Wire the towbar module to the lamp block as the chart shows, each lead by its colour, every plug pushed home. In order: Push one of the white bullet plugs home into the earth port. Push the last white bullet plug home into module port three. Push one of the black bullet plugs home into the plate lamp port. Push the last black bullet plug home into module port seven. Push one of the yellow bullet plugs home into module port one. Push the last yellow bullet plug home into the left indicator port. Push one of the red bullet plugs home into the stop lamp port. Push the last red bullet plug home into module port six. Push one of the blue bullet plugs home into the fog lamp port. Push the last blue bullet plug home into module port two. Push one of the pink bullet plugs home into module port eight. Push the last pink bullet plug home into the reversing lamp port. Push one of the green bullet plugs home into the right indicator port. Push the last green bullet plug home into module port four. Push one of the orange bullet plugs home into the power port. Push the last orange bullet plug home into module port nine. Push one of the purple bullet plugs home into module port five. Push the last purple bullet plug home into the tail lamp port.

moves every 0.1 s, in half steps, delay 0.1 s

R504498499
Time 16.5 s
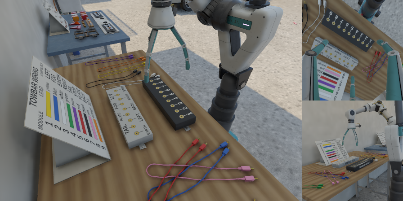C540 R508576388500600500546500411175t500404700i583548700m417548700e506482474

B498497500
B493488500
B487476500
B481465500
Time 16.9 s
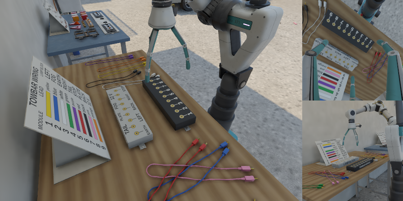C540 R509576390500600501546500411175t500404700i583548700m417548700e506482477

B476456500
B472450500
B470446501
B469446501
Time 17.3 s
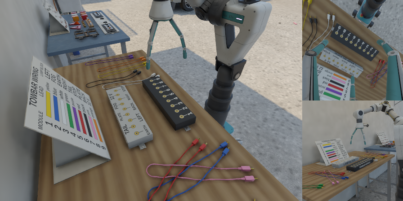C540 R509576414500600500546500411175t500404700i583548700m417548700e507482499

B470449500
B473454500
B477461500
B482470500
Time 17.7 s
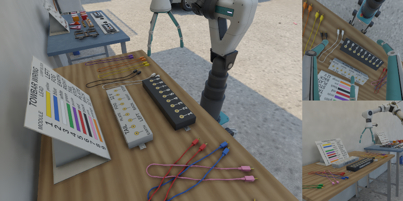C540 R510576440500600499546499411175t500404700i583548700m417548700e508482524

B489480500
B495491500
hold
hold
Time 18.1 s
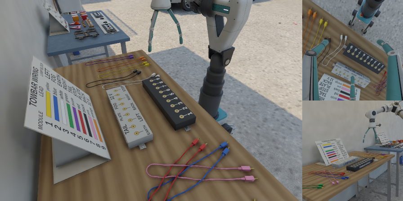C540 R510576448500600500546499411175t500404700i583548700m417548700e509482533

hold
hold
hold
hold
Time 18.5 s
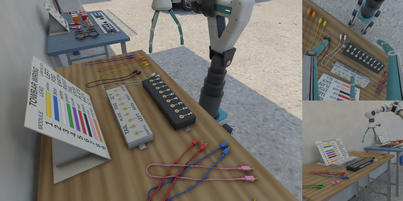C540 R511576446500600500546500411175t500404700i583548700m417548700e509482533

hold
R502498500
hold
hold
R498512500500496498500t500505500i496498500m504498500
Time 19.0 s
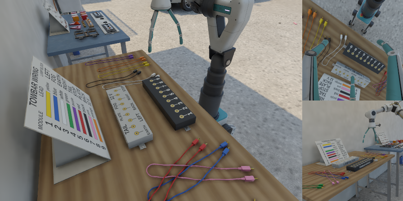C540 R510576447500600500546500411175t500404700i583548700m417548700e508482534

R494524503499492496500t500510500i491495500m509495500
R489536506501484492500t500512500i490494500m510494500
R487538506500478490500t500511500i491495500m509495500
R485538504502472488500t500511500i491495500m509495500
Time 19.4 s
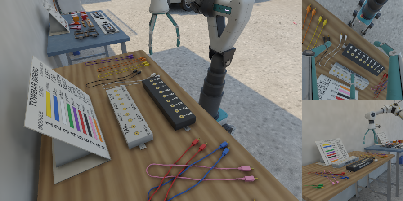C540 R509580448503600500551498414154t500417700i572542700m428542700e506485534

R486540504502470486500t500511500i491495500m509495500
R486540502502470486500t500511500i491495500m509495500
R486540504502470486500t500511500i491494500m509494500
R486540504504468485500t500511500i491494500m509494500
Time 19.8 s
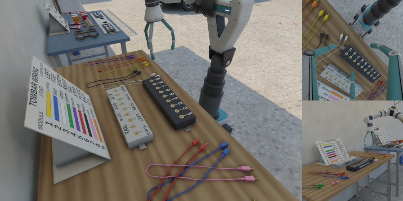C540 R507587449512599502565494424126t500432700i561535700m439535700e499493534

R486540502504468485500t500511500i490494500m510494500
R486540502506468487500t500511500i490495500m510495500
R486540502506470487500t500511500i490495500m510495500
R488540502506470487500t500512500i490494500m510494500
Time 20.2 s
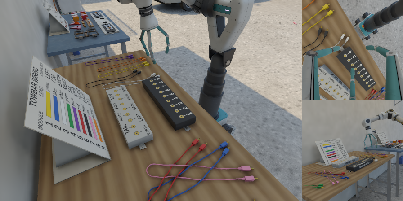C540 R504594450519598508577490437096t500447700i548528700m452528700e494501532

R488540502506470487500t500512500i490494500m510494500
R486540502508470489500t500512500i490494500m510494500
R486540502508470489500t500512500i489494500m511494500
R488540502508468489500t500513500i489494500m511494500
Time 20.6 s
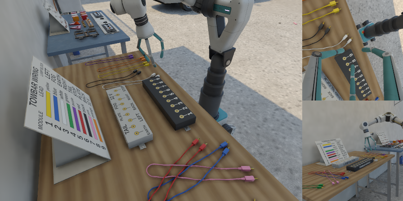C540 R502601451525596515586485451065t500463700i535520700m465520700e491508527

R488540502508468489500t500513500i489494500m511494500
R488542502509470491500t500511500i489494500m511494500
R488540502509474493500i495497500m505497500
R490536502507482495500i495497500m505497500
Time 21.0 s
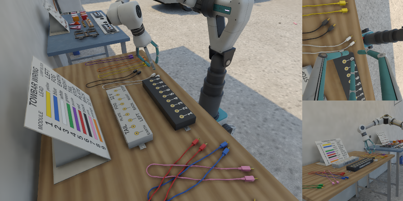C540 R500608452528593525592481467032t500480700i520512700m480512700e489515520

R492528503504488497500t500504499i496497499m504497499
R496516503t500507498i490494497m510494497
Rt500499500i499499500m501499500
R502500500500500500500
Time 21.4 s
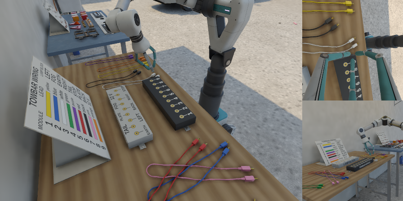C540 R498613453528591529594480473016t500486698i513507698m487507698e488519517

hold
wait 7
R504496499
hold
hold
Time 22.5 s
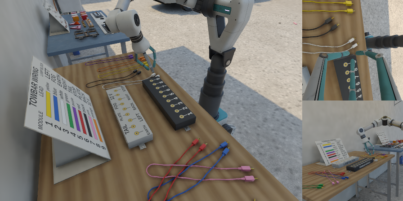C540 R498613453528591529594480473024t500481700i516509700m484509700e488519517

hold
R502510514506500497500
R499524533509500493500e492520503
R498542549516500485500e485542506
R497554557519500481500e479568509
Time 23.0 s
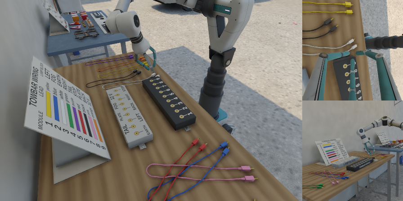C540 R498614455530590531594479473024t500481700i516509700m484509700e487520517

R499558555519500481500e479574507
R502558548518498485500
R506552536
R510546525505500495500
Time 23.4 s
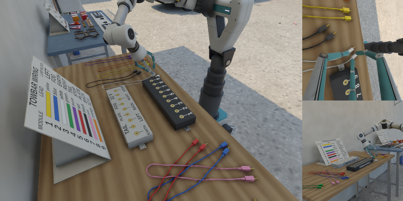C540 R498623465539583540591472470024t500481700i516509700m484509700e484531518

R509536517
R508528511t500503500i497499500m503499500
R505516505t500503499i496498499m504498499
R504510501t500508498i490495497m510495497
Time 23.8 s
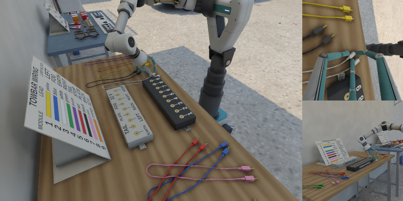C540 R499631469541581542590470469023t500482700i516509700m484509700e483535519

R504504499t500511497i486492495m514492495
Rt500499500i501500500m500500501
Rt500502499i497498499m503496498
Rt500506498i493496498m509492496
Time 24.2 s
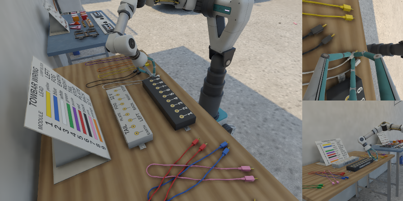C540 R499632469541581542590470469011t500487698i509505697m490507699e483536519

R502498500t500506498i494497498m507493496
R502490500m506494497
R502480500i493497498m507494497
R502462500t500507498m508492496
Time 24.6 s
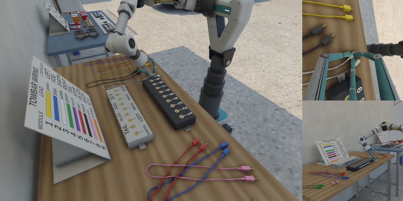C540 R499631469541581542590470469009t500487698i507504696m491507698e483536519

R504452499t500509497i496498499m510491495
R504460499
Ri498498500m510490496
hold
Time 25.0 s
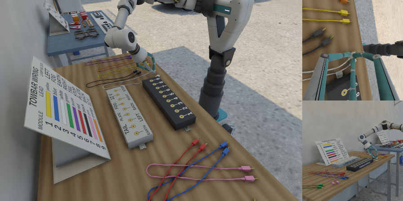C540 R499625469541581542591470470007t500488698i505503696m491507698e483532520

Rm509489496
hold
hold
R502472500500500502500t500511497i495497498m511486494
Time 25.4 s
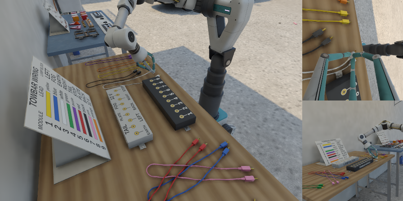C540 R499625469541581542590470469007t500487698i505503697m491506698e483532521

R502444500499500504500m512486493
R504410497493500509500t500512496i495497498m512486493
R505392493486500512500m512486493
R504380475479500520500m512485493
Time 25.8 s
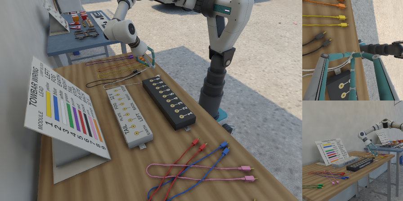C540 R499615469538583540591473470006t500487698i504503696m491506698e484527523

R503384453475500522500i496498499e524420525
R500404423474500524500
R498430399474500526500
R495460381472500527500t499512496i498498499m513485493
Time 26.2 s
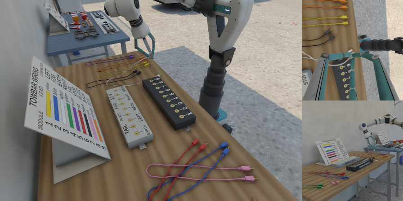C540 R498598459526592528595481474006t500487698i504502697m490505698e488514527

R494480375470500527500
R494490373470500527500
R494494373470500529500
R494496371470500529500t499512496i499499500m512484493
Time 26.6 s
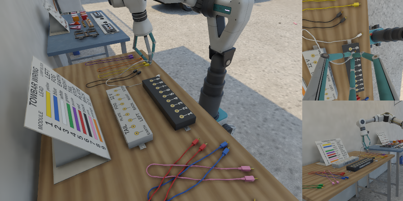C540 R495595437511599512597492476006t500487698i504502697m491505698e492509518

R494498371470500529500
R494498371470500527500
R494498371468500527500e529492441
R494500371468500527500
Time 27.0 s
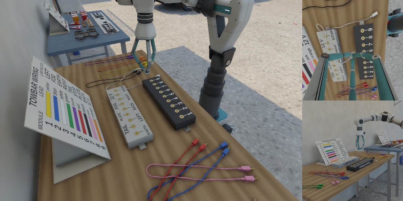C540 R492595414495600495597504476006t500487698i504503697m490505698e496508507

R494500373468500529500
R494498371470500529500
R494500371470500529500t499512496i500499500m512485493
R494500371470500529500
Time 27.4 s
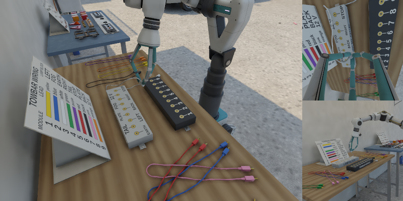C540 R489594391479595478595516474006t500487698i504503697m490505698e502507496

R494504371468500529500
R494510373470500527500
R495522377472498525500
R495540391479498520500
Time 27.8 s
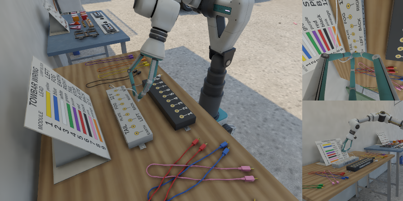C540 R487595368464586463592526471006t500487698i505503697m490505698e509509483

R494556412486500514500e524574435
R497566442491500507500e510576450
R499566468e497570470
R500554486e492556485
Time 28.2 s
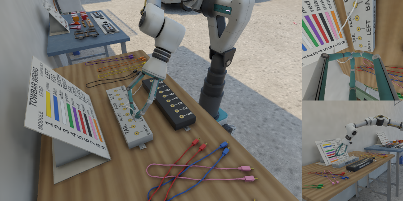C540 R485604354458580456590530469006t500487698i505502697m490505698e514520472

R503538495e491540493
R502522500e493524497
R502508502e498514498
Re498510498
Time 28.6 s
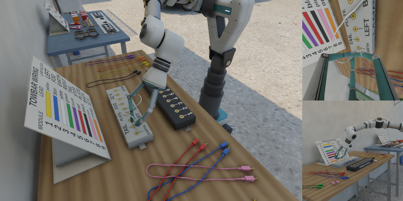C540 R485611352458579455590531469006t500487698i505502697m490505698e513526470

hold
hold
hold
hold
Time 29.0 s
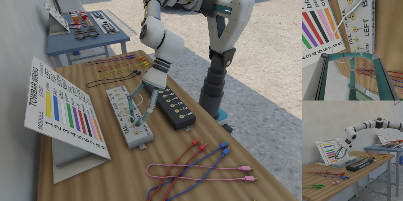C540 R485611352458579455590530469006t500487698i505502697m490505698e512527470

hold
hold
hold
Rt499512496i501499501m513485493
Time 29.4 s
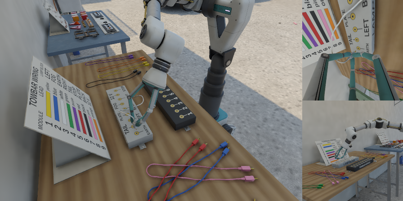C540 R485611352458579455590530469006t500487698i505502697m490505698e512527470

R502504502
R503508504498500502500
R503512504t499512496i499500500
R503512504496500501500
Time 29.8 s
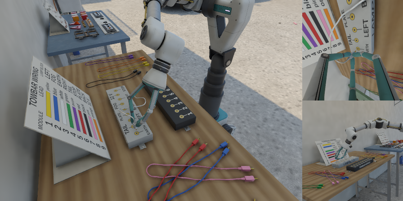C540 R485612353457579455590531469007t500487698i506502698m491505698e512527470

R503512504
R505512505t499510497i501501500m510487494
R505512503t499507498m507490496
R504510501t499509497i502502500m509489495
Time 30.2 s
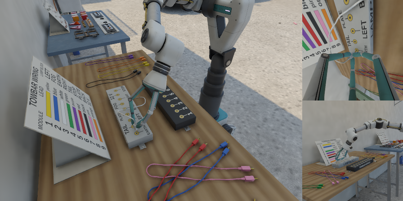C540 R485615353458578454590530468008t500487698i506503698m490505698e512527471

R502508500t499509497
R500506498t500507498i496498498m507493497
R502506498t500505499i497499499m505494498
R502506500
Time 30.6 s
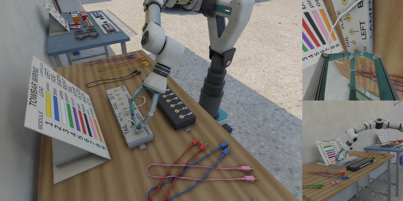C540 R485617353458578454590530468008t500487698i506503697m491506698e512528470

R504508499t500506498i501500500m506492497
R504510501t500508497i499499500m508491496
Rt499509497i497498499m509491495
R502498500500500500500t499511497i494497498m511491495
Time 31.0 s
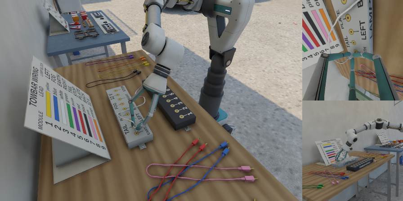C540 R485617353457578454590530468008t500486698i505503697m490505698e512529470

Rt499511496i494497497m512490494
Ri494496497
hold
Rt499510497i497497499
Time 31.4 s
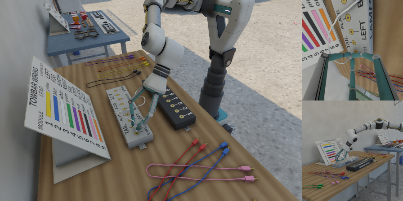C540 R485617353457578454590530468006t500487698i503502695m490505698e512529470

hold
R502498502
R502496502t499511496m513489494
R502492502
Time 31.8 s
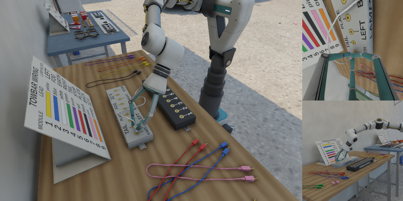C540 R485617353457578454590530468006t500487698i503501696m490505698e512529470

R504488501
R506488501t499512496i496497498m514487493
R506490501t499512496
Rt499512496
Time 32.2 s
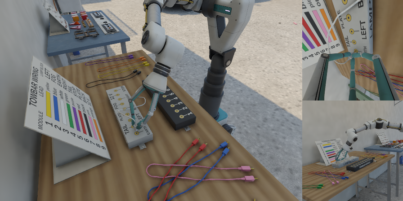C540 R485616353457578454590530468005t500487698i503501696m490506698e512528471

Rt499512496i496498499
hold
hold
hold
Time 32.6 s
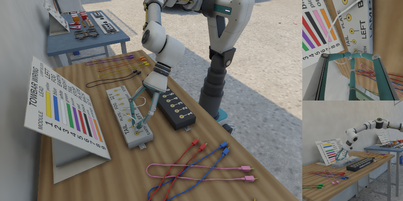C540 R485615353457578454590530468005t500488698i503501696m490506698e512528471

hold
R504500499
R504502499t499512496i497498500m514486493
R504504499
R502504498
R502506498
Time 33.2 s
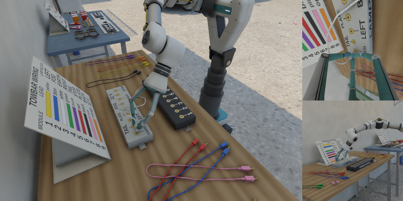C540 R485616353457578454590530468005t500487698i503501697m490506698e512528470

R502506500
R502508500
R502508502
hold
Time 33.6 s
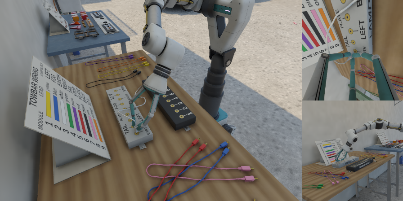C540 R485617353457578454590530468005t500487698i503501697m490505698e512529470

R502506502t499512496i498499499
hold
hold
R502506500
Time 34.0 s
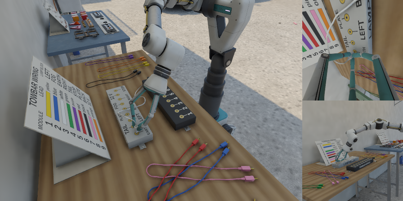C540 R485618353457578453590530468005t500487698i503502696m490505698e512529470

R502510500t499519492i488493494m523481487e494520501
R502514502t499526488i480488489m531476481e491528497
R502518502t499526489e492528499
R500520500t499526489m532476481e496522499
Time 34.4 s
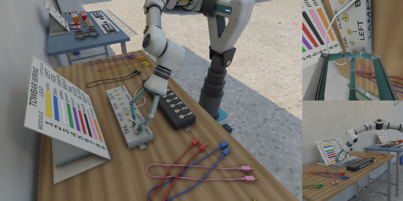C540 R486619353457578453590530468004t500488697i502501695m490505698e511531470

R500518500t499525490e496520499
R500518500t499526489i483490491
Rt499525489i483490492m532475480
Rt499525490i485491493
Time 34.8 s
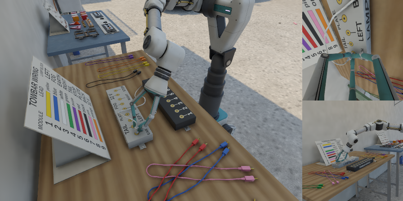C540 R486620353457577453590530468002t500489697i500500694m490505698e510532470

Rt499525490m531476481
Rt499525490i486491494
Rt499525489i486492494
R500510498t499513495i493496497m517487492
R500504498t500500501i499500500m500500501
R498502498t500499500i501501500m499500500
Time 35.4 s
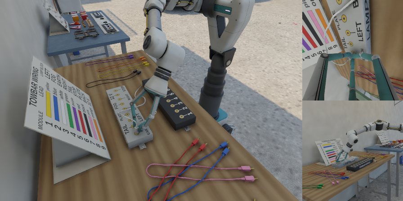C540 R486620353457577453590530468003t500488697i500500694m490505698e510533470

R500498498t500499500i502501501m499500500
R500490498504500499500i503501500
R500480498507500495500
R497476494511500492500
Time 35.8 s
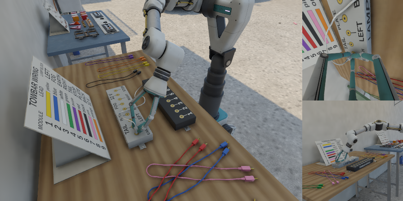C540 R485620353458578454590530468007t500486698i502501694m488507699e510533470

R497474494513500490500m500499499
R497474494513500490500t500500499
R497474494513500490500
R499480496511500490500
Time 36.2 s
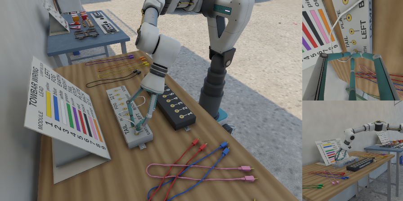C540 R484616352462584460592527470008t500486697i503501694m488506698e512535469

Rt500501500i499500500
R502494500504500497500t500501501i503502502m499501501
Rt500498502i508505504m498502501
Rt500498502i509505505m500501501
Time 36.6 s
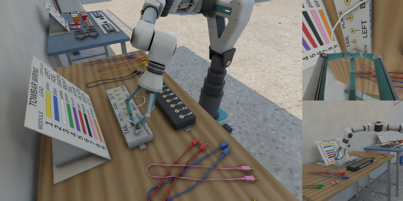C540 R484615352466587464593525471009t500487697i505502695m487506698e513536467

Ri502502502m502500500
Rt500505498i492496498m509495497
Rt500500501i500500501m500500501
Rt500505499i496497499m505497499
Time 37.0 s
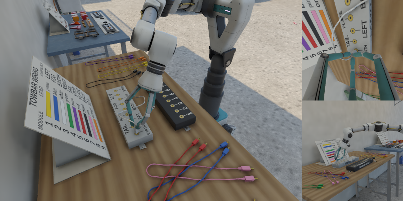C540 R484615352466587464593525471006t500487698i506504697m492505697e513536467

R502498500t500511496i490494495m512493495
Rt500511496i487493495
Rt500507498i491495497m509495497
R502500502
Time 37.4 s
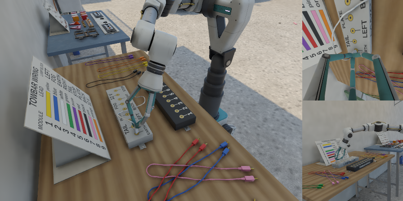C540 R484614352465587464593525471000t500493696i504502697m495503697e514536467

R502504502t500506498i490495496m510494496
R502510502t500496503i505503503m495503503
R502514502t500498503
R502516502t500500502m496503502
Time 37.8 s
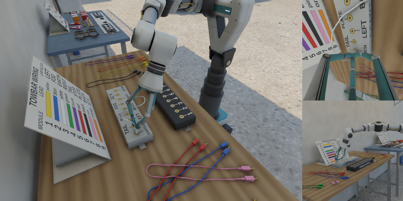C540 R485615352465587464593525471003t500491698i506503698m492504699e513537467

R504518501t500502499i495498498m505497498
R504522501t500504498i490495496m510494496
R506526501
R504530501i496498499m508496498
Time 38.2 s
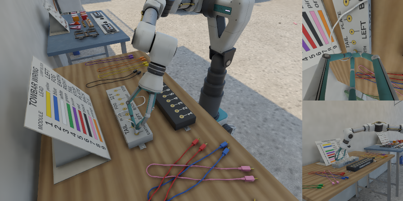C540 R484616353465586463592525471003t500490698i504502698m491504699e513537467

R504534499m508497498
R504536497i495498498m509496497
R504536497
hold
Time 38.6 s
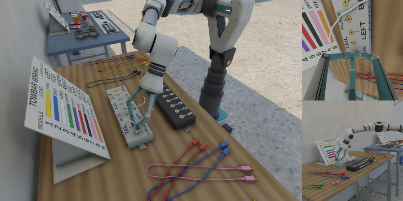C540 R484617353464586463592526471004t500488698i503501697m491505699e513538467

Rt500509497m509492496
Rt500510497i496498499m510490496
Ri494496498m511489495
Rt500511496i492496497m512487494
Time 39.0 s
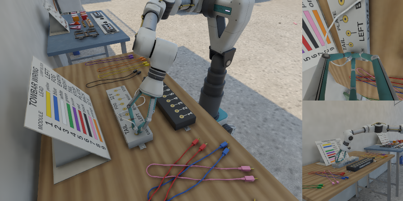C540 R485621353465587464592525471004t500488699i502501697m492507699e513540466

Rt500513496i491495497m513486494
Rt500510497i493496497m511489495
R502500498t500503499i498499499m504496499
R502498498t500499500i501500500m499500500
Rt500498500i501501500m499501500
Rt500498500i502501500m498501500
R502496500t500498500i502501500m498501500
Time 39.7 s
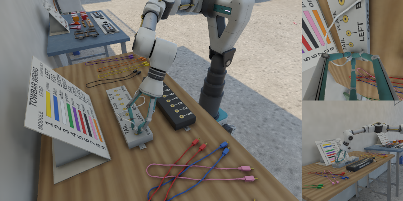C540 R485621353465587464593525471007t500486699i503502697m491509699e513539467

R502494500t500495500i508504501m495502500
R502484500t500493500i515509502m493502500
R504476501t500496500m494501500
R504468501i507504501m496500500
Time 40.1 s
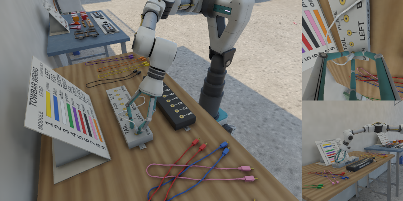C540 R485619353465587464593525471025t500479699i515508698m484511699e513539467

R504466501
R502468500
R502472500t500499500
hold
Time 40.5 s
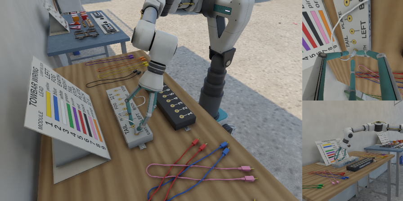C540 R485614353465587464593525471029t500479699i518511699m482511699e513536467

R502490502
hold
hold
hold
R503498504 B500501500
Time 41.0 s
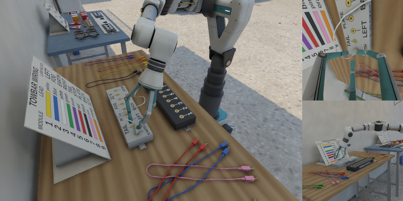C540 R485613353465587464593525471030t500478699i518511699m482511699e513535467

R499498506 B500503500
R498498511 B500506500
R496498515 B501508500
R495498519 B501510500
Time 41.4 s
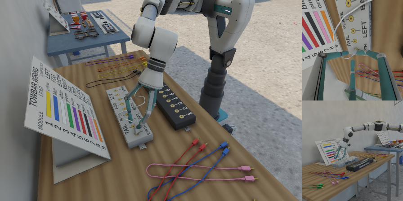C540 R485612353466587464593525471030t500478699i518511699m482511699e513535467

R492500524 B501512500
R488498528 B500513499
R489498530 B501514499
R487498534 B501514500
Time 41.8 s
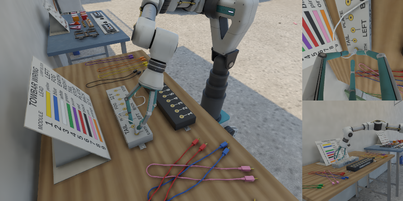C540 R485613352465587464592525471030t500478699i518511699m482511699e512533466

R485498535 B501515500
R488498536 B501516500
R486496537 B501516500
R487500534 B501515500
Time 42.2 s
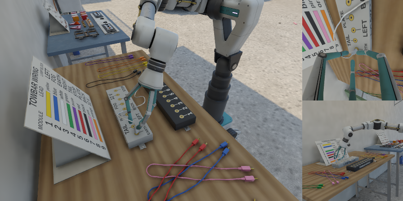C540 R485612352465586464592525471030t500478699i518511699m482511699e510530466

R487498532 B500514499
R489498532 B500512499
R490498528 B501511500
R492498524 B501510500
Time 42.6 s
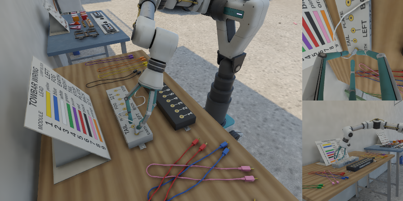C540 R485612353465587464592525471030t500478699i518511699m482511699e509529466

R493500519 B500508500
R498498514 B500506500
R498496511
R499498506
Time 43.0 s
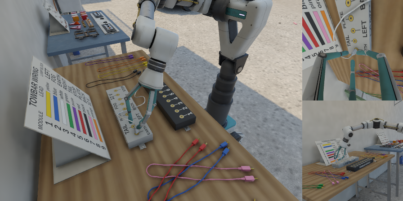C540 R485612353465587464592525471030t500478699i518511699m482511699e508528466

hold
hold
hold
hold
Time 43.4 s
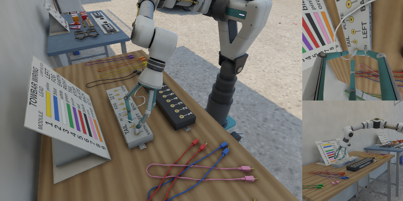C540 R484612353465587464592525471030t500478699i518511699m482511699e508527466

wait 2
Rt500504499i495497499m506496498
Rt500502500i499499500m502499500
Rt500502500i498499500m503498500
Rt500508498i491495497m509495497
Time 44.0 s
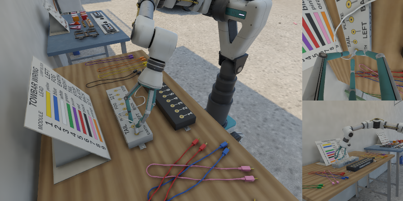C540 R484612353465587464592525471024t500481699i516509699m485509699e508527466

Rt500501500i499500500m501499500
Rt500505499i493496498m507496498
Rt500497501i505503502m494503502
Rt500497501i504502502m495503502
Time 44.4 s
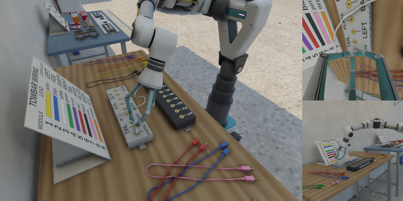C540 R484612353465587464592525471011t500486698i510506697m491505697e508527466

R502496500i505503502
R499496496507500495500
R497498492518500485500
R496504486528500475500
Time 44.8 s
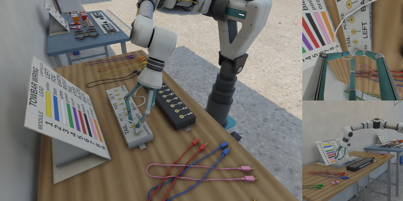C540 R484612353467588466593524472022t500482699i515509699m485508700e508528466

R494506485531500469500
R500506488526498474500
R503502493
hold
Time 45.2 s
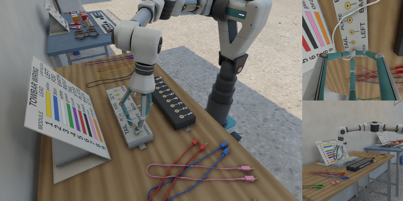C540 R484614352482597481596513475022t500482699i515509699m485509700e514537455

Rm501500500
R502498502500500500500
Rt500504499i494496498m507496498
Rt500502500i498499500m502498500
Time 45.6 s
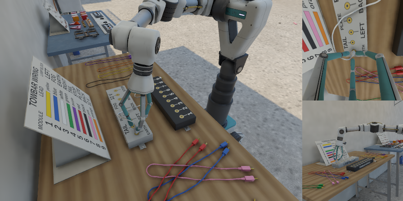C540 R484614352483597482596512476022t500482699i515509699m486508700e516538453

Rt500502500i497499500m503498499
Rt500507498i491495497m509495497
Rt500499500i500499500m501500500
Rt500504499i494496498m505497498
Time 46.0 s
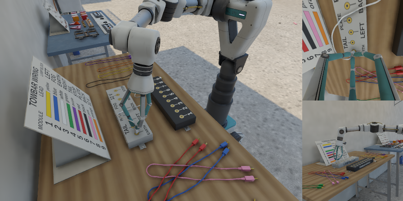C540 R484614352483597482596512476005t500488698i507504697m494504697e516538453

Rt500496502i504502502m496502502
Rt500502501i499500502m500500502
Rt500502501m496502502
Rt500504500i497498500
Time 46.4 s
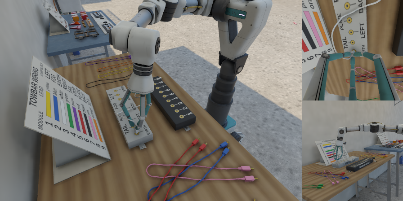C540 R484614352483597482596512476008t500487699i509505699m492505699e516538453

Rt500504500i496497500
Rt500505500i496498500
Rt500505500i500501500
Rt500503499i496497498m506496498
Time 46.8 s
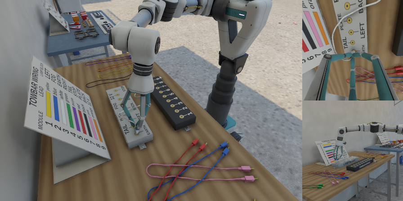C540 R484614352483597482596512476004t500492700i505503700m489506700e516538453

Rt500506496i490494495m512493495
Rt500507497m511493496
Rt500509497i489494496m512493496
R504500499t500510497i488493495m512492495
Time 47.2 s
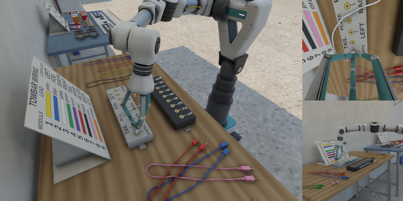C540 R484614352483597482596512476000t500494699i502502698m494505699e516538453

R504504499m513491494
R504510501
R504514501t500511496i487492494m514491494
R505518503t500498501i498499501m498500501
R505522503i502501501
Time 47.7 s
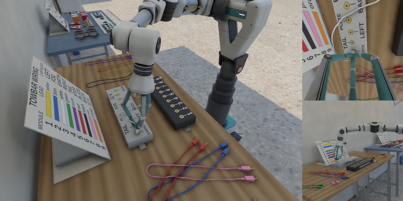C540 R484614352483597482596512476000t500493699i502501698m494505698e516538453

R505526503t500505498i495497498m506496498
R504528501t500508497i493495496m509495496
R506532501m509494497
R504534501i492495497m510493497
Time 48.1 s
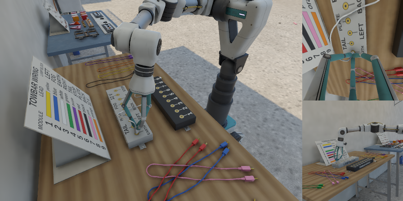C540 R485616353483597481596512475001t500492698i502502698m492506699e515539453

R504534499i494496497m509494497
hold
hold
R504518499t500505499i496497498m506496498
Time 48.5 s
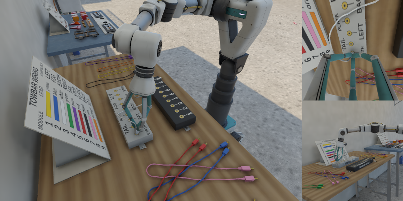C540 R485617353482597481596513475001t500492698i502502698m492506699e515539453

R504510499t500501500i499499500m502499500
R504506499t500499500i501500500m499500500
R504502499t500498500i501501500m499501500
R504500499t500498500i502501500m498501500
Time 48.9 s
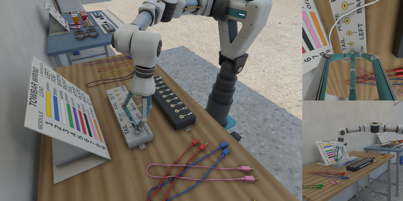C540 R485617353483597482596512475003t500491698i503502698m491506699e515539453

R504496499t500497500i502501500m498502500
R504480501t500492501i508504500m494503500
R507460505t500485502i514508501m491505501
R509434517t500489501m493503500
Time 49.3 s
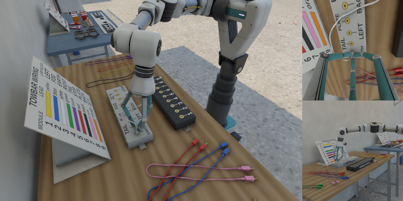C540 R485616353483597482596512476016t500484698i509506698m486509699e515539453

R513418530502502498500t500497501i507504501
R515414556507506495500i503501500m499500500
R517422580513510490500t500502500i499499500m501499500
R516444603516514485500t500502499
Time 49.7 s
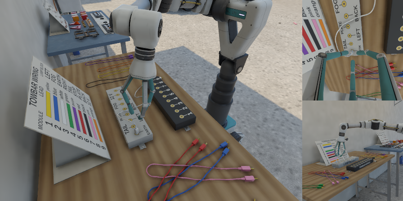C540 R487603359484598484596511474031t500478700i519511699m481512699e513531458

R517466617517516481500t500506498i493495498m506496498
R515484623519518479500t500499500i501500500m499500500
R516492625521518476500t500503499i496498499m503498499
R516496625521518476500t500500501i502502501m499500501
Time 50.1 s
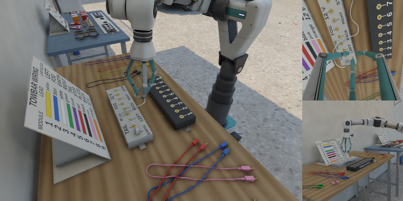C540 R490597379494600494594504466025t500480699i515509698m484510698e506524471

R516500625520518475500t500501500i498499500m502499500
R516500625518518475500t500505499i493496498m507496498e465504583
R516500627518518475500t500500501i502501501m499501501e467504586
R516502627518518475500t500498501
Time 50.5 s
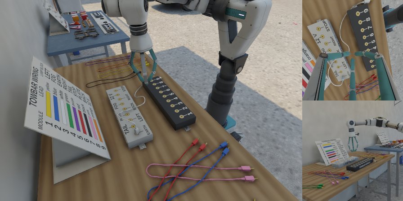C540 R493597402508600505590495456014t500485698i510506698m488507697e499524485

R516506625516516475500
R515522623516516473500
R513534619514516473500
R513548605514516475500
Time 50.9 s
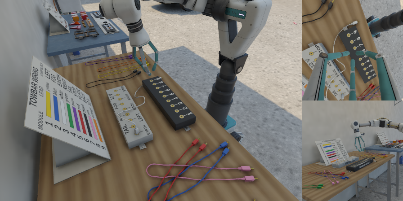C540 R497599424524596512583486446025t500481699i516510700m484510699e494526501

R512552591511514480500
R511554569510510484500
R508548553506508489500
R508540537
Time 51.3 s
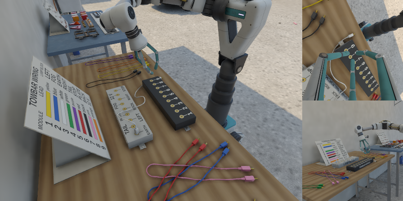C540 R499608439536592515577480439025t500481699i516510700m484510699e491532515

R506528525
R506516513
hold
hold
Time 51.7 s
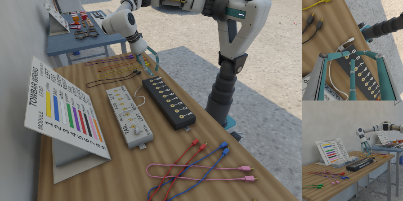C540 R500613444538591516576480438025t500481699i516510700m484510699e490536519

hold
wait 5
R506506511497510496500t500498500i502501500m498501500
R508512525497522492500
R510518535496532488500
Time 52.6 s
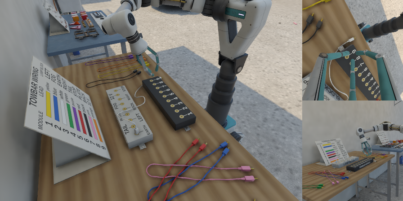C540 R500613444538591515575479437026t500481699i517510700m483510700e490536520

R510518539494536487500
R510518537492540485500
R512518537492540485500
R512518535492540485500
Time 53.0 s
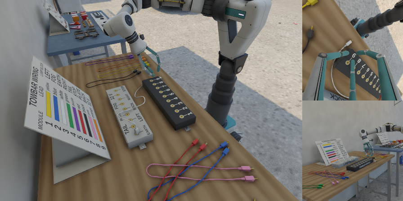C540 R502617449546588503559472424029t500479699i518511700m482511700e491541533

R512520535492540487500
R513522532490540487500e524528589
R513524532488540490500e531526594
R517528530488540490500e535528592
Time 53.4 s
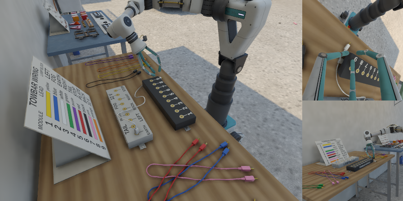C540 R504620454552584487537464415029t500479699i518511700m482511700e494546548

R517532528489536492500e536530583
R518540522493524493500e525528557
R518544513
R515536504
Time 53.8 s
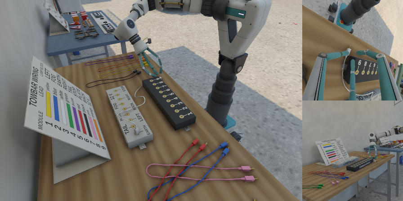C540 R506625458552580470517457411029t500479699i518511700m482510699e500550561

R512526498500498500500
R506514499500486500500
R500508502500472500500
R495504505500464500500
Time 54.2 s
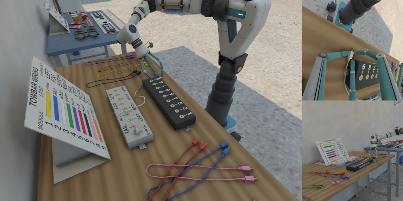C540 R508631459553579470517456412028t500480699i518511700m482510699e500552562

R493502507500458502500t500497501
R493500507500458502500t500495502
R493500507500456502500t500494502
R493500507500458500500t500493502
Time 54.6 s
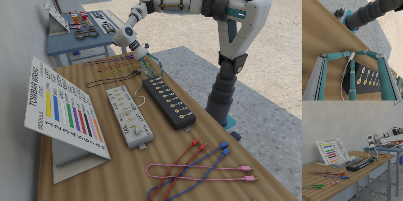C540 R507631460558580483536456418026t500483698i518511700m482510699e496553554

R493500507500456500500t500492502
R495500507500456500500t500491502
R495500507500456502500m501501500
R495500507500456502500t500490502
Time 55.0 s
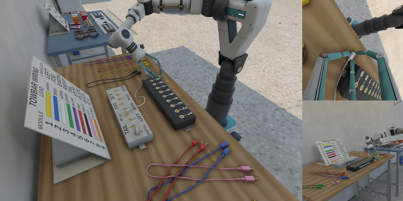C540 R506631463561579497555455429026t500483699i518511700m482509699e493553546

R495502507500458502500t500497502i497498500m503500500
R497504505500470502500t500502501i495497500m504499500
R501504504t500501500i496498499m503499499
R502504502t500505498i491495497m509495497
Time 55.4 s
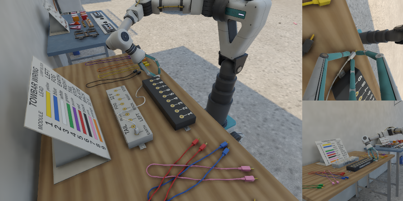C540 R505631465559580511570456444021t500485699i515509700m485509699e491552538

Rt500508497i487492495m514492495
Rt500508498i488493496
Ri491494497
R502500500t500507498m509492496
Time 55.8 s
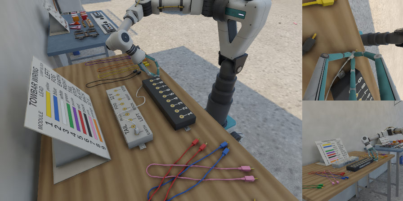C540 R505632465559580513571456445010t500488698i509506697m490507698e491552538

R502498500500500500500i494495498
R502490500e500492500
R502480500m509491496
R502464500
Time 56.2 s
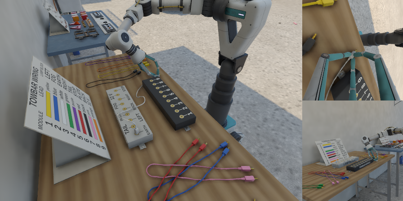C540 R505631465559580513571456445009t500488698i507504697m490507698e491552537

R504454499t500505499i502502501m504493498
R504460499i503503502m504492498
R504476499
Rt500504499i500500499m502494499
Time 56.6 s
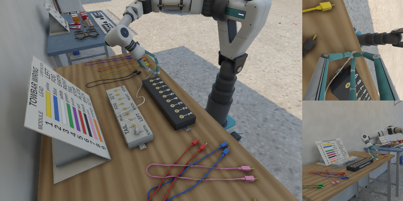C540 R505625465559580513571456446009t500488698i507504697m490507698e491549538

Rt500503499i500500499m502495499
hold
Rt500503499m503496499
R502484500t500505498i497498499m506493497
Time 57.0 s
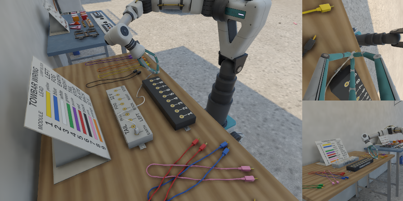C540 R505624465559580513571456446010t500487698i507505697m488506699e491548538

R502462500500500502500t500506498i496497499m507493497
R504430497497498509500t500507498i495497499m508492497
R507402495495496517500t500508498m509491496
R516384483490494526500t500510497i495497498m511490495
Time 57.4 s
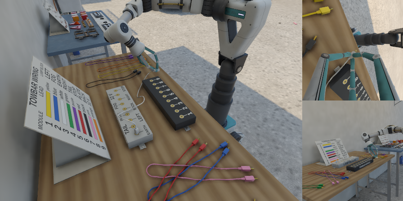C540 R504619465558581513572457446007t500488698i504503696m489506699e492546539

R525380464487494532500t500512495i494496497m514488493e512426510
R535394438486492537500e506424487
R545418414484492539500t500512496
R552446393482492539500m513487494
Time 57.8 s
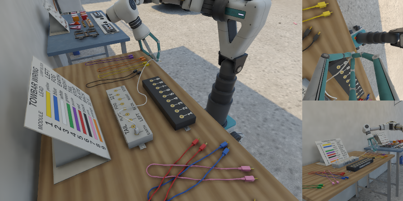C540 R506601460542590508581467451005t500488698i503502695m490506698e493534541

R556470384482492539500
R558486379480492538500t500514495i494496497m515485492
R559494377480492538500t500516494i491495496m517483491
R559496377478492538500t500518494i490494496m519482490e510454411
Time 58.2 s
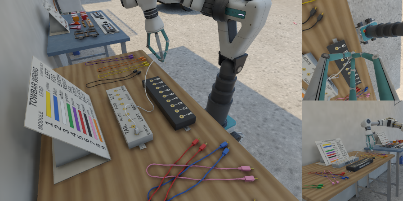C540 R513595440520598501589482458005t500488698i503501695m490506698e493525528

R560498379478492538500t500515494i494496498m515484491e517450404
R558498379476492538500t500517493i493495497m518482490
R558500379475492536500t500515494i495497498m515483491
R558500379475492536500t500517494i493495497m517481490
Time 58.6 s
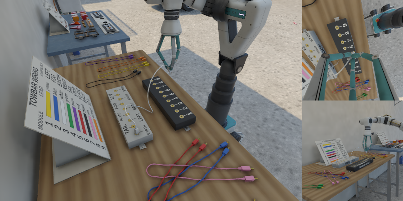C540 R521595419497599489593498464004t500489698i502501695m490506698e496516511

R558500379475490536500t500515494i495497498m515482491
R558504379473490537500t500513495i498499500m513484493
R558508379471490535500i500500501m512484493
R545526402473492535500t500515495i497498500m514483492e556474404
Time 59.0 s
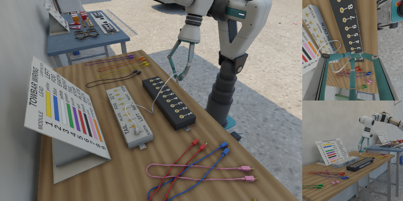C540 R529595397477594475594514468004t500488698i502501695m490506698e503509491

R521550438473492533500t500516494i494496498m517481491
R490558485476494528500t500518493i491494496m519480489
R460546527481494519500
R447534547488496512500t500513495i500499500m512484493
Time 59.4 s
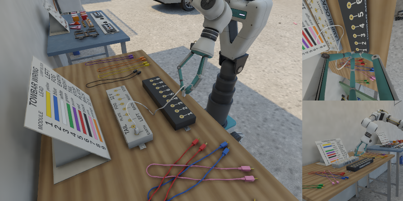C540 R532601383461583460591527469004t500489698i502501696m490506698e510506478

R451536546495498507500i501500500e472512543
R469542531
R486540514i499499500
R496528503
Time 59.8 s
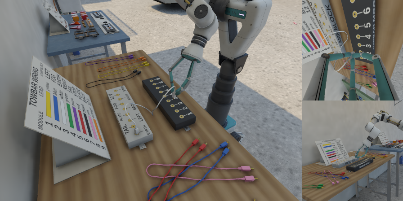C540 R523608390458579455590530469005t500489698i503502696m490506699e506508484

hold
R504504497
R504500499
hold
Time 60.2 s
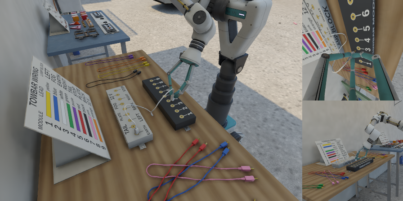C540 R522611391458579455590531469005t500489698i503501696m489506699e506510483

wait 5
R502500500
R502506502497500496500
R503510504493500495500
R501512504493500493500t499513495i500499500m513484492
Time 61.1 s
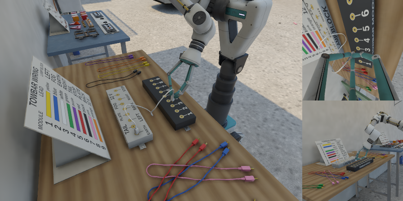C540 R523612391458579455590530469005t500489698i503501696m489506699e505510483

R503512504491500493500
R503512504493500493500
R503512504
R502510502498500498500
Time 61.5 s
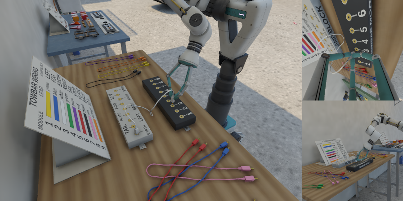C540 R523614391461578451591524467005t500489698i503501696m490506698e503513487

R502510500
R501508496498500500500e500502498
R501508496e498508498
R504506497e492514503
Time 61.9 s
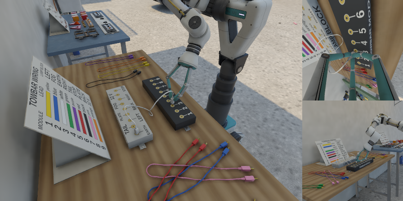C540 R522616391462578450591524467005t500489698i503501696m490506698e502515487

R504506499e487528506
R504508499e485532506
R502508500e487528506
Rt499515495i497498499m516483491e491520506
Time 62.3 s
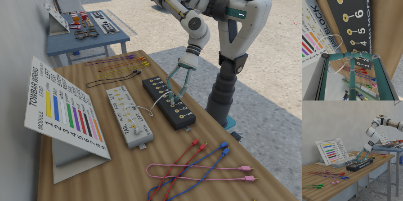C540 R523617391462578450591523467005t500489698i504501696m489506698e500518487

Rt499517494i494497498m519482490
R502498500t499518493i492496497m521480489
Rt499518493
Rt499518493m520480489
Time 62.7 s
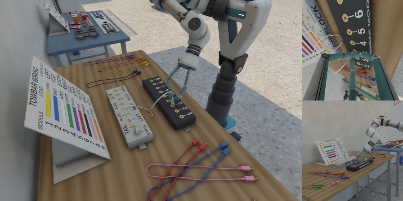C540 R523617391462578450591523467005t500489698i503501696m489506698e500520487

Rt499517493m519481489
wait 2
R502502498t499518494i494497498m520480489
R502506498t499519493i492496497m521479488e500498500
R502512498t499519493
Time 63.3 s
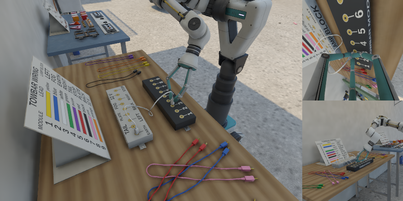C540 R523617391462578450591523467005t500489698i503501696m489505698e500520488

R502514500t499522491i489494495m525477485
R502516498t499525489i486492493m528475483e492520501
R502516500t499528487i483490491m532474480e488530504
R502518498t499527488i483490492e485538506
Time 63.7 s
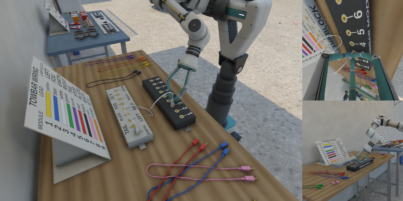C540 R523619391462578450591524467004t500489697i502501695m489505698e500520487

R500520498t499526489i484490492m531474481e485542506
Rt499525490i485491493
hold
Rt499525489i489493495m531474481
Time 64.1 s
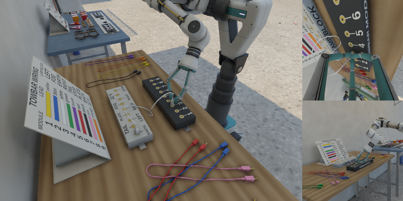C540 R523620392462577450591524467003t500490697i499500694m489505698e498525488

Rt499525490i489493496
Rt499525490i490493496
Rt499525490
R499508496t499513495i495497498m516486492
R499502496t500500499i499500500m500500501
R499498496t500499500i501500500m499500500
R499496496t500499500i502501500m499500499
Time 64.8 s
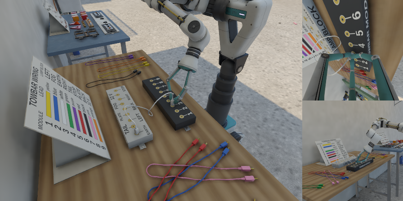C540 R523620392462578450591524467005t500489697i499500694m487506699e498526488

R499490496507500495500t500498500i503501500m499500499
R497480492520500489500
R494474489533498481500t500499500m500499500
R494470485539498476500t500501500
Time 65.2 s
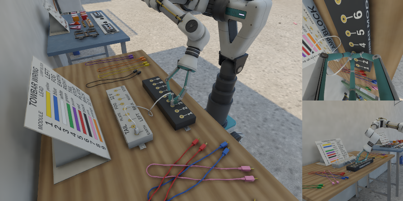C540 R522619391464581453592523468009t500486697i502501694m486507698e498525488

R495470483540498473500t500502500
R495472483540498473500i498499500
R497478484535498478500
R500486490i497498499
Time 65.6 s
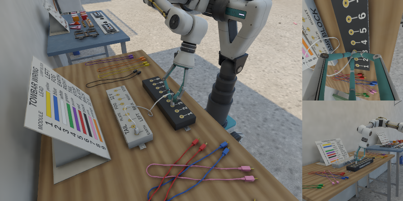C540 R521616390477594474595516473009t500488697i504502695m486507698e499524485

R503492495509498494500i499499499
hold
Rt500494503i508505505m499502501
Rt500498501i504502503m505499499
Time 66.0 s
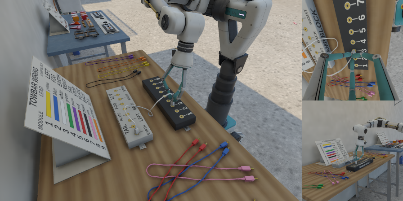C540 R522614390483597483596512475007t500488697i502501694m486507698e500525482

Rt500505499i496498500m511495497
Rt500509497i490495497m512494496
Rt500496501i504503502m497502502
Rt500496502i510506503m493504503
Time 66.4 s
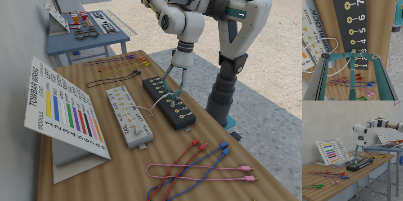C540 R522614390483597483596512476001t500490697i503502697m494504697e500525482

Rt500501500i498499500m502499500
Rt500510497i486492495m513492495
Rt500499501i500500501m500500501
Rt500497501i502501501m498501501
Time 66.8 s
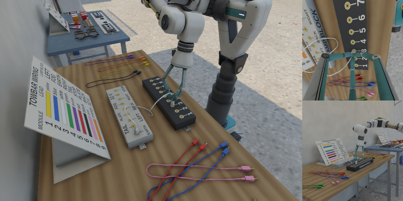C540 R522614390483597483596512476001t500490697i503502697m494504697e500525482

Rt500504499i494496498m506496498
Rt500513496i484491493m516491493
Rt500514495i482490492m518490492
Rt500511496i486492494m514491494
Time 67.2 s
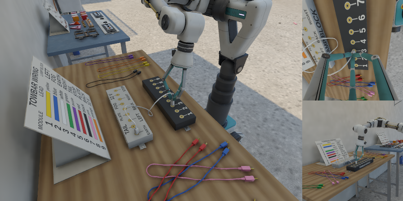C540 R522614390483597483596512476000t500490698i503502698m495503698e500525482

R502500500
R502504500t500508498i489494496m510493496
R502508502
R504514501t500508497i489495495m512491495
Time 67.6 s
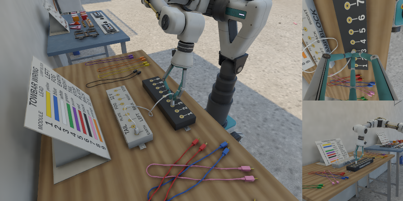C540 R522614390483597482596512476000t500492697i502499697m496504698e500525482

R504516501t500504499i494498498m506494498
R504520501t500503500i495500499m504495499
R504526501t500505499i494500499
R502530502i494500498m505494498
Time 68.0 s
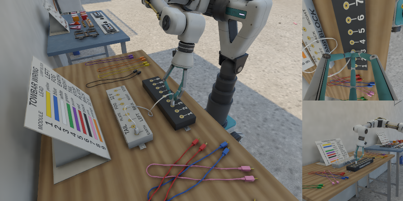C540 R522615390483597482596513475000t500490699i501497697m497504697e500525482

R502532502i495500499m504495499
R500530500i494500499m505494499
R500532500i495501499m505495499
Rt500509497i494501499m506495499
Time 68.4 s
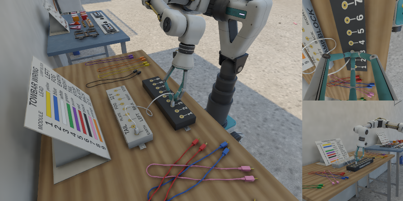C540 R523617390483597481596513475001t500488699i501496696m496503696e500526482

Rt500510497i493500499m508495499
Rt500511496i492499498m509494498
Rt500512496i490499497m511493497
Rt500513496i489498497m512492497
Rt500514495i488497496m513492496
Rt500515495i486497496m515491496
Ri486496495
R498518498t500509496i494501498m508495498
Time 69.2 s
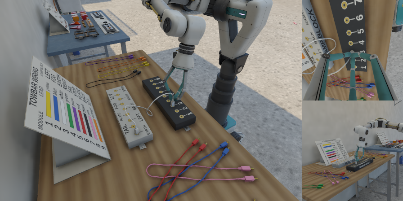C540 R523617391482597481596513475001t500488699i500496695m497503695e500526482

R498508498t500498499i508509502m494502502
R500500498t500490501i518514504m485508504
R502496500t500490502i518514505m482508505
R504494499t500493501i518514505m481508505
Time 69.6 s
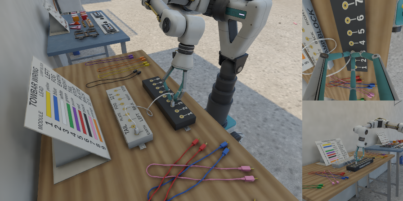C540 R522617391483597482596513475016t500482699i510504697m489508697e500526482

R504488501i506504501m495502501
R505472503i501501500m501500500
R505456507e502474514
R501434516e500462528
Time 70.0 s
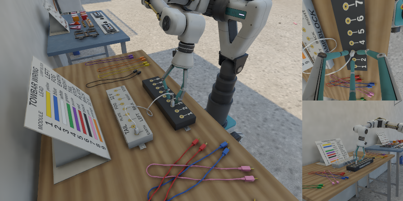C540 R523614391483597482596512476034t500478699i520512700m479512700e500525482

R493418530502500498500
R474420553507498493500
R453430574514496488500t500503500i497498500m503498500
R435454591520494483500i496498499m505497499
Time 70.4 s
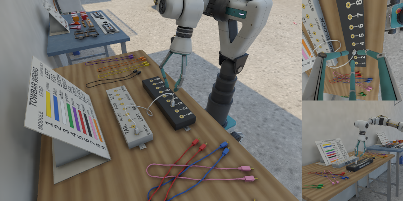C540 R520602397485598484597511476033t500478699i520511700m480512700e499519489

R429472600523494480500t500507498i491495497m510494497
R425488603525492478500t500501500i498499500m502499500
R423494603525492478500i501501501m498501501
R423498601527492479500
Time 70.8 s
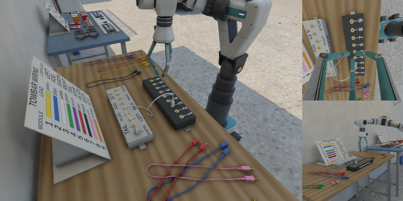C540 R508597415497600496598502481020t500482699i514508699m487508699e495521503

R423500601527492479500
R423502601527492481500
R423508603527492481500
R427520601527494481500e493520533
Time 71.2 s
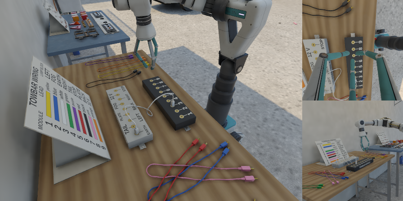C540 R496597434509599512599492485024t500481699i516509699m484509699e493525513

R430532596525494482500e494524525
R437546587524494484500
R445552574522494486500
R457554560518494489500
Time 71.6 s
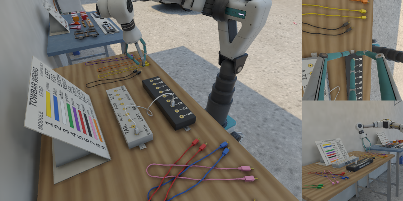C540 R484603451520595526598483487024t500481699i516509699m484509699e492529518

R469552545513496494500
R481540531
R487530520
R494516511
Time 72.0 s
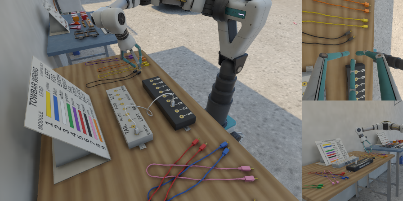C540 R479612459523591533597480488024t500481699i516509699m484509699e491534519

R501506504500500500500
hold
hold
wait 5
R498510514506500497500
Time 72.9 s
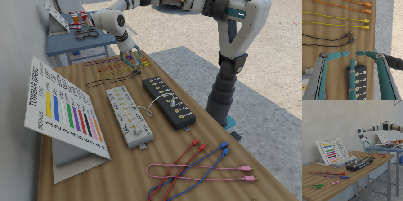C540 R478613460523591533597480488024t500481699i516509699m484509699e491535520

R496524529511500492500
R493542546518502487500
R492552552522502484500
R494558552522502486500
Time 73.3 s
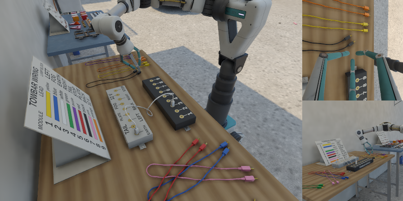C540 R477618466528588539596476486024t500481699i516509699m484509699e490537520

R497556545518502489500
R502552536513502492500
R504544526
R507536517502500500500
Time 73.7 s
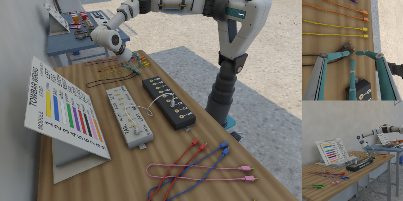C540 R477627474535581547594470482024t500481699i516509699m484509699e490544518

R507524509t500502500i498499500m502499500
R507516505t500503499i497498499m504498499
R504510501t500507498i492495497m509495497
Rt500501500i500499500m501499500
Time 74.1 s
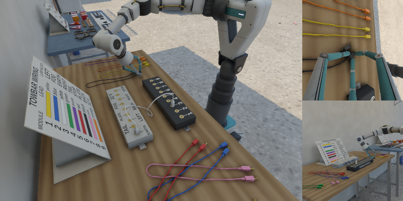C540 R478632476534581547594471482018t500484699i513508699m487507699e489547519

Rt500502500i497498500m503498499
Rt500505499i493496498m508494497
Rt500507498i489494496m511492495
hold
R504496499i492496497m509493496
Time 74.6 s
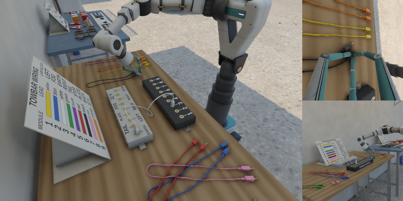C540 R478632476534581548594471482010t500487698i509505697m491506698e489547519

R504486499t500507498
R504472499i495497499
R504456499t500505498i499499501m507493497
R504454499t500504499i504502502m505493498
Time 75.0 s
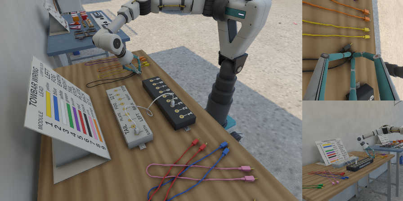C540 R478630476534581547594471482007t500487698i505503696m491507698e489546519

hold
R502484500i501501501m504492498
R502494500t500503499i499499499m501495498
Rt500502499i500500499m500496499
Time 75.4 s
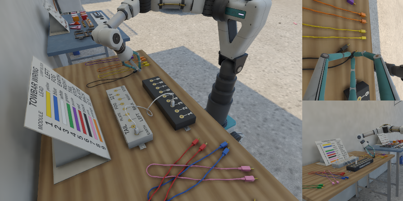C540 R478625476534581547594471482010t500487698i509505698m491506698e490543520

Ri501500500
Rt500504499i500500501m503495499
R502496500i498499500m504495498e499496494
R502476500t500507498i494497498m507493497e504472499
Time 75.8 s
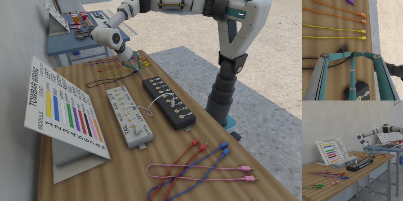C540 R478625476534581547594471482011t500486698i508505698m489506698e490543520

R504450499496500503500m508493497e505452505
R506414497489500508500t500507498m508492497e508438527
R505390495480502515500t500509498i496498499m510491496e513434555
R505378481473504521500t500511496i494496498m513489494e518432562
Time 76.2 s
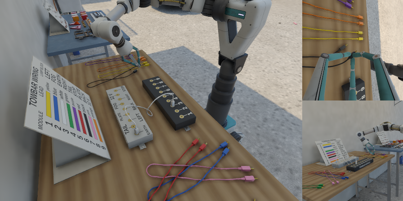C540 R478616475532583545595472483007t500487698i505503696m490506698e490536521

R506380459467506523500t500512495i493496497m514488493
R506400426464506526500t500512496i494496498
R506428400462506528500m513487493
R506456382462504528500i495497498
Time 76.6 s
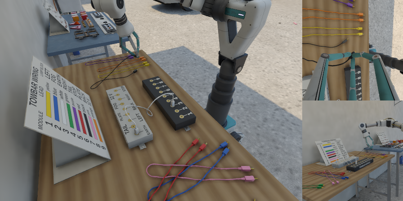C540 R477598466520594526597483484005t500488698i504502696m491506698e493525530

R504478374464504528500
R506490371464504528500
R506496370462506530500m513486493
R506496370462506530500t500512495i494496497m514485492
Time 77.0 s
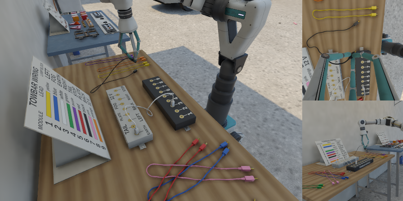C540 R476595444504600506599497484005t500488698i504502696m491506698e494522527

R506496371462506530500t500515495i492495497m517483491
R506498370462504530500t499516494i490494496m519482490
R506500370462504530500t499517493i489494495m520481488
R506502370463504532500
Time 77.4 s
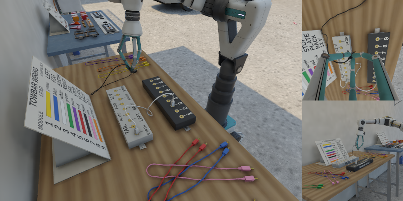C540 R475595420486598485597511480004t500488698i503502696m491506698e494522521

R506502370463506532500i490495496m520481489
R506506370463504532500
R506516371464504530500
R506534384470504527500
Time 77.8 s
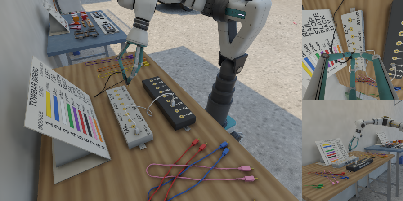C540 R474595397468588466593524474004t500488698i502502696m491506698e494521511

R504552400477502520500
R503564431i492495496m520480488
R502568459493500505500t499516495i494497498m518481490e498532464
R501558482t499512496i500500501m513484493e497528480
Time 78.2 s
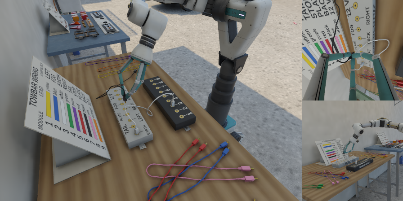C540 R473604380458580456590530469004t500488698i502502696m491506698e495525499

R503544493t499512496m513484492
R504528499t499513495m514483491
Rt499513496
hold
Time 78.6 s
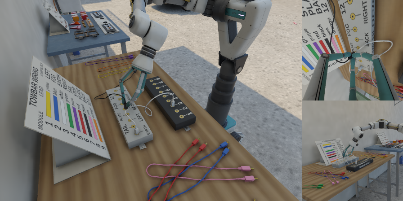C540 R473611379458579455590530469005t500488698i504502697m491506698e494529496

hold
hold
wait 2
Rt499513495i500500499
hold
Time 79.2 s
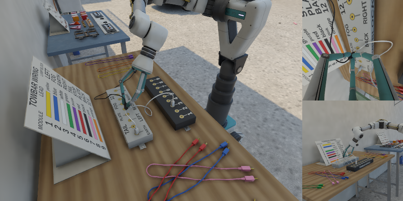C540 R473612379458579455590530469005t500488698i504502697m491506698e494529496

hold
hold
R492498501
R484502503
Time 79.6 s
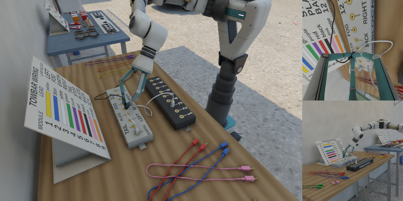C540 R473611379458579455590530469006t500488698i504502696m491506698e494529496

R479508505
R481514505500500498500
R494516501t500511497i492495497m515491494
R506516499499500496500
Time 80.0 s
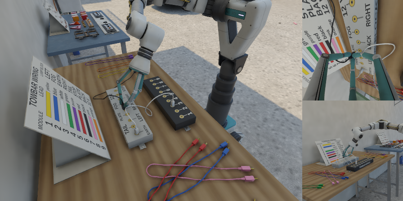C540 R470613380458579455590530469006t500488698i504502696m491506698e494531497

R517512495
R523506494
hold
R512498496t500512496i492495497m514489494
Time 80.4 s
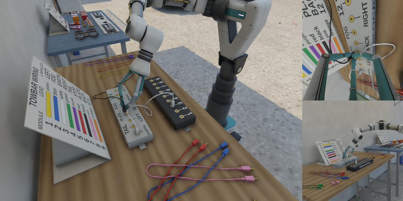C540 R471615379460580455591528469005t500488698i503502696m492508698e493532497

hold
hold
hold
hold
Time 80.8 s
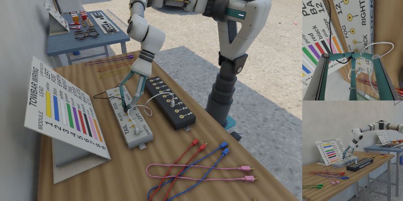C540 R472616379460580455591528469004t500489698i503502696m492508699e493532496

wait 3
R502498500505500493500
R502496500509500482500
R502496500511500480500
R502498500508500485500
R504502497
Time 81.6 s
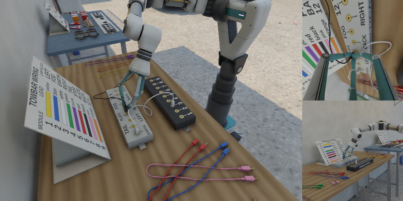C540 R473616379465584458592523470004t500489698i503502696m492508699e493534496

R503504495
R501506496
R502506498
R502506500
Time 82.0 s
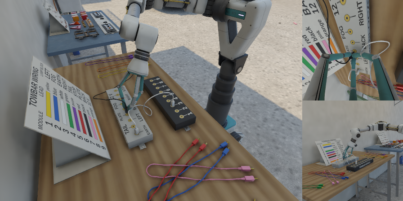C540 R473617379468586460593520470004t500489698i503502696m492508699e493535495

R502508500t500513496i490495496m515488493
R502508500t500515495i488493495m518486492
R502508500t500517494i486492494m520485490
R502498500t500518493i485491493m522484489
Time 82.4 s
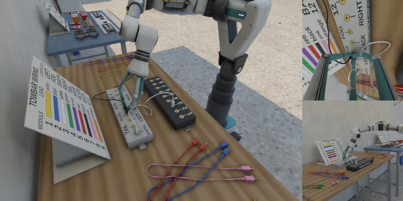C540 R473617379468586459593520470004t500489698i502502696m492508699e493535495

hold
hold
hold
hold
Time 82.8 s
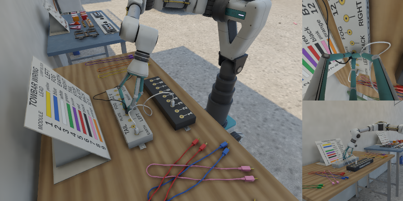C540 R473618379469586460593520470003t500489698i502502696m492508699e493535495

hold
R502498500t500519493i483490492m524482488
R502504500t500521492i481489490m526481486
R502508500
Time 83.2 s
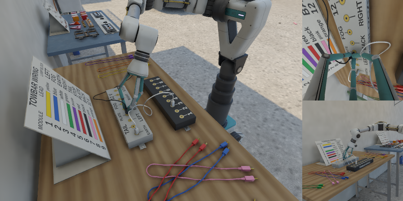C540 R473618379468586460593520470003t500489698i502502696m493508699e493535495

R502512500t500515495i488493495m518486491
R502512500t500517494i486492493m521484489
Rt500519493i483490492m524483488
Rt500521491i481489490m527481485
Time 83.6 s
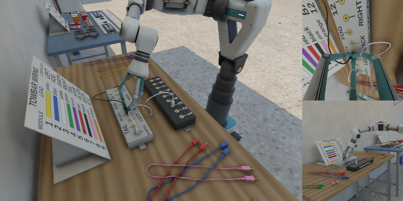C540 R473618379468586459593520470003t500489698i502501695m492508699e493536495

Rm527481486
Rt500521492
hold
R500510500t500525489i477486487m531478482
R500514500t500526489i476485486m532478481
R500516500
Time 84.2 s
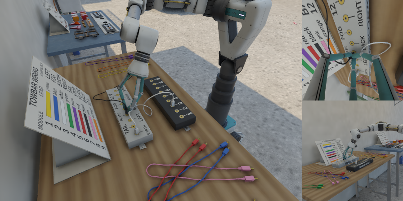C540 R473618379468586459593520470002t500490698i501501695m493508699e493536495

R502518500
R500516498i480487489m529476482
R501508494t500517494i488491494m518480488
Rt500491503i516507509m489495504
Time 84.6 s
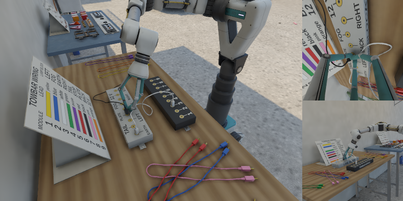C540 R473621380469586460593520470002t500494696i493498690m505508695e493537495

Rt500492503m491494505
hold
Rt500498501m500492501
Rm500492500
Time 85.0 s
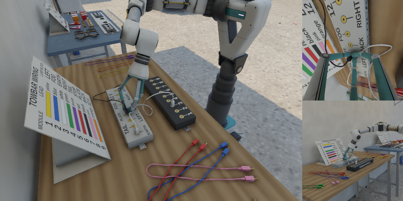C540 R473621379469586459593520470006t500486699i507501698m501508699e493537495

Rt500502499i496501499m499493499
Rt500513495i482492493m512486492
Rt500523491i470485485m524479484
Rt500526489i465484481m530476480
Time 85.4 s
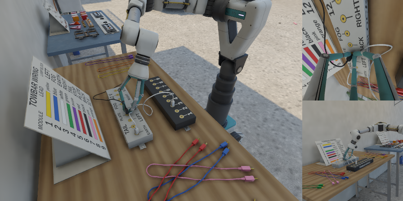C540 R473621379469586460593520470005t500488698i509501699m502506698e493537495

R504500497t500517493i476492488m518483487
Rt500500499i492506498m495497498
Rt500486505i506520505m474510506
R507496495t500485505i508520505m473510506
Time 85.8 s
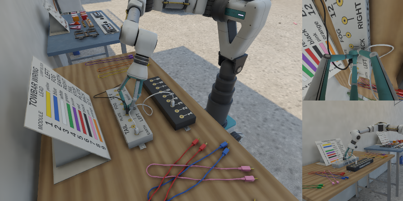C540 R472621380468586460593520470007t500497694i507488695m513501693e493537495

R505490493508500497500m479506505
R499480492513500492500i504504501m485502503
R499476492518500489500m490499501
R499474492520498487500m498499500
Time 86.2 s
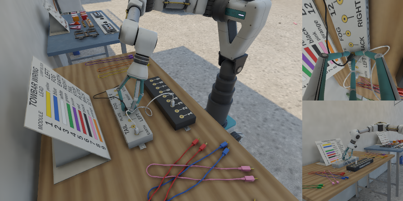C540 R473620379470588462594520471022t500483699i515508700m485510699e494537493

R499474492522498486500m502499500
R499474492522498486500
R499474492522498488500m502500500
R501476492520498489500
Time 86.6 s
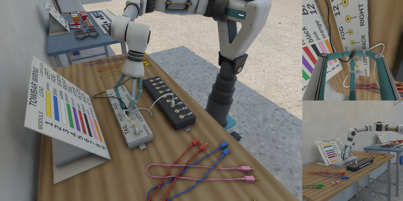C540 R472617378478594473595515474023t500482699i516509700m484509699e496537486

R501482494515500492500
hold
hold
R502496500t500502500i497499500m502499500
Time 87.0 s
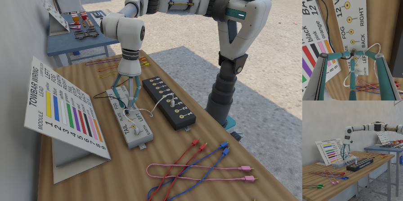C540 R472614378483597482596512475023t500482699i516509700m485509699e499536479

Ri497499499m502498499
Rt500507498i490495497m509495497
Rt500501500i499500500m500500501
Rt500505498i494496498m506497498
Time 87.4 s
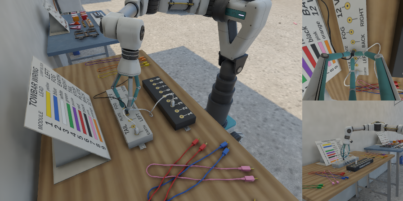C540 R472614378483597483596512475014t500486699i511506698m489506698e499536478

Rt500499501i503501501m498501501
Ri501500501m500500501
Rt500501502i499500502m500500502
Rt500504501m503498501
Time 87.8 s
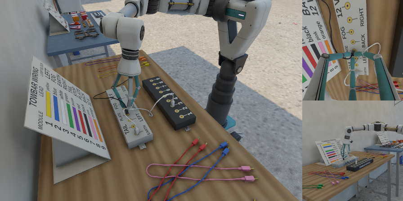C540 R472614378483597483596512475012t500487699i510506699m490506699e499536478

Rt500505500i496498500m504498500
Rt500506500i495497500m504497500
Rt500502499i499499499m501499499
Rt500508497i491494496m509494496
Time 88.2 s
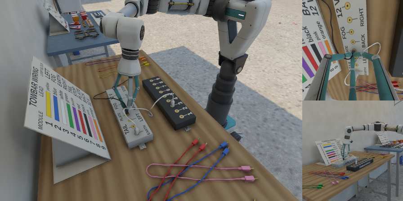C540 R472614378483597483596512475004t500491701i507504700m492505700e499536478

Rt500515494i483490492m518489492
Rt500519492i477487489m523486489
R504500499
R504504501t500515494i482491492m516487492
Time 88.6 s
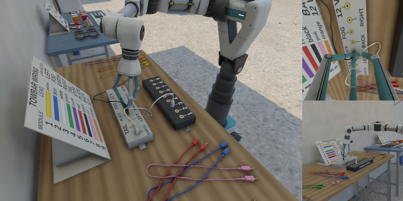C540 R472614378483597483596512475000t500495698i502500697m499505698e499536478

R504510501t500511496i488495495m509490495
R507512503t500510497i490496496m507491496
R507518503t500512496i488495495m509489495
R505522503t500515494i485494494m511488494
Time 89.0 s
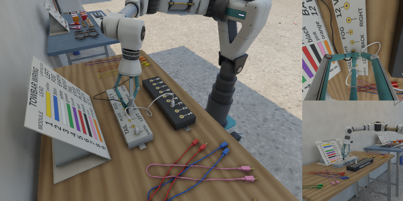C540 R473614378483597482596512475000t500492700i503499697m500506698e499537479

R502526502t500514495i486495495m510489495
R502530502
R502534502t500516494i485495494m512488494
R500538500t500518493i483495493m513488493
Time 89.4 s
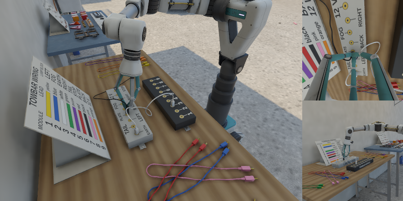C540 R473615379483597482596512475000t500492700i503497697m500504697e498537479

R500536500i482494493m514487493
Rt500520493
R504526497
hold
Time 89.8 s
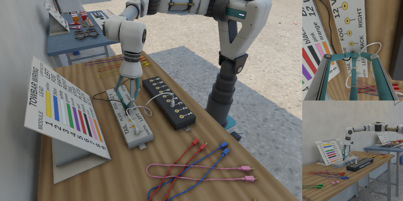C540 R473617379482597482596513475000t500492700i502497695m502505697e498538479

hold
R504516497t500517493i485496495m511488493
R504508497t500506497i496502500m500494498
R504504497t500492499i511511503m485503501
R504500497t500487500i517514504m480506502
R504496497i520517505m480506503
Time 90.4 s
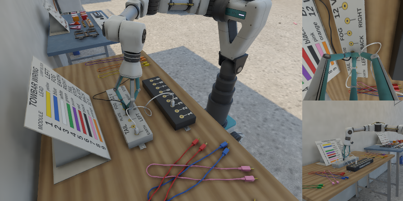C540 R473617379483597482596512475002t500489699i503497695m500506696e498538479

R502488500i510508502m486503502
R505472503i502501500m496501501
R505454507
R507430519i499499500m502500500
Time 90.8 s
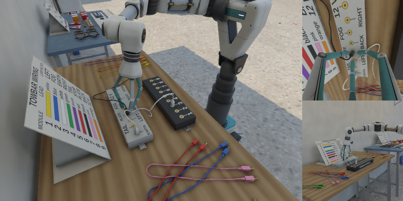C540 R473616378483597483596512475034t500478699i521512699m479511699e498537479

R508414535502498498500
R506412564507498493500
R502426591514496488500t500502500i498499500m502499500
R497450612520494483500i497498499m503498499
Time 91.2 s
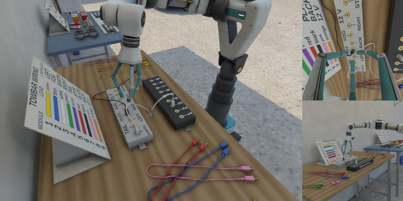C540 R474603384484597483596511476032t500478699i520511699m481512699e497530485

R495472624523494480500t500506499i492495498m508495498
R492486629525494478500t500500501i499500500m500499500
R492494631527494478500t500504499i496498499m504497499
R492498631527494478500t500499500i502501501m498501501e487502557
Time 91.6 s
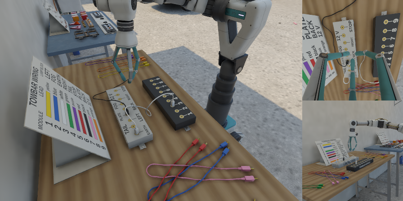C540 R474597405495600495598504480021t500482699i514508698m486508698e494528497

R492498631527492479500t500499500e491502558
R492500631525492480500e489502558
R494506630527494479500
R492516627527494479500
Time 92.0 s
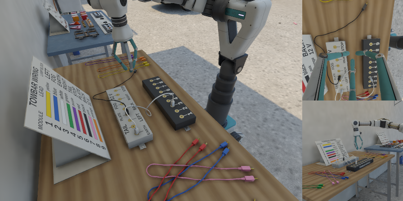C540 R473597429508599509599494484024t500481699i516509699m484509699e493528508

R493530623527494481500
R495544610525494482500
R497554598522494484500e493522530
R498556577518496487500e497512521
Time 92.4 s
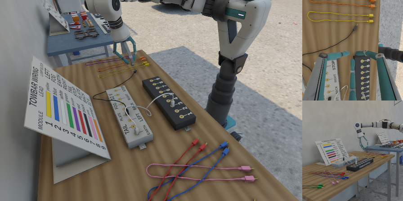C540 R472601451518595524598485486024t500481699i516509699m484509699e491531516

R499552559513496492500e499508518
R500540540
R502532526
R502518514
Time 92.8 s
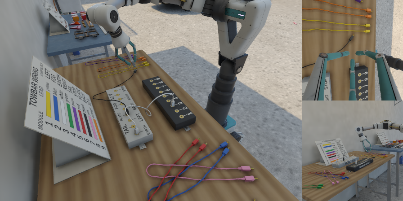C540 R472610463524592533597480487024t500481699i516509699m484509699e491532520

hold
hold
hold
hold
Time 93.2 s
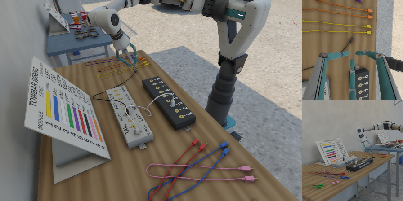C540 R472613465524591533597480487024t500481699i516509699m484509699e491533522

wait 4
R502508512504492497500
R500520524509484494500
R499530535515474492500
R500536536517468491500
R502538536519466491500
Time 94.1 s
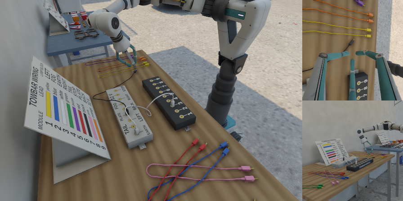C540 R471615469523589538597478493024t500481699i516509699m484509699e491534521

R503540534519464493500
R503542534517468495500
R503544532514472496500
R504544528510482496500
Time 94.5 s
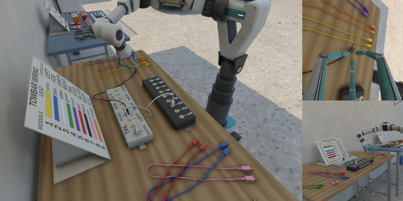C540 R471622476518583552596473510024t500481699i516509699m484509699e490537518

R503540522
R504532514
R504524512t500502500i498499500m502499500
R505516507
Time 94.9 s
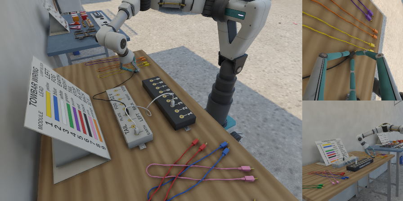C540 R471629480515581557594470517024t500481699i516509699m484509699e490540518

R504510501t500506499i492496498m508496498
Rt500500501i499500500m501500500
Rt500503499i496497499m504498499
Rt500506498i492495497m508494497
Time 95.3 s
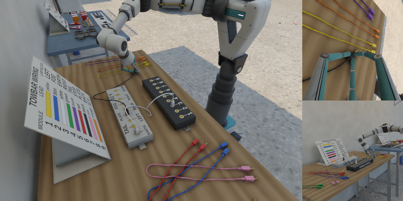C540 R471632481515581557594471517014t500486699i511507698m489507698e490541518

Rt500509497i489493496m512493496
R502500500t500506498i491495497m509494497
R502494500i493496498m507494497
R502486500t500506498m508493496
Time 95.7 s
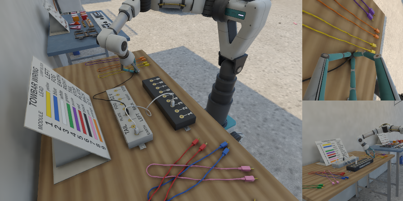C540 R471632481515581557594470517010t500487698i509505697m490507698e490541518

R502472500t500507498i493496498m509492496
R502456500t500506498i497499499m507493496
R504454499t500504499i502501501m505494498
R504468499m505493497
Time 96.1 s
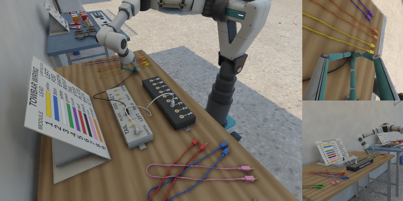C540 R471628481515581557594471517007t500488698i505503696m491507698e490540519

hold
Ri499500500
Rt500504499i500501500m502494498
Ri499500500m504493498
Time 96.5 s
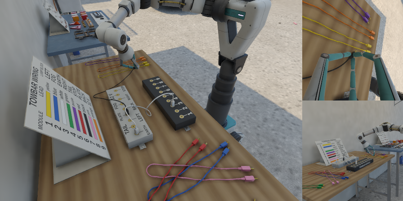C540 R471625481515581557594471517009t500487698i507504697m491507698e490538519

hold
R502496500t500503499i503501501m502495499
R502478500t500506498i500499500m505493497
R504452499498502502500i496498498m506493497
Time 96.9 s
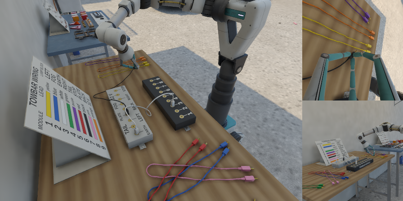C540 R471625481515581557594470517010t500487699i507504698m490506698e490538519

R506420499490504504500t500508498i493496498m508492497e509456533
R508394499481508505500e518428548
R518380489471510509500t500510497i496497498m511490495e524416561
R534378472465514512500t500512495i494496497m514488493
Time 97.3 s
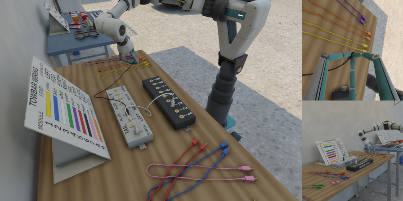C540 R471614480515584552595473516007t500487699i504503697m490506699e491531524

R557398450461516512500m514487493
R574424430461518512500t500512496m514486493
R586454416460518514500t500514495i492495496m517484491
R592476406460518516500t500516495i490494496m519483490
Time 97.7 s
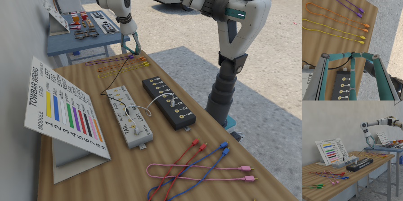C540 R479597472512594532598483513006t500488698i504502696m490506699e496520534

R596488404460516516500t500517494i489493495m520482489
R596494404460516516500i490494496
R596496404460516518500
R598498403460516518500t499517493m520481488
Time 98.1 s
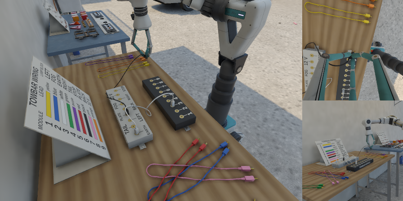C540 R493595455503600509600496505004t500488698i502501695m490506698e497519537

R600498403461518520500
R600498403463518520500t499515494i494496498m517482490
R600500403463516522500t499516494m518482490
R600504403463516524500t499513496i499499500m514484492
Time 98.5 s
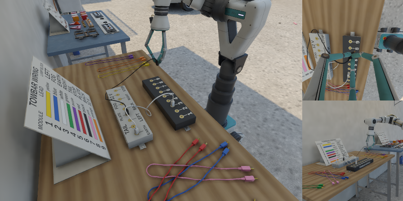C540 R508595436490599487599509495004t500488698i502501695m490506698e497516532

R598516405463516524500t499513496i500500501e516456406
R591530411463516524500t499513496
R548542448466516526500t499514495i499499500
R487548496468516525500t499514495i499499500
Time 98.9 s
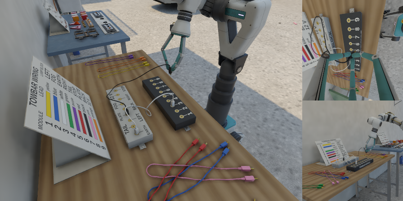C540 R523597419474591469596521482005t500488698i504501696m490505698e499508515

R437542536473514521500t499514495e487520557
R412530557478510516500t499514495e483532596
R421528551t499514495e484534594
R439534538e487536569
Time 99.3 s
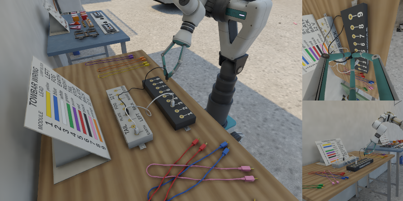C540 R516604420460581457591530471005t500488698i504501697m490505698e499509518

R465540522e488536536
R483536509t499514495i500499500e490526514
R496524501
hold
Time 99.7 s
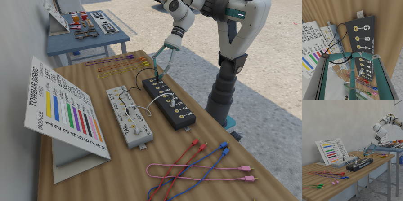C540 R507610425458579455590530469006t500488698i504501697m490505698e497515526

hold
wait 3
R504498499
hold
hold
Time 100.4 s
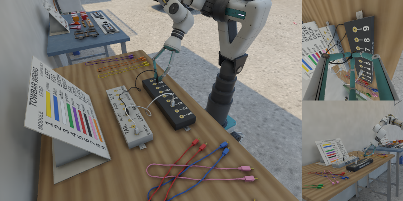C540 R507611425458579455590531469006t500488698i504501697m490505698e496516526

hold
R502500500
R502504500
R502508500500500498500t499514495i500500501m515484492
R502510500
R500512502502500498500
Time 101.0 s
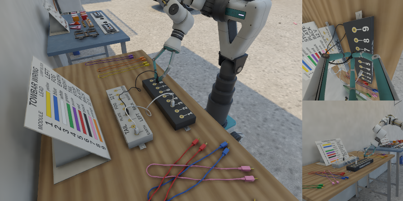C540 R507612425458579455590530469006t500488698i505502697m490506698e496516526

R500514502502500498500
R502512502
R502512500500500498500
R502510500
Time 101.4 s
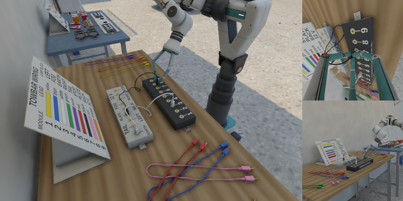C540 R507615426459580456591529469006t500488698i505502698m490506698e495518526

R502508498
R501506496
R504508497
R504508499
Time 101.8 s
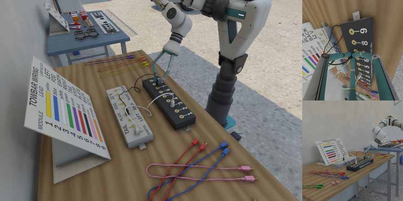C540 R507617425460580456591529469006t500488698i505502698m490506698e495519526

R504508499
R502506500e502500498
R502506500t499515494i497498498m516483490e500500502
Rt499517494i494497497m519482489
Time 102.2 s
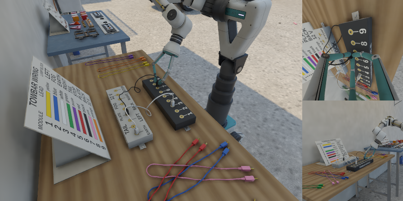C540 R507618425460580455591529469006t500488698i505502698m490505698e495520525

Rt499518493i492495496m521480488
R502498500t499518493m520480488
Rt499517494m519481489
Rt499517494i493496497
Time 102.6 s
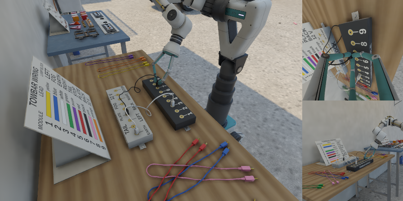C540 R507618426460580456591529469005t500488698i504501697m490505698e495520525

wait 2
Rt499517493
Rt499515495i499500500m516483491
R504504499t499516494i498499499m518482490
R504508499t499516494m518481490
R504512499t499516494i497498499
R502514500t499518493i494497498m520479488
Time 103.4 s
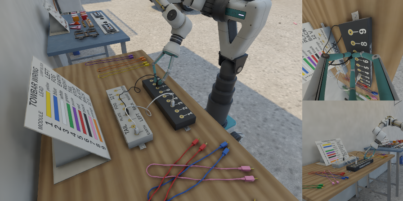C540 R507618426460580455591529469005t500488698i504502697m490506698e495520525

Rt499521492i491495497m523478486
Rt499523490i489494495m526476484
R502506500t499522491m525477485
Rt499521492m524478486
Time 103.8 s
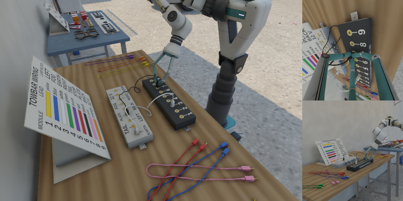C540 R507619426459580455591529469005t500488698i503501696m490505698e494521525

Rt499521492i490494496
Rt499520493i491495497m524481487
Rt499510497i496497499m511489495
R502502498t500499500i500500499m500499500
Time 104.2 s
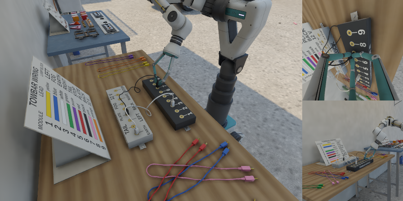C540 R507619426460580455591529469005t500488698i503501696m490505698e494521525

R502500498i501501500m499500500
R502498498t500499500i502501500m499501500
R500490498509500494500t500499500i503502501m499501500
R497482494518500485500
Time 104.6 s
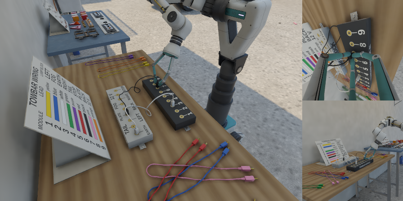C540 R507619426460580456591528469009t500486698i504502696m487507699e494521525

R494476489527500478500
R494474485532500473500t500501500e506476489
R494474485534500470500m500499499e505482479
R494474485532500471500
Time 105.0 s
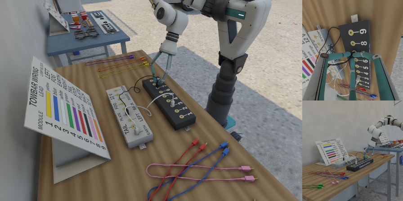C540 R506617425471591470594521473011t500486698i506503697m487508699e495518523

R498478488525500476500
hold
R504494497t500499500i505503501m499501501
R504498499502500498500t500497502i506504503m497502502
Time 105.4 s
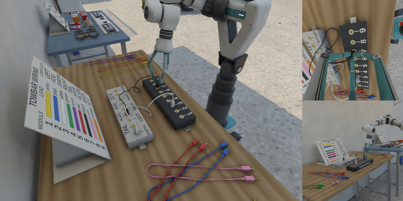C540 R506614424483597482596512475011t500486698i507503697m487507698e496516519

Rt500497501i504503502
Rt500503499i495498499m505498498
Rt500502500i501500500m503499500
Rt500503499i497498499m504498499
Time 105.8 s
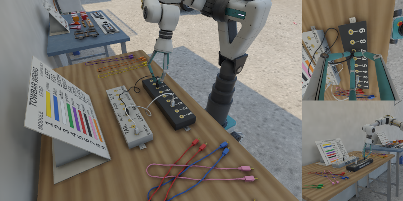C540 R506614424484597482596512475013t500486698i509505698m488507698e495517518

Rt500508497i490494496m510494496
Rt500501500i499500500m501499500
Rt500502500i497499499m504498499
Rt500509497i491495496m511493496
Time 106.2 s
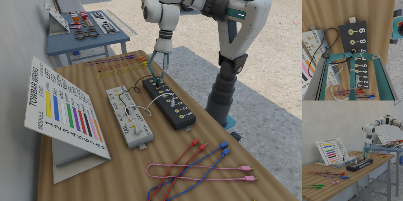C540 R506614424484597482596512475005t500489698i505503697m492505698e495517518

Rt500509497i490494496m510494496
Rt500506498i494496498m507495497
R502500500t500508498i493495498m509494497
R504504499
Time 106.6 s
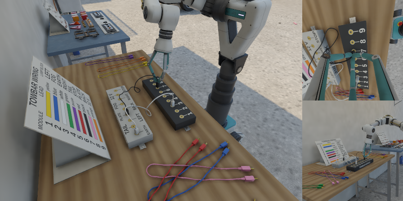C540 R506614424484597482596512475000t500491697i503502696m494504697e495517518

R504508501i492495497
R504512501t500510497i491494496m511493495
R504516501t500511496i490494495m512491494
R505520503t500512496i488494495m515490494
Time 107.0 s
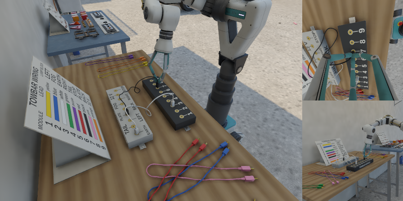C540 R507615425483597482596512475000t500493697i501500696m495504697e495517519

R505524503t500513495i487493494m516490493
R505528503t500508498i493497498m510493497
R504530501t500503499i499500500m504496499
R504530501
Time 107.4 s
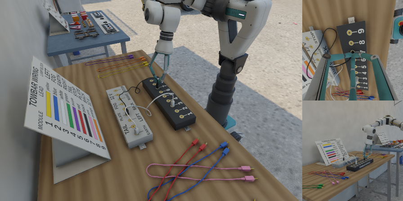C540 R507616425483597481596512475000t500492698i501499696m495504697e495518519

R502532500
hold
hold
R502518500t500505500i499502501
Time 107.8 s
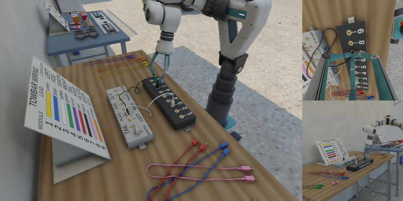C540 R507617425482597481596513475000t500490697i501498695m495503696e495518518

R502506500t500501500i504505502m499501501
R502500500t500493502i512510504m491505503
R502496500t500488502i517512504m487507503
R502492500t500488501i514508502m487507503
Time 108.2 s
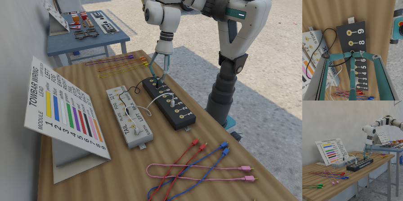C540 R507617425483597482596512475012t500486699i509506698m490506698e495518518

R504486501t500494500i507504501
R507472503m498501500
R507454507
R501428520502500500500e514468536
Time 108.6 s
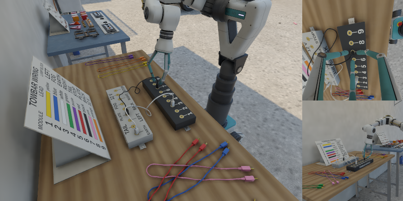C540 R507614425484597482596512475033t500477699i519511700m480511699e495517519

R494414537506502497500
R478416566513508490500
R462434591519514481500t500502500i497498500m502499500
R449458609526520472500i496498499m503498499
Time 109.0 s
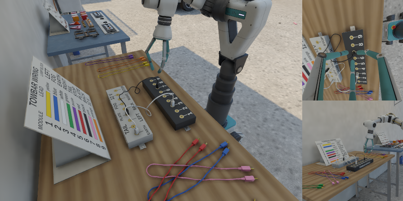C540 R505601433486598487596510473032t500477699i519511700m480511699e498512526

R442478617528522469500t500507498i491495497m508495497
R438492619527522467500t500500501i499500500m500500501
R438500621527522467500t500503500i496498500m503498500e503532560
R438514621527522465500t500499501i503502502m498501502e502534552
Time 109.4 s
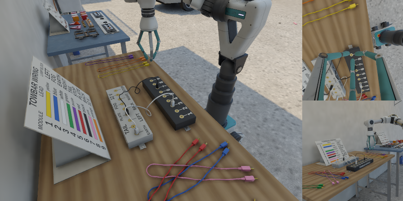C540 R496597454504600502592497462023t500481699i514508699m484509699e498516540

R440526617525522466500i503501501
R444544606523520468500
R450554595520520471500
R462560577516516475500
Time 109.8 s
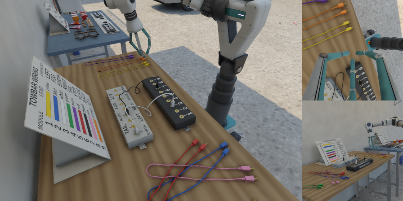C540 R487602475525596514585485449024t500481700i516509700m484509700e499522548

R473556559511512482500
R482544539507506491500
R490532526
R496518513502500500500
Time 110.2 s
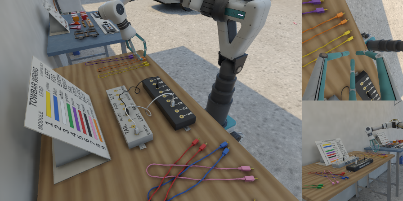C540 R483611485536592517579479443025t500481700i516509700m484509700e498529551

hold
hold
hold
hold
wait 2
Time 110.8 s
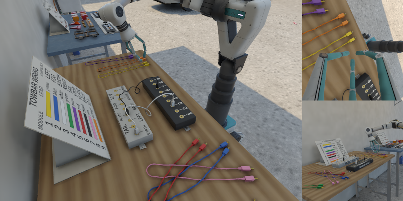C540 R482613487536591518579480443025t500481700i516509700m484509700e497531551

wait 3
R508510515503500495500
R513524530506502489500
R517540546509502480500
R519552554512502476500e492532499
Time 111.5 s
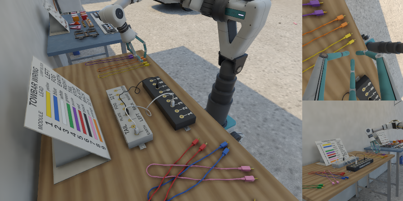C540 R484616490540590520578478442025t500481700i516509700m484509700e497532552

R520556549512502476500
R521556543511502480500
R519550531
R518544522
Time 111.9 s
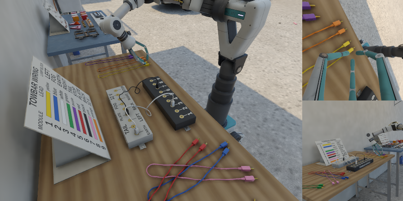C540 R487625498552582524574471439025t500481700i516509700m484509700e496537552

R514534512
R513526506t500503500i497498500m503499500
R509516503t500504499i495497498m505497498
R504510499500500500500t500508497i490494496m511494496
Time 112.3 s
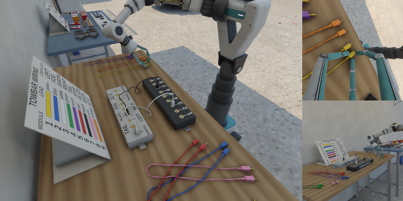C540 R489631501553581525574471439021t500483700i515508700m486508700e496540553

Rt500501500i500500501m500500501
Ri502502501m498501501
R504500499t500502500i498499500m503496499
Rt500506498i490494496m510493496
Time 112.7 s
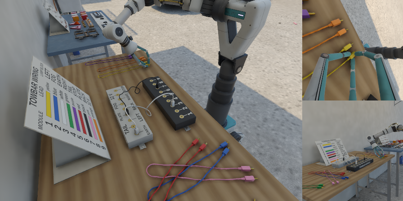C540 R489632501553581525574471439015t500486699i512507699m488508699e496541553

Rt500508497i489493495m512493495
R504498499i490494496
R502490500m510493496
R502480500t500507498i493496499
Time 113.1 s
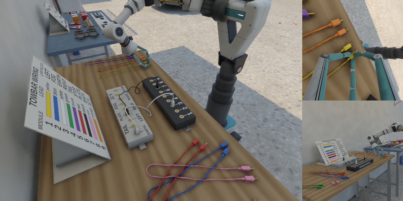C540 R490632501553581525574471439009t500488698i508504696m491507698e496541553

R502464500i495497499m509492496
R504454499t500508498i498499500m509491496
R504460499
Rm508490495
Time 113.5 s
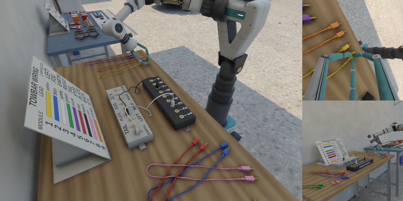C540 R490626501553581525574471439006t500488698i505503697m491507698e497539554

hold
Rm508489495
hold
Rt500508497m507488496
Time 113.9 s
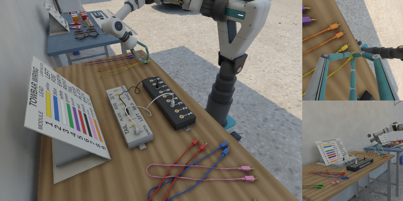C540 R490625501553581525574471439007t500488698i505503697m491507698e497538555

R502482498t500511496i495498498m511486494
R502458500500498502500t500512495i494497497m512485493
R504426497497498507500i495497498
R507398495494496511500m513485493e521454527
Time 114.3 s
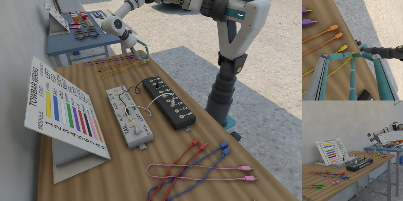C540 R489621501552581525574471439006t500488698i504502696m491506698e498537555

R515382481491494518500
R524378460488492524500i497498499m512484493
R534394432486490528500
R542418406485490531500
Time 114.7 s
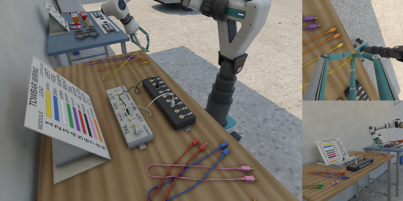C540 R491603496542588522579476444006t500488698i504502696m490506698e501529559

R549448387483490531500e499458468
R553472376481490531500t499513495i498499499m513483492e495460454
R555488372481490531500e492464447
R555494372478490530500e490468439
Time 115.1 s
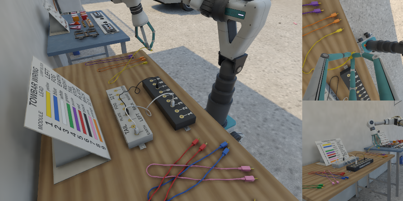C540 R497595477523596515586487451006t500488697i504502696m490506698e501521554

R555496372478490530500t499512496i499499500m512483492e492466435
R555496372478490530500e493466430
R555498374478490530500e496464424
R555498374476490528500e499466419
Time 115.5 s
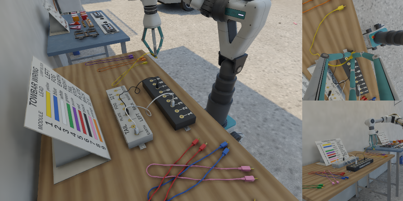C540 R504595455504600504590498457006t500488698i504502696m490506698e500514541

R553498374476490528500i500499500m513483492
R555498374476488528500
R553498372476488528500
R555500372474490528500
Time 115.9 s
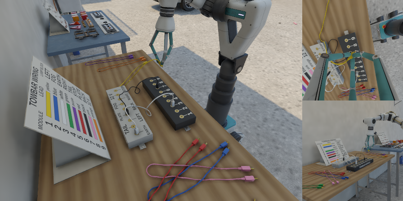C540 R512595432488599491592508463006t500488698i505502696m490506698e500507525

R553500374474490528500e526464399
R555500374474490528500t499512496i500500501
R553500374474488528500
R553500374474488526500
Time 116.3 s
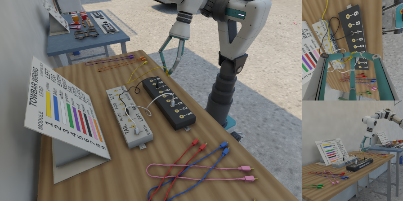C540 R519595409472593476592519466006t500488698i505502697m490506698e504501506

R551506374474488524500
R551512374474490524500e551490389
R546528383477492520500e551502389
R543548398482494515500
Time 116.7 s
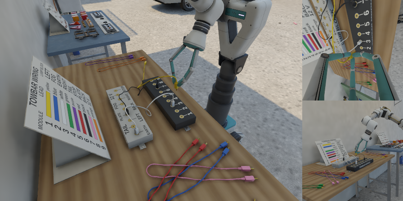C540 R526596387461584461591528469006t500488698i505502697m490506698e512498486

R531562424489496510500
R519570452
R510562476t499510497i502500501m511486494
R505550493t499508497i504501501m508489495
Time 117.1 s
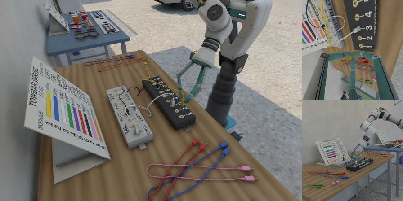C540 R530606374457579456590531469006t500488698i505502697m490506698e518502470

R504532497t499509497m509488495
Rt499509497i501501500
Rt500504499i497500499m505494498
hold
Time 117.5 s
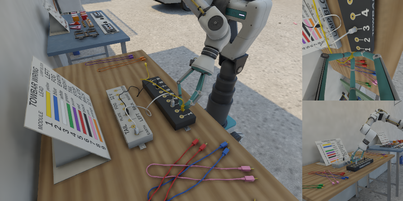C540 R531611373457579455590531469009t500487698i508504698m490506698e518506466

hold
hold
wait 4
R502502502
R502506502498500500500
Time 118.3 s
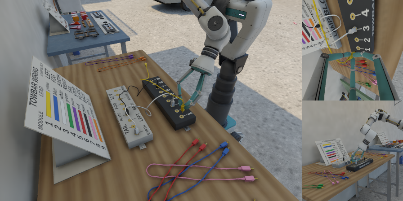C540 R531611373457579455590531469008t500487698i506503697m490506699e518506466

R502510502496500501500e502502498
R502512502
R502514502496500503500
R505514503496500503500
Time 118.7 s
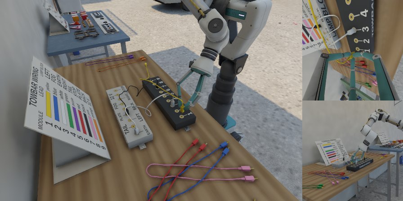C540 R530613373457578454590530468008t500487698i506503697m490506699e518506466

R504514501496500503500
R502512502
R502510500498500500500
R502510498
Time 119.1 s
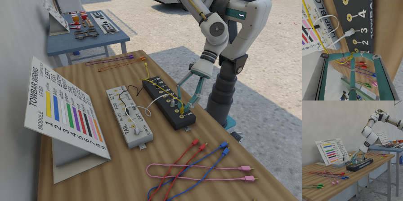C540 R530616374456576453589531468008t500487698i506503697m490506699e518507465

R501508496
R502508498
R502506500e488520500
R502508500e480528503
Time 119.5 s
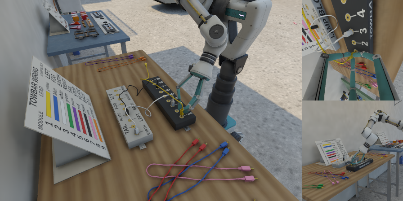C540 R530617373457576452589531467008t500487698i506503697m490506699e518508464

R502508500e478532503
R502506500t500506498i499499499m505493497e484524503
Rt500507497i497498498m507492496
Rt500505498i499500499m506494497
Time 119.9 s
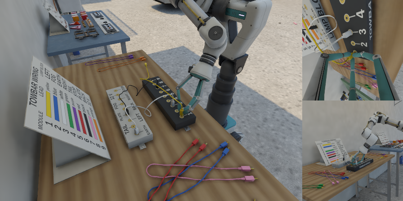C540 R530618373457576452589531467008t500487698i505503696m489506698e515512465

Rt500506498i498499499m508492496
Rt500505499i501500500m506494497
hold
R502502500t500509497i495497498m511490495
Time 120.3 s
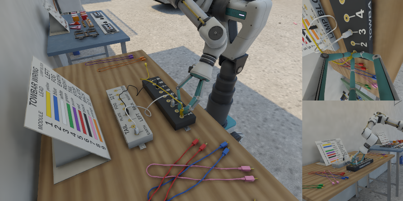C540 R530618374457576452589531467007t500487698i504502696m489506698e515513465

R502506500t500514495i488494495m516486492
R502508500t500517494i486493494m519485491
R502510500t500519493i485491493m523484489
R502510500t500520492i485491492m524483488
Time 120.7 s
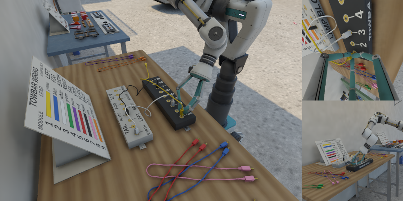C540 R530619374457576452589531467004t500488697i502501695m489505698e515513465

Rm525483488
Ri487492494
hold
hold
hold
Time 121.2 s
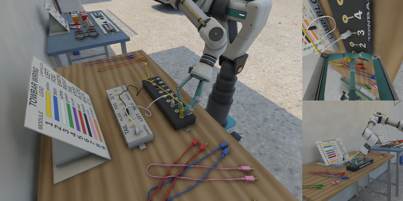C540 R531619374456576452589531467003t500488697i500500693m489505698e515514464

R499504496t500514495i492495496m518488492
R499500496t500504499i497498499m505496498
R500498498t500499500i501500500m499500500
R500496498502500500500t500499500i501501500m499500500
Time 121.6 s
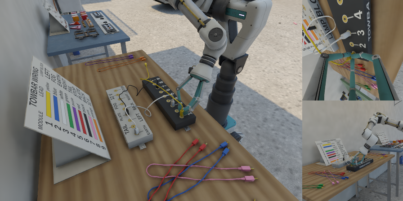C540 R531620374457576452590530467004t500487697i500500694m488506698e515514464

R499490496509500493500t500499500i502501500
R497482492518500485500
R494478491525500478500
R496476488528500475500
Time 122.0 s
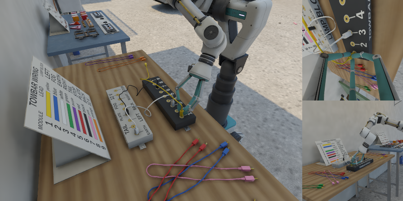C540 R530619374460581457591528469008t500486698i502501694m487507699e514514466

R496478488528500475500
R496478488528498475500i499499500
R496480488528498473500
R496480488528498475500m500499499
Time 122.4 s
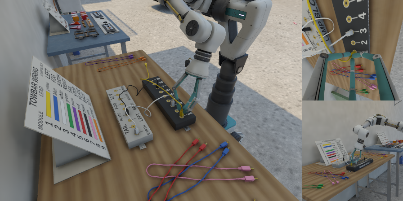C540 R530616373473592472594519473008t500486698i503501694m487506698e511517467

R497486492520500483500t500501500
Rt500502500i499500500m499501500
Ri500501500
Rt500498502i510506506m499502502
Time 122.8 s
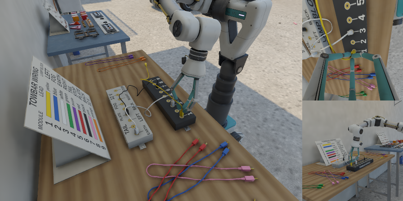C540 R529614372483597482596512475007t500487698i502501694m487506698e510522466

R502500500500500500500t500498501i506503504m501500500
Rt500506498i495497499m510495497
Rt500500501i501500500m501500500
Rt500503499i496498499m504498499
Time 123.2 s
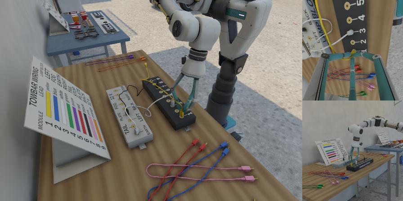C540 R529614373483597482596512475004t500489698i504502697m492504697e510522466

Rt500509498i491495497m510494497
Rt500515495i483490493m517490493
Rt500513495i485491493m516491493
Rt500513495i486493494m515490493
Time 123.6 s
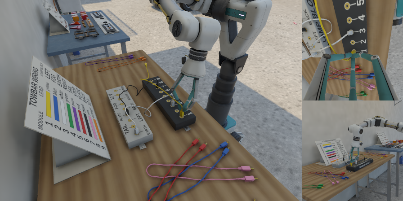C540 R530614373483597482596512475000t500493697i500500696m496504697e510522466

R504502499t500510497i490494496m511492495
R504506499t500505499i496498499m505495498
R506510501t500495502i502502503m498498502
R504516501i501502503
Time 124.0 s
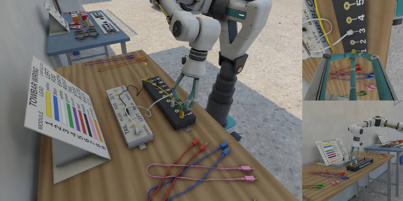C540 R530614373483597482596512475000t500491698i502500697m496505697e510522466

R505520503i500502503m499498502
R502526502m501499502
R500530502
R500528500m502499501e499510496
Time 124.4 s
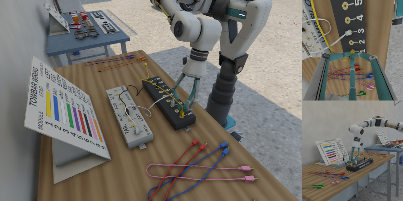C540 R531615373483597481596512475002t500487700i500497697m493503698e510522466

Re499510496
R501494496500500500500i502504502m503498501
Rm502499501
Rm503498501
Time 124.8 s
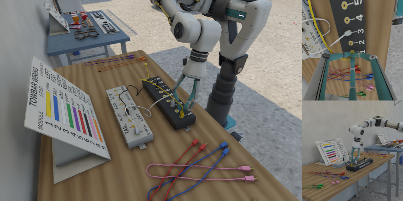C540 R531616373483597481596512475002t500487700i502498699m494504699e510522466

Rm504496500
Rm505496500
Rm506495499
R502504500t500504499i494499498m506495497
R502510500t500511496i485494494m514491493
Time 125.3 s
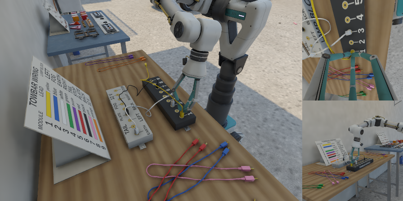C540 R531615373483597481596512475002t500487700i504500700m496503701e510522466

R502514500t500516494i478491490m522487489
R504516499t500516493i478491489m523486488
Rt500516494m522487489
hold
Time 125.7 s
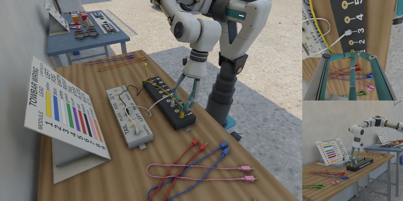C540 R531616373483597481596512475000t500490698i502497699m497502699e510522466

R502514500i479493490
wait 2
R502508500t500515495i480493491m520488491
R502502500t500507497i491500495m509494495
R502500500t500495500i508509500m493504499
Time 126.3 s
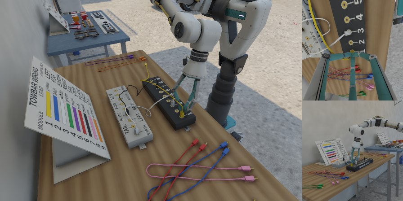C540 R531616373483597481596512475000t500489698i502496698m497502699e510522466

R502498498t500489501i516514501m484509500
R504494497i516513502m485508501
R504488499t500494501
R505474503
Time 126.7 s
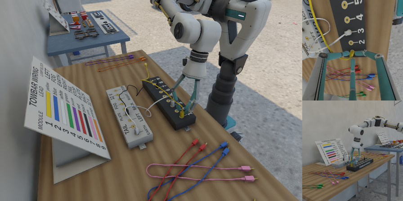C540 R531616373483597481596512475026t500480699i516509699m484510699e510522465

R505456507
R503434522
R500420538502498500500
R491422568505492495500
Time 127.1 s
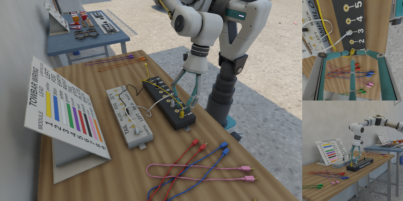C540 R531610374483597481596512475031t500478699i520511699m481511699e510519468

R479434595509484493500t500503500i498499500m501499500
R470458614513476490500t500503499i497499499m502498499
R465478623516472487500t500507498i492496498m508495498
R463492625520468487500t500499500i501500500m499501500
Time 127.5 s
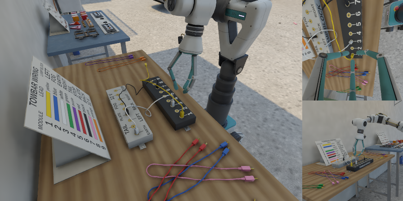C540 R528598388488598484598510483028t500480699i518510699m482510699e504514482

R463498625522468488500t500502500i497498500m502499500
R463498625522468488500t500498501i502501501m498501501
R465500625523468490500t500502500i496498500m504498500
R465500625523468490500t500499501i501501501m499501501
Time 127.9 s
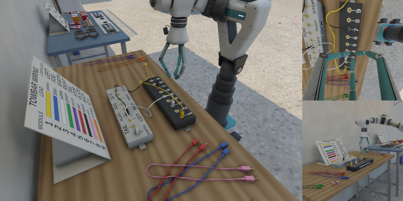C540 R522598411497600493600503502022t500483699i515508699m485509698e497517500

R465502625523466492500e486514587
R465500625523468494500e491510584
R465500625523468494500t500499500e495508584
R465500625526468496500e498508577
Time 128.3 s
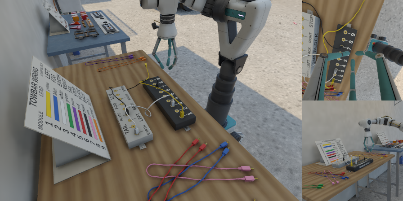C540 R516598433502600506598497522024t500482700i516509699m484509699e494520515

R465500623526468496500e502506575
R467502623526468498500
R469506622524468498500
R469520622524468500500
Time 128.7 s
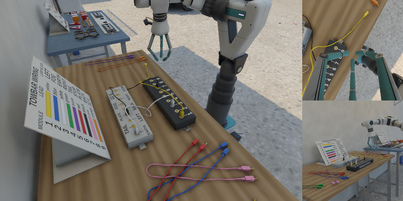C540 R510598456502598520592490539024t500481700i516509699m484510699e495521529

R470532618524468500500
R474544607523470502500
R478554593521474503500
R483556572514482502500
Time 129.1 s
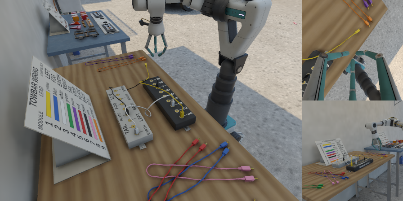C540 R504603477498594533583484553024t500481700i516509699m484510699e496524541

R486552555511488502500e504524536
R492540538e505516530
R496530525
R500516514
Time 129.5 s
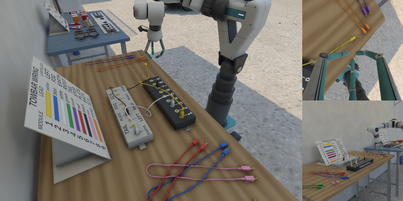C540 R501612489493592539578481559024t500481700i516509699m484510699e496528547

hold
hold
hold
hold
hold
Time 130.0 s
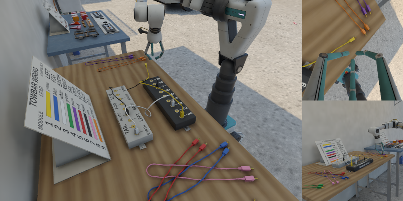C540 R501614491493592539578481559024t500481700i516509699m484510699e497529548

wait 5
R504498497
hold
hold
R502498498
hold
hold
R489510508506500501500
R474522516512500502500
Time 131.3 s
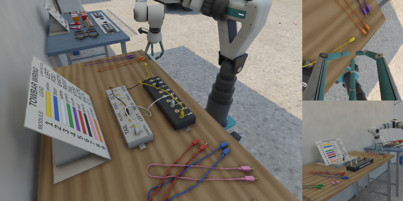C540 R501615490493592539578481559024t500481700i516509699m484510699e497529548

R459536525521502503500
R452546528525502504500
R456552529527502506500
R462552528523502504500
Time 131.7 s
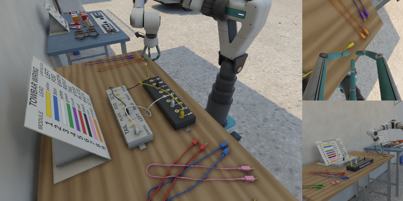C540 R495620494493587548579475557024t500481700i516509699m484510699e495532545

R475548524515500504500
R485542519
R494534513
R497526509t500503500i498499500m502499500
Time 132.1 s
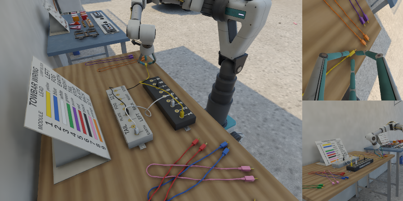C540 R489628499492582557580471553024t500481700i516509699m484510699e493536541

R501516504t500503499i496498499m503498499
R502510502t500507498i491495497m509495497
Rt500499500i499500500m500499500e500500502
Rt500502500i497498500m503498500
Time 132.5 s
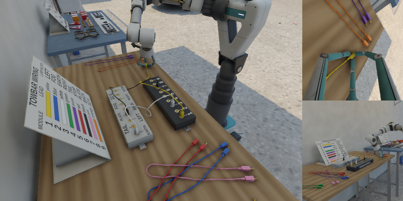C540 R488632501491582557580471553014t500486698i511506698m488507698e493538541

Rt500504499i495497498m505496498
hold
hold
Ri495497499
R502492500
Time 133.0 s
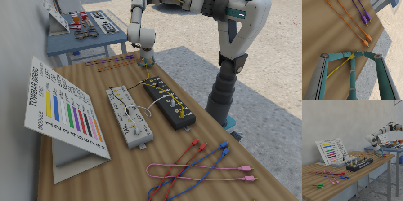C540 R488632501491582557580472553012t500487698i510506697m489507698e493537541

R502480500
R504464499
R504452499t500506499m507495498
R504460499m507494498
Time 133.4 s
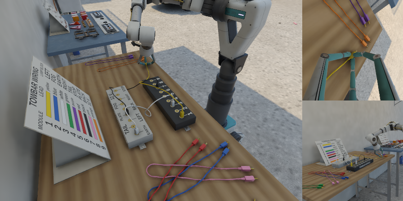C540 R488629501491582557580471553009t500487698i507504697m490507698e493536541

Ri499499500
Rm506493497
hold
hold
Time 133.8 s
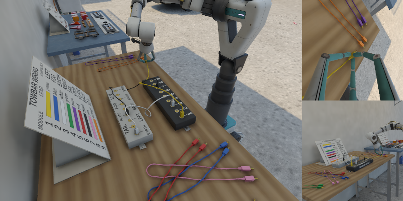C540 R488625501491582557580471553009t500488698i507504697m490507698e494534543

R502472500500502500500t500510497i494497498m510489495
R502444500498502500500t500512496i492496497m512487494
R502410498494506499500t500513495i491496497m514486493e519454529
R501390494488508498500i494497498e528432536
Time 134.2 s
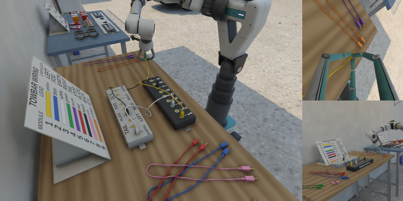C540 R488620501492582556580472553006t500489698i505503697m490507698e495533544

R498380476481514497500m514485493e529430532
R497382456475518498500
R494404426471522498500
R490428400469522499500
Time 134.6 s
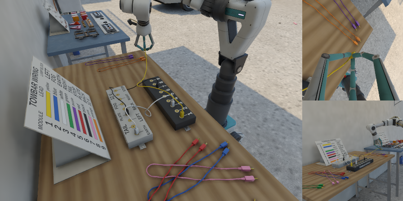C540 R488601496497588547584477549006t500489698i504503697m490507698e499522548

R487456383467522499500t499513496i496498499m514484493
R488476374468522501500
R490488372468524503500t499513495m514483492e486502450
R492494372468524503500e488500449
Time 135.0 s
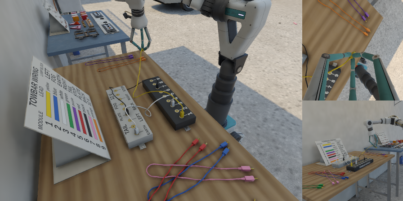C540 R486594475502595530590485541006t500489698i504503697m490507699e498519542

R492494372468522505500t499514495m516482491
R492496372466522505500t499514495
R492496372467522507500t499514495i498499500m515482491
R490496372467522507500t499514495e487524454
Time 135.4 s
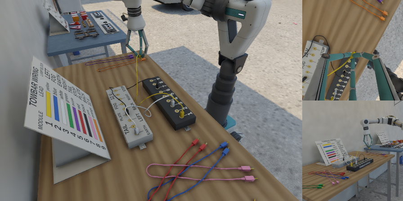C540 R484594452503599511595494530006t500489698i504503697m490506699e496519533

R492496372467522509500t499514495e488522451
R492496372467524509500t499515494m516481490e492514451
R494496371467524511500t499515494e496506448
R496496371470524513500t499514495i499499500m515482491
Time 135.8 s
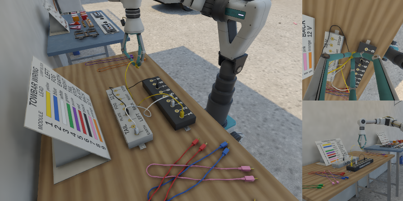C540 R481594429498600493598503517006t500489698i504503697m490506699e494521523

R494496371470522513500t499515494i496498499m517481490
R493498369470522515500t499514495i498499500m515482491
R493498369470522515500t499515494i496498498m518480489
R495498369470522517500t499514495i497499499m517481490
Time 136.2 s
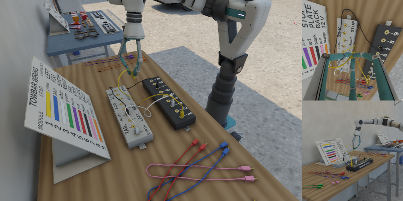C540 R478594406488597477599513503006t500489698i504503698m490506699e494522513

R495498369470522517500t499516494i495498498m518480489
R497498369471522519500t499518493i493496498m520478488
R497500369471522519500t499519492i492496497m521478487
R498504373473522521500t499518493m519479488
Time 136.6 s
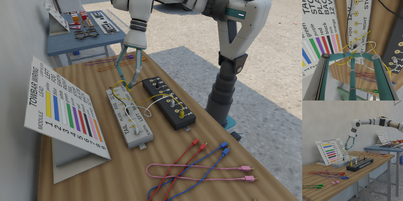C540 R476593383475590464597522487005t500489698i504503697m490506699e496522499

R501514394475522518500t499517493i493496497
R506526424478518518500t499517493m519478488e521498442
R513540480484514513500t499517493i494497498
R520548525489508510500t499512496i500500501m513484492
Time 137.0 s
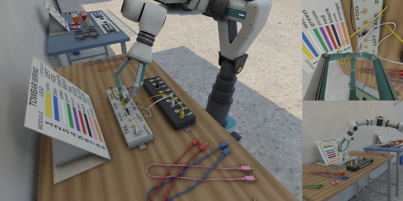C540 R475596365461581456592529472005t500489698i504503697m490506699e500522485

R518558540t499512496
R511560531t499513495m516482491
R506554511t499514495i499500499
R504542501
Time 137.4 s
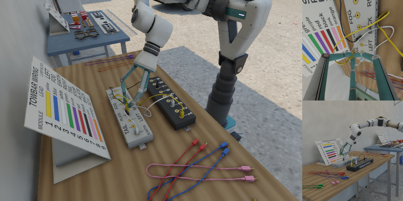C540 R477605370458578454590530469006t500489698i505504698m490506699e499522488

R504522499
Rt500511497i489493495m516491494
hold
R504500499
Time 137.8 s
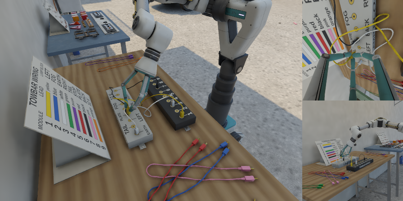C540 R477610370458578454590530469005t500489698i504503697m491508699e498525487

Rt500512496m515489493
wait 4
R502500500
R502504500502502498500
R500508500501502494500
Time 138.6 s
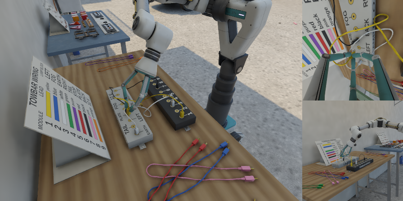C540 R477610370458578455590530469005t500489698i503503697m491508699e498525487

R500510500503500491500
R500510500503500491500
R500510500505500491500
R502510500505500491500
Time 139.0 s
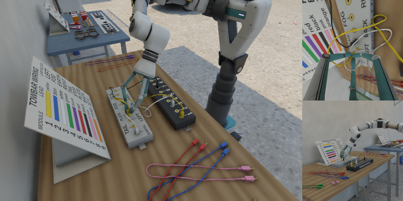C540 R477612370461581456591527469005t500489698i503503697m491508699e497527487

R502512500503500491500
R500510500
R502510500502500498500
R504508497
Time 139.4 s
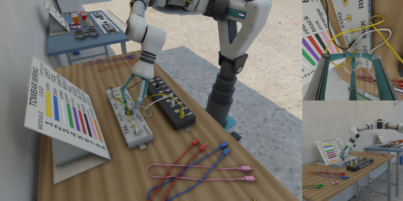C540 R477615371465583457592523469005t500489698i503503697m491508699e497529487

R504508497
R502508498
R502508500
R502508500
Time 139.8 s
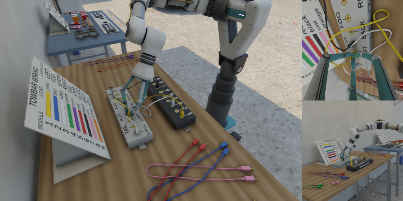C540 R477616370465584458592523469005t500489698i503503697m491508699e497530486

R502508500
R502508500t500514495i488492494m518487492
Rt500516494i486491493m520486490
R502498498t500518493i484490492m522485489
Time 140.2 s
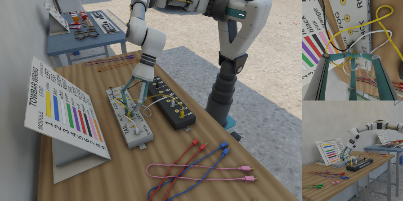C540 R477617370465584458592523469004t500489698i502502696m491508699e497531486

hold
hold
hold
R502498500
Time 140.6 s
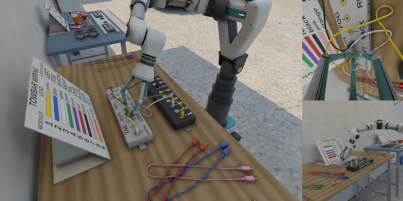C540 R477617370465584458592523469004t500490698i502502696m491508699e497531486

hold
Rt500519493i483489491m524483488
R502502500t500521492i480488490m526482487
R502506500m526482486
R502510500
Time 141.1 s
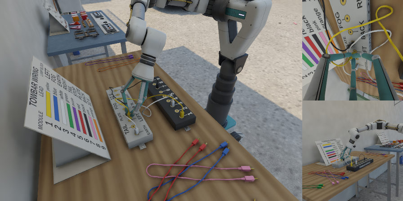C540 R477617370465584458592523469003t500490698i502502696m492508699e497531486

R500512498
R500514498
R500516498
hold
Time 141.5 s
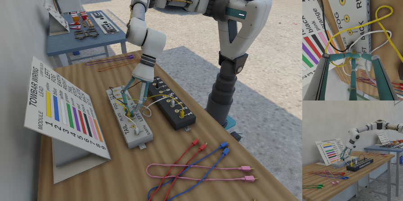C540 R477618371465584458592523469001t500491698i499500695m493509698e497531486

R502504500t500517494i490493495m519482490
Rt500495503i511505507m493497503
Rt500499502i508503507m497495502
Rt500502501i506503506m499494501
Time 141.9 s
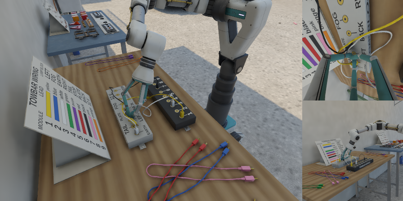C540 R477620370465584458592523469002t500492698i495498694m497509698e497532486

Rt500505500i503501504m503494500
R504494499t500506499i502501502m504493499
R504478499t500507499i502501502m506493499
R502458500t500508499i503501502m507492498
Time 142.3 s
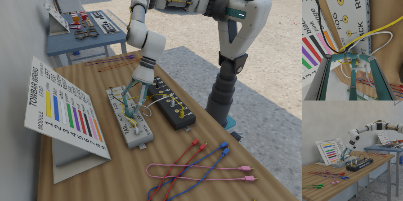C540 R477620371465584458592523469003t500491701i496498698m494508701e497532486

R502430500504500497500t500509499
R504412499509500494500t500510498m507491497
R504404501518500487500t500511495i496496498m512489494
R509406503527498479500t500514494i492494496m516486492
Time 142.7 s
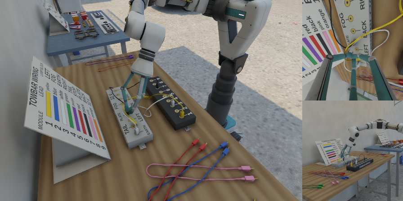C540 R476610371466585460592523469002t500492702i496499699m494508702e497528487

R513410508534498472500t500507495i500498498m509490494
R518414513536498470500t500495498i514507501m495497497
R524420521536498472500t500487499i523512502m486503498
R528428526534498474500t500487500i523513504m485503500
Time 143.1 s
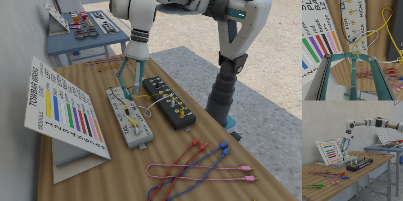C540 R478596373479595475595514473003t500490700i496498696m495508700e501524480

R528440524527498479500m491504500
R526452522520498485500
R517470516
R509484509506500497500
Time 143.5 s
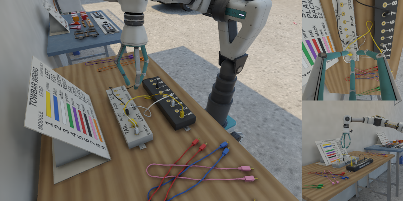C540 R484585378492599491597506476031t500477700i519511700m481511699e506521472

hold
hold
hold
R504498499500500500500 B500502500
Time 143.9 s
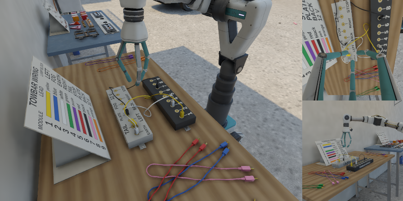C540 R484584380494600494597505476031t500477700i519511700m481511699e507521471

B501507500
B502516500
B503525500
B503533500
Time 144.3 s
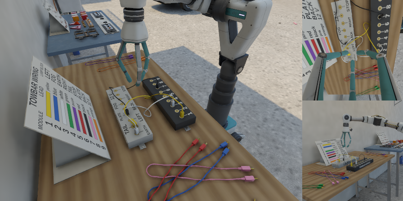C540 R485583378494600493597504476031t500477700i519511700m481511699e508521468

B504539500
B505546500
B506551500
B506556500
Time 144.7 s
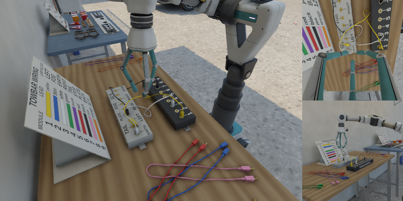C540 R492583361494600494597504477031t500477700i519511700m481511699e515521451

B506561500
B507565500
B507568501
B507570501
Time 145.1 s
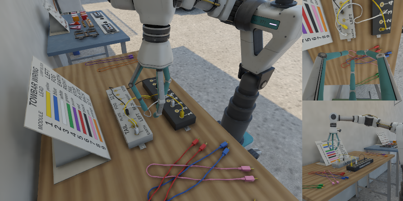C540 R501583336494600494597504476031t500477700i519511700m481511699e524521427

B508570500
B508569500
B507568500
B507567500
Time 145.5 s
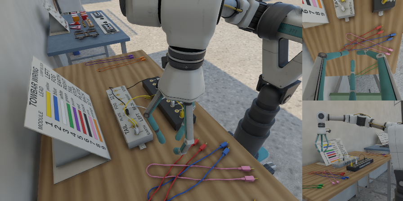C540 R513584307494600494597505477031t500477700i519511700m481511699e535521399

B507563501
B506559501
B506554500
B505549500
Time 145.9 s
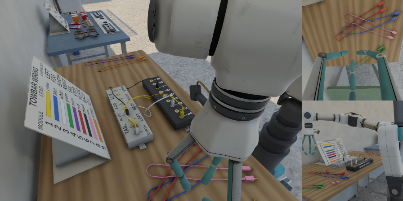C540 R523584280494600494597505477031t500477700i519511700m481511699e545521373

B504542500
R501498504 B504535500
B503527500
B502520500
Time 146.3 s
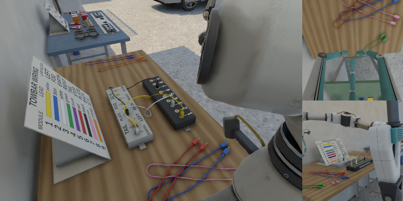C540 R530584262494600494597505477031t500477700i519511700m481511699e551521356

B501512500
hold
hold
hold
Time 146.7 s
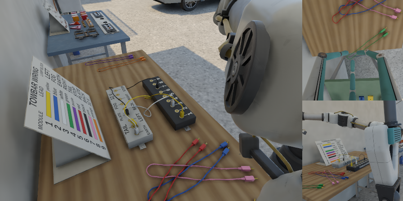C540 R532584257494600494597505477031t500477700i519511700m481511699e553521350

hold
hold
hold
hold
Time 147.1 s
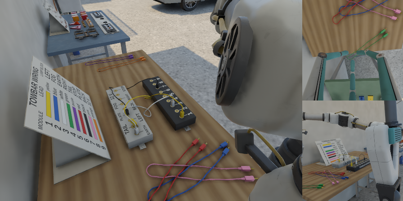C540 R531583258494600493597504477031t500477700i519511700m481511699e554521350

hold
hold
hold
R495500517
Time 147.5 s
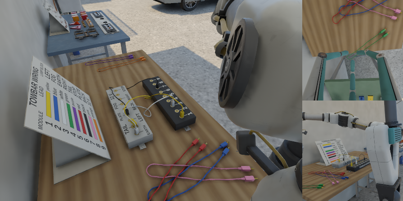C540 R532584258494600494597504477031t500477700i519511700m481511699e554521350

R484502537
R469504562502500500500
R458506582504500497500
R449510599503500495500
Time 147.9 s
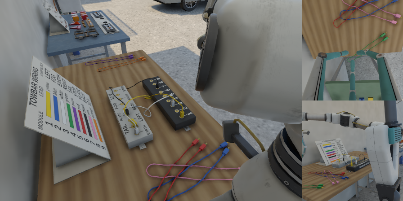C540 R528584265494600494597505477031t500477700i519511700m481511699e551520355

R443512610505500495500
R440512617505500495500
R440512617507500495500
R440512617507500495500
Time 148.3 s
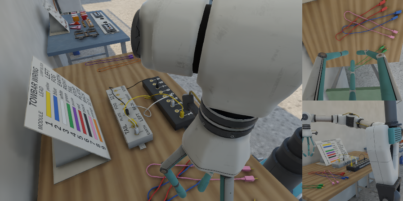C540 R518587284497600496597502477031t500477700i519511700m481511699e544522370

R440512617507500495500
R440512617507500495500
R440510617505500495500
R440510617505500495500
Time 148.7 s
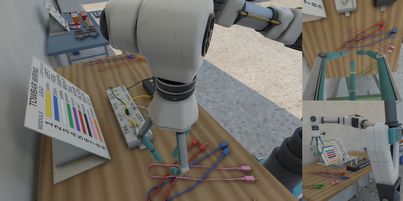C540 R508589304500600500597500477031t500477700i519511700m481511699e541524385

R440510617505500495500
R440512617507500495500e495512559
R439512615507500495500e499508555
R442512608507500495500
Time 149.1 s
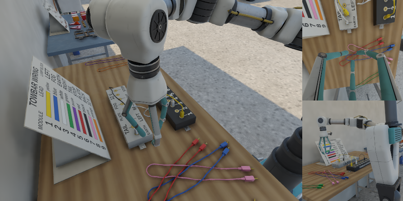C540 R497591325503600503597497477031t500477700i519511700m481511699e539526399

R447508600
R457508586504500497500
R465506570504500499500
R476504552
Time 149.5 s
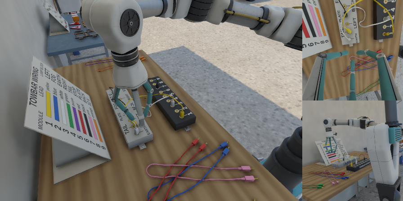C540 R488593342506600505597495477031t500477700i519511700m481511699e540527407

R483500535
R493500519
R499498508
hold
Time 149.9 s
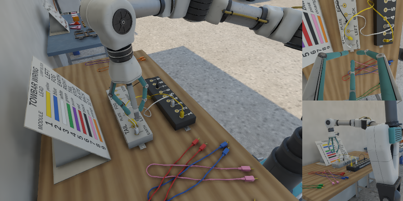C540 R485594348506600506597496477031t500477700i519511700m481511699e540528410

hold
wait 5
R503502516494510501500t500503499i497498499m502499499
R503508532486518502500t500507498i491495497m508496498
R503512546480528503500t500502499i498499499m501499500
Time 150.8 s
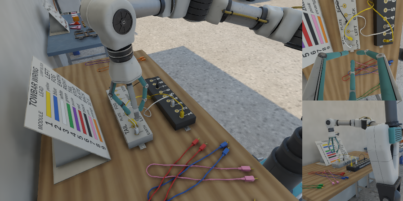C540 R485594348506600506597496476030t500478699i518511700m481511699e540528411

R504514550474534504500t500498501i503502501
R506514548473538506500
R505514546473540508500t500499501m499501501
R507514545473540508500
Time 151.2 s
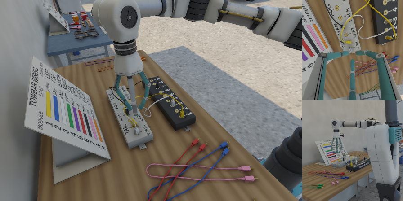C540 R485597355503600492591494459027t500479699i517510699m483510699e543532427

R507516543475540510500
R507522541476540512500
R506526536476540512500
R504532526476538514500
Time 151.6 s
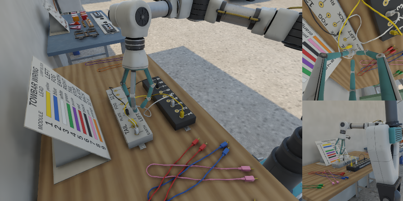C540 R485600362493597478579492440028t500479700i518510699m482510700e550537444

R502538514476538516500
R498548500480534515500
R496554490484528513500
R494556485491518507500
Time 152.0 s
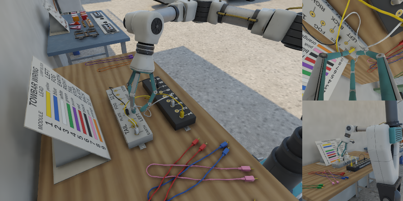C540 R484607365478592468565489425028t500479700i518510699m482510700e557543456

R491552481
R491542483e488506486
R494530487
R497516492
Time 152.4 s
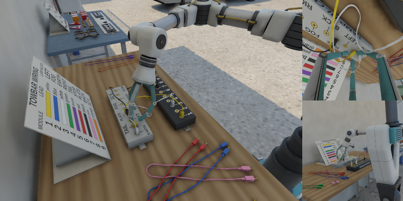C540 R481616362473590466559488420028t500479700i518510699m482510700e557545456

R499504496
hold
R504500499t500503500i498499500m503498500
Rt500505500i496498500m504497500
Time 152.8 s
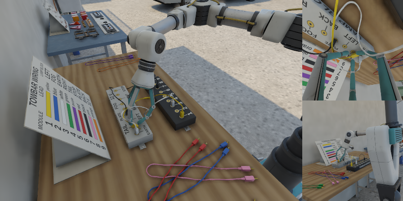C540 R481618361473590466559488420028t500479700i518510699m482510700e556545455

Rt500501500i500499500m501499500
Rt500505498i494496498m506497498
Rt500503500i498499500m502499500
Rt500504500i497499500m504498500
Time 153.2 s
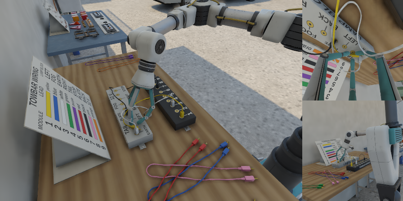C540 R481619361473590466559488420019t500484699i514508699m486508699e556545455

Rt500503501i498499501
Rt500504500i497498500m504498500
Rt500505500i497498500m504498500
Rt500505500i496498500
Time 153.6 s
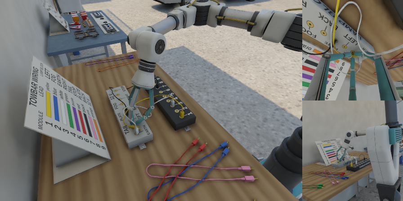C540 R481619361473590466559488420010t500489700i510506699m491506699e556545455

Rt500505500m504498500
Rt500505500i497498500m503498500
Rt500505500i497498500m504497500
R504488499t500506500i496497500m504497500
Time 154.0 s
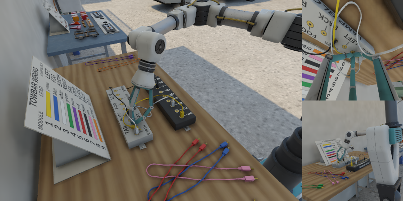C540 R481619361473590466559488420001t500495700i507504699m494504700e556545455

R504480499t500506499i496497500m505496499
R502468498t500503498i498498499m503497498
R502464498i497498498m504496498
R502470498t500504498i495497498m506496498
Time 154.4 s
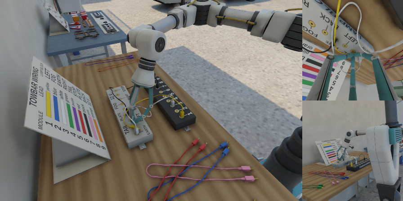C540 R481616361473590466559488420000t500496701i506504701m495504701e556545455

Rt500511497i491494496m510493496
Rt500515495i486491494m515490493
Rt500515494i484490493m517489492
Rm516489492
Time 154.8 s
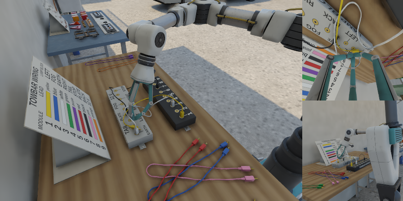C540 R481613361473590466559488420000t500497700i505504700m496504700e556544455

Rt500506497i492495497m509493496
Rt500503498i496497498m505495497
Ri495496498m506495497
Rt500505498i494496498m507495497
R504498497
R505498495m507496497 B500498500
R509498493 B500497500
R509496491 B501495500
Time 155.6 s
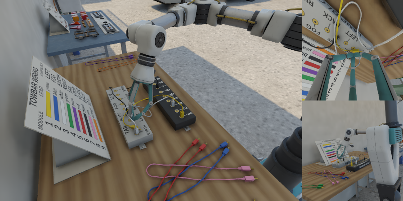C540 R481613361473590466559488420000t500496700i506503700m495504700e556544455

R510496488t500505498i494497497 B501494500
R512496484 B501492500
R516498483 B501491500
R517498479 B501490500
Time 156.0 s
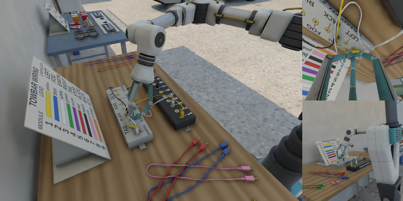C540 R480613361473590466559488420000t500496700i505504700m495504700e554544457

R519498477 B501489500
R520496473 B501488500
R522496472m506496497 B502487500
R524496470t500504498 B502486500
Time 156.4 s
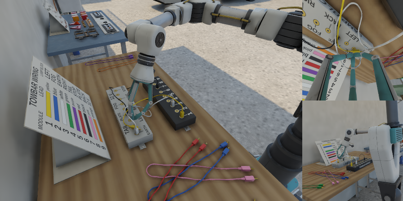C540 R480613362473590466559488420000t500496700i506504700m496504700e551543460

R524498470 B502485500
R525498468 B501485500
R525498468 B502484500
R527496465e492494487 B502484500
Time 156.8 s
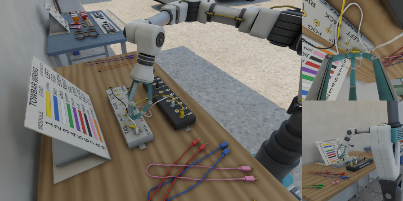C540 R480613362473590466559488420000t500495699i505504699m495504700e546543463

R525496464e492488485 B502483500
R527498463m506497498 B502483500
R529498463 B502483500
R527500465 B501484500
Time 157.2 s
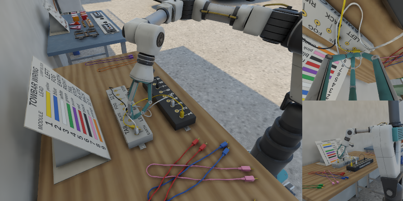C540 R480613362473590466559488420000t500495699i505504699m495504700e540541466

R527498465 B501484500
R527496465 B502485500
R525496466 B502485500
R523498468 B502485500
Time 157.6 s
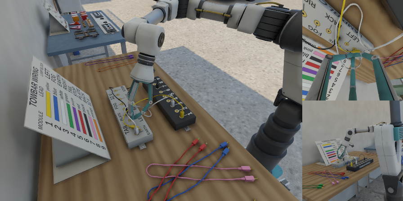C540 R480613362473590466559488420000t500495699i505504699m495504700e534540469

R524496470 B502486500
R522496472 B502487500
R522498472 B501488500
R520496475 B501489500
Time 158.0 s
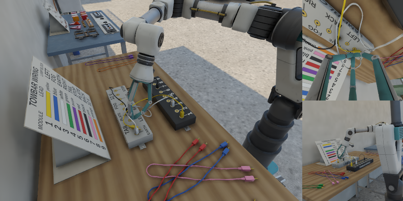C540 R480613362473590466559488420000t500495699i505504699m495504700e529539470

R519498479 B501490500
R515496479 B501491500
R513498482 B501492500
R512496484 B501494500
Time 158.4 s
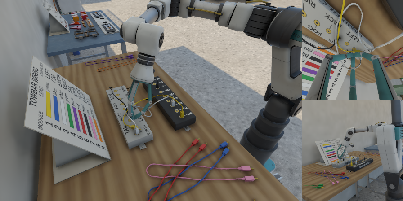C540 R480613362473590466559488420000t500495699i505504699m495504700e525539471

R510498488 B500496500
R509498491 B500497500
R509496494
hold
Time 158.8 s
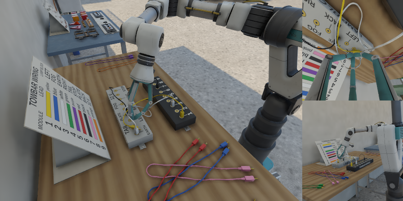C540 R480613362473590466559488420000t500495699i505504699m495504700e523539472

hold
hold
R497496496506506489500t500503498i495497498m505497497
R493494493510512476500t500496499i501500499m499501499
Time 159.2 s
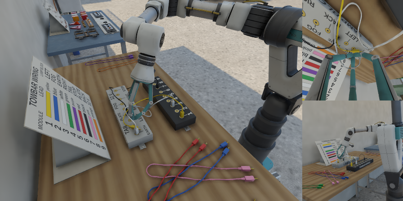C540 R481613362473590466559488420000t500495699i505504699m495504700e523538472

R490492489513516466500t500488500i508505500m491506500
R492492489512516462500t500485501i511507501m488507501
R493492491512518462500t500490501i509505501
R493494491512518460500i504502500m495502500
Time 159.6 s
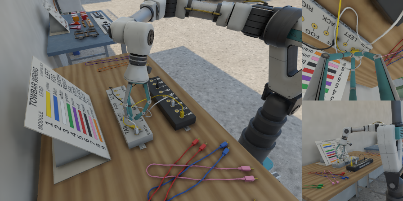C540 R480613361486595474550484415018t500483699i513508700m487509700e520538464

R491496491510518460500
R491498493508518460500
R491498493506518461500t500501500m500499500
R491500495504518461500
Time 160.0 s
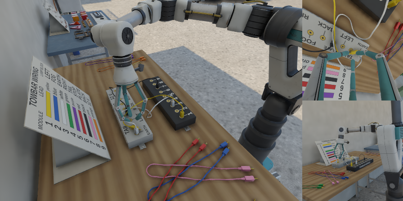C540 R479612360507598480536479409027t500480700i517510700m483511700e517539454

R491500495502518459500
R491502495502516459500
R491502495500516460500
R491504495500518460500
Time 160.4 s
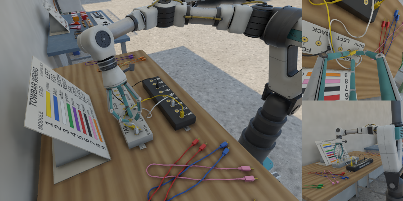C540 R479613360528594479521473406025t500481700i517510700m484510700e514544444

R491504497498518462500
R493506497497516466500
R498504498497510478500
hold
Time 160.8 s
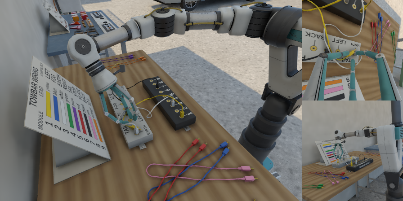C540 R478613359547585475505469405025t500481700i517510700m484510700e513550435

Rm500499500
hold
hold
hold
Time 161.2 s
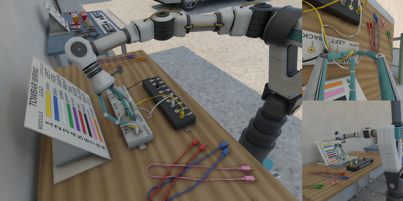C540 R478613358550582473501468405025t500481700i517510700m484509700e513552433

Rm499500500
hold
Rm499501500
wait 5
R504498501m499500500
hold
hold
hold
R507510495500492500500
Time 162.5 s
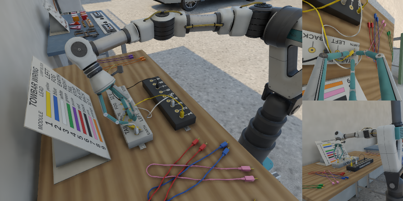C540 R478613359550582473501468405025t500481700i517510700m484510699e513552433

R511522490496482501500
R514532486496478499500m500499500
R514534488494478501500m501500500
R513530492496484501500m501500500
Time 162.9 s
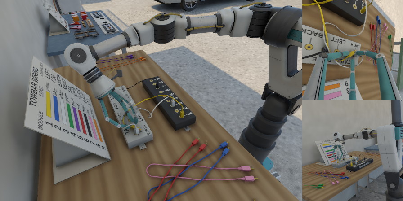C540 R479617357553581476510466406025t500481700i517510700m484509699e513554430

R510522496t500503500i498498500m502499500
R508516499t500503499i496498499m503498499
R506510499t500507498i491495497m508495497
R504504499t500501500i499499500m500499500
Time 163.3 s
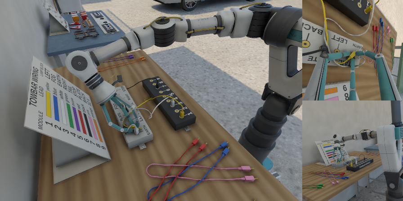C540 R480621357554581478515465408019t500484699i514508699m487508699e513556427

Rt500504499i496497499m503498499
Rt500506499i493496498m507495498
Rt500507498i491495497m509494497
Rt500505499i495497498m506496498
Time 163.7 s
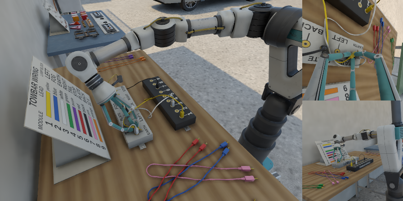C540 R480622357554581478515465408012t500487698i510506698m490507698e513556427

R506500497t500506498i494496498m507495497
R506492499t500507498i493496498m509494497
R506480501t500508498i491495498m510493497
R507464505t500508498i491495497m511493496
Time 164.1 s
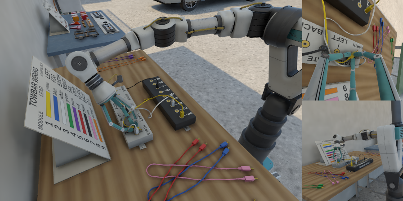C540 R480621357554581478515465408009t500488698i508504697m490507698e513556427

R507452507i494497498m509493496
R505460507t500506499i497499500m507494497
R505476503i498499500
Rm508493497
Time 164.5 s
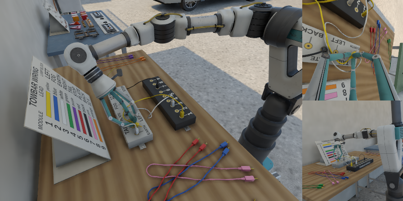C540 R480615358554581478515465408006t500488699i505503697m491508699e513553429

Rt500507498i497498499
hold
hold
R504480501503496504500t500509497i495497498m510491496
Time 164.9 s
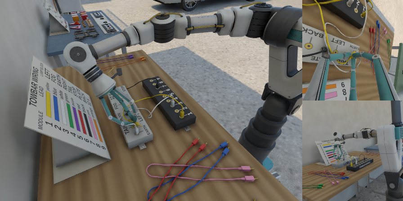C540 R480615358554581478515465408006t500489699i505502697m491508699e513553429

R505466505504492510500i494497498m511491496
R507460505505484519500
R507466503506478527500i494497498m511491495
R508474501507474533500
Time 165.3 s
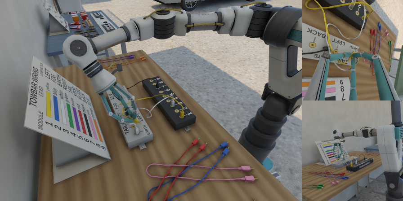C540 R480610359549585482523468408006t500489699i504502697m491508699e513549430

R508478501508472535500
R509478503506470536500e505448521
R509478503504470536500e506454525
R509480505502470536500e507458533
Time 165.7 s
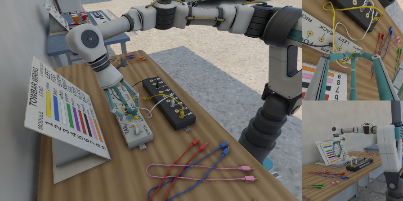C540 R480608360533594493543478412005t500489699i504502697m492508699e514541434

R509482507502470536500
R509482509500470536500
R508482511497470535500
R508484511495470535500
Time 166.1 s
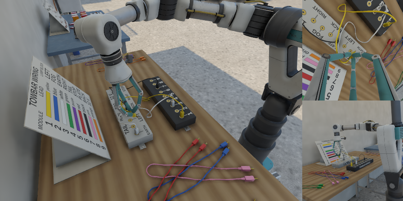C540 R480605361513599498561490422005t500489699i504502697m492508699e515534440

R506488515493470535500
R506490515491470534500
R507492517489472534500
R507494517489472534500
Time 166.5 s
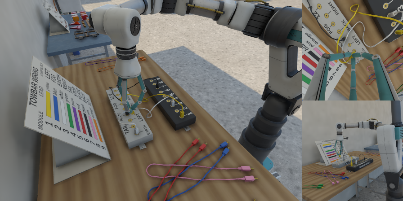C540 R479604364493600494575502434005t500489699i504502697m492508699e517530449

R505498519487470534500
R505500519485470533500
R505502519485470531500
R505506519483470531500
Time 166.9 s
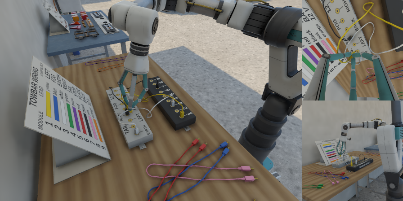C540 R478604367475595484584513447005t500489699i504502697m492508699e521530462

R505508519480470529500
R505512517480470529500
R505514517478472528500t500510497i493496497m512490495
R502522514480474525500i494497498m511491495
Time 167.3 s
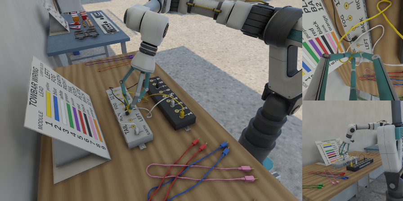C540 R477605369463587468589524461005t500489699i504502697m492508699e526535476

R504530514483478521500e537534565
R503532508488486514500
R505528503
R504520499
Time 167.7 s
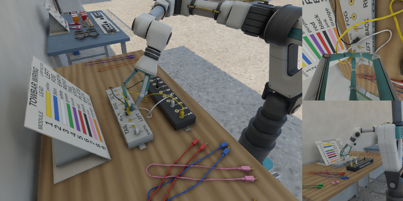C540 R477609370457579456590531468005t500489699i504502697m492509699e531541487

hold
hold
hold
hold
hold
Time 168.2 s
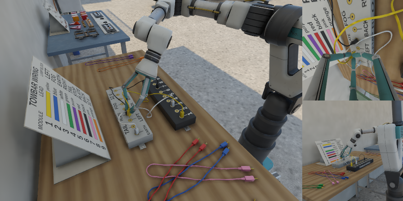C540 R477611370457579455590531469005t500489699i504502697m492509699e532542487

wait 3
R502498500
R500502500501500496500
R500506502501500494500
R498508502500500490500
R500508502500500490500
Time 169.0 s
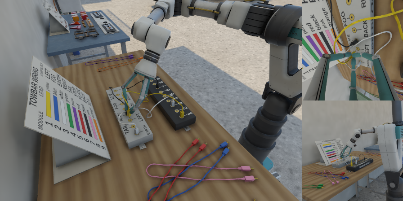C540 R477612370459580456591529469005t500489699i504502697m492509699e532542487

R498508502498500490500
R500508500
R502508500499500496500
R502508498
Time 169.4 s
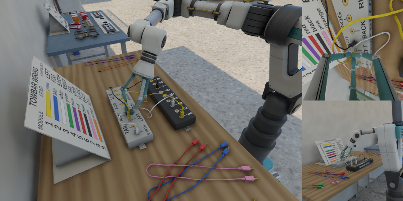C540 R477614371464582455592524468005t500489699i504502697m492509699e531543487

R501508496
R501508496
R504506497
R504506499
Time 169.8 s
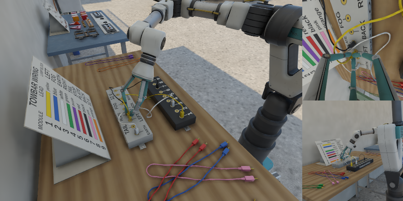C540 R476616371464582455592523468005t500489699i504502697m492508699e531543486

R504508499t500510497i493496497m512490495
R502508500t500511496i492495496m514489494
Rt500513496i490494496m516488493
R502496500t500514495i490494496m517487492
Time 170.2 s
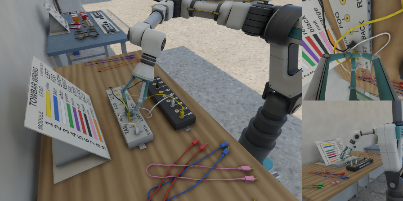C540 R477617371464582455592523468005t500489699i503502696m491508699e531544486

hold
hold
hold
hold
hold
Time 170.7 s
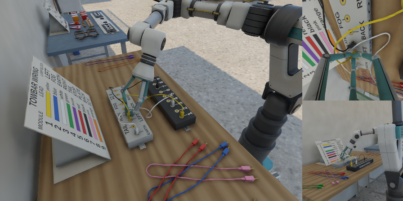C540 R477617371464582455592523468004t500489699i503502696m492508699e531544486

R502500498t500509497i495497498m511490495
R502502498
R502506500
R504508499t500511496i493496497m513489494
R502510500t500512496i492495497m515489493
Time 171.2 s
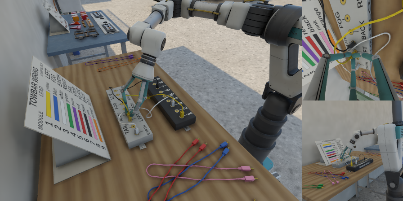C540 R477617371464582455592523468005t500489699i503502696m491508699e531544486

Rt500514495i490494496m517488492
hold
R502498498500500500500
hold
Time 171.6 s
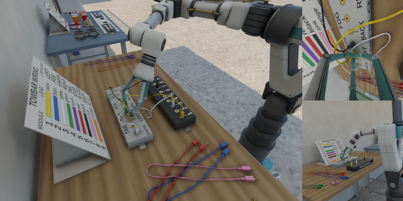C540 R477617371464582455592523468004t500489699i502501696m491508699e531544486

hold
hold
hold
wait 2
R504498499
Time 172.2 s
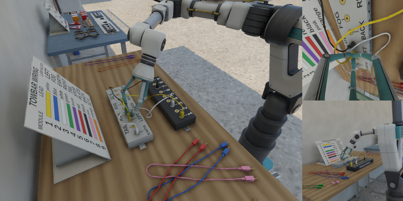C540 R477617371464582455592523468004t500489699i502502696m491508699e531544486

R506498499
hold
R506502499t500512496i492495497m515488493
R504504499t500509497i496497498m511490495
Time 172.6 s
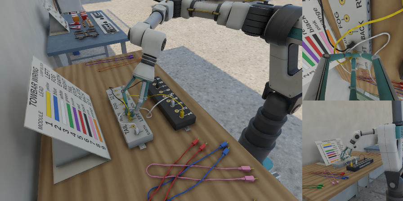C540 R477617371464582455592523468004t500490699i502502696m492508699e531544486

R504508499i495497498
Rt500511496i493496497m513489494
R504508497502500500500t500513496i492495497m515488493
R502506498t500513495i491495496m517488492
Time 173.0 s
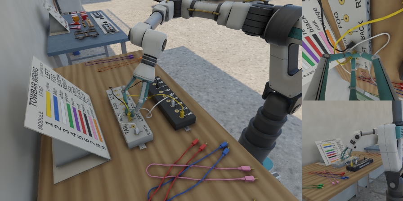C540 R477617371464581455592524468004t500489699i502501696m491508699e531544487

hold
hold
hold
R501506496t500520492i483490491m525482487
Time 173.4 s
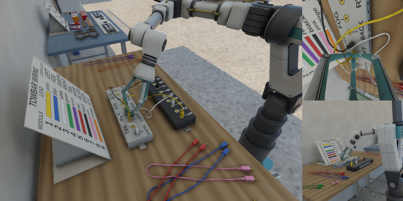C540 R477617371464582455592524469003t500490698i502501696m491508699e531544486

Rt500527488i475485486m533478481
R501506496m534477481
R503506495i475485486
R504506497
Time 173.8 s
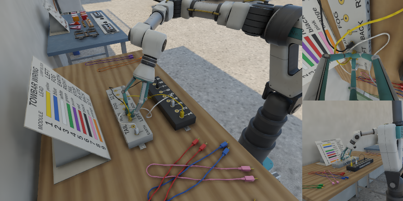C540 R477618371464582455592524469001t500493697i495499693m499509698e531544486

R504502497t500520492i486490492m520479486
Rt500514495i499498502m505487495
R502500498t500508499i508503508m498492500
Rt500509498i507503507m500491499
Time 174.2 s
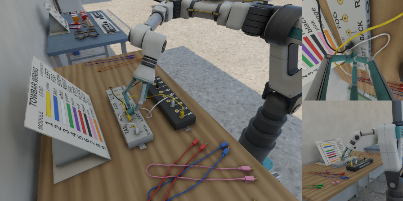C540 R477619370464582455592524469014t500501694i480489683m515500690e531544486

Rt500512496i504501505m503489497
Rt500514495i502500504m505488496
Rt500515494i501499503m507487495
Rt500516493i499498502m508486493
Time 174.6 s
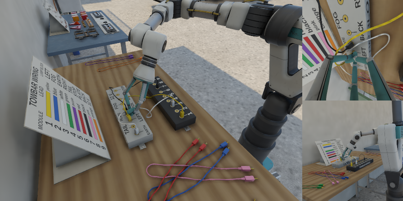C540 R477618371464582455592524469015t500503696i479489685m516500692e531544486

Rt500512494i503500503m506491495
R502500498t500499499i517508509m491499502
R502498498t500483503i533518514m475509507
R502496498t500478504i538521515m469512508
Ri539521514m475509506
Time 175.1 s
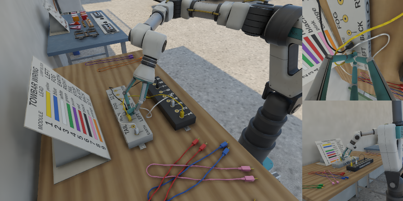C540 R477618371463581455592524469008t500497696i484491687m509503694e531544486

R499498496t500487502i524512507m489500501
Rt500495501i504502501
R504494499t500497501
Ri497499499
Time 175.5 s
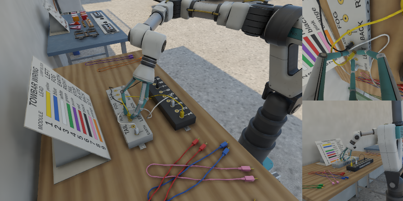C540 R477618370464582455592523469029t500479699i519511700m484510699e531544486

hold
R502496500
Rt500501500
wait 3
Rt500501499
hold
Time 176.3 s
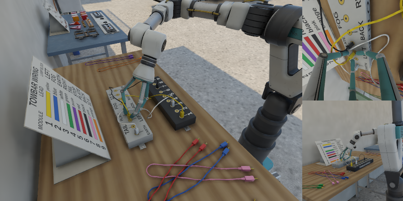C540 R477618371464582455592523469026t500480700i516510699m483510699e531544486

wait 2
Ri499499500m501499500
Rt500506499i492495498m508495498
Rt500501500i499499500m502499500
Rt500506498i492495497m508495497
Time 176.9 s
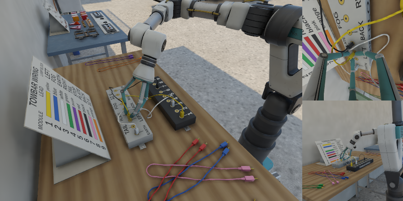C540 R477618371464582455592523469016t500484698i512507698m488507698e531544486

R504496497t500498501i504502501m496502501
hold
R501490496505500495500t500497502m495503502
R499484494517498489500m499501501
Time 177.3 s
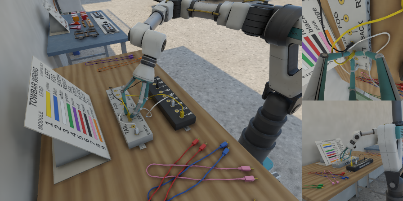C540 R477618371464582455592523469022t500483699i515509699m485509699e531544486

R496478488527498481500
R496478486533498479500
R496478485535498478500
R496478486535498478500
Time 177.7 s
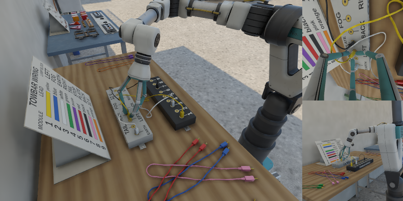C540 R477616370474591468595518473023t500482700i516509699m484509700e526541478

R498480488529500481500t500500499
hold
hold
R502496502502500500500
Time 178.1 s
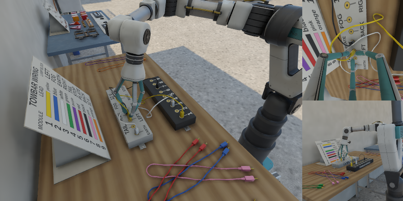C540 R476614369483597482596512475023t500482699i516509699m484509700e521537465

Rt500504500i497498500m503498499
hold
Rt500501500i499499500
Rt500505498i492496497m509495497
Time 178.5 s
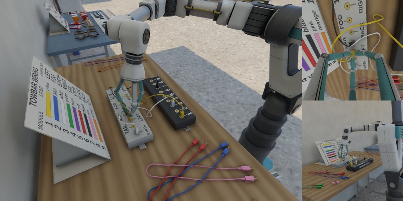C540 R476614369483597482596512475017t500485699i513507699m487508699e520537465

Rt500501500i499499500m501499500
Rt500506499i493496498m506496498
Rt500499501i502501502m498501502
Rt500502501i499500502m501500502
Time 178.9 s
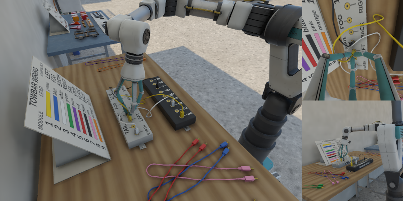C540 R476614369483597482596512475006t500490698i508504697m492504698e520537465

Rt500497501i499500502m497502502
Ri496498500
Rt500498500i495497500
Ri496497500
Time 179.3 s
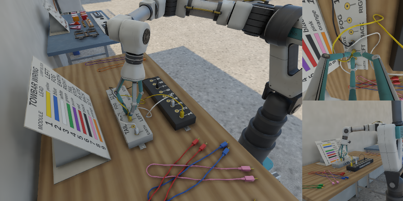C540 R476614369483597482596512475009t500487699i506504699m489506700e520537465

Ri496497500
Ri495497500
Rt500501500i498499499m503498499
Rt500508498i491495496m511494496
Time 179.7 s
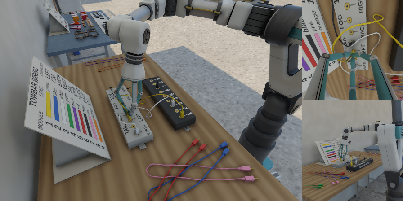C540 R476614369483597482596512475005t500487699i502501700m489506700e520537465

Rt500514495i484491491m518489492
Rt500516494i479489489m520488491
hold
Rt500498502i501501501m497502502
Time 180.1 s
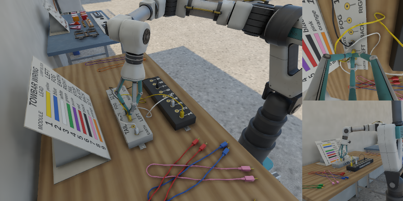C540 R476614369483597482596512475000t500492698i501500699m494503698e520537465

Rt500501502
Ri500501500
Rt500506500
Rt500503499
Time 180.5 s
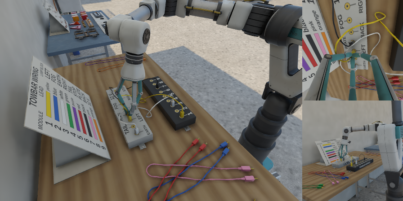C540 R476614369483597482596512475002t500492700i502502700m491505700e520537465

Rt500506498i492494497m508495497
Rt500509496i488492495m512493495
R504500499i489492495
R504504499t500509496i488492494m512493495
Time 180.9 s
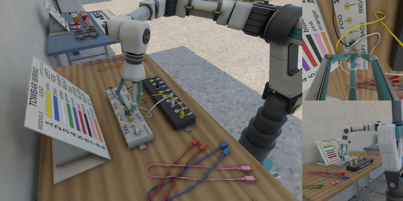C540 R476614369483597482596512475000t500494699i501502700m493504699e520537465

R504508499t500507497i490493495m510494496
R504514501
R505518503
R507522503
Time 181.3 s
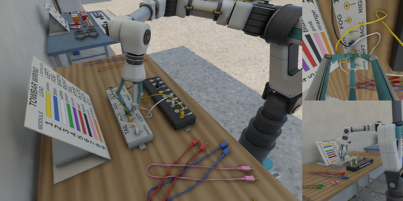C540 R477614369483597482596512475000t500493699i501502700m492504699e520537465

R507526503
R505532503t500508498i491493496
R503536504e498510498
R503542504e497510496
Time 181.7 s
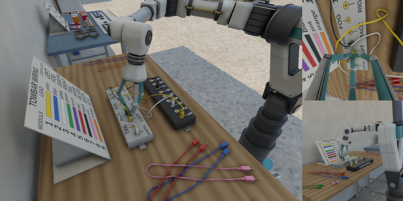C540 R477615370482597481596513475000t500493699i501502699m492504699e521537466

R502542502
R502534500
hold
hold
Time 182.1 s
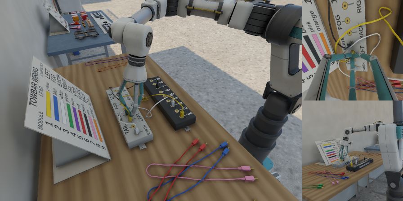C540 R477616370481596481596514475000t500493699i501502699m492504699e521537466

R502522500t500506499i493495497m509496498
R502512500t500498500i503501499m501500499
R502504498t500488501i515507500m492505500
R504500499t500485501i518509500m489507500
R504494499t500486501m489507501
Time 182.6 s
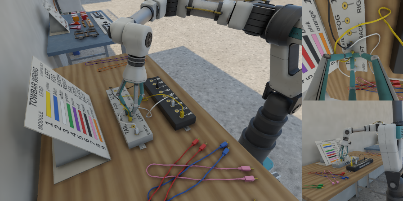C540 R477617370482597482596513475007t500489698i506504699m490505698e521537466

R506484499m495504500
R506470501t500496500m499501500
R508456501t500498500
R518432497t500500501
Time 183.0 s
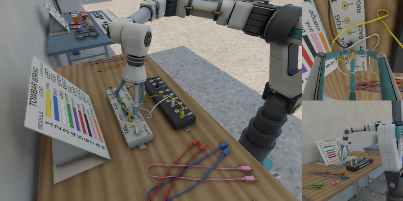C540 R477615370483597482596512475034t500475699i519511699m480512699e521537466

R533418489504500497500t500501500
R556416469509502491500t500502500
R577428447516504485500t500503499i498499500m502499500e486452427
R592450429523506478500
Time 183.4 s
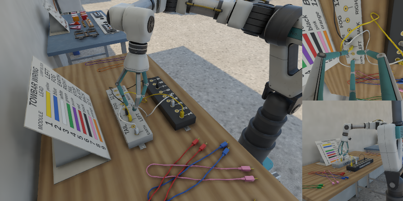C540 R482603369485597484596511475033t500476700i519511699m480511699e521532464

R601472419526506476500t500506498i492496498m507496498
R604488415526506474500t500503500i498499500m502499500
R604496413526506474500t500502500i497498499m503498499
R604502415526506474500t500499501i502501501m498501501
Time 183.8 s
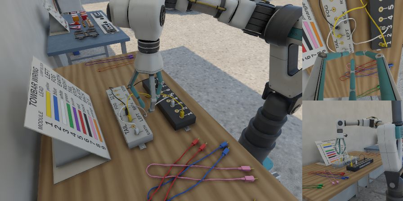C540 R498597357498600498596502473022t500481698i514508698m485509698e518525445

R604506415526506474500t500501500i498499500m501499500
R602520417526506474500t500505498i493496498m507496498
R599532420524506472500t500501500i499500500m501500500
R588546427522506474500t500498502i505503502m497502502
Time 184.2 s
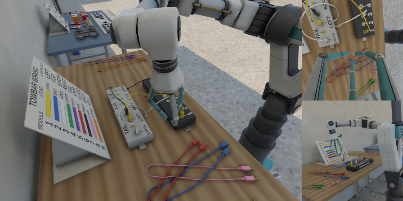C540 R516599343514598513595491469017t500483698i512507698m487507698e517526422

R577554437519506477500t500497502m495503502
R561556452516504483500
R547552464510504488500i501500500e511538444
R533542477505502493500
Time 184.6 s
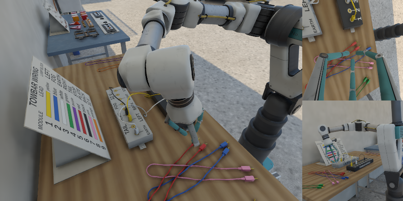C540 R531607332528593524592482464025t500481700i516510700m484509699e519533404

R524530484
R515516492
hold
hold
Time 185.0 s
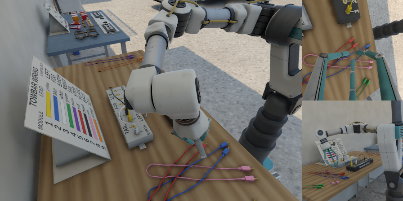C540 R535613329531591526591480463025t500481700i517509700m484509699e520537399

hold
hold
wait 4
R503510516505500495500
R501524532509498491500
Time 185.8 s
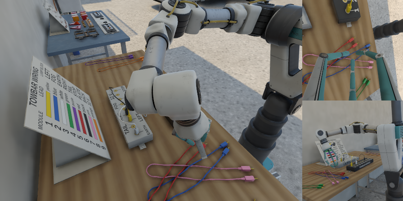C540 R535613329531591526591480463025t500481700i517509700m484509699e520537399

R500542549514498484500
R499552557517496481500
R503558556517496481500
R506556548516496483500
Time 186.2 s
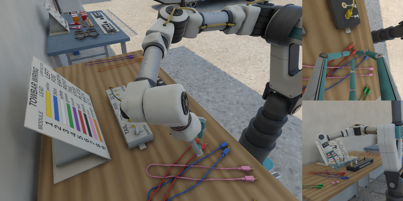C540 R536620338539586533589474462025t500481700i517509700m484509699e519542401

R510552537510498488500
R510546527
R510536515
R509526509t500504500i497498500m502499500
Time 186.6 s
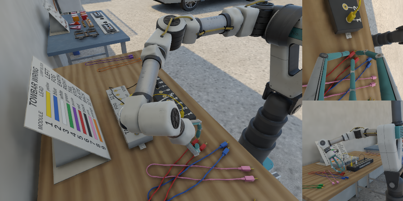C540 R537629344544581539588470462025t500481700i517509700m484509699e518549402

R507518503t500504499i495497499m504497499
R504510501t500508498i490494497m510494497
Rt500501500i498499500m501499500
Rt500498501i503502501m498501501
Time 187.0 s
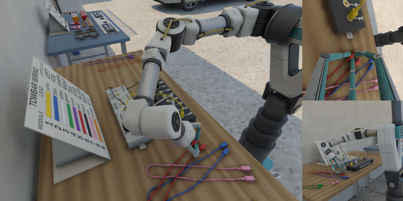C540 R537632345544581539588470462013t500487699i510506698m489507698e518551403

Rt500501500i497499500m503498500
Rt500505499i491495497m509494497
Rt500509497i487492495m513491495
Rt500505498i492495497m508495497
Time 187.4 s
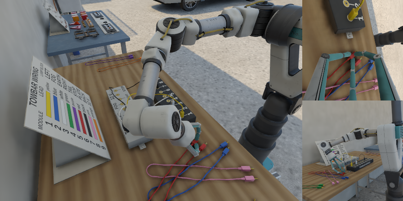C540 R538632345544581539588470462012t500487699i510506699m489507699e518551403

R502498500t500504498i494497498m506495497
R502488500m507494497
R502474500t500505499
R504456499t500506498i495497499m508493496
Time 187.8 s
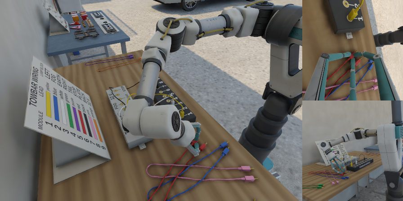C540 R537631345544581539588470462009t500488698i507504697m490507699e518551403

R504454499i499500500
Rt500506498m507492496
R502486500
hold
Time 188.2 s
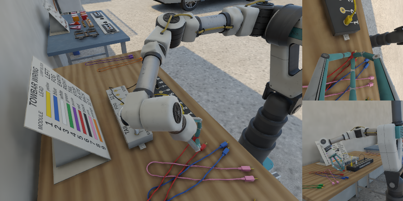C540 R538625345544581539588471462008t500488698i506504697m490507698e517548404

hold
Rm506490496
R504494499t500508498i498498500m508489496
R504474499500500502500t500510497i495497499m512487494
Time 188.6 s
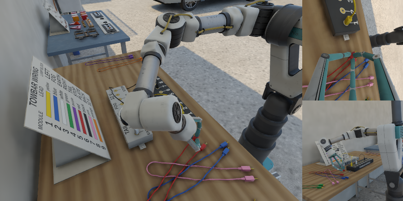C540 R538625345544581539588470462008t500488698i506504697m490506698e517548404

R504446499499500504500t500511496i494497498
R502414502493500509500i495497498
R501394508488498514500m512487493
R489382520481498519500i497498499m512486493
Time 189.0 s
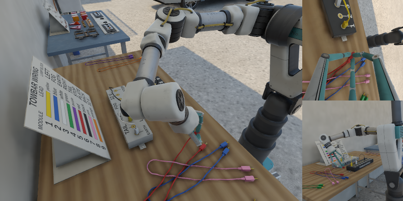C540 R537616345541583537589473463007t500488698i505503697m490506698e517544406

R473384537477498524500t499511496e496414588
R451402558474498528500
R433428575474498528500
R420456586474496528500
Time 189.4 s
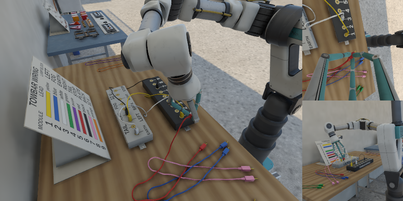C540 R531598351528593525592481467007t500488698i505503697m490506698e516529419

R415478590474496528500t499512496i498498500m513485493
R411490593474496528500
R412494595472498529500
R411496593472498531500e532510653
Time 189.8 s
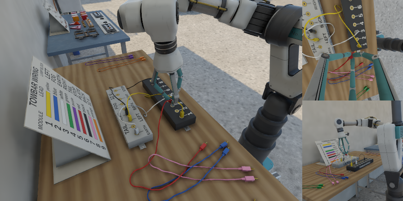C540 R515595366512599510595492471007t500488698i505503698m490506698e517525444

R412496595472498531500t499512495i499499499
R413496593474496530500
R411498593472496529500
R411498593472496529500
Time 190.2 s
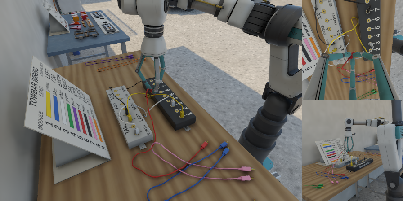C540 R498595381494600494596504473007t500488698i505503697m490506698e524528469

R410500595472498529500
R412500595472498531500
R412500595472498531500
R412500595472498531500
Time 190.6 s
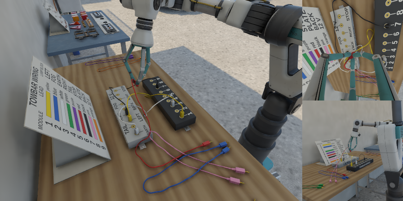C540 R481595396478595477595516473007t500488698i506503697m490506698e534536490

R412502595472498529500
R410508593472498527500
R413522591474498524500t499512496i499499500m514485492
R425540577481500519500
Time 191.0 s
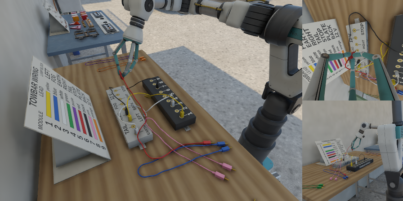C540 R465595412464585462592526471007t500488698i506503697m490506698e548544505

R441556562488500514500
R462564538493500509500
R479564522
R493550507
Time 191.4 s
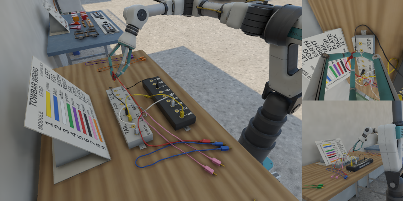C540 R454605421458579456590531469007t500488698i506503698m490506698e554548510

R500536502
R502520500
hold
R504500497
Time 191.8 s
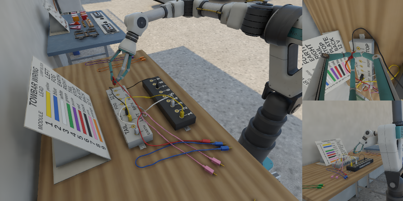C540 R454611422457579455590531469007t500488698i506503698m490506698e555550510

hold
hold
hold
hold
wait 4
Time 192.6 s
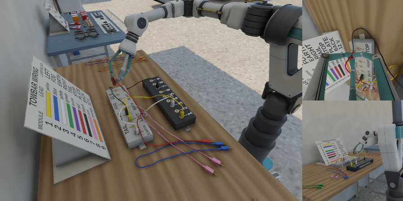C540 R454612422457579455590531469007t500488698i506503698m490506698e555550510

R502496498
hold
hold
R504496497
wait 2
R504498499500500498500
R504504499498500498500
R502508500497500496500
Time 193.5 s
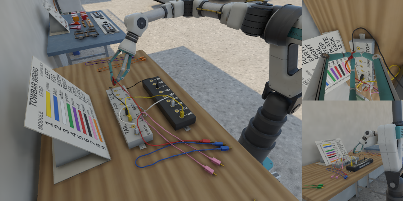C540 R454611422457579455590531469007t500488698i506503698m490506698e554550510

R502512502497500496500
R502512502495500495500
R504512501
R502510502497500496500
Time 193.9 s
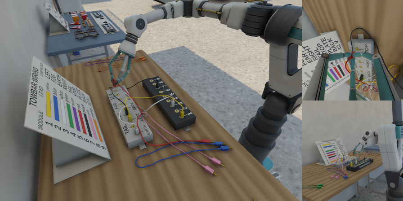C540 R454614422459579454591528468007t500488698i506503698m490506698e554550510

R502508500
R504508497
R503506495
R503506495
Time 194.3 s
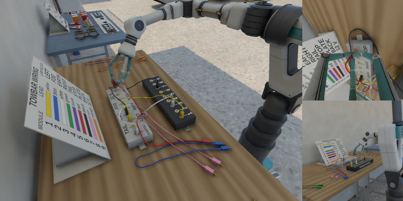C540 R454616422461579453591526468007t500488698i506503698m490506698e554550510

R503506495
R504508497
R504506499
R504504499
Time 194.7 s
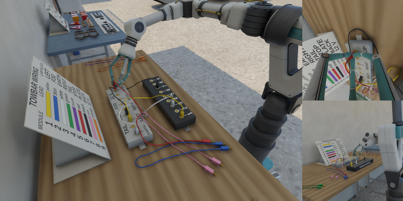C540 R454617422461579453591526468007t500488698i506503698m490506698e553550509

R504504499t499514495i497499499m516483491
Rt499515495i495498499m518482490
R502496500500500500500t499517494i493496498m520480489
Rt499517494m519480489
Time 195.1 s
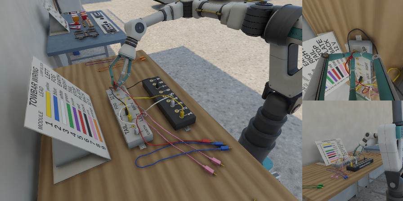C540 R454618422460579453591526468006t500488698i505503697m490506698e553550509

R502496498t499515495i494497498m517481490
Rt499515495
Rt499516495
Rt499516494i495497498m518480489
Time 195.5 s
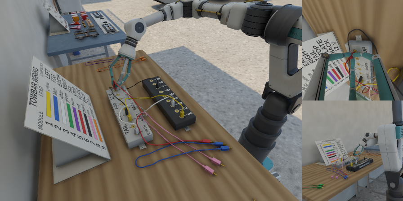C540 R454618422461579453591526468006t500488698i505503698m490506698e554550509

Rt499514495i498499499m515483491
R504500497t499510497i499500500m511486494
R504504499t499511496m513485493
R504508499t499512496
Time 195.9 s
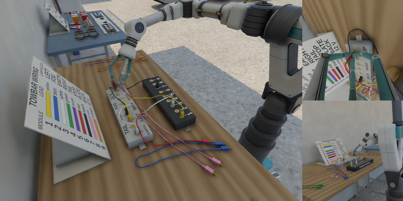C540 R454618422460579453591526468007t500488698i505503698m490506698e554550509

R504510501t499514495i497499499m516484491
R502510500t499516494i495497498m518482490
Rt499517494i493496498m519481489
Rt499516494i494496498
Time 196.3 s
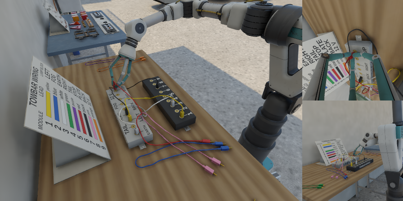C540 R453618422460578452591527468006t500488698i505503697m490505698e554551509

Rt499515495m517482490
Rt499515495
Rt499516494i495496498
R502496500500500500500t499516494i495497498m518481489
hold
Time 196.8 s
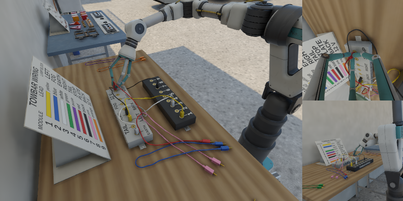C540 R453619422460579453591527468006t500488698i505503698m490505698e553551509

Rt499516494i496497498
Rt499516495m517481490
Rt499511496i497498499m513487493
R504498497t500503499i499499500m504496498
Rt500499500i501500500m499500500
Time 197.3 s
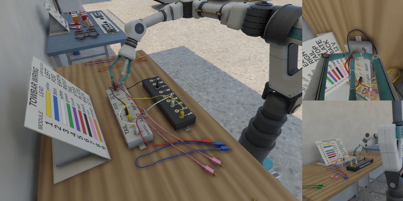C540 R453619422460579453591526468007t500488698i505503698m490506698e554551509

Rt500499500i501501500m499500500
Rt500498500i502501500m499500500
Ri503502500m499500500
Rt500499500i502501500m499500500
hold
Rt500501500
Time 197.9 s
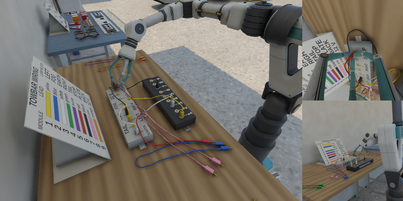C540 R453619422460579453591526468013t500485698i508505698m487507699e554551509

R504498499t500502500
R504498497504500497500
R501490494515500490500
R496480490525498482500
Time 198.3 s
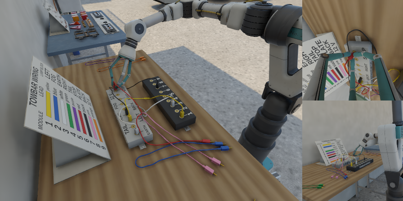C540 R454619422461580453591526468013t500486698i508505698m487507699e553551509

R494474487535498476500
R494472487538500474500
R494472487540500471500
R494474489536500474500
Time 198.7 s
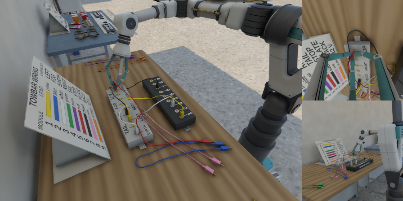C540 R453617421474591469595518473012t500486698i508505698m487507699e544548501

R496480490525500482500
R501488496t500499500i501501501
Ri503502501
Rt500500501i504502501m501500501
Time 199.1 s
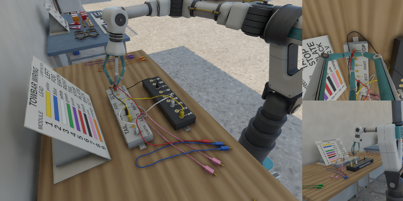C540 R453614421483597482596512475013t500486698i509505698m487507699e534544491

Rt500501500i498498499m503499499
Rt500506498i489494497m509495497
Rt500501500i499500500m501499500
Rt500504499i497498499m505497499
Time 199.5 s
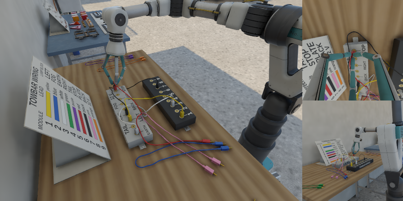C540 R453614421483597482596512475004t500489697i505503697m492505697e534544491

Rt500509497i491495496m511493496
Rt500512496i486492494m515491494
R504500499t500509497i490494496m511493495
R504504499m511492495
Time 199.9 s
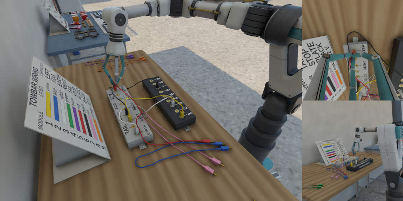C540 R453614421483597482596512475000t500492697i502501696m496505697e534544491

R504510501t500508498m508493496
R505514503m509492496
R507518503t500509497i492496496m511491495
R505522503t500504499i498500500m505495499
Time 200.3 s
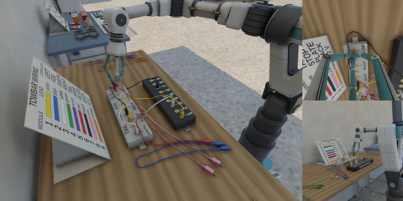C540 R453615421483597482596512475000t500492697i501500696m495504697e534545491

R505528505t500503500i500501501m504497500
R505532505
R503538506m505496499
R503540506
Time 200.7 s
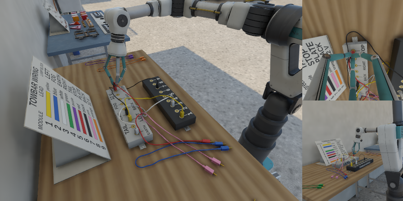C540 R454615421482597481596513475000t500490698i501499695m493504697e535545492

Rt500507498i498500500m508495498
Ri497499499m509495497
R502530502t500509497i495499499m510494497
Rt500510497i494498498m512493497
Rt500511497i493497498m513492496
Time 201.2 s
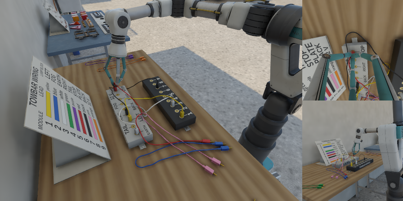C540 R454617422482596481596513475000t500490698i501499695m493504697e535546492

Rt500512496i492497497m514491495
Rt500513495i490496496m516491494
Rt500514495i489495495m517490494
R502522502t500511496i493497497m514492495
R504512501t500501499i504504501m503498500
R502506502t500491501i515511504m491505502
R502500502t500488502i518513505m488507503
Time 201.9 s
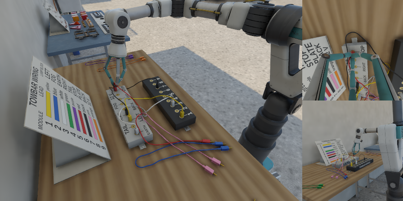C540 R454617422482597481596513475001t500489697i501499695m493504696e535546492

R502498502t500488503i521514506m485509504
R506496501t500495501i523514507m494504502
R506480501t500499500i508504501m499501500
R508460501t500501499i498499499
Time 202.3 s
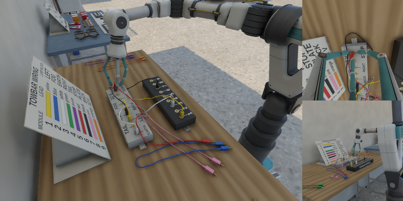C540 R454617422483597482596512475037t500477700i524514701m480512700e535546492

R514438496i496497499
R523420490e500476500
R542414471504506497500e497470494
R561420448507514493500e489468482
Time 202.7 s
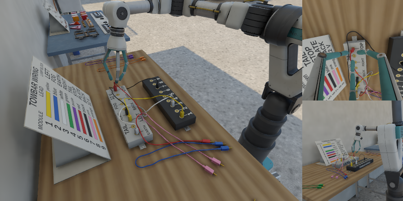C540 R456607421483597482596512475032t500478699i520511700m481512699e535543492

R577440425510522488500i499500500m501499500e476472461
R587462409514528486500t500504499i493497498m506496498e467468446
R590480403516532483500t500502500i498499500m502499500
R591490398515534481500t500501500i498499500m502499500
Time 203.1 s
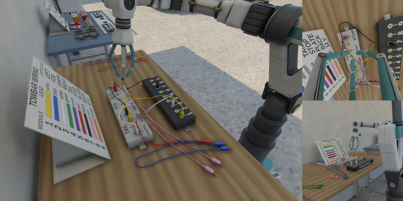C540 R468598409488599490593508463025t500480699i516510698m484509698e532538487

R591496398513534480500t500505499i494496498m506496498
R591500398511534478500t500501500i499499500m501499500
R592500400511534478500t500504499i495497499m505497499
R592498402511534478500t500498501i504502502m496502502
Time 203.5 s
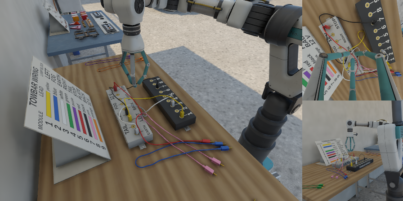C540 R484597393498600499584501446019t500482698i514508698m487507698e525533474

R590498401509536478500i503502501e471490418
R590498401507536479500e475494419
R590500403506536477500e477496421
R590500405504534477500
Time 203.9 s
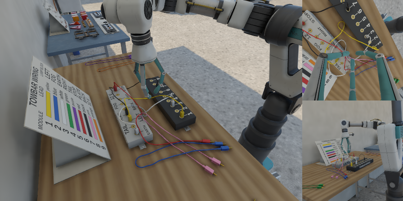C540 R499597376511599503571495429024t500481699i516509699m484509700e520531460

R588500403502534475500
R588504403502534475500
R588512405500534476500
R587526409500534476500
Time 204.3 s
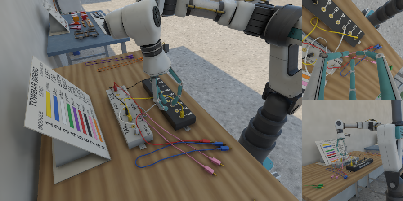C540 R515598359525597502554487417024t500481699i516509699m484509700e516532446

R580540416499532478500
R572552428499530480500
R559554440498522486500
R547554454498516490500
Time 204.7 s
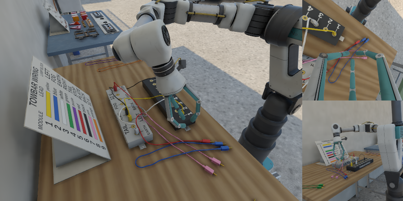C540 R529605345537593496535482408024t500481699i516509699m484509700e514537437

R535544466
R525534478
R516522485
hold
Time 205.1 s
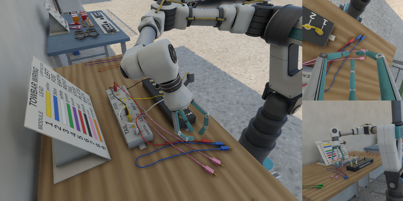C540 R534612339540592494530480407024t500481699i516509699m484509700e514542432

hold
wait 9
R502500500
hold
hold
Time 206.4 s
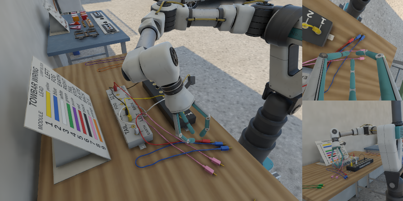C540 R535613338540591493530480407024t500481699i516509699m484509700e514543432

hold
R506500501498500498500
R516510512493498495500
R526522524488496490500
R536536537481492483500
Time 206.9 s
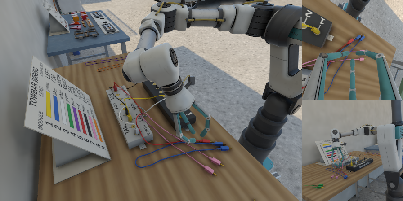C540 R536615339541591492530478407024t500481699i516509699m484509700e514544433

R543546540474490478500
R542552538474490476500
R539554530478492479500e511560559
R533552519486494486500e510544537
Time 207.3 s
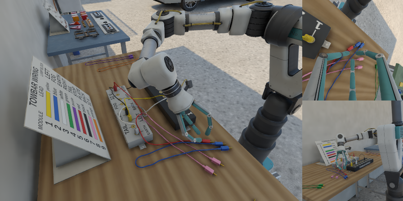C540 R543622345553583482531461413024t500481699i516509699m484509700e515554445

R528546508
R520536501
R514526500t500502500i498499500m503499500
R510516498i497498499m504498499
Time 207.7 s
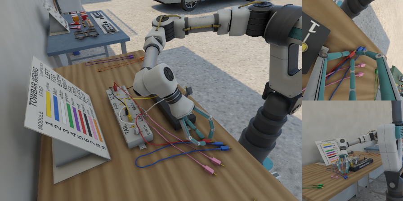C540 R547630347557580479531456416024t500481699i516509699m484509700e516560449

R506510499t500506498i492495497m509495497
Rt500499500i500500501m501500500
Rt500503500i497498500m504498499
Rt500506499i493496498m508495497
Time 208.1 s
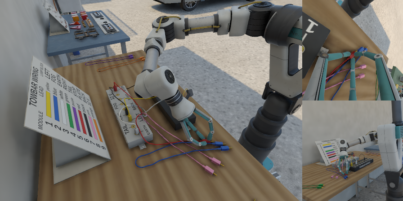C540 R548631347557580479531456416015t500485698i512507699m489507699e516561449

Rt500507498i490494496m510493496
Rt500508498i491495497m511492496
R502490500t500509497m511492496
R502480500
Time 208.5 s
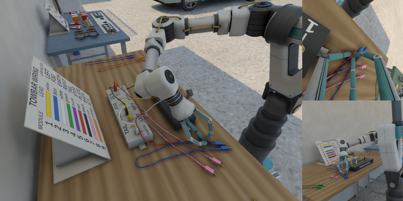C540 R548631347557580479531456416008t500487698i507504697m492507698e516561449

R502464498
R504454497i495497498
R504462499
R502476500
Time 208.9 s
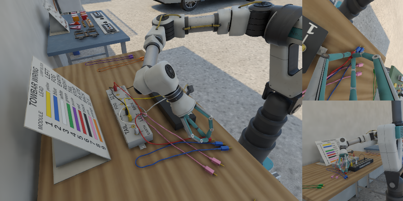C540 R548626346557580479531456416005t500488698i504502696m493508698e516559449

R502490500
hold
hold
R504474499500498502500t500509497i495497498m510490495
R504448499501496506500m511490495
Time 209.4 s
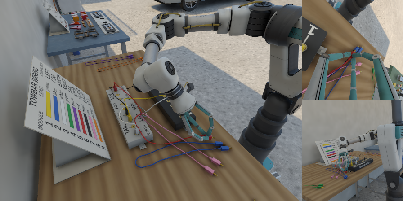C540 R548624347557580479531456416005t500488698i504502696m493508698e516558450

R504416497502492514500
R502398500504486524500t500510497
R492390501505480532500
R479394507506478536500
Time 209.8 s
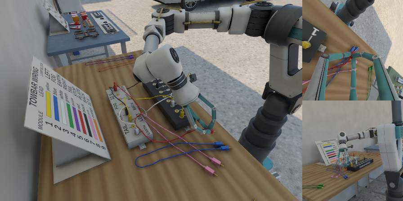C540 R548613347552584482538459417005t500488698i504502696m493508698e515551448

R460410516504476538500
R443428525502476538500
R426450534500476538500
R419470539500476538500
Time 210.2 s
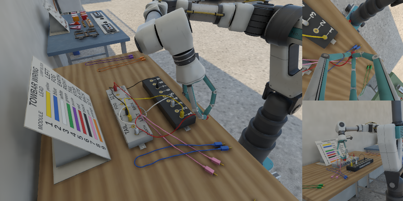C540 R540598350535593490556471422005t500488698i504502696m493508698e515537445

R416486546498476539500m511489495
R417492552496476539500e515478556
R423496561494476539500e519486570
R428496568494476539500e523492581
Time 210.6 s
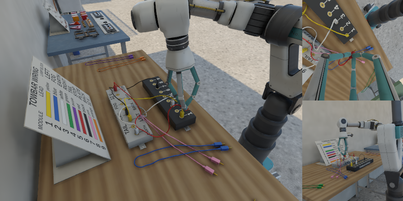C540 R525595357514599492571484432005t500488698i504502696m493508698e517532451

R435498575492476540500e529502597
R442498582490476538500e538512611
R449498589488476536500i495498498m510488494e550518624
R456498594488476536500
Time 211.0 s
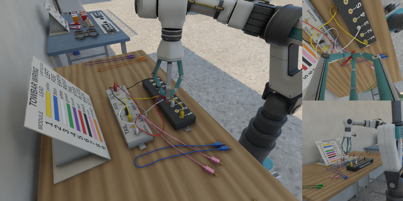C540 R511595370493599488582499443005t500488698i504502696m493508698e522531466

R465502599486476537500
R474506601486476537500
R487512607483478535500
R501518609481478533500
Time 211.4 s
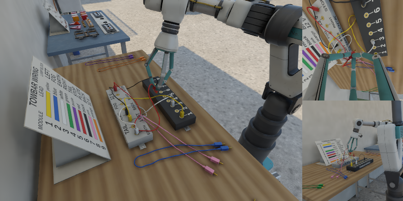C540 R503595386474594477588513455005t500488698i503502696m493508698e534537489

R521524606479476532500
R539530603480478529500
R550538595484482525500
R550544583489488518500
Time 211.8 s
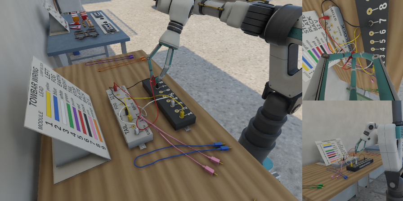C540 R504599403461584463590526465005t500488698i503502696m493508698e560548514

R540548562493492509500
R529550542
R518544522
R510536511
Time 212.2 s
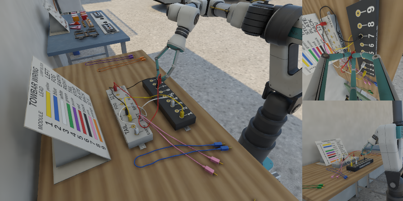C540 R510607415457579456590531469005t500488698i503502696m493508698e585554524

R505520503
Re514518502
Re511516502
Ri495499499m510487494
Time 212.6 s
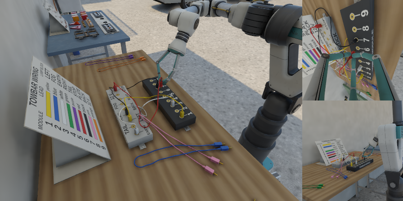C540 R511612417458579456590531469005t500488698i503502696m493508698e588554525

hold
hold
hold
hold
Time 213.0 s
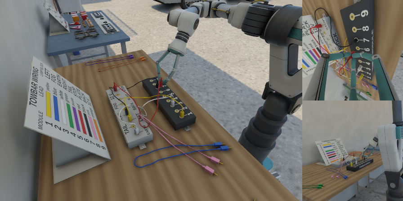C540 R511612417458579456590531469004t500488698i503502696m493508698e588556525

hold
R502500498498500498500
R500504500495500495500
R498508500492500489500
R498508500492500487500
R498510500492500485500
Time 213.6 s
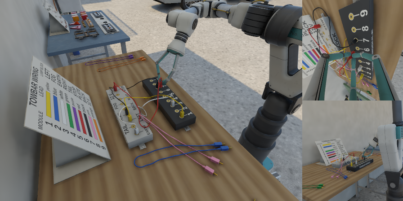C540 R511612417460579454591528468004t500488698i503502696m493508698e588556525

R498510500492500487500
R498510502492500489500
R500508500
R502508498
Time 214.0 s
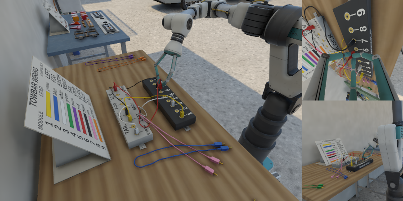C540 R511615417466580450593519467004t500488698i503502696m493508698e587556525

R501506496
R501506496i496499499m509486494
R502506498
R504506499
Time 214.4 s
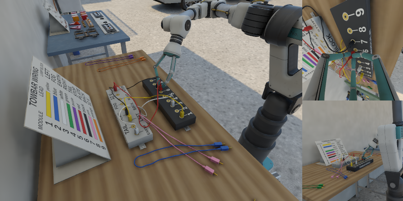C540 R510616417467580449593517467004t500488698i503502696m493507698e587555525

R504506499
R504506499
Rt500511496i494496497m513490494
hold
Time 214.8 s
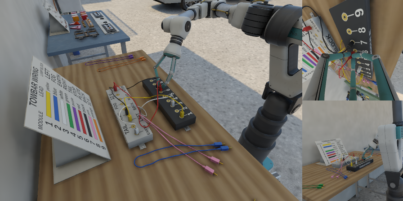C540 R510617417467579449593517467004t500487698i502502696m492507698e587555525

R502498498
hold
hold
hold
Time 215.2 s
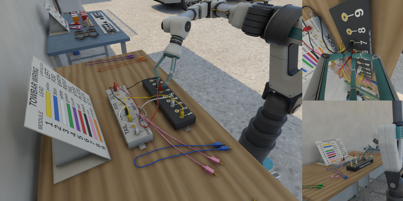C540 R510617417467579449593517467004t500488698i502502696m493507698e587555525

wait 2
R504500499
R504504499
R506508499
R506510499
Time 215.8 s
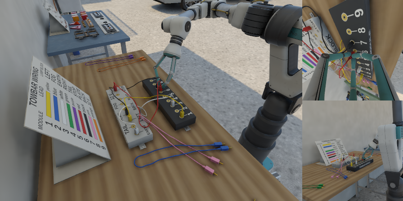C540 R511617417467579449593517467004t500488698i502502695m493507698e587555525

hold
hold
hold
hold
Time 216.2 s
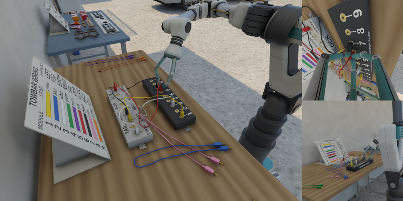C540 R511618417467579449593517467004t500488698i502502695m493508698e588555525

R502498498
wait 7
Rt500510497i495497498
R502500498t500506499i500499500m507492497
R502502498t500499501i508504503m498498500
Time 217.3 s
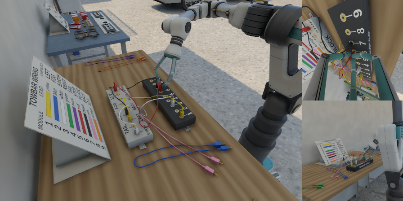C540 R511618417467580449593517467004t500488698i502502695m493508698e588555525

Rt500495501i513507504m492501501
Rt500495501i512507503m491501501
Rt500495501m493501501
Ri502501500m498501500
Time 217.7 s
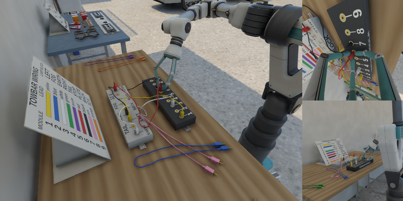C540 R511619417467580449593517467021t500483699i515508699m485509699e588555525

R502496500
R502492498504500499500m501500500
R499486494515498494500
R498480488528498487500t500498500
R496478485540498484500t500498500
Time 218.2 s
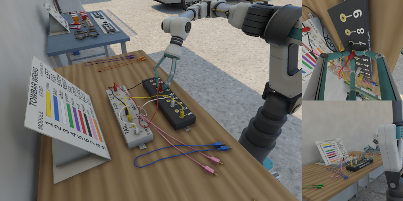C540 R511618417468581451593517467023t500482700i516509699m484509700e586555524

R496476485544498481500t500500499
R496476485544496481500t500502500
R496478486540496484500
R498484490529498489500
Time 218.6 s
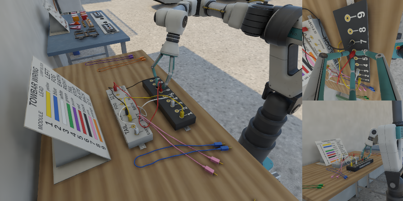C540 R510616416478593471595514473024t500481699i516509699m484509700e565551517

hold
hold
Rt500504500i498499501m503498500
Ri497498501
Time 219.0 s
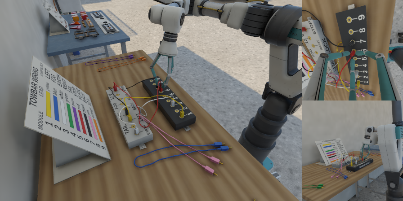C540 R510614416483597483596512475023t500482700i516509699m484509700e555548511

Rt500502499i499500499m502499499
Rt500507498i492496497m508495497
Rt500504500i496498500m503498500
Rt500503501i498499501m502499501
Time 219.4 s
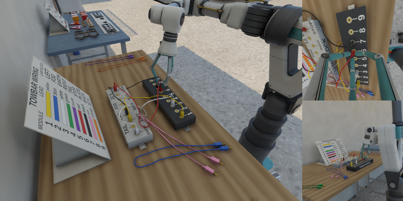C540 R510614416483597483596512475013t500488699i512507698m489506698e555548510

Rt500497501i499499502m497502502
Ri497498500
Ri496497500m498501500
Ri495497500
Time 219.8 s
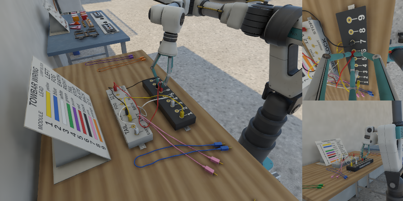C540 R510614416483597483596512475010t500488700i508505700m489506700e555548510

Ri496498500
Rt500504498i496498498m505497498
Rt500508498i492496496m510494497
Rt500508498i492496496m510494497
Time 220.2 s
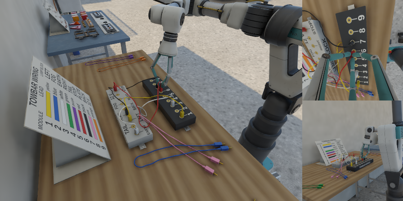C540 R510614416483597483596512475006t500488699i504502699m490506699e555548511

Rt500507498i491495496m508495497
Rt500508497i489494495m510494496
Rt500509497i488493495m511493496
R504502497t500510497i487493494m512492495
R504506499i486492494m513492495
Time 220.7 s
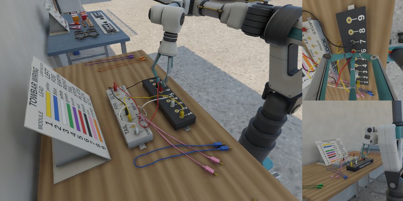C540 R510614416483597483596512475000t500492698i503501698m494504698e555548511

R504510501t500511496i485491493m514491494
R504514501t500513495i483490492m516490493
R504518501t500508497i489494495m511494495
R505524503t500504499i494497498m506497498
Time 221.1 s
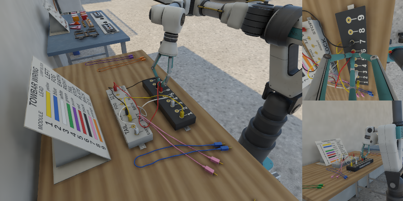C540 R511615416483597482596513475000t500493698i502501698m493503698e556549511

R505528503
R504530501
R504528499
R504532499
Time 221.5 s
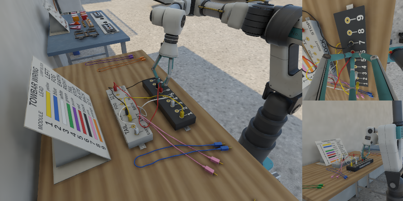C540 R511616417482597482596513475000t500491698i502501698m493503698e557549512

hold
hold
hold
R502518500i494498498
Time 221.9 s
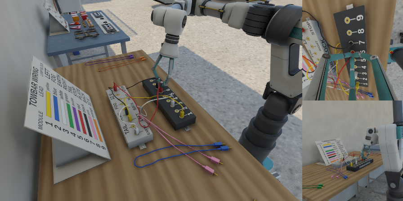C540 R511617417481596482596514475000t500491698i502500698m493503697e557549512

R502504500t500501500i500501499m502501500
R500498498t500493501i511507501m493505502
R502492498t500488501i516511501m488508502
R502490498t500487501i514509501m487508502
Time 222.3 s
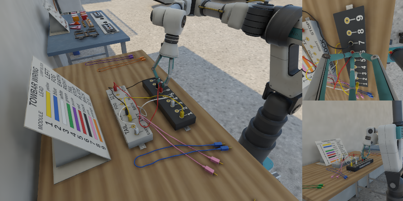C540 R511617417482597482596513475004t500489698i505502698m492504697e557549512

R504484499t500494501m494504501
R506472499t500499500
R510454498
R517430489
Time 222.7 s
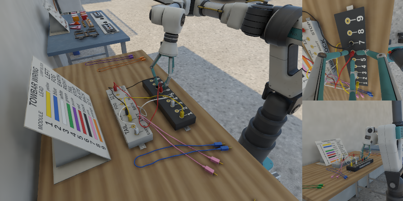C540 R511615417483597483596512475032t500477700i519511699m480511700e556549511

R524416472502502498500
R535418440507510493500
R544434408512518488500t500502500i499499500m503499500
R549458385516526483500i498499500m503498499
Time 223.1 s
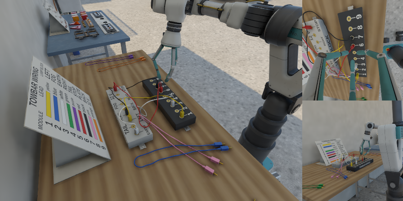C540 R514602413484597484596511474032t500478699i519511699m480511700e551546508

R553476372517530481500t500506498i492495498m508495497
R552490370517532479500t500499500i501500500m501500500
R554496370517532477500t500503499i497498499m504498499
R552498370514532475500t500499501i502501501m497502501
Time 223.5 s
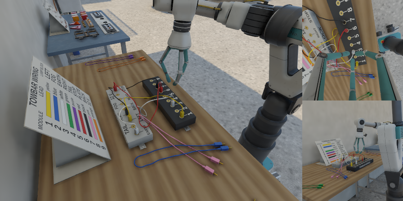C540 R523597393493600495591505459021t500482698i515508698m486508698e530540484

R552498370514532475500t500501500i498499500m501499500
R553500372512532476500t500504499i493496498m507496498e462458362
R553500372510534474500t500500501i501501501m498501501e475460366
R551500372508534474500
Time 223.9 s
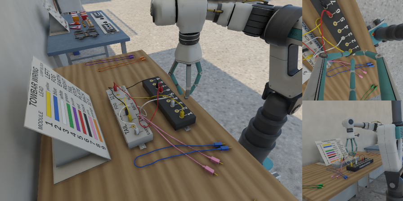C540 R532597372508600504582496443018t500483698i513507698m488507698e518536456

R549504375508534472500
R549520377506532473500
R546532381506532473500
R544544392504530475500
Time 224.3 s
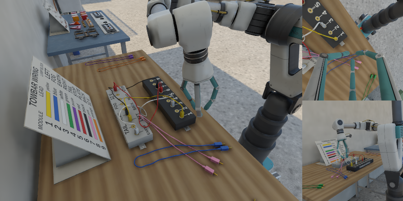C540 R541598350524597506568488427024t500481700i516509699m484509699e515534434

R538554407503526479500
R533556426499520484500
R525554443498514490500
R520542460499508494500
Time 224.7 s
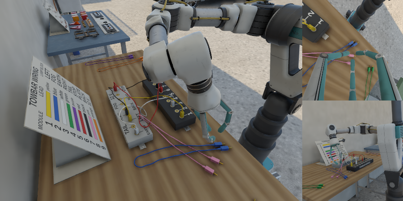C540 R548607333538592504553482417025t500481700i516509699m484510699e515542419

R514530473
R510518486
hold
hold
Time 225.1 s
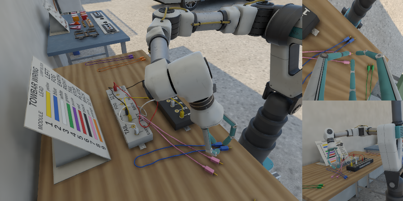C540 R551613328541591503550480416025t500481700i516509699m484510699e515546415

hold
hold
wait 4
R518510509499500494500
R536522523500498488500
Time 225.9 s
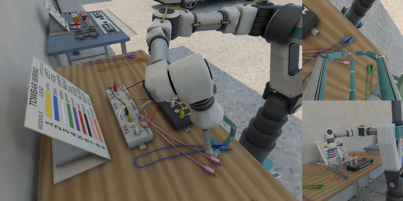C540 R551613328541591502550480416025t500481700i516509699m484510699e515546415

R554538536501498480500
R565548542502496475500
R565554540502496473500
R558556535502496475500
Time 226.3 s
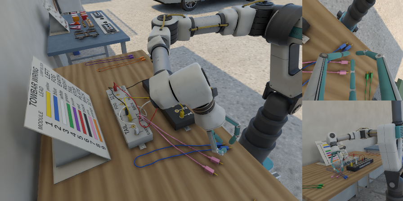C540 R560620333551586503548475416025t500481700i516509699m484510699e514552419

R546554525501498484500
R537548516
R526538508
R517530505
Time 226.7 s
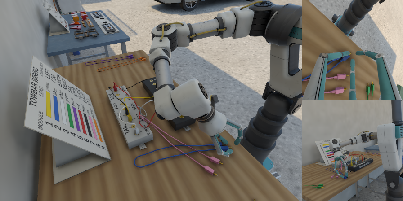C540 R568628338558581504547471417025t500481700i516509699m484510699e515561422

R503518504
R493510505
R484502503
R482502501t500498500
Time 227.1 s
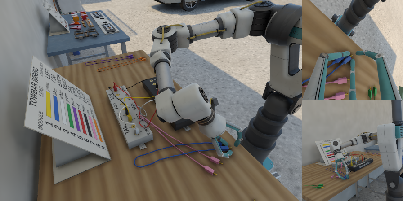C540 R568631339559581504547470417023t500483699i516509699m484510699e515564423

R480500499
R479500497t500497500
R479500495t500496501
R483500495t500500501i498499500m501498500
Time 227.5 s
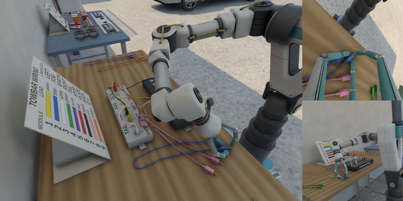C540 R565631339559581504547470417024t500483699i516509699m484510699e515563424

R489502496t500501500i496498499m503497499
R495504497t500505498i491495497m508495497
Rt500510497i486492495m513492495
Rm511494496
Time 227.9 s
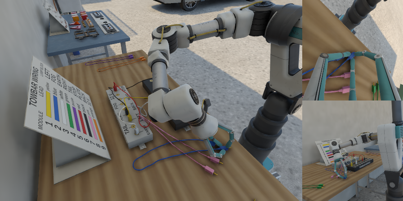C540 R562632338559581504547471417013t500486698i510506698m489507698e515563423

Rt500503500i496497499m504497499
Rt500503499i496498499m504495498
Rt500504499i495497499m506494498
R502496500t500505498m507494497
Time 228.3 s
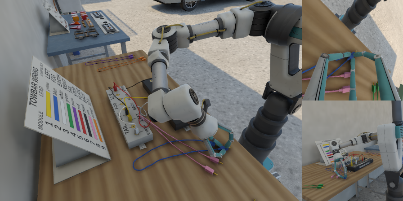C540 R562632338559581504547470417011t500487698i509505697m490507698e515564423

R502488500t500503499i498499500m504496499
R502472500i497498499m504495498
R504456499t500506498i495497499m507493497
R504454499t500504499i500500501m504494498
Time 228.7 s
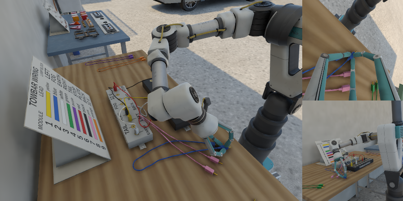C540 R562630338558581504547471417009t500487698i507504697m490507698e515563423

R504468499i502502502
Ri501501500m505493498
Rt500506499i498499499m506493498
hold
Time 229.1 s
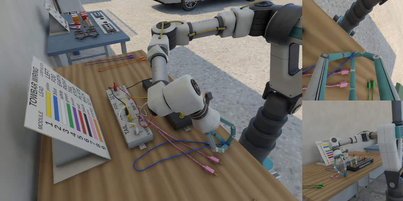C540 R562625338558581504547471417010t500487698i507505698m490506698e515560424

Rt500503499i501501500m502495498
R502494500t500505498i500499500m504493497
R502474500t500506498i498498500m507492497
R504448499501498504500t500507498i495497498
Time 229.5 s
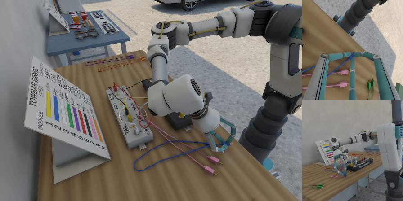C540 R562624338558581504547471417009t500487698i507504697m489506698e514560424

R504416499500494512500
R500394502497488521500t500509497i494497497m510490495
R485382510496484529500t500511496i493496497m513488494
R469384521495480533500t500512496m514488493
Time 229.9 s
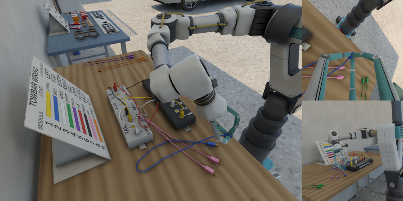C540 R562611339552585506552474419006t500487698i504503696m490506698e514552423

R445406537494478537500
R425430550492478538500t500512496i495497499m513487493
R410458561492478538500
R403478566490476538500
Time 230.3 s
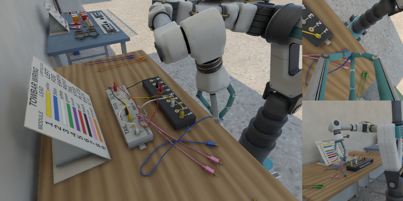C540 R550596345531595507567483427005t500488698i503502696m490506698e514537426

R400490569488476538500i496498498m513486493
R400494569488476538500
R398496569486478539500
R400496569486478539500
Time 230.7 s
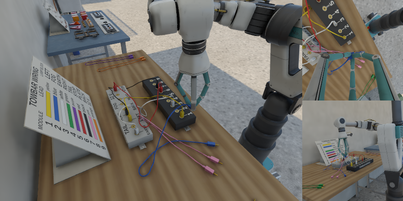C540 R531595357509600503578495438005t500488698i503502696m490506698e515532440

R398496569484478537500i497498499
R400498569482478537500
R398498571481478535500
R398500571479478536500t499513495i498499499m514485492
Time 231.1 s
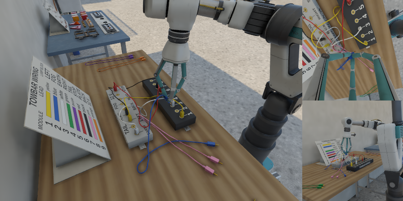C540 R512595368488599492586507449005t500488698i503502696m490506698e519533459

R398498571479478534500
R396500571477478534500
R396500573477478532500i498499501m514484492
R396502573475478532500
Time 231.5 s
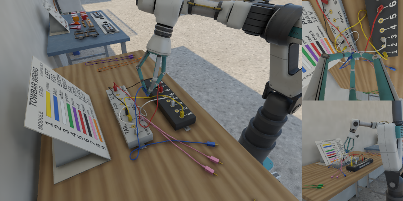C540 R493595380471593477589518459006t500488698i503502696m490506698e527538480

R396510571474478530500
R400522569476480528500
R410540561481484521500
R429556548488490516500
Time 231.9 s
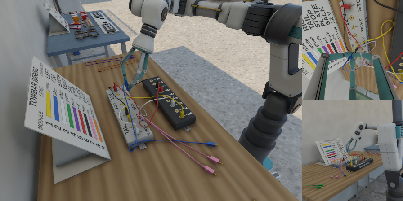C540 R474597391460583460590528467006t500488698i503502697m490506698e540545497

R452564530493496509500
R474564516
R491552506
R500536502t499513495i499500499m515484491
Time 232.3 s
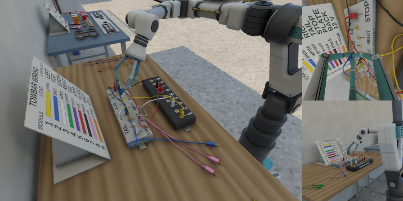C540 R466608396458579456590531469006t500488698i503502697m490506698e545549502

R504520499t500512497i491494496m515491494
hold
hold
Rt500512496i492495497m514488494
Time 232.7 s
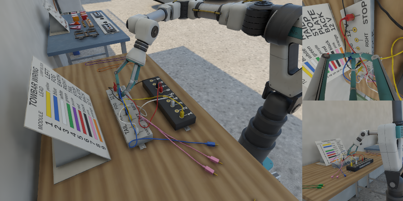C540 R465612396457579456590531468002t500489698i500500696m493508698e545550503

hold
Rt500511496i492497496m512489494
Rt500513495i490495495m515487492
Rt500500502i504503505m499496502
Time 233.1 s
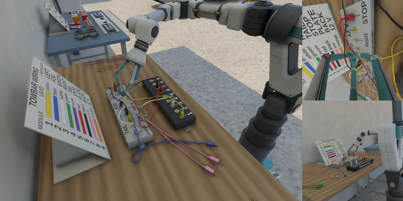C540 R465612396457579456590531468000t500492697i499499695m496507697e545550503

Ri504503505m498496502
Rt500503501i502502504m500495501
Rt500506500i499500502m504494500
Rt500502499i506503501m501498499e503512504
R503494504500494500500t500501499i507504500m500499499
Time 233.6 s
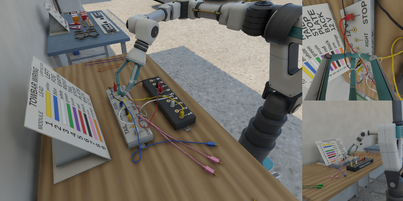C540 R465612396457579456590531468000t500491701i501500699m493505701e545550503

R502490512500486500500m500499498
R499488516500476500500
R498490514500468500500t500499500
R495492509500462500500t500494500i505503500m495503500
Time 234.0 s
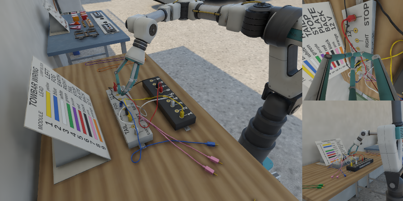C540 R466611398460579453592531475004t500492700i507504699m493504699e546551504

R493494505500458500500t500488500i510506500m490506500
R493494505500458500500m491505500
R493494505498456502500i507503500
R491494506498458502500
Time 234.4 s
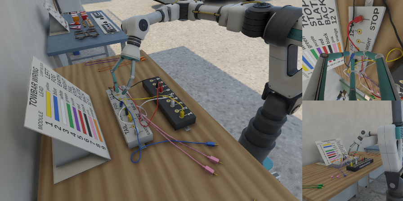C540 R465610399473579446595530497024t500481700i515510699m484509699e546552503

R493496505498458500500i503501500
R492496503500458500500
R492496501500456500500
R490496502500458502500
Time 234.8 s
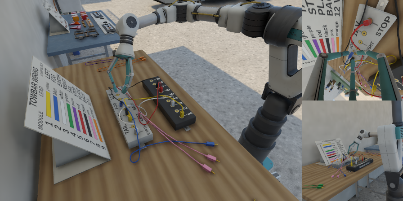C540 R464610399487579440593531520029t500480700i519511699m483510699e542554500

R490496502500462502500i500499500
R494496501500472500500
R498496500500484500500
hold
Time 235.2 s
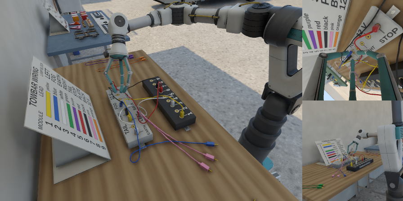C540 R463610400501579438586531540028t500480700i519511699m483510699e537556494

hold
Ri500499501
Ri499499501
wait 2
Ri500500499
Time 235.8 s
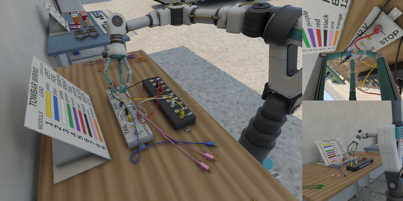C540 R463610400502579438585531543027t500480700i517509699m483510699e536556493

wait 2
R502496489506492501500i501501500e485492482
R502496477515484504500
R503496467521476505500
R503498465525472506500
R505496465528470508500
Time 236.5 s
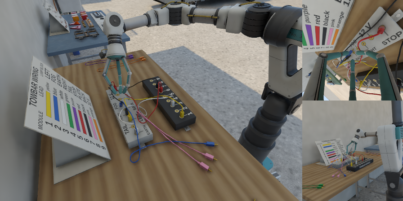C540 R463610397506583444581529551028t500480700i518510699m483510699e533554489

R505496465528468512500
R505498465528468512500
R505502467528470514500
R505508471524474512500
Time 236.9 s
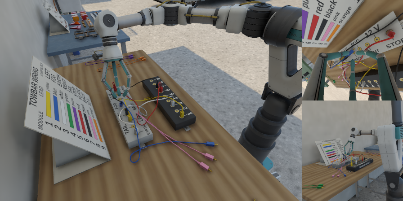C540 R463611393510591459569523569028t500480700i518510699m483510699e526551478

R506516475520478511500
R507520481
R506522487507492503500t500501500i499499500
R507520493
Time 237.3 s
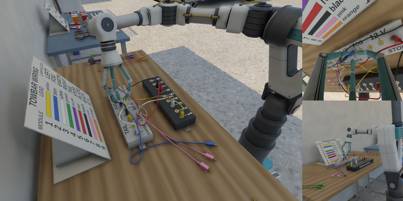C540 R464613389509596472557518580028t500480700i518510699m483510699e522549471

R505516495
hold
hold
hold
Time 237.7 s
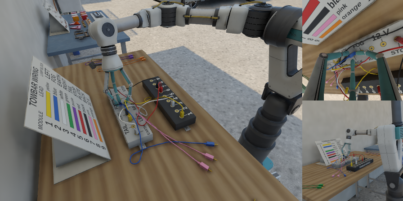C540 R464617388509596473556517581026t500481700i517509699m483510699e521550470

Rt500504500i496498500m504498500
Rt500505499i495498499m505497499
Rt500502500i499500500m501499500
Rt500502500i499499500m501499500
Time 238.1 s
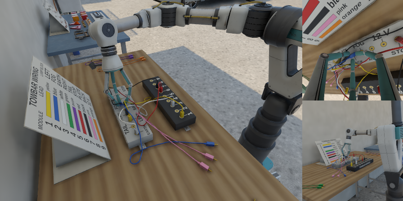C540 R464617388509596473556517581019t500484699i514508699m486508699e521550470

Rt500505498i494496498m506497498
Rt500504500i497498501m503498501
Rt500499501i498499501m498501501
Rt500499500i501501501m499499500
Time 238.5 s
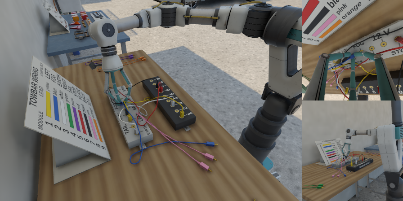C540 R464617388509596473556517581012t500487699i510506698m488508699e521550470

Rt500506498i494497498m507495497
Rt500510497i489494496m513492496
Rt500512497i487492495m515491495
hold
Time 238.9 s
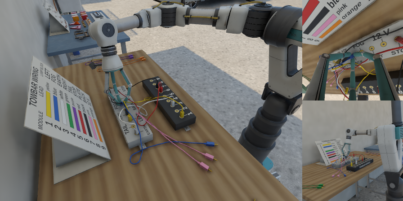C540 R464617388509596473556517581010t500488699i508505698m489507699e521550470

Rt500511496
Rm514491494
R504498497
R504490497
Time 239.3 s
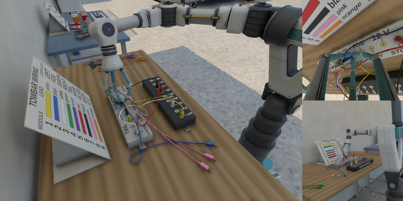C540 R464616388509596473556517581007t500489699i505503697m489507699e521550470

R504482497
R504474499
R504472499
hold
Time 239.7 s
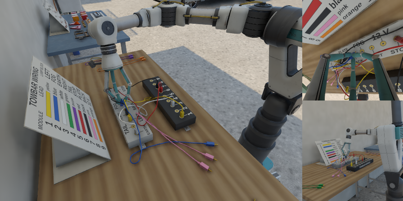C540 R464615388509596473556517581005t500490698i504502697m490508699e521550470

hold
hold
hold
hold
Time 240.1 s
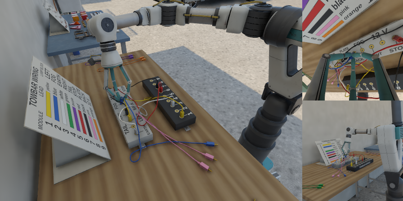C540 R464613388509596473556517581005t500490698i504502697m490508699e521549470

R500496514489504494500
R496496529480508487500
R492498542471512482500
R491498546467514481500
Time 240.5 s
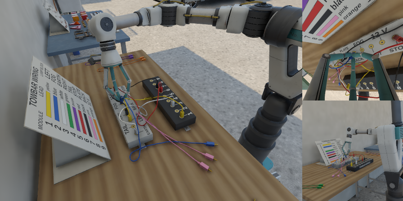C540 R464612389512594468558519579005t500490698i504502697m490508699e522550472

R492500540469512483500
R495500533476510488500
R497498521
R502498510493502497500
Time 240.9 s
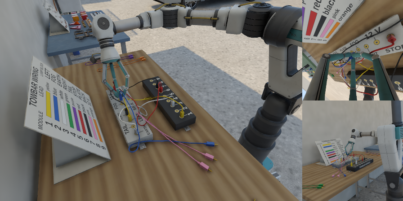C540 R463612395518585451566526570005t500490698i504502697m490508699e526555479

R502496502
hold
hold
hold
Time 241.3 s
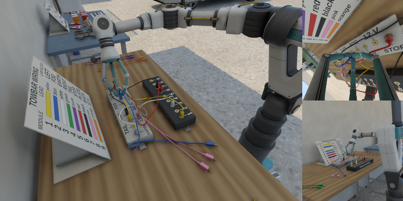C540 R463612396519584449567527569005t500490698i504502697m490508699e526556479

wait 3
R504500499
R504504499
R502506502
R502508502
R502508502498500500500
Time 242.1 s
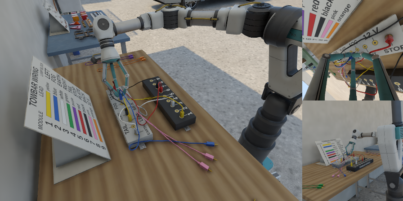C540 R463613396519584449567527569005t500490698i504502697m490508699e526556479

R502508502
R502508502
R502508502
R504508499
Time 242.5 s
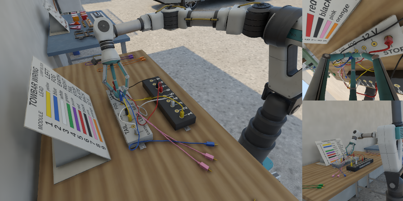C540 R462615397519583448567528569005t500490698i504502697m490508699e527557480

R506506497
R506506497
R506506497
R504506499
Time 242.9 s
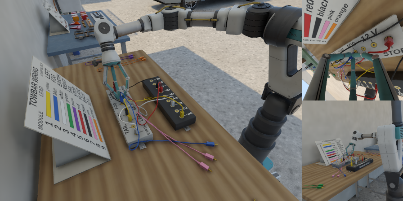C540 R463616397519583448567528569005t500490698i504502697m490508699e527557480

R502506500
R502506500
hold
hold
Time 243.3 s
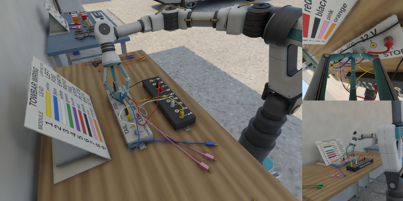C540 R463617397519583448567528569004t500490698i502501696m490508699e527558480

R502498500
R504498497
hold
hold
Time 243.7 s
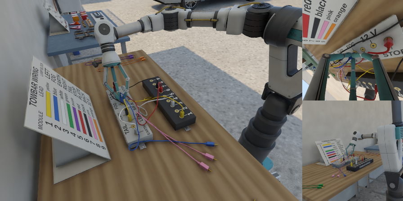C540 R462617397519583448567528569004t500490698i502501696m490508699e527558480

R504498499
hold
hold
R504500497
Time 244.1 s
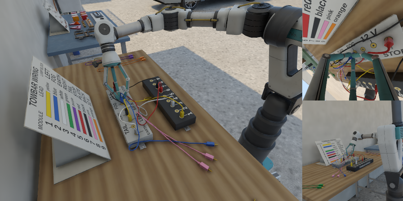C540 R463617397519583448567528569004t500490698i502501696m490508699e527558480

R502504498
R502508498
R502510500
R502510500
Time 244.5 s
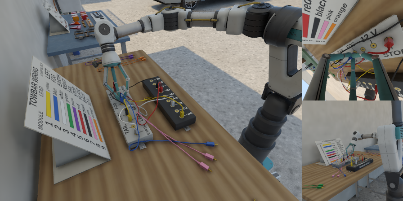C540 R463618397519583448567528569004t500490698i502501696m490508699e527558480

hold
hold
R504504497
hold
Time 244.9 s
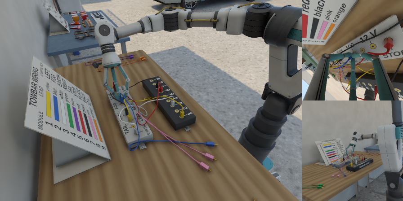C540 R462618397519583448567528569004t500490698i502501696m490508699e527558480

hold
R504502497
R502500498t500507498i497499499m511492496
Rt500499500i505503502m503496499
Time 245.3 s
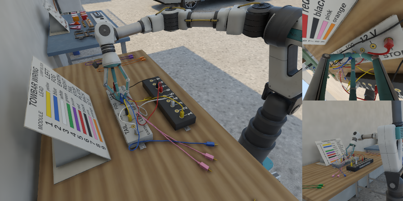C540 R463619397519583448567528569004t500490698i502501696m490508699e527558480

R504496497502500500500t500494501i512507503m496500500
R505490495513500504500t500493501i513508503m495501500
R509482491524500508500t500494501m495501500
R510476486532500513500t500498500
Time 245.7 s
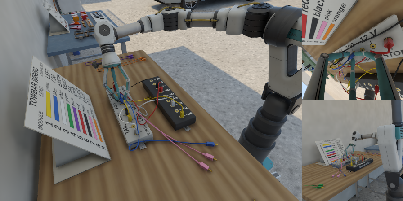C540 R463618397518585451567526570020t500483699i514508699m486508699e527558479

R512476486535500515500i502501501m499500500
R510476486537500514500i501500500
R510478488534500513500
R507482491526500510500
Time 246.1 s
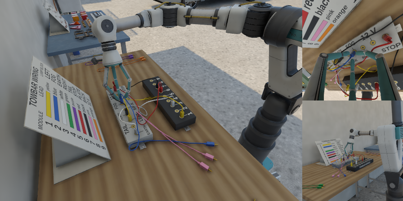C540 R463616396511594469565517574023t500482699i516509699m484509699e524552476

hold
Rm501500500
Rt500502500i498499500m502499500
R504498499m503499499
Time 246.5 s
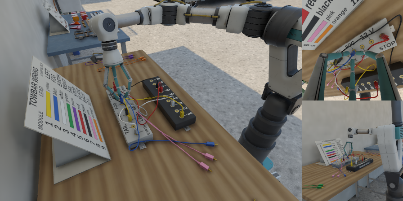C540 R464614395508597477564512575023t500482699i516509699m484509699e523549473

Rt500507498i491495497m509495497
Rt500502500i498499500m502499500
Rt500504499i495497499m505497499
Rt500499501i502501502m498502502
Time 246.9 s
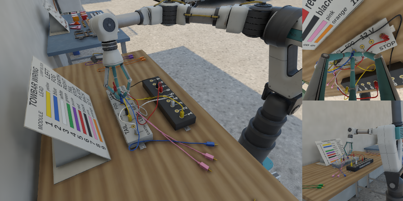C540 R464614395508597477564512575009t500488698i509505698m491505698e523549473

Rt500503499i496498499m503498499
Rt500500501i500500501m499500501
Rt500503501i497499501m502498501
Ri498499501m502499501
Rt500505500i496498500m504498500
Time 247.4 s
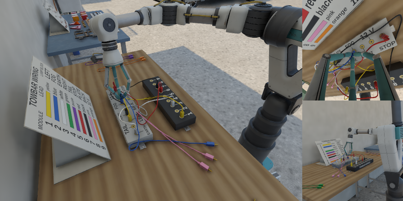C540 R464614395508597477564512575007t500490700i508505700m491505699e523549473

Rt500500499i495497500m501500500
Rt500504498i495497498m506497498
Rt500512496i487492494m514492494
Rt500518494i481489490m521488490
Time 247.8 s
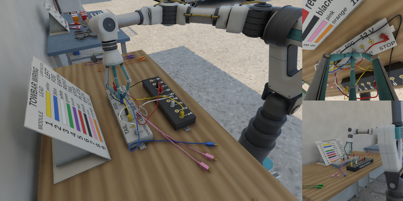C540 R464614396508597477564512575002t500491699i505503699m493505700e523549473

Rt500512496i487492494m515491493
Rt500510496i488493494
R504502497i489494495
R502506500t500512496i487492494m515488493
R502510502t500498501i499499502m498499501
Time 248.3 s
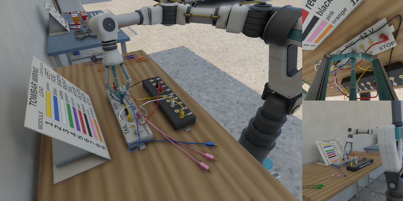C540 R464614396508597477564512575000t500494698i502501698m495506699e523549473

R502516502
R503520504i498499501
R501524504t500504498i499500499m505496498
R501528504t500509497i495498498m510494496
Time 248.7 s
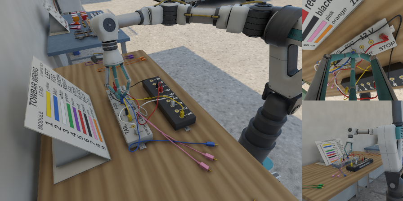C540 R464615396508597477564513575001t500490700i499499698m492505700e523550473

R500532502i496499499m511493496
R502536502
R502538502
R502532500
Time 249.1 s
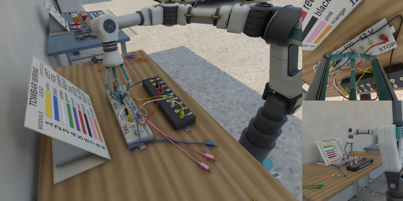C540 R463617396508597476564513575001t500491699i498499696m492506700e523551474

hold
hold
R504520499t500507498i497498500m510493496
R504510499t500502499i503501502m505496498
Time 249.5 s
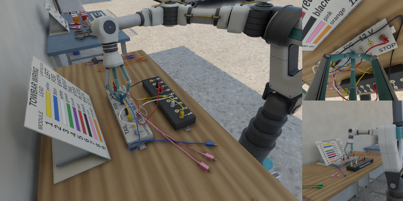C540 R463617397508597476564514575001t500491699i498499695m492506700e523551474

R504504499t500493500i513507503m496501499
R504500499t500487501i520511504m489505500
R504498499t500487501i522513505m488505501
R504492501i523513506m492504501
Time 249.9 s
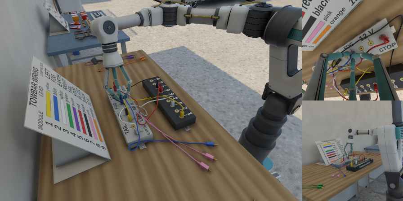C540 R463617396508597477564513575019t500481700i509505697m485509699e523551473

R505472503t500499500i507504501
R507452505500502500500i501501500
R516432512502506500500m501500500
R527422516502514502500i499499500
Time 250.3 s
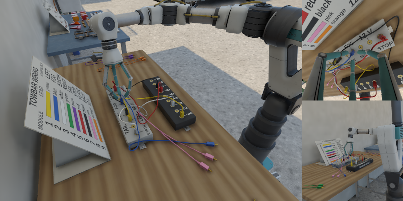C540 R463613397508597477565512575034t500478700i521512700m480511700e523550474

R533430517506526501500i499499500
R534446513509536503500i498499500e517474528
R532462511510542500500
R532466509510544500500
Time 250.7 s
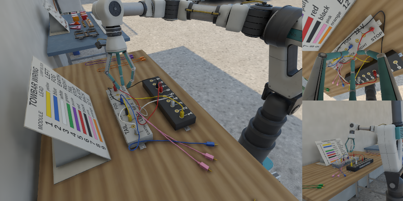C540 R468602400504598480576511564032t500478700i520511700m481511700e526545478

R532468509510546500500
R532470509510546500500
R532472509510546498500
R532474509510546498500
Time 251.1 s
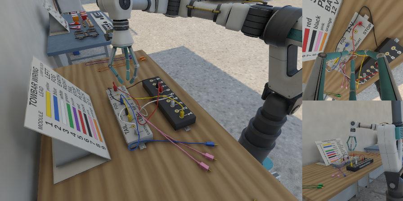C540 R473597402498599485590508542032t500478700i519511700m481511700e528542481

R532474511512548498500
R534474511512548496500
R534474511510546496500
R534476511509546494500
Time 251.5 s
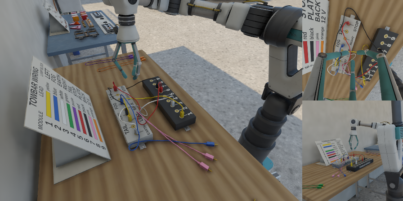C540 R478593404497600492599505516032t500478700i519511700m481511700e529540482

R532476511509546494500
R532476511509546494500
R532476511509546494500
R532476511509546493500e504486501
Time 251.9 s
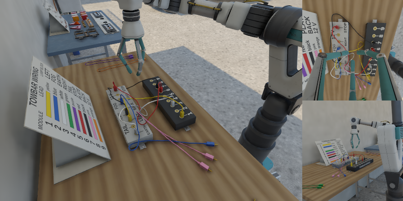C540 R483589407498600498599502489032t500478700i519511700m481511700e529538482

R534476513509546493500
R532476511507546493500
R534476511507546491500
R532474513507546491500
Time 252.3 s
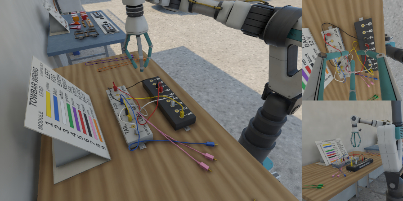C540 R488586409502600502593499462032t500478700i519511700m481511700e529536482

R535474515505538493500
R535474515503530495500
R526480510501518496500
hold
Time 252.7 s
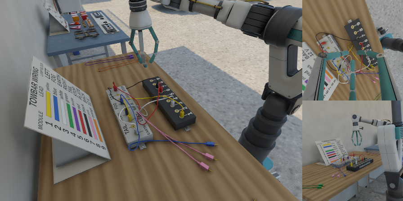C540 R494582412507600503582496443032t500478700i519511700m481511700e530535483

hold
hold
B500501500
B498507500
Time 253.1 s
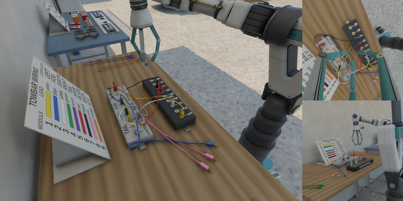C540 R495581412508600503581495441032t500478700i519511700m481511700e530535484

B496519500
B493533500
B490546500
Rm499500500 B487554500
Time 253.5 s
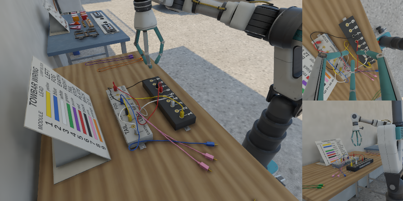C540 R500582406509600503581495441031t500478700i519511700m481511700e535534477

B487559500
B487559500
B487555500
R497502509500500500500 B488549500
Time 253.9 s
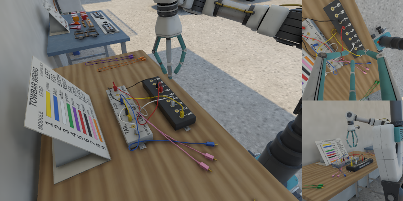C540 R519581383508600504581496441032t500478700i519511700m480511700e551534457

B490540500
B493529500
B496517500
hold
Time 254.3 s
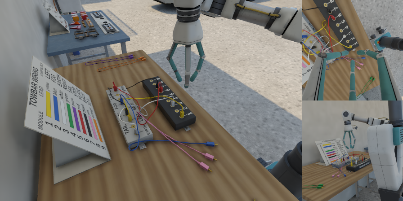C540 R529581371508600504581496441032t500478700i519511700m480511700e564535444

hold
hold
hold
hold
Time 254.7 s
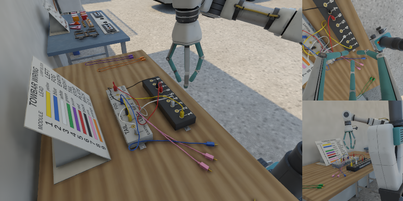C540 R528582373508600503581495441032t500478700i519511700m480511700e565535444

hold
hold
R505496495
hold
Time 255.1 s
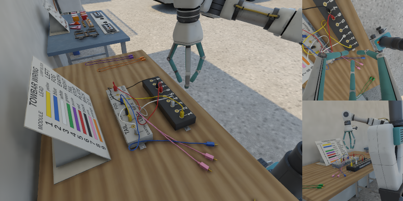C540 R529581371508600504581496442032t500478700i519511700m480511700e565535443

hold
R510508486500502500500t500503500i497498500m502499500
R515522469502504498500t500503499i495497499m504498499
R524540448505510491500t500508498i490494497m510494497
R528552431506516485500t500501500i498499500m501499500
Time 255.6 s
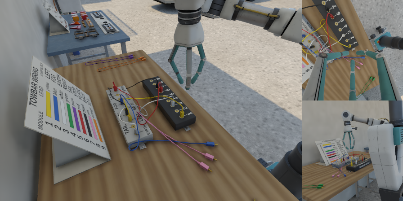C540 R530583369508600504580495441027t500480699i517510700m482510699e564535442

R534564418507524479500i503502501m498501501
R538572407506528477500
R540578405506530475500
R540578405506530475500
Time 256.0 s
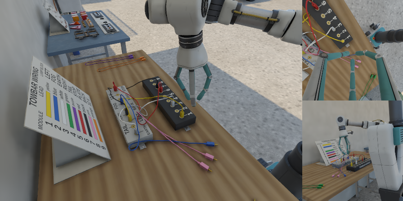C540 R536593357520598506572490431024t500481699i516509699m484509699e558538432

R538574409504528477500e471534432
R535566417503524479500e476534437
R531556430501520484500e485528454
R525544443500516488500e488528461
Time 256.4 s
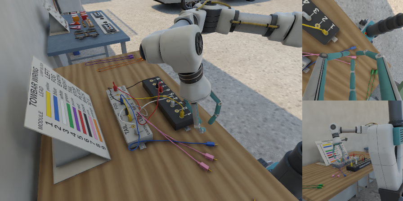C540 R542606341534594505558483420024t500481699i516509699m484509699e553543419

R520532458499510492500
R516524471
R509512482500502498500
hold
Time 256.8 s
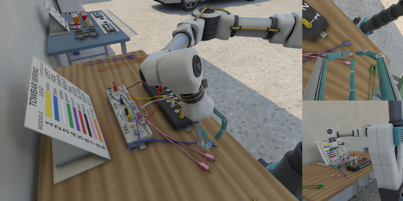C540 R546612333540592502551480416024t500481699i516509699m484509699e551547413

R504498497
hold
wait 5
R504510515501506494500
R505526532500512488500
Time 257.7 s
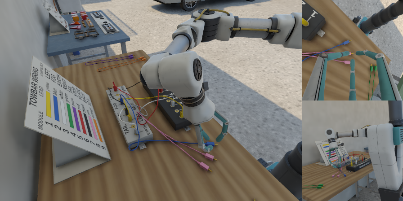C540 R547613332541591502550480416024t500481699i516509699m484509699e551547413

R507542545501520480500
R508552551500524474500
R509556547498524474500
R513558541499520478500
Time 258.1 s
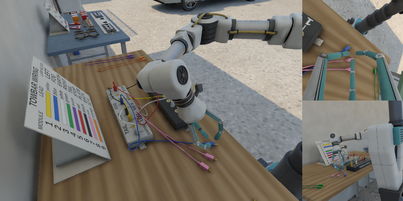C540 R548620339552586497538474411024t500481699i516509699m484509699e552552419

R514552526498514486500
R515544516
R513534506500502498500
R512526502t500502500i498499500m502499500
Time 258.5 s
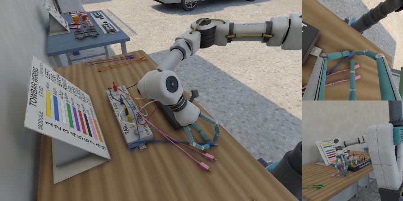C540 R550629343558581492528470409024t500481699i516509699m484509699e555558425

R508516499t500502499i496498499m503498499
R506510497t500507498i491495497m509495497
Rt500499500i500499500m500500501
Rt500502500i497498499m503498499
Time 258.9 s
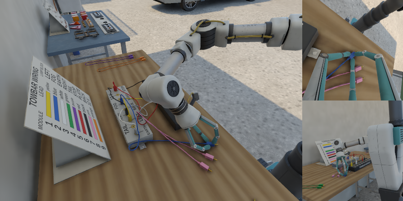C540 R551632343558581492528471409013t500486698i510506698m489507698e555560425

Rt500505499i493496498m508495497
R502500500t500507498i491495496m509494496
R502498500m508495497
R502490500t500502499i496498499m503497499
R502480500t500503499i498499500m504496498
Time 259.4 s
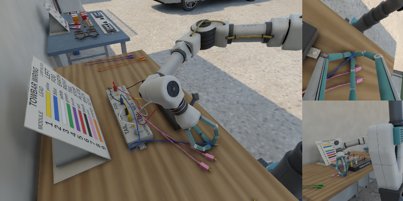C540 R551632343558581492528471409010t500487698i509505696m490507698e555560425

R504462499t500504499i498499500m506495498
R504452499t500505499i499499501m506494498
R504460499
hold
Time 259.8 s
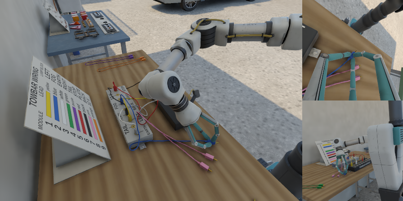C540 R551627343558581492529471409009t500487698i507504697m490507698e555558425

hold
Rm505493497
hold
hold
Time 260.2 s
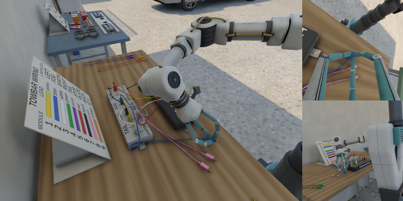C540 R551625343558581492529471409009t500487698i507504698m490507698e555557426

R504472499501496506500t500507498i497498499m507492497
R504446497502490512500t500508497i496498498m508491496
R506426497502484524500t500509497i495497498m509491496
R510424496501478532500i496498499m509490496e498446498
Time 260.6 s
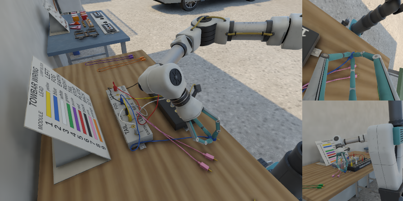C540 R551622343556583494531472409008t500487698i506503697m490506698e555556426

R508426499502474536500
R507428503500472538500
R504430510498472539500
R501434516496472537500
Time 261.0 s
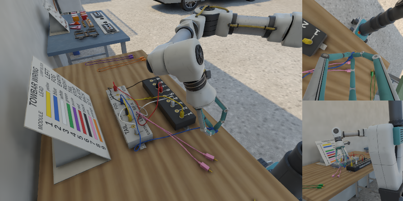C540 R551610344539592501548480415007t500488698i505503697m490506698e555546426

R496440525496472537500t500509497i498499499m509489495
R491446532494472537500
R486456541494472537500
R481464548492472538500t499510497i499499500m509489495
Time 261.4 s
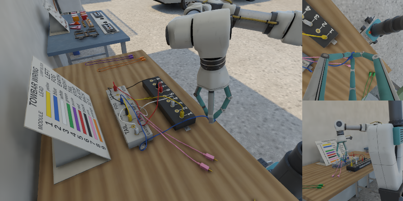C540 R548600348517599503565491425007t500488698i505503697m490506698e557540431

R480472552490472536500
R478480554488472536500
R477488556485472535500
R475494559485472535500
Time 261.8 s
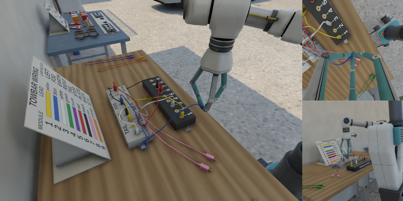C540 R543595356495600498577503437007t500488698i506503697m490506698e564539443

R475498559483472535500t499510497i500499500m510488495
R475500559481472535500
R475502559479472534500
R475506559479472532500
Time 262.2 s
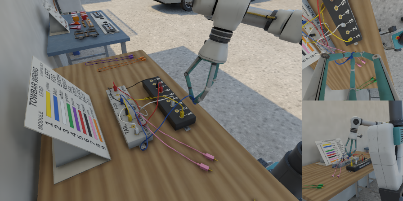C540 R537595365476596486585514449007t500488698i506503697m490506698e577543459

R475512559477472532500
R475522557476472530500
R475536557476474528500e635538572
R474550555477476524500e622534556
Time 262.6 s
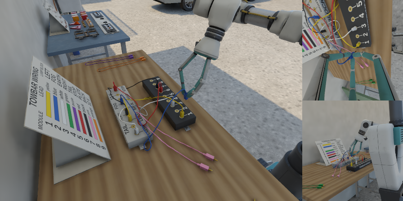C540 R531597374463587468589524462007t500488698i506503697m490506698e598549475

R480562542484484517500e591526536
R486562527e554514522
R496554511
R498540502
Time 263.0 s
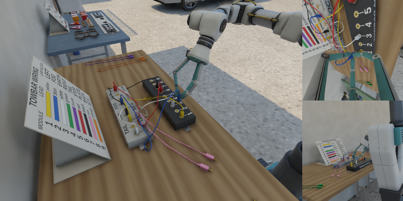C540 R527606381458579456590530469007t500488698i506503697m490506698e614554482

R502522500
R504510499t499510497i500501500
hold
hold
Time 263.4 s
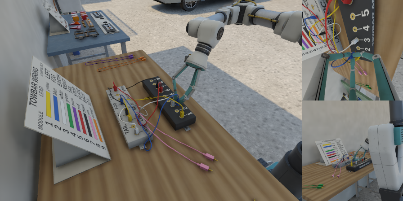C540 R527611382458579456590531469008t500488698i506503697m490506698e615554482

hold
hold
hold
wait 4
R503496495
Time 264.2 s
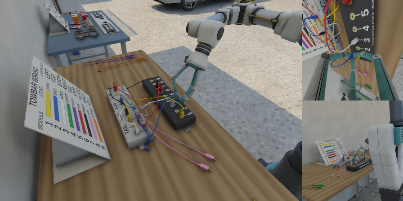C540 R527612382458579456590531469008t500488698i506504697m490506698e615554482

hold
hold
Rt499510497i500499501
hold
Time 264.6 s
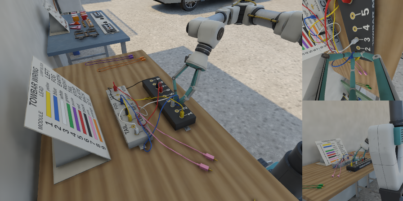C540 R527611382458579456590531469008t500488698i506504697m490506698e614554482

hold
hold
R502500500498500502500
R502504502496500503500
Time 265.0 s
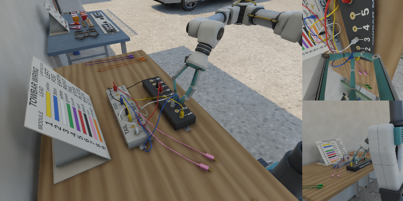C540 R527611381458579456590531469008t500488698i506504698m490506698e614554482

R505508503495500505500
R505510503493500505500
R505512503491500507500
R503514504491500507500
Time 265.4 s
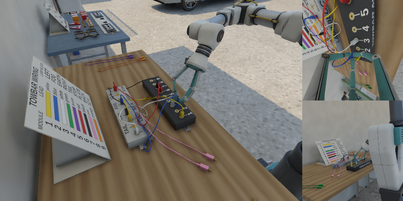C540 R527613382456576453589532468008t500488698i506504698m490506698e617554483

R503514504493500507500
R504512501495500505500
R504510499
R504508497
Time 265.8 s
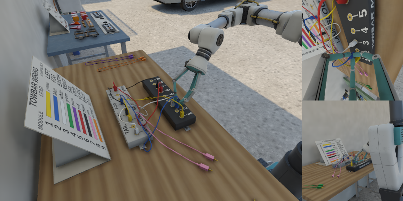C540 R527615383453573450588534466008t500488698i506504698m490506698e621555484

R501506496
R501506496
R502506498
R504506499
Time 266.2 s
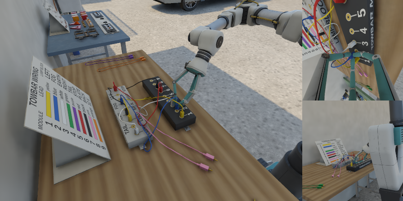C540 R526617382453572450588534466008t500488698i506504698m490506698e621554484

R504506499
Rt499510496i499499499
Rt499511496i497498498m512487494
R502502498t499513495i495497498m514486493
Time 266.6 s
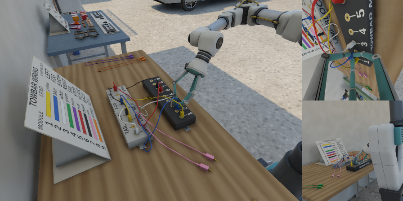C540 R527618382453572450588534466008t500488698i506504698m489506698e621554484

Rt499514495i494496498m515485492
Rt499514495
Rt499513496m514485493
Rt499512496i495497498m513486493
R502504498
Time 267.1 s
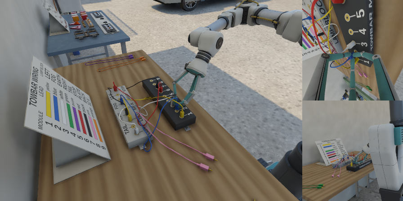C540 R527618382453572450588534466007t500488698i506503698m489506698e621554484

R504506497t499514495m514485493
R504508499
R504508499t499513495m514486493
hold
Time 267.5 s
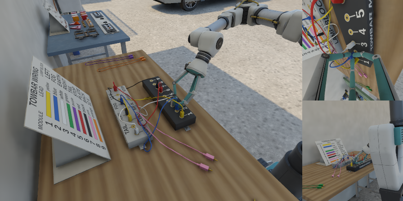C540 R527618382452572450588534466007t500488698i506503697m489505698e621554484

hold
Rt499513496i497498499
hold
hold
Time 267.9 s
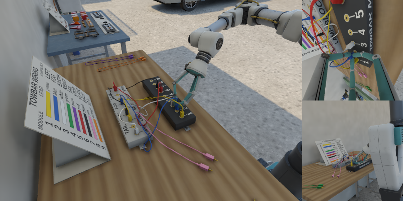C540 R527619383452572449588534466007t500488698i505503697m489505698e621554484

R502504498t499507498i498499500m508493497
R502502498t500501500i499500500m501499500
Rt500499500i501501500m499500500
R501498496502500498500t500499500i502501500m499501500
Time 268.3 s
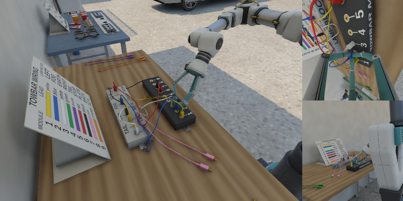C540 R527619383452572450588534466009t500487698i505503697m488506699e621554484

R501490494511500490500t500498499i503502500m499501499
R499480492521500480500
R494476489528500473500t500499500
R494476489532500471500
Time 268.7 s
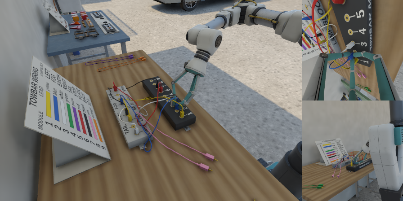C540 R527618382458579455590530469013t500485697i508505697m486507698e617554483

R494476489534500470500t500501500i501500500
R494476489534500472500t500501500
R494476487534500472500i502501500
R494478489532500473500
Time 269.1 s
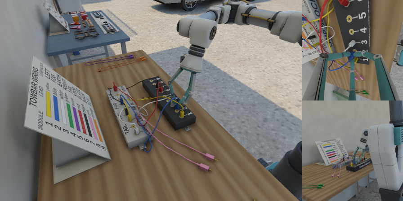C540 R526615382473592471594519473014t500485698i509505697m486507698e600551476

R497484492523500480500
R501490496
hold
Rt500499501i502501502m500501501
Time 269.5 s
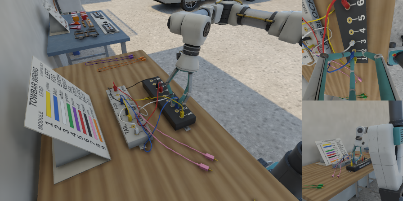C540 R526614381483597483596512475015t500486698i510506697m486507698e587549468

Ri500500501m501500500
Rt500506498i492495497m510495497
Rt500502501i501500501m502500501
Rt500503499i496498499m504498499
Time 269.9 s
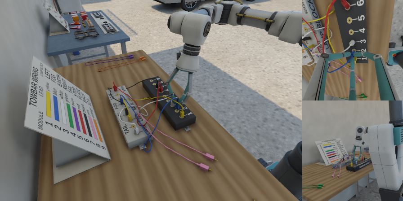C540 R526614381483597483596512475007t500488698i507504697m491505697e587549468

Rt500503499i496498499m503498499
Rt500505499i493496498m506497498
hold
hold
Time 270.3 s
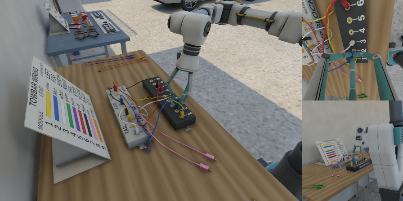C540 R526613381483597483596512475005t500489698i506503698m492505698e587549468

R504502499m504497499
R504508499
R504512501i497498499
R505516503m504496498
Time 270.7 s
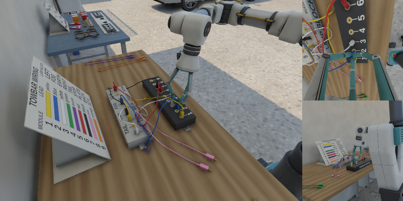C540 R526614381483597482596512475004t500489698i505503697m492505698e587549468

R507522503i498499499
R507526503
R507530503i497499499m505498499
R503526504i497498499m508495498
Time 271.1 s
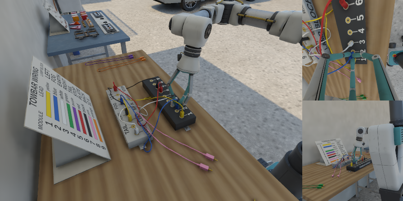C540 R527616382483597483596512475006t500488699i504502697m490507698e588549468

R504518501t500507497i496497498m508494497
R504516499t500509497i495497498m510492496
R504514499t500510497i494497498m511491496
Rt500510497i494496498m512490495
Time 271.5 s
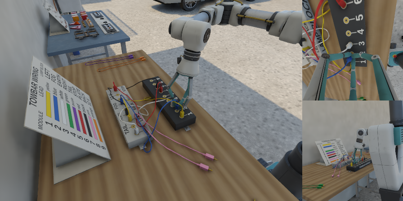C540 R527619382483597483596512475003t500489698i501500695m491508698e588550469

Rt500511497i493496498m513490495
R502506500t500512496i492495497m515489494
Rt500513495i491495496m516488493
Rt500514495i490494495m517487492
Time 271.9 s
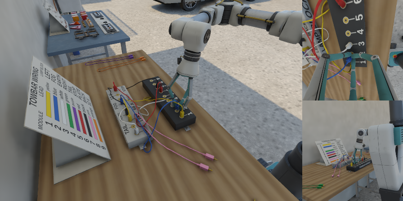C540 R527620382483597482596513475002t500489698i500500695m492508698e588550469

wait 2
R502502498t500512496i492495497m515488493
R502500498t500505499i501500501m507493497
R502498498t500496501i512507504m496499500
R502496500t500493501i516509504m493501501
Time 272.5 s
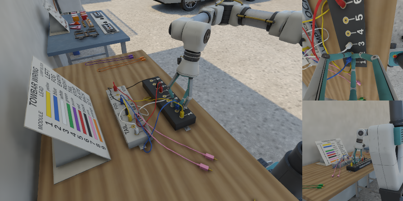C540 R527620382483597483596512475002t500489698i500500695m492508698e588550469

R502488498t500493501i514508503m492501501
R499478496t500495501i506503501
R499472494t500497501m499500501
R499472494
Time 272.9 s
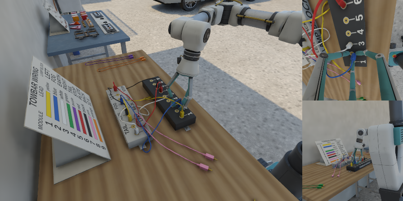C540 R527618382483597483596512475024t500481699i516509699m484509699e588550469

R499474496t500501500i499500500m501500500
R499474496
hold
hold
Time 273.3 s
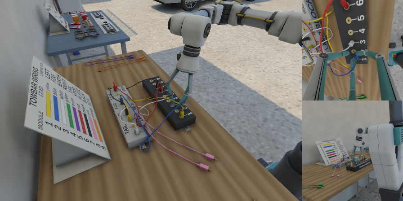C540 R526614382483597483596512475024t500481700i516509699m485509700e587549468

hold
Rt500504500i498499500m502498500
Rt500503499i497498499m503498499
Rt500508497i490494497m510494497
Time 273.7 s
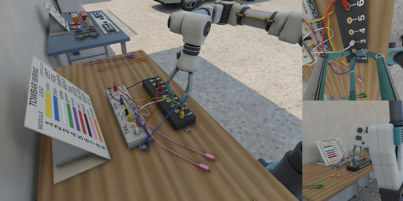C540 R526613381483597483596512475022t500483700i515509699m485509700e587549468

Rt500501500i501500500m501500500
Rt500505499i495497498m505497498
Rt500510497i489494496m512493496
Rt500511496i487493495m513493495
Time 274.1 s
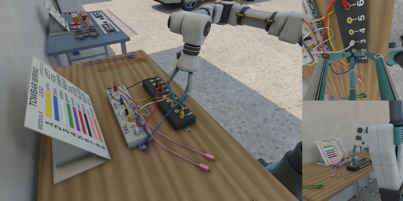C540 R526613381483597483596512475011t500488698i511506698m490506698e587549468

Rt500498502i504502503m497502503
Rt500498503i502502504m499501503
Rt500499502
Rt500503501i497498501m503498501
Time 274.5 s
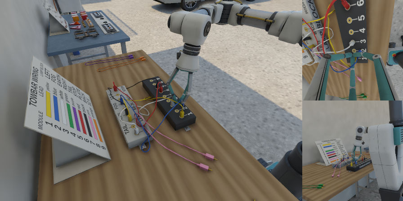C540 R526613381483597483596512475004t500491699i508504699m493504699e587549468

Rt500504500i495497500m504498500
Rt500505500i495497500m505497500
R504500499t500506499i494497499m506497499
R504506499t500506500i493496499m506496499
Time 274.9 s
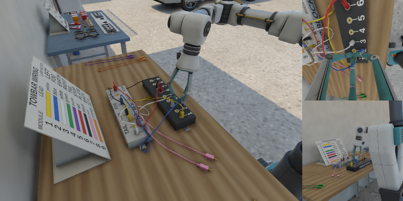C540 R526613381483597483596512475000t500494700i506503701m495503701e587549468

R504510501t500507499
R504512501t500508497i489493495m511493495
R506514501t500515493i480488490m520488490
R506514501t500521491i474484486m527484486
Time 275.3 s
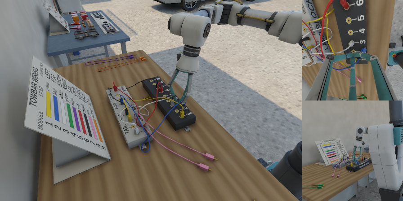C540 R526615382483597483596512475000t500495701i505503702m495503702e587549468

R506516501
R504516501t500501499i498498498m502498498
R504516501i498499498m501499498
R502514500m502499498
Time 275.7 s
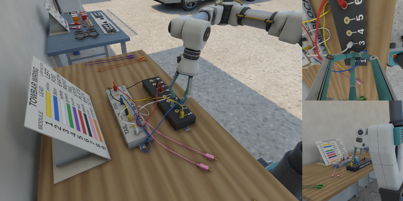C540 R527618382483597483596512475000t500496700i505503701m496503701e588550468

R502510500t500506498i492496497m508496497
Rt500511497i486492495m514492495
Rt500516494i479487491m521487491
Rt500520492i474484487m526484487
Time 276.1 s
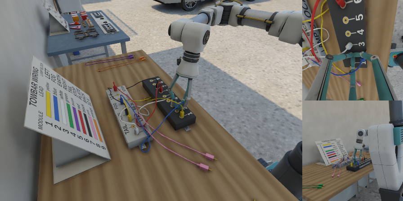C540 R527621382483597483596512475000t500496700i505503701m496504701e588550469

Rm526484487
hold
hold
hold
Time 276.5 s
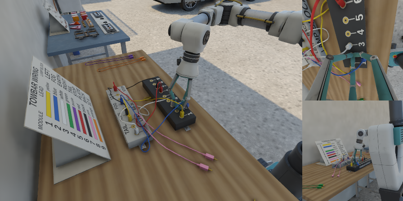C540 R527621382483597483596512475000t500496700i504503701m496503701e588550469

hold
hold
hold
hold
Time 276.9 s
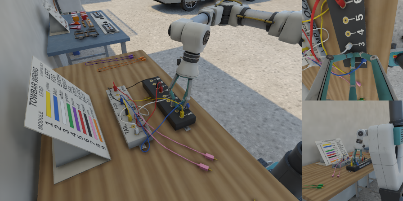C540 R527621382483597483596512475000t500496700i504503701m496503701e588550469

hold
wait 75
R504494499
R504490499t500513494i482489491m518489491
R504486499t500498498i498498496m502498496
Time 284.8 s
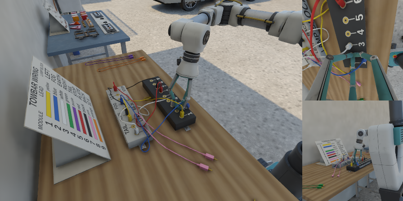C540 R527621382483597483596512475000t500496700i504503701m496503701e588550469

R502484498t500487499i510505498m489505498
R502484498t500486500i512507499m488507499
R502484498i510506501m490506501
R504482497t500496501
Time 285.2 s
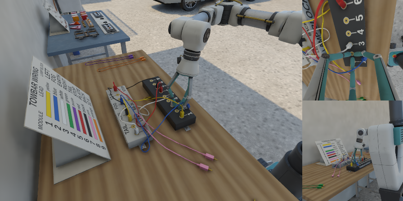C540 R527619382483597483596512475016t500485699i512507699m488507699e588550469

R504480497t500496500i503502500m497502500
R506478497t500491500i507504500m493504500
R505476495i507504500m493504500
R507472493
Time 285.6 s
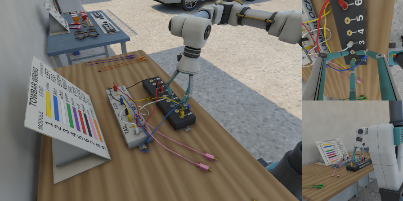C540 R527616382483597483596512475032t500477699i519511699m481511699e588549468

R507470491
R507468491
R507466493
R509466493
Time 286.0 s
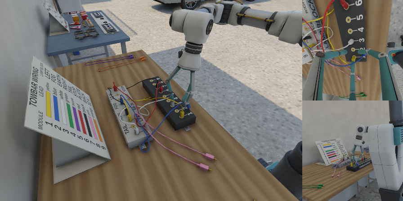C540 R527611381483597483596512475042t500472699i524513699m477514699e587549468

R509466494
R510466496
R512470500
R519476505498500500500
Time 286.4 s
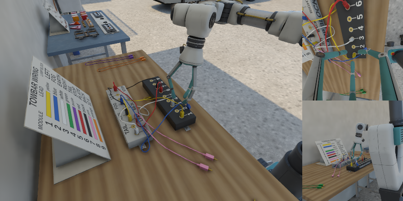C540 R528606380483597483596512475042t500472699i524513699m477514699e586548467

R526484510496502501500t500502500i498499500m502499500
R533490517494504501500t500505500i496498500m504498500
R533496519494504501500i496498500m504498500
R534502521494504501500t500505500i496498500m504498500
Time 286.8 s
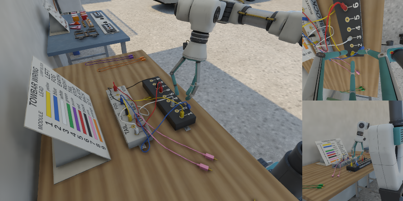C540 R532603382483597481596512474037t500475699i522512699m478513699e590548470

R532508521492504501500t500503499i495497499m504497499
R530512524492504501500t500501500i499499500m501499500e554514534
R528514526492502503500t500503499i497498499m503498499e556516532
R524512523494502503500t500507499i492496498m508496498e549516527
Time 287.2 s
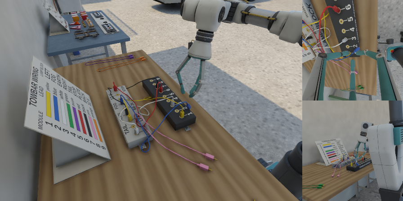C540 R537604385481596477595512471027t500480699i517510699m483510699e598550475

R521508517t500501500i498499500m501499500e540510520
R516506510498502500500t500497501i504502501m496502501e524506512
R509502505m495503502e513504508
Rt500498501i503502501
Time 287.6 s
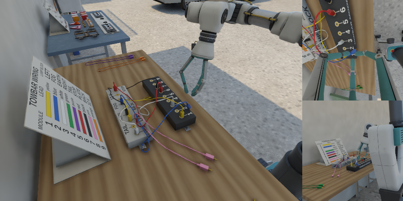C540 R540606388480595475595512470022t500482699i515508699m485509698e605552478

hold
hold
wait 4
R503506493
R504516487500502500500
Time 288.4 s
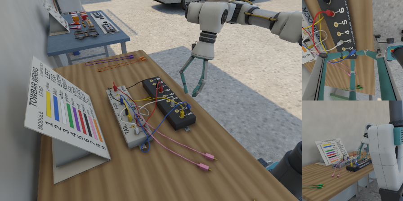C540 R540607389480595475595512470028t500480700i518510700m482510700e605552478

R503524483502502500500
R503526483502504500500
R499528484502504500500
R500528486502504500500
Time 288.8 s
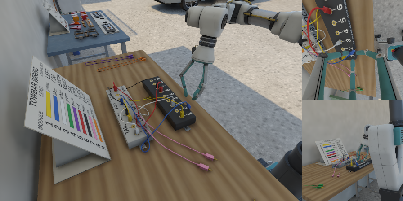C540 R540610387480595476594512469028t500480700i518510700m482510700e603551477

R498530488
R496528490t500502500i499499500m501499500
R497524492t500501500
R497518494
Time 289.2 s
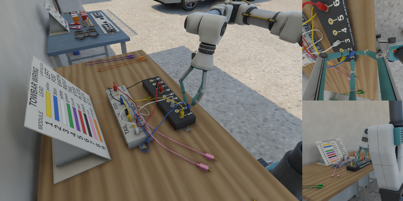C540 R539616385480595477594512467027t500480700i518510700m483510700e601551476

hold
R502504498
hold
Rt500503500i497499500m503499500
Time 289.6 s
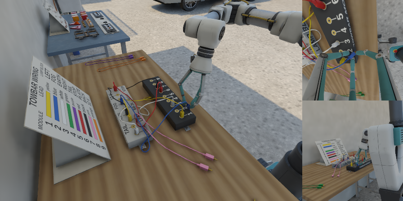C540 R539619384480595477594512467026t500481700i517509700m483509700e600551476

Rt500504499i496498499m504498499
Rt500508498i491495497m509495497
Rt500501500i499499500m501499500
Rt500503499i496498499m504497499
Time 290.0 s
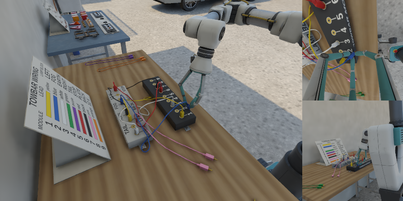C540 R539619384480595477594512467015t500486699i512507698m488507698e600551476

Rt500507498i493496498m508494497
Rt500509497i489494496m511493496
Ri493496497
R504496499t500510497i495497498m510490495
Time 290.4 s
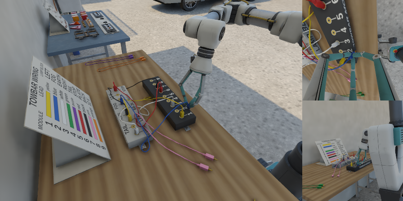C540 R539619384480595477594512467006t500488698i504502696m491507698e600551476

R504490499i496498499m510490496
R502482498
R502474498t500505499i501501501m506491497
R502470498
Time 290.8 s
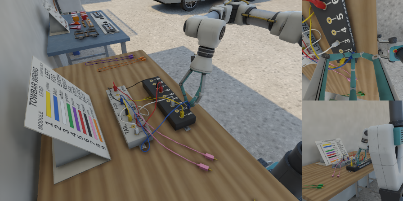C540 R539618384480595477594512467005t500489698i503502696m491508699e600551476

R504476499
R504486499t500506498
hold
Rt500507498i499499500m507490497
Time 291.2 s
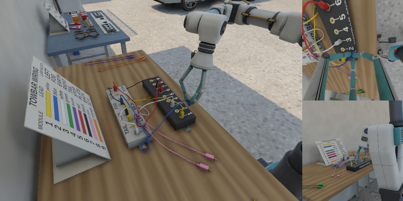C540 R539614384480595477594512467006t500488699i504503696m491507699e600551476

Rm507490496
Ri498499499
R498494498496500503500t500508498i498499499m508489496
R488490498491498509500t500508497
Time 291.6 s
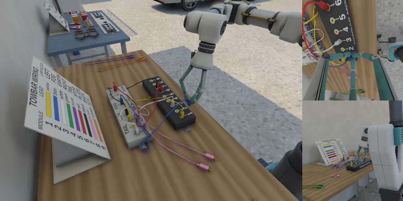C540 R539614384480595477594512467006t500488699i503502696m490507699e600551476

R479486497487496518500t500509497i498499499m509489495
R473486496480494525500m509488495
R471490496476492530500
R467494497475492532500t500509497i498499499
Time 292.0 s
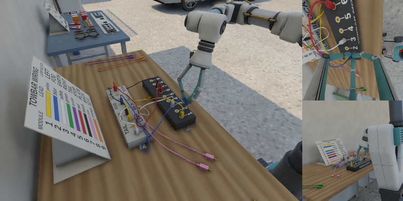C540 R535612383473592470593517468005t500488699i503502696m490507699e605552478

R469496499478494530500m510487495e558520523
R473496498483496523500t500510497m510487494
R481498497488496514500i497499499
R491498497493498507500t500510496m511486494
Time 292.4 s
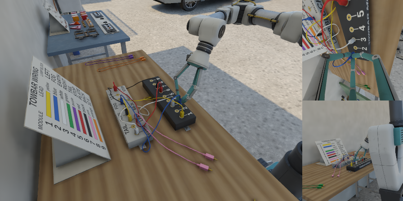C540 R529611382460581458590529469005t500488699i502502696m490506699e614554482

hold
Ri498499499m510486494
hold
hold
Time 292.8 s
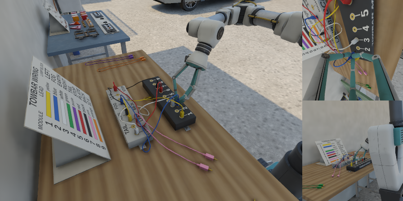C540 R527611382458579455590531469005t500488698i502502696m490506699e615555482

hold
hold
Rt500510497i499499500
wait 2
R502500500
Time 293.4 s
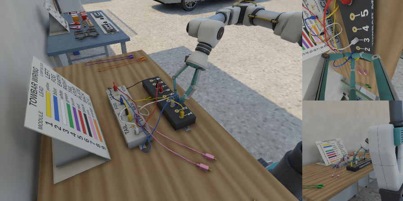C540 R527611382458579455590531469005t500488698i502502696m490506699e616555482

R502504500
R502508500500500498500i500500501
R502510500498500498500
R502512500497500496500
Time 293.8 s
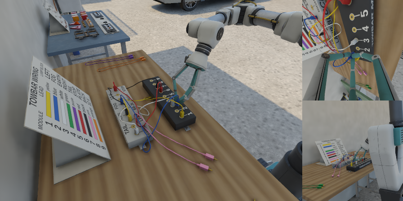C540 R527612382458579455590530468005t500488698i502502696m490506699e616554482

R500512502
R500512502498500498500
R502510500
R504510497
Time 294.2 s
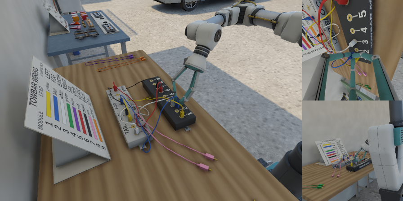C540 R527615383459579454590528468005t500488698i503502697m490506699e616554482

R503508495
R501508496
R501506496
R504506497
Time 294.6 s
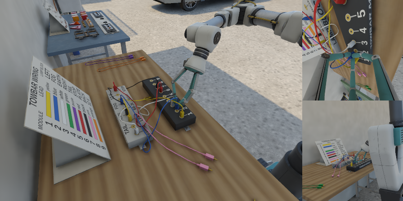C540 R527617382459579454590528468005t500488698i503502697m490506699e615554482

R504506499
R504506499
R502506500
hold
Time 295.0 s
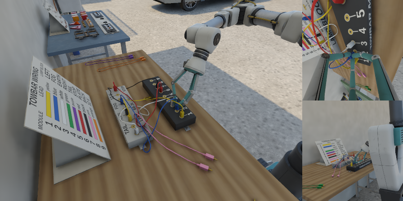C540 R527618382459578454590528468005t500488698i503502697m490506699e615554482

R502498498
Rt499510497i500499499m511488494
hold
R504498497
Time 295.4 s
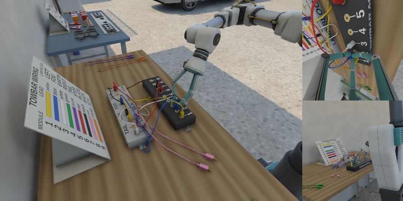C540 R526618382459579454590528468005t500488699i503502697m490505699e615554482

hold
hold
R504502499
R504504499
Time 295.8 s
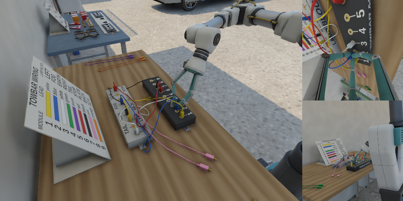C540 R527618382459579454590528468005t500488699i503501696m490506699e615554482

R504508499
R504510499
hold
R502506500
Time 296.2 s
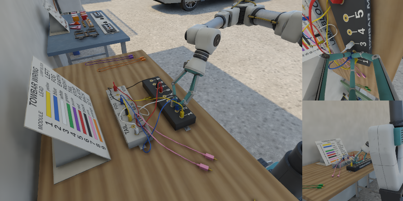C540 R527619382459579454590528468005t500488699i503501696m489505698e616554482

Rt500511497i495497498m514493495
hold
hold
hold
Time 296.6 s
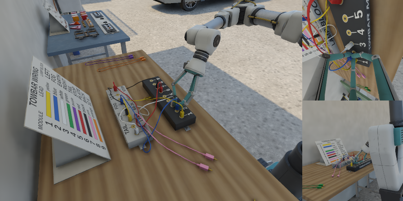C540 R527619383459579454590528468004t500489698i502501695m491508698e616554482

R502498498
hold
hold
hold
Rm511491495
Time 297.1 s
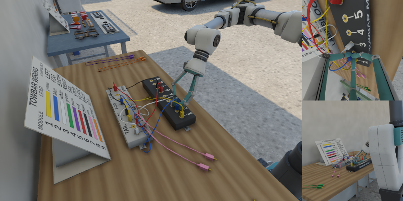C540 R527619383459579454590528468004t500489698i502501696m491508698e616554482

Rt500504499i498499499m505496498
Rt500499500i501500500m499500500
Rt500499500i501501500m499500500
Rt500498500i502501500m499501500
Rt500498500i502501500m499501500
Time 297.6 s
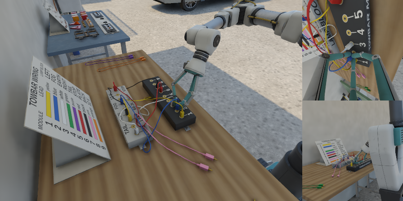C540 R527619383459579454590528468007t500487699i503501696m490509699e616554482

Rt500497500i503502500m497501500
Rt500497500m498501500
Rt500497500i507504502m498500500
Rt500496501i508504503m498499501
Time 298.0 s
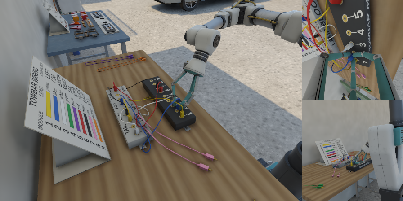C540 R527619383459579454590528468013t500485699i506503696m487510699e616554482

Rt500496501i507504503
Ri504503502
R502496500m499499500
R499490496509500493500t500498501
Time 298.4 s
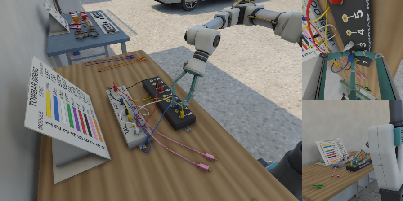C540 R527619383459579454590528468022t500482699i514508699m485509700e616554482

R497480492522500482500i501500500
R494474487530500475500
R492472485536500472500
R494474485538498470500
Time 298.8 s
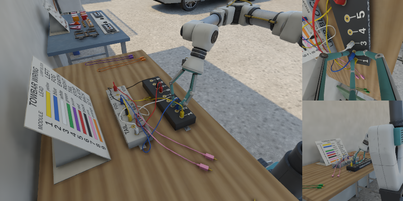C540 R526617382467587463593523471024t500481700i515509699m485509700e607553479

R494474485538498470500t500501500
R494480487529500477500
R499486492
hold
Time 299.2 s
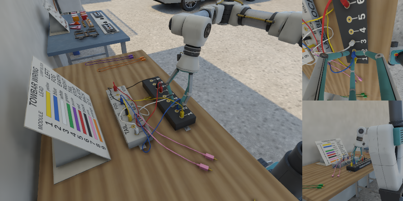C540 R526615381482597481596512475023t500481700i515509699m485509700e589550469

R504496499502500500500t500502499i499500500m501500500
Rt500503499i498499499m502499499
Rt500507497i492496497m508495497
R504498499t500502500i498499500m503499500
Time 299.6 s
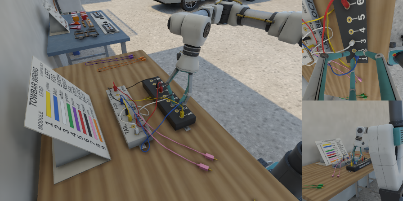C540 R526614381483597482596512475019t500484699i514508699m486508699e587549468

Rt500502499i497498499m503498499
Rt500504499i494497498m506497498
Ri493496498m507497498
hold
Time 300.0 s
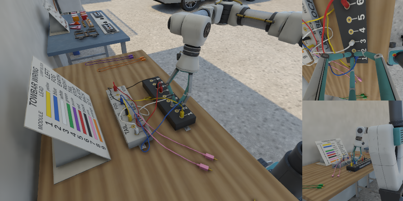C540 R526614381483597482596512475007t500489697i509505697m492504697e587549468

Rt500503500i496498499m504498499
Rt500505499i495497498m505497498
Rt500494503i505503503m495503503
Rt500499502i501501503m499501503
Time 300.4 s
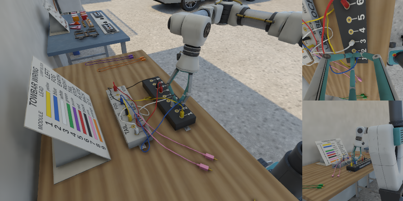C540 R526614381483597482596512475000t500492697i505503696m495502697e587549468

Rt500501502
Ri497499501m503498501
Rt500505500i496498500m504498500
Rt500505500i496498500m505498500
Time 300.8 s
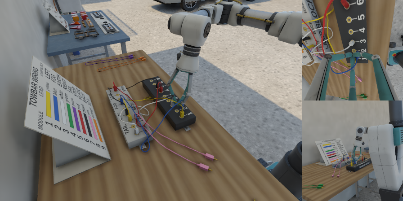C540 R526614381483597482596512475001t500492700i506503700m494503700e587549468

Rt500506500i495497500m506497500
R502500500t500506499i494497499m506496499
R504504499t500504499i496498498m504497498
R504508501t500510496i488493494m513492494
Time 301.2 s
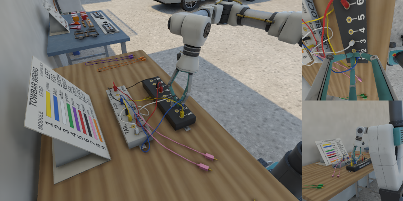C540 R526614381483597482596512475000t500495701i505503701m495503702e587549468

R506510501t500516493i480488490m520488490
R506512501t500520491i476486488m525485487
R506512501
R505514503
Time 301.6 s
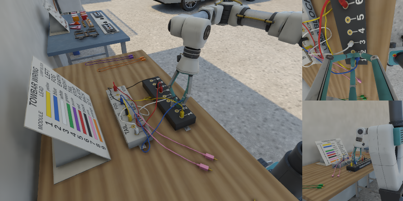C540 R526617382483597482596512475000t500497700i504503700m496503701e588550468

R505514503
R504514501
R504514499
R504510499
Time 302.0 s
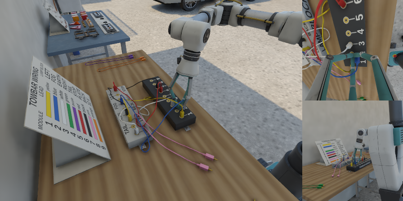C540 R527620382483597482596512475000t500497700i504503700m496503701e588550469

hold
hold
R502498498
hold
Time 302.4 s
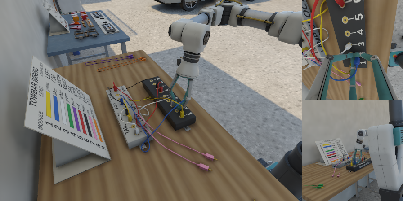C540 R527621382483597482596512475000t500497699i504503700m496503701e588550469

hold
hold
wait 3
R502498502
hold
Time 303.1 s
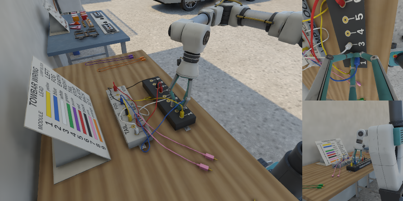C540 R527621382483597482596512475000t500497699i504503700m496503701e588550469

hold
hold
hold
hold
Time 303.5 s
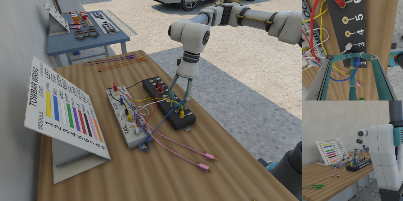C540 R527621382483597482596512475000t500497699i504503700m496503701e588550469

hold
hold
R504496497
hold
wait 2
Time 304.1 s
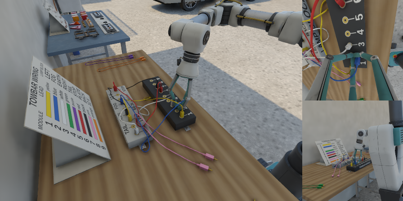C540 R527621382483597482596512475000t500497699i504503700m496503701e588550469

hold
hold
hold
hold
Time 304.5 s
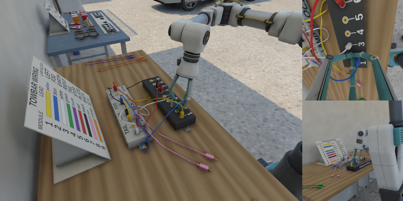C540 R527621382483597482596512475000t500497699i504503700m496503701e588550469

hold
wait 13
R502496500
R502494500t500512494i483489491m518489490
R502492500t500497498i499498496m502498496
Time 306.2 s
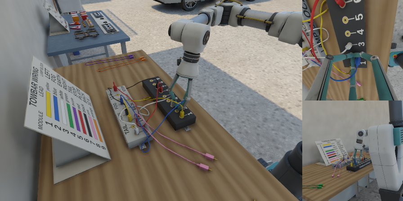C540 R527621382483597482596512475000t500497699i504503700m496503701e588550469

R504490499t500484500i512506499m488506499
R504490499t500483501i514508500m486508500
R504490499498500502500t500486501m488507501
R504490501499498504500t500493500
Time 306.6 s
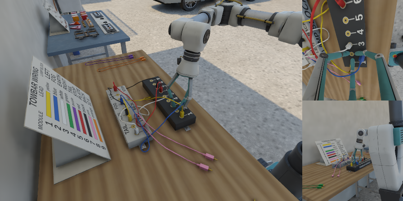C540 R527620382483597482596512475025t500480699i516509699m484509699e588550469

R506488501497498507500t500496500
R508488501497498507500
R510486500495498509500
R512488502492496513500t500500501
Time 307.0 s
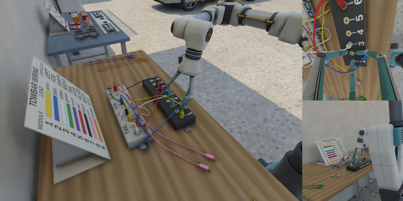C540 R527618382480596481596515476032t500475699i519511699m481511700e590550470

R517490503490496516500t500502500
R521492505489494520500t500503500
R523494504487494522500
R523496502486492525500
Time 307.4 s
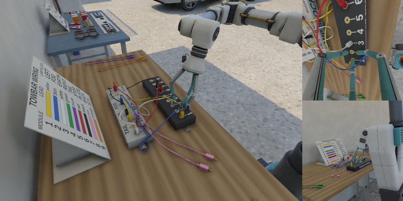C540 R529617383471592475595523477031t500477700i519511699m481511700e597551474

R523498502486492525500e579514538
R523500502486492525500e578516534
R522502501486494525500
R520504501487494522500
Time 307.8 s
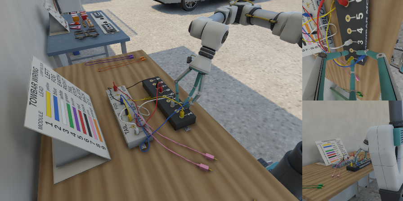C540 R531616383460585466591535479030t500478700i519511699m481511700e609553480

R518506499491496518500
R512504500494496511500
hold
hold
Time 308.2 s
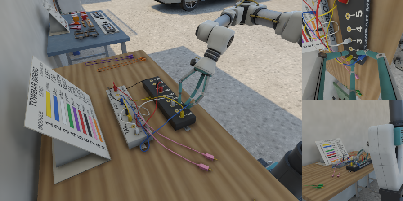C540 R533617383453579460588543479030t500478700i519511699m481511700e619554483

hold
hold
hold
hold
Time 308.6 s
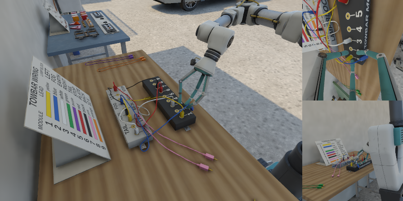C540 R533617383453578460588543479031t500478700i519511699m481511700e620554483

hold
R504498497500500498500t500498500i502502500m497502500
R505496495499502496500i503502500
R509498494501502492500t500497500
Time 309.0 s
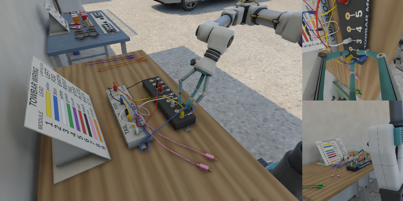C540 R533617383453579460588542479034t500477700i520512699m480512700e620554483

R512498496500502488500
R514500498501500482500t500499500
R516500499501500478500
R518502501500502472500
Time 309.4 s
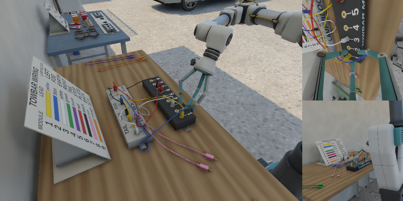C540 R535618382459582460591535479037t500474700i521513699m478513700e618554483

R518506501499502470500t500501500i499499500m501499500
R519508503501502469500
R518510501502502471500t500503500i498499500m502499500
R518512501500502474500t500504499i496498499m505497499
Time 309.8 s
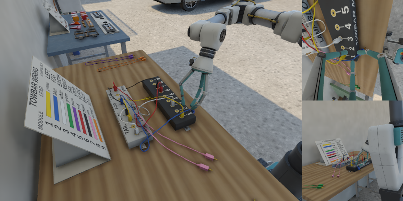C540 R539619383474588461596519478035t500475700i521512699m479512700e613553482

R516512499501502478500t500502500i499499500m502499500
R512510498499502484500t500503499i497498499m503498499
R510508498500500490500t500507498i492496498m507496498
R506506499t500501500i499500500m501499500
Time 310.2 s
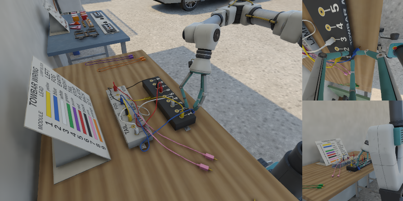C540 R542622383484591461597507476026t500480699i517510698m483510699e610552480

Rt500497501i503502501m497502501
hold
Ri502501501
hold
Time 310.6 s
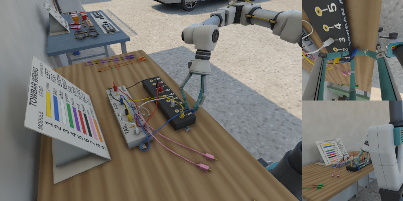C540 R542623383486591461597505477029t500479699i518511699m482510699e609552480

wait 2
R506496497507504503500
R507496495515510504500
R509496493519512505500
R509496493521514507500
R509498494523514506500t500504499i494496498m505497498
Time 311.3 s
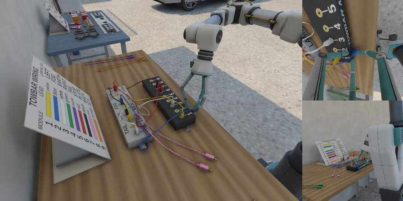C540 R543623383483593467596508473029t500479699i518511699m482510699e607552479

R511498494525516506500t500501500i499499500m500500501
R511498494525516506500t500503499i496498499m504498499
R509498494526516508500t500499501i501501501m499501501
R509498494524516508500i502501501m499501501
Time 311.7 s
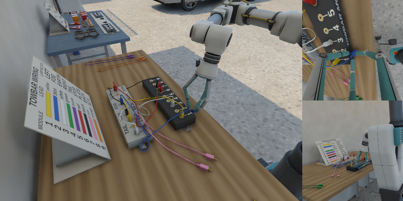C540 R544623383477596482593516467024t500481699i515509699m484509699e599551476

R507500495524514508500
R509504493523514506500
R507504495521514507500
R507508495517512505500
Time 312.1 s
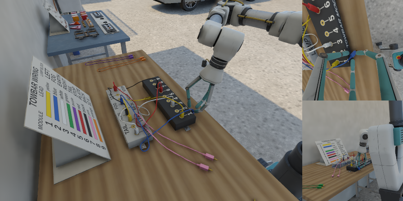C540 R544624384472596498589525461026t500480700i517510700m483510700e590550470

R508510497513508504500
R506512497
R504512497
hold
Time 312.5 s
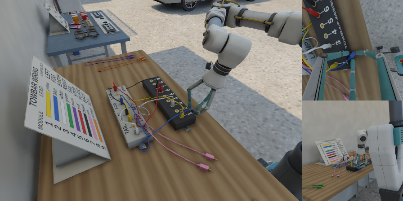C540 R545626384470595507586530459026t500480700i517510700m483510700e583550465

R502504500
hold
hold
hold
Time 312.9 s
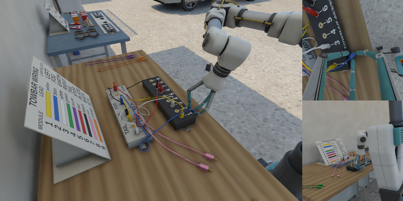C540 R545627384470595508586531459026t500480700i517510700m483510700e583551465

Rt500501500i499500500m501499500
Rt500505499i494496498m507496498
Rt500502500i498499500m503498500
Rt500502499i498498499m503498499
Rt500506498i493496498m507496498
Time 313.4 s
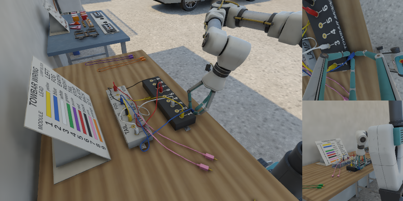C540 R545627384470595508586530459018t500484699i513508699m488507699e583551465

Rt500501500i499500500m501499500
Rt500503499i496498499m505497498
Rt500507498i493496497m509493496
R504494499t500509497i490494496m511492495
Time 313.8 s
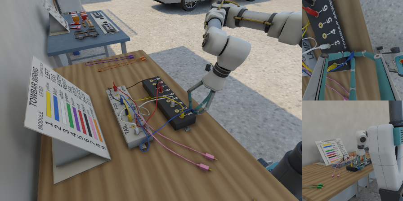C540 R545627384470595507586530459013t500485699i510506698m490507699e583551465

R504488499t500509497
R504478499i496498499m510491496
R504472499t500507498i499500500m508491496
R502466498t500505499i501501501m506492497
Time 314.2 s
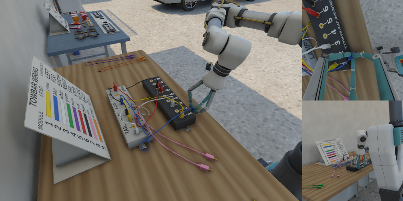C540 R545626384470595507586531459006t500487698i504502696m492507698e583550465

R502462498
R502466498m505491498
R504476499
hold
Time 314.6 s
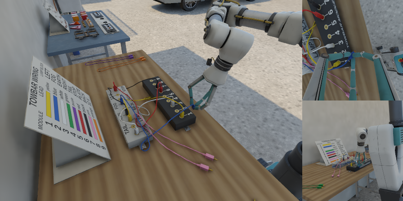C540 R545620384470595507586530459007t500487698i505503696m491507698e583550465

Ri498499499
hold
Rt500507498m506491496
R502496500i498499500m507490496
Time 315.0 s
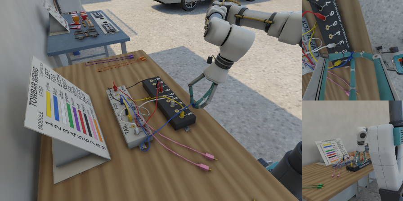C540 R545619384470595507586530459007t500486698i504503696m491506699e583549465

R500482502494498503500t500508498i497498499m508490495
R499466506489494506500m509489495
R498450512480488511500t500509497
R492442515472482515500i497498499
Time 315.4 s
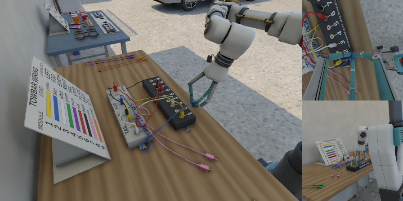C540 R544617384469595505586530459006t500486699i504502696m491506699e586549467

R477448510468480515500e610516568
R460462504466478516500
R445478497464478516500
R438492494464480514500
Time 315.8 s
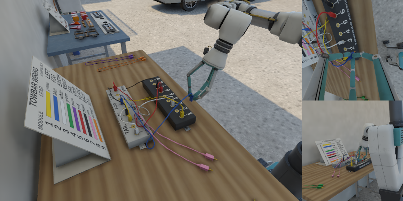C540 R540609384462591485588531463006t500487698i504502696m491506699e602551477

R442504495464480514500e565518526
R448516494467482511500t500510497i496498498m510487494e552520522
R463522498475488510500
R482524499485494506500
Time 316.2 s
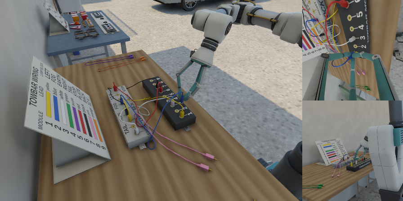C540 R530608382458583462590530468005t500487698i503502696m491506699e612554481

Rm511487494
R502506498
R504500497
hold
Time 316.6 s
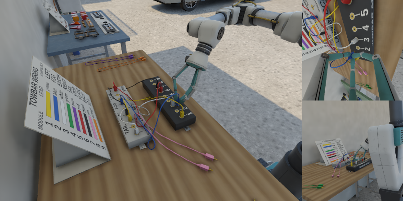C540 R527611382457579456590531468005t500487698i503502695m491505699e615555482

hold
hold
Rt500511496i498499499
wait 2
R502500498500500498500
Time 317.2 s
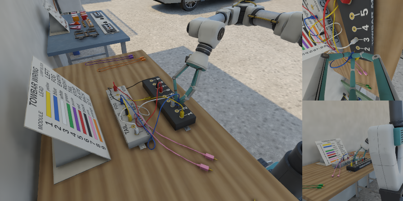C540 R527612382457579456590531468005t500487698i503502695m491506699e615555482

R502504498501500496500
R500508500503500493500
R500508500505500491500t500510497i498499500m511486493
R498510500505500491500
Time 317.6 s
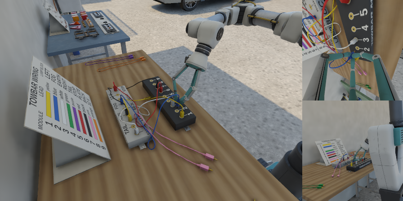C540 R527612382459580456590529468005t500487698i503502695m491506699e614554482

R498510500505500491500
R500510500
R502508500
R502508500
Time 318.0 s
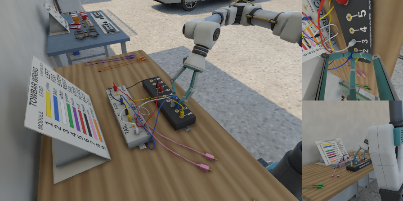C540 R527615382463583458592525469005t500487698i503502696m491505699e611554481

R501506496502500500500
R501506496i499500500m511485493
R504506497
R504508499
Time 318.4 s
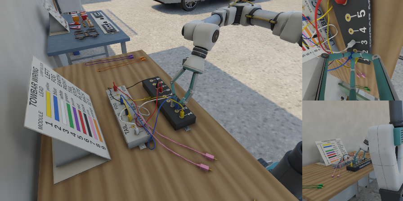C540 R526617382464583459592525469005t500487698i503502696m491505699e610553480

R504508499
hold
R502504500
hold
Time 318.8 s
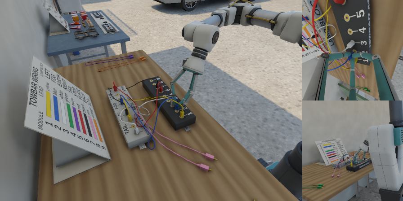C540 R527618382464583459592525469005t500487698i503502696m491505698e610553480

Rm511487494
R502498500
hold
R502498498
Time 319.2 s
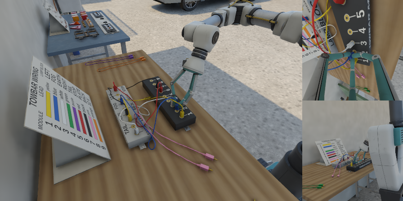C540 R527618382464583459592525469005t500487698i503502696m490505698e610553480

hold
R504498497
Ri500499500
Rt499513495i499498499m513485492
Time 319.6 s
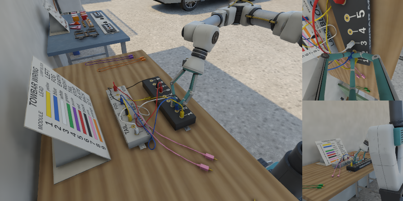C540 R527618382464583459592525469005t500487698i503502696m491505698e610553480

R504500499t499515495i497497499m515484492
R504504497t499514495
R502508498t499513495m514484492
R502510498
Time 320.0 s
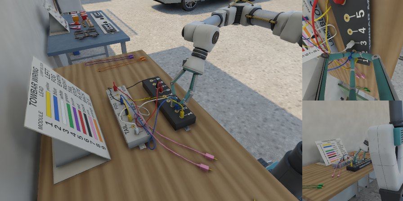C540 R527618382464583459592525469005t500487698i503501696m491505698e610553480

hold
hold
Rt500514496i491495496m518491493
hold
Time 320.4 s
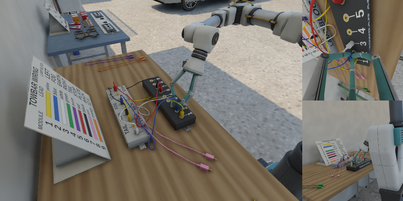C540 R527619382463583459592525469005t500487698i503501696m490504698e610553480

hold
hold
hold
hold
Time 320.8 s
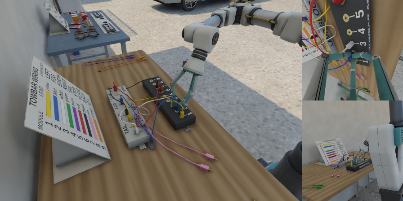C540 R527619382463583459592525469004t500488698i502502696m492507699e610553480

hold
R502498500
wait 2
R502498498
R502498500
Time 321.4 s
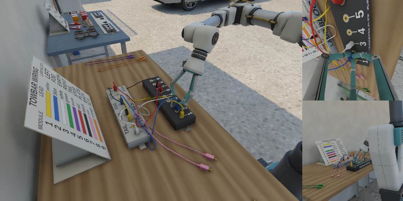C540 R527619382464584459592525470004t500488698i502502696m492507699e610553480

hold
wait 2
Rt500513496i491494496m517487492
R504498497t500510497i494495497m514489494
R503500495t500503499i503500500m505495497
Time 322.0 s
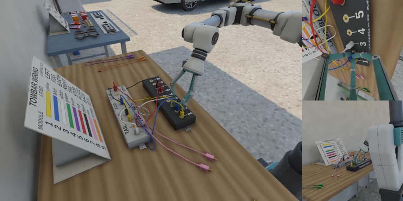C540 R527619382464584459592525470004t500489698i502502696m492507699e610553480

R501502496t500496501i511505503m496500500
Rt500495502i512506504m494501501
R502500498t500495502i509505503m493501501
Rm496501501
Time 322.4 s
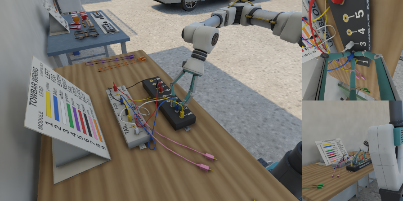C540 R527619382464584459592525469018t500484699i513507699m487508699e610553480

Rm499500500
hold
R502494500t500499500m501500500
hold
R502492500
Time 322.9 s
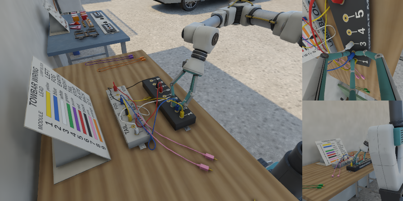C540 R527619382464584459592525469021t500483700i515508700m485508700e610553480

R504490497
R504490497
hold
Rt500501500
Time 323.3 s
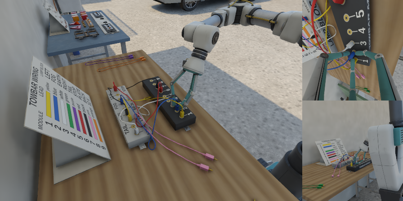C540 R527618382464584459592525469022t500482700i515508700m485508700e610553480

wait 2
R499492496509500493500m499500500
R497486492520498485500t500499500
R492480489527498478500
R492480487531500477500
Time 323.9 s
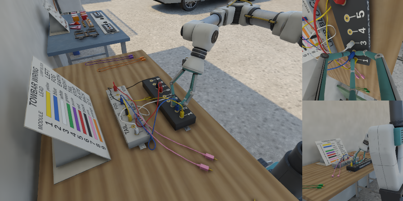C540 R527617382467586462593523471021t500483700i515508700m485508700e606553479

R494478489531500477500
R496480488529500479500
R499484492520500485500
R501490496511500492500
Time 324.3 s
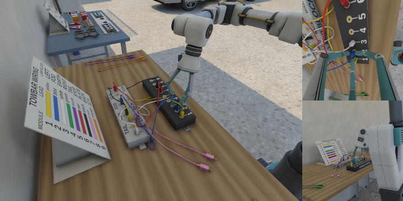C540 R526615381480595478596514474022t500482700i515508700m484508700e591550470

hold
Rt500504500i497499500m503499500
Rt500504499i495498499m505498499
Rt500509497i489493496m512494496
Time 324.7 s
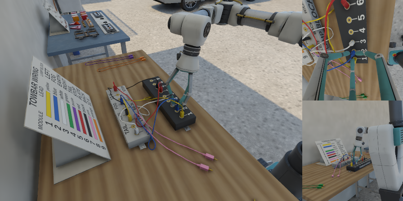C540 R526614381483597482596512475020t500483700i514508700m485508700e587549468

Rt500501500i500499500m501499500
Rt500500501i501500501m499500501
Rt500497501i500500502m496502502
hold
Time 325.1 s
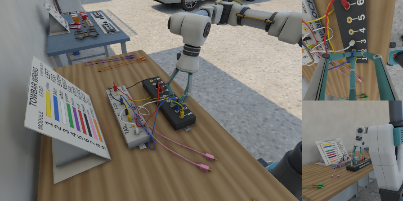C540 R526614381483597482596512475010t500487699i510505699m490506699e587549468

Ri496498500
Ri496498500
Ri496498500
Rt500501500i499500500m502499500
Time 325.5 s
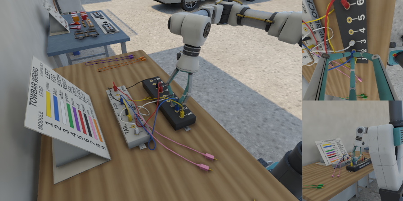C540 R526614381483597482596512475009t500486699i506503699m489506700e587549468

Rt500507498i492496496m510494497
Rt500513495i484491492m517490493
Rt500515494i481489490m519489491
R502498498
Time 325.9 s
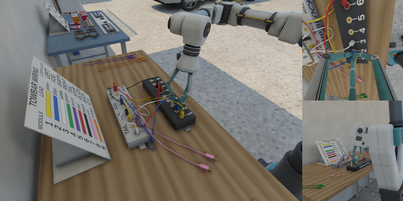C540 R526614381483597482596512475000t500491698i503501698m494504698e587549468

R502502498
R502506500
R504510501t500499501i497499499m503498499
R504514501t500505499i490495496m511494496
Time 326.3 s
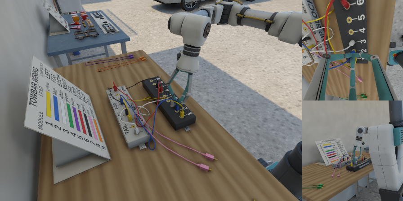C540 R526614381483597482596512475000t500492697i502500697m494503698e587549468

R505518503t500511496i483491492m519489492
R505522503t500508497i488494495m514492494
R505528503502500498500t500503499i496498499m508497498
R505532505m508498498
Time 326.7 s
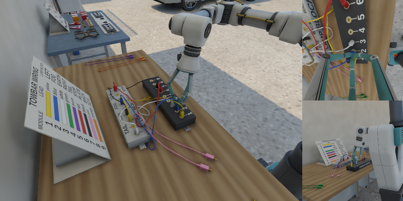C540 R526615381482597481596513475000t500491698i500499696m493502698e588550469

R503536506t500503500i497500500
R503536504
hold
hold
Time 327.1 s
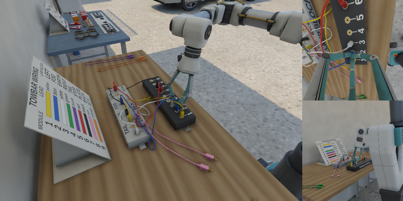C540 R527617382482597481596513475002t500489698i498497694m492504698e589550469

R500526498
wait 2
R500514498t500503499i501502502m507496498
R500504500t500497501i509506504m499501500
R500500498t500491501i518512505m492505501
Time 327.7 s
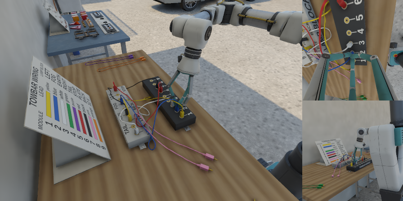C540 R527617382482597481596513475003t500489698i498498694m492504698e589550469

R500496500t500488502i521513505m489506501
R502494500t500491501i523514506m490505501
R504490499t500497500m496502500
R506472499i502501500
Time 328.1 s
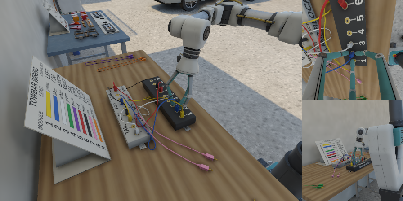C540 R526617382483597482596512475030t500478700i518510700m482511700e588550469

R508454499
R510430488502504500500
R511414478504508497500i499499500
R510422462507520493500
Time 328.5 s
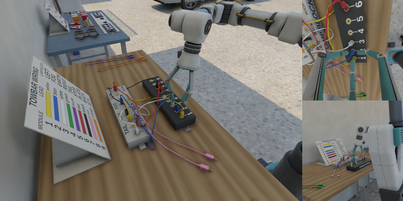C540 R527611382483597482596512475032t500478699i520512700m481511699e588549468

R509438452510532488500t500502500i497499500m502499500e439472447
R507458444512538486500i496498499m503498499e431470436
R505470442514542484500t500506498i491495497m509495497e430468430
R505480441512542484500t500501500i499499500m501500500
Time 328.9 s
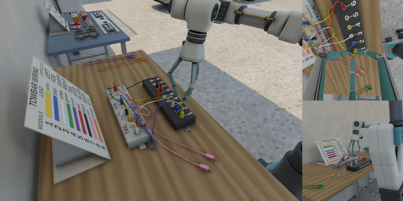C540 R528600375487599489592508461028t500479699i518510699m483510699e578545460

R503486441511542482500t500503499i496498499m503498499
R503490441509542482500t500499502i503502502m497502502
R503496441507542481500t500501500i498499500m502499500
R502498439505542481500t500499501i503501501m497501501
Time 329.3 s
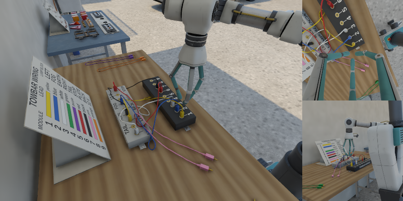C540 R529597366496600498580502440020t500482699i514508698m486508698e567541447

R501500441505542481500
R501502441505542481500
R503506443503542481500i501501500
R503510443501542482500
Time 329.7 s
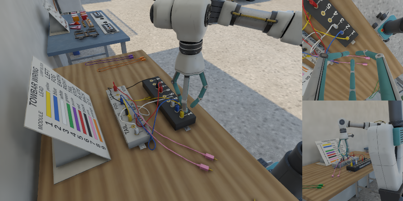C540 R529597356507600501562496422024t500481700i516509699m484509699e560539435

R503512445499542480500
R502514447499542480500
R502518449497542480500
R502524451497542480500
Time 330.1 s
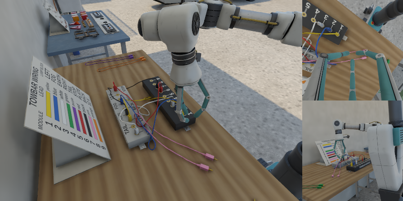C540 R530599346519598498540490409025t500481700i516509699m484509699e556541427

R503526453495542481500
R503532455493542481500
R501534457493542483500
R504538459492538485500
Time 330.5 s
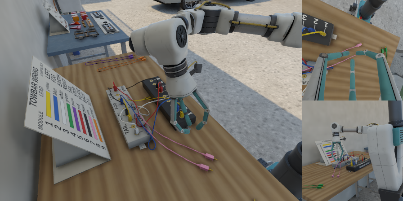C540 R530604338529595490515485402025t500481700i516510699m484509699e553544422

R504540463492534487500
R505536469494524491500e500520500
R504528477
R504514485498506498500
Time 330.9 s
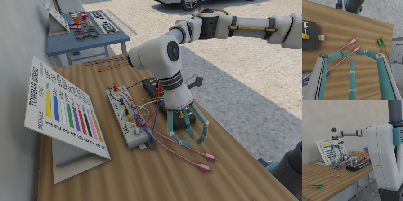C540 R531611331534592479493480402025t500481700i516510699m483509699e553549422

R503506491
hold
hold
hold
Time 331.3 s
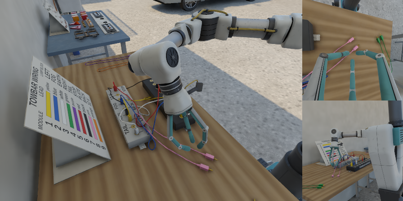C540 R531613329534591478490480403025t500481700i516510699m484509699e553550421

hold
R504498499
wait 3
R519510503497498496500
R534524509494496489500
R551542514489492482500
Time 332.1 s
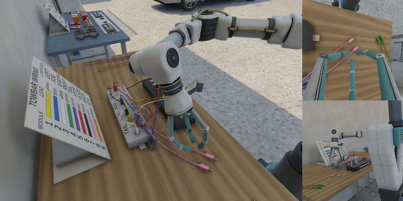C540 R532614329535591477491479403025t500481700i516510699m484509699e553550422

R557550515486490478500
R556556511486490478500
R550556508489492480500
R539552502
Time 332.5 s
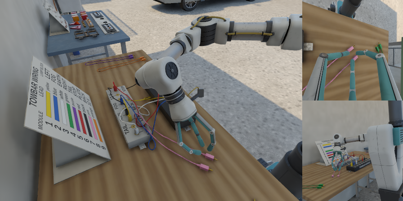C540 R542622331547584473493473404025t500481700i516510699m483509699e555557426

R530546499497498492500
R520536497
R514526496t500503500i498499500m502500500
R508518497t500503499i497498499m503499499
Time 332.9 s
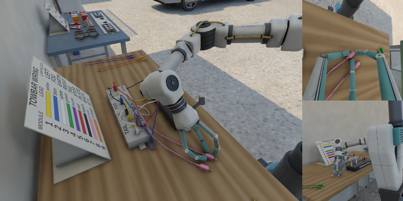C540 R547630331552581472493471405025t500481700i516509699m484509699e556562427

R506510497t500507498i492495498m508496498
Rt500501500i501500500m499500500
Rt500502500i497499500m502499500
Rt500505499i493496498m507495498
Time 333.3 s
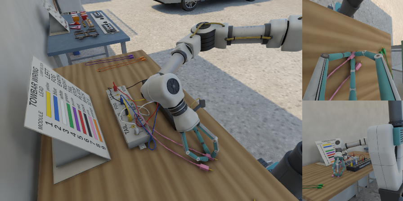C540 R547632331552581472493471405016t500487698i513507698m487508698e556563427

Rt500508497i488494496m511493496
Rt500508497i491495496
R502490500
R502480500i494496498m509493496
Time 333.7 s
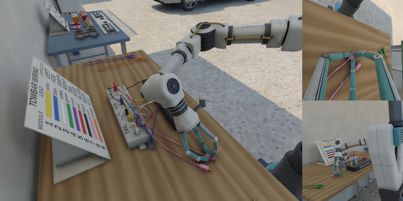C540 R547632331552581471493471405010t500489698i508505697m489508698e556563427

R502464500i496497499m509492496
R504452499i499499500
R504460499
Rt500504499i503502502m504493498
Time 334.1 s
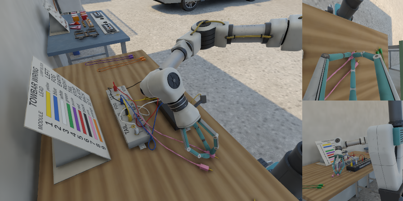C540 R547626331551581471493471405007t500489698i506503696m490508698e556561428

Rm503492498
hold
Ri500500499
Rt500502500i501500500m501497499
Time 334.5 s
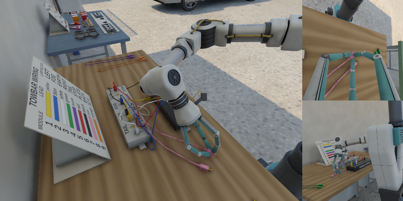C540 R547625331552581472493471405010t500488698i508505698m489507698e556560428

R502484500t500503499i499499499m503496498
R502460500500498502500t500505498i497498499m505494498
R502428500503492508500
R504402499506484515500t500505499
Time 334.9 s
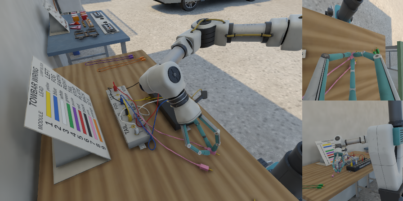C540 R547621331551581472494471405009t500488698i507504697m488507698e556559428

R503390506510476523500m506493498
R501392516512470526500t500507498i497498499m508492497e494432485
R495402533511468529500t500506498i499500500m506493497
R490416552511466531500
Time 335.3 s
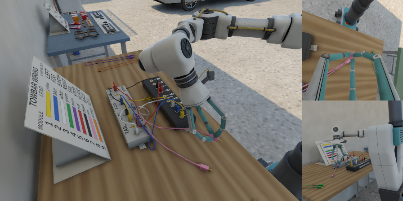C540 R546604333543588483510476403008t500488698i506503696m489507699e554550425

R485434571509466531500t500507498i498499500m508492497
R481452584507466531500t500509497i496497498m510491495
R480470590507466531500
R479482595505468534500
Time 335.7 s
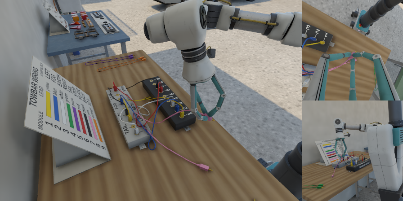C540 R542594346529596494533485407007t500489698i505503696m489507698e556542429

R479488597503468534500i498499500
R477490597501468532500
R475492597499466533500
R473494597499466533500
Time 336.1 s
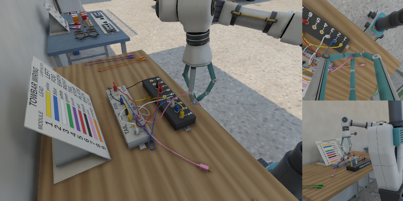C540 R537593363510599499552494415007t500489698i505502696m489507698e563540441

R473496597497466533500m509490496
R471496598495468533500
R469498596493468533500
R467500596493468532500
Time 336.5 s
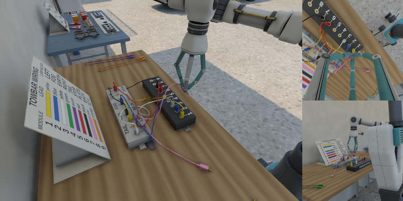C540 R530593380491600497568504427007t500489698i505502696m489507698e574543456

R465502597491466532500
R463504597489466530500
R461506597487466530500i499500500m509489495
R461510597487468530500e616534567
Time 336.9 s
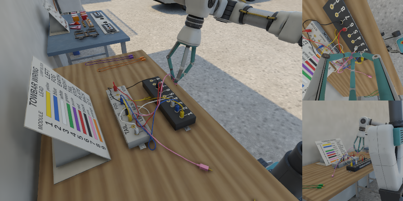C540 R523593396475596488580514441007t500489698i505502696m489507698e591548471

R461514597484468529500e612536557
R460518595482466529500e607536548
R459522598480466527500e597534535
R457528600480468527500e583534525
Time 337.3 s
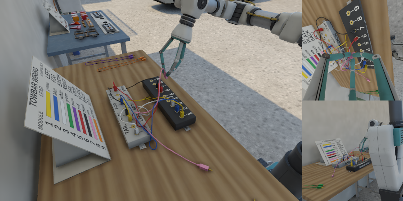C540 R515596411463589473587522456007t500489698i505502696m489507698e610553480

R455536600481472523500
R455544596485478519500
R463548583490486514500t499509497i501500500
R471552561
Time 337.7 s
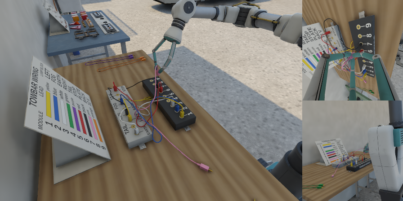C540 R507602427459580457590529467007t500489698i505502696m489507698e621558484

R484548539e500510498
R493540517e498510498
R499526506
hold
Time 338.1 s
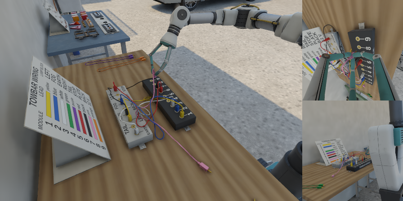C540 R503610434457579455590531468008t500489698i506503697m489507698e622560484

hold
hold
R504496497
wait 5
R502500500498500500500
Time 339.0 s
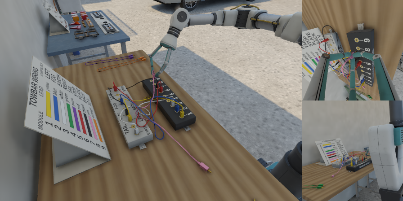C540 R503612434457579456590531468008t500489698i506503697m489507698e622560484

R502504500496500503500
R504508501493500505500
R505512503491500507500
R505512503491500507500
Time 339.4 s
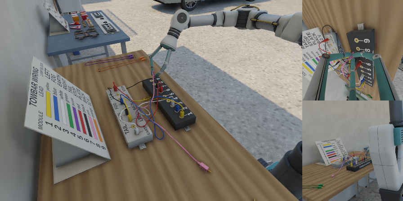C540 R503613434456577454589532468008t500489698i506503697m489507698e623561484

R505512503491500507500
R504512501493500507500
R504510499
R504508497
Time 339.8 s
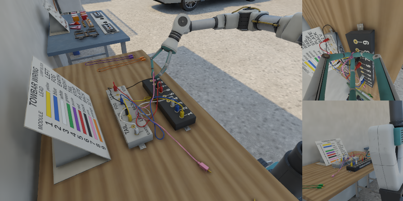C540 R503615435453573450588534466008t500489698i506503697m489507698e626563484

R501506496
R501506496
R502506498
R504506499
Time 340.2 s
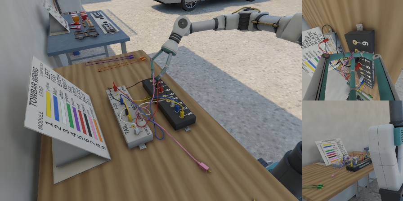C540 R503617434452572450588534466008t500489698i506503697m489507698e627563484

R504504499
R504504499
Rt499510497i499499500m510488495
Rt499512496i496498499m512487494
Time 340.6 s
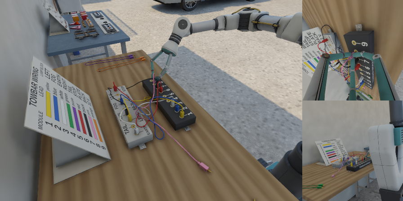C540 R503618434452572450588534466008t500489698i506503696m489506698e627563484

Rt499513495i495497498m514486493
Rt499514495i494497498m515486493
Rt499514495
Rt499514495m515485492
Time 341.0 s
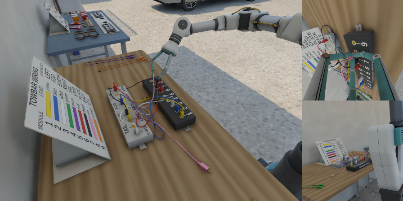C540 R503618434452572450588534466007t500489698i505503696m489506698e627563484

R502502500
R502506500t499514495i494496498
R502508500t499514495
R502510498t499514495
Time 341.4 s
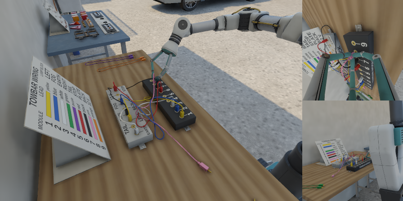C540 R503618434452572450588534466007t500489698i505502696m489506698e627563484

Rt499514495m515486493
hold
hold
R502498498500500500500
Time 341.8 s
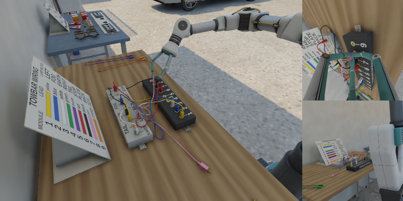C540 R503619435452572450587534466007t500489698i505502696m489506698e627564484

Rt499514495i495497498m516486492
hold
hold
R502496500
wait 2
R502498498
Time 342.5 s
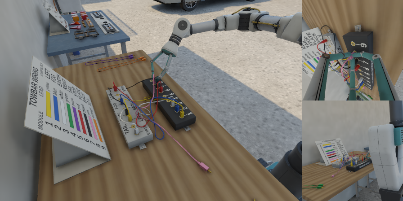C540 R503619435452572450588534466006t500489698i505502696m489506698e627563484

Rt499510497i497498499m511490495
R504500497t500503499i499499500m503497499
R504502497t500499500i501500500m499500500
Rt500499500i502501500m499500500
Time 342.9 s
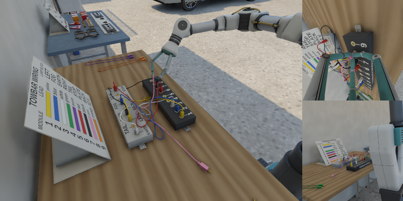C540 R503619435452572450588534466007t500488698i505502696m488507698e627563484

R504502497t500498500m499501500
Ri502502500m499501499
hold
Ri502501500m499500500
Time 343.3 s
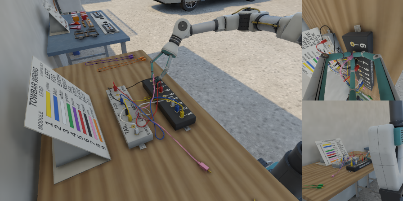C540 R503620434452572450588534466012t500486698i507504696m486508698e627564484

Rt500498500i505503502
Ri506503502m499500501
R502494498t500497501i505503502m499501501
Ri503502501
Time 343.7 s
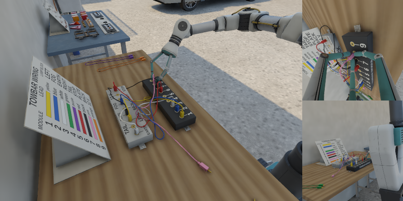C540 R503620434452572450588534466018t500484699i512507698m485508699e627564484

R502492498504500497500
R501486496512500488500
R499480492521500480500
R494476489528498473500
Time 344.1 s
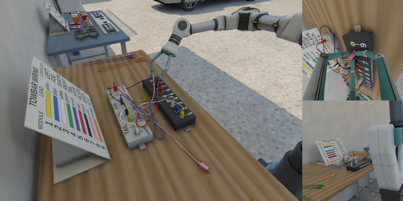C540 R503619434454574451588533466022t500482699i515508699m485509699e626562484

R494478487532500471500
R494476487534500470500
R494478489534500470500
R494478489534500470500
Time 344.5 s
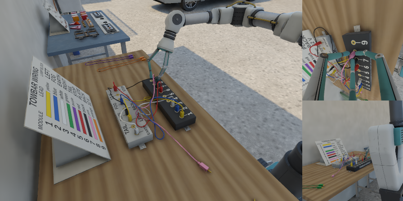C540 R503617434467588465593524472022t500482699i515508699m485509699e614555482

R494480489530500473500
R499484492521500480500
R501490496
hold
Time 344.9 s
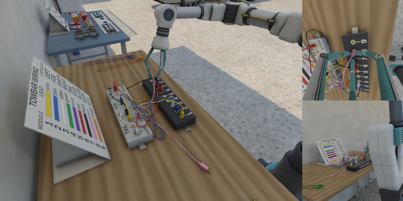C540 R502615433482596480596513475022t500482699i515508699m485509699e600552476

Rt500503500i498499500m502499500
Rt500502499m503499499
Rt500508497i491495497m509495497
Rt500501500i499500500m500499500
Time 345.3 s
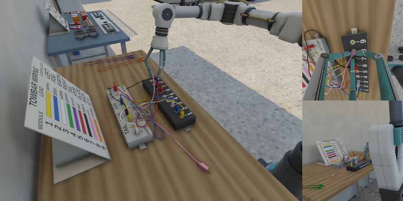C540 R502614433483597482596512475018t500484699i513508699m486508699e599551475

Rt500504499i495497498m505497498
Rt500498502i503502502m498501502
Rt500501500i498499500m502499500
Rt500506498i491495497m509495497
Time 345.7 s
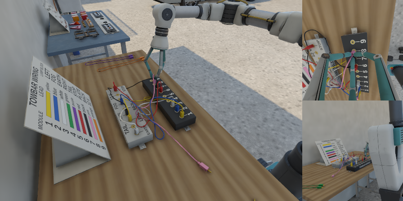C540 R502614433483597482596512475011t500487699i510506698m490506698e599551475

Rt500503501i498499501m502499501
Rt500496501i500500502m496502502
Rt500502499i498499500m503498499
Rt500509497i490494496m512493496
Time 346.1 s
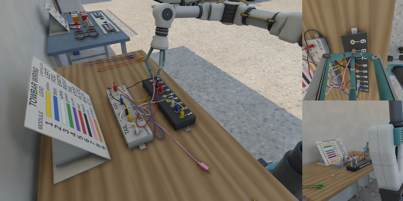C540 R502614433483597482596512475007t500488699i506504699m491505699e599551475

Rt500513496i486491493m517490493
Rt500510497i489494495m512492495
Ri490495496m511492495
R502502500t500506498i495498498m507493497
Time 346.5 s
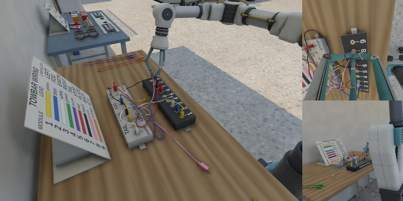C540 R503614433483597482596512475000t500493698i501500696m497505698e599551475

R504506499t500504499i498500500m504495498
R504510501
R504514501t500501500i499501501m501496500
R505518503t500504499i496499499m505494498
R505524503
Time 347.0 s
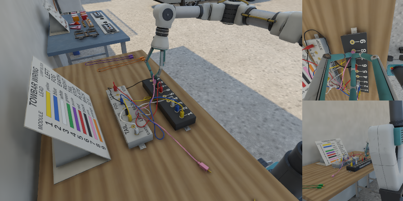C540 R503615433483597482596512475000t500491699i501500697m495505698e599551476

R505528503m506495498
R505532505
R503536506t500506498
R503540504
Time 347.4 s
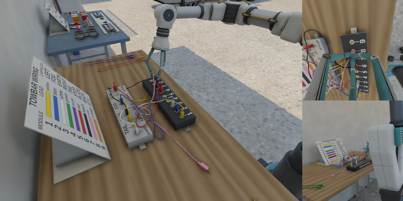C540 R503615433482597481596513475000t500490699i501499696m494504697e600552476

Rt500507498i496500500m508495499
Rt500508497i494499499m509494498
Rt500509497i493498498m511493497
Rt500511497i492498498m512493497
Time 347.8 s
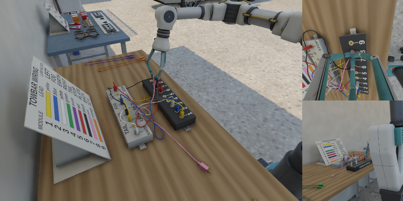C540 R503617434482596481596513475000t500489699i501498696m494504697e601552476

Rt500512496i491497497m514492496
Rt500513495i489496496m515491495
Rt500514495i488495496m516490495
Rt500515495i487495495m517490494
R500522500t500512496i491497497m514492496
R500512500t500502499i503505501m502498500
R500504500t500491500i515512503m490505502
R500500500504500497500t500488501i519514504m487507503
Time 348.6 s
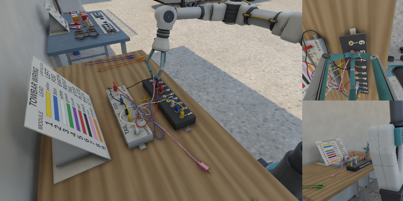C540 R503617434482597481596513475001t500489698i501498695m494504697e601552476

R502496498t500488502i518513505m485508504
R503488495t500496501i507504501m494504501
R508476497m499501500
R508462501
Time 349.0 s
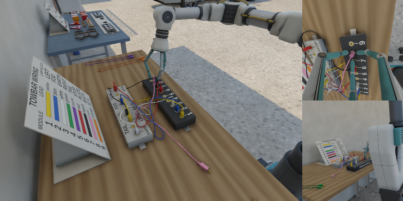C540 R503617434483597482596512475033t500477700i520512700m480512700e600552476

R509438494
R514418484500502500500
R518412459504510497500
R523420429507522493500t500501500
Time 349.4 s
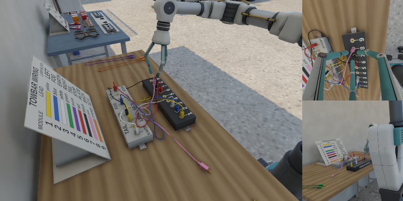C540 R504607433483597482596512474033t500477700i520511699m480512700e600551476

R524442409509532491500i499499500m501499500
R523464401510538486500t500505498i494496498m507496498
R519482402510542486500t500503500i498499500m502498500
R519490404510542484500t500502500i498499500m502499500e436480453
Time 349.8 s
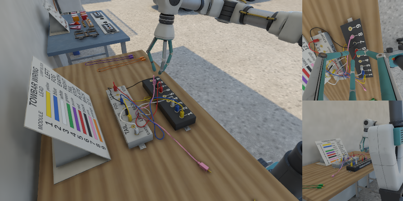C540 R508598419486599490590508458025t500481698i516509698m484509699e593549472

R517496404508542485500t500506499i494496498m507496498
R519496404508544485500t500501500i498499500m502499500
R517498404506544485500t500498501i502501501m498501501
R517498404505544483500
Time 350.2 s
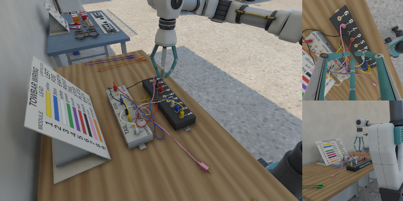C540 R511597403494600498577503436018t500483699i513508698m487507698e582545463

R518498406503544483500e442480440
R518498406503542483500m499501500e448478439
R518496406501542484500e452480439
R518496408501544484500
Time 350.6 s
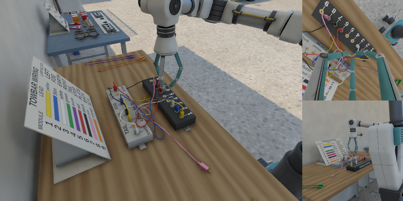C540 R514597387503600500559498419024t500481700i516509699m484509699e571542453

R518498408499544484500
R518498408497544482500
R516498408497542482500
R516498408495542483500
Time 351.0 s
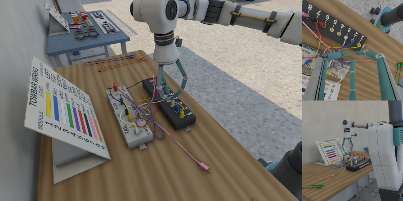C540 R517597371513599498536493407024t500481700i516509699m484510699e563541442

R518498410496542485500
R518500410494544485500
R520502412494544485500
R518510412492544485500
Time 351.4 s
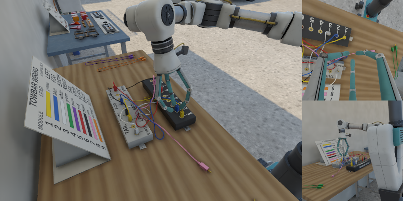C540 R519597355522597491510489401024t500481700i516509699m484510699e558541433

R518516412490542485500
R519524416490542485500e488518476
R520534420490542487500
R518544424490542487500
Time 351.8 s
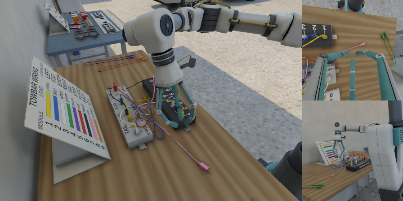C540 R522600340526594480484484403024t500481700i516509699m484510699e555544427

R517552430491534491500
R515552441491524493500
R513544455493514497500
R509534468
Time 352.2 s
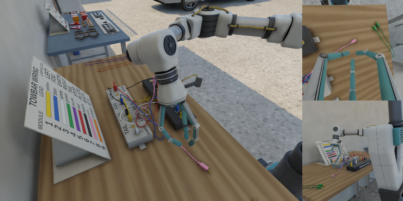C540 R524609328527592470465480408024t500481700i516509699m484510699e554548424

R507520481498504500500
hold
hold
hold
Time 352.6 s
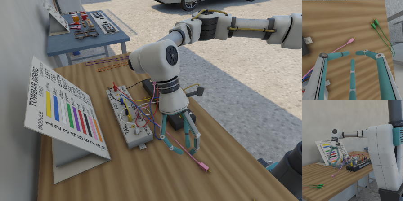C540 R525613325526591469463479409024t500481700i516509699m484510699e554550423

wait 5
R518512499495498497500
R534526499491496491500
R548544498486494486500
R554552497481494483500
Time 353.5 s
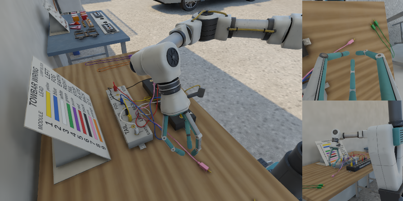C540 R528615324528590467463478410024t500481700i516509699m484510699e554552425

R554558495481494483500
R548556494481494485500
R537552492488496490500
R527544492
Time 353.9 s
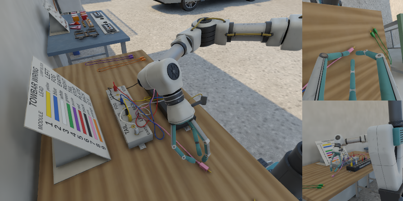C540 R536624323538583459464472411024t500481700i516509699m484510699e556560429

R519534491
R513526492t500503500i498499500m502499500
R507518495t500503499i497498499m503498499
R504510497t500507497i491495497m509495497
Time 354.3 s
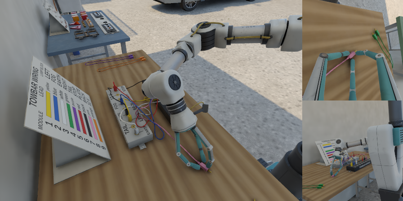C540 R540631322540581457464471411023t500482700i516509699m484509699e557563429

Rt500500501i500501500m500499500
Rt500502500i498499500m503498500
Rt500506498i494496498m507495497
Rt500508497i489494496m511493496
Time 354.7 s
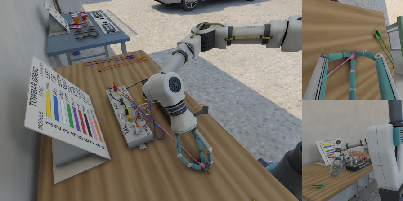C540 R540632322540581457464471411015t500487699i512507698m488507699e557564429

hold
R504490499
R504480499i494496498
R502464500t500507498m508492496
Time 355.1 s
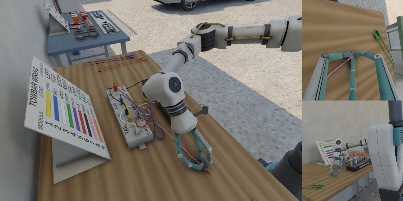C540 R540632322540581457464471411009t500488698i508505696m490507698e557564429

R502452500t500504499i503501502m504494498
R504460499t500503499i501501501m502493498
Rm501493498
Rt500501500i503502501m499496500
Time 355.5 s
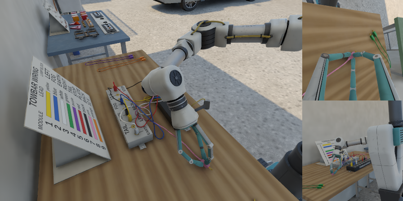C540 R540626322540581457464471411008t500488698i507504697m491507698e557562430

R502496500i503502501
Rt500503500i501501501m502496500
Rm504496499
Rt500504499
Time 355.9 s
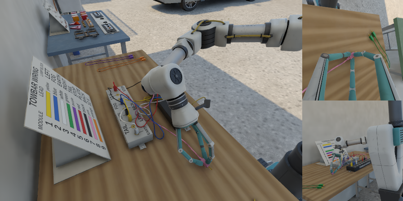C540 R540625322540581457464471411012t500487699i509505698m488506699e557561430

R502492500t500505499i498498499m506495498
R502470500500498502500t500506499i497498499
R502444498503494504500i497498499m506494497e495472495
R502416498507486509500t500506498
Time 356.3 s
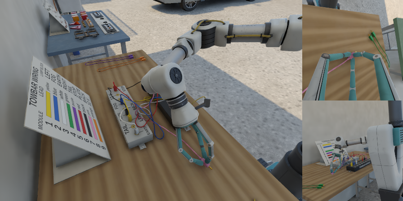C540 R540624322540581457465471411009t500488699i506504697m489507699e557561430

R502398498512476514500m506493497
R497394505517468520500
R490400516520464521500
R483414531518462523500
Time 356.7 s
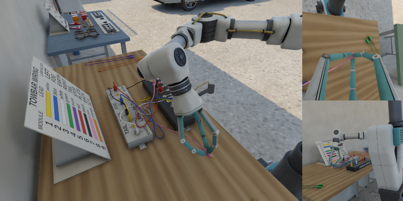C540 R540609322539586467477474406007t500488699i505503697m489507699e554552425

R475428545516462526500
R468444556514462526500
R464458564515462528500
R460472569513462528500
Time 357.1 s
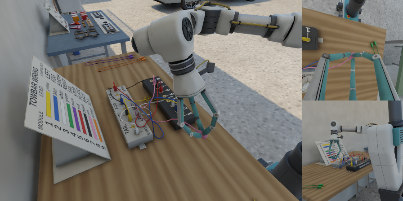C540 R535597330531593483502482402007t500488699i505503697m489507699e553543421

R459482573511462529500
R457490576509464529500
R458492578507464529500
R460492577507462531500
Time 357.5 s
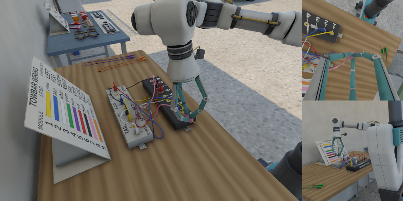C540 R527593343518598495526490404007t500488699i505503697m489507699e555539425

R460492577505462532500e528488560
R457494576503462532500
R455494576501464530500
R453494576499464531500
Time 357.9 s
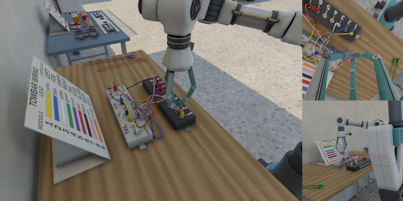C540 R518593357500600499548499412007t500488699i505503697m489507699e560537434

R451494575497462531500
R451496575496462529500
R449496573495462529500
R447498573493464530500
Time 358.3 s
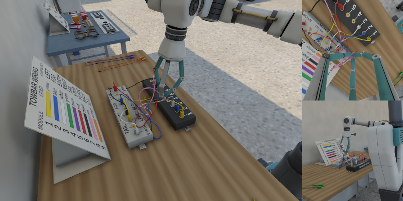C540 R508592370483598496565508425007t500488699i505503697m489507699e567539447

R445500572491464530500
R442500570488462528500
R438500567486462528500
R433504561486462527500
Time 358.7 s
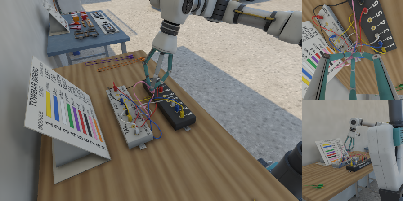C540 R497592382469594486578517440007t500488699i505503697m489507699e576544458

R427508552484462527500
R420516533482462527500
R415524515482464525500
R417544497483470521500t500506498i497499499m507491496
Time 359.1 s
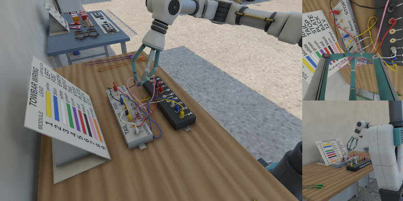C540 R484594390461587469587524457007t500488699i505503697m489507699e583548465

R425560486486478516500t500505498i499500500m505492497
R447572484492486511500t500506498m506491497e477510481
R470570491t500508497i498499499m508490496e488510488
R489554494t500509497i496497498m510489495
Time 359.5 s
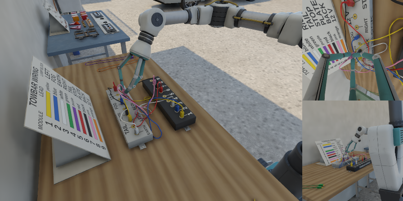C540 R471603388458580456590529468007t500488699i504503697m489507699e580550462

R500540498
R504522497i497498499
hold
hold
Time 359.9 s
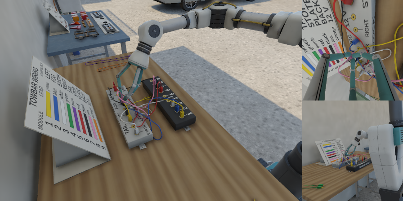C540 R469611388458579455590531469006t500489699i503502696m490507699e580551462

R504498499
hold
hold
Rt500509497i498499499m509488495
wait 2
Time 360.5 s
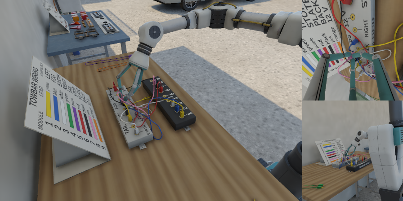C540 R469612388457579455590531469006t500489699i503502696m490507699e580551462

R507496505
R510498515502500502500
R515498520
R516500522504500501500i498500500
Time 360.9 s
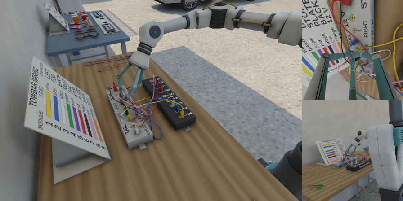C540 R470612389457579456590531469006t500489699i503502696m489507699e580551462

R515506516504500501500
R510510511
R507508505
hold
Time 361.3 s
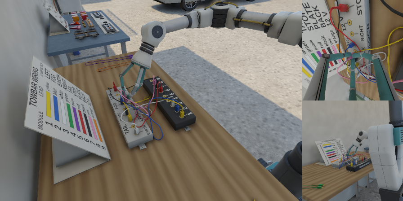C540 R471613392457579457589533469006t500489699i503502696m489507699e583552464

hold
hold
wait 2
Rt500510497i499500500m509487495
hold
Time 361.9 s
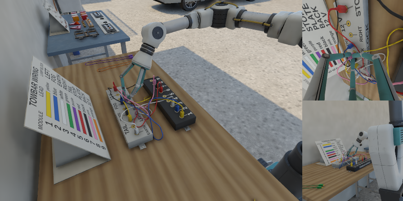C540 R472614392457579457589533469006t500489699i503502696m489507699e583552465

hold
R502504498
R499508496
R496510490
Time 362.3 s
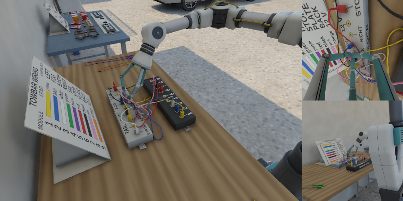C540 R472614392457579457589533469006t500489699i503502696m489506699e583552465

R494504487
R493500483
R493498483
R495496483i496497498m512493496
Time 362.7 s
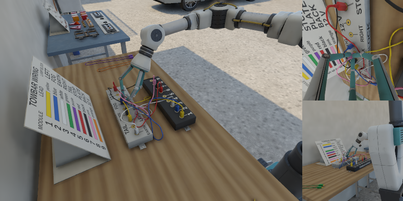C540 R470616391457579457590532469006t500489699i503502696m489506699e581552463

R497496482
hold
R503494491500500502500
hold
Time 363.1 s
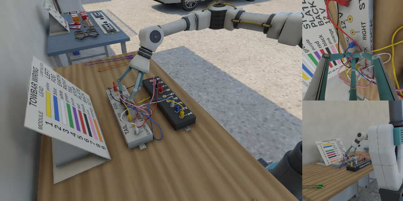C540 R469616388457579457590532469005t500489699i504502696m491509699e579552462

hold
hold
hold
hold
hold
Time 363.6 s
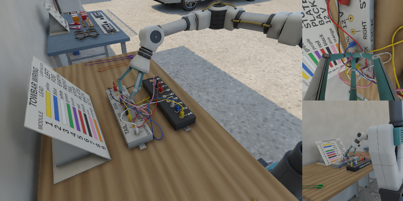C540 R469616388456579458589533469005t500489699i504502696m491509699e580552462

hold
R502496500499500494500
R500496502500500486500
R500496502499500484500
R502498500500500488500
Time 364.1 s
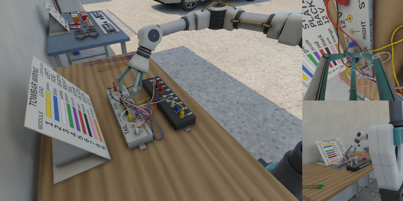C540 R469616388460581457591529469005t500490699i504502696m491509699e579552461

R504500497
R504502497
R501504496
R502506498
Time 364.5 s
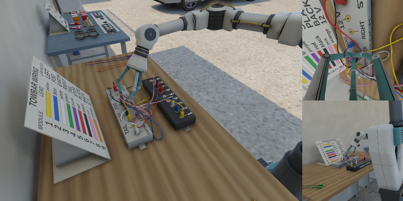C540 R469616388463582457592525469005t500490699i504502696m491509699e577552459

R504506499
R504506499
R504506499
Rt500511496i493496497m512489494
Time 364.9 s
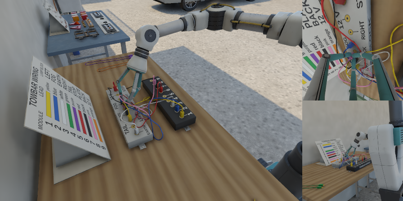C540 R469617388463582457592525469005t500490699i503502696m491509699e577552459

Rt500512496i492495497m514488494
R502496500t500514496i490494496m516487493
hold
hold
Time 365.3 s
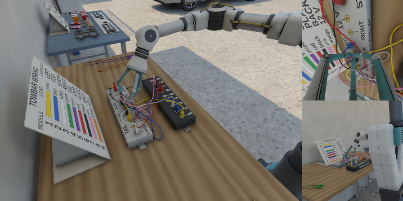C540 R469617388463582457592525469004t500490699i503502696m491509699e577552459

Rt500514495i490494496m517486493
R504498497
hold
R504500497t500515495i489493495m518486492
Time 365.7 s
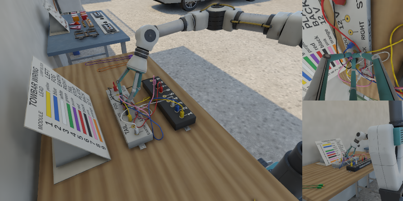C540 R469617388463582457592525469004t500490699i503502696m492509699e577552459

R504502499
R504506499
R502510500
R502510498
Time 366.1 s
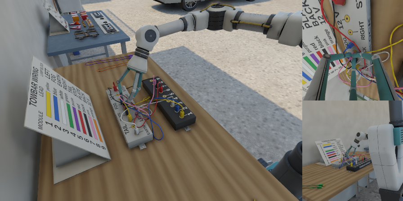C540 R469617388463582457592525469004t500490699i503502696m492509699e577552459

hold
hold
hold
R502508498
R500510498
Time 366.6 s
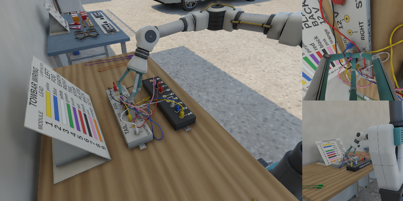C540 R469618388463582457592525469003t500490699i502501696m492509699e577553459

hold
R500506498
R502506500
hold
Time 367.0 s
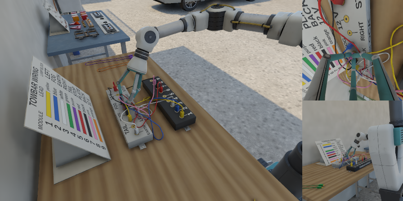C540 R469619388463582457592525469003t500490699i502502696m492509699e576553459

R502506498
R502506498
hold
hold
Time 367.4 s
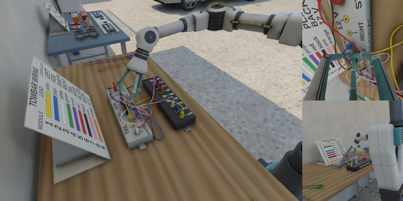C540 R469619388463582457592525469003t500490699i502501696m492509699e576553459

R502504498t500513495i492495496m516487492
R502502498t500505498i500499500m507492496
R502500498t500495500i510505503m497498499
Rt500492501i513507504m493500500
R502496498t500492501i512507503m493500501
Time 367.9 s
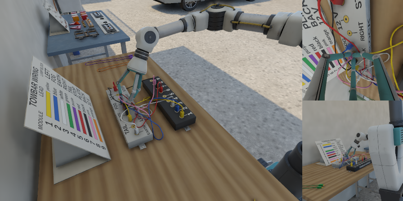C540 R469619388463582457592525469010t500487699i508504698m490508699e576553459

R502492498502500500500t500494501m494501501
R501484494509500493500i502501500m498501500
R498480490520500485500
R496476485529498477500m501500500
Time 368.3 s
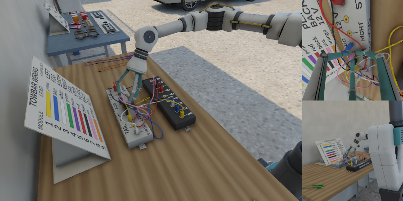C540 R469618388465584459592524470024t500482699i516509699m484509699e576553458

R494474485533498477500
R496474485532498475500
R496476486533500477500
R498480490524500484500
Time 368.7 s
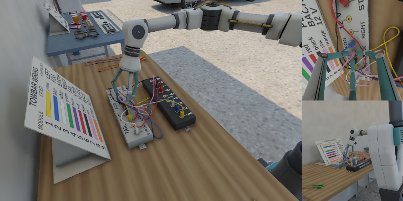C540 R469616387478594475595515474023t500481700i516509699m485509699e566549447

hold
R504492497506500497500t500499500
Rt500502500i498499500m501499500
Rt500503499i497498499m503498499
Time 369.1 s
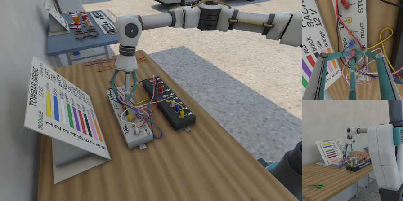C540 R469614387483597482596512475023t500481700i516509699m485509699e562546440

Rt500509497i489494496m511494496
Rt500515495i482490493m518489493
Rt500514495i483490493m517490493
Rt500511496i487493495m513492494
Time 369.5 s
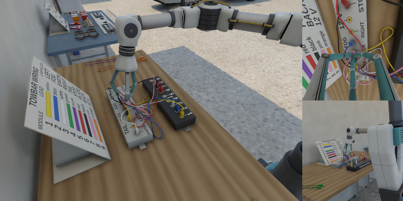C540 R468614386483597482596512475001t500491697i505503696m496503696e561546439

Rm513492495
R504500501t500511497
R504504501i488493495
R504510501t500512496i487492495m513491494
R507514503
R507520503
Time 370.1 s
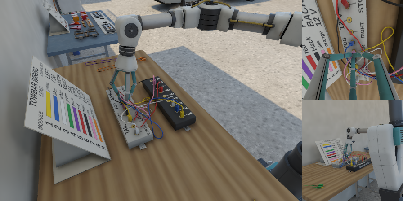C540 R469615387483597482596512475000t500491697i504503696m496504696e561546439

R507524503
R505528503
R505530505
R505534505
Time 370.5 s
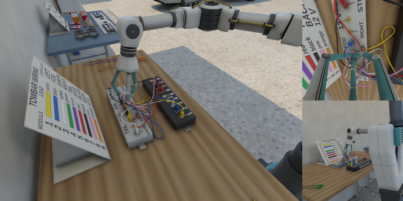C540 R469615387482597482596513475000t500491697i503502695m496504696e562547440

R503538506
R503530504
hold
R503530504
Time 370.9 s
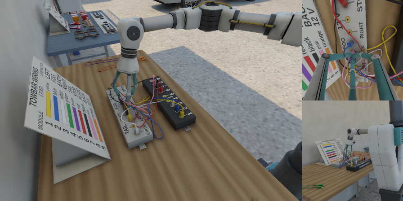C540 R469617387482597481596513475000t500490697i501500695m495503695e562548440

hold
hold
R503520504t500511497i493497497m512493496
R503510504t500501499i503502501m502499500
R505504503t500491502i514509504m490506503
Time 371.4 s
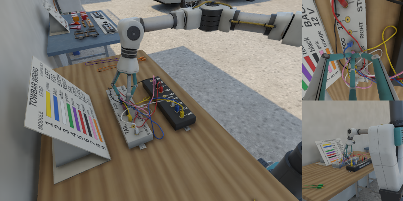C540 R469617387482597481596513475000t500490697i501500695m495503695e562548440

R505500503t500487502i518511505m486508504
R504498501t500488503i520512506m485508505
R506494501t500492502i517510505m493504502
R506472499t500495501i503502501
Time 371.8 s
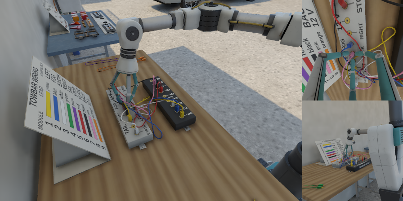C540 R469617388483597482596512475029t500479699i517510699m482510699e562547440

R508450501i498499499
R508422501
R510400500t500499500m500500499
R520384489502500498500t500500499e494454487
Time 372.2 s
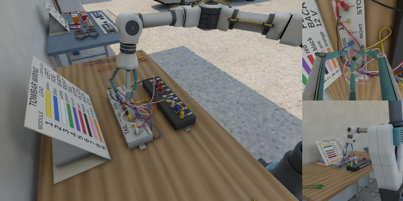C540 R470611388483597482596512475035t500474700i520512699m480512700e562545441

R534378470503498495500t500503499i498499500m503498500
R554394445509496493500m502499500
R571418424511496490500t500507498i493496498m507496498
R582450406513496490500t500504500i498499500m501499500
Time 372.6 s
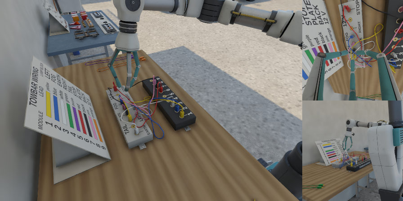C540 R474592384485598484597510476030t500477699i518511699m482510699e562537439

R589474397512496488500t500501500i498499500m503498500
R590490393514496488500t500505499i493496498m507496498
R592496390514496488500t500500501i500500501m500500501
R592498390514494488500t500499501i503502501m496502501
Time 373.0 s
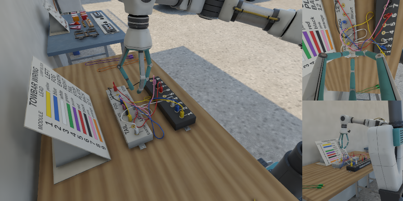C540 R488586368492599491598506479019t500482698i513508698m488507698e559533433

R592498390512494488500m495503502
R590498393512496488500e479484432
R590498393512496488500e480482426
R592498390512496488500
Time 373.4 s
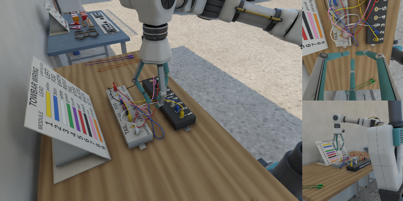C540 R504586350499600499598501482024t500481699i516509699m484509700e555530422

R592498390513496490500
R592498390513496490500
R590498393513496490500
R592498392512496488500
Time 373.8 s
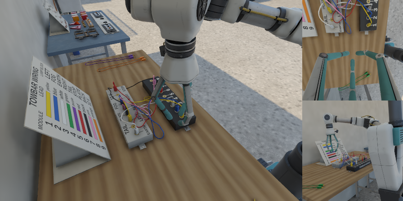C540 R519586331505600506599496484025t500481699i516510699m484509700e552527407

R590498391512496488500e498488385
R592498390515494490500e508476383
R590498391513496490500e513478378
R592496390513496490500e523472379
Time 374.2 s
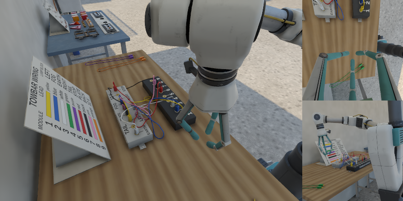C540 R534586313511598515599491486025t500481699i516510699m484509700e551525387

R592502392513496490500e529480376
R588512393513496490500e533494375
R587526395513496492500e533518375
R584548402513496492500e533538379
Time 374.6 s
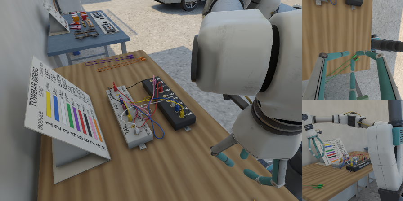C540 R549586295517596523598486488025t500481699i516510699m484509700e556520366

R577568411513496492500
R563584427511496492500
R549590442509496493500
R538586458
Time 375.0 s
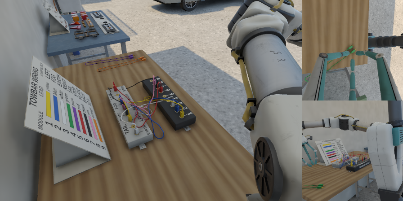C540 R562597280521593531598482489025t500481699i516510699m484509700e562528346

R530574469
R521556480500500500500
R514538488500500500500
R509522493
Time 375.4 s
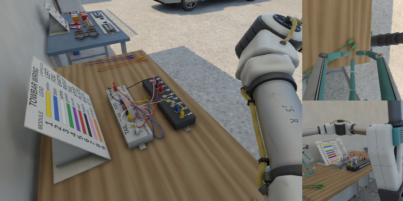C540 R568610274523591534597479490025t500481699i516510699m484509700e564536338

hold
hold
hold
hold
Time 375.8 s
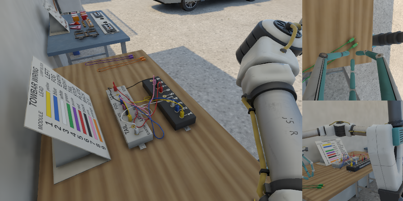C540 R568613273523591534597479490025t500481699i516510699m484509700e565538337

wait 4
R498512514506500497500
R495526531511498494500
R489544548518498489500
R486552555522498486500
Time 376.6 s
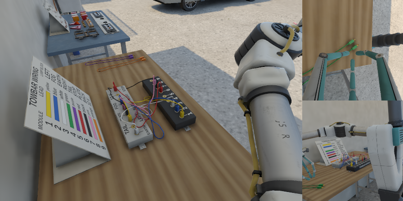C540 R568615276525590537597478489025t500481699i516510699m484509700e564539337

R490558554522498486500
R495558547520498487500
R500552536
R504546528
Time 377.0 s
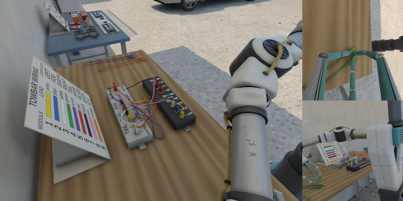C540 R566625286532582548595471487025t500481699i516510699m484509700e564548337

R507536517
R506526511t500502500i498499500m503498500
R505516505t500503499i497498499m504498498
R504510501t500507498i492495498m509495497
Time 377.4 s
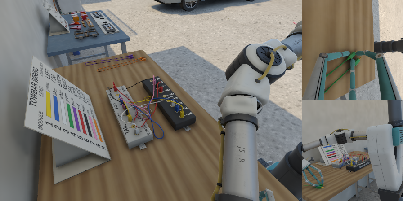C540 R567631289532581549595470487022t500482699i515509699m485508700e563552338

Rt500499500i501500500m501500500
R504502499t500502500i498498500m503498500
Rt500505499i493496498m508494497
Rt500508498i489494496m511493496
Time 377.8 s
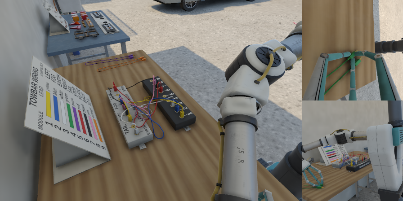C540 R567632289532581549595470487013t500486698i511506698m490507699e563552339

Rm510493496
R502496500
R502488500i494496498
R502472500m509492496
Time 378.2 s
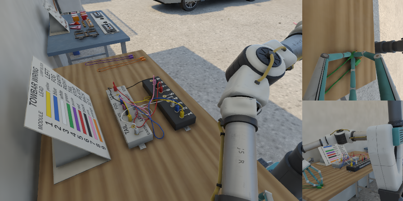C540 R567632289532581549595470487009t500487698i508505696m491507698e563552338

R504456499i497498500
R504454499t500504499i503502502m504493498
hold
hold
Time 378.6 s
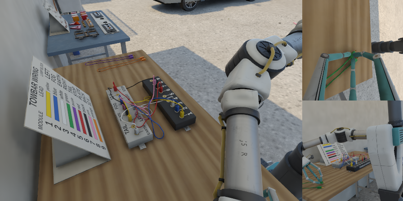C540 R567626289532581549595470487009t500487698i508504697m491507698e562549339

Rt500502499i502501500m502494498
Ri500501500m500496499
Rt500502499
Rt500504500i498499500m503496499
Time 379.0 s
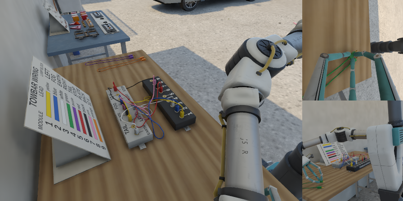C540 R567625289532581549595470487012t500486698i509505698m489506698e562548339

hold
R502480502t500505499i498498499m505495498
R502454502t500506498i496498499m507494498e500472502
R502420502496502503500t500507498e498436512
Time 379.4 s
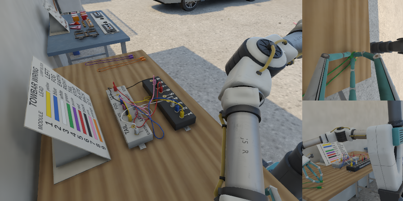C540 R567624289532581549595470487009t500487699i507504697m490506699e562548340

R501394506491502507500t500506498i498499499m507493497e492414528
R491378520485504510500t500507498m507492497e483404557
R476374540480504513500t500508498i497498499m509490496e473404587
R458390565476504514500t500509497i495497498m511489495
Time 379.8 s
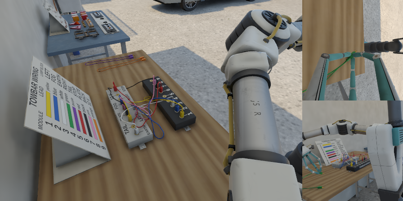C540 R566607290529585544596474487008t500487699i506503697m490506699e561535345

R441414586474504516500
R429442600474506516500t500510497i496498499
R422464608475506518500i497498500
R419476612475504518500
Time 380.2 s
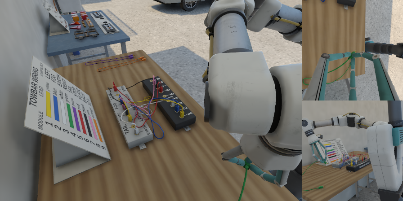C540 R555593304521593529598481488006t500488699i504503696m491506699e555522368

R417482612477504518500
R419482614477504518500e502494656
R419484612477504518500
R419484614475504520500t500510496i499499499m511488494
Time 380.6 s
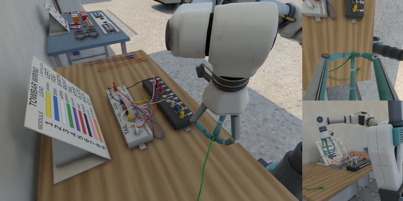C540 R539591323512598515599490488006t500488699i504502697m491506699e553519395

R419488614475506520500
R419488614475506520500
R421490614477504520500
R421492614477504520500
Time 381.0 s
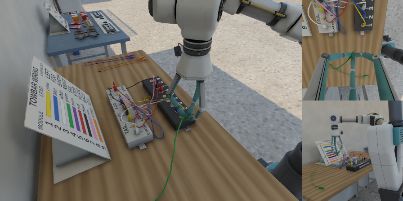C540 R524589341500600499599499485006t500488698i504503696m491506699e558522421

R421496614477504520500
R421496616477506522500
R421498616477506522500i500499500
R421498616475504522500
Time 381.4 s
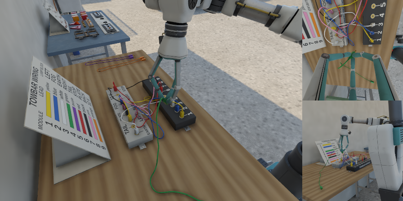C540 R510589360488598485598509482006t500488698i504503696m491506699e566530442

R421500614475504522500
R421500614475504522500
R419502614477506522500
R416506609477506522500
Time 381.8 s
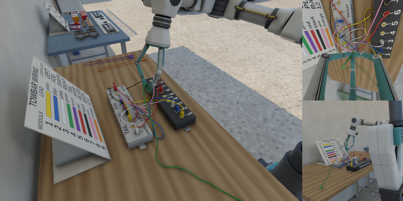C540 R495589379476593472596518478006t500488698i505503697m491507699e576538457

R411516603477506522500t500511496i500500501m510487494
R403526592477506522500
R397538581479504522500
R403552566485504519500i498499499m512486493
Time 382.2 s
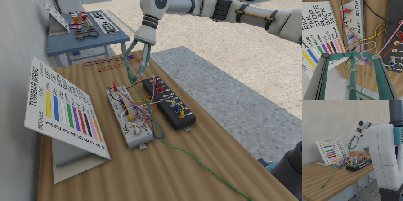C540 R478592396464585460593526472007t500488698i506503697m491507699e583545464

R413568550490504514500e479512485
R436574532493504509500e477510481
R458574519t500512496i496498499m513485493
R481562509t500511496i498500500m511486494
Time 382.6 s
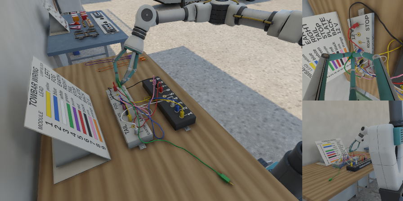C540 R463603404458579456590530469007t500488698i505503697m491507699e581547463

R495548505i499500500
R502530500
hold
hold
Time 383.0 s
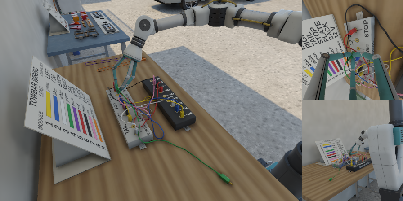C540 R461612405457579456590531468007t500488698i505503697m491507699e579549462

hold
hold
R504496499
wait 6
R506494497
hold
hold
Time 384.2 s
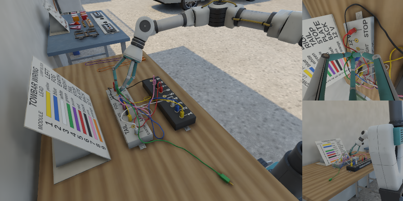C540 R462612405457579456590531468007t500488698i505503697m491507699e580549462

hold
R502498498
R499498492500500498500
R494500487
R493504483499498496500
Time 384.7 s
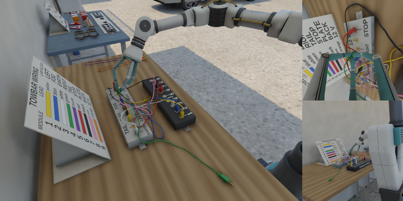C540 R461612405457579456590531468007t500488698i505503697m491507699e579549461

R494508485
R499510494497500496500t500508498i494496497m512492495
R507510503497500496500
R510506511
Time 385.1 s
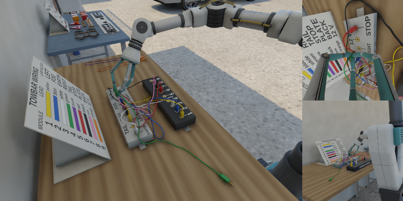C540 R460614403459579455591528469006t500488698i505503697m491507699e577549459

R512502512500500498500
R509498509
hold
hold
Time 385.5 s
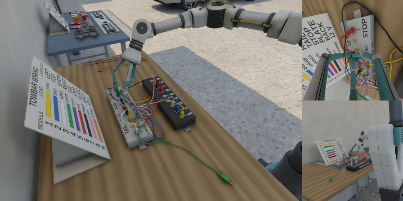C540 R461615404461580454591527468006t500488699i505502696m492508699e577550460

hold
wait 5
R504496501495500495500
R503496504490500485500
R501498506487500484500
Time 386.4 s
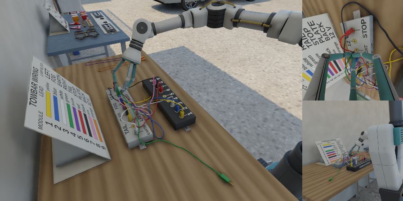C540 R461615405461580454591526468006t500488698i505502696m492508699e577550460

R500502502490500487500
R502502500
R504504497
R503504495
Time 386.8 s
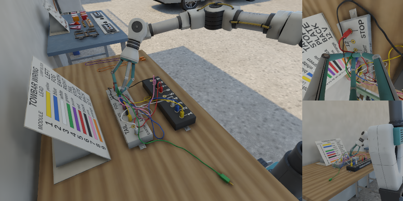C540 R461616405467580449593517467006t500488698i505502696m492508699e574550457

R504506497
R504504497
R504506499
R504506497t500510497i493497498m512490495
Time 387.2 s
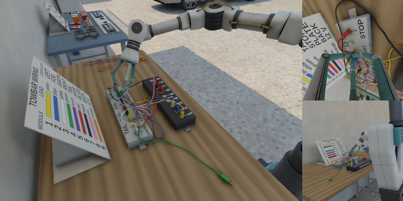C540 R461617405468579449593517467006t500488699i505502696m492508699e574551457

Ri492496497m513489494
R504496499t500513496i490495496m515488493
Ri490494496m516487492
hold
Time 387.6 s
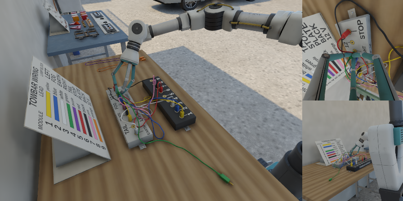C540 R461617405467579449593517467005t500489698i504502696m492508699e574551457

R504496497i490494496
Rm517487492
hold
hold
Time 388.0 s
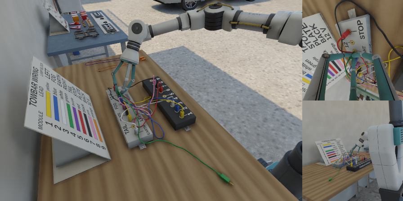C540 R461617405468580449593516467005t500489698i504502696m493508699e574551457

R504498497t500514495i489494495m517486492
R504502497
R504506497
R504508497
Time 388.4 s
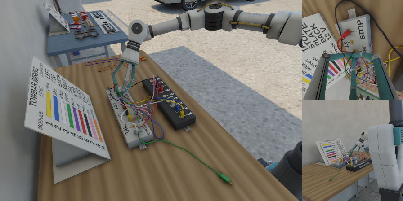C540 R461617405467579449593517467004t500489698i503502696m493508699e574551457

R504508497
hold
hold
hold
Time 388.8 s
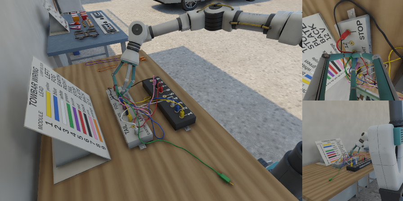C540 R461618405467579449593517467004t500489698i503502696m492508699e574551456

R504496499
hold
hold
hold
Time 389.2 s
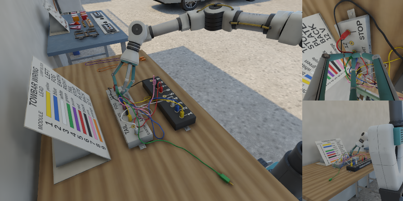C540 R461618405468580449593517467004t500489698i503502696m493508699e574551457

hold
R504498497t500512496i491495497m515488493
R504500497t500504498i499500500m506493496
R504502497t500496500i509505503m496499499
Rt500494501i512507504m492501500
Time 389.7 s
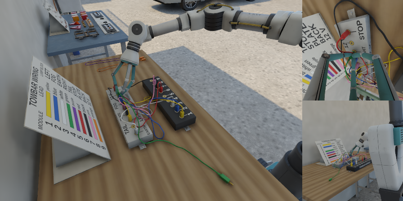C540 R461618405467579449593517467005t500488698i503502696m492508699e574551457

Rt500494501i512507503m492501501
R504496497i506504501
Rt500499501m499500501
R504494497t500501500
R504494499t500501500i501501501m501500500
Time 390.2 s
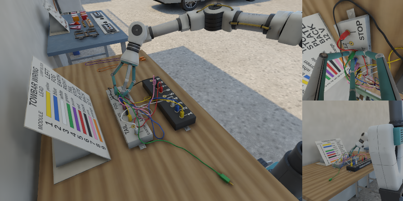C540 R461619405468580449593517467024t500481700i516509699m484509700e574552456

R504492499
R503490495508500497500
R500484490521498493500
R498478486534496486500
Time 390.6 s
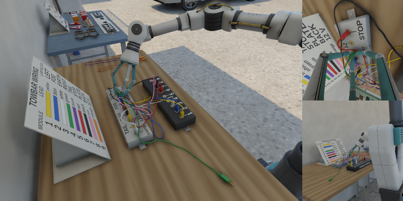C540 R461618405468581450593516467023t500482699i516509700m485509700e574551456

R498476486542496483500i499500500
R498476486544498481500
R498476486544498481500
R498478488538498484500
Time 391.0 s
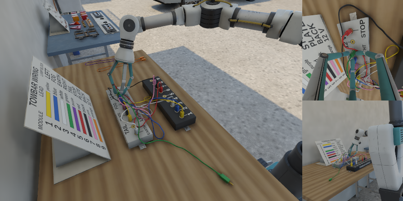C540 R461616404478593469595514473023t500482699i516509700m485509700e567546447

R501484492
hold
hold
Ri498499499m501499499
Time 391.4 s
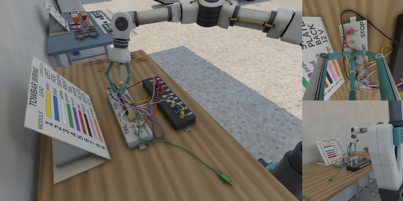C540 R461614404484597482596512475023t500482699i516509700m485509700e561541438

Rt500505498i492495497m507496497
Rt500502500i498498500m502499500
Rt500502500i498498500m502499500
Rt500508498i491495497m509495497
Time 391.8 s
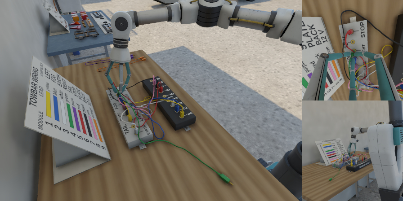C540 R461614404484597482596512475015t500485699i511506699m488507699e561541437

Rt500500501i499500500m500500501
Rt500503499i496498499m504498499
Rt500509497i490494496m510494496
Rt500515494i483490493m518489492
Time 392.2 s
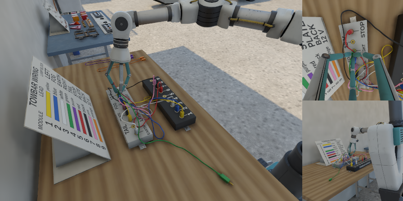C540 R461614404484597482596512475004t500490698i506504697m493504698e561541437

hold
R504498499
R504502499t500512496
R506506501
R506512501
R507516503
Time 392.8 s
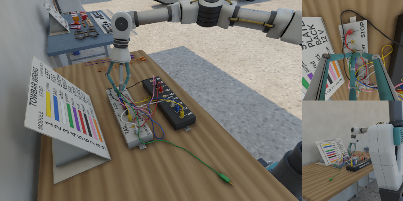C540 R461614404483597482596512475000t500491697i504502697m495504697e561541438

R507520503
R507524503
R507528505
R505530503
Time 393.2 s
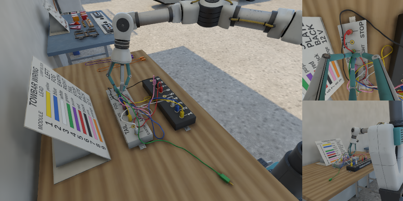C540 R461615404483597482596512475000t500491697i501501696m495504697e561542438

R505534503t500510497i491496497m512492496
R503536504t500505499i498500500m505496499
Rt500503500i500501501m503497500
hold
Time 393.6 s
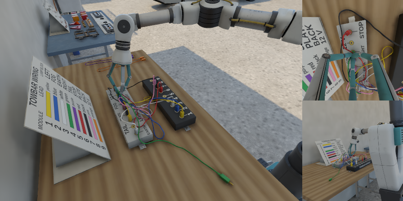C540 R461617404482597481596513475000t500491697i502499695m495504696e561543439

hold
hold
R504518499t500503499i500502501m503498500
R504510499t500497500i507506502m496502502
R504504499t500490501i515511504m489506503
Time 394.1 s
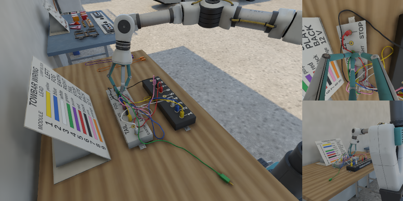C540 R461617404482597481596513475000t500490698i502498695m494503696e561543439

R504500499t500488501i517513504m487507503
R504496501t500491501i520513505m487507503
R507492503t500497501i522514507m495503501
R506472501i505503501m499501500
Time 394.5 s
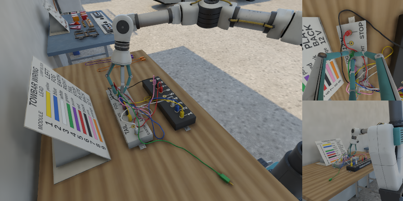C540 R461617405484597482596512475029t500478699i516509698m481511699e561543438

R508450499i498499500
R510424498
R516406497502504500500
R526392484504512497500
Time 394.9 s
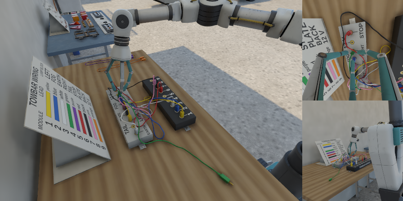C540 R462611405484597482596512475033t500477700i520512700m480511699e562540439

R539388467507522493500t500503500i497498500m502499500e504446487
R554406445509532491500t500503499i497498499m503498499e499448484
R564430429510538488500t500507498i491495497m508495498e499450480
R570458418512540486500t500501500i499500500m499500500e496466476
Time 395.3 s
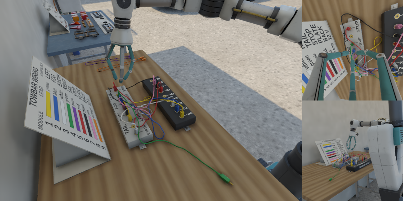C540 R467593401485598486593510465028t500480699i518510699m482510699e563531439

R573478413510542484500t500503500i497498500m503498500e489474469
R575490411509544482500t500498501i503501501m498501501e486480464
R575494409507544483500i502501501
R575496409505544483500
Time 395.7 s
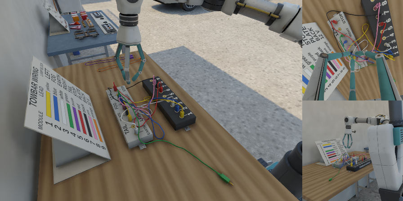C540 R479589387491599496583505444021t500483699i514508699m485508699e563525435

R575498411505542483500
R573498411503542481500
R573498411503542481500
R573498411501544482500
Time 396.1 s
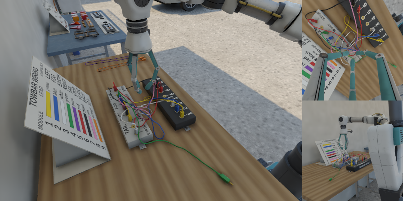C540 R491588372500600500566500425025t500481699i516509700m484509699e560523429

R573498411501544482500e485492456
R573498413499544482500
R573498413499542482500
R573498413497544482500
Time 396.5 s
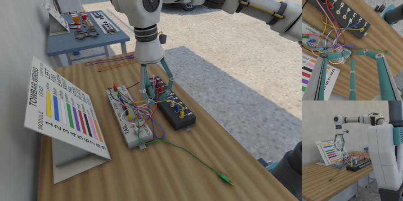C540 R504588357511599499545495411025t500481699i516509700m484509699e558521422

R573498413495544483500
R574500415493544483500
R576502415493542483500
R574514417493542483500e494510491
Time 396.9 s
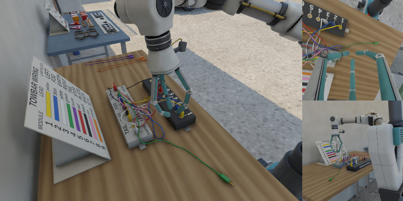C540 R516588342520598494520490402025t500481699i516509700m484509699e557521417

R572526420491542483500
R567544427489544483500
R562558431489544483500
R555570441490540485500
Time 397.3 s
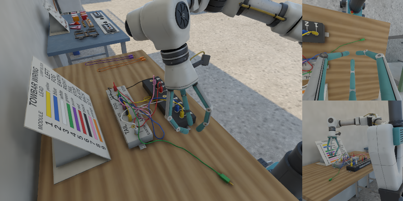C540 R528592327526595484494485401025t500481699i516509700m484509699e556523416

R547578450490534487500
R538574462493524493500
R530566471493516495500
R523550478
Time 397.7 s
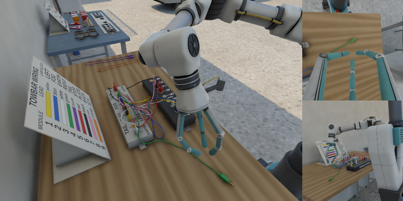C540 R536605317528592473472481406025t500481699i516509700m484509699e554529417

R516536485
R511520490
hold
hold
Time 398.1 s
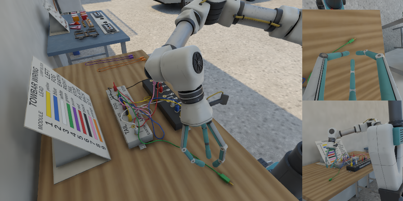C540 R539612314528591470469479407025t500481699i516509700m484509699e553533417

R502498500
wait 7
R502498500
hold
hold
R516512499497496496500
R532528499493490491500
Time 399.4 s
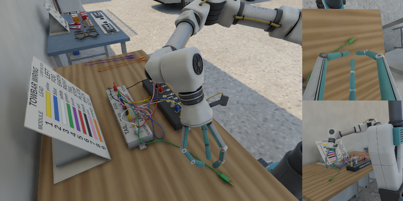C540 R539613314528591470469479407025t500481699i516509700m484509699e553533417

R546544499485482484500
R552552498483476480500
R550558498483476480500e494556503
R546556495485478482500
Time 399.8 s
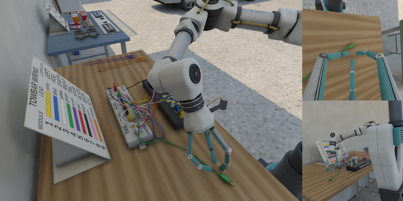C540 R546619314538587467475475406025t500481699i516509700m484509699e553539418

R535552492490486487500
R527544492
R519534493
R514526496t500503500i497499500m502499501
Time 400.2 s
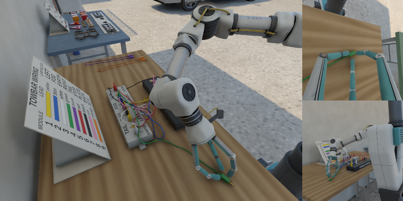C540 R553628313548581466482471406025t500481699i516509700m484509699e552546417

R508516497t500502499i497498499m502499499
R504512497t500507498i491495497m508496497
Rt500501500i499499500m501499500
Rt500503500i496498499m504497499
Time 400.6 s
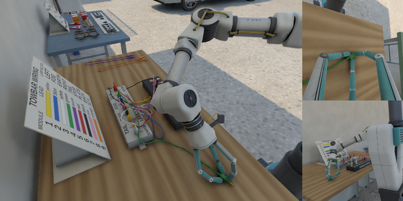C540 R554632312548581466482471406016t500485698i512507698m487507698e552548417

R504502499t500505498i492495497m509494497
Rt500507498i489494496m512492496
Rt500506498i491495497m509494497
R504496499t500503499i496499499m504496498
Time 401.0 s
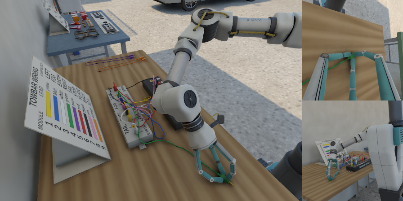C540 R554632312548581465482470406011t500487698i510505697m489507698e551548417

R504488499i497499500m505496498
R504472499
R502456500t500505499i496498499m508494497
R502454500i498499500m507493497
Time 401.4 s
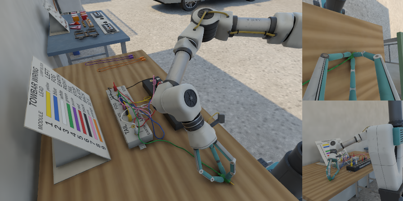C540 R554631312548581466482471406010t500487698i507505697m490507698e552548417

R502468500
Rt500506498
Rm506492497
hold
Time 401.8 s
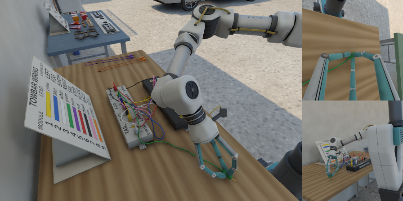C540 R554625312548581466482471406009t500487698i507504698m490507698e552545418

hold
R504472499500498502500
R504442499503494504500t500507498i497498499m508490496
R504408497506488511500t500508498m508489496
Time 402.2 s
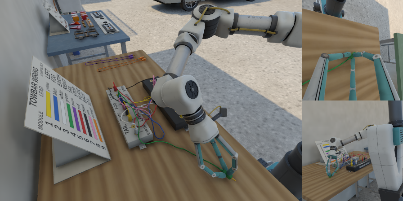C540 R554624312548581466482471406009t500487698i507504698m490507698e552545418

R508388497511478517500
R510380500514472522500
R515382506514466526500e509412464
R521388517515464530500e515412477
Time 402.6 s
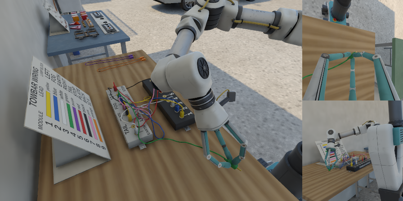C540 R554608312544586474495474404008t500487698i506504697m490506698e552535414

R529394528513464530500
R535402543511464531500t500509497i499499500m509489495
R539414557509464531500m510488495
R536432573509464531500i500499500m509488495
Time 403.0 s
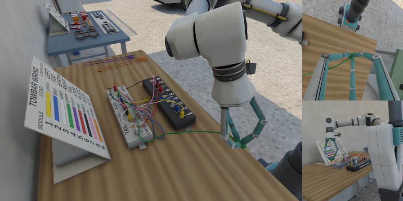C540 R557590318532594489519482403008t500487698i506504697m490506698e555520412

R530446586507464533500t500510496i499499499m510488494
R518464598505464532500t499511496i497498499m511487494
R506480604503464532500t499510497i499499500m510488495
R497494606501464532500t499509497i500499500m509488495
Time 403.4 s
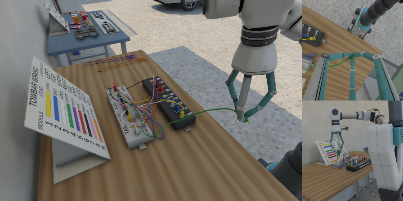C540 R561581332515599498541492409008t500488698i506504697m490506698e561513422

R488502605499464533500i499499500m510488495e545524606
R480508602499464533500i501500500
R471512600497464533500t499509497
R463516597495464531500t499509497
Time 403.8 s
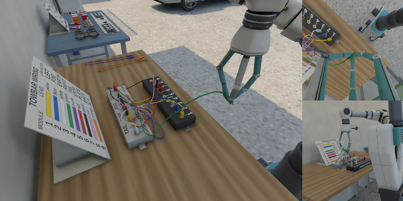C540 R558581350496600498560501420008t500488698i506504698m490506698e568517439

R454518594493464532500
R450520591491464532500
R445522588491464532500
R441524586489466530500
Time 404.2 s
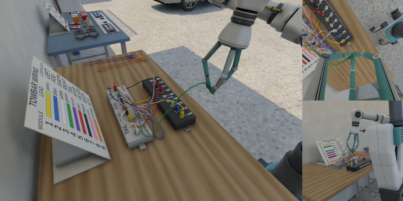C540 R549584366478597491575511435008t500488698i507504698m490506698e579530458

R439524585487466530500
R437528585484466529500e615630575
R437532585484464529500
R434540583482464527500
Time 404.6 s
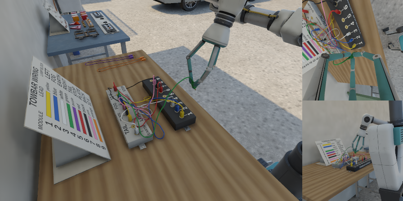C540 R538588380465591478584520450008t500488698i507504698m490506698e596550474

R434550579482466525500
R437564573483472523500e596594519
R443574562486478516500e570570509
R456578543e549552504
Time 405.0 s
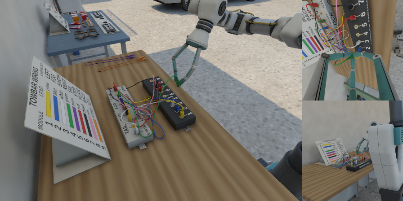C540 R526596393459582461589528465008t500488698i507504698m490506698e614568480

R472572527497494507500
R486558512
R497540505
R500522500
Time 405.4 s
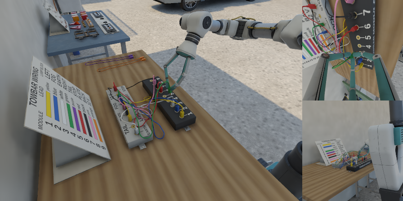C540 R519609399458579455590530469008t500488698i507504698m490506698e620575480

R502508500
hold
hold
hold
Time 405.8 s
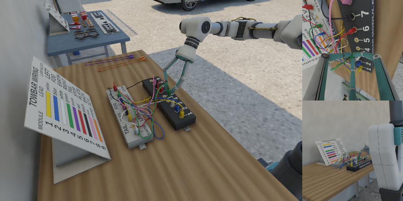C540 R519612399457579455590531469008t500488698i507504698m490506698e621575481

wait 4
R504500499498500502500
R504504499495500505500
R504510501491500509500
R504512501490500514500
R504514501490500514500
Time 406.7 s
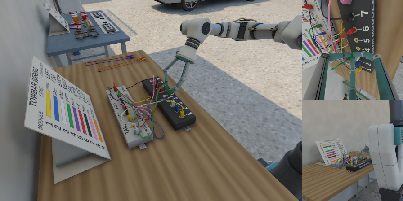C540 R519613399456577454589532468008t500488698i507504698m490506698e624577481

R504514501490500514500e541544493
R502512502492500511500
R502510502
R502508500
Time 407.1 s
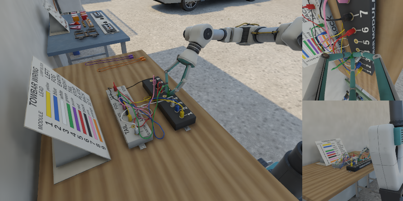C540 R519615400450570449586537466008t500488698i507504698m490506698e630583480

R501508496
R501508496
R504506497
R504506499
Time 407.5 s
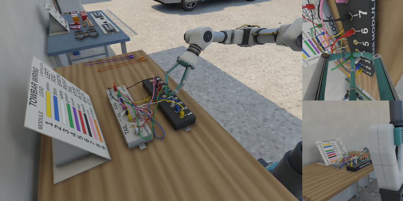C540 R518617399449569449586538466009t500488698i507504698m490506698e631584480

R504508499t499511497i498500500m512487494
R502508500t499512496i495499499m513486493
Rt499511496i497500500m512487493
Rt499512495i496499499m513486492
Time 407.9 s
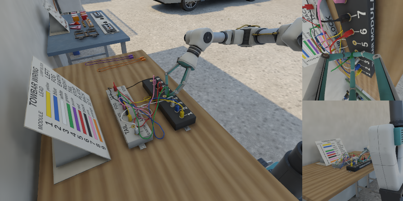C540 R519618400449569449586538466008t500488698i507504698m490506698e632584480

R502496498t499514495i494498498m515485491
Rm515485492
Rt499512496i495498499m513485493
Rt499512496
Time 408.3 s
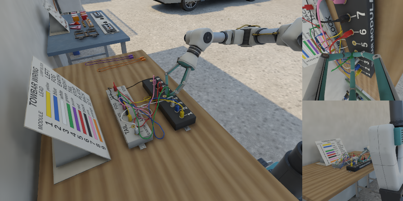C540 R519618400449569449586538466008t500488698i507504698m490506698e632584480

hold
Rt499513496i495499499m514484492
R502498498t499509497i499501500m511488494
R501502496t499509497
R502504498t499510497
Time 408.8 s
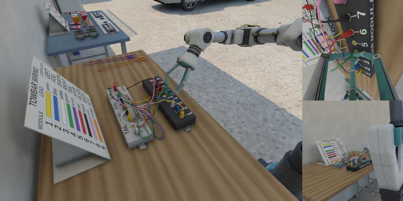C540 R519618400449569449586538466008t500488698i507504698m490506698e632584480

R502506498t499511497i498499500
R502508498t499512496i496498499m513486493
Rt499514495i494496498m515485492
Rt499514495i493496498m516485492
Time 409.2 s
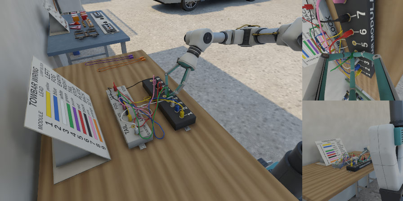C540 R519619400449569449586538466009t500487698i507504698m490505698e632584480

Rt499514495
Rt499514495i494496498
R502502498
R502498498
hold
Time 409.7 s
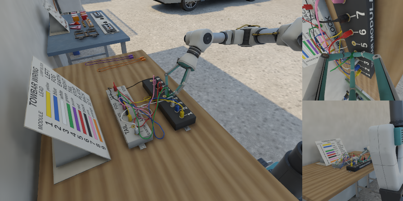C540 R519619400449569449586538466008t500488698i507504698m490505698e632584480

hold
hold
R502498498
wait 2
Rt499514495i495496498m515485492
hold
Rt499507498i498498499m508492496
Rt500499500i499500500m501500500
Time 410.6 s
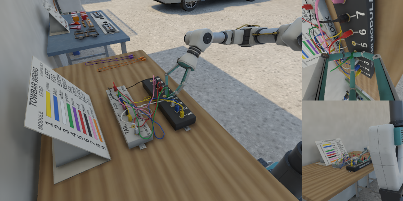C540 R519619400449569449586538466008t500488698i507504698m490505698e632584480

Ri501501500m499500500
Rt500499500i502501500m499500500
Rt500499500m499500500
hold
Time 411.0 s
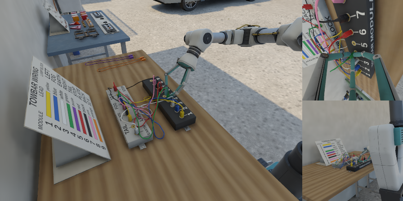C540 R519619400449569449586538466012t500486698i508505698m488507698e632584480

hold
R504500499
hold
R504498499
R501492496505500493500
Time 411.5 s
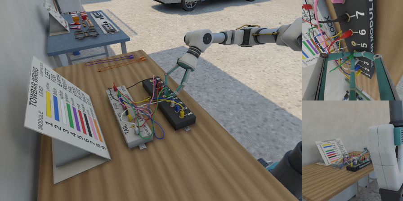C540 R519619400449569449586538466014t500485698i509505698m488507698e632584480

R497484494516500483500
R494478491526500474500
R494476489533500468500
R494478487535502466500
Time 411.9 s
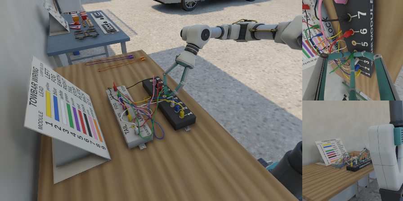C540 R518618399457578456590532469014t500485698i509505698m488507698e625577481

R494478487535502466500
R494478487533500466500t500501500
R492478487533500466500i503501500m499500500
R494482491528500473500t500499501i505503501m498501501
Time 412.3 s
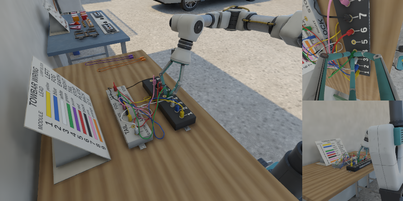C540 R518615399474593473595519474013t500485698i509505698m488507698e605560478

R499488492518500483500t500498501i505503501m498502501
Rt500498501m498502501
Rt500498500
Rt500500501m501499500
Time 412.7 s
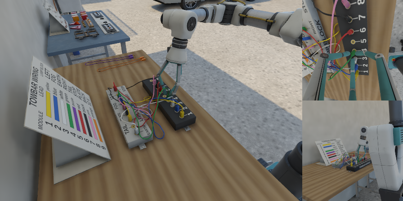C540 R518614398483597482596512475020t500483699i514508699m485509699e594551473

Rt500505499i494497499m507496498
Rt500502500i499500501m502499500
Rt500503499i498499499m503498499
Rt500507498i493496497m508496497
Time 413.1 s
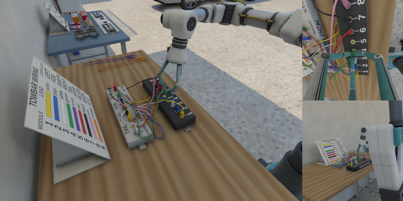C540 R518614398483597482596512475014t500486699i512507699m489506699e594551472

Rt500504501i497498501m503498501
hold
Rt500496501i500500502m495502502
R502498500i497498501
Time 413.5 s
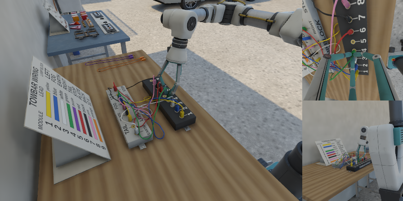C540 R518614398483597482596512475006t500490700i508505699m492505700e594551473

Ri500499500
Rt500509498i494496497m510494497
Rt500510497i493496496m512493496
Rt500508498
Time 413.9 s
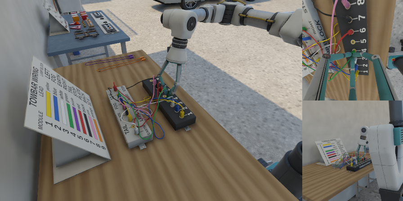C540 R518614398483597482596512475003t500491699i505503698m493504699e594551473

Rt500508498i492496497m510494496
R504500499t500509497i491495496m511493495
R504504499t500510497i489494496m513492495
R504508501t500510496i488493495m513491494
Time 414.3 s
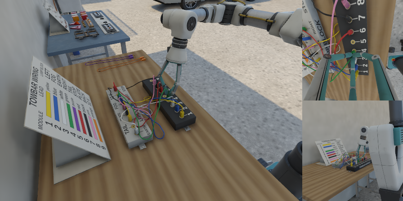C540 R518614398483597482596512475001t500492699i504503698m494505699e594551473

R504512501t500512495i487492494m515490493
R504516501t500513495i486492494m516489493
R505522503t500506498i494496497m510494496
R505526503t500504499i496498499m508495498
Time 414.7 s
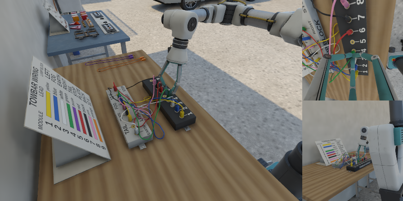C540 R518615398483597482596512475000t500493698i502502697m494504698e595551473

R505532505
R505534503
R503538504
R502532502
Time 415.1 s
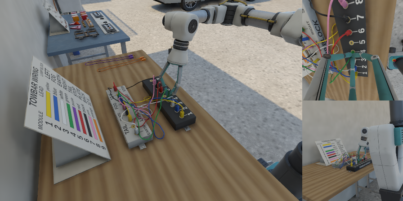C540 R519616399482597481596513475001t500491698i503501698m493504698e596552473

hold
hold
hold
R500520500t500505499i498500499m507497499
R500508500t500498500i505504501m499501500
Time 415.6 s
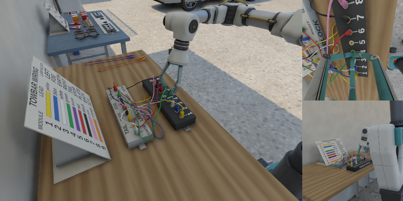C540 R519616399481596481596513475001t500491698i503501697m493503698e596553474

R500502500t500490501i514509502m491506501
R502496500t500487501i515509502m488508502
Rt500489501m488508503
R504484497t500496500m495503501
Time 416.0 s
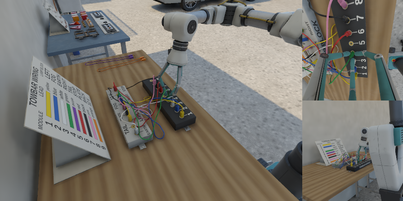C540 R519617399483597482596512475023t500481699i515509699m485509699e595552473

R506472499
R506454499502500500500t500501500
R506434501504504497500
R506418501507510495500
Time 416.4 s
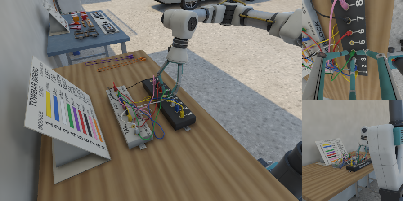C540 R519614399483597482596512475032t500477699i519511700m480512700e595552473

R504414499512520488500
R502418498516528483500
R499424494517532479500e448438456
R499426494519534477500
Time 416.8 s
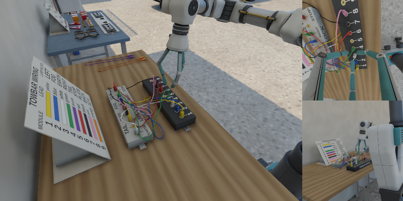C540 R519600400488599489594508467032t500477699i519511700m480512700e590546470

R499424496518534475500
R499426496516532475500
R499434496513526480500
R500446498510520484500
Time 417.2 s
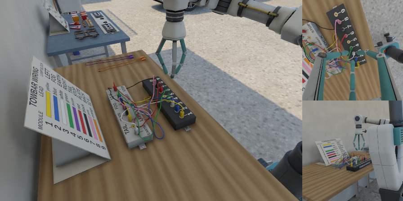C540 R519588400501600500586499449032t500477699i519511700m480512700e581535461

R502464498
hold
hold
hold
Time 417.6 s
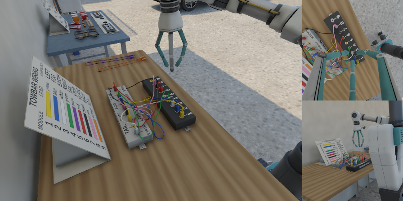C540 R520581400508600504581495442032t500477699i519511700m480512700e577530456

hold
B500499500
B500496500
B499490500
B499485500
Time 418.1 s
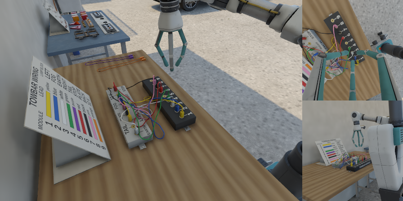C540 R519581400508600504581496442032t500477699i519511700m480512700e577530457

R501500506 B499480500
B499475500
B498470500
B498466500
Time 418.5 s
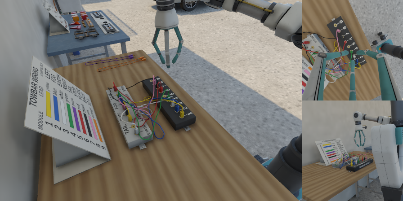C540 R516581408508600504581496442032t500477699i519511700m480512700e574530465

B498462499
B498458499
B498455500
B497451500
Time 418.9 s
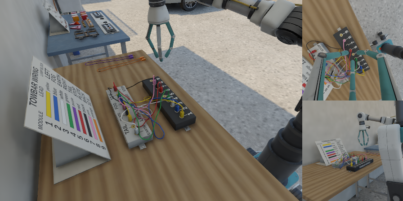C540 R509581424508600504581496442032t500477699i519511700m480512700e567530480

B497447500
B497444500
B497442499
B496439499
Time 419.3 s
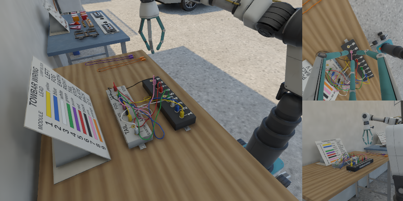C540 R500581444508600504581496442032t500477699i519511700m480512700e558530501

B497437500
B497436500
B496435499
B496434499
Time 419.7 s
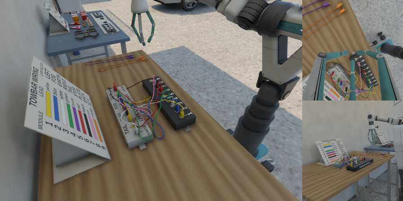C540 R489581470508600504581496441032t500477699i519511700m480512700e547530526

B497433500
B497433500
B496434500
B496435499
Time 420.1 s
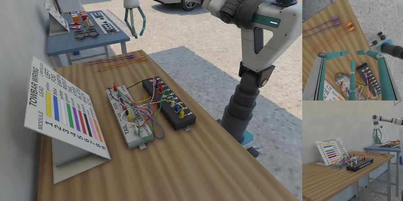C540 R477581496508600504581496441032t500477699i519511700m480512700e535530552

B497436499
B497437500
B497438500
B496441500
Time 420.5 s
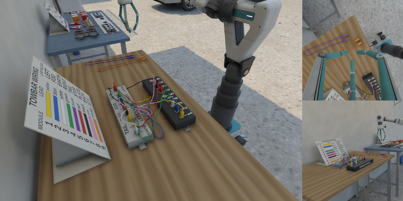C540 R465581522508600504581495441032t500477699i519511700m480512700e523530578

B497444499
B497447499
B497449500
B497453500
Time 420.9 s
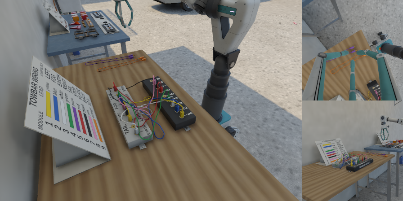C540 R455581546508600504581495441032t500477699i519511700m480512700e514530601

B498457500
B498461500
B498465500
B499470499
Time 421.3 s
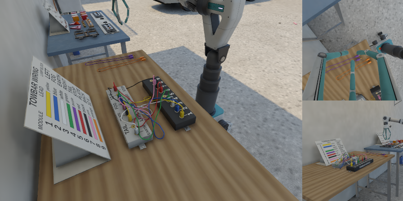C540 R448581563508600504581495441032t500477699i519511700m480512700e506530619

B499474499
B499479500
B499484500
B499489500
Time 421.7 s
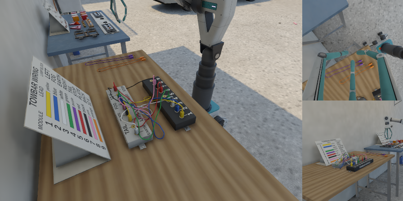C540 R443581574508600504581495441032t500477699i519511700m480512700e501530630

B499494500
hold
hold
hold
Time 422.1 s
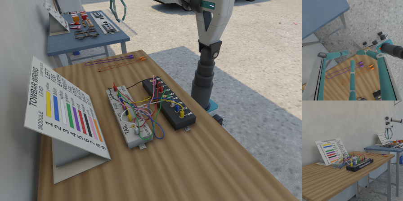C540 R442581577508600504581495441032t500477699i519511700m480512700e500530633

hold
hold
R510506486t500502500i498499500m502499500
R519512467t500503499i497498499m504498499
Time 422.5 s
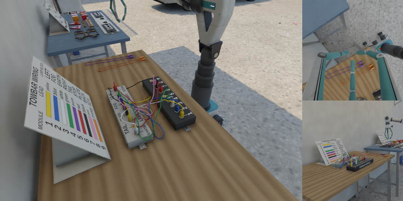C540 R442581577508600504581496441032t500477699i519511700m480512700e500530633

R529522443501500496500t500507498i491495497m509495497
R537530425503498493500t500501500i499499500m501499500
R544538410504498489500t500503500i496498499m504498499
R549544399506498487500t500498501i504502501m497502501
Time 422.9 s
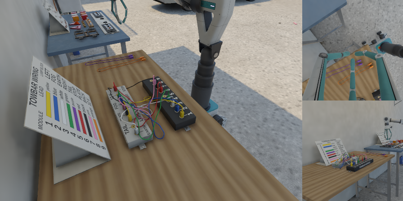C540 R446584569510599504581495441019t500483698i513507698m486508698e498529630

R552546393506498485500i503502501m498501501e455482436
R553546390508498485500
R553546390506498485500
R553548390506498485500
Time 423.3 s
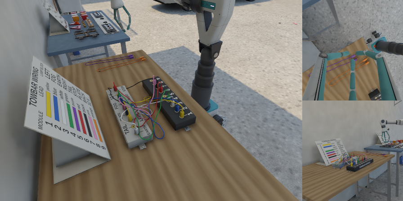C540 R454592552518598509581490442025t500481699i516509699m484509699e490526620

R553548390506498485500
R553548390506498485500
R553548390506498485500e458504401
R552548393506498487500
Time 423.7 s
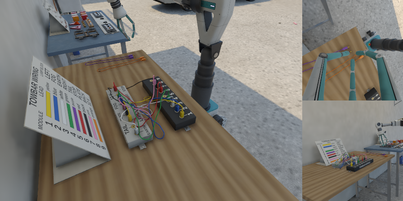C540 R463601533526596513581486443025t500481699i516510699m484509699e482526604

R549544399506500487500
R544540408504500489500
R538532423503500491500
R533526438
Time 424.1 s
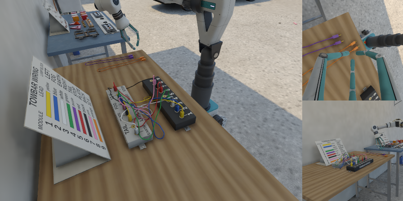C540 R471609516534592517580482442025t500481699i516510699m484509699e475527587

R525518454499500496500
R519514469500500498500
R511506482
hold
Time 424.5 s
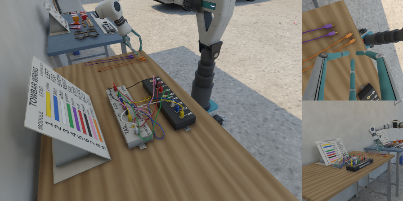C540 R476613507537591518579480443025t500481699i516510699m484509699e473530578

hold
hold
hold
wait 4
R506512515503500495500
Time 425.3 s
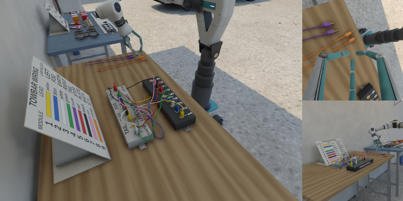C540 R476613506537591518579480443025t500481699i516510699m484509699e473530578

R511526531506500489500
R515542546509502480500
R518552552510502476500
R520556549512502476500
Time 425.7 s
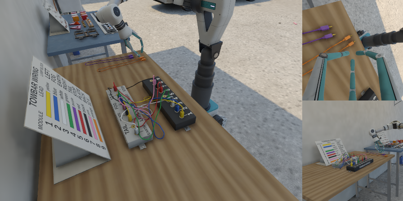C540 R478618512543588521577476441025t500481699i516510699m484509699e473533579

R521556543511500480500
R519552531
R518544522503500493500
R514534512
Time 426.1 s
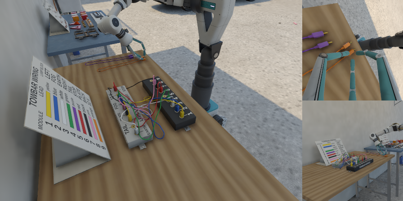C540 R482627519553581525574471440025t500481699i516510699m484509699e472540581

R511526506t500502500i498499500m502499500e501506504
R507516503i497498499m503498499e500502500
R504510499t500506498i492495497m508495497e500502498
Rt500499500i501500500m500500501
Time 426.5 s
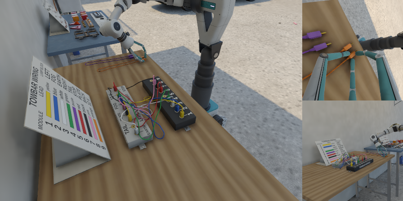C540 R483631520553581525574470440019t500484699i514508699m486508699e472542581

Rt500502500i498499500m503499500
Rt500504499i493496498m508495497
Rt500508498i488493496m511493495
Ri491495497
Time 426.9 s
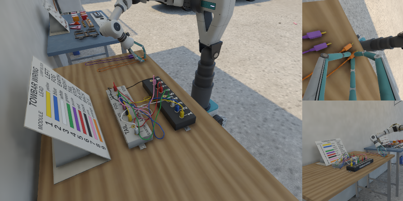C540 R483632520553581525574470440012t500487698i510506697m490507698e472542581

R504496499t500503499i497498499m503497498
R504486499i498499500m503496499
R504472499i497498499
R502454500t500506499i496497499m507494498
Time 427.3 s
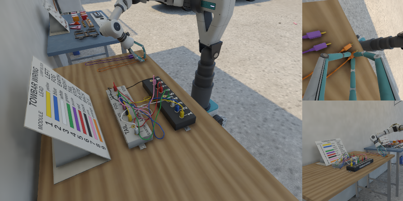C540 R483631520553581525574470440010t500487698i508505697m490507698e472542581

R502454500t500503500i500500501m504495499
Ri502502502m502495499
R504486499t500504499i501501501m504494498
Rt500503499m501496499
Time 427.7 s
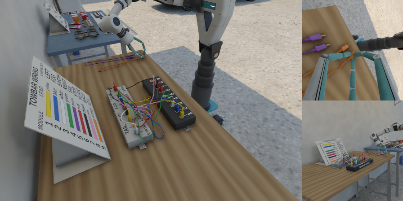C540 R483625520553581525574470440010t500487699i508505698m490507699e472539583

hold
hold
R502472500500500502500t500504499i498499499m504495498
R502442500499498504500t500505499i496498499m506494498
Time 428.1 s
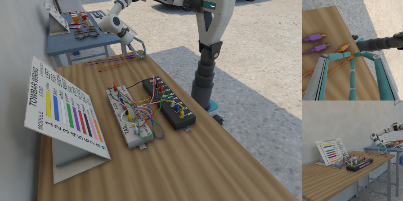C540 R483625520553581525574470440011t500487698i508505698m489507699e472539583

R504408497494496513500
R507388491489494520500t500506498i498499499
R504378473486492528500t500507498i498499499m506493497
R498380450483490533500t500508497i497498499m508492496e519426505
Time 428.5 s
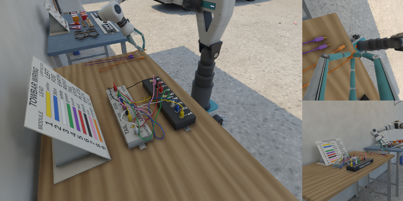C540 R483610519546586523578474442008t500487699i506504697m490506699e474532586

R491402420481488535500t500509497i495497498m510491495e514430473
R485430395479488536500
R483458381477488536500i496497499
R480478372475488536500t500509497i497498499m509490495
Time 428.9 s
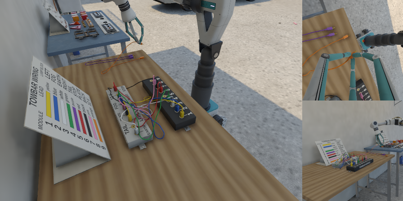C540 R479596505526595515585485450007t500488698i505503696m490507699e476520583

R480488372475488536500
R479492370475488536500t500510497m510489495
R480494372473488537500t500509497m509490496
R480496372473488537500t500510497m510489495
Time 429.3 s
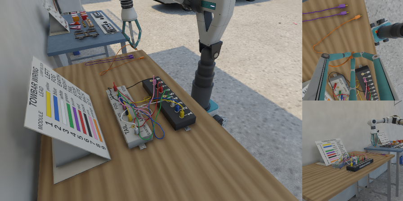C540 R473594483504600503591497458006t500488698i504503697m490506699e477515570

R480498372471488535500t500511496i495497498m512488494e509484440
R480500372471486535500t500513495i493496497m514486493
R478502372471488535500i493495497
R480504372471488535500i493496497
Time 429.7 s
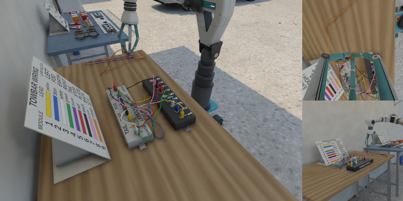C540 R468594460484598487593510464006t500488698i504502696m490506699e478512559

R480508372469488533500m515485492
R480512372469488531500
R480520374469488531500
R483526377470488529500t499513495i495497498
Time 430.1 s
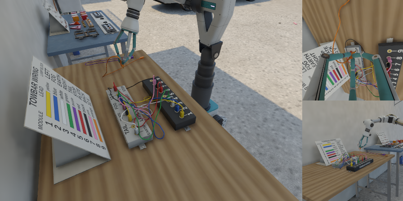C540 R462595437468589469592522468005t500488698i503502696m490506699e480513547

R484540387475490524500
R485550403482494517500
R489560429e507540442
R493560455495498505500
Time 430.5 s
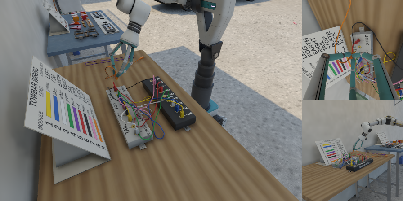C540 R458602417459580457590530469005t500489698i503502696m490506699e481518535

R499552478t499509497i502501502m510487495
R501538492
R502522498t499510497i502501501m510487494
Ri500500499
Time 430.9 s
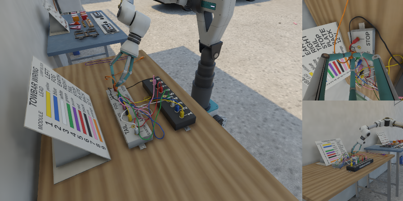C540 R457610413458579455590531469007t500489698i505503698m490507699e482523529

hold
hold
hold
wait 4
R509500507
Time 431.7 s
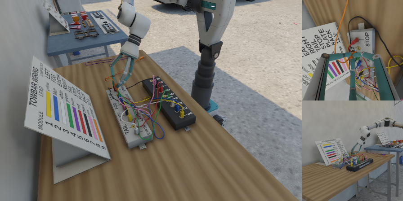C540 R457611413458579455590531469007t500488698i506504697m490507699e481523529

R516502512498500502500
R521504517
R521506517496500503500
R516512512
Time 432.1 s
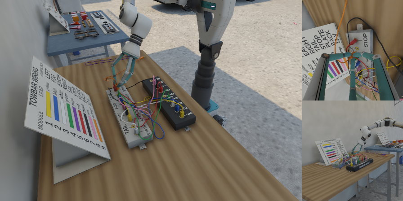C540 R459612414457578454590531469007t500488698i506504697m490507699e481523530

R509516507496500503500
R500516498496500503500
R493512491i499501501
R488506488496500501500
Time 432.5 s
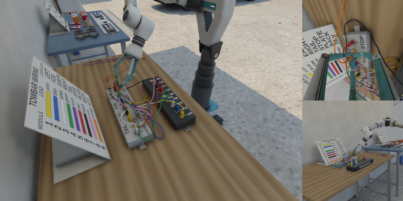C540 R460614416456577453589532468007t500488698i506504697m490507699e481523531

R488500486
R491498491
hold
R502498498t500508498i493495497m512492496
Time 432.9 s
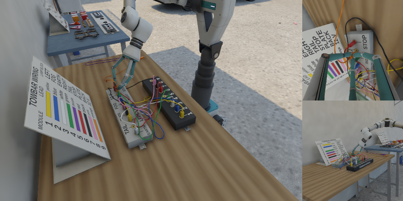C540 R458615414456576452589531468007t500488698i506504698m490507699e481525531

hold
R504498499500500502500
hold
R502498500t500509497i494496497m512491495
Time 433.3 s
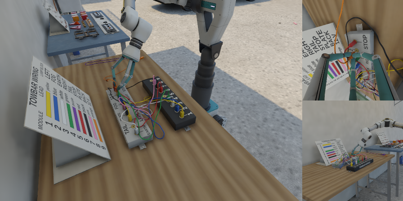C540 R457615414456576452589531468006t500488699i504503697m491507699e481525530

hold
hold
R502498498501500496500
R502496498504500489500
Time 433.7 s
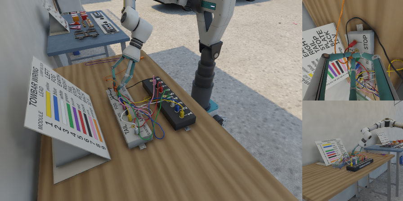C540 R457615414456575452589532468005t500488698i504502697m491508699e481525530

R499496496506500485500e494512501
R500500498
R500504498
R503506495
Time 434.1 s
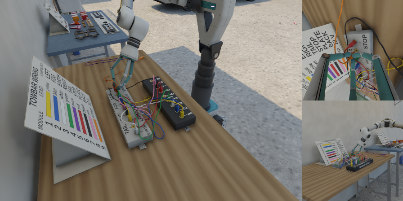C540 R457615414461579454591527468005t500488698i504502697m491508699e480526530

R501508496
R502508498
R502508500
R502510500t500511497i493496497m514490494
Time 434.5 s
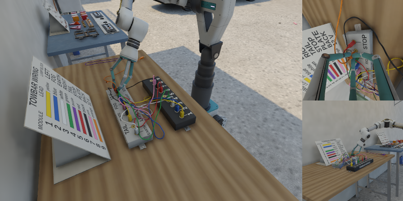C540 R457616413461580454591526469005t500488698i503502696m491507699e480527530

R502498498t500513496i491494496m516489493
hold
hold
hold
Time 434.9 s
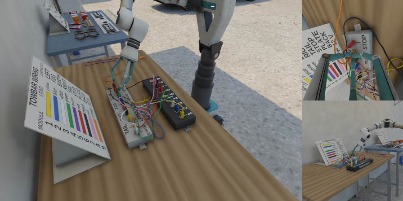C540 R457617413461580454591526469004t500489698i502502696m491508699e480527530

hold
hold
R502496500t500509497i495497499m511490495
R502494500
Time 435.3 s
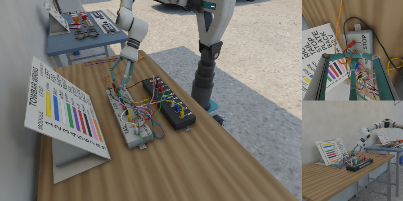C540 R457616413461580454591526469004t500489698i503502696m491508699e480527530

R504492501
R505492503m512490495
R507494503
hold
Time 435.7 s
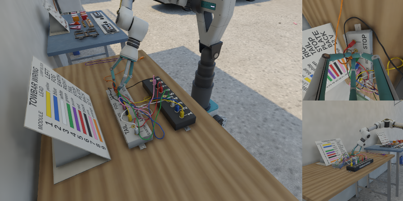C540 R457616413461580454591526469004t500489698i502502697m491508699e480526530

hold
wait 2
R502500500
R502502500
R502504500
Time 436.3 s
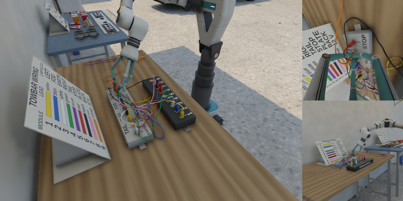C540 R458616414461580454591526469004t500489698i503502697m491508699e480526531

R502506500
R504506499
R504508499
R504510499t500511497i493496497m514489494
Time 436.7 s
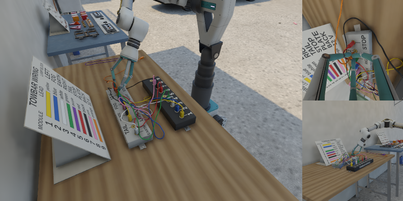C540 R458616414461580453591526469004t500489698i502502696m491508699e480527531

R502498500t500512496i492495496m516488493
Rt500514496i490494496m517487492
Rt500514495
R502498498m517487492
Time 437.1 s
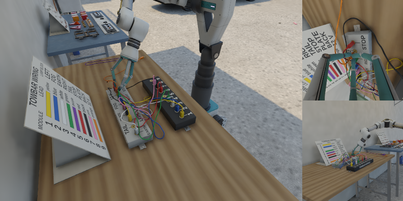C540 R458617414461580454591526469003t500490699i502502696m492508699e480527531

hold
hold
Rt500513496i491494496
R502496500t500509498i496497499m511490495
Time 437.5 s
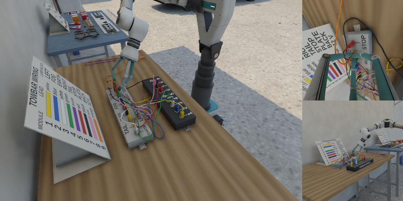C540 R458616414461580454591526469003t500490699i502502696m492508699e480527530

R502494500t500508498i497497499
R504492499
R506492499
Rm510490496
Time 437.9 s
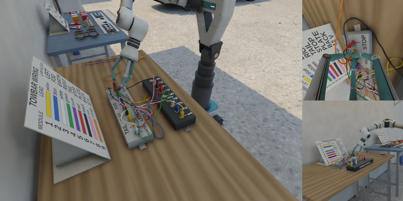C540 R458616414461580454591526469004t500489699i502502697m492508699e480527531

Ri497498499
hold
hold
hold
R500494498511500492500
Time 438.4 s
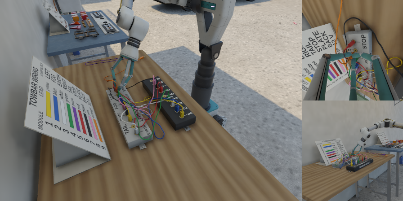C540 R458616414461580454591526469004t500489699i502502697m492508700e480526531

R495492497518500485500
R495492497516500485500
R500496498509500491500
hold
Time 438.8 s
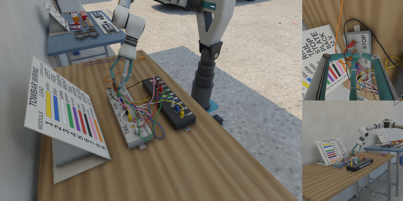C540 R457615414466585460593523470004t500489699i502502697m492508700e480528529

hold
hold
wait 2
R504500497498500500500
R504502497
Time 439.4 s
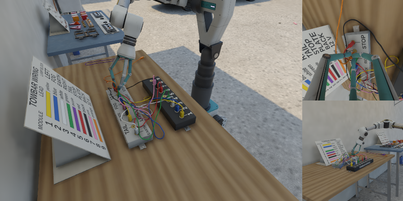C540 R457615414468586461593521471004t500489699i502502697m492508700e480529529

R502504498
R502504498
R502504498
R504506499
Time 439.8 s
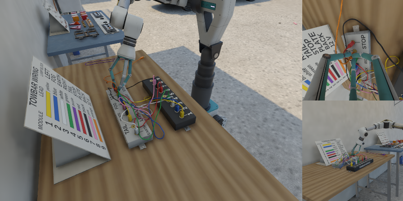C540 R457616414468586460593521470004t500489699i502502697m492508700e480529529

R504506499
R504508499
R502508500
R502508500t500510497i495497498m512489495
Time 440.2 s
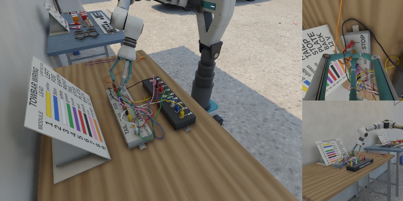C540 R458617413468586460593521470004t500489699i502502697m492508700e480530528

R502498500t500512496i493495497m514488493
hold
hold
Ri493496497
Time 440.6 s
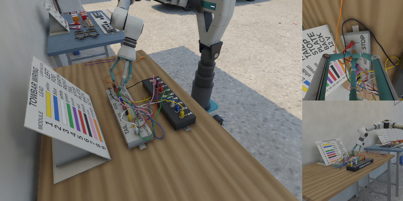C540 R458617414468586460593521470004t500489699i502501697m492508700e480530528

hold
hold
R502502500t500510497i495497498m512490495
R502504500
R502508500t500511496i494496498m513489494
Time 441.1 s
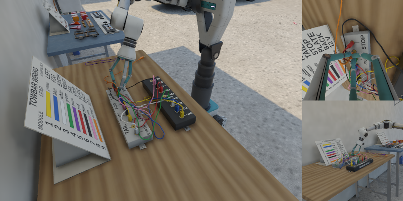C540 R458617414468586460593521470004t500489699i502501697m492508700e480530528

R500510500t500512496i492495497m515488493
R500512500t500514495i491494496m517487492
R500512500t500515494i489493495m518486491
R500512500
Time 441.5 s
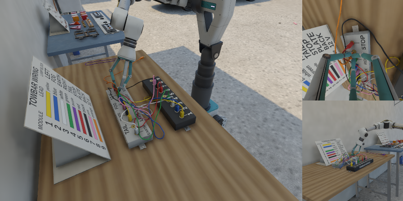C540 R458617414468585459593521470003t500490699i501501696m492508700e480530528

hold
hold
hold
hold
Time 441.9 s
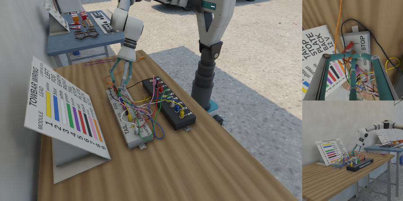C540 R457618414468586460593521470003t500490699i501501696m492508700e480531528

R502504500t500512496i492495497m516487493
R502502500t500504498i501500500m507492496
Rt500496500i511505503m497498499
Rt500493501i514508504m493501500
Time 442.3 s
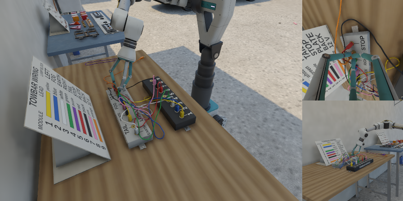C540 R458618414468586460593521470004t500489699i502502696m491508700e480531528

R502498500t500493501i512507503m492501500
R502494498502500500500t500495501i505503501
R497484494515500492500t500496501m499500500
R494478489528498483500m501500500
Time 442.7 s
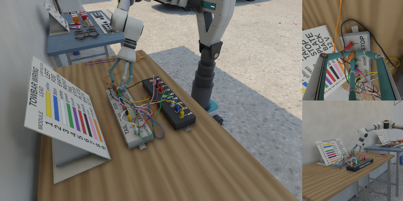C540 R457618414468586461593521470024t500482699i515509700m483509699e480531528

R491472483537498476500
R493472483538498474500
R498480488527498481500t500499500
R503488493
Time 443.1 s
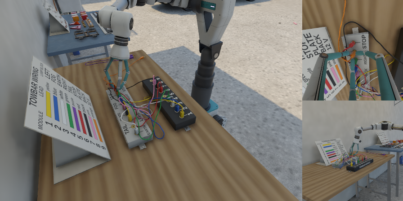C540 R456615413481596479596514475024t500481700i515509700m485509699e485534517

hold
R502496500500500500500t500503500i497498500m502499501
R502498500t500504499i495497498m504498499
Rt500510496i487492495m512493495
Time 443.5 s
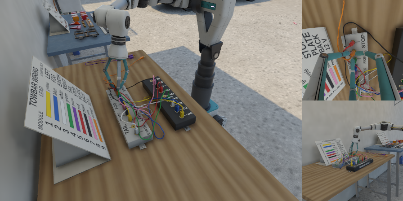C540 R456614412483597482596512476020t500483700i514508700m486508700e487536513

Rt500516495i481489492m519489492
Rt500514495i483490493m517490493
hold
Rt500511497
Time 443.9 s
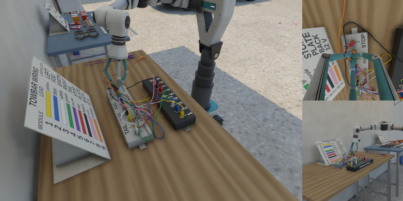C540 R456614412483597482596512476000t500491697i502501695m496504696e487536513

Rm512491495
Rt500511496i488493495
R504502499t500509497i491495497m511492496
R504506501t500509497m511491495
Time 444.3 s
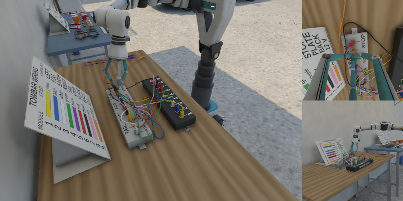C540 R457614412483597482596512476000t500493697i501500695m496505697e487536513

R504512501t500510497i491496496m512490494
R504516501t500512496i488494495m514489493
R505520503
R505524503t500500501i501503502m499498501
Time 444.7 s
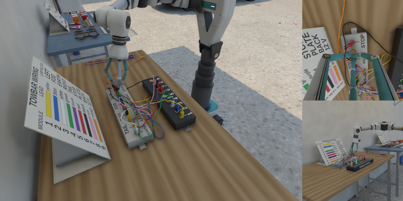C540 R457615413483597482596512475000t500492697i501499695m497505696e487536513

R503530504t500506498i494498499m507493498
R502532502t500503499i497501501m503496500
R500536502t500505498i496500500m505495499
R500538500t500507498i495500499m506495499
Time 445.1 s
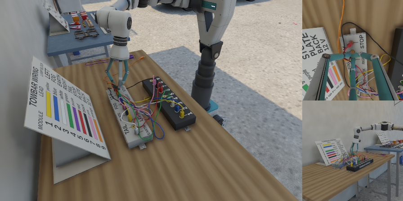C540 R458616413483597481596512475000t500490698i501498696m496504696e487536514

R500532500t500508497i494500498m508494498
Rt500510497i492499498m509494498
Ri491498498m511493498
Rt500512496i490498497m512492497
Rt500513495i489497496m513492496
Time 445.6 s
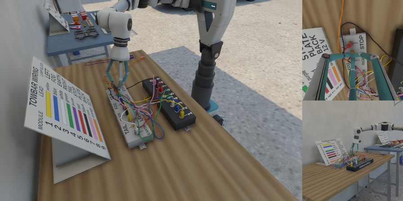C540 R458617413483597481596512475000t500489698i501497695m495503695e486537514

Rt500514495i488496496m515491496
Ri487496495m515490495
Rt500514495
R500524498t500512496i490498497m511492497
R500514498t500503498i502504501m500498501
R502506498t500492501i515512504m488505504
R502500498t500488502i519514505m484507505
R504498497t500489502m481508506
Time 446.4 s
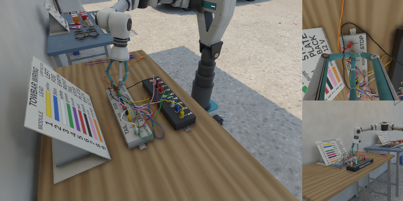C540 R457617413483597482596512475002t500487698i502497694m497505694e487537513

R504496497t500493501i508506502m480509506
R504484499t500496500m493503501
R505464503t500496500m498501500
R507440507m499501501
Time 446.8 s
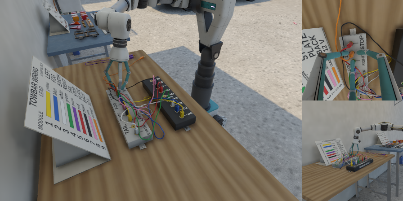C540 R457617413483597482596512476032t500478699i519511700m480511699e487536513

R509420517
R514408534504500497500t500503500i496497499m504498499
R517404558507500493500t500508498i490494497m510494496
R521418584512498488500t500504500i498499500m504498499
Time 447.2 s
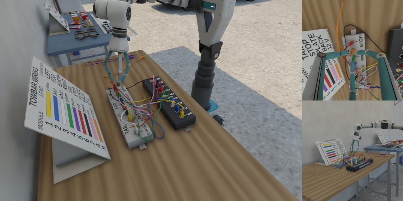C540 R458605416483597482596512476033t500476699i519511699m480512700e486530517

R523442604516498485500t500501500i499500500m502499500
R522466616520498483500t500504499i495497499m506497499
R523484622522500482500t500500501i500500501m499500500
R524492626522500482500t500503499i497498499m503498499
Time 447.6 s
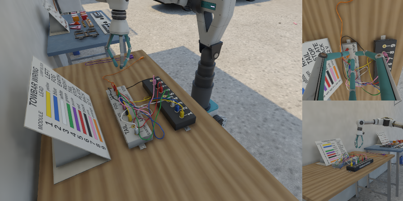C540 R462594432491599490597507477019t500482698i513507698m487508698e482523528

R524498626522498482500t500498501i505503501m496503502
R524498626521498480500m497502502e478498576
R524500626521498480500t500498501e480500580
R524500626520500483500e484498575
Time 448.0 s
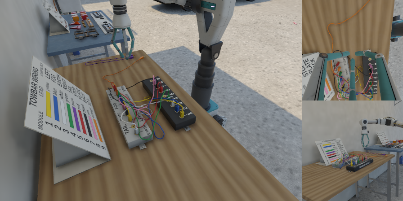C540 R467594455501600501598499478023t500481699i515509699m485509699e478521542

R524500626520500483500
R524502624522500482500
R524508624521498480500
R523522620521498480500
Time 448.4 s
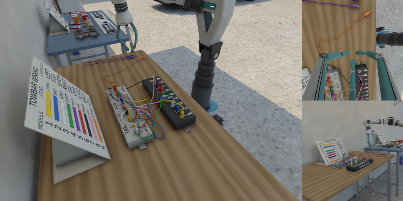C540 R471594477511599512597492478024t500481699i516509699m484509700e475521557

R522538616522498482500
R521554606520500485500
R516564591518500485500
R514566573514500488500
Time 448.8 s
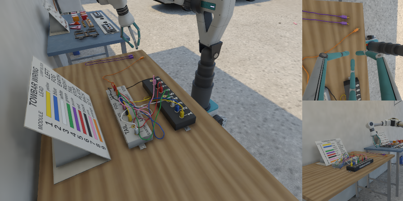C540 R475599498521595524596484477024t500481699i516509699m484509700e474525569

R513562555
R510550539505498495500
R508538527
R506524515502500500500
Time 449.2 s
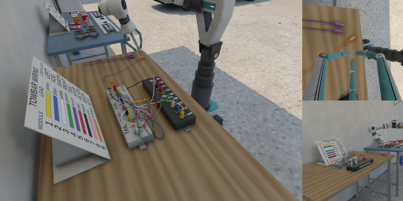C540 R478610509527592529595480476024t500481699i516509699m484509700e473531575

hold
hold
hold
hold
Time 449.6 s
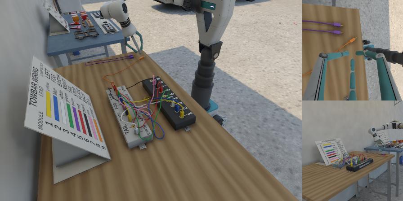C540 R478613511527591530595480476024t500481699i516509699m484509700e472532576

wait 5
R501510516505500495500
R501524532509500493500e497516507
R500542549516498485500e497522505
R499552555520498483500e496530501
R500556553520498483500
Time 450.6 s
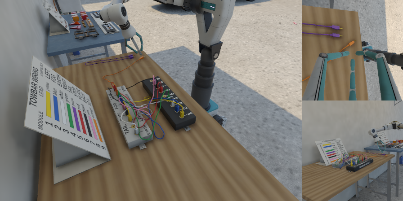C540 R478617516531589534594477475024t500481699i516509699m484509700e472534577

R505558546518498485500
R508552535
R508544525
R509534517502500500500
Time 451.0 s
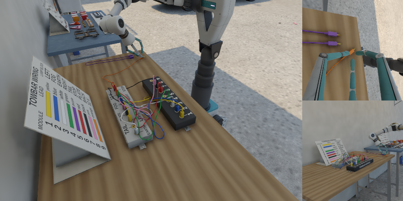C540 R479626525538582543592471474024t500481699i516509699m484509700e471540576

R508526511t500502500i499499501m503498500
R505518503i498499500m503498499
R504510499t500507498i492495497m509495497
Rt500499501i499499500m501499500
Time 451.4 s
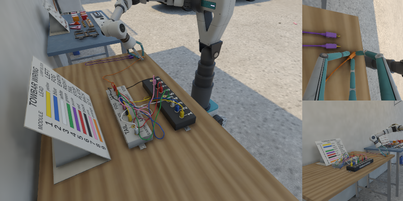C540 R479631527539581544592471473020t500483699i515509700m486508699e471543577

Rt500502500i496498499m504497499
Rt500505499i492496498m509494497
Rt500507498i489494496m512492495
R504500499
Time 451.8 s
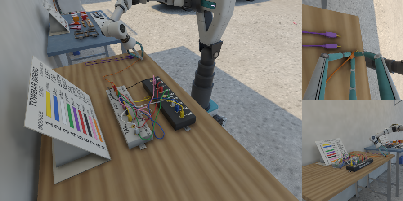C540 R479632527538581544592471473012t500487698i510506698m490507699e471543577

R504492499t500503499i496498499m504496498
R502480500i497499500
R502464500i498499500m505495498
R502452500t500506499i498499500m507493497
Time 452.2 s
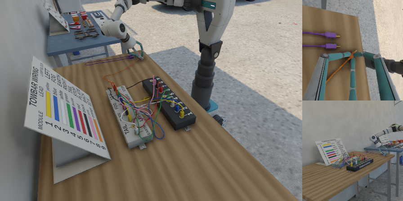C540 R480630527539581544592471474010t500487698i508504697m491507698e471543577

R504460499
Rt500506498m507492497
hold
hold
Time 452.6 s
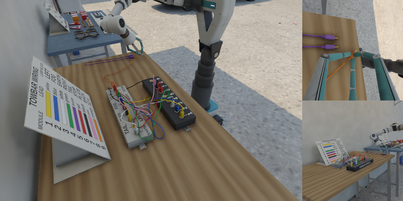C540 R480625527539581544592471474009t500487698i507504697m491506698e472540579

hold
R504472499498500502500t500508498i496497499m508490496
R504444499497500505500m509489495
R506410499488502512500
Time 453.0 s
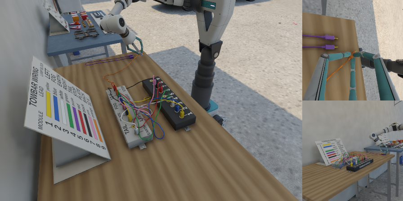C540 R480623527538582544592471474008t500487698i506503697m491506699e472539579

R510392496480502517500t500509497i498499499
R513384482471502523500m509489495e526434561
R519386465468500527500e527436552
R526406437466500530500
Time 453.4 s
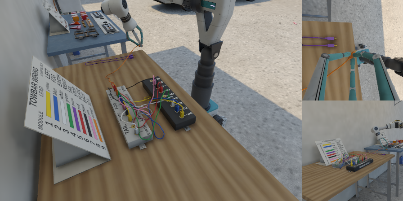C540 R480606525529590533595478476008t500487698i506503697m490506698e474531587

R531426416466502530500
R537456399466502530500
R537476391466502530500t500510496m510487494
R539490387464502530500t500512496i496497499m512486494
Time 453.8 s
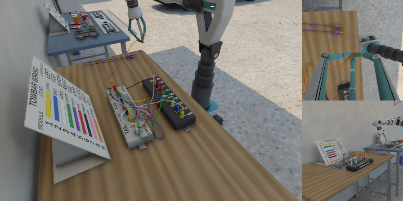C540 R483595510512598514597491478008t500487698i506503697m490506698e477522589

R540494384464502530500t500510497i499499500m510487495
R541496386465500532500t500511496i497498499m512485493e501474457
R541498386465500532500t499513495i495497498m514484492e502472451
R541498386463500532500t499514495e504472449
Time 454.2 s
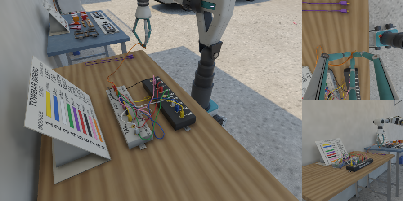C540 R488595489493600494597505478007t500487698i506503697m490505699e477518581

R541500386462502530500m514483492e504476439
R539502387464502530500t499508498i501500501m509488495e507474428
R541504386464500530500t499508497i501500500m510488494e511472417
R541510386465500532500t499510497i502501501
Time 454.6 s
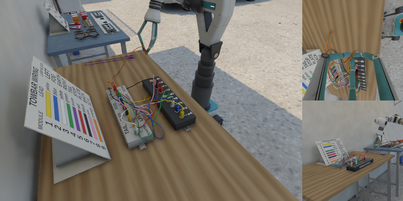C540 R493595468475593474595518475007t500487698i506503697m490505699e478512569

R539520389466500530500t499511496i500499500m511487494
R535540399472500525500t499510496i501500500m510488494
R529558414478500518500t499511496i498499499m512487494
R519568442t499510497i499499500m511487494e504530424
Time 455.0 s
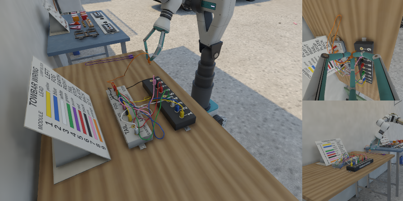C540 R498599449460582458591529470008t500487698i507503697m491506698e481509551

R511566468t499510497i500500501m510488494
R506554487t499510497
R504540497t499510497
R504522499
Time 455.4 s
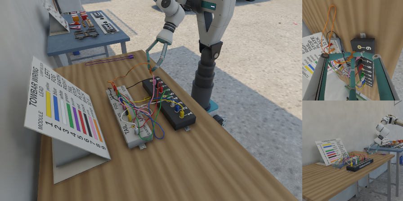C540 R499609443458579455590530469008t500487698i507504698m491506698e481514540

hold
hold
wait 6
R502500500498500502500
R502506500494500503500
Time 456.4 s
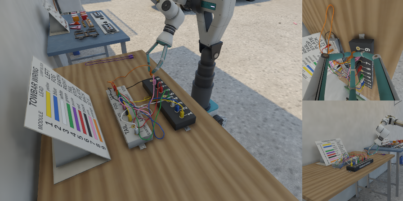C540 R499611443458579455590530469008t500487698i507504698m491506698e481516539

R502510502490500504500
R503512504488500504500
R503512504488500504500
R505514503488500504500
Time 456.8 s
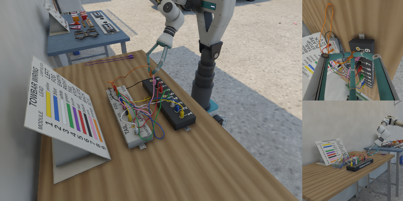C540 R499613443457576452590530468008t500487698i507504698m491506698e480518539

R504512501490500504500e485536508
R504512499e483542509
R502508498e485538508
R501508496t499510497i499500499m510488495e485538508
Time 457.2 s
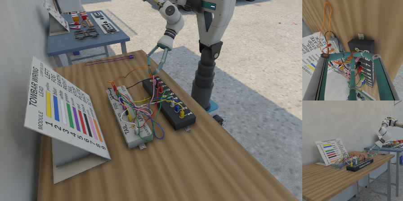C540 R499615443456573447589530466008t500487698i507504698m491506698e478523540

R502508498e489534508
R502508498e487536510
R502508500e491530507
R504506499i493496497m511489495
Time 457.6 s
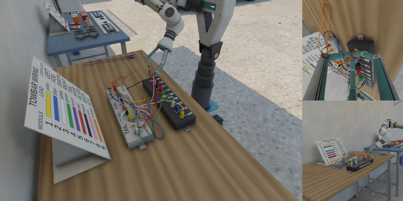C540 R499617443456573447589530466008t500487698i507504698m491506698e476529541

Rt499509497i497498499m510488495
R502504500
Rt499511497i497498499m512487494
Rt499512496i495497498m514486493
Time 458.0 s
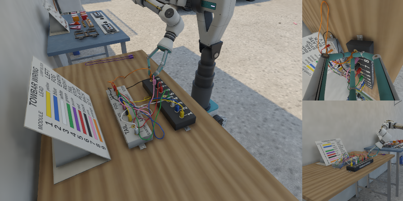C540 R499618443455572447589530466007t500487698i506503697m490505699e475531541

Rt499514495i493496497m515485492
Rt499514495
Rt499514495m516485492
R502502498t499514495
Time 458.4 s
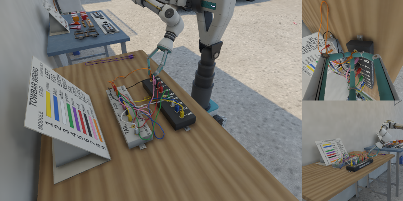C540 R499618443455572447589530466007t500487698i505503696m490505698e475531541

R502504498t499514495i494496498
R502506498t499514495
R502508500t499514495i495496498
Rt499514495
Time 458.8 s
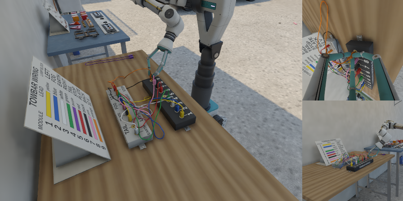C540 R499618443455572447589530466006t500487698i505502696m490505699e475531541

hold
hold
R502498500
Rt499514495i496497499
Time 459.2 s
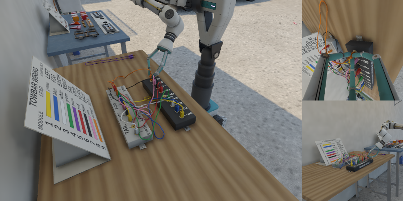C540 R499619443455572447589530466006t500487698i504502696m490505698e475532541

hold
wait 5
Rt499510496i498498499m511489494
R502502498t500503499i499499500m503497499
Rt500499500i501500500m499500500
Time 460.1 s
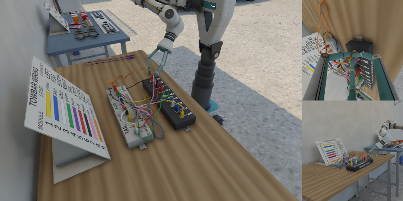C540 R499619443456572447589530466007t500487698i505502696m490505699e475532541

R502504498t500499500i502501500m499500500
Rt500498500m499501500
Rt500498500i502502500m499501500
hold
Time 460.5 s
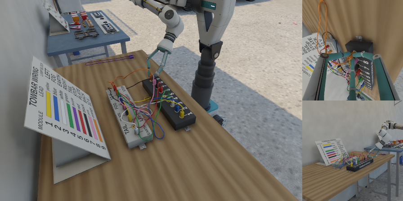C540 R499619443455572447589530466012t500485698i506503696m488507699e475532541

Rt500501500
Rt500501500i505503501m498501500
R504496499t500499501i506503502
Rt500498501i506503502m498501500
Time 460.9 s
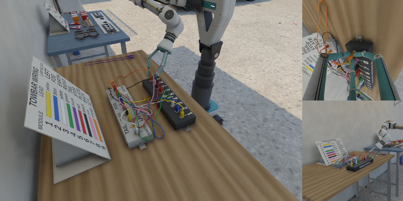C540 R499619443455572447589530466016t500485698i510506697m486508699e475532541

Ri504502502
R502494498504500497500t500499500
R499488496513500490500
R497482492523500482500
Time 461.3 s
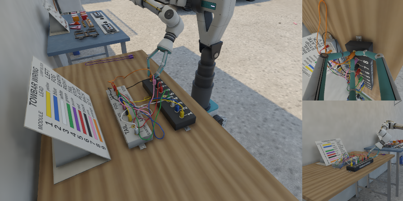C540 R499619443456573448589530467022t500483699i515509699m485508699e475532541

R494480489531500477500
R494478489532500475500
R496480486534498472500
R496480486534498472500e506494485
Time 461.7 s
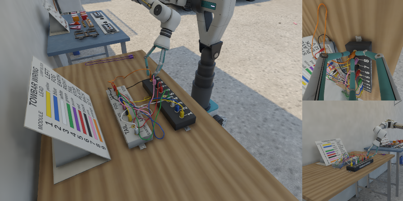C540 R498617442466586462593523471022t500482699i515509699m485508699e476529541

R494482487534498474500e506502477
R496482488531500477500e508504472
R499488492522500482500
hold
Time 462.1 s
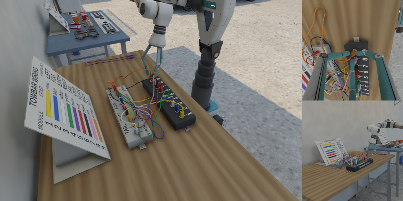C540 R498615442481596480596514475022t500482699i515509699m485508699e477529537

hold
Rt500503500i497498500m502499500
Rt500502499i496498499m503499499
Rt500508498i490494496m510495497
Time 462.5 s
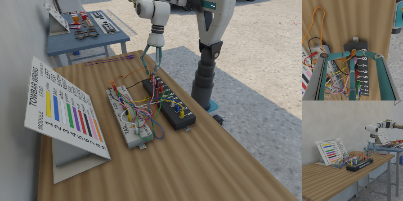C540 R498614442483597482596512476019t500484699i513508699m486508699e477529536

Rt500500501i499499500m501500500
Rt500504499i494497498m505497498
R504498499t500498501i504502502m497502502
Rt500501501i501501502m499500502
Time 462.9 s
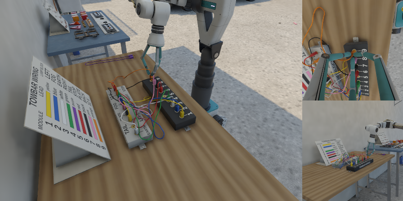C540 R498614442483597482596512476007t500488698i507504697m492505697e477529536

Rt500502501i500500502m500500502
Rt500504500i497498500m503498500
Rt500505500i495497500m504498500
Rt500505500m504498500
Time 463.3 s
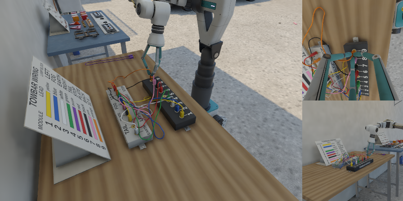C540 R498614442483597482596512476006t500490699i508504699m492505699e477529536

Rt500501500i499499500m501499500
Rt500508497i490494496m510494496
R502500500t500515494i482490492m518489492
Rt500518492i478487489m522487489
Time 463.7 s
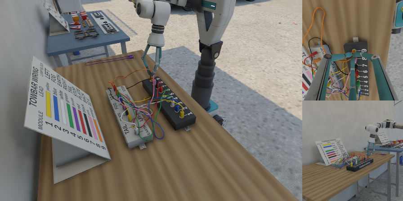C540 R498614442483597482596512476002t500492700i506503699m493504700e477529536

R502504500
R502508500
R504512501
R504516501t500511497i487492494m515489494
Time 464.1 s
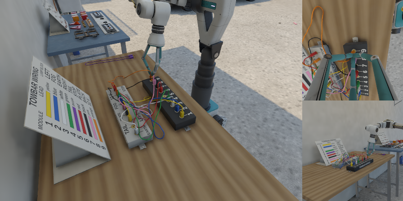C540 R498614442483597482596512476000t500495698i502502698m495505699e477529536

R502520502t500505499i494496497m508493497
R503526504i494496498
R503530504m508494497
R502532502
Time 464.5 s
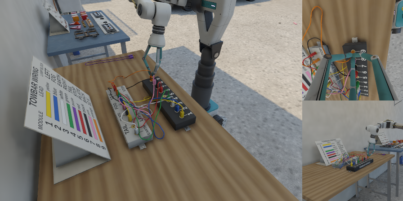C540 R499616442483597482596512475000t500493699i503502699m495504698e477530536

R502530500i493496497
R502534500
hold
hold
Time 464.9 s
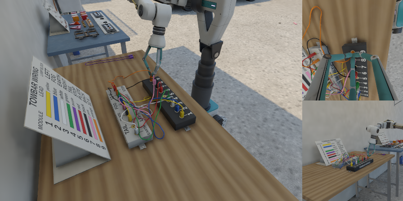C540 R499616443482597481596513475000t500493698i503501699m494504698e477531536

hold
R502520498t500507499m508495499
R502508498t500501500i500500499m502498500
R502502498t500491501i509506500m492504501
R502496498t500486501i515509501m487507502
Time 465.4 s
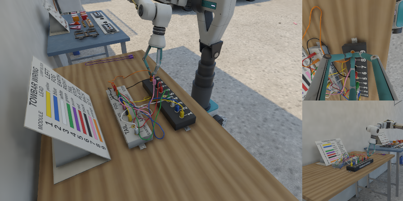C540 R499616443483597481596513475000t500492698i504501699m494504698e477531536

R502492498t500486501i513508501m486508502
R504486501t500494500
R505474503
R503458506m500500501
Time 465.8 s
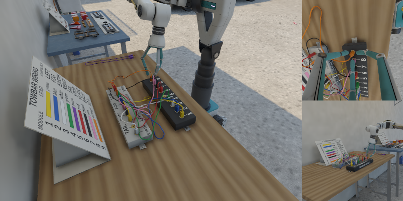C540 R499616442483597482596512476032t500477699i519510699m481511699e477530536

R500434514m501500500
R494420525502502500500
R479416548505506495500
R462424569511512490500t500502500i498499500m502498500
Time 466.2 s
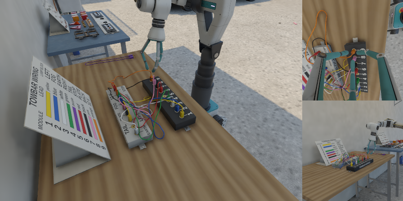C540 R498607445483597482596512475032t500477699i519511699m481511699e477526539

R443446586516518483500i497498499m503498499
R432468596519520481500t500506499i492495498m508495498
R427486601521522478500t500501500i499500500m500500501e484512579
R425494603519524477500t500504499i496498499m504498499e486518579
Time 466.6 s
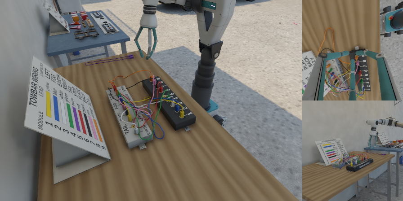C540 R490596458490599490594507468023t500481699i515508698m485509698e475523551

R425496601519524477500t500499501i503502501m497501501e488520579
R425498603517524477500e491524572
R423500603517524477500e493524572
R423500603516524475500e497522567
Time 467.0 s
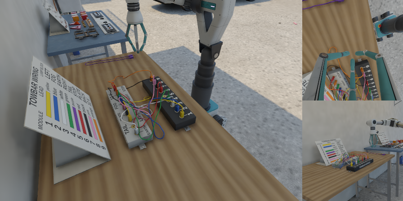C540 R478596477503600501589498455023t500481700i516509699m484509699e473526565

R423504603516524475500
R425512601514522475500
R427524599512522474500
R430538596512522474500
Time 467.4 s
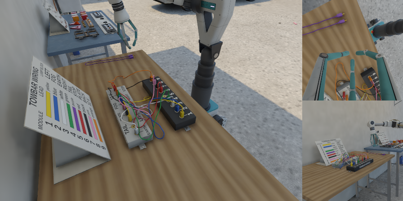C540 R466597495519598508581489443025t500481700i516509699m484509699e473530576

R439552587510522476500
R447558571509518480500
R460556555506514487500
R472552543505508491500
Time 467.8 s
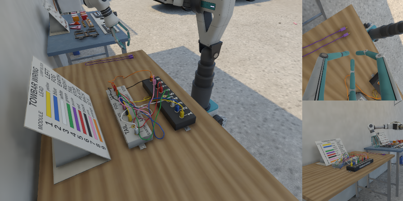C540 R455604511535593510571481432025t500481700i516509699m484509699e472537582

R482540529
R489528520502502498500
R495514509
hold
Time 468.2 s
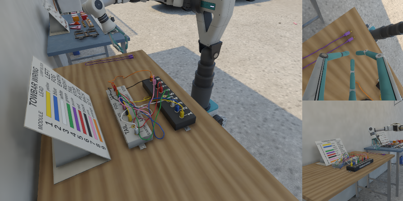C540 R451612517539591511568479429025t500481700i516509699m484509699e472542584

hold
hold
R502498500
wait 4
R510510513501500496500
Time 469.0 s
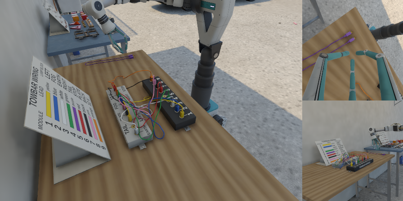C540 R451613518539591511567479429025t500481700i516509699m484509699e472542584

R519524527504500489500
R525542543507500481500
R528552548508502474500
R530558546508502474500
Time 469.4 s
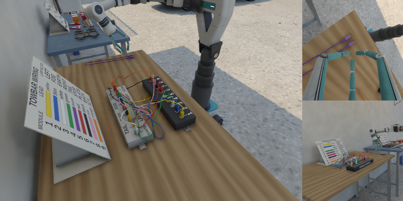C540 R454618523546588513566476428025t500481700i516509699m484509699e472544586

R528556538504502477500
R525550528504500485500
R521544519
R516536510
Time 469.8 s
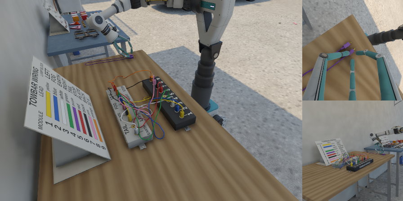C540 R459627529556581515562471427025t500481700i516509699m484509699e472551588

R513526504t500503500i498499500m502499500
R508516501t500503499m503499499
R506510499t500507498i492496498m509496498
Rt500500501i501500500m500501500
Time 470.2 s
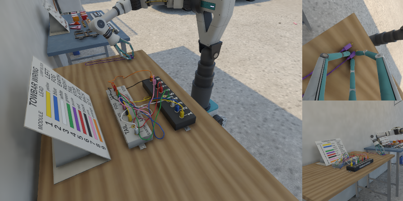C540 R460632530557581515562471427019t500485699i514508699m486508699e473554589

R504502499t500502500i497498499m503498499
Rt500505499i493496498m507494497
Rt500508497i488494496m512492496
R504500499m510493496
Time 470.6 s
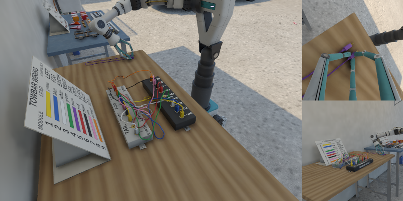C540 R460632530557581516562471427012t500488698i510506698m489507698e473554588

R504492499i491495497
R504480499i492495497e503488504
R504464499i494496498e503480506
R502452500t500505498i500499500m507493497
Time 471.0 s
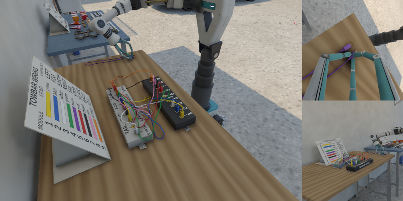C540 R460630530557581515562471427006t500489698i505503695m491508698e473554589

R502460500t500501500i504503502m500495500
Rt500503499i502502501m501494499
Rt500502500i502502501m500495499
Rt500501500i502501501m500496499
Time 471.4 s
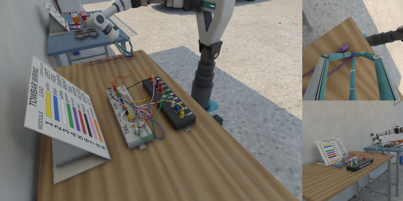C540 R460625530557581515562471427009t500488698i507504697m489507698e473550589

Rm501497499
Rt500504499i500499500m504497499
R504492499t500505499i498499500m505496499
R504472499i497499499m505495498
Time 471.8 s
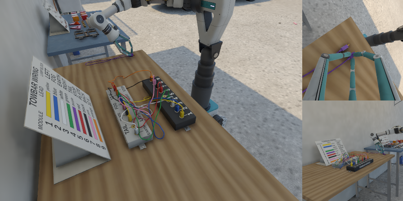C540 R460625530557581515562471427011t500487699i508504697m489507699e473550589

R504446499499500504500t500505499i497499499m506494498
R506414497497498509500t500506498
R507392495496494515500i499499500
R516378483493490521500e511428518
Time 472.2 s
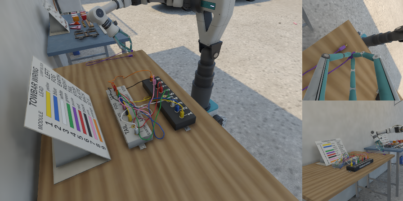C540 R460616530554583515563472428007t500488699i505503696m489507699e473547591

R525376466492488526500e514416512
R539392441491486530500e512420496
R549414415489486530500
R558446396489486530500
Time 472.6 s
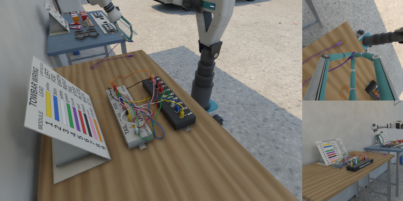C540 R463597524539591514572479434007t500489698i505503697m489508699e475534593

R563470385487486530500
R566486382485486531500t500505499m506492497
R566492382485486531500i499499500m507492497
R568496382485486531500m506493497e498470436
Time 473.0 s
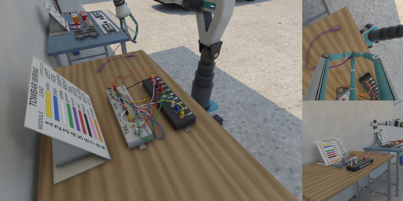C540 R472592504521597510580489442007t500488699i505503697m490507699e475527585

R566496380483486531500t500506498m506492497e501466431
R566496380482484529500m505493497e501476427
R568498382480484529500m506492497e502484421
R566498382480486529500t500508497i497499498m508491496
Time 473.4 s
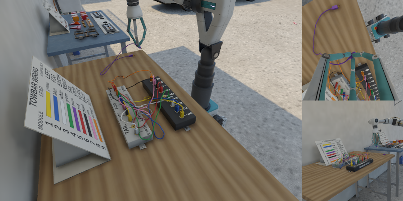C540 R481592483502600502586499450007t500488699i505502697m490507699e475521572

R566498382480486529500t500506498i499500499m506492497
R566498382480486527500i501500500m505492497
R566500382480486527500t500507498i500499500m507491496
R564500382478484528500t500505498i501500501m505492497
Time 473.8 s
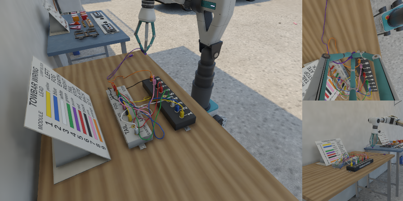C540 R491592462485598490590509457006t500489699i504502696m490507699e476517556

R565500384478484528500
R565500384476484526500
R565500384476486526500
R565502384476486526500e548480407
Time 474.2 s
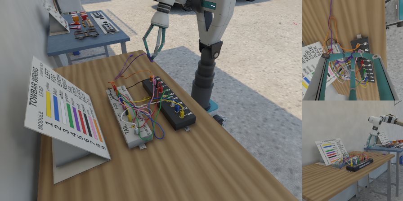C540 R500592441471593476591519463007t500488699i505503697m489507699e482513539

R565504384476486526500
R561516387477486524500
R558530392479488520500
R548552409484490515500
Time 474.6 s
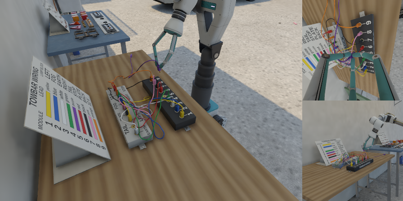C540 R509593420461584462590528467007t500488699i505503697m489507699e490511522

R537568429487494510500t500507498i498499499m507491497
R524576458493496505500t500505499i499500500m505492498
R513570478e511534466
R507556491e503526481
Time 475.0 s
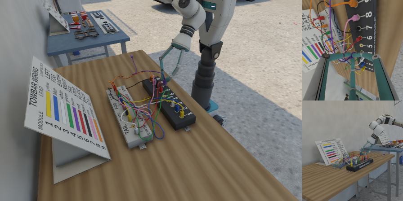C540 R515604408458579456590531469007t500488699i504502697m489506699e496516509

R506540497t500506498m506493497
hold
R502510500
hold
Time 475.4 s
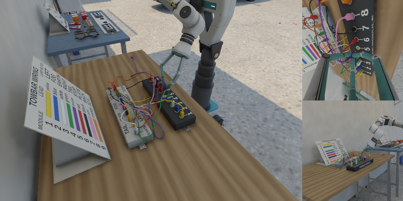C540 R515611408458579455590530469007t500488699i504503697m489506699e497520506

hold
hold
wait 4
R502500502498500502500
R503504504497500505500
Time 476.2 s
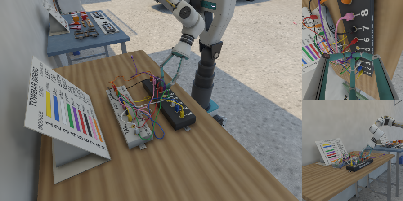C540 R515611408458579455590530469007t500488699i504503697m489506699e497520506

R503510504495500509500
R503512504493500509500
R503514504494500511500
R503514506493500509500e499514494
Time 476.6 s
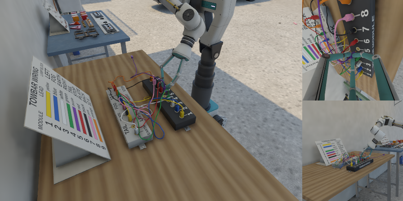C540 R515613408454575453589533468007t500488699i504503697m489506699e498520505

R505514503493500509500e497524492
R502512502e488534498
R502512500e488532500
R500508498e486532502
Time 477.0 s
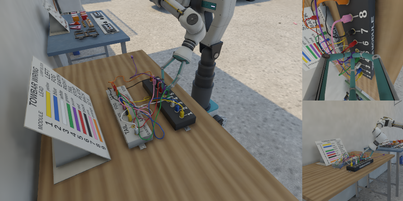C540 R515615409451572450587536467007t500488699i504503697m489506699e498523504

R502508498e486534502
R502508498e488532502
R502508500e490528502
R504506501e494518501
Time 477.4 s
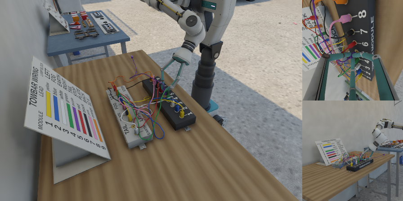C540 R515617408451572450587536467007t500488699i504503697m489506699e495528505

R504506501t500507498i499499499m509493496e496512501
R502504500t500508497i497498498m511492495
Rt500507498i499499499m508493496
Rt500508497i498499499m509491495
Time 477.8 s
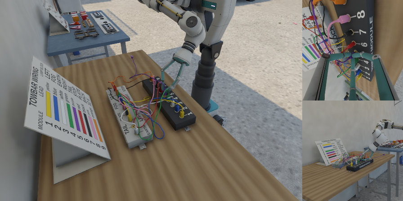C540 R515618409451572450587536467006t500488699i504502696m490507699e495530505

Rt500510497i496498499m511490495
Rt500511496i494497498m513489494
Rt500514495i491495496m516487492
R502502500
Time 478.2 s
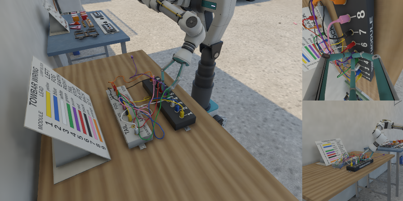C540 R515618409451572450587536467005t500489699i503502696m490507698e495530505

R502504500
R502506500i493495497
R502506498
hold
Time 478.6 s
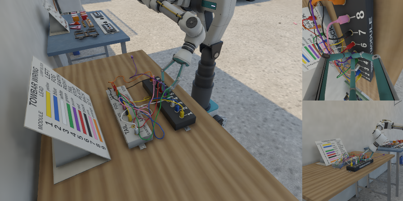C540 R515618409451572450587536467004t500489698i502501695m490507698e495531504

hold
R502498500
hold
hold
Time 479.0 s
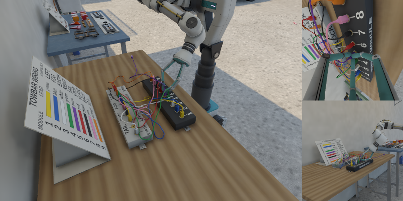C540 R515618409451572450587536467004t500489698i502501695m490507698e495531504

hold
Rt500512496i495496498m514488494
R502500498t500505498i498498499m506495497
R502502498t500499500i501500500m499500500
Rt500499500i501501500m499500500
Rt500499500i502501500m499501500
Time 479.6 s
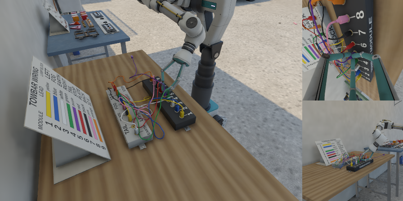C540 R515619409451572450587536467006t500487699i503501695m489507698e495531504

Rt500498500i503502500m499501500
R502500500t500498500m498501500
hold
Rt500498500i505503502
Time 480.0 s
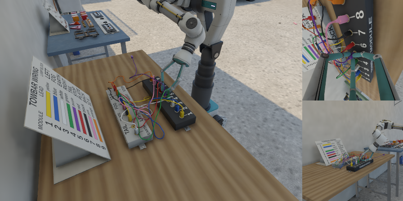C540 R515619408451572450587536467012t500485699i506503695m487509698e495531504

R502498500i507504503m499500500
R502496500t500498501i507504503m499500501
Ri505503502m499500501
R502494500502500500500t500498501m499500501
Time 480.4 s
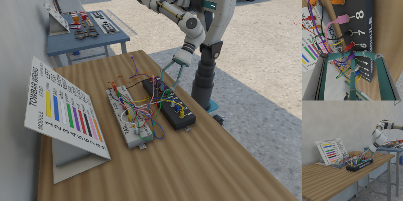C540 R515619408451572450587536467020t500483699i513508699m485509699e495531504

R500490498509500493500
R497484494519500481500
R494482491526500474500
R492480489530500469500
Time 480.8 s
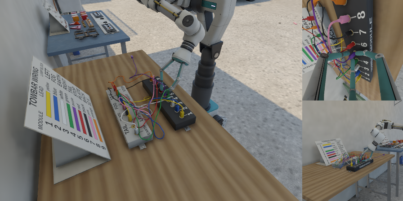C540 R515618408455578455589533469022t500482700i515509699m485509700e494531505

R492480489531500469500
R494480489531500469500
R494480489530500469500
R494482489530500469500
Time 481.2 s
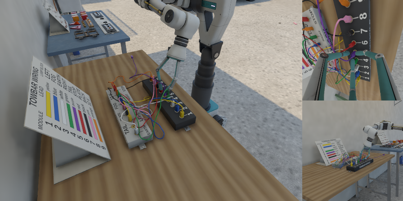C540 R514616408471591471594522473023t500482700i515509699m485509700e493534506

R496486490523500476500
hold
Rt500500499
Rt500503500i499500501m502499500
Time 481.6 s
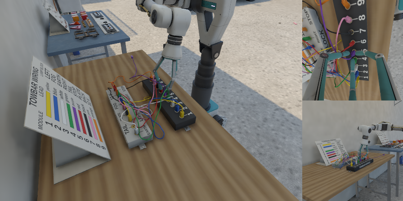C540 R514614407483597483596512475023t500482700i515509699m485509700e495537503

Rt500502499i499499499m502498499
Rt500507498i492495497m508495497
Rt500501500i499500500m501500500
Rt500504499i494497499m506497498
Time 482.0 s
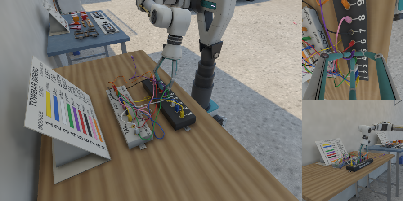C540 R514614407483597483596512475011t500487698i510506698m490506698e495537503

Rt500498501i503502501m498501501
Rt500501500i498499500m502498500
Rt500498502i502501502m497501502
Rt500503501i498499501m502499501
Rt500504501i497498501m503499501
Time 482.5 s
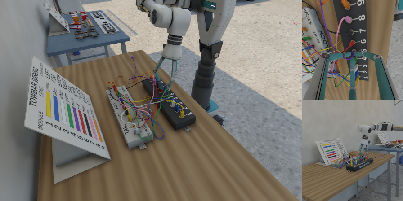C540 R514614407483597482596512475012t500486700i511506699m490506699e495537503

Rt500506500i496497500m504498500
Rt500506500i495497500m504497500
Rt500501500i495497500m501499500
Rt500500499i495497500
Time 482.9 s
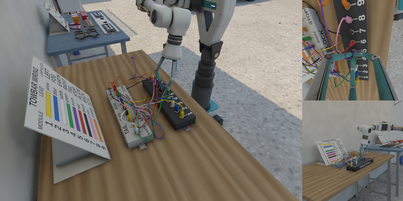C540 R514614407483597482596512475003t500491701i506504700m492505700e495537503

Rt500506498i496497498m506496498
Rt500513495i489494494m514492494
Rt500516494i485492492m518490492
R504502501m517490492
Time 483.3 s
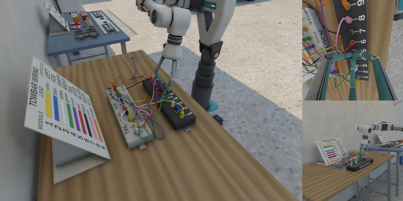C540 R514614407483597482596512475001t500493699i504503699m493505700e495537503

R504506501
R504510501i489493495m514488493
R502514502t500511496i490494496m512489494
R502520502t500513496i489493495m514488494
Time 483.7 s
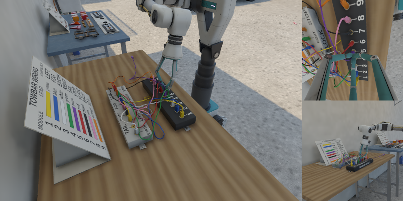C540 R514614407483597482596512475000t500494699i501501698m496506699e494537503

R502522502t500514495i487492494m515488493
R502524502t500516494i485492493m516487492
R504524501t500517493i484491492m518486491
R502528502
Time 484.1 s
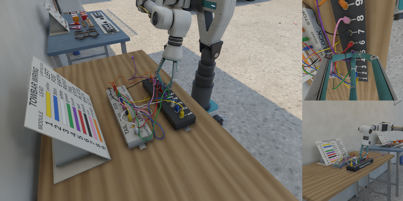C540 R515616408483597482596512475000t500493699i502500698m496505698e494538503

R502534500t500512496i490495496m512490495
R502534500t500509498i495498499m507493498
hold
hold
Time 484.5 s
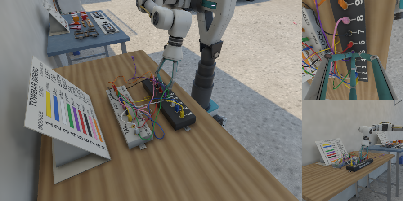C540 R515616408482597481596512475000t500492700i503500698m495504698e494538503

R502520498
R502508498t500505498i497500498m504496499
R502500498t500495499i507505500m495501501
R502496500t500487500i515510501m487506502
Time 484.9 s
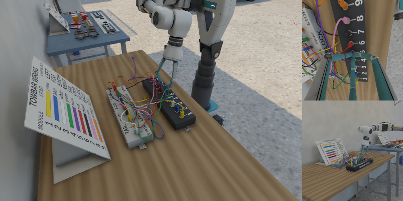C540 R515616408483597482596513475000t500492699i504501698m495504698e494538503

R502492500t500486500i514509501m485508502
R502486500t500491501m489506501
R504472501t500496500m496502500
R505456503
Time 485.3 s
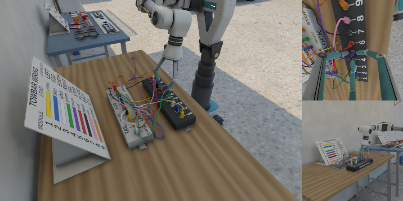C540 R515615408483597482596512475032t500478700i519511699m480512700e494538503

R507436503504504497500t500499500
R507422503507510493500t500501500
R504418499510520488500
R502422498516526483500
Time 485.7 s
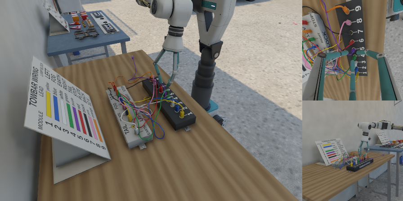C540 R515604409485598485596511472032t500477699i519511699m480512699e495533503

R499426496517532479500
R499428496519534477500
R500430498517534477500
R500430498515532477500
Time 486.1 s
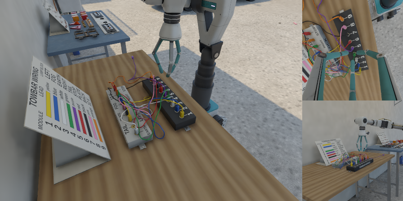C540 R515592409496600497590503456032t500478699i519511699m480512699e500529499

R500436500511526480500
R500448500508520485500
R502466500505512491500
hold
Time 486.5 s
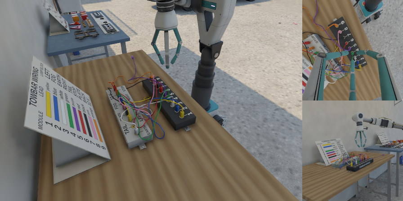C540 R516582409507600503582496443032t500478699i519511699m480512699e505527495

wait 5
R502500502
hold
hold
hold
hold
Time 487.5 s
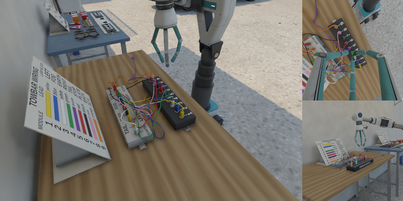C540 R516581409508600503581496442032t500478699i519511699m480512699e506526494

B500504500
B501512500
B501521499
B502530499
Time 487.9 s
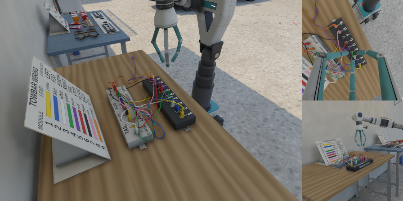C540 R516581408508600503581495442032t500478699i519511699m480512699e507526492

B502537499
B503544499
B503550499
B504556499
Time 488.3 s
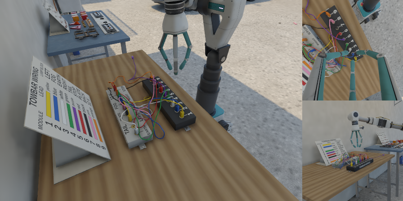C540 R524581391508600503581496441032t500478699i519511699m480512699e515527477

B504560499
B504564499
B504567499
B504569498
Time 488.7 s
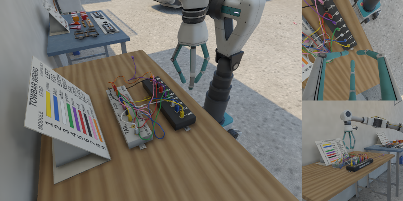C540 R534581366508600503581496441032t500478699i519511699m480512699e524527454

B504570498
B505570499
R502498502 B505568499
B504566499
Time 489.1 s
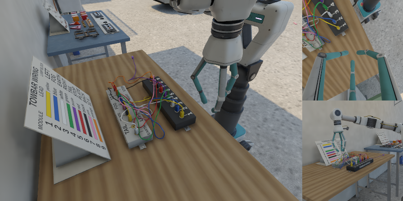C540 R545581338508600503580496441032t500478699i519511699m480512699e536527426

B504563499
B504558498
B503553498
B503547499
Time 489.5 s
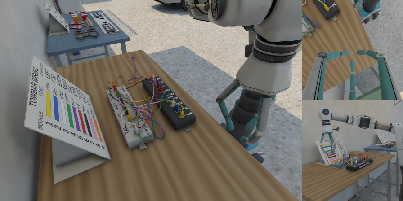C540 R555581313508600504580496440032t500478699i519511699m480512699e545526402

B503541500
B502533500
B501525499
B501517499
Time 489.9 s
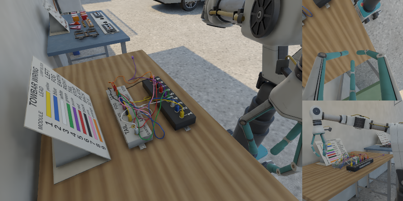C540 R561581298508600504580496440032t500478699i519511699m480512699e552526385

B500509500
hold
hold
hold
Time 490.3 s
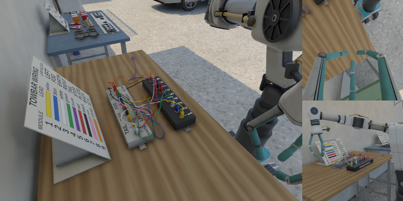C540 R562581295508600503580496440032t500478699i519511699m480512699e553526382

hold
hold
R497500519t500503500i497499500m503498500
R487500543i497498499m504498499
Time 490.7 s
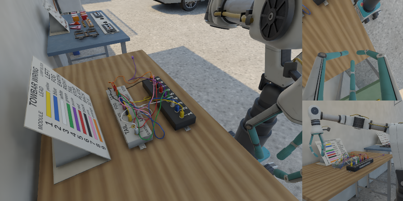C540 R562581296508600503580496440032t500478699i519511699m480512699e554527381

R471500573500496500500t500507498i491495497m509495497
R464500595500494498500t500501500i499500500m501499500
R457500612501490496500t500503499i496498499m504498499
R453502623503486495500t500498501i504502502m497502502
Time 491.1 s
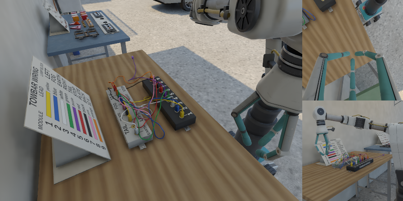C540 R557581308508600503581496442020t500483699i514508698m486508698e545526390

R450502629503480495500
R450502629503476495500
R452502629505476495500e447492616
R452504629505476495500
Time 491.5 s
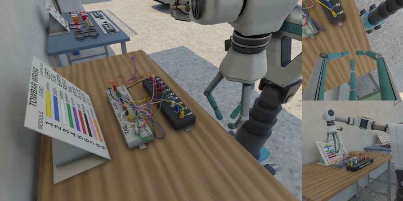C540 R549582330510599505587494452024t500482699i516509699m484509700e531528410

R452502629505474495500e468474620
R452502629505474495500e472484618
R451502627507474495500e480482617
R453502627507474495500e488482613
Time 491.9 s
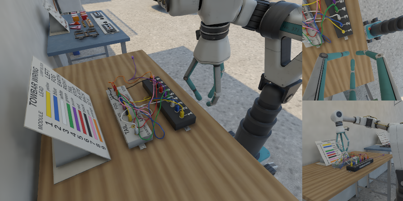C540 R540583352511599509593492465025t500482699i517509699m484510700e525525431

R451504627507474495500
R451502627505474495500e498488616
R451504627505476495500e504490613
R451502627506476497500e509490610
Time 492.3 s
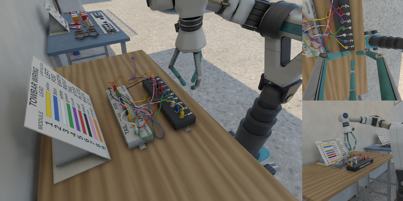C540 R532584375513598514597490480025t500482699i517509699m484510700e523523450

R453502627508474497500e516484603
R451502625508474497500e518494602
R453502625508474497500e524490599
R453502627506476497500e528494597
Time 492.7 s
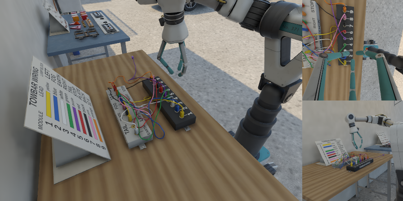C540 R523584397512597519599489494025t500482699i517509699m484510700e526520469

R451502627506474497500e531496596
R453502627506474497500e537492591
R453504627508474499500e536500587
R453502627508474499500e536510583
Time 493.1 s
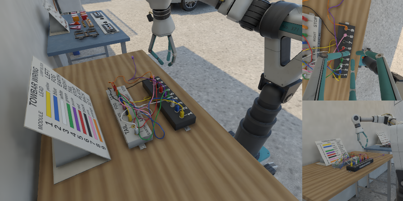C540 R514585419511597523599487509025t500482699i517509699m484510700e531519486

R453502627508474499500e535520581
R453502627506476499500
R453502627508476499500
R453502627508474499500
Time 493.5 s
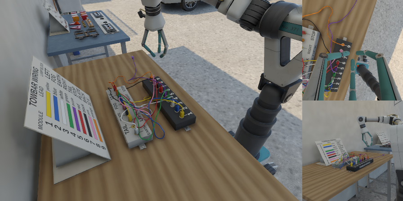C540 R506586442508596528596485523025t500482699i517509699m484510700e538521500

R453502627508474501500
R453502627508474501500e543528566
R453502627506474501500
R453502627508474501500
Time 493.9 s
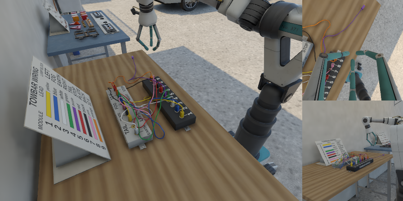C540 R497587464504595532592484536025t500482699i517509699m484510700e544527512

R453502627508474501500
R453502627508474501500
R453508627506474501500
R455520625506474501500
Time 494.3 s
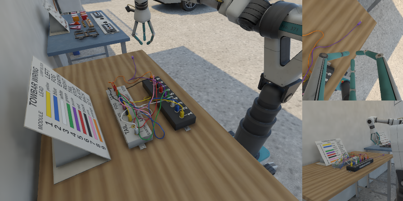C540 R488588486499593536585482549025t500482699i517509699m484510700e551532521

R458540618506476501500
R461558610507478503500
R468574594507482503500
R474582577507486503500
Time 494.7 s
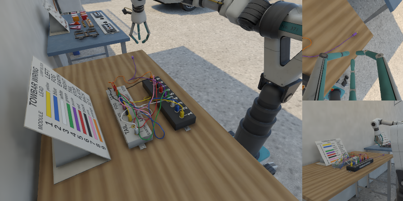C540 R480595507494592538578480560025t500482699i517509699m484510700e558539528

R481578558504490501500
R486570541
R492554528
R497538519
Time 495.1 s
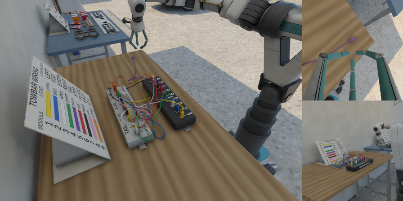C540 R477609517492591540574479563025t500482699i517509699m484510700e561545531

R500522510
hold
hold
hold
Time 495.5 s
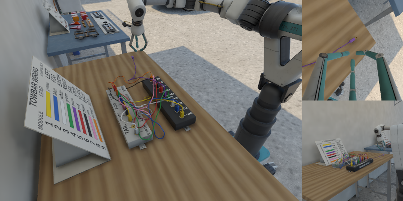C540 R476613519491591540574479563025t500482699i517509699m484510700e562546531

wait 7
R502494498
hold
hold
hold
R491510507507500503500
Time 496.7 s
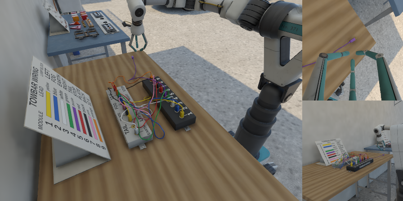C540 R476613519491591540574479563025t500482699i517509699m484510700e562546531

R477524518513500504500
R462542528521500505500
R455552534525500506500
R459558533525500506500
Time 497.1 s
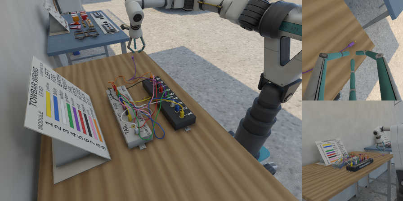C540 R471617523490588547575476562025t500482699i517509699m484510700e559545529

R466556530521500507500
R478550526515500506500
R485544521
R494534513
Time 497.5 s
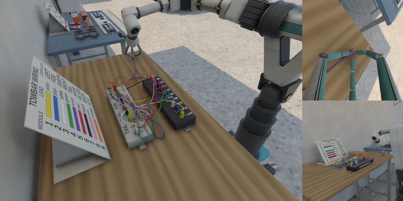C540 R465627529488581557576470558025t500482699i517509699m484510700e553544524

R497526509t500502500i498499500m503498500
R503516506i496498499m504497499
R502508502t500507498i491495497m509494497
R504502499t500500501i499500500m501499500
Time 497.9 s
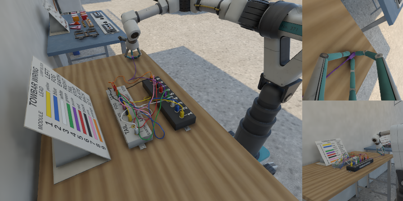C540 R464631530487581558576471558018t500484699i514508699m487507699e552545523

Rt500503499i497498499m504498499
R504500499t500505498i494496498m509494497
Rt500506498i491495497m511493496
Rt500505499i494497498m508494497
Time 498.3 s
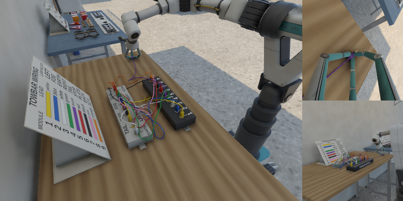C540 R464632530487581558576471558011t500487698i510505698m491506699e552545523

R504494499t500506498i493496497m508493496
R504484499t500507498i492496498m509492496
R504470499m510492495
R504454499t500508498i496498499m510491495
R502454500i499499500
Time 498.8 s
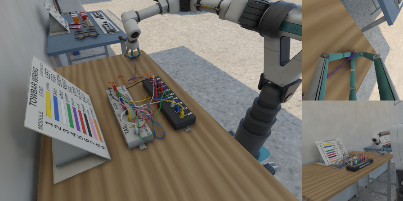C540 R464630530487581558576471558007t500487698i505503696m491506698e552545524

R502468500t500508497m510490495
hold
hold
Rm509488495
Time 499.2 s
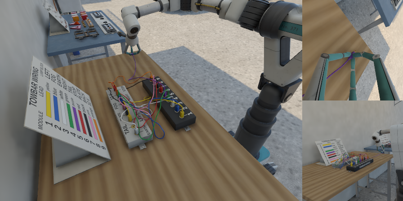C540 R464625530487581558576471558007t500487698i505503697m491506698e553545525

hold
hold
R504474487
R506450473498502498500i498500499m509487494
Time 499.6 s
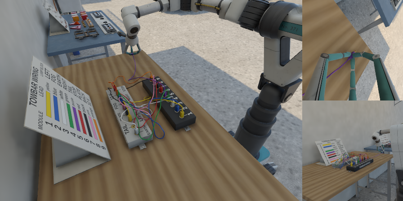C540 R464625530487581558576471558007t500487698i505503697m491506698e553545525

R507420456491506497500
R509404444488510498500e487470484
R509396430481514497500
R511400417475520496500t500510497i499500500m510487494
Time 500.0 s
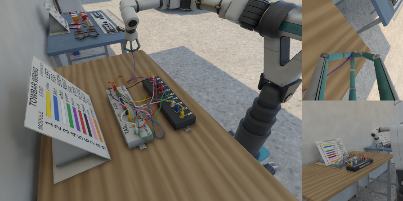C540 R464614524489583555577472557007t500487698i505503696m490505698e553542524

R511412403471522495500
R509426391469524497500i500501501
R509446381467524497500
R511460375467524499500t499508497i502502501m508489495
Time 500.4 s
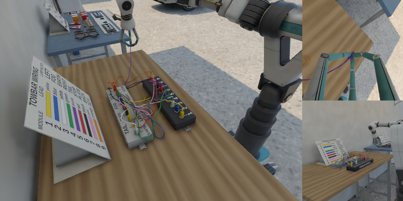C540 R466600508497591542583479551007t500487698i505503696m490505698e548536519

R511472375467524499500t499506498i504502501m506491496
R510478373468524501500t499506498m507491496e477490469
R512480373468524503500t500504499i499499500m505494498e479490473
R512480373468524503500t500503500i499499500m504496499
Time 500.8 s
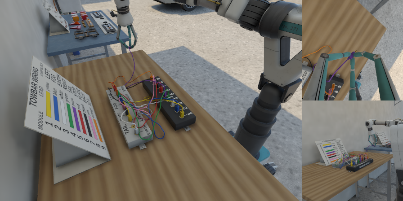C540 R467595486502597524590488542010t500486698i509505698m490505698e543533513

R514480372466524505500t500503499
R514482372466526505500t500504499
R514482372467526507500m503495498
R514482372469524509500
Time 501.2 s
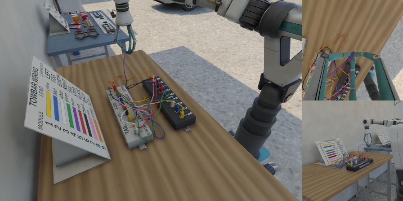C540 R469593463501600505595498530010t500486698i508505698m491506699e541533510

R514484372469524509500e492500489
R516486372469524511500
R518488372467524511500
R522488371468524513500
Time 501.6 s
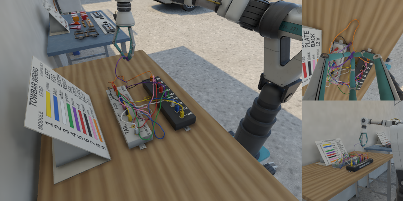C540 R470590440495599488599507515010t500486699i508505698m491506698e539532507

R524490371470524513500
R526494370470524515500
R528496370470524517500
R530500370470524517500e492498487
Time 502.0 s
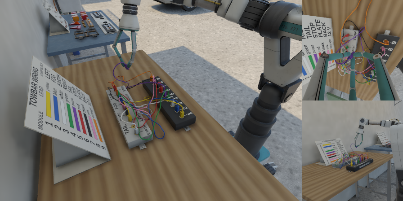C540 R472589417484595473599516499010t500486699i507505698m490506698e538533506

R530500370473524519500e487498480
R532502369473524519500e483490470
R532506369475522518500
R532510371478518516500
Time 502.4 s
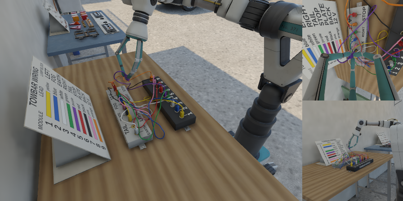C540 R475589394469587461595526482010t500486699i507505698m490506698e535532502

R529516378484514513500
R527520386489508508500
R521522405
R520522424
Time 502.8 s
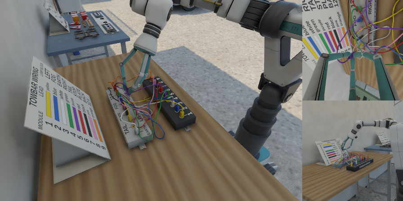C540 R479591372459580456590530470010t500486699i508505698m490506698e530530490

R516520447e485498458
R510514462
R507508479
hold
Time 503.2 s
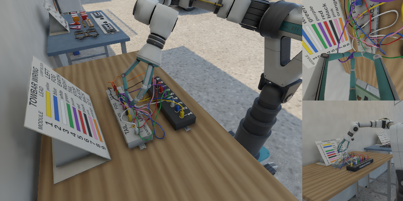C540 R481595361458579455590531470010t500486699i508505698m490506698e526529481

hold
hold
hold
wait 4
R500508502498502502500t500505498i499499499m503494498
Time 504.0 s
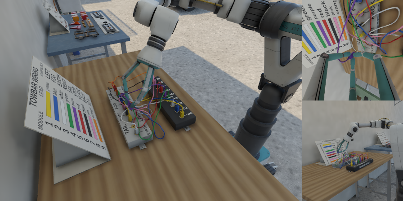C540 R481595360458579455590531470010t500486699i508505698m490506698e526529480

R499520504497502505500t500507498i497498499m505493498
R497530509493500505500
R497534509491500507500t500506499
R499536506491500507500i499500500m507492497
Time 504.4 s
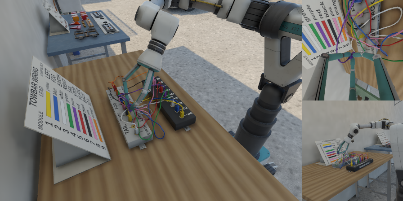C540 R480599361456577453589532468008t500487698i506503697m490506699e526531481

R502536502491500507500t500507498i497499499m509490496
R504536499493500507500t500508497i495498498m510489495
R504538501493500505500
R504536501i497498499
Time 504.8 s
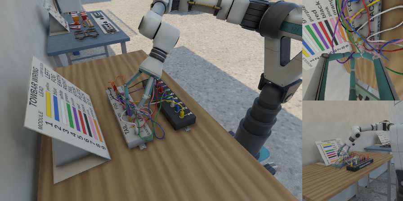C540 R480605361453573450588534467006t500487698i504503696m490506699e526535484

R504536501496500503500i498498499e499518506
R504530499e498512502
R504524497t500509497i496497498m512493495e500508498
R502514498
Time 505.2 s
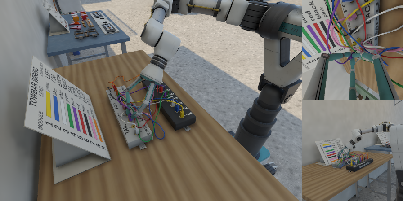C540 R480611362452571448587534466006t500487698i504502696m490506699e526538485

hold
R504504499
Rt500509497i495497498m512491495
Rt500510497i494496498m513491495
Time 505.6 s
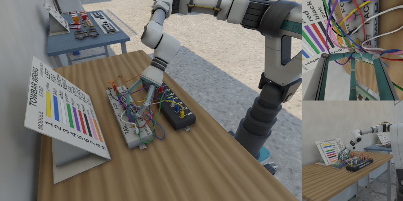C540 R480613361452571448587534466006t500488698i504502696m491507699e526539484

hold
Rt500510497m513490494
Rt500511497i493496497m513489494
Ri492495497m514489494
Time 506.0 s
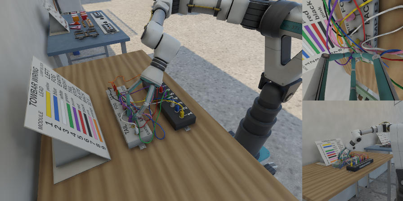C540 R480613361452571448587534466005t500488698i504502696m492508699e526539484

hold
Rt500512496i491495496m515488493
hold
Rt500513496i491494496m516488493
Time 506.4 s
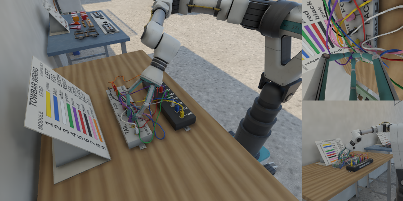C540 R480613361452571448587534466005t500489698i503502696m492508699e526539484

Ri490494496
R502498500503500495500
R500498498510500488500
R498498498517500481500
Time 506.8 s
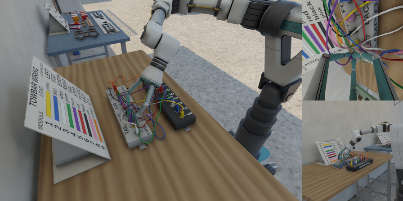C540 R480613362453572449588534466004t500489699i503502696m493508699e526539484

R495498497521500476500
R495498497520500475500
R493498497518500475500
R498498498515500481500
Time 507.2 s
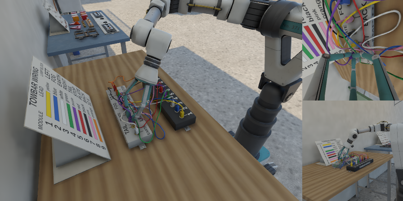C540 R479614362463583458592525469004t500489699i503502696m493508699e524537479

hold
hold
R502496500
R502496500500500500500
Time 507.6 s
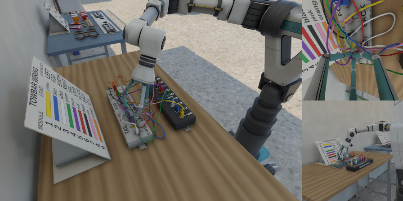C540 R479614362469587462593520471004t500489699i503502696m493508699e523536475

hold
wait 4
R502502500
R504504499
R504506499
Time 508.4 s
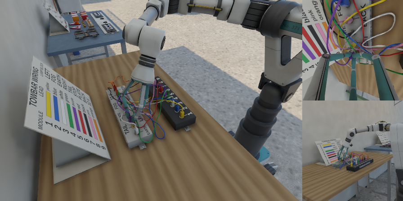C540 R479614362469587462593520471004t500489699i503502696m493508699e523536475

R506504501
R509502503
R513500504
R515498506
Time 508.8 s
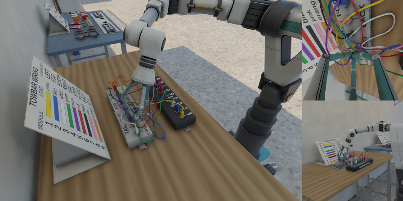C540 R479616362469587462593520471004t500489699i503502696m493508699e523537475

R517498505
R517498507
R517498507
R519498507e504494512
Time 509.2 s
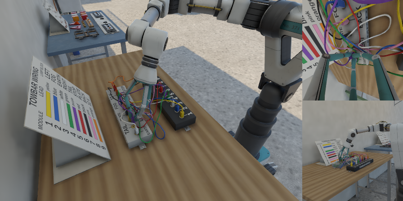C540 R482616364469587462593520470004t500489699i503502696m493508699e524537476

R517496507
R517496507
R515498508
R511498506
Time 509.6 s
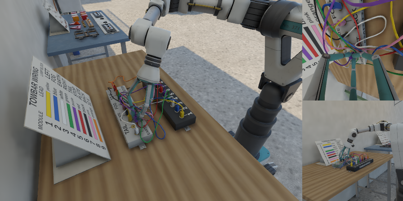C540 R484616365469587462593520470004t500489699i503502696m493508699e524535478

R507496503
R504494497
R499490494
R494490489
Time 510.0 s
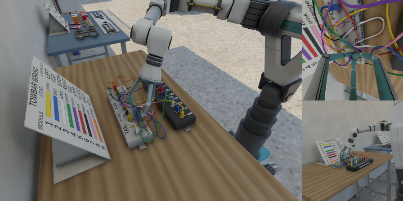C540 R485616366469587462593520470004t500489699i503502696m493508699e525535479

R488492486
R485494484
R485496484
R488498486
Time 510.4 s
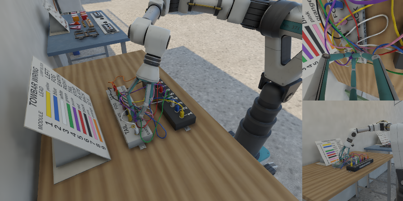C540 R483615364469587462593520471004t500489699i503502696m493508699e524535477

R490498487
hold
hold
hold
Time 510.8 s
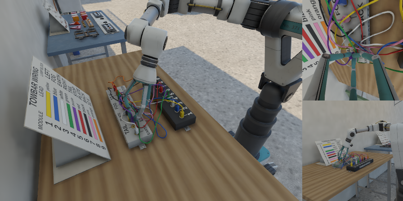C540 R481615362469587462593520471004t500489699i503502696m493508699e523536474

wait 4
R502498500500500498500
R500500500497500492500
R500502500497500492500
R502506500497500494500
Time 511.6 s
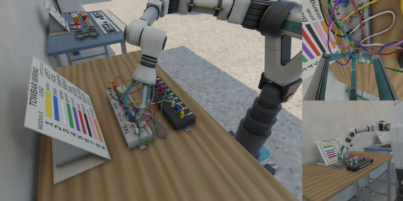C540 R481615362470588462594519471004t500489699i503502696m493508699e523536475

R502506498
R503506495
R503506495
R504506497
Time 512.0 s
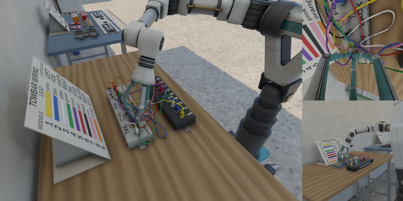C540 R480616362473588461594516470004t500489699i503502696m493508699e523538475

R504508499
R502508502
R502508500
hold
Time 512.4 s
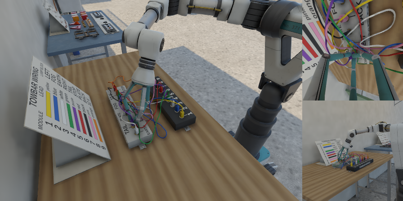C540 R481617361473588460594516470004t500489699i503502696m493508699e523538475

R502498500
R502496500
hold
hold
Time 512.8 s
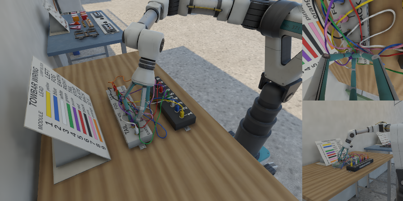C540 R481617362473588460594516470004t500489699i502502696m493508699e523538475

hold
hold
R502502500t500513495m516486492
R502506500t500514495i490493495m517486491
R502508500i489493495
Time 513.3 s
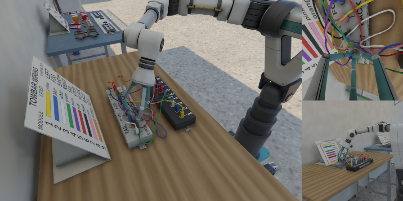C540 R481617361473588461594516470004t500489699i502502696m493508699e523538475

R502510500
R502510500
hold
hold
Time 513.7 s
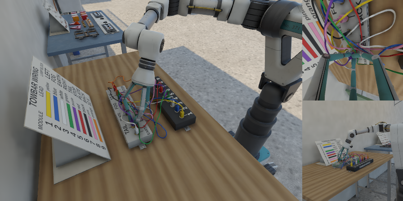C540 R481618361473588460594516470003t500489698i502502696m493508699e523539475

hold
R502504500
R502506500
R502508500
hold
R502508500
hold
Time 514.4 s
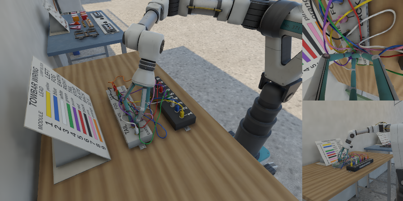C540 R481618362473588460594516470003t500489698i502501695m493508699e523539475

hold
R502506500t500512496i492495497m515487493
R502504500t500505498i501500500m506493496
R500502500t500496500i511506503m496499499
Rt500493501i514507504m492501500
R502498500t500493501i512507503m492501501
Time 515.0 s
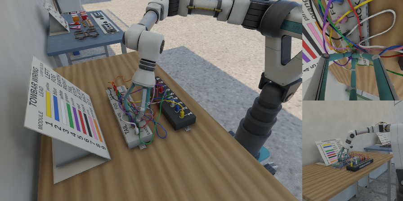C540 R481619362473588460594516470007t500488698i505503696m491508698e523539475

R502494498502500500500t500495501i507504502m494501501
R501484494513498494500t500497501i504503501m499500501
R498476490526498488500i503502501
R496470485536496484500t500501500i501500500m501500500
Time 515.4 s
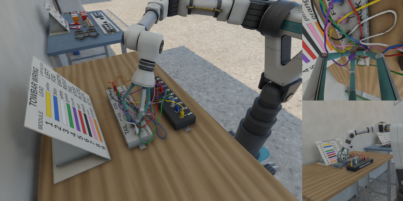C540 R480619362474589462594516471026t500480700i517510700m483509700e523539473

R497470482538496484500i499499500
R500478488529498489500t500502500i498499500
Rt500501500
hold
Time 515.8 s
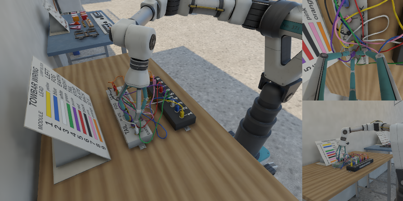C540 R480615360483597480596512475024t500481700i516510700m484509700e521534459

R502496502t500504500i497498500m503498500
Rt500504499i496497499m504498499
Rt500509497i489493496m511494496
Rt500502499i498499499m502499499
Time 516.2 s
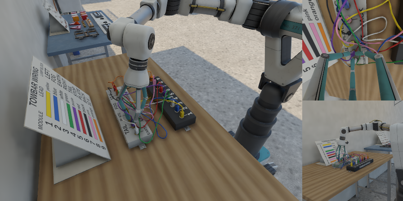C540 R480614361483597483596512476017t500485700i513508700m487508699e521533457

Rt500505499i494497498m505497498
Rt500509497i490494496m510494496
Rt500514495i483490493m517490493
R504502499t500510497i489494496m513492495
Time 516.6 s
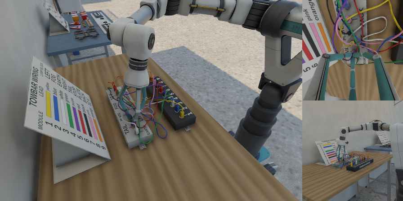C540 R480614361483597483596512476002t500492697i504503696m493505697e521533457

R504506501t500507498i493496498m509494497
R504510501t500508498i493496497m508493497
R505514503t500510497i491495496m511492496
R505518503t500511496i490494495m513490494
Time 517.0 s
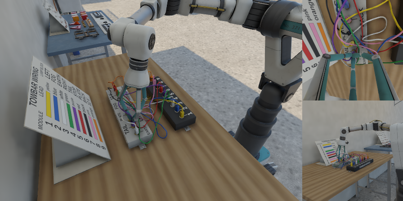C540 R480615361483597482596512476000t500492697i502501696m495505697e521534457

R505522503t500513495i489493495m515489493
R505526505
R503530506
R503534504t500507498i495498499m509493497
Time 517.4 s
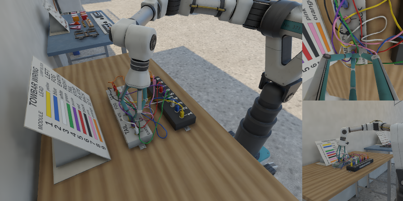C540 R481615361483597482596513475000t500493697i501500695m495505697e521534458

R502534502t500503500i500501501m504496500
R502532502
hold
Rt500506498i499501500m505497499
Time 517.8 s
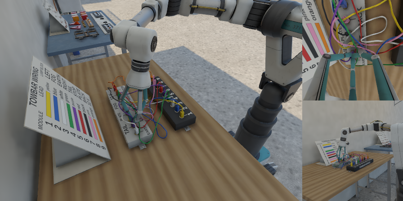C540 R481617361482597481596513475000t500491698i502500696m494504696e521535458

Rt500507498i497500500m506496499
Rt500508497i496499499m508495498
Rt500509497i495498499m509494498
Rt500510497i493498498m510493497
Rt500511497i492497498m512493497
R502524500t500509497i495498499m510494498
R502514500t500500499i504504501m500499501
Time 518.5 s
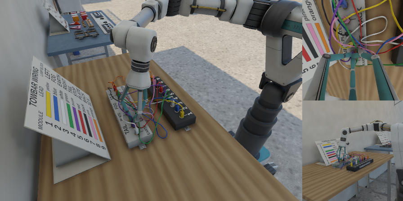C540 R481617361482597481596513475000t500491698i501499695m494504696e521535458

R502506500t500490501i514510504m490505503
R502502502t500487502i518512505m486507504
R502498502t500488502m485508505
R504492499t500495501m493504502
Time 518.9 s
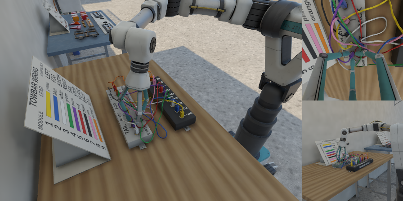C540 R481618362483597483596512476026t500480699i516509699m483509699e521535458

R508478501t500499500m499501500
R508462501
R515440508
R529420518e508462527
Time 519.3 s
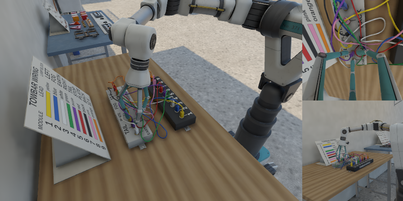C540 R481614362483597483596512476032t500477700i519511700m480511700e521534459

R549408531
R568404544502500498500
R585410551t500495500i505503500m496503500
R592416558t500489500i509505500m491505500
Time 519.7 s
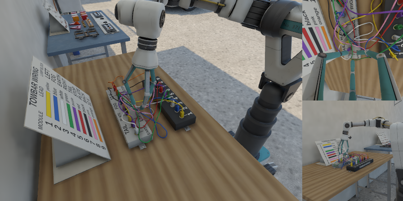C540 R489599367483597483596512475033t500477700i520511700m480511700e523526465

R599422561502500498500t500488500i511506500m489506500e527460569
R601424563504500497500
R601426563
R599428559
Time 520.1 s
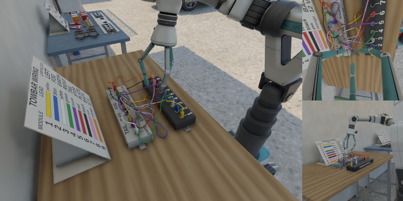C540 R506586378484597483596512476059t500464700i531518700m469518700e528519476

R590434555504500497500
R581442548
R565454538
R551464530
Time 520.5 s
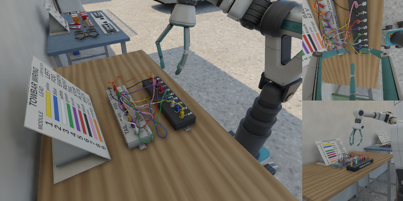C540 R521575387484598485596512476060t500464700i532518700m469518700e532515485

R535474519
R520486511502500498500
hold
hold
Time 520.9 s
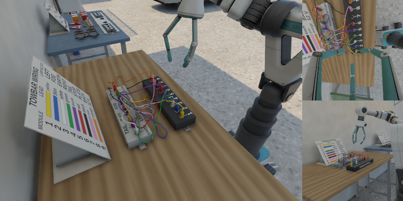C540 R526571391485598485596511476060t500464700i532518700m469518700e534513489

hold
R504498497
hold
R503500495
hold
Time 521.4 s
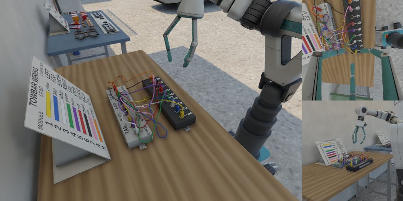C540 R526571391486598485596511476060t500464700i532518700m469518700e534513488

hold
hold
R504498499
hold
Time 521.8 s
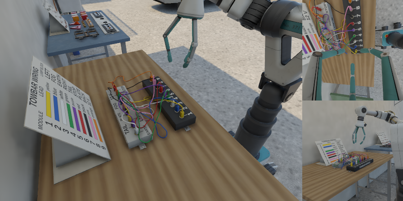C540 R526571390486598485596511476060t500464700i532518700m469518700e534513488

hold
hold
hold
hold
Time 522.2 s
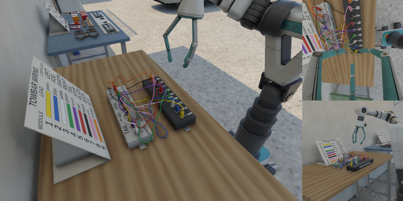C540 R526571390486598485596511476060t500464700i532518700m469518700e534513488

done
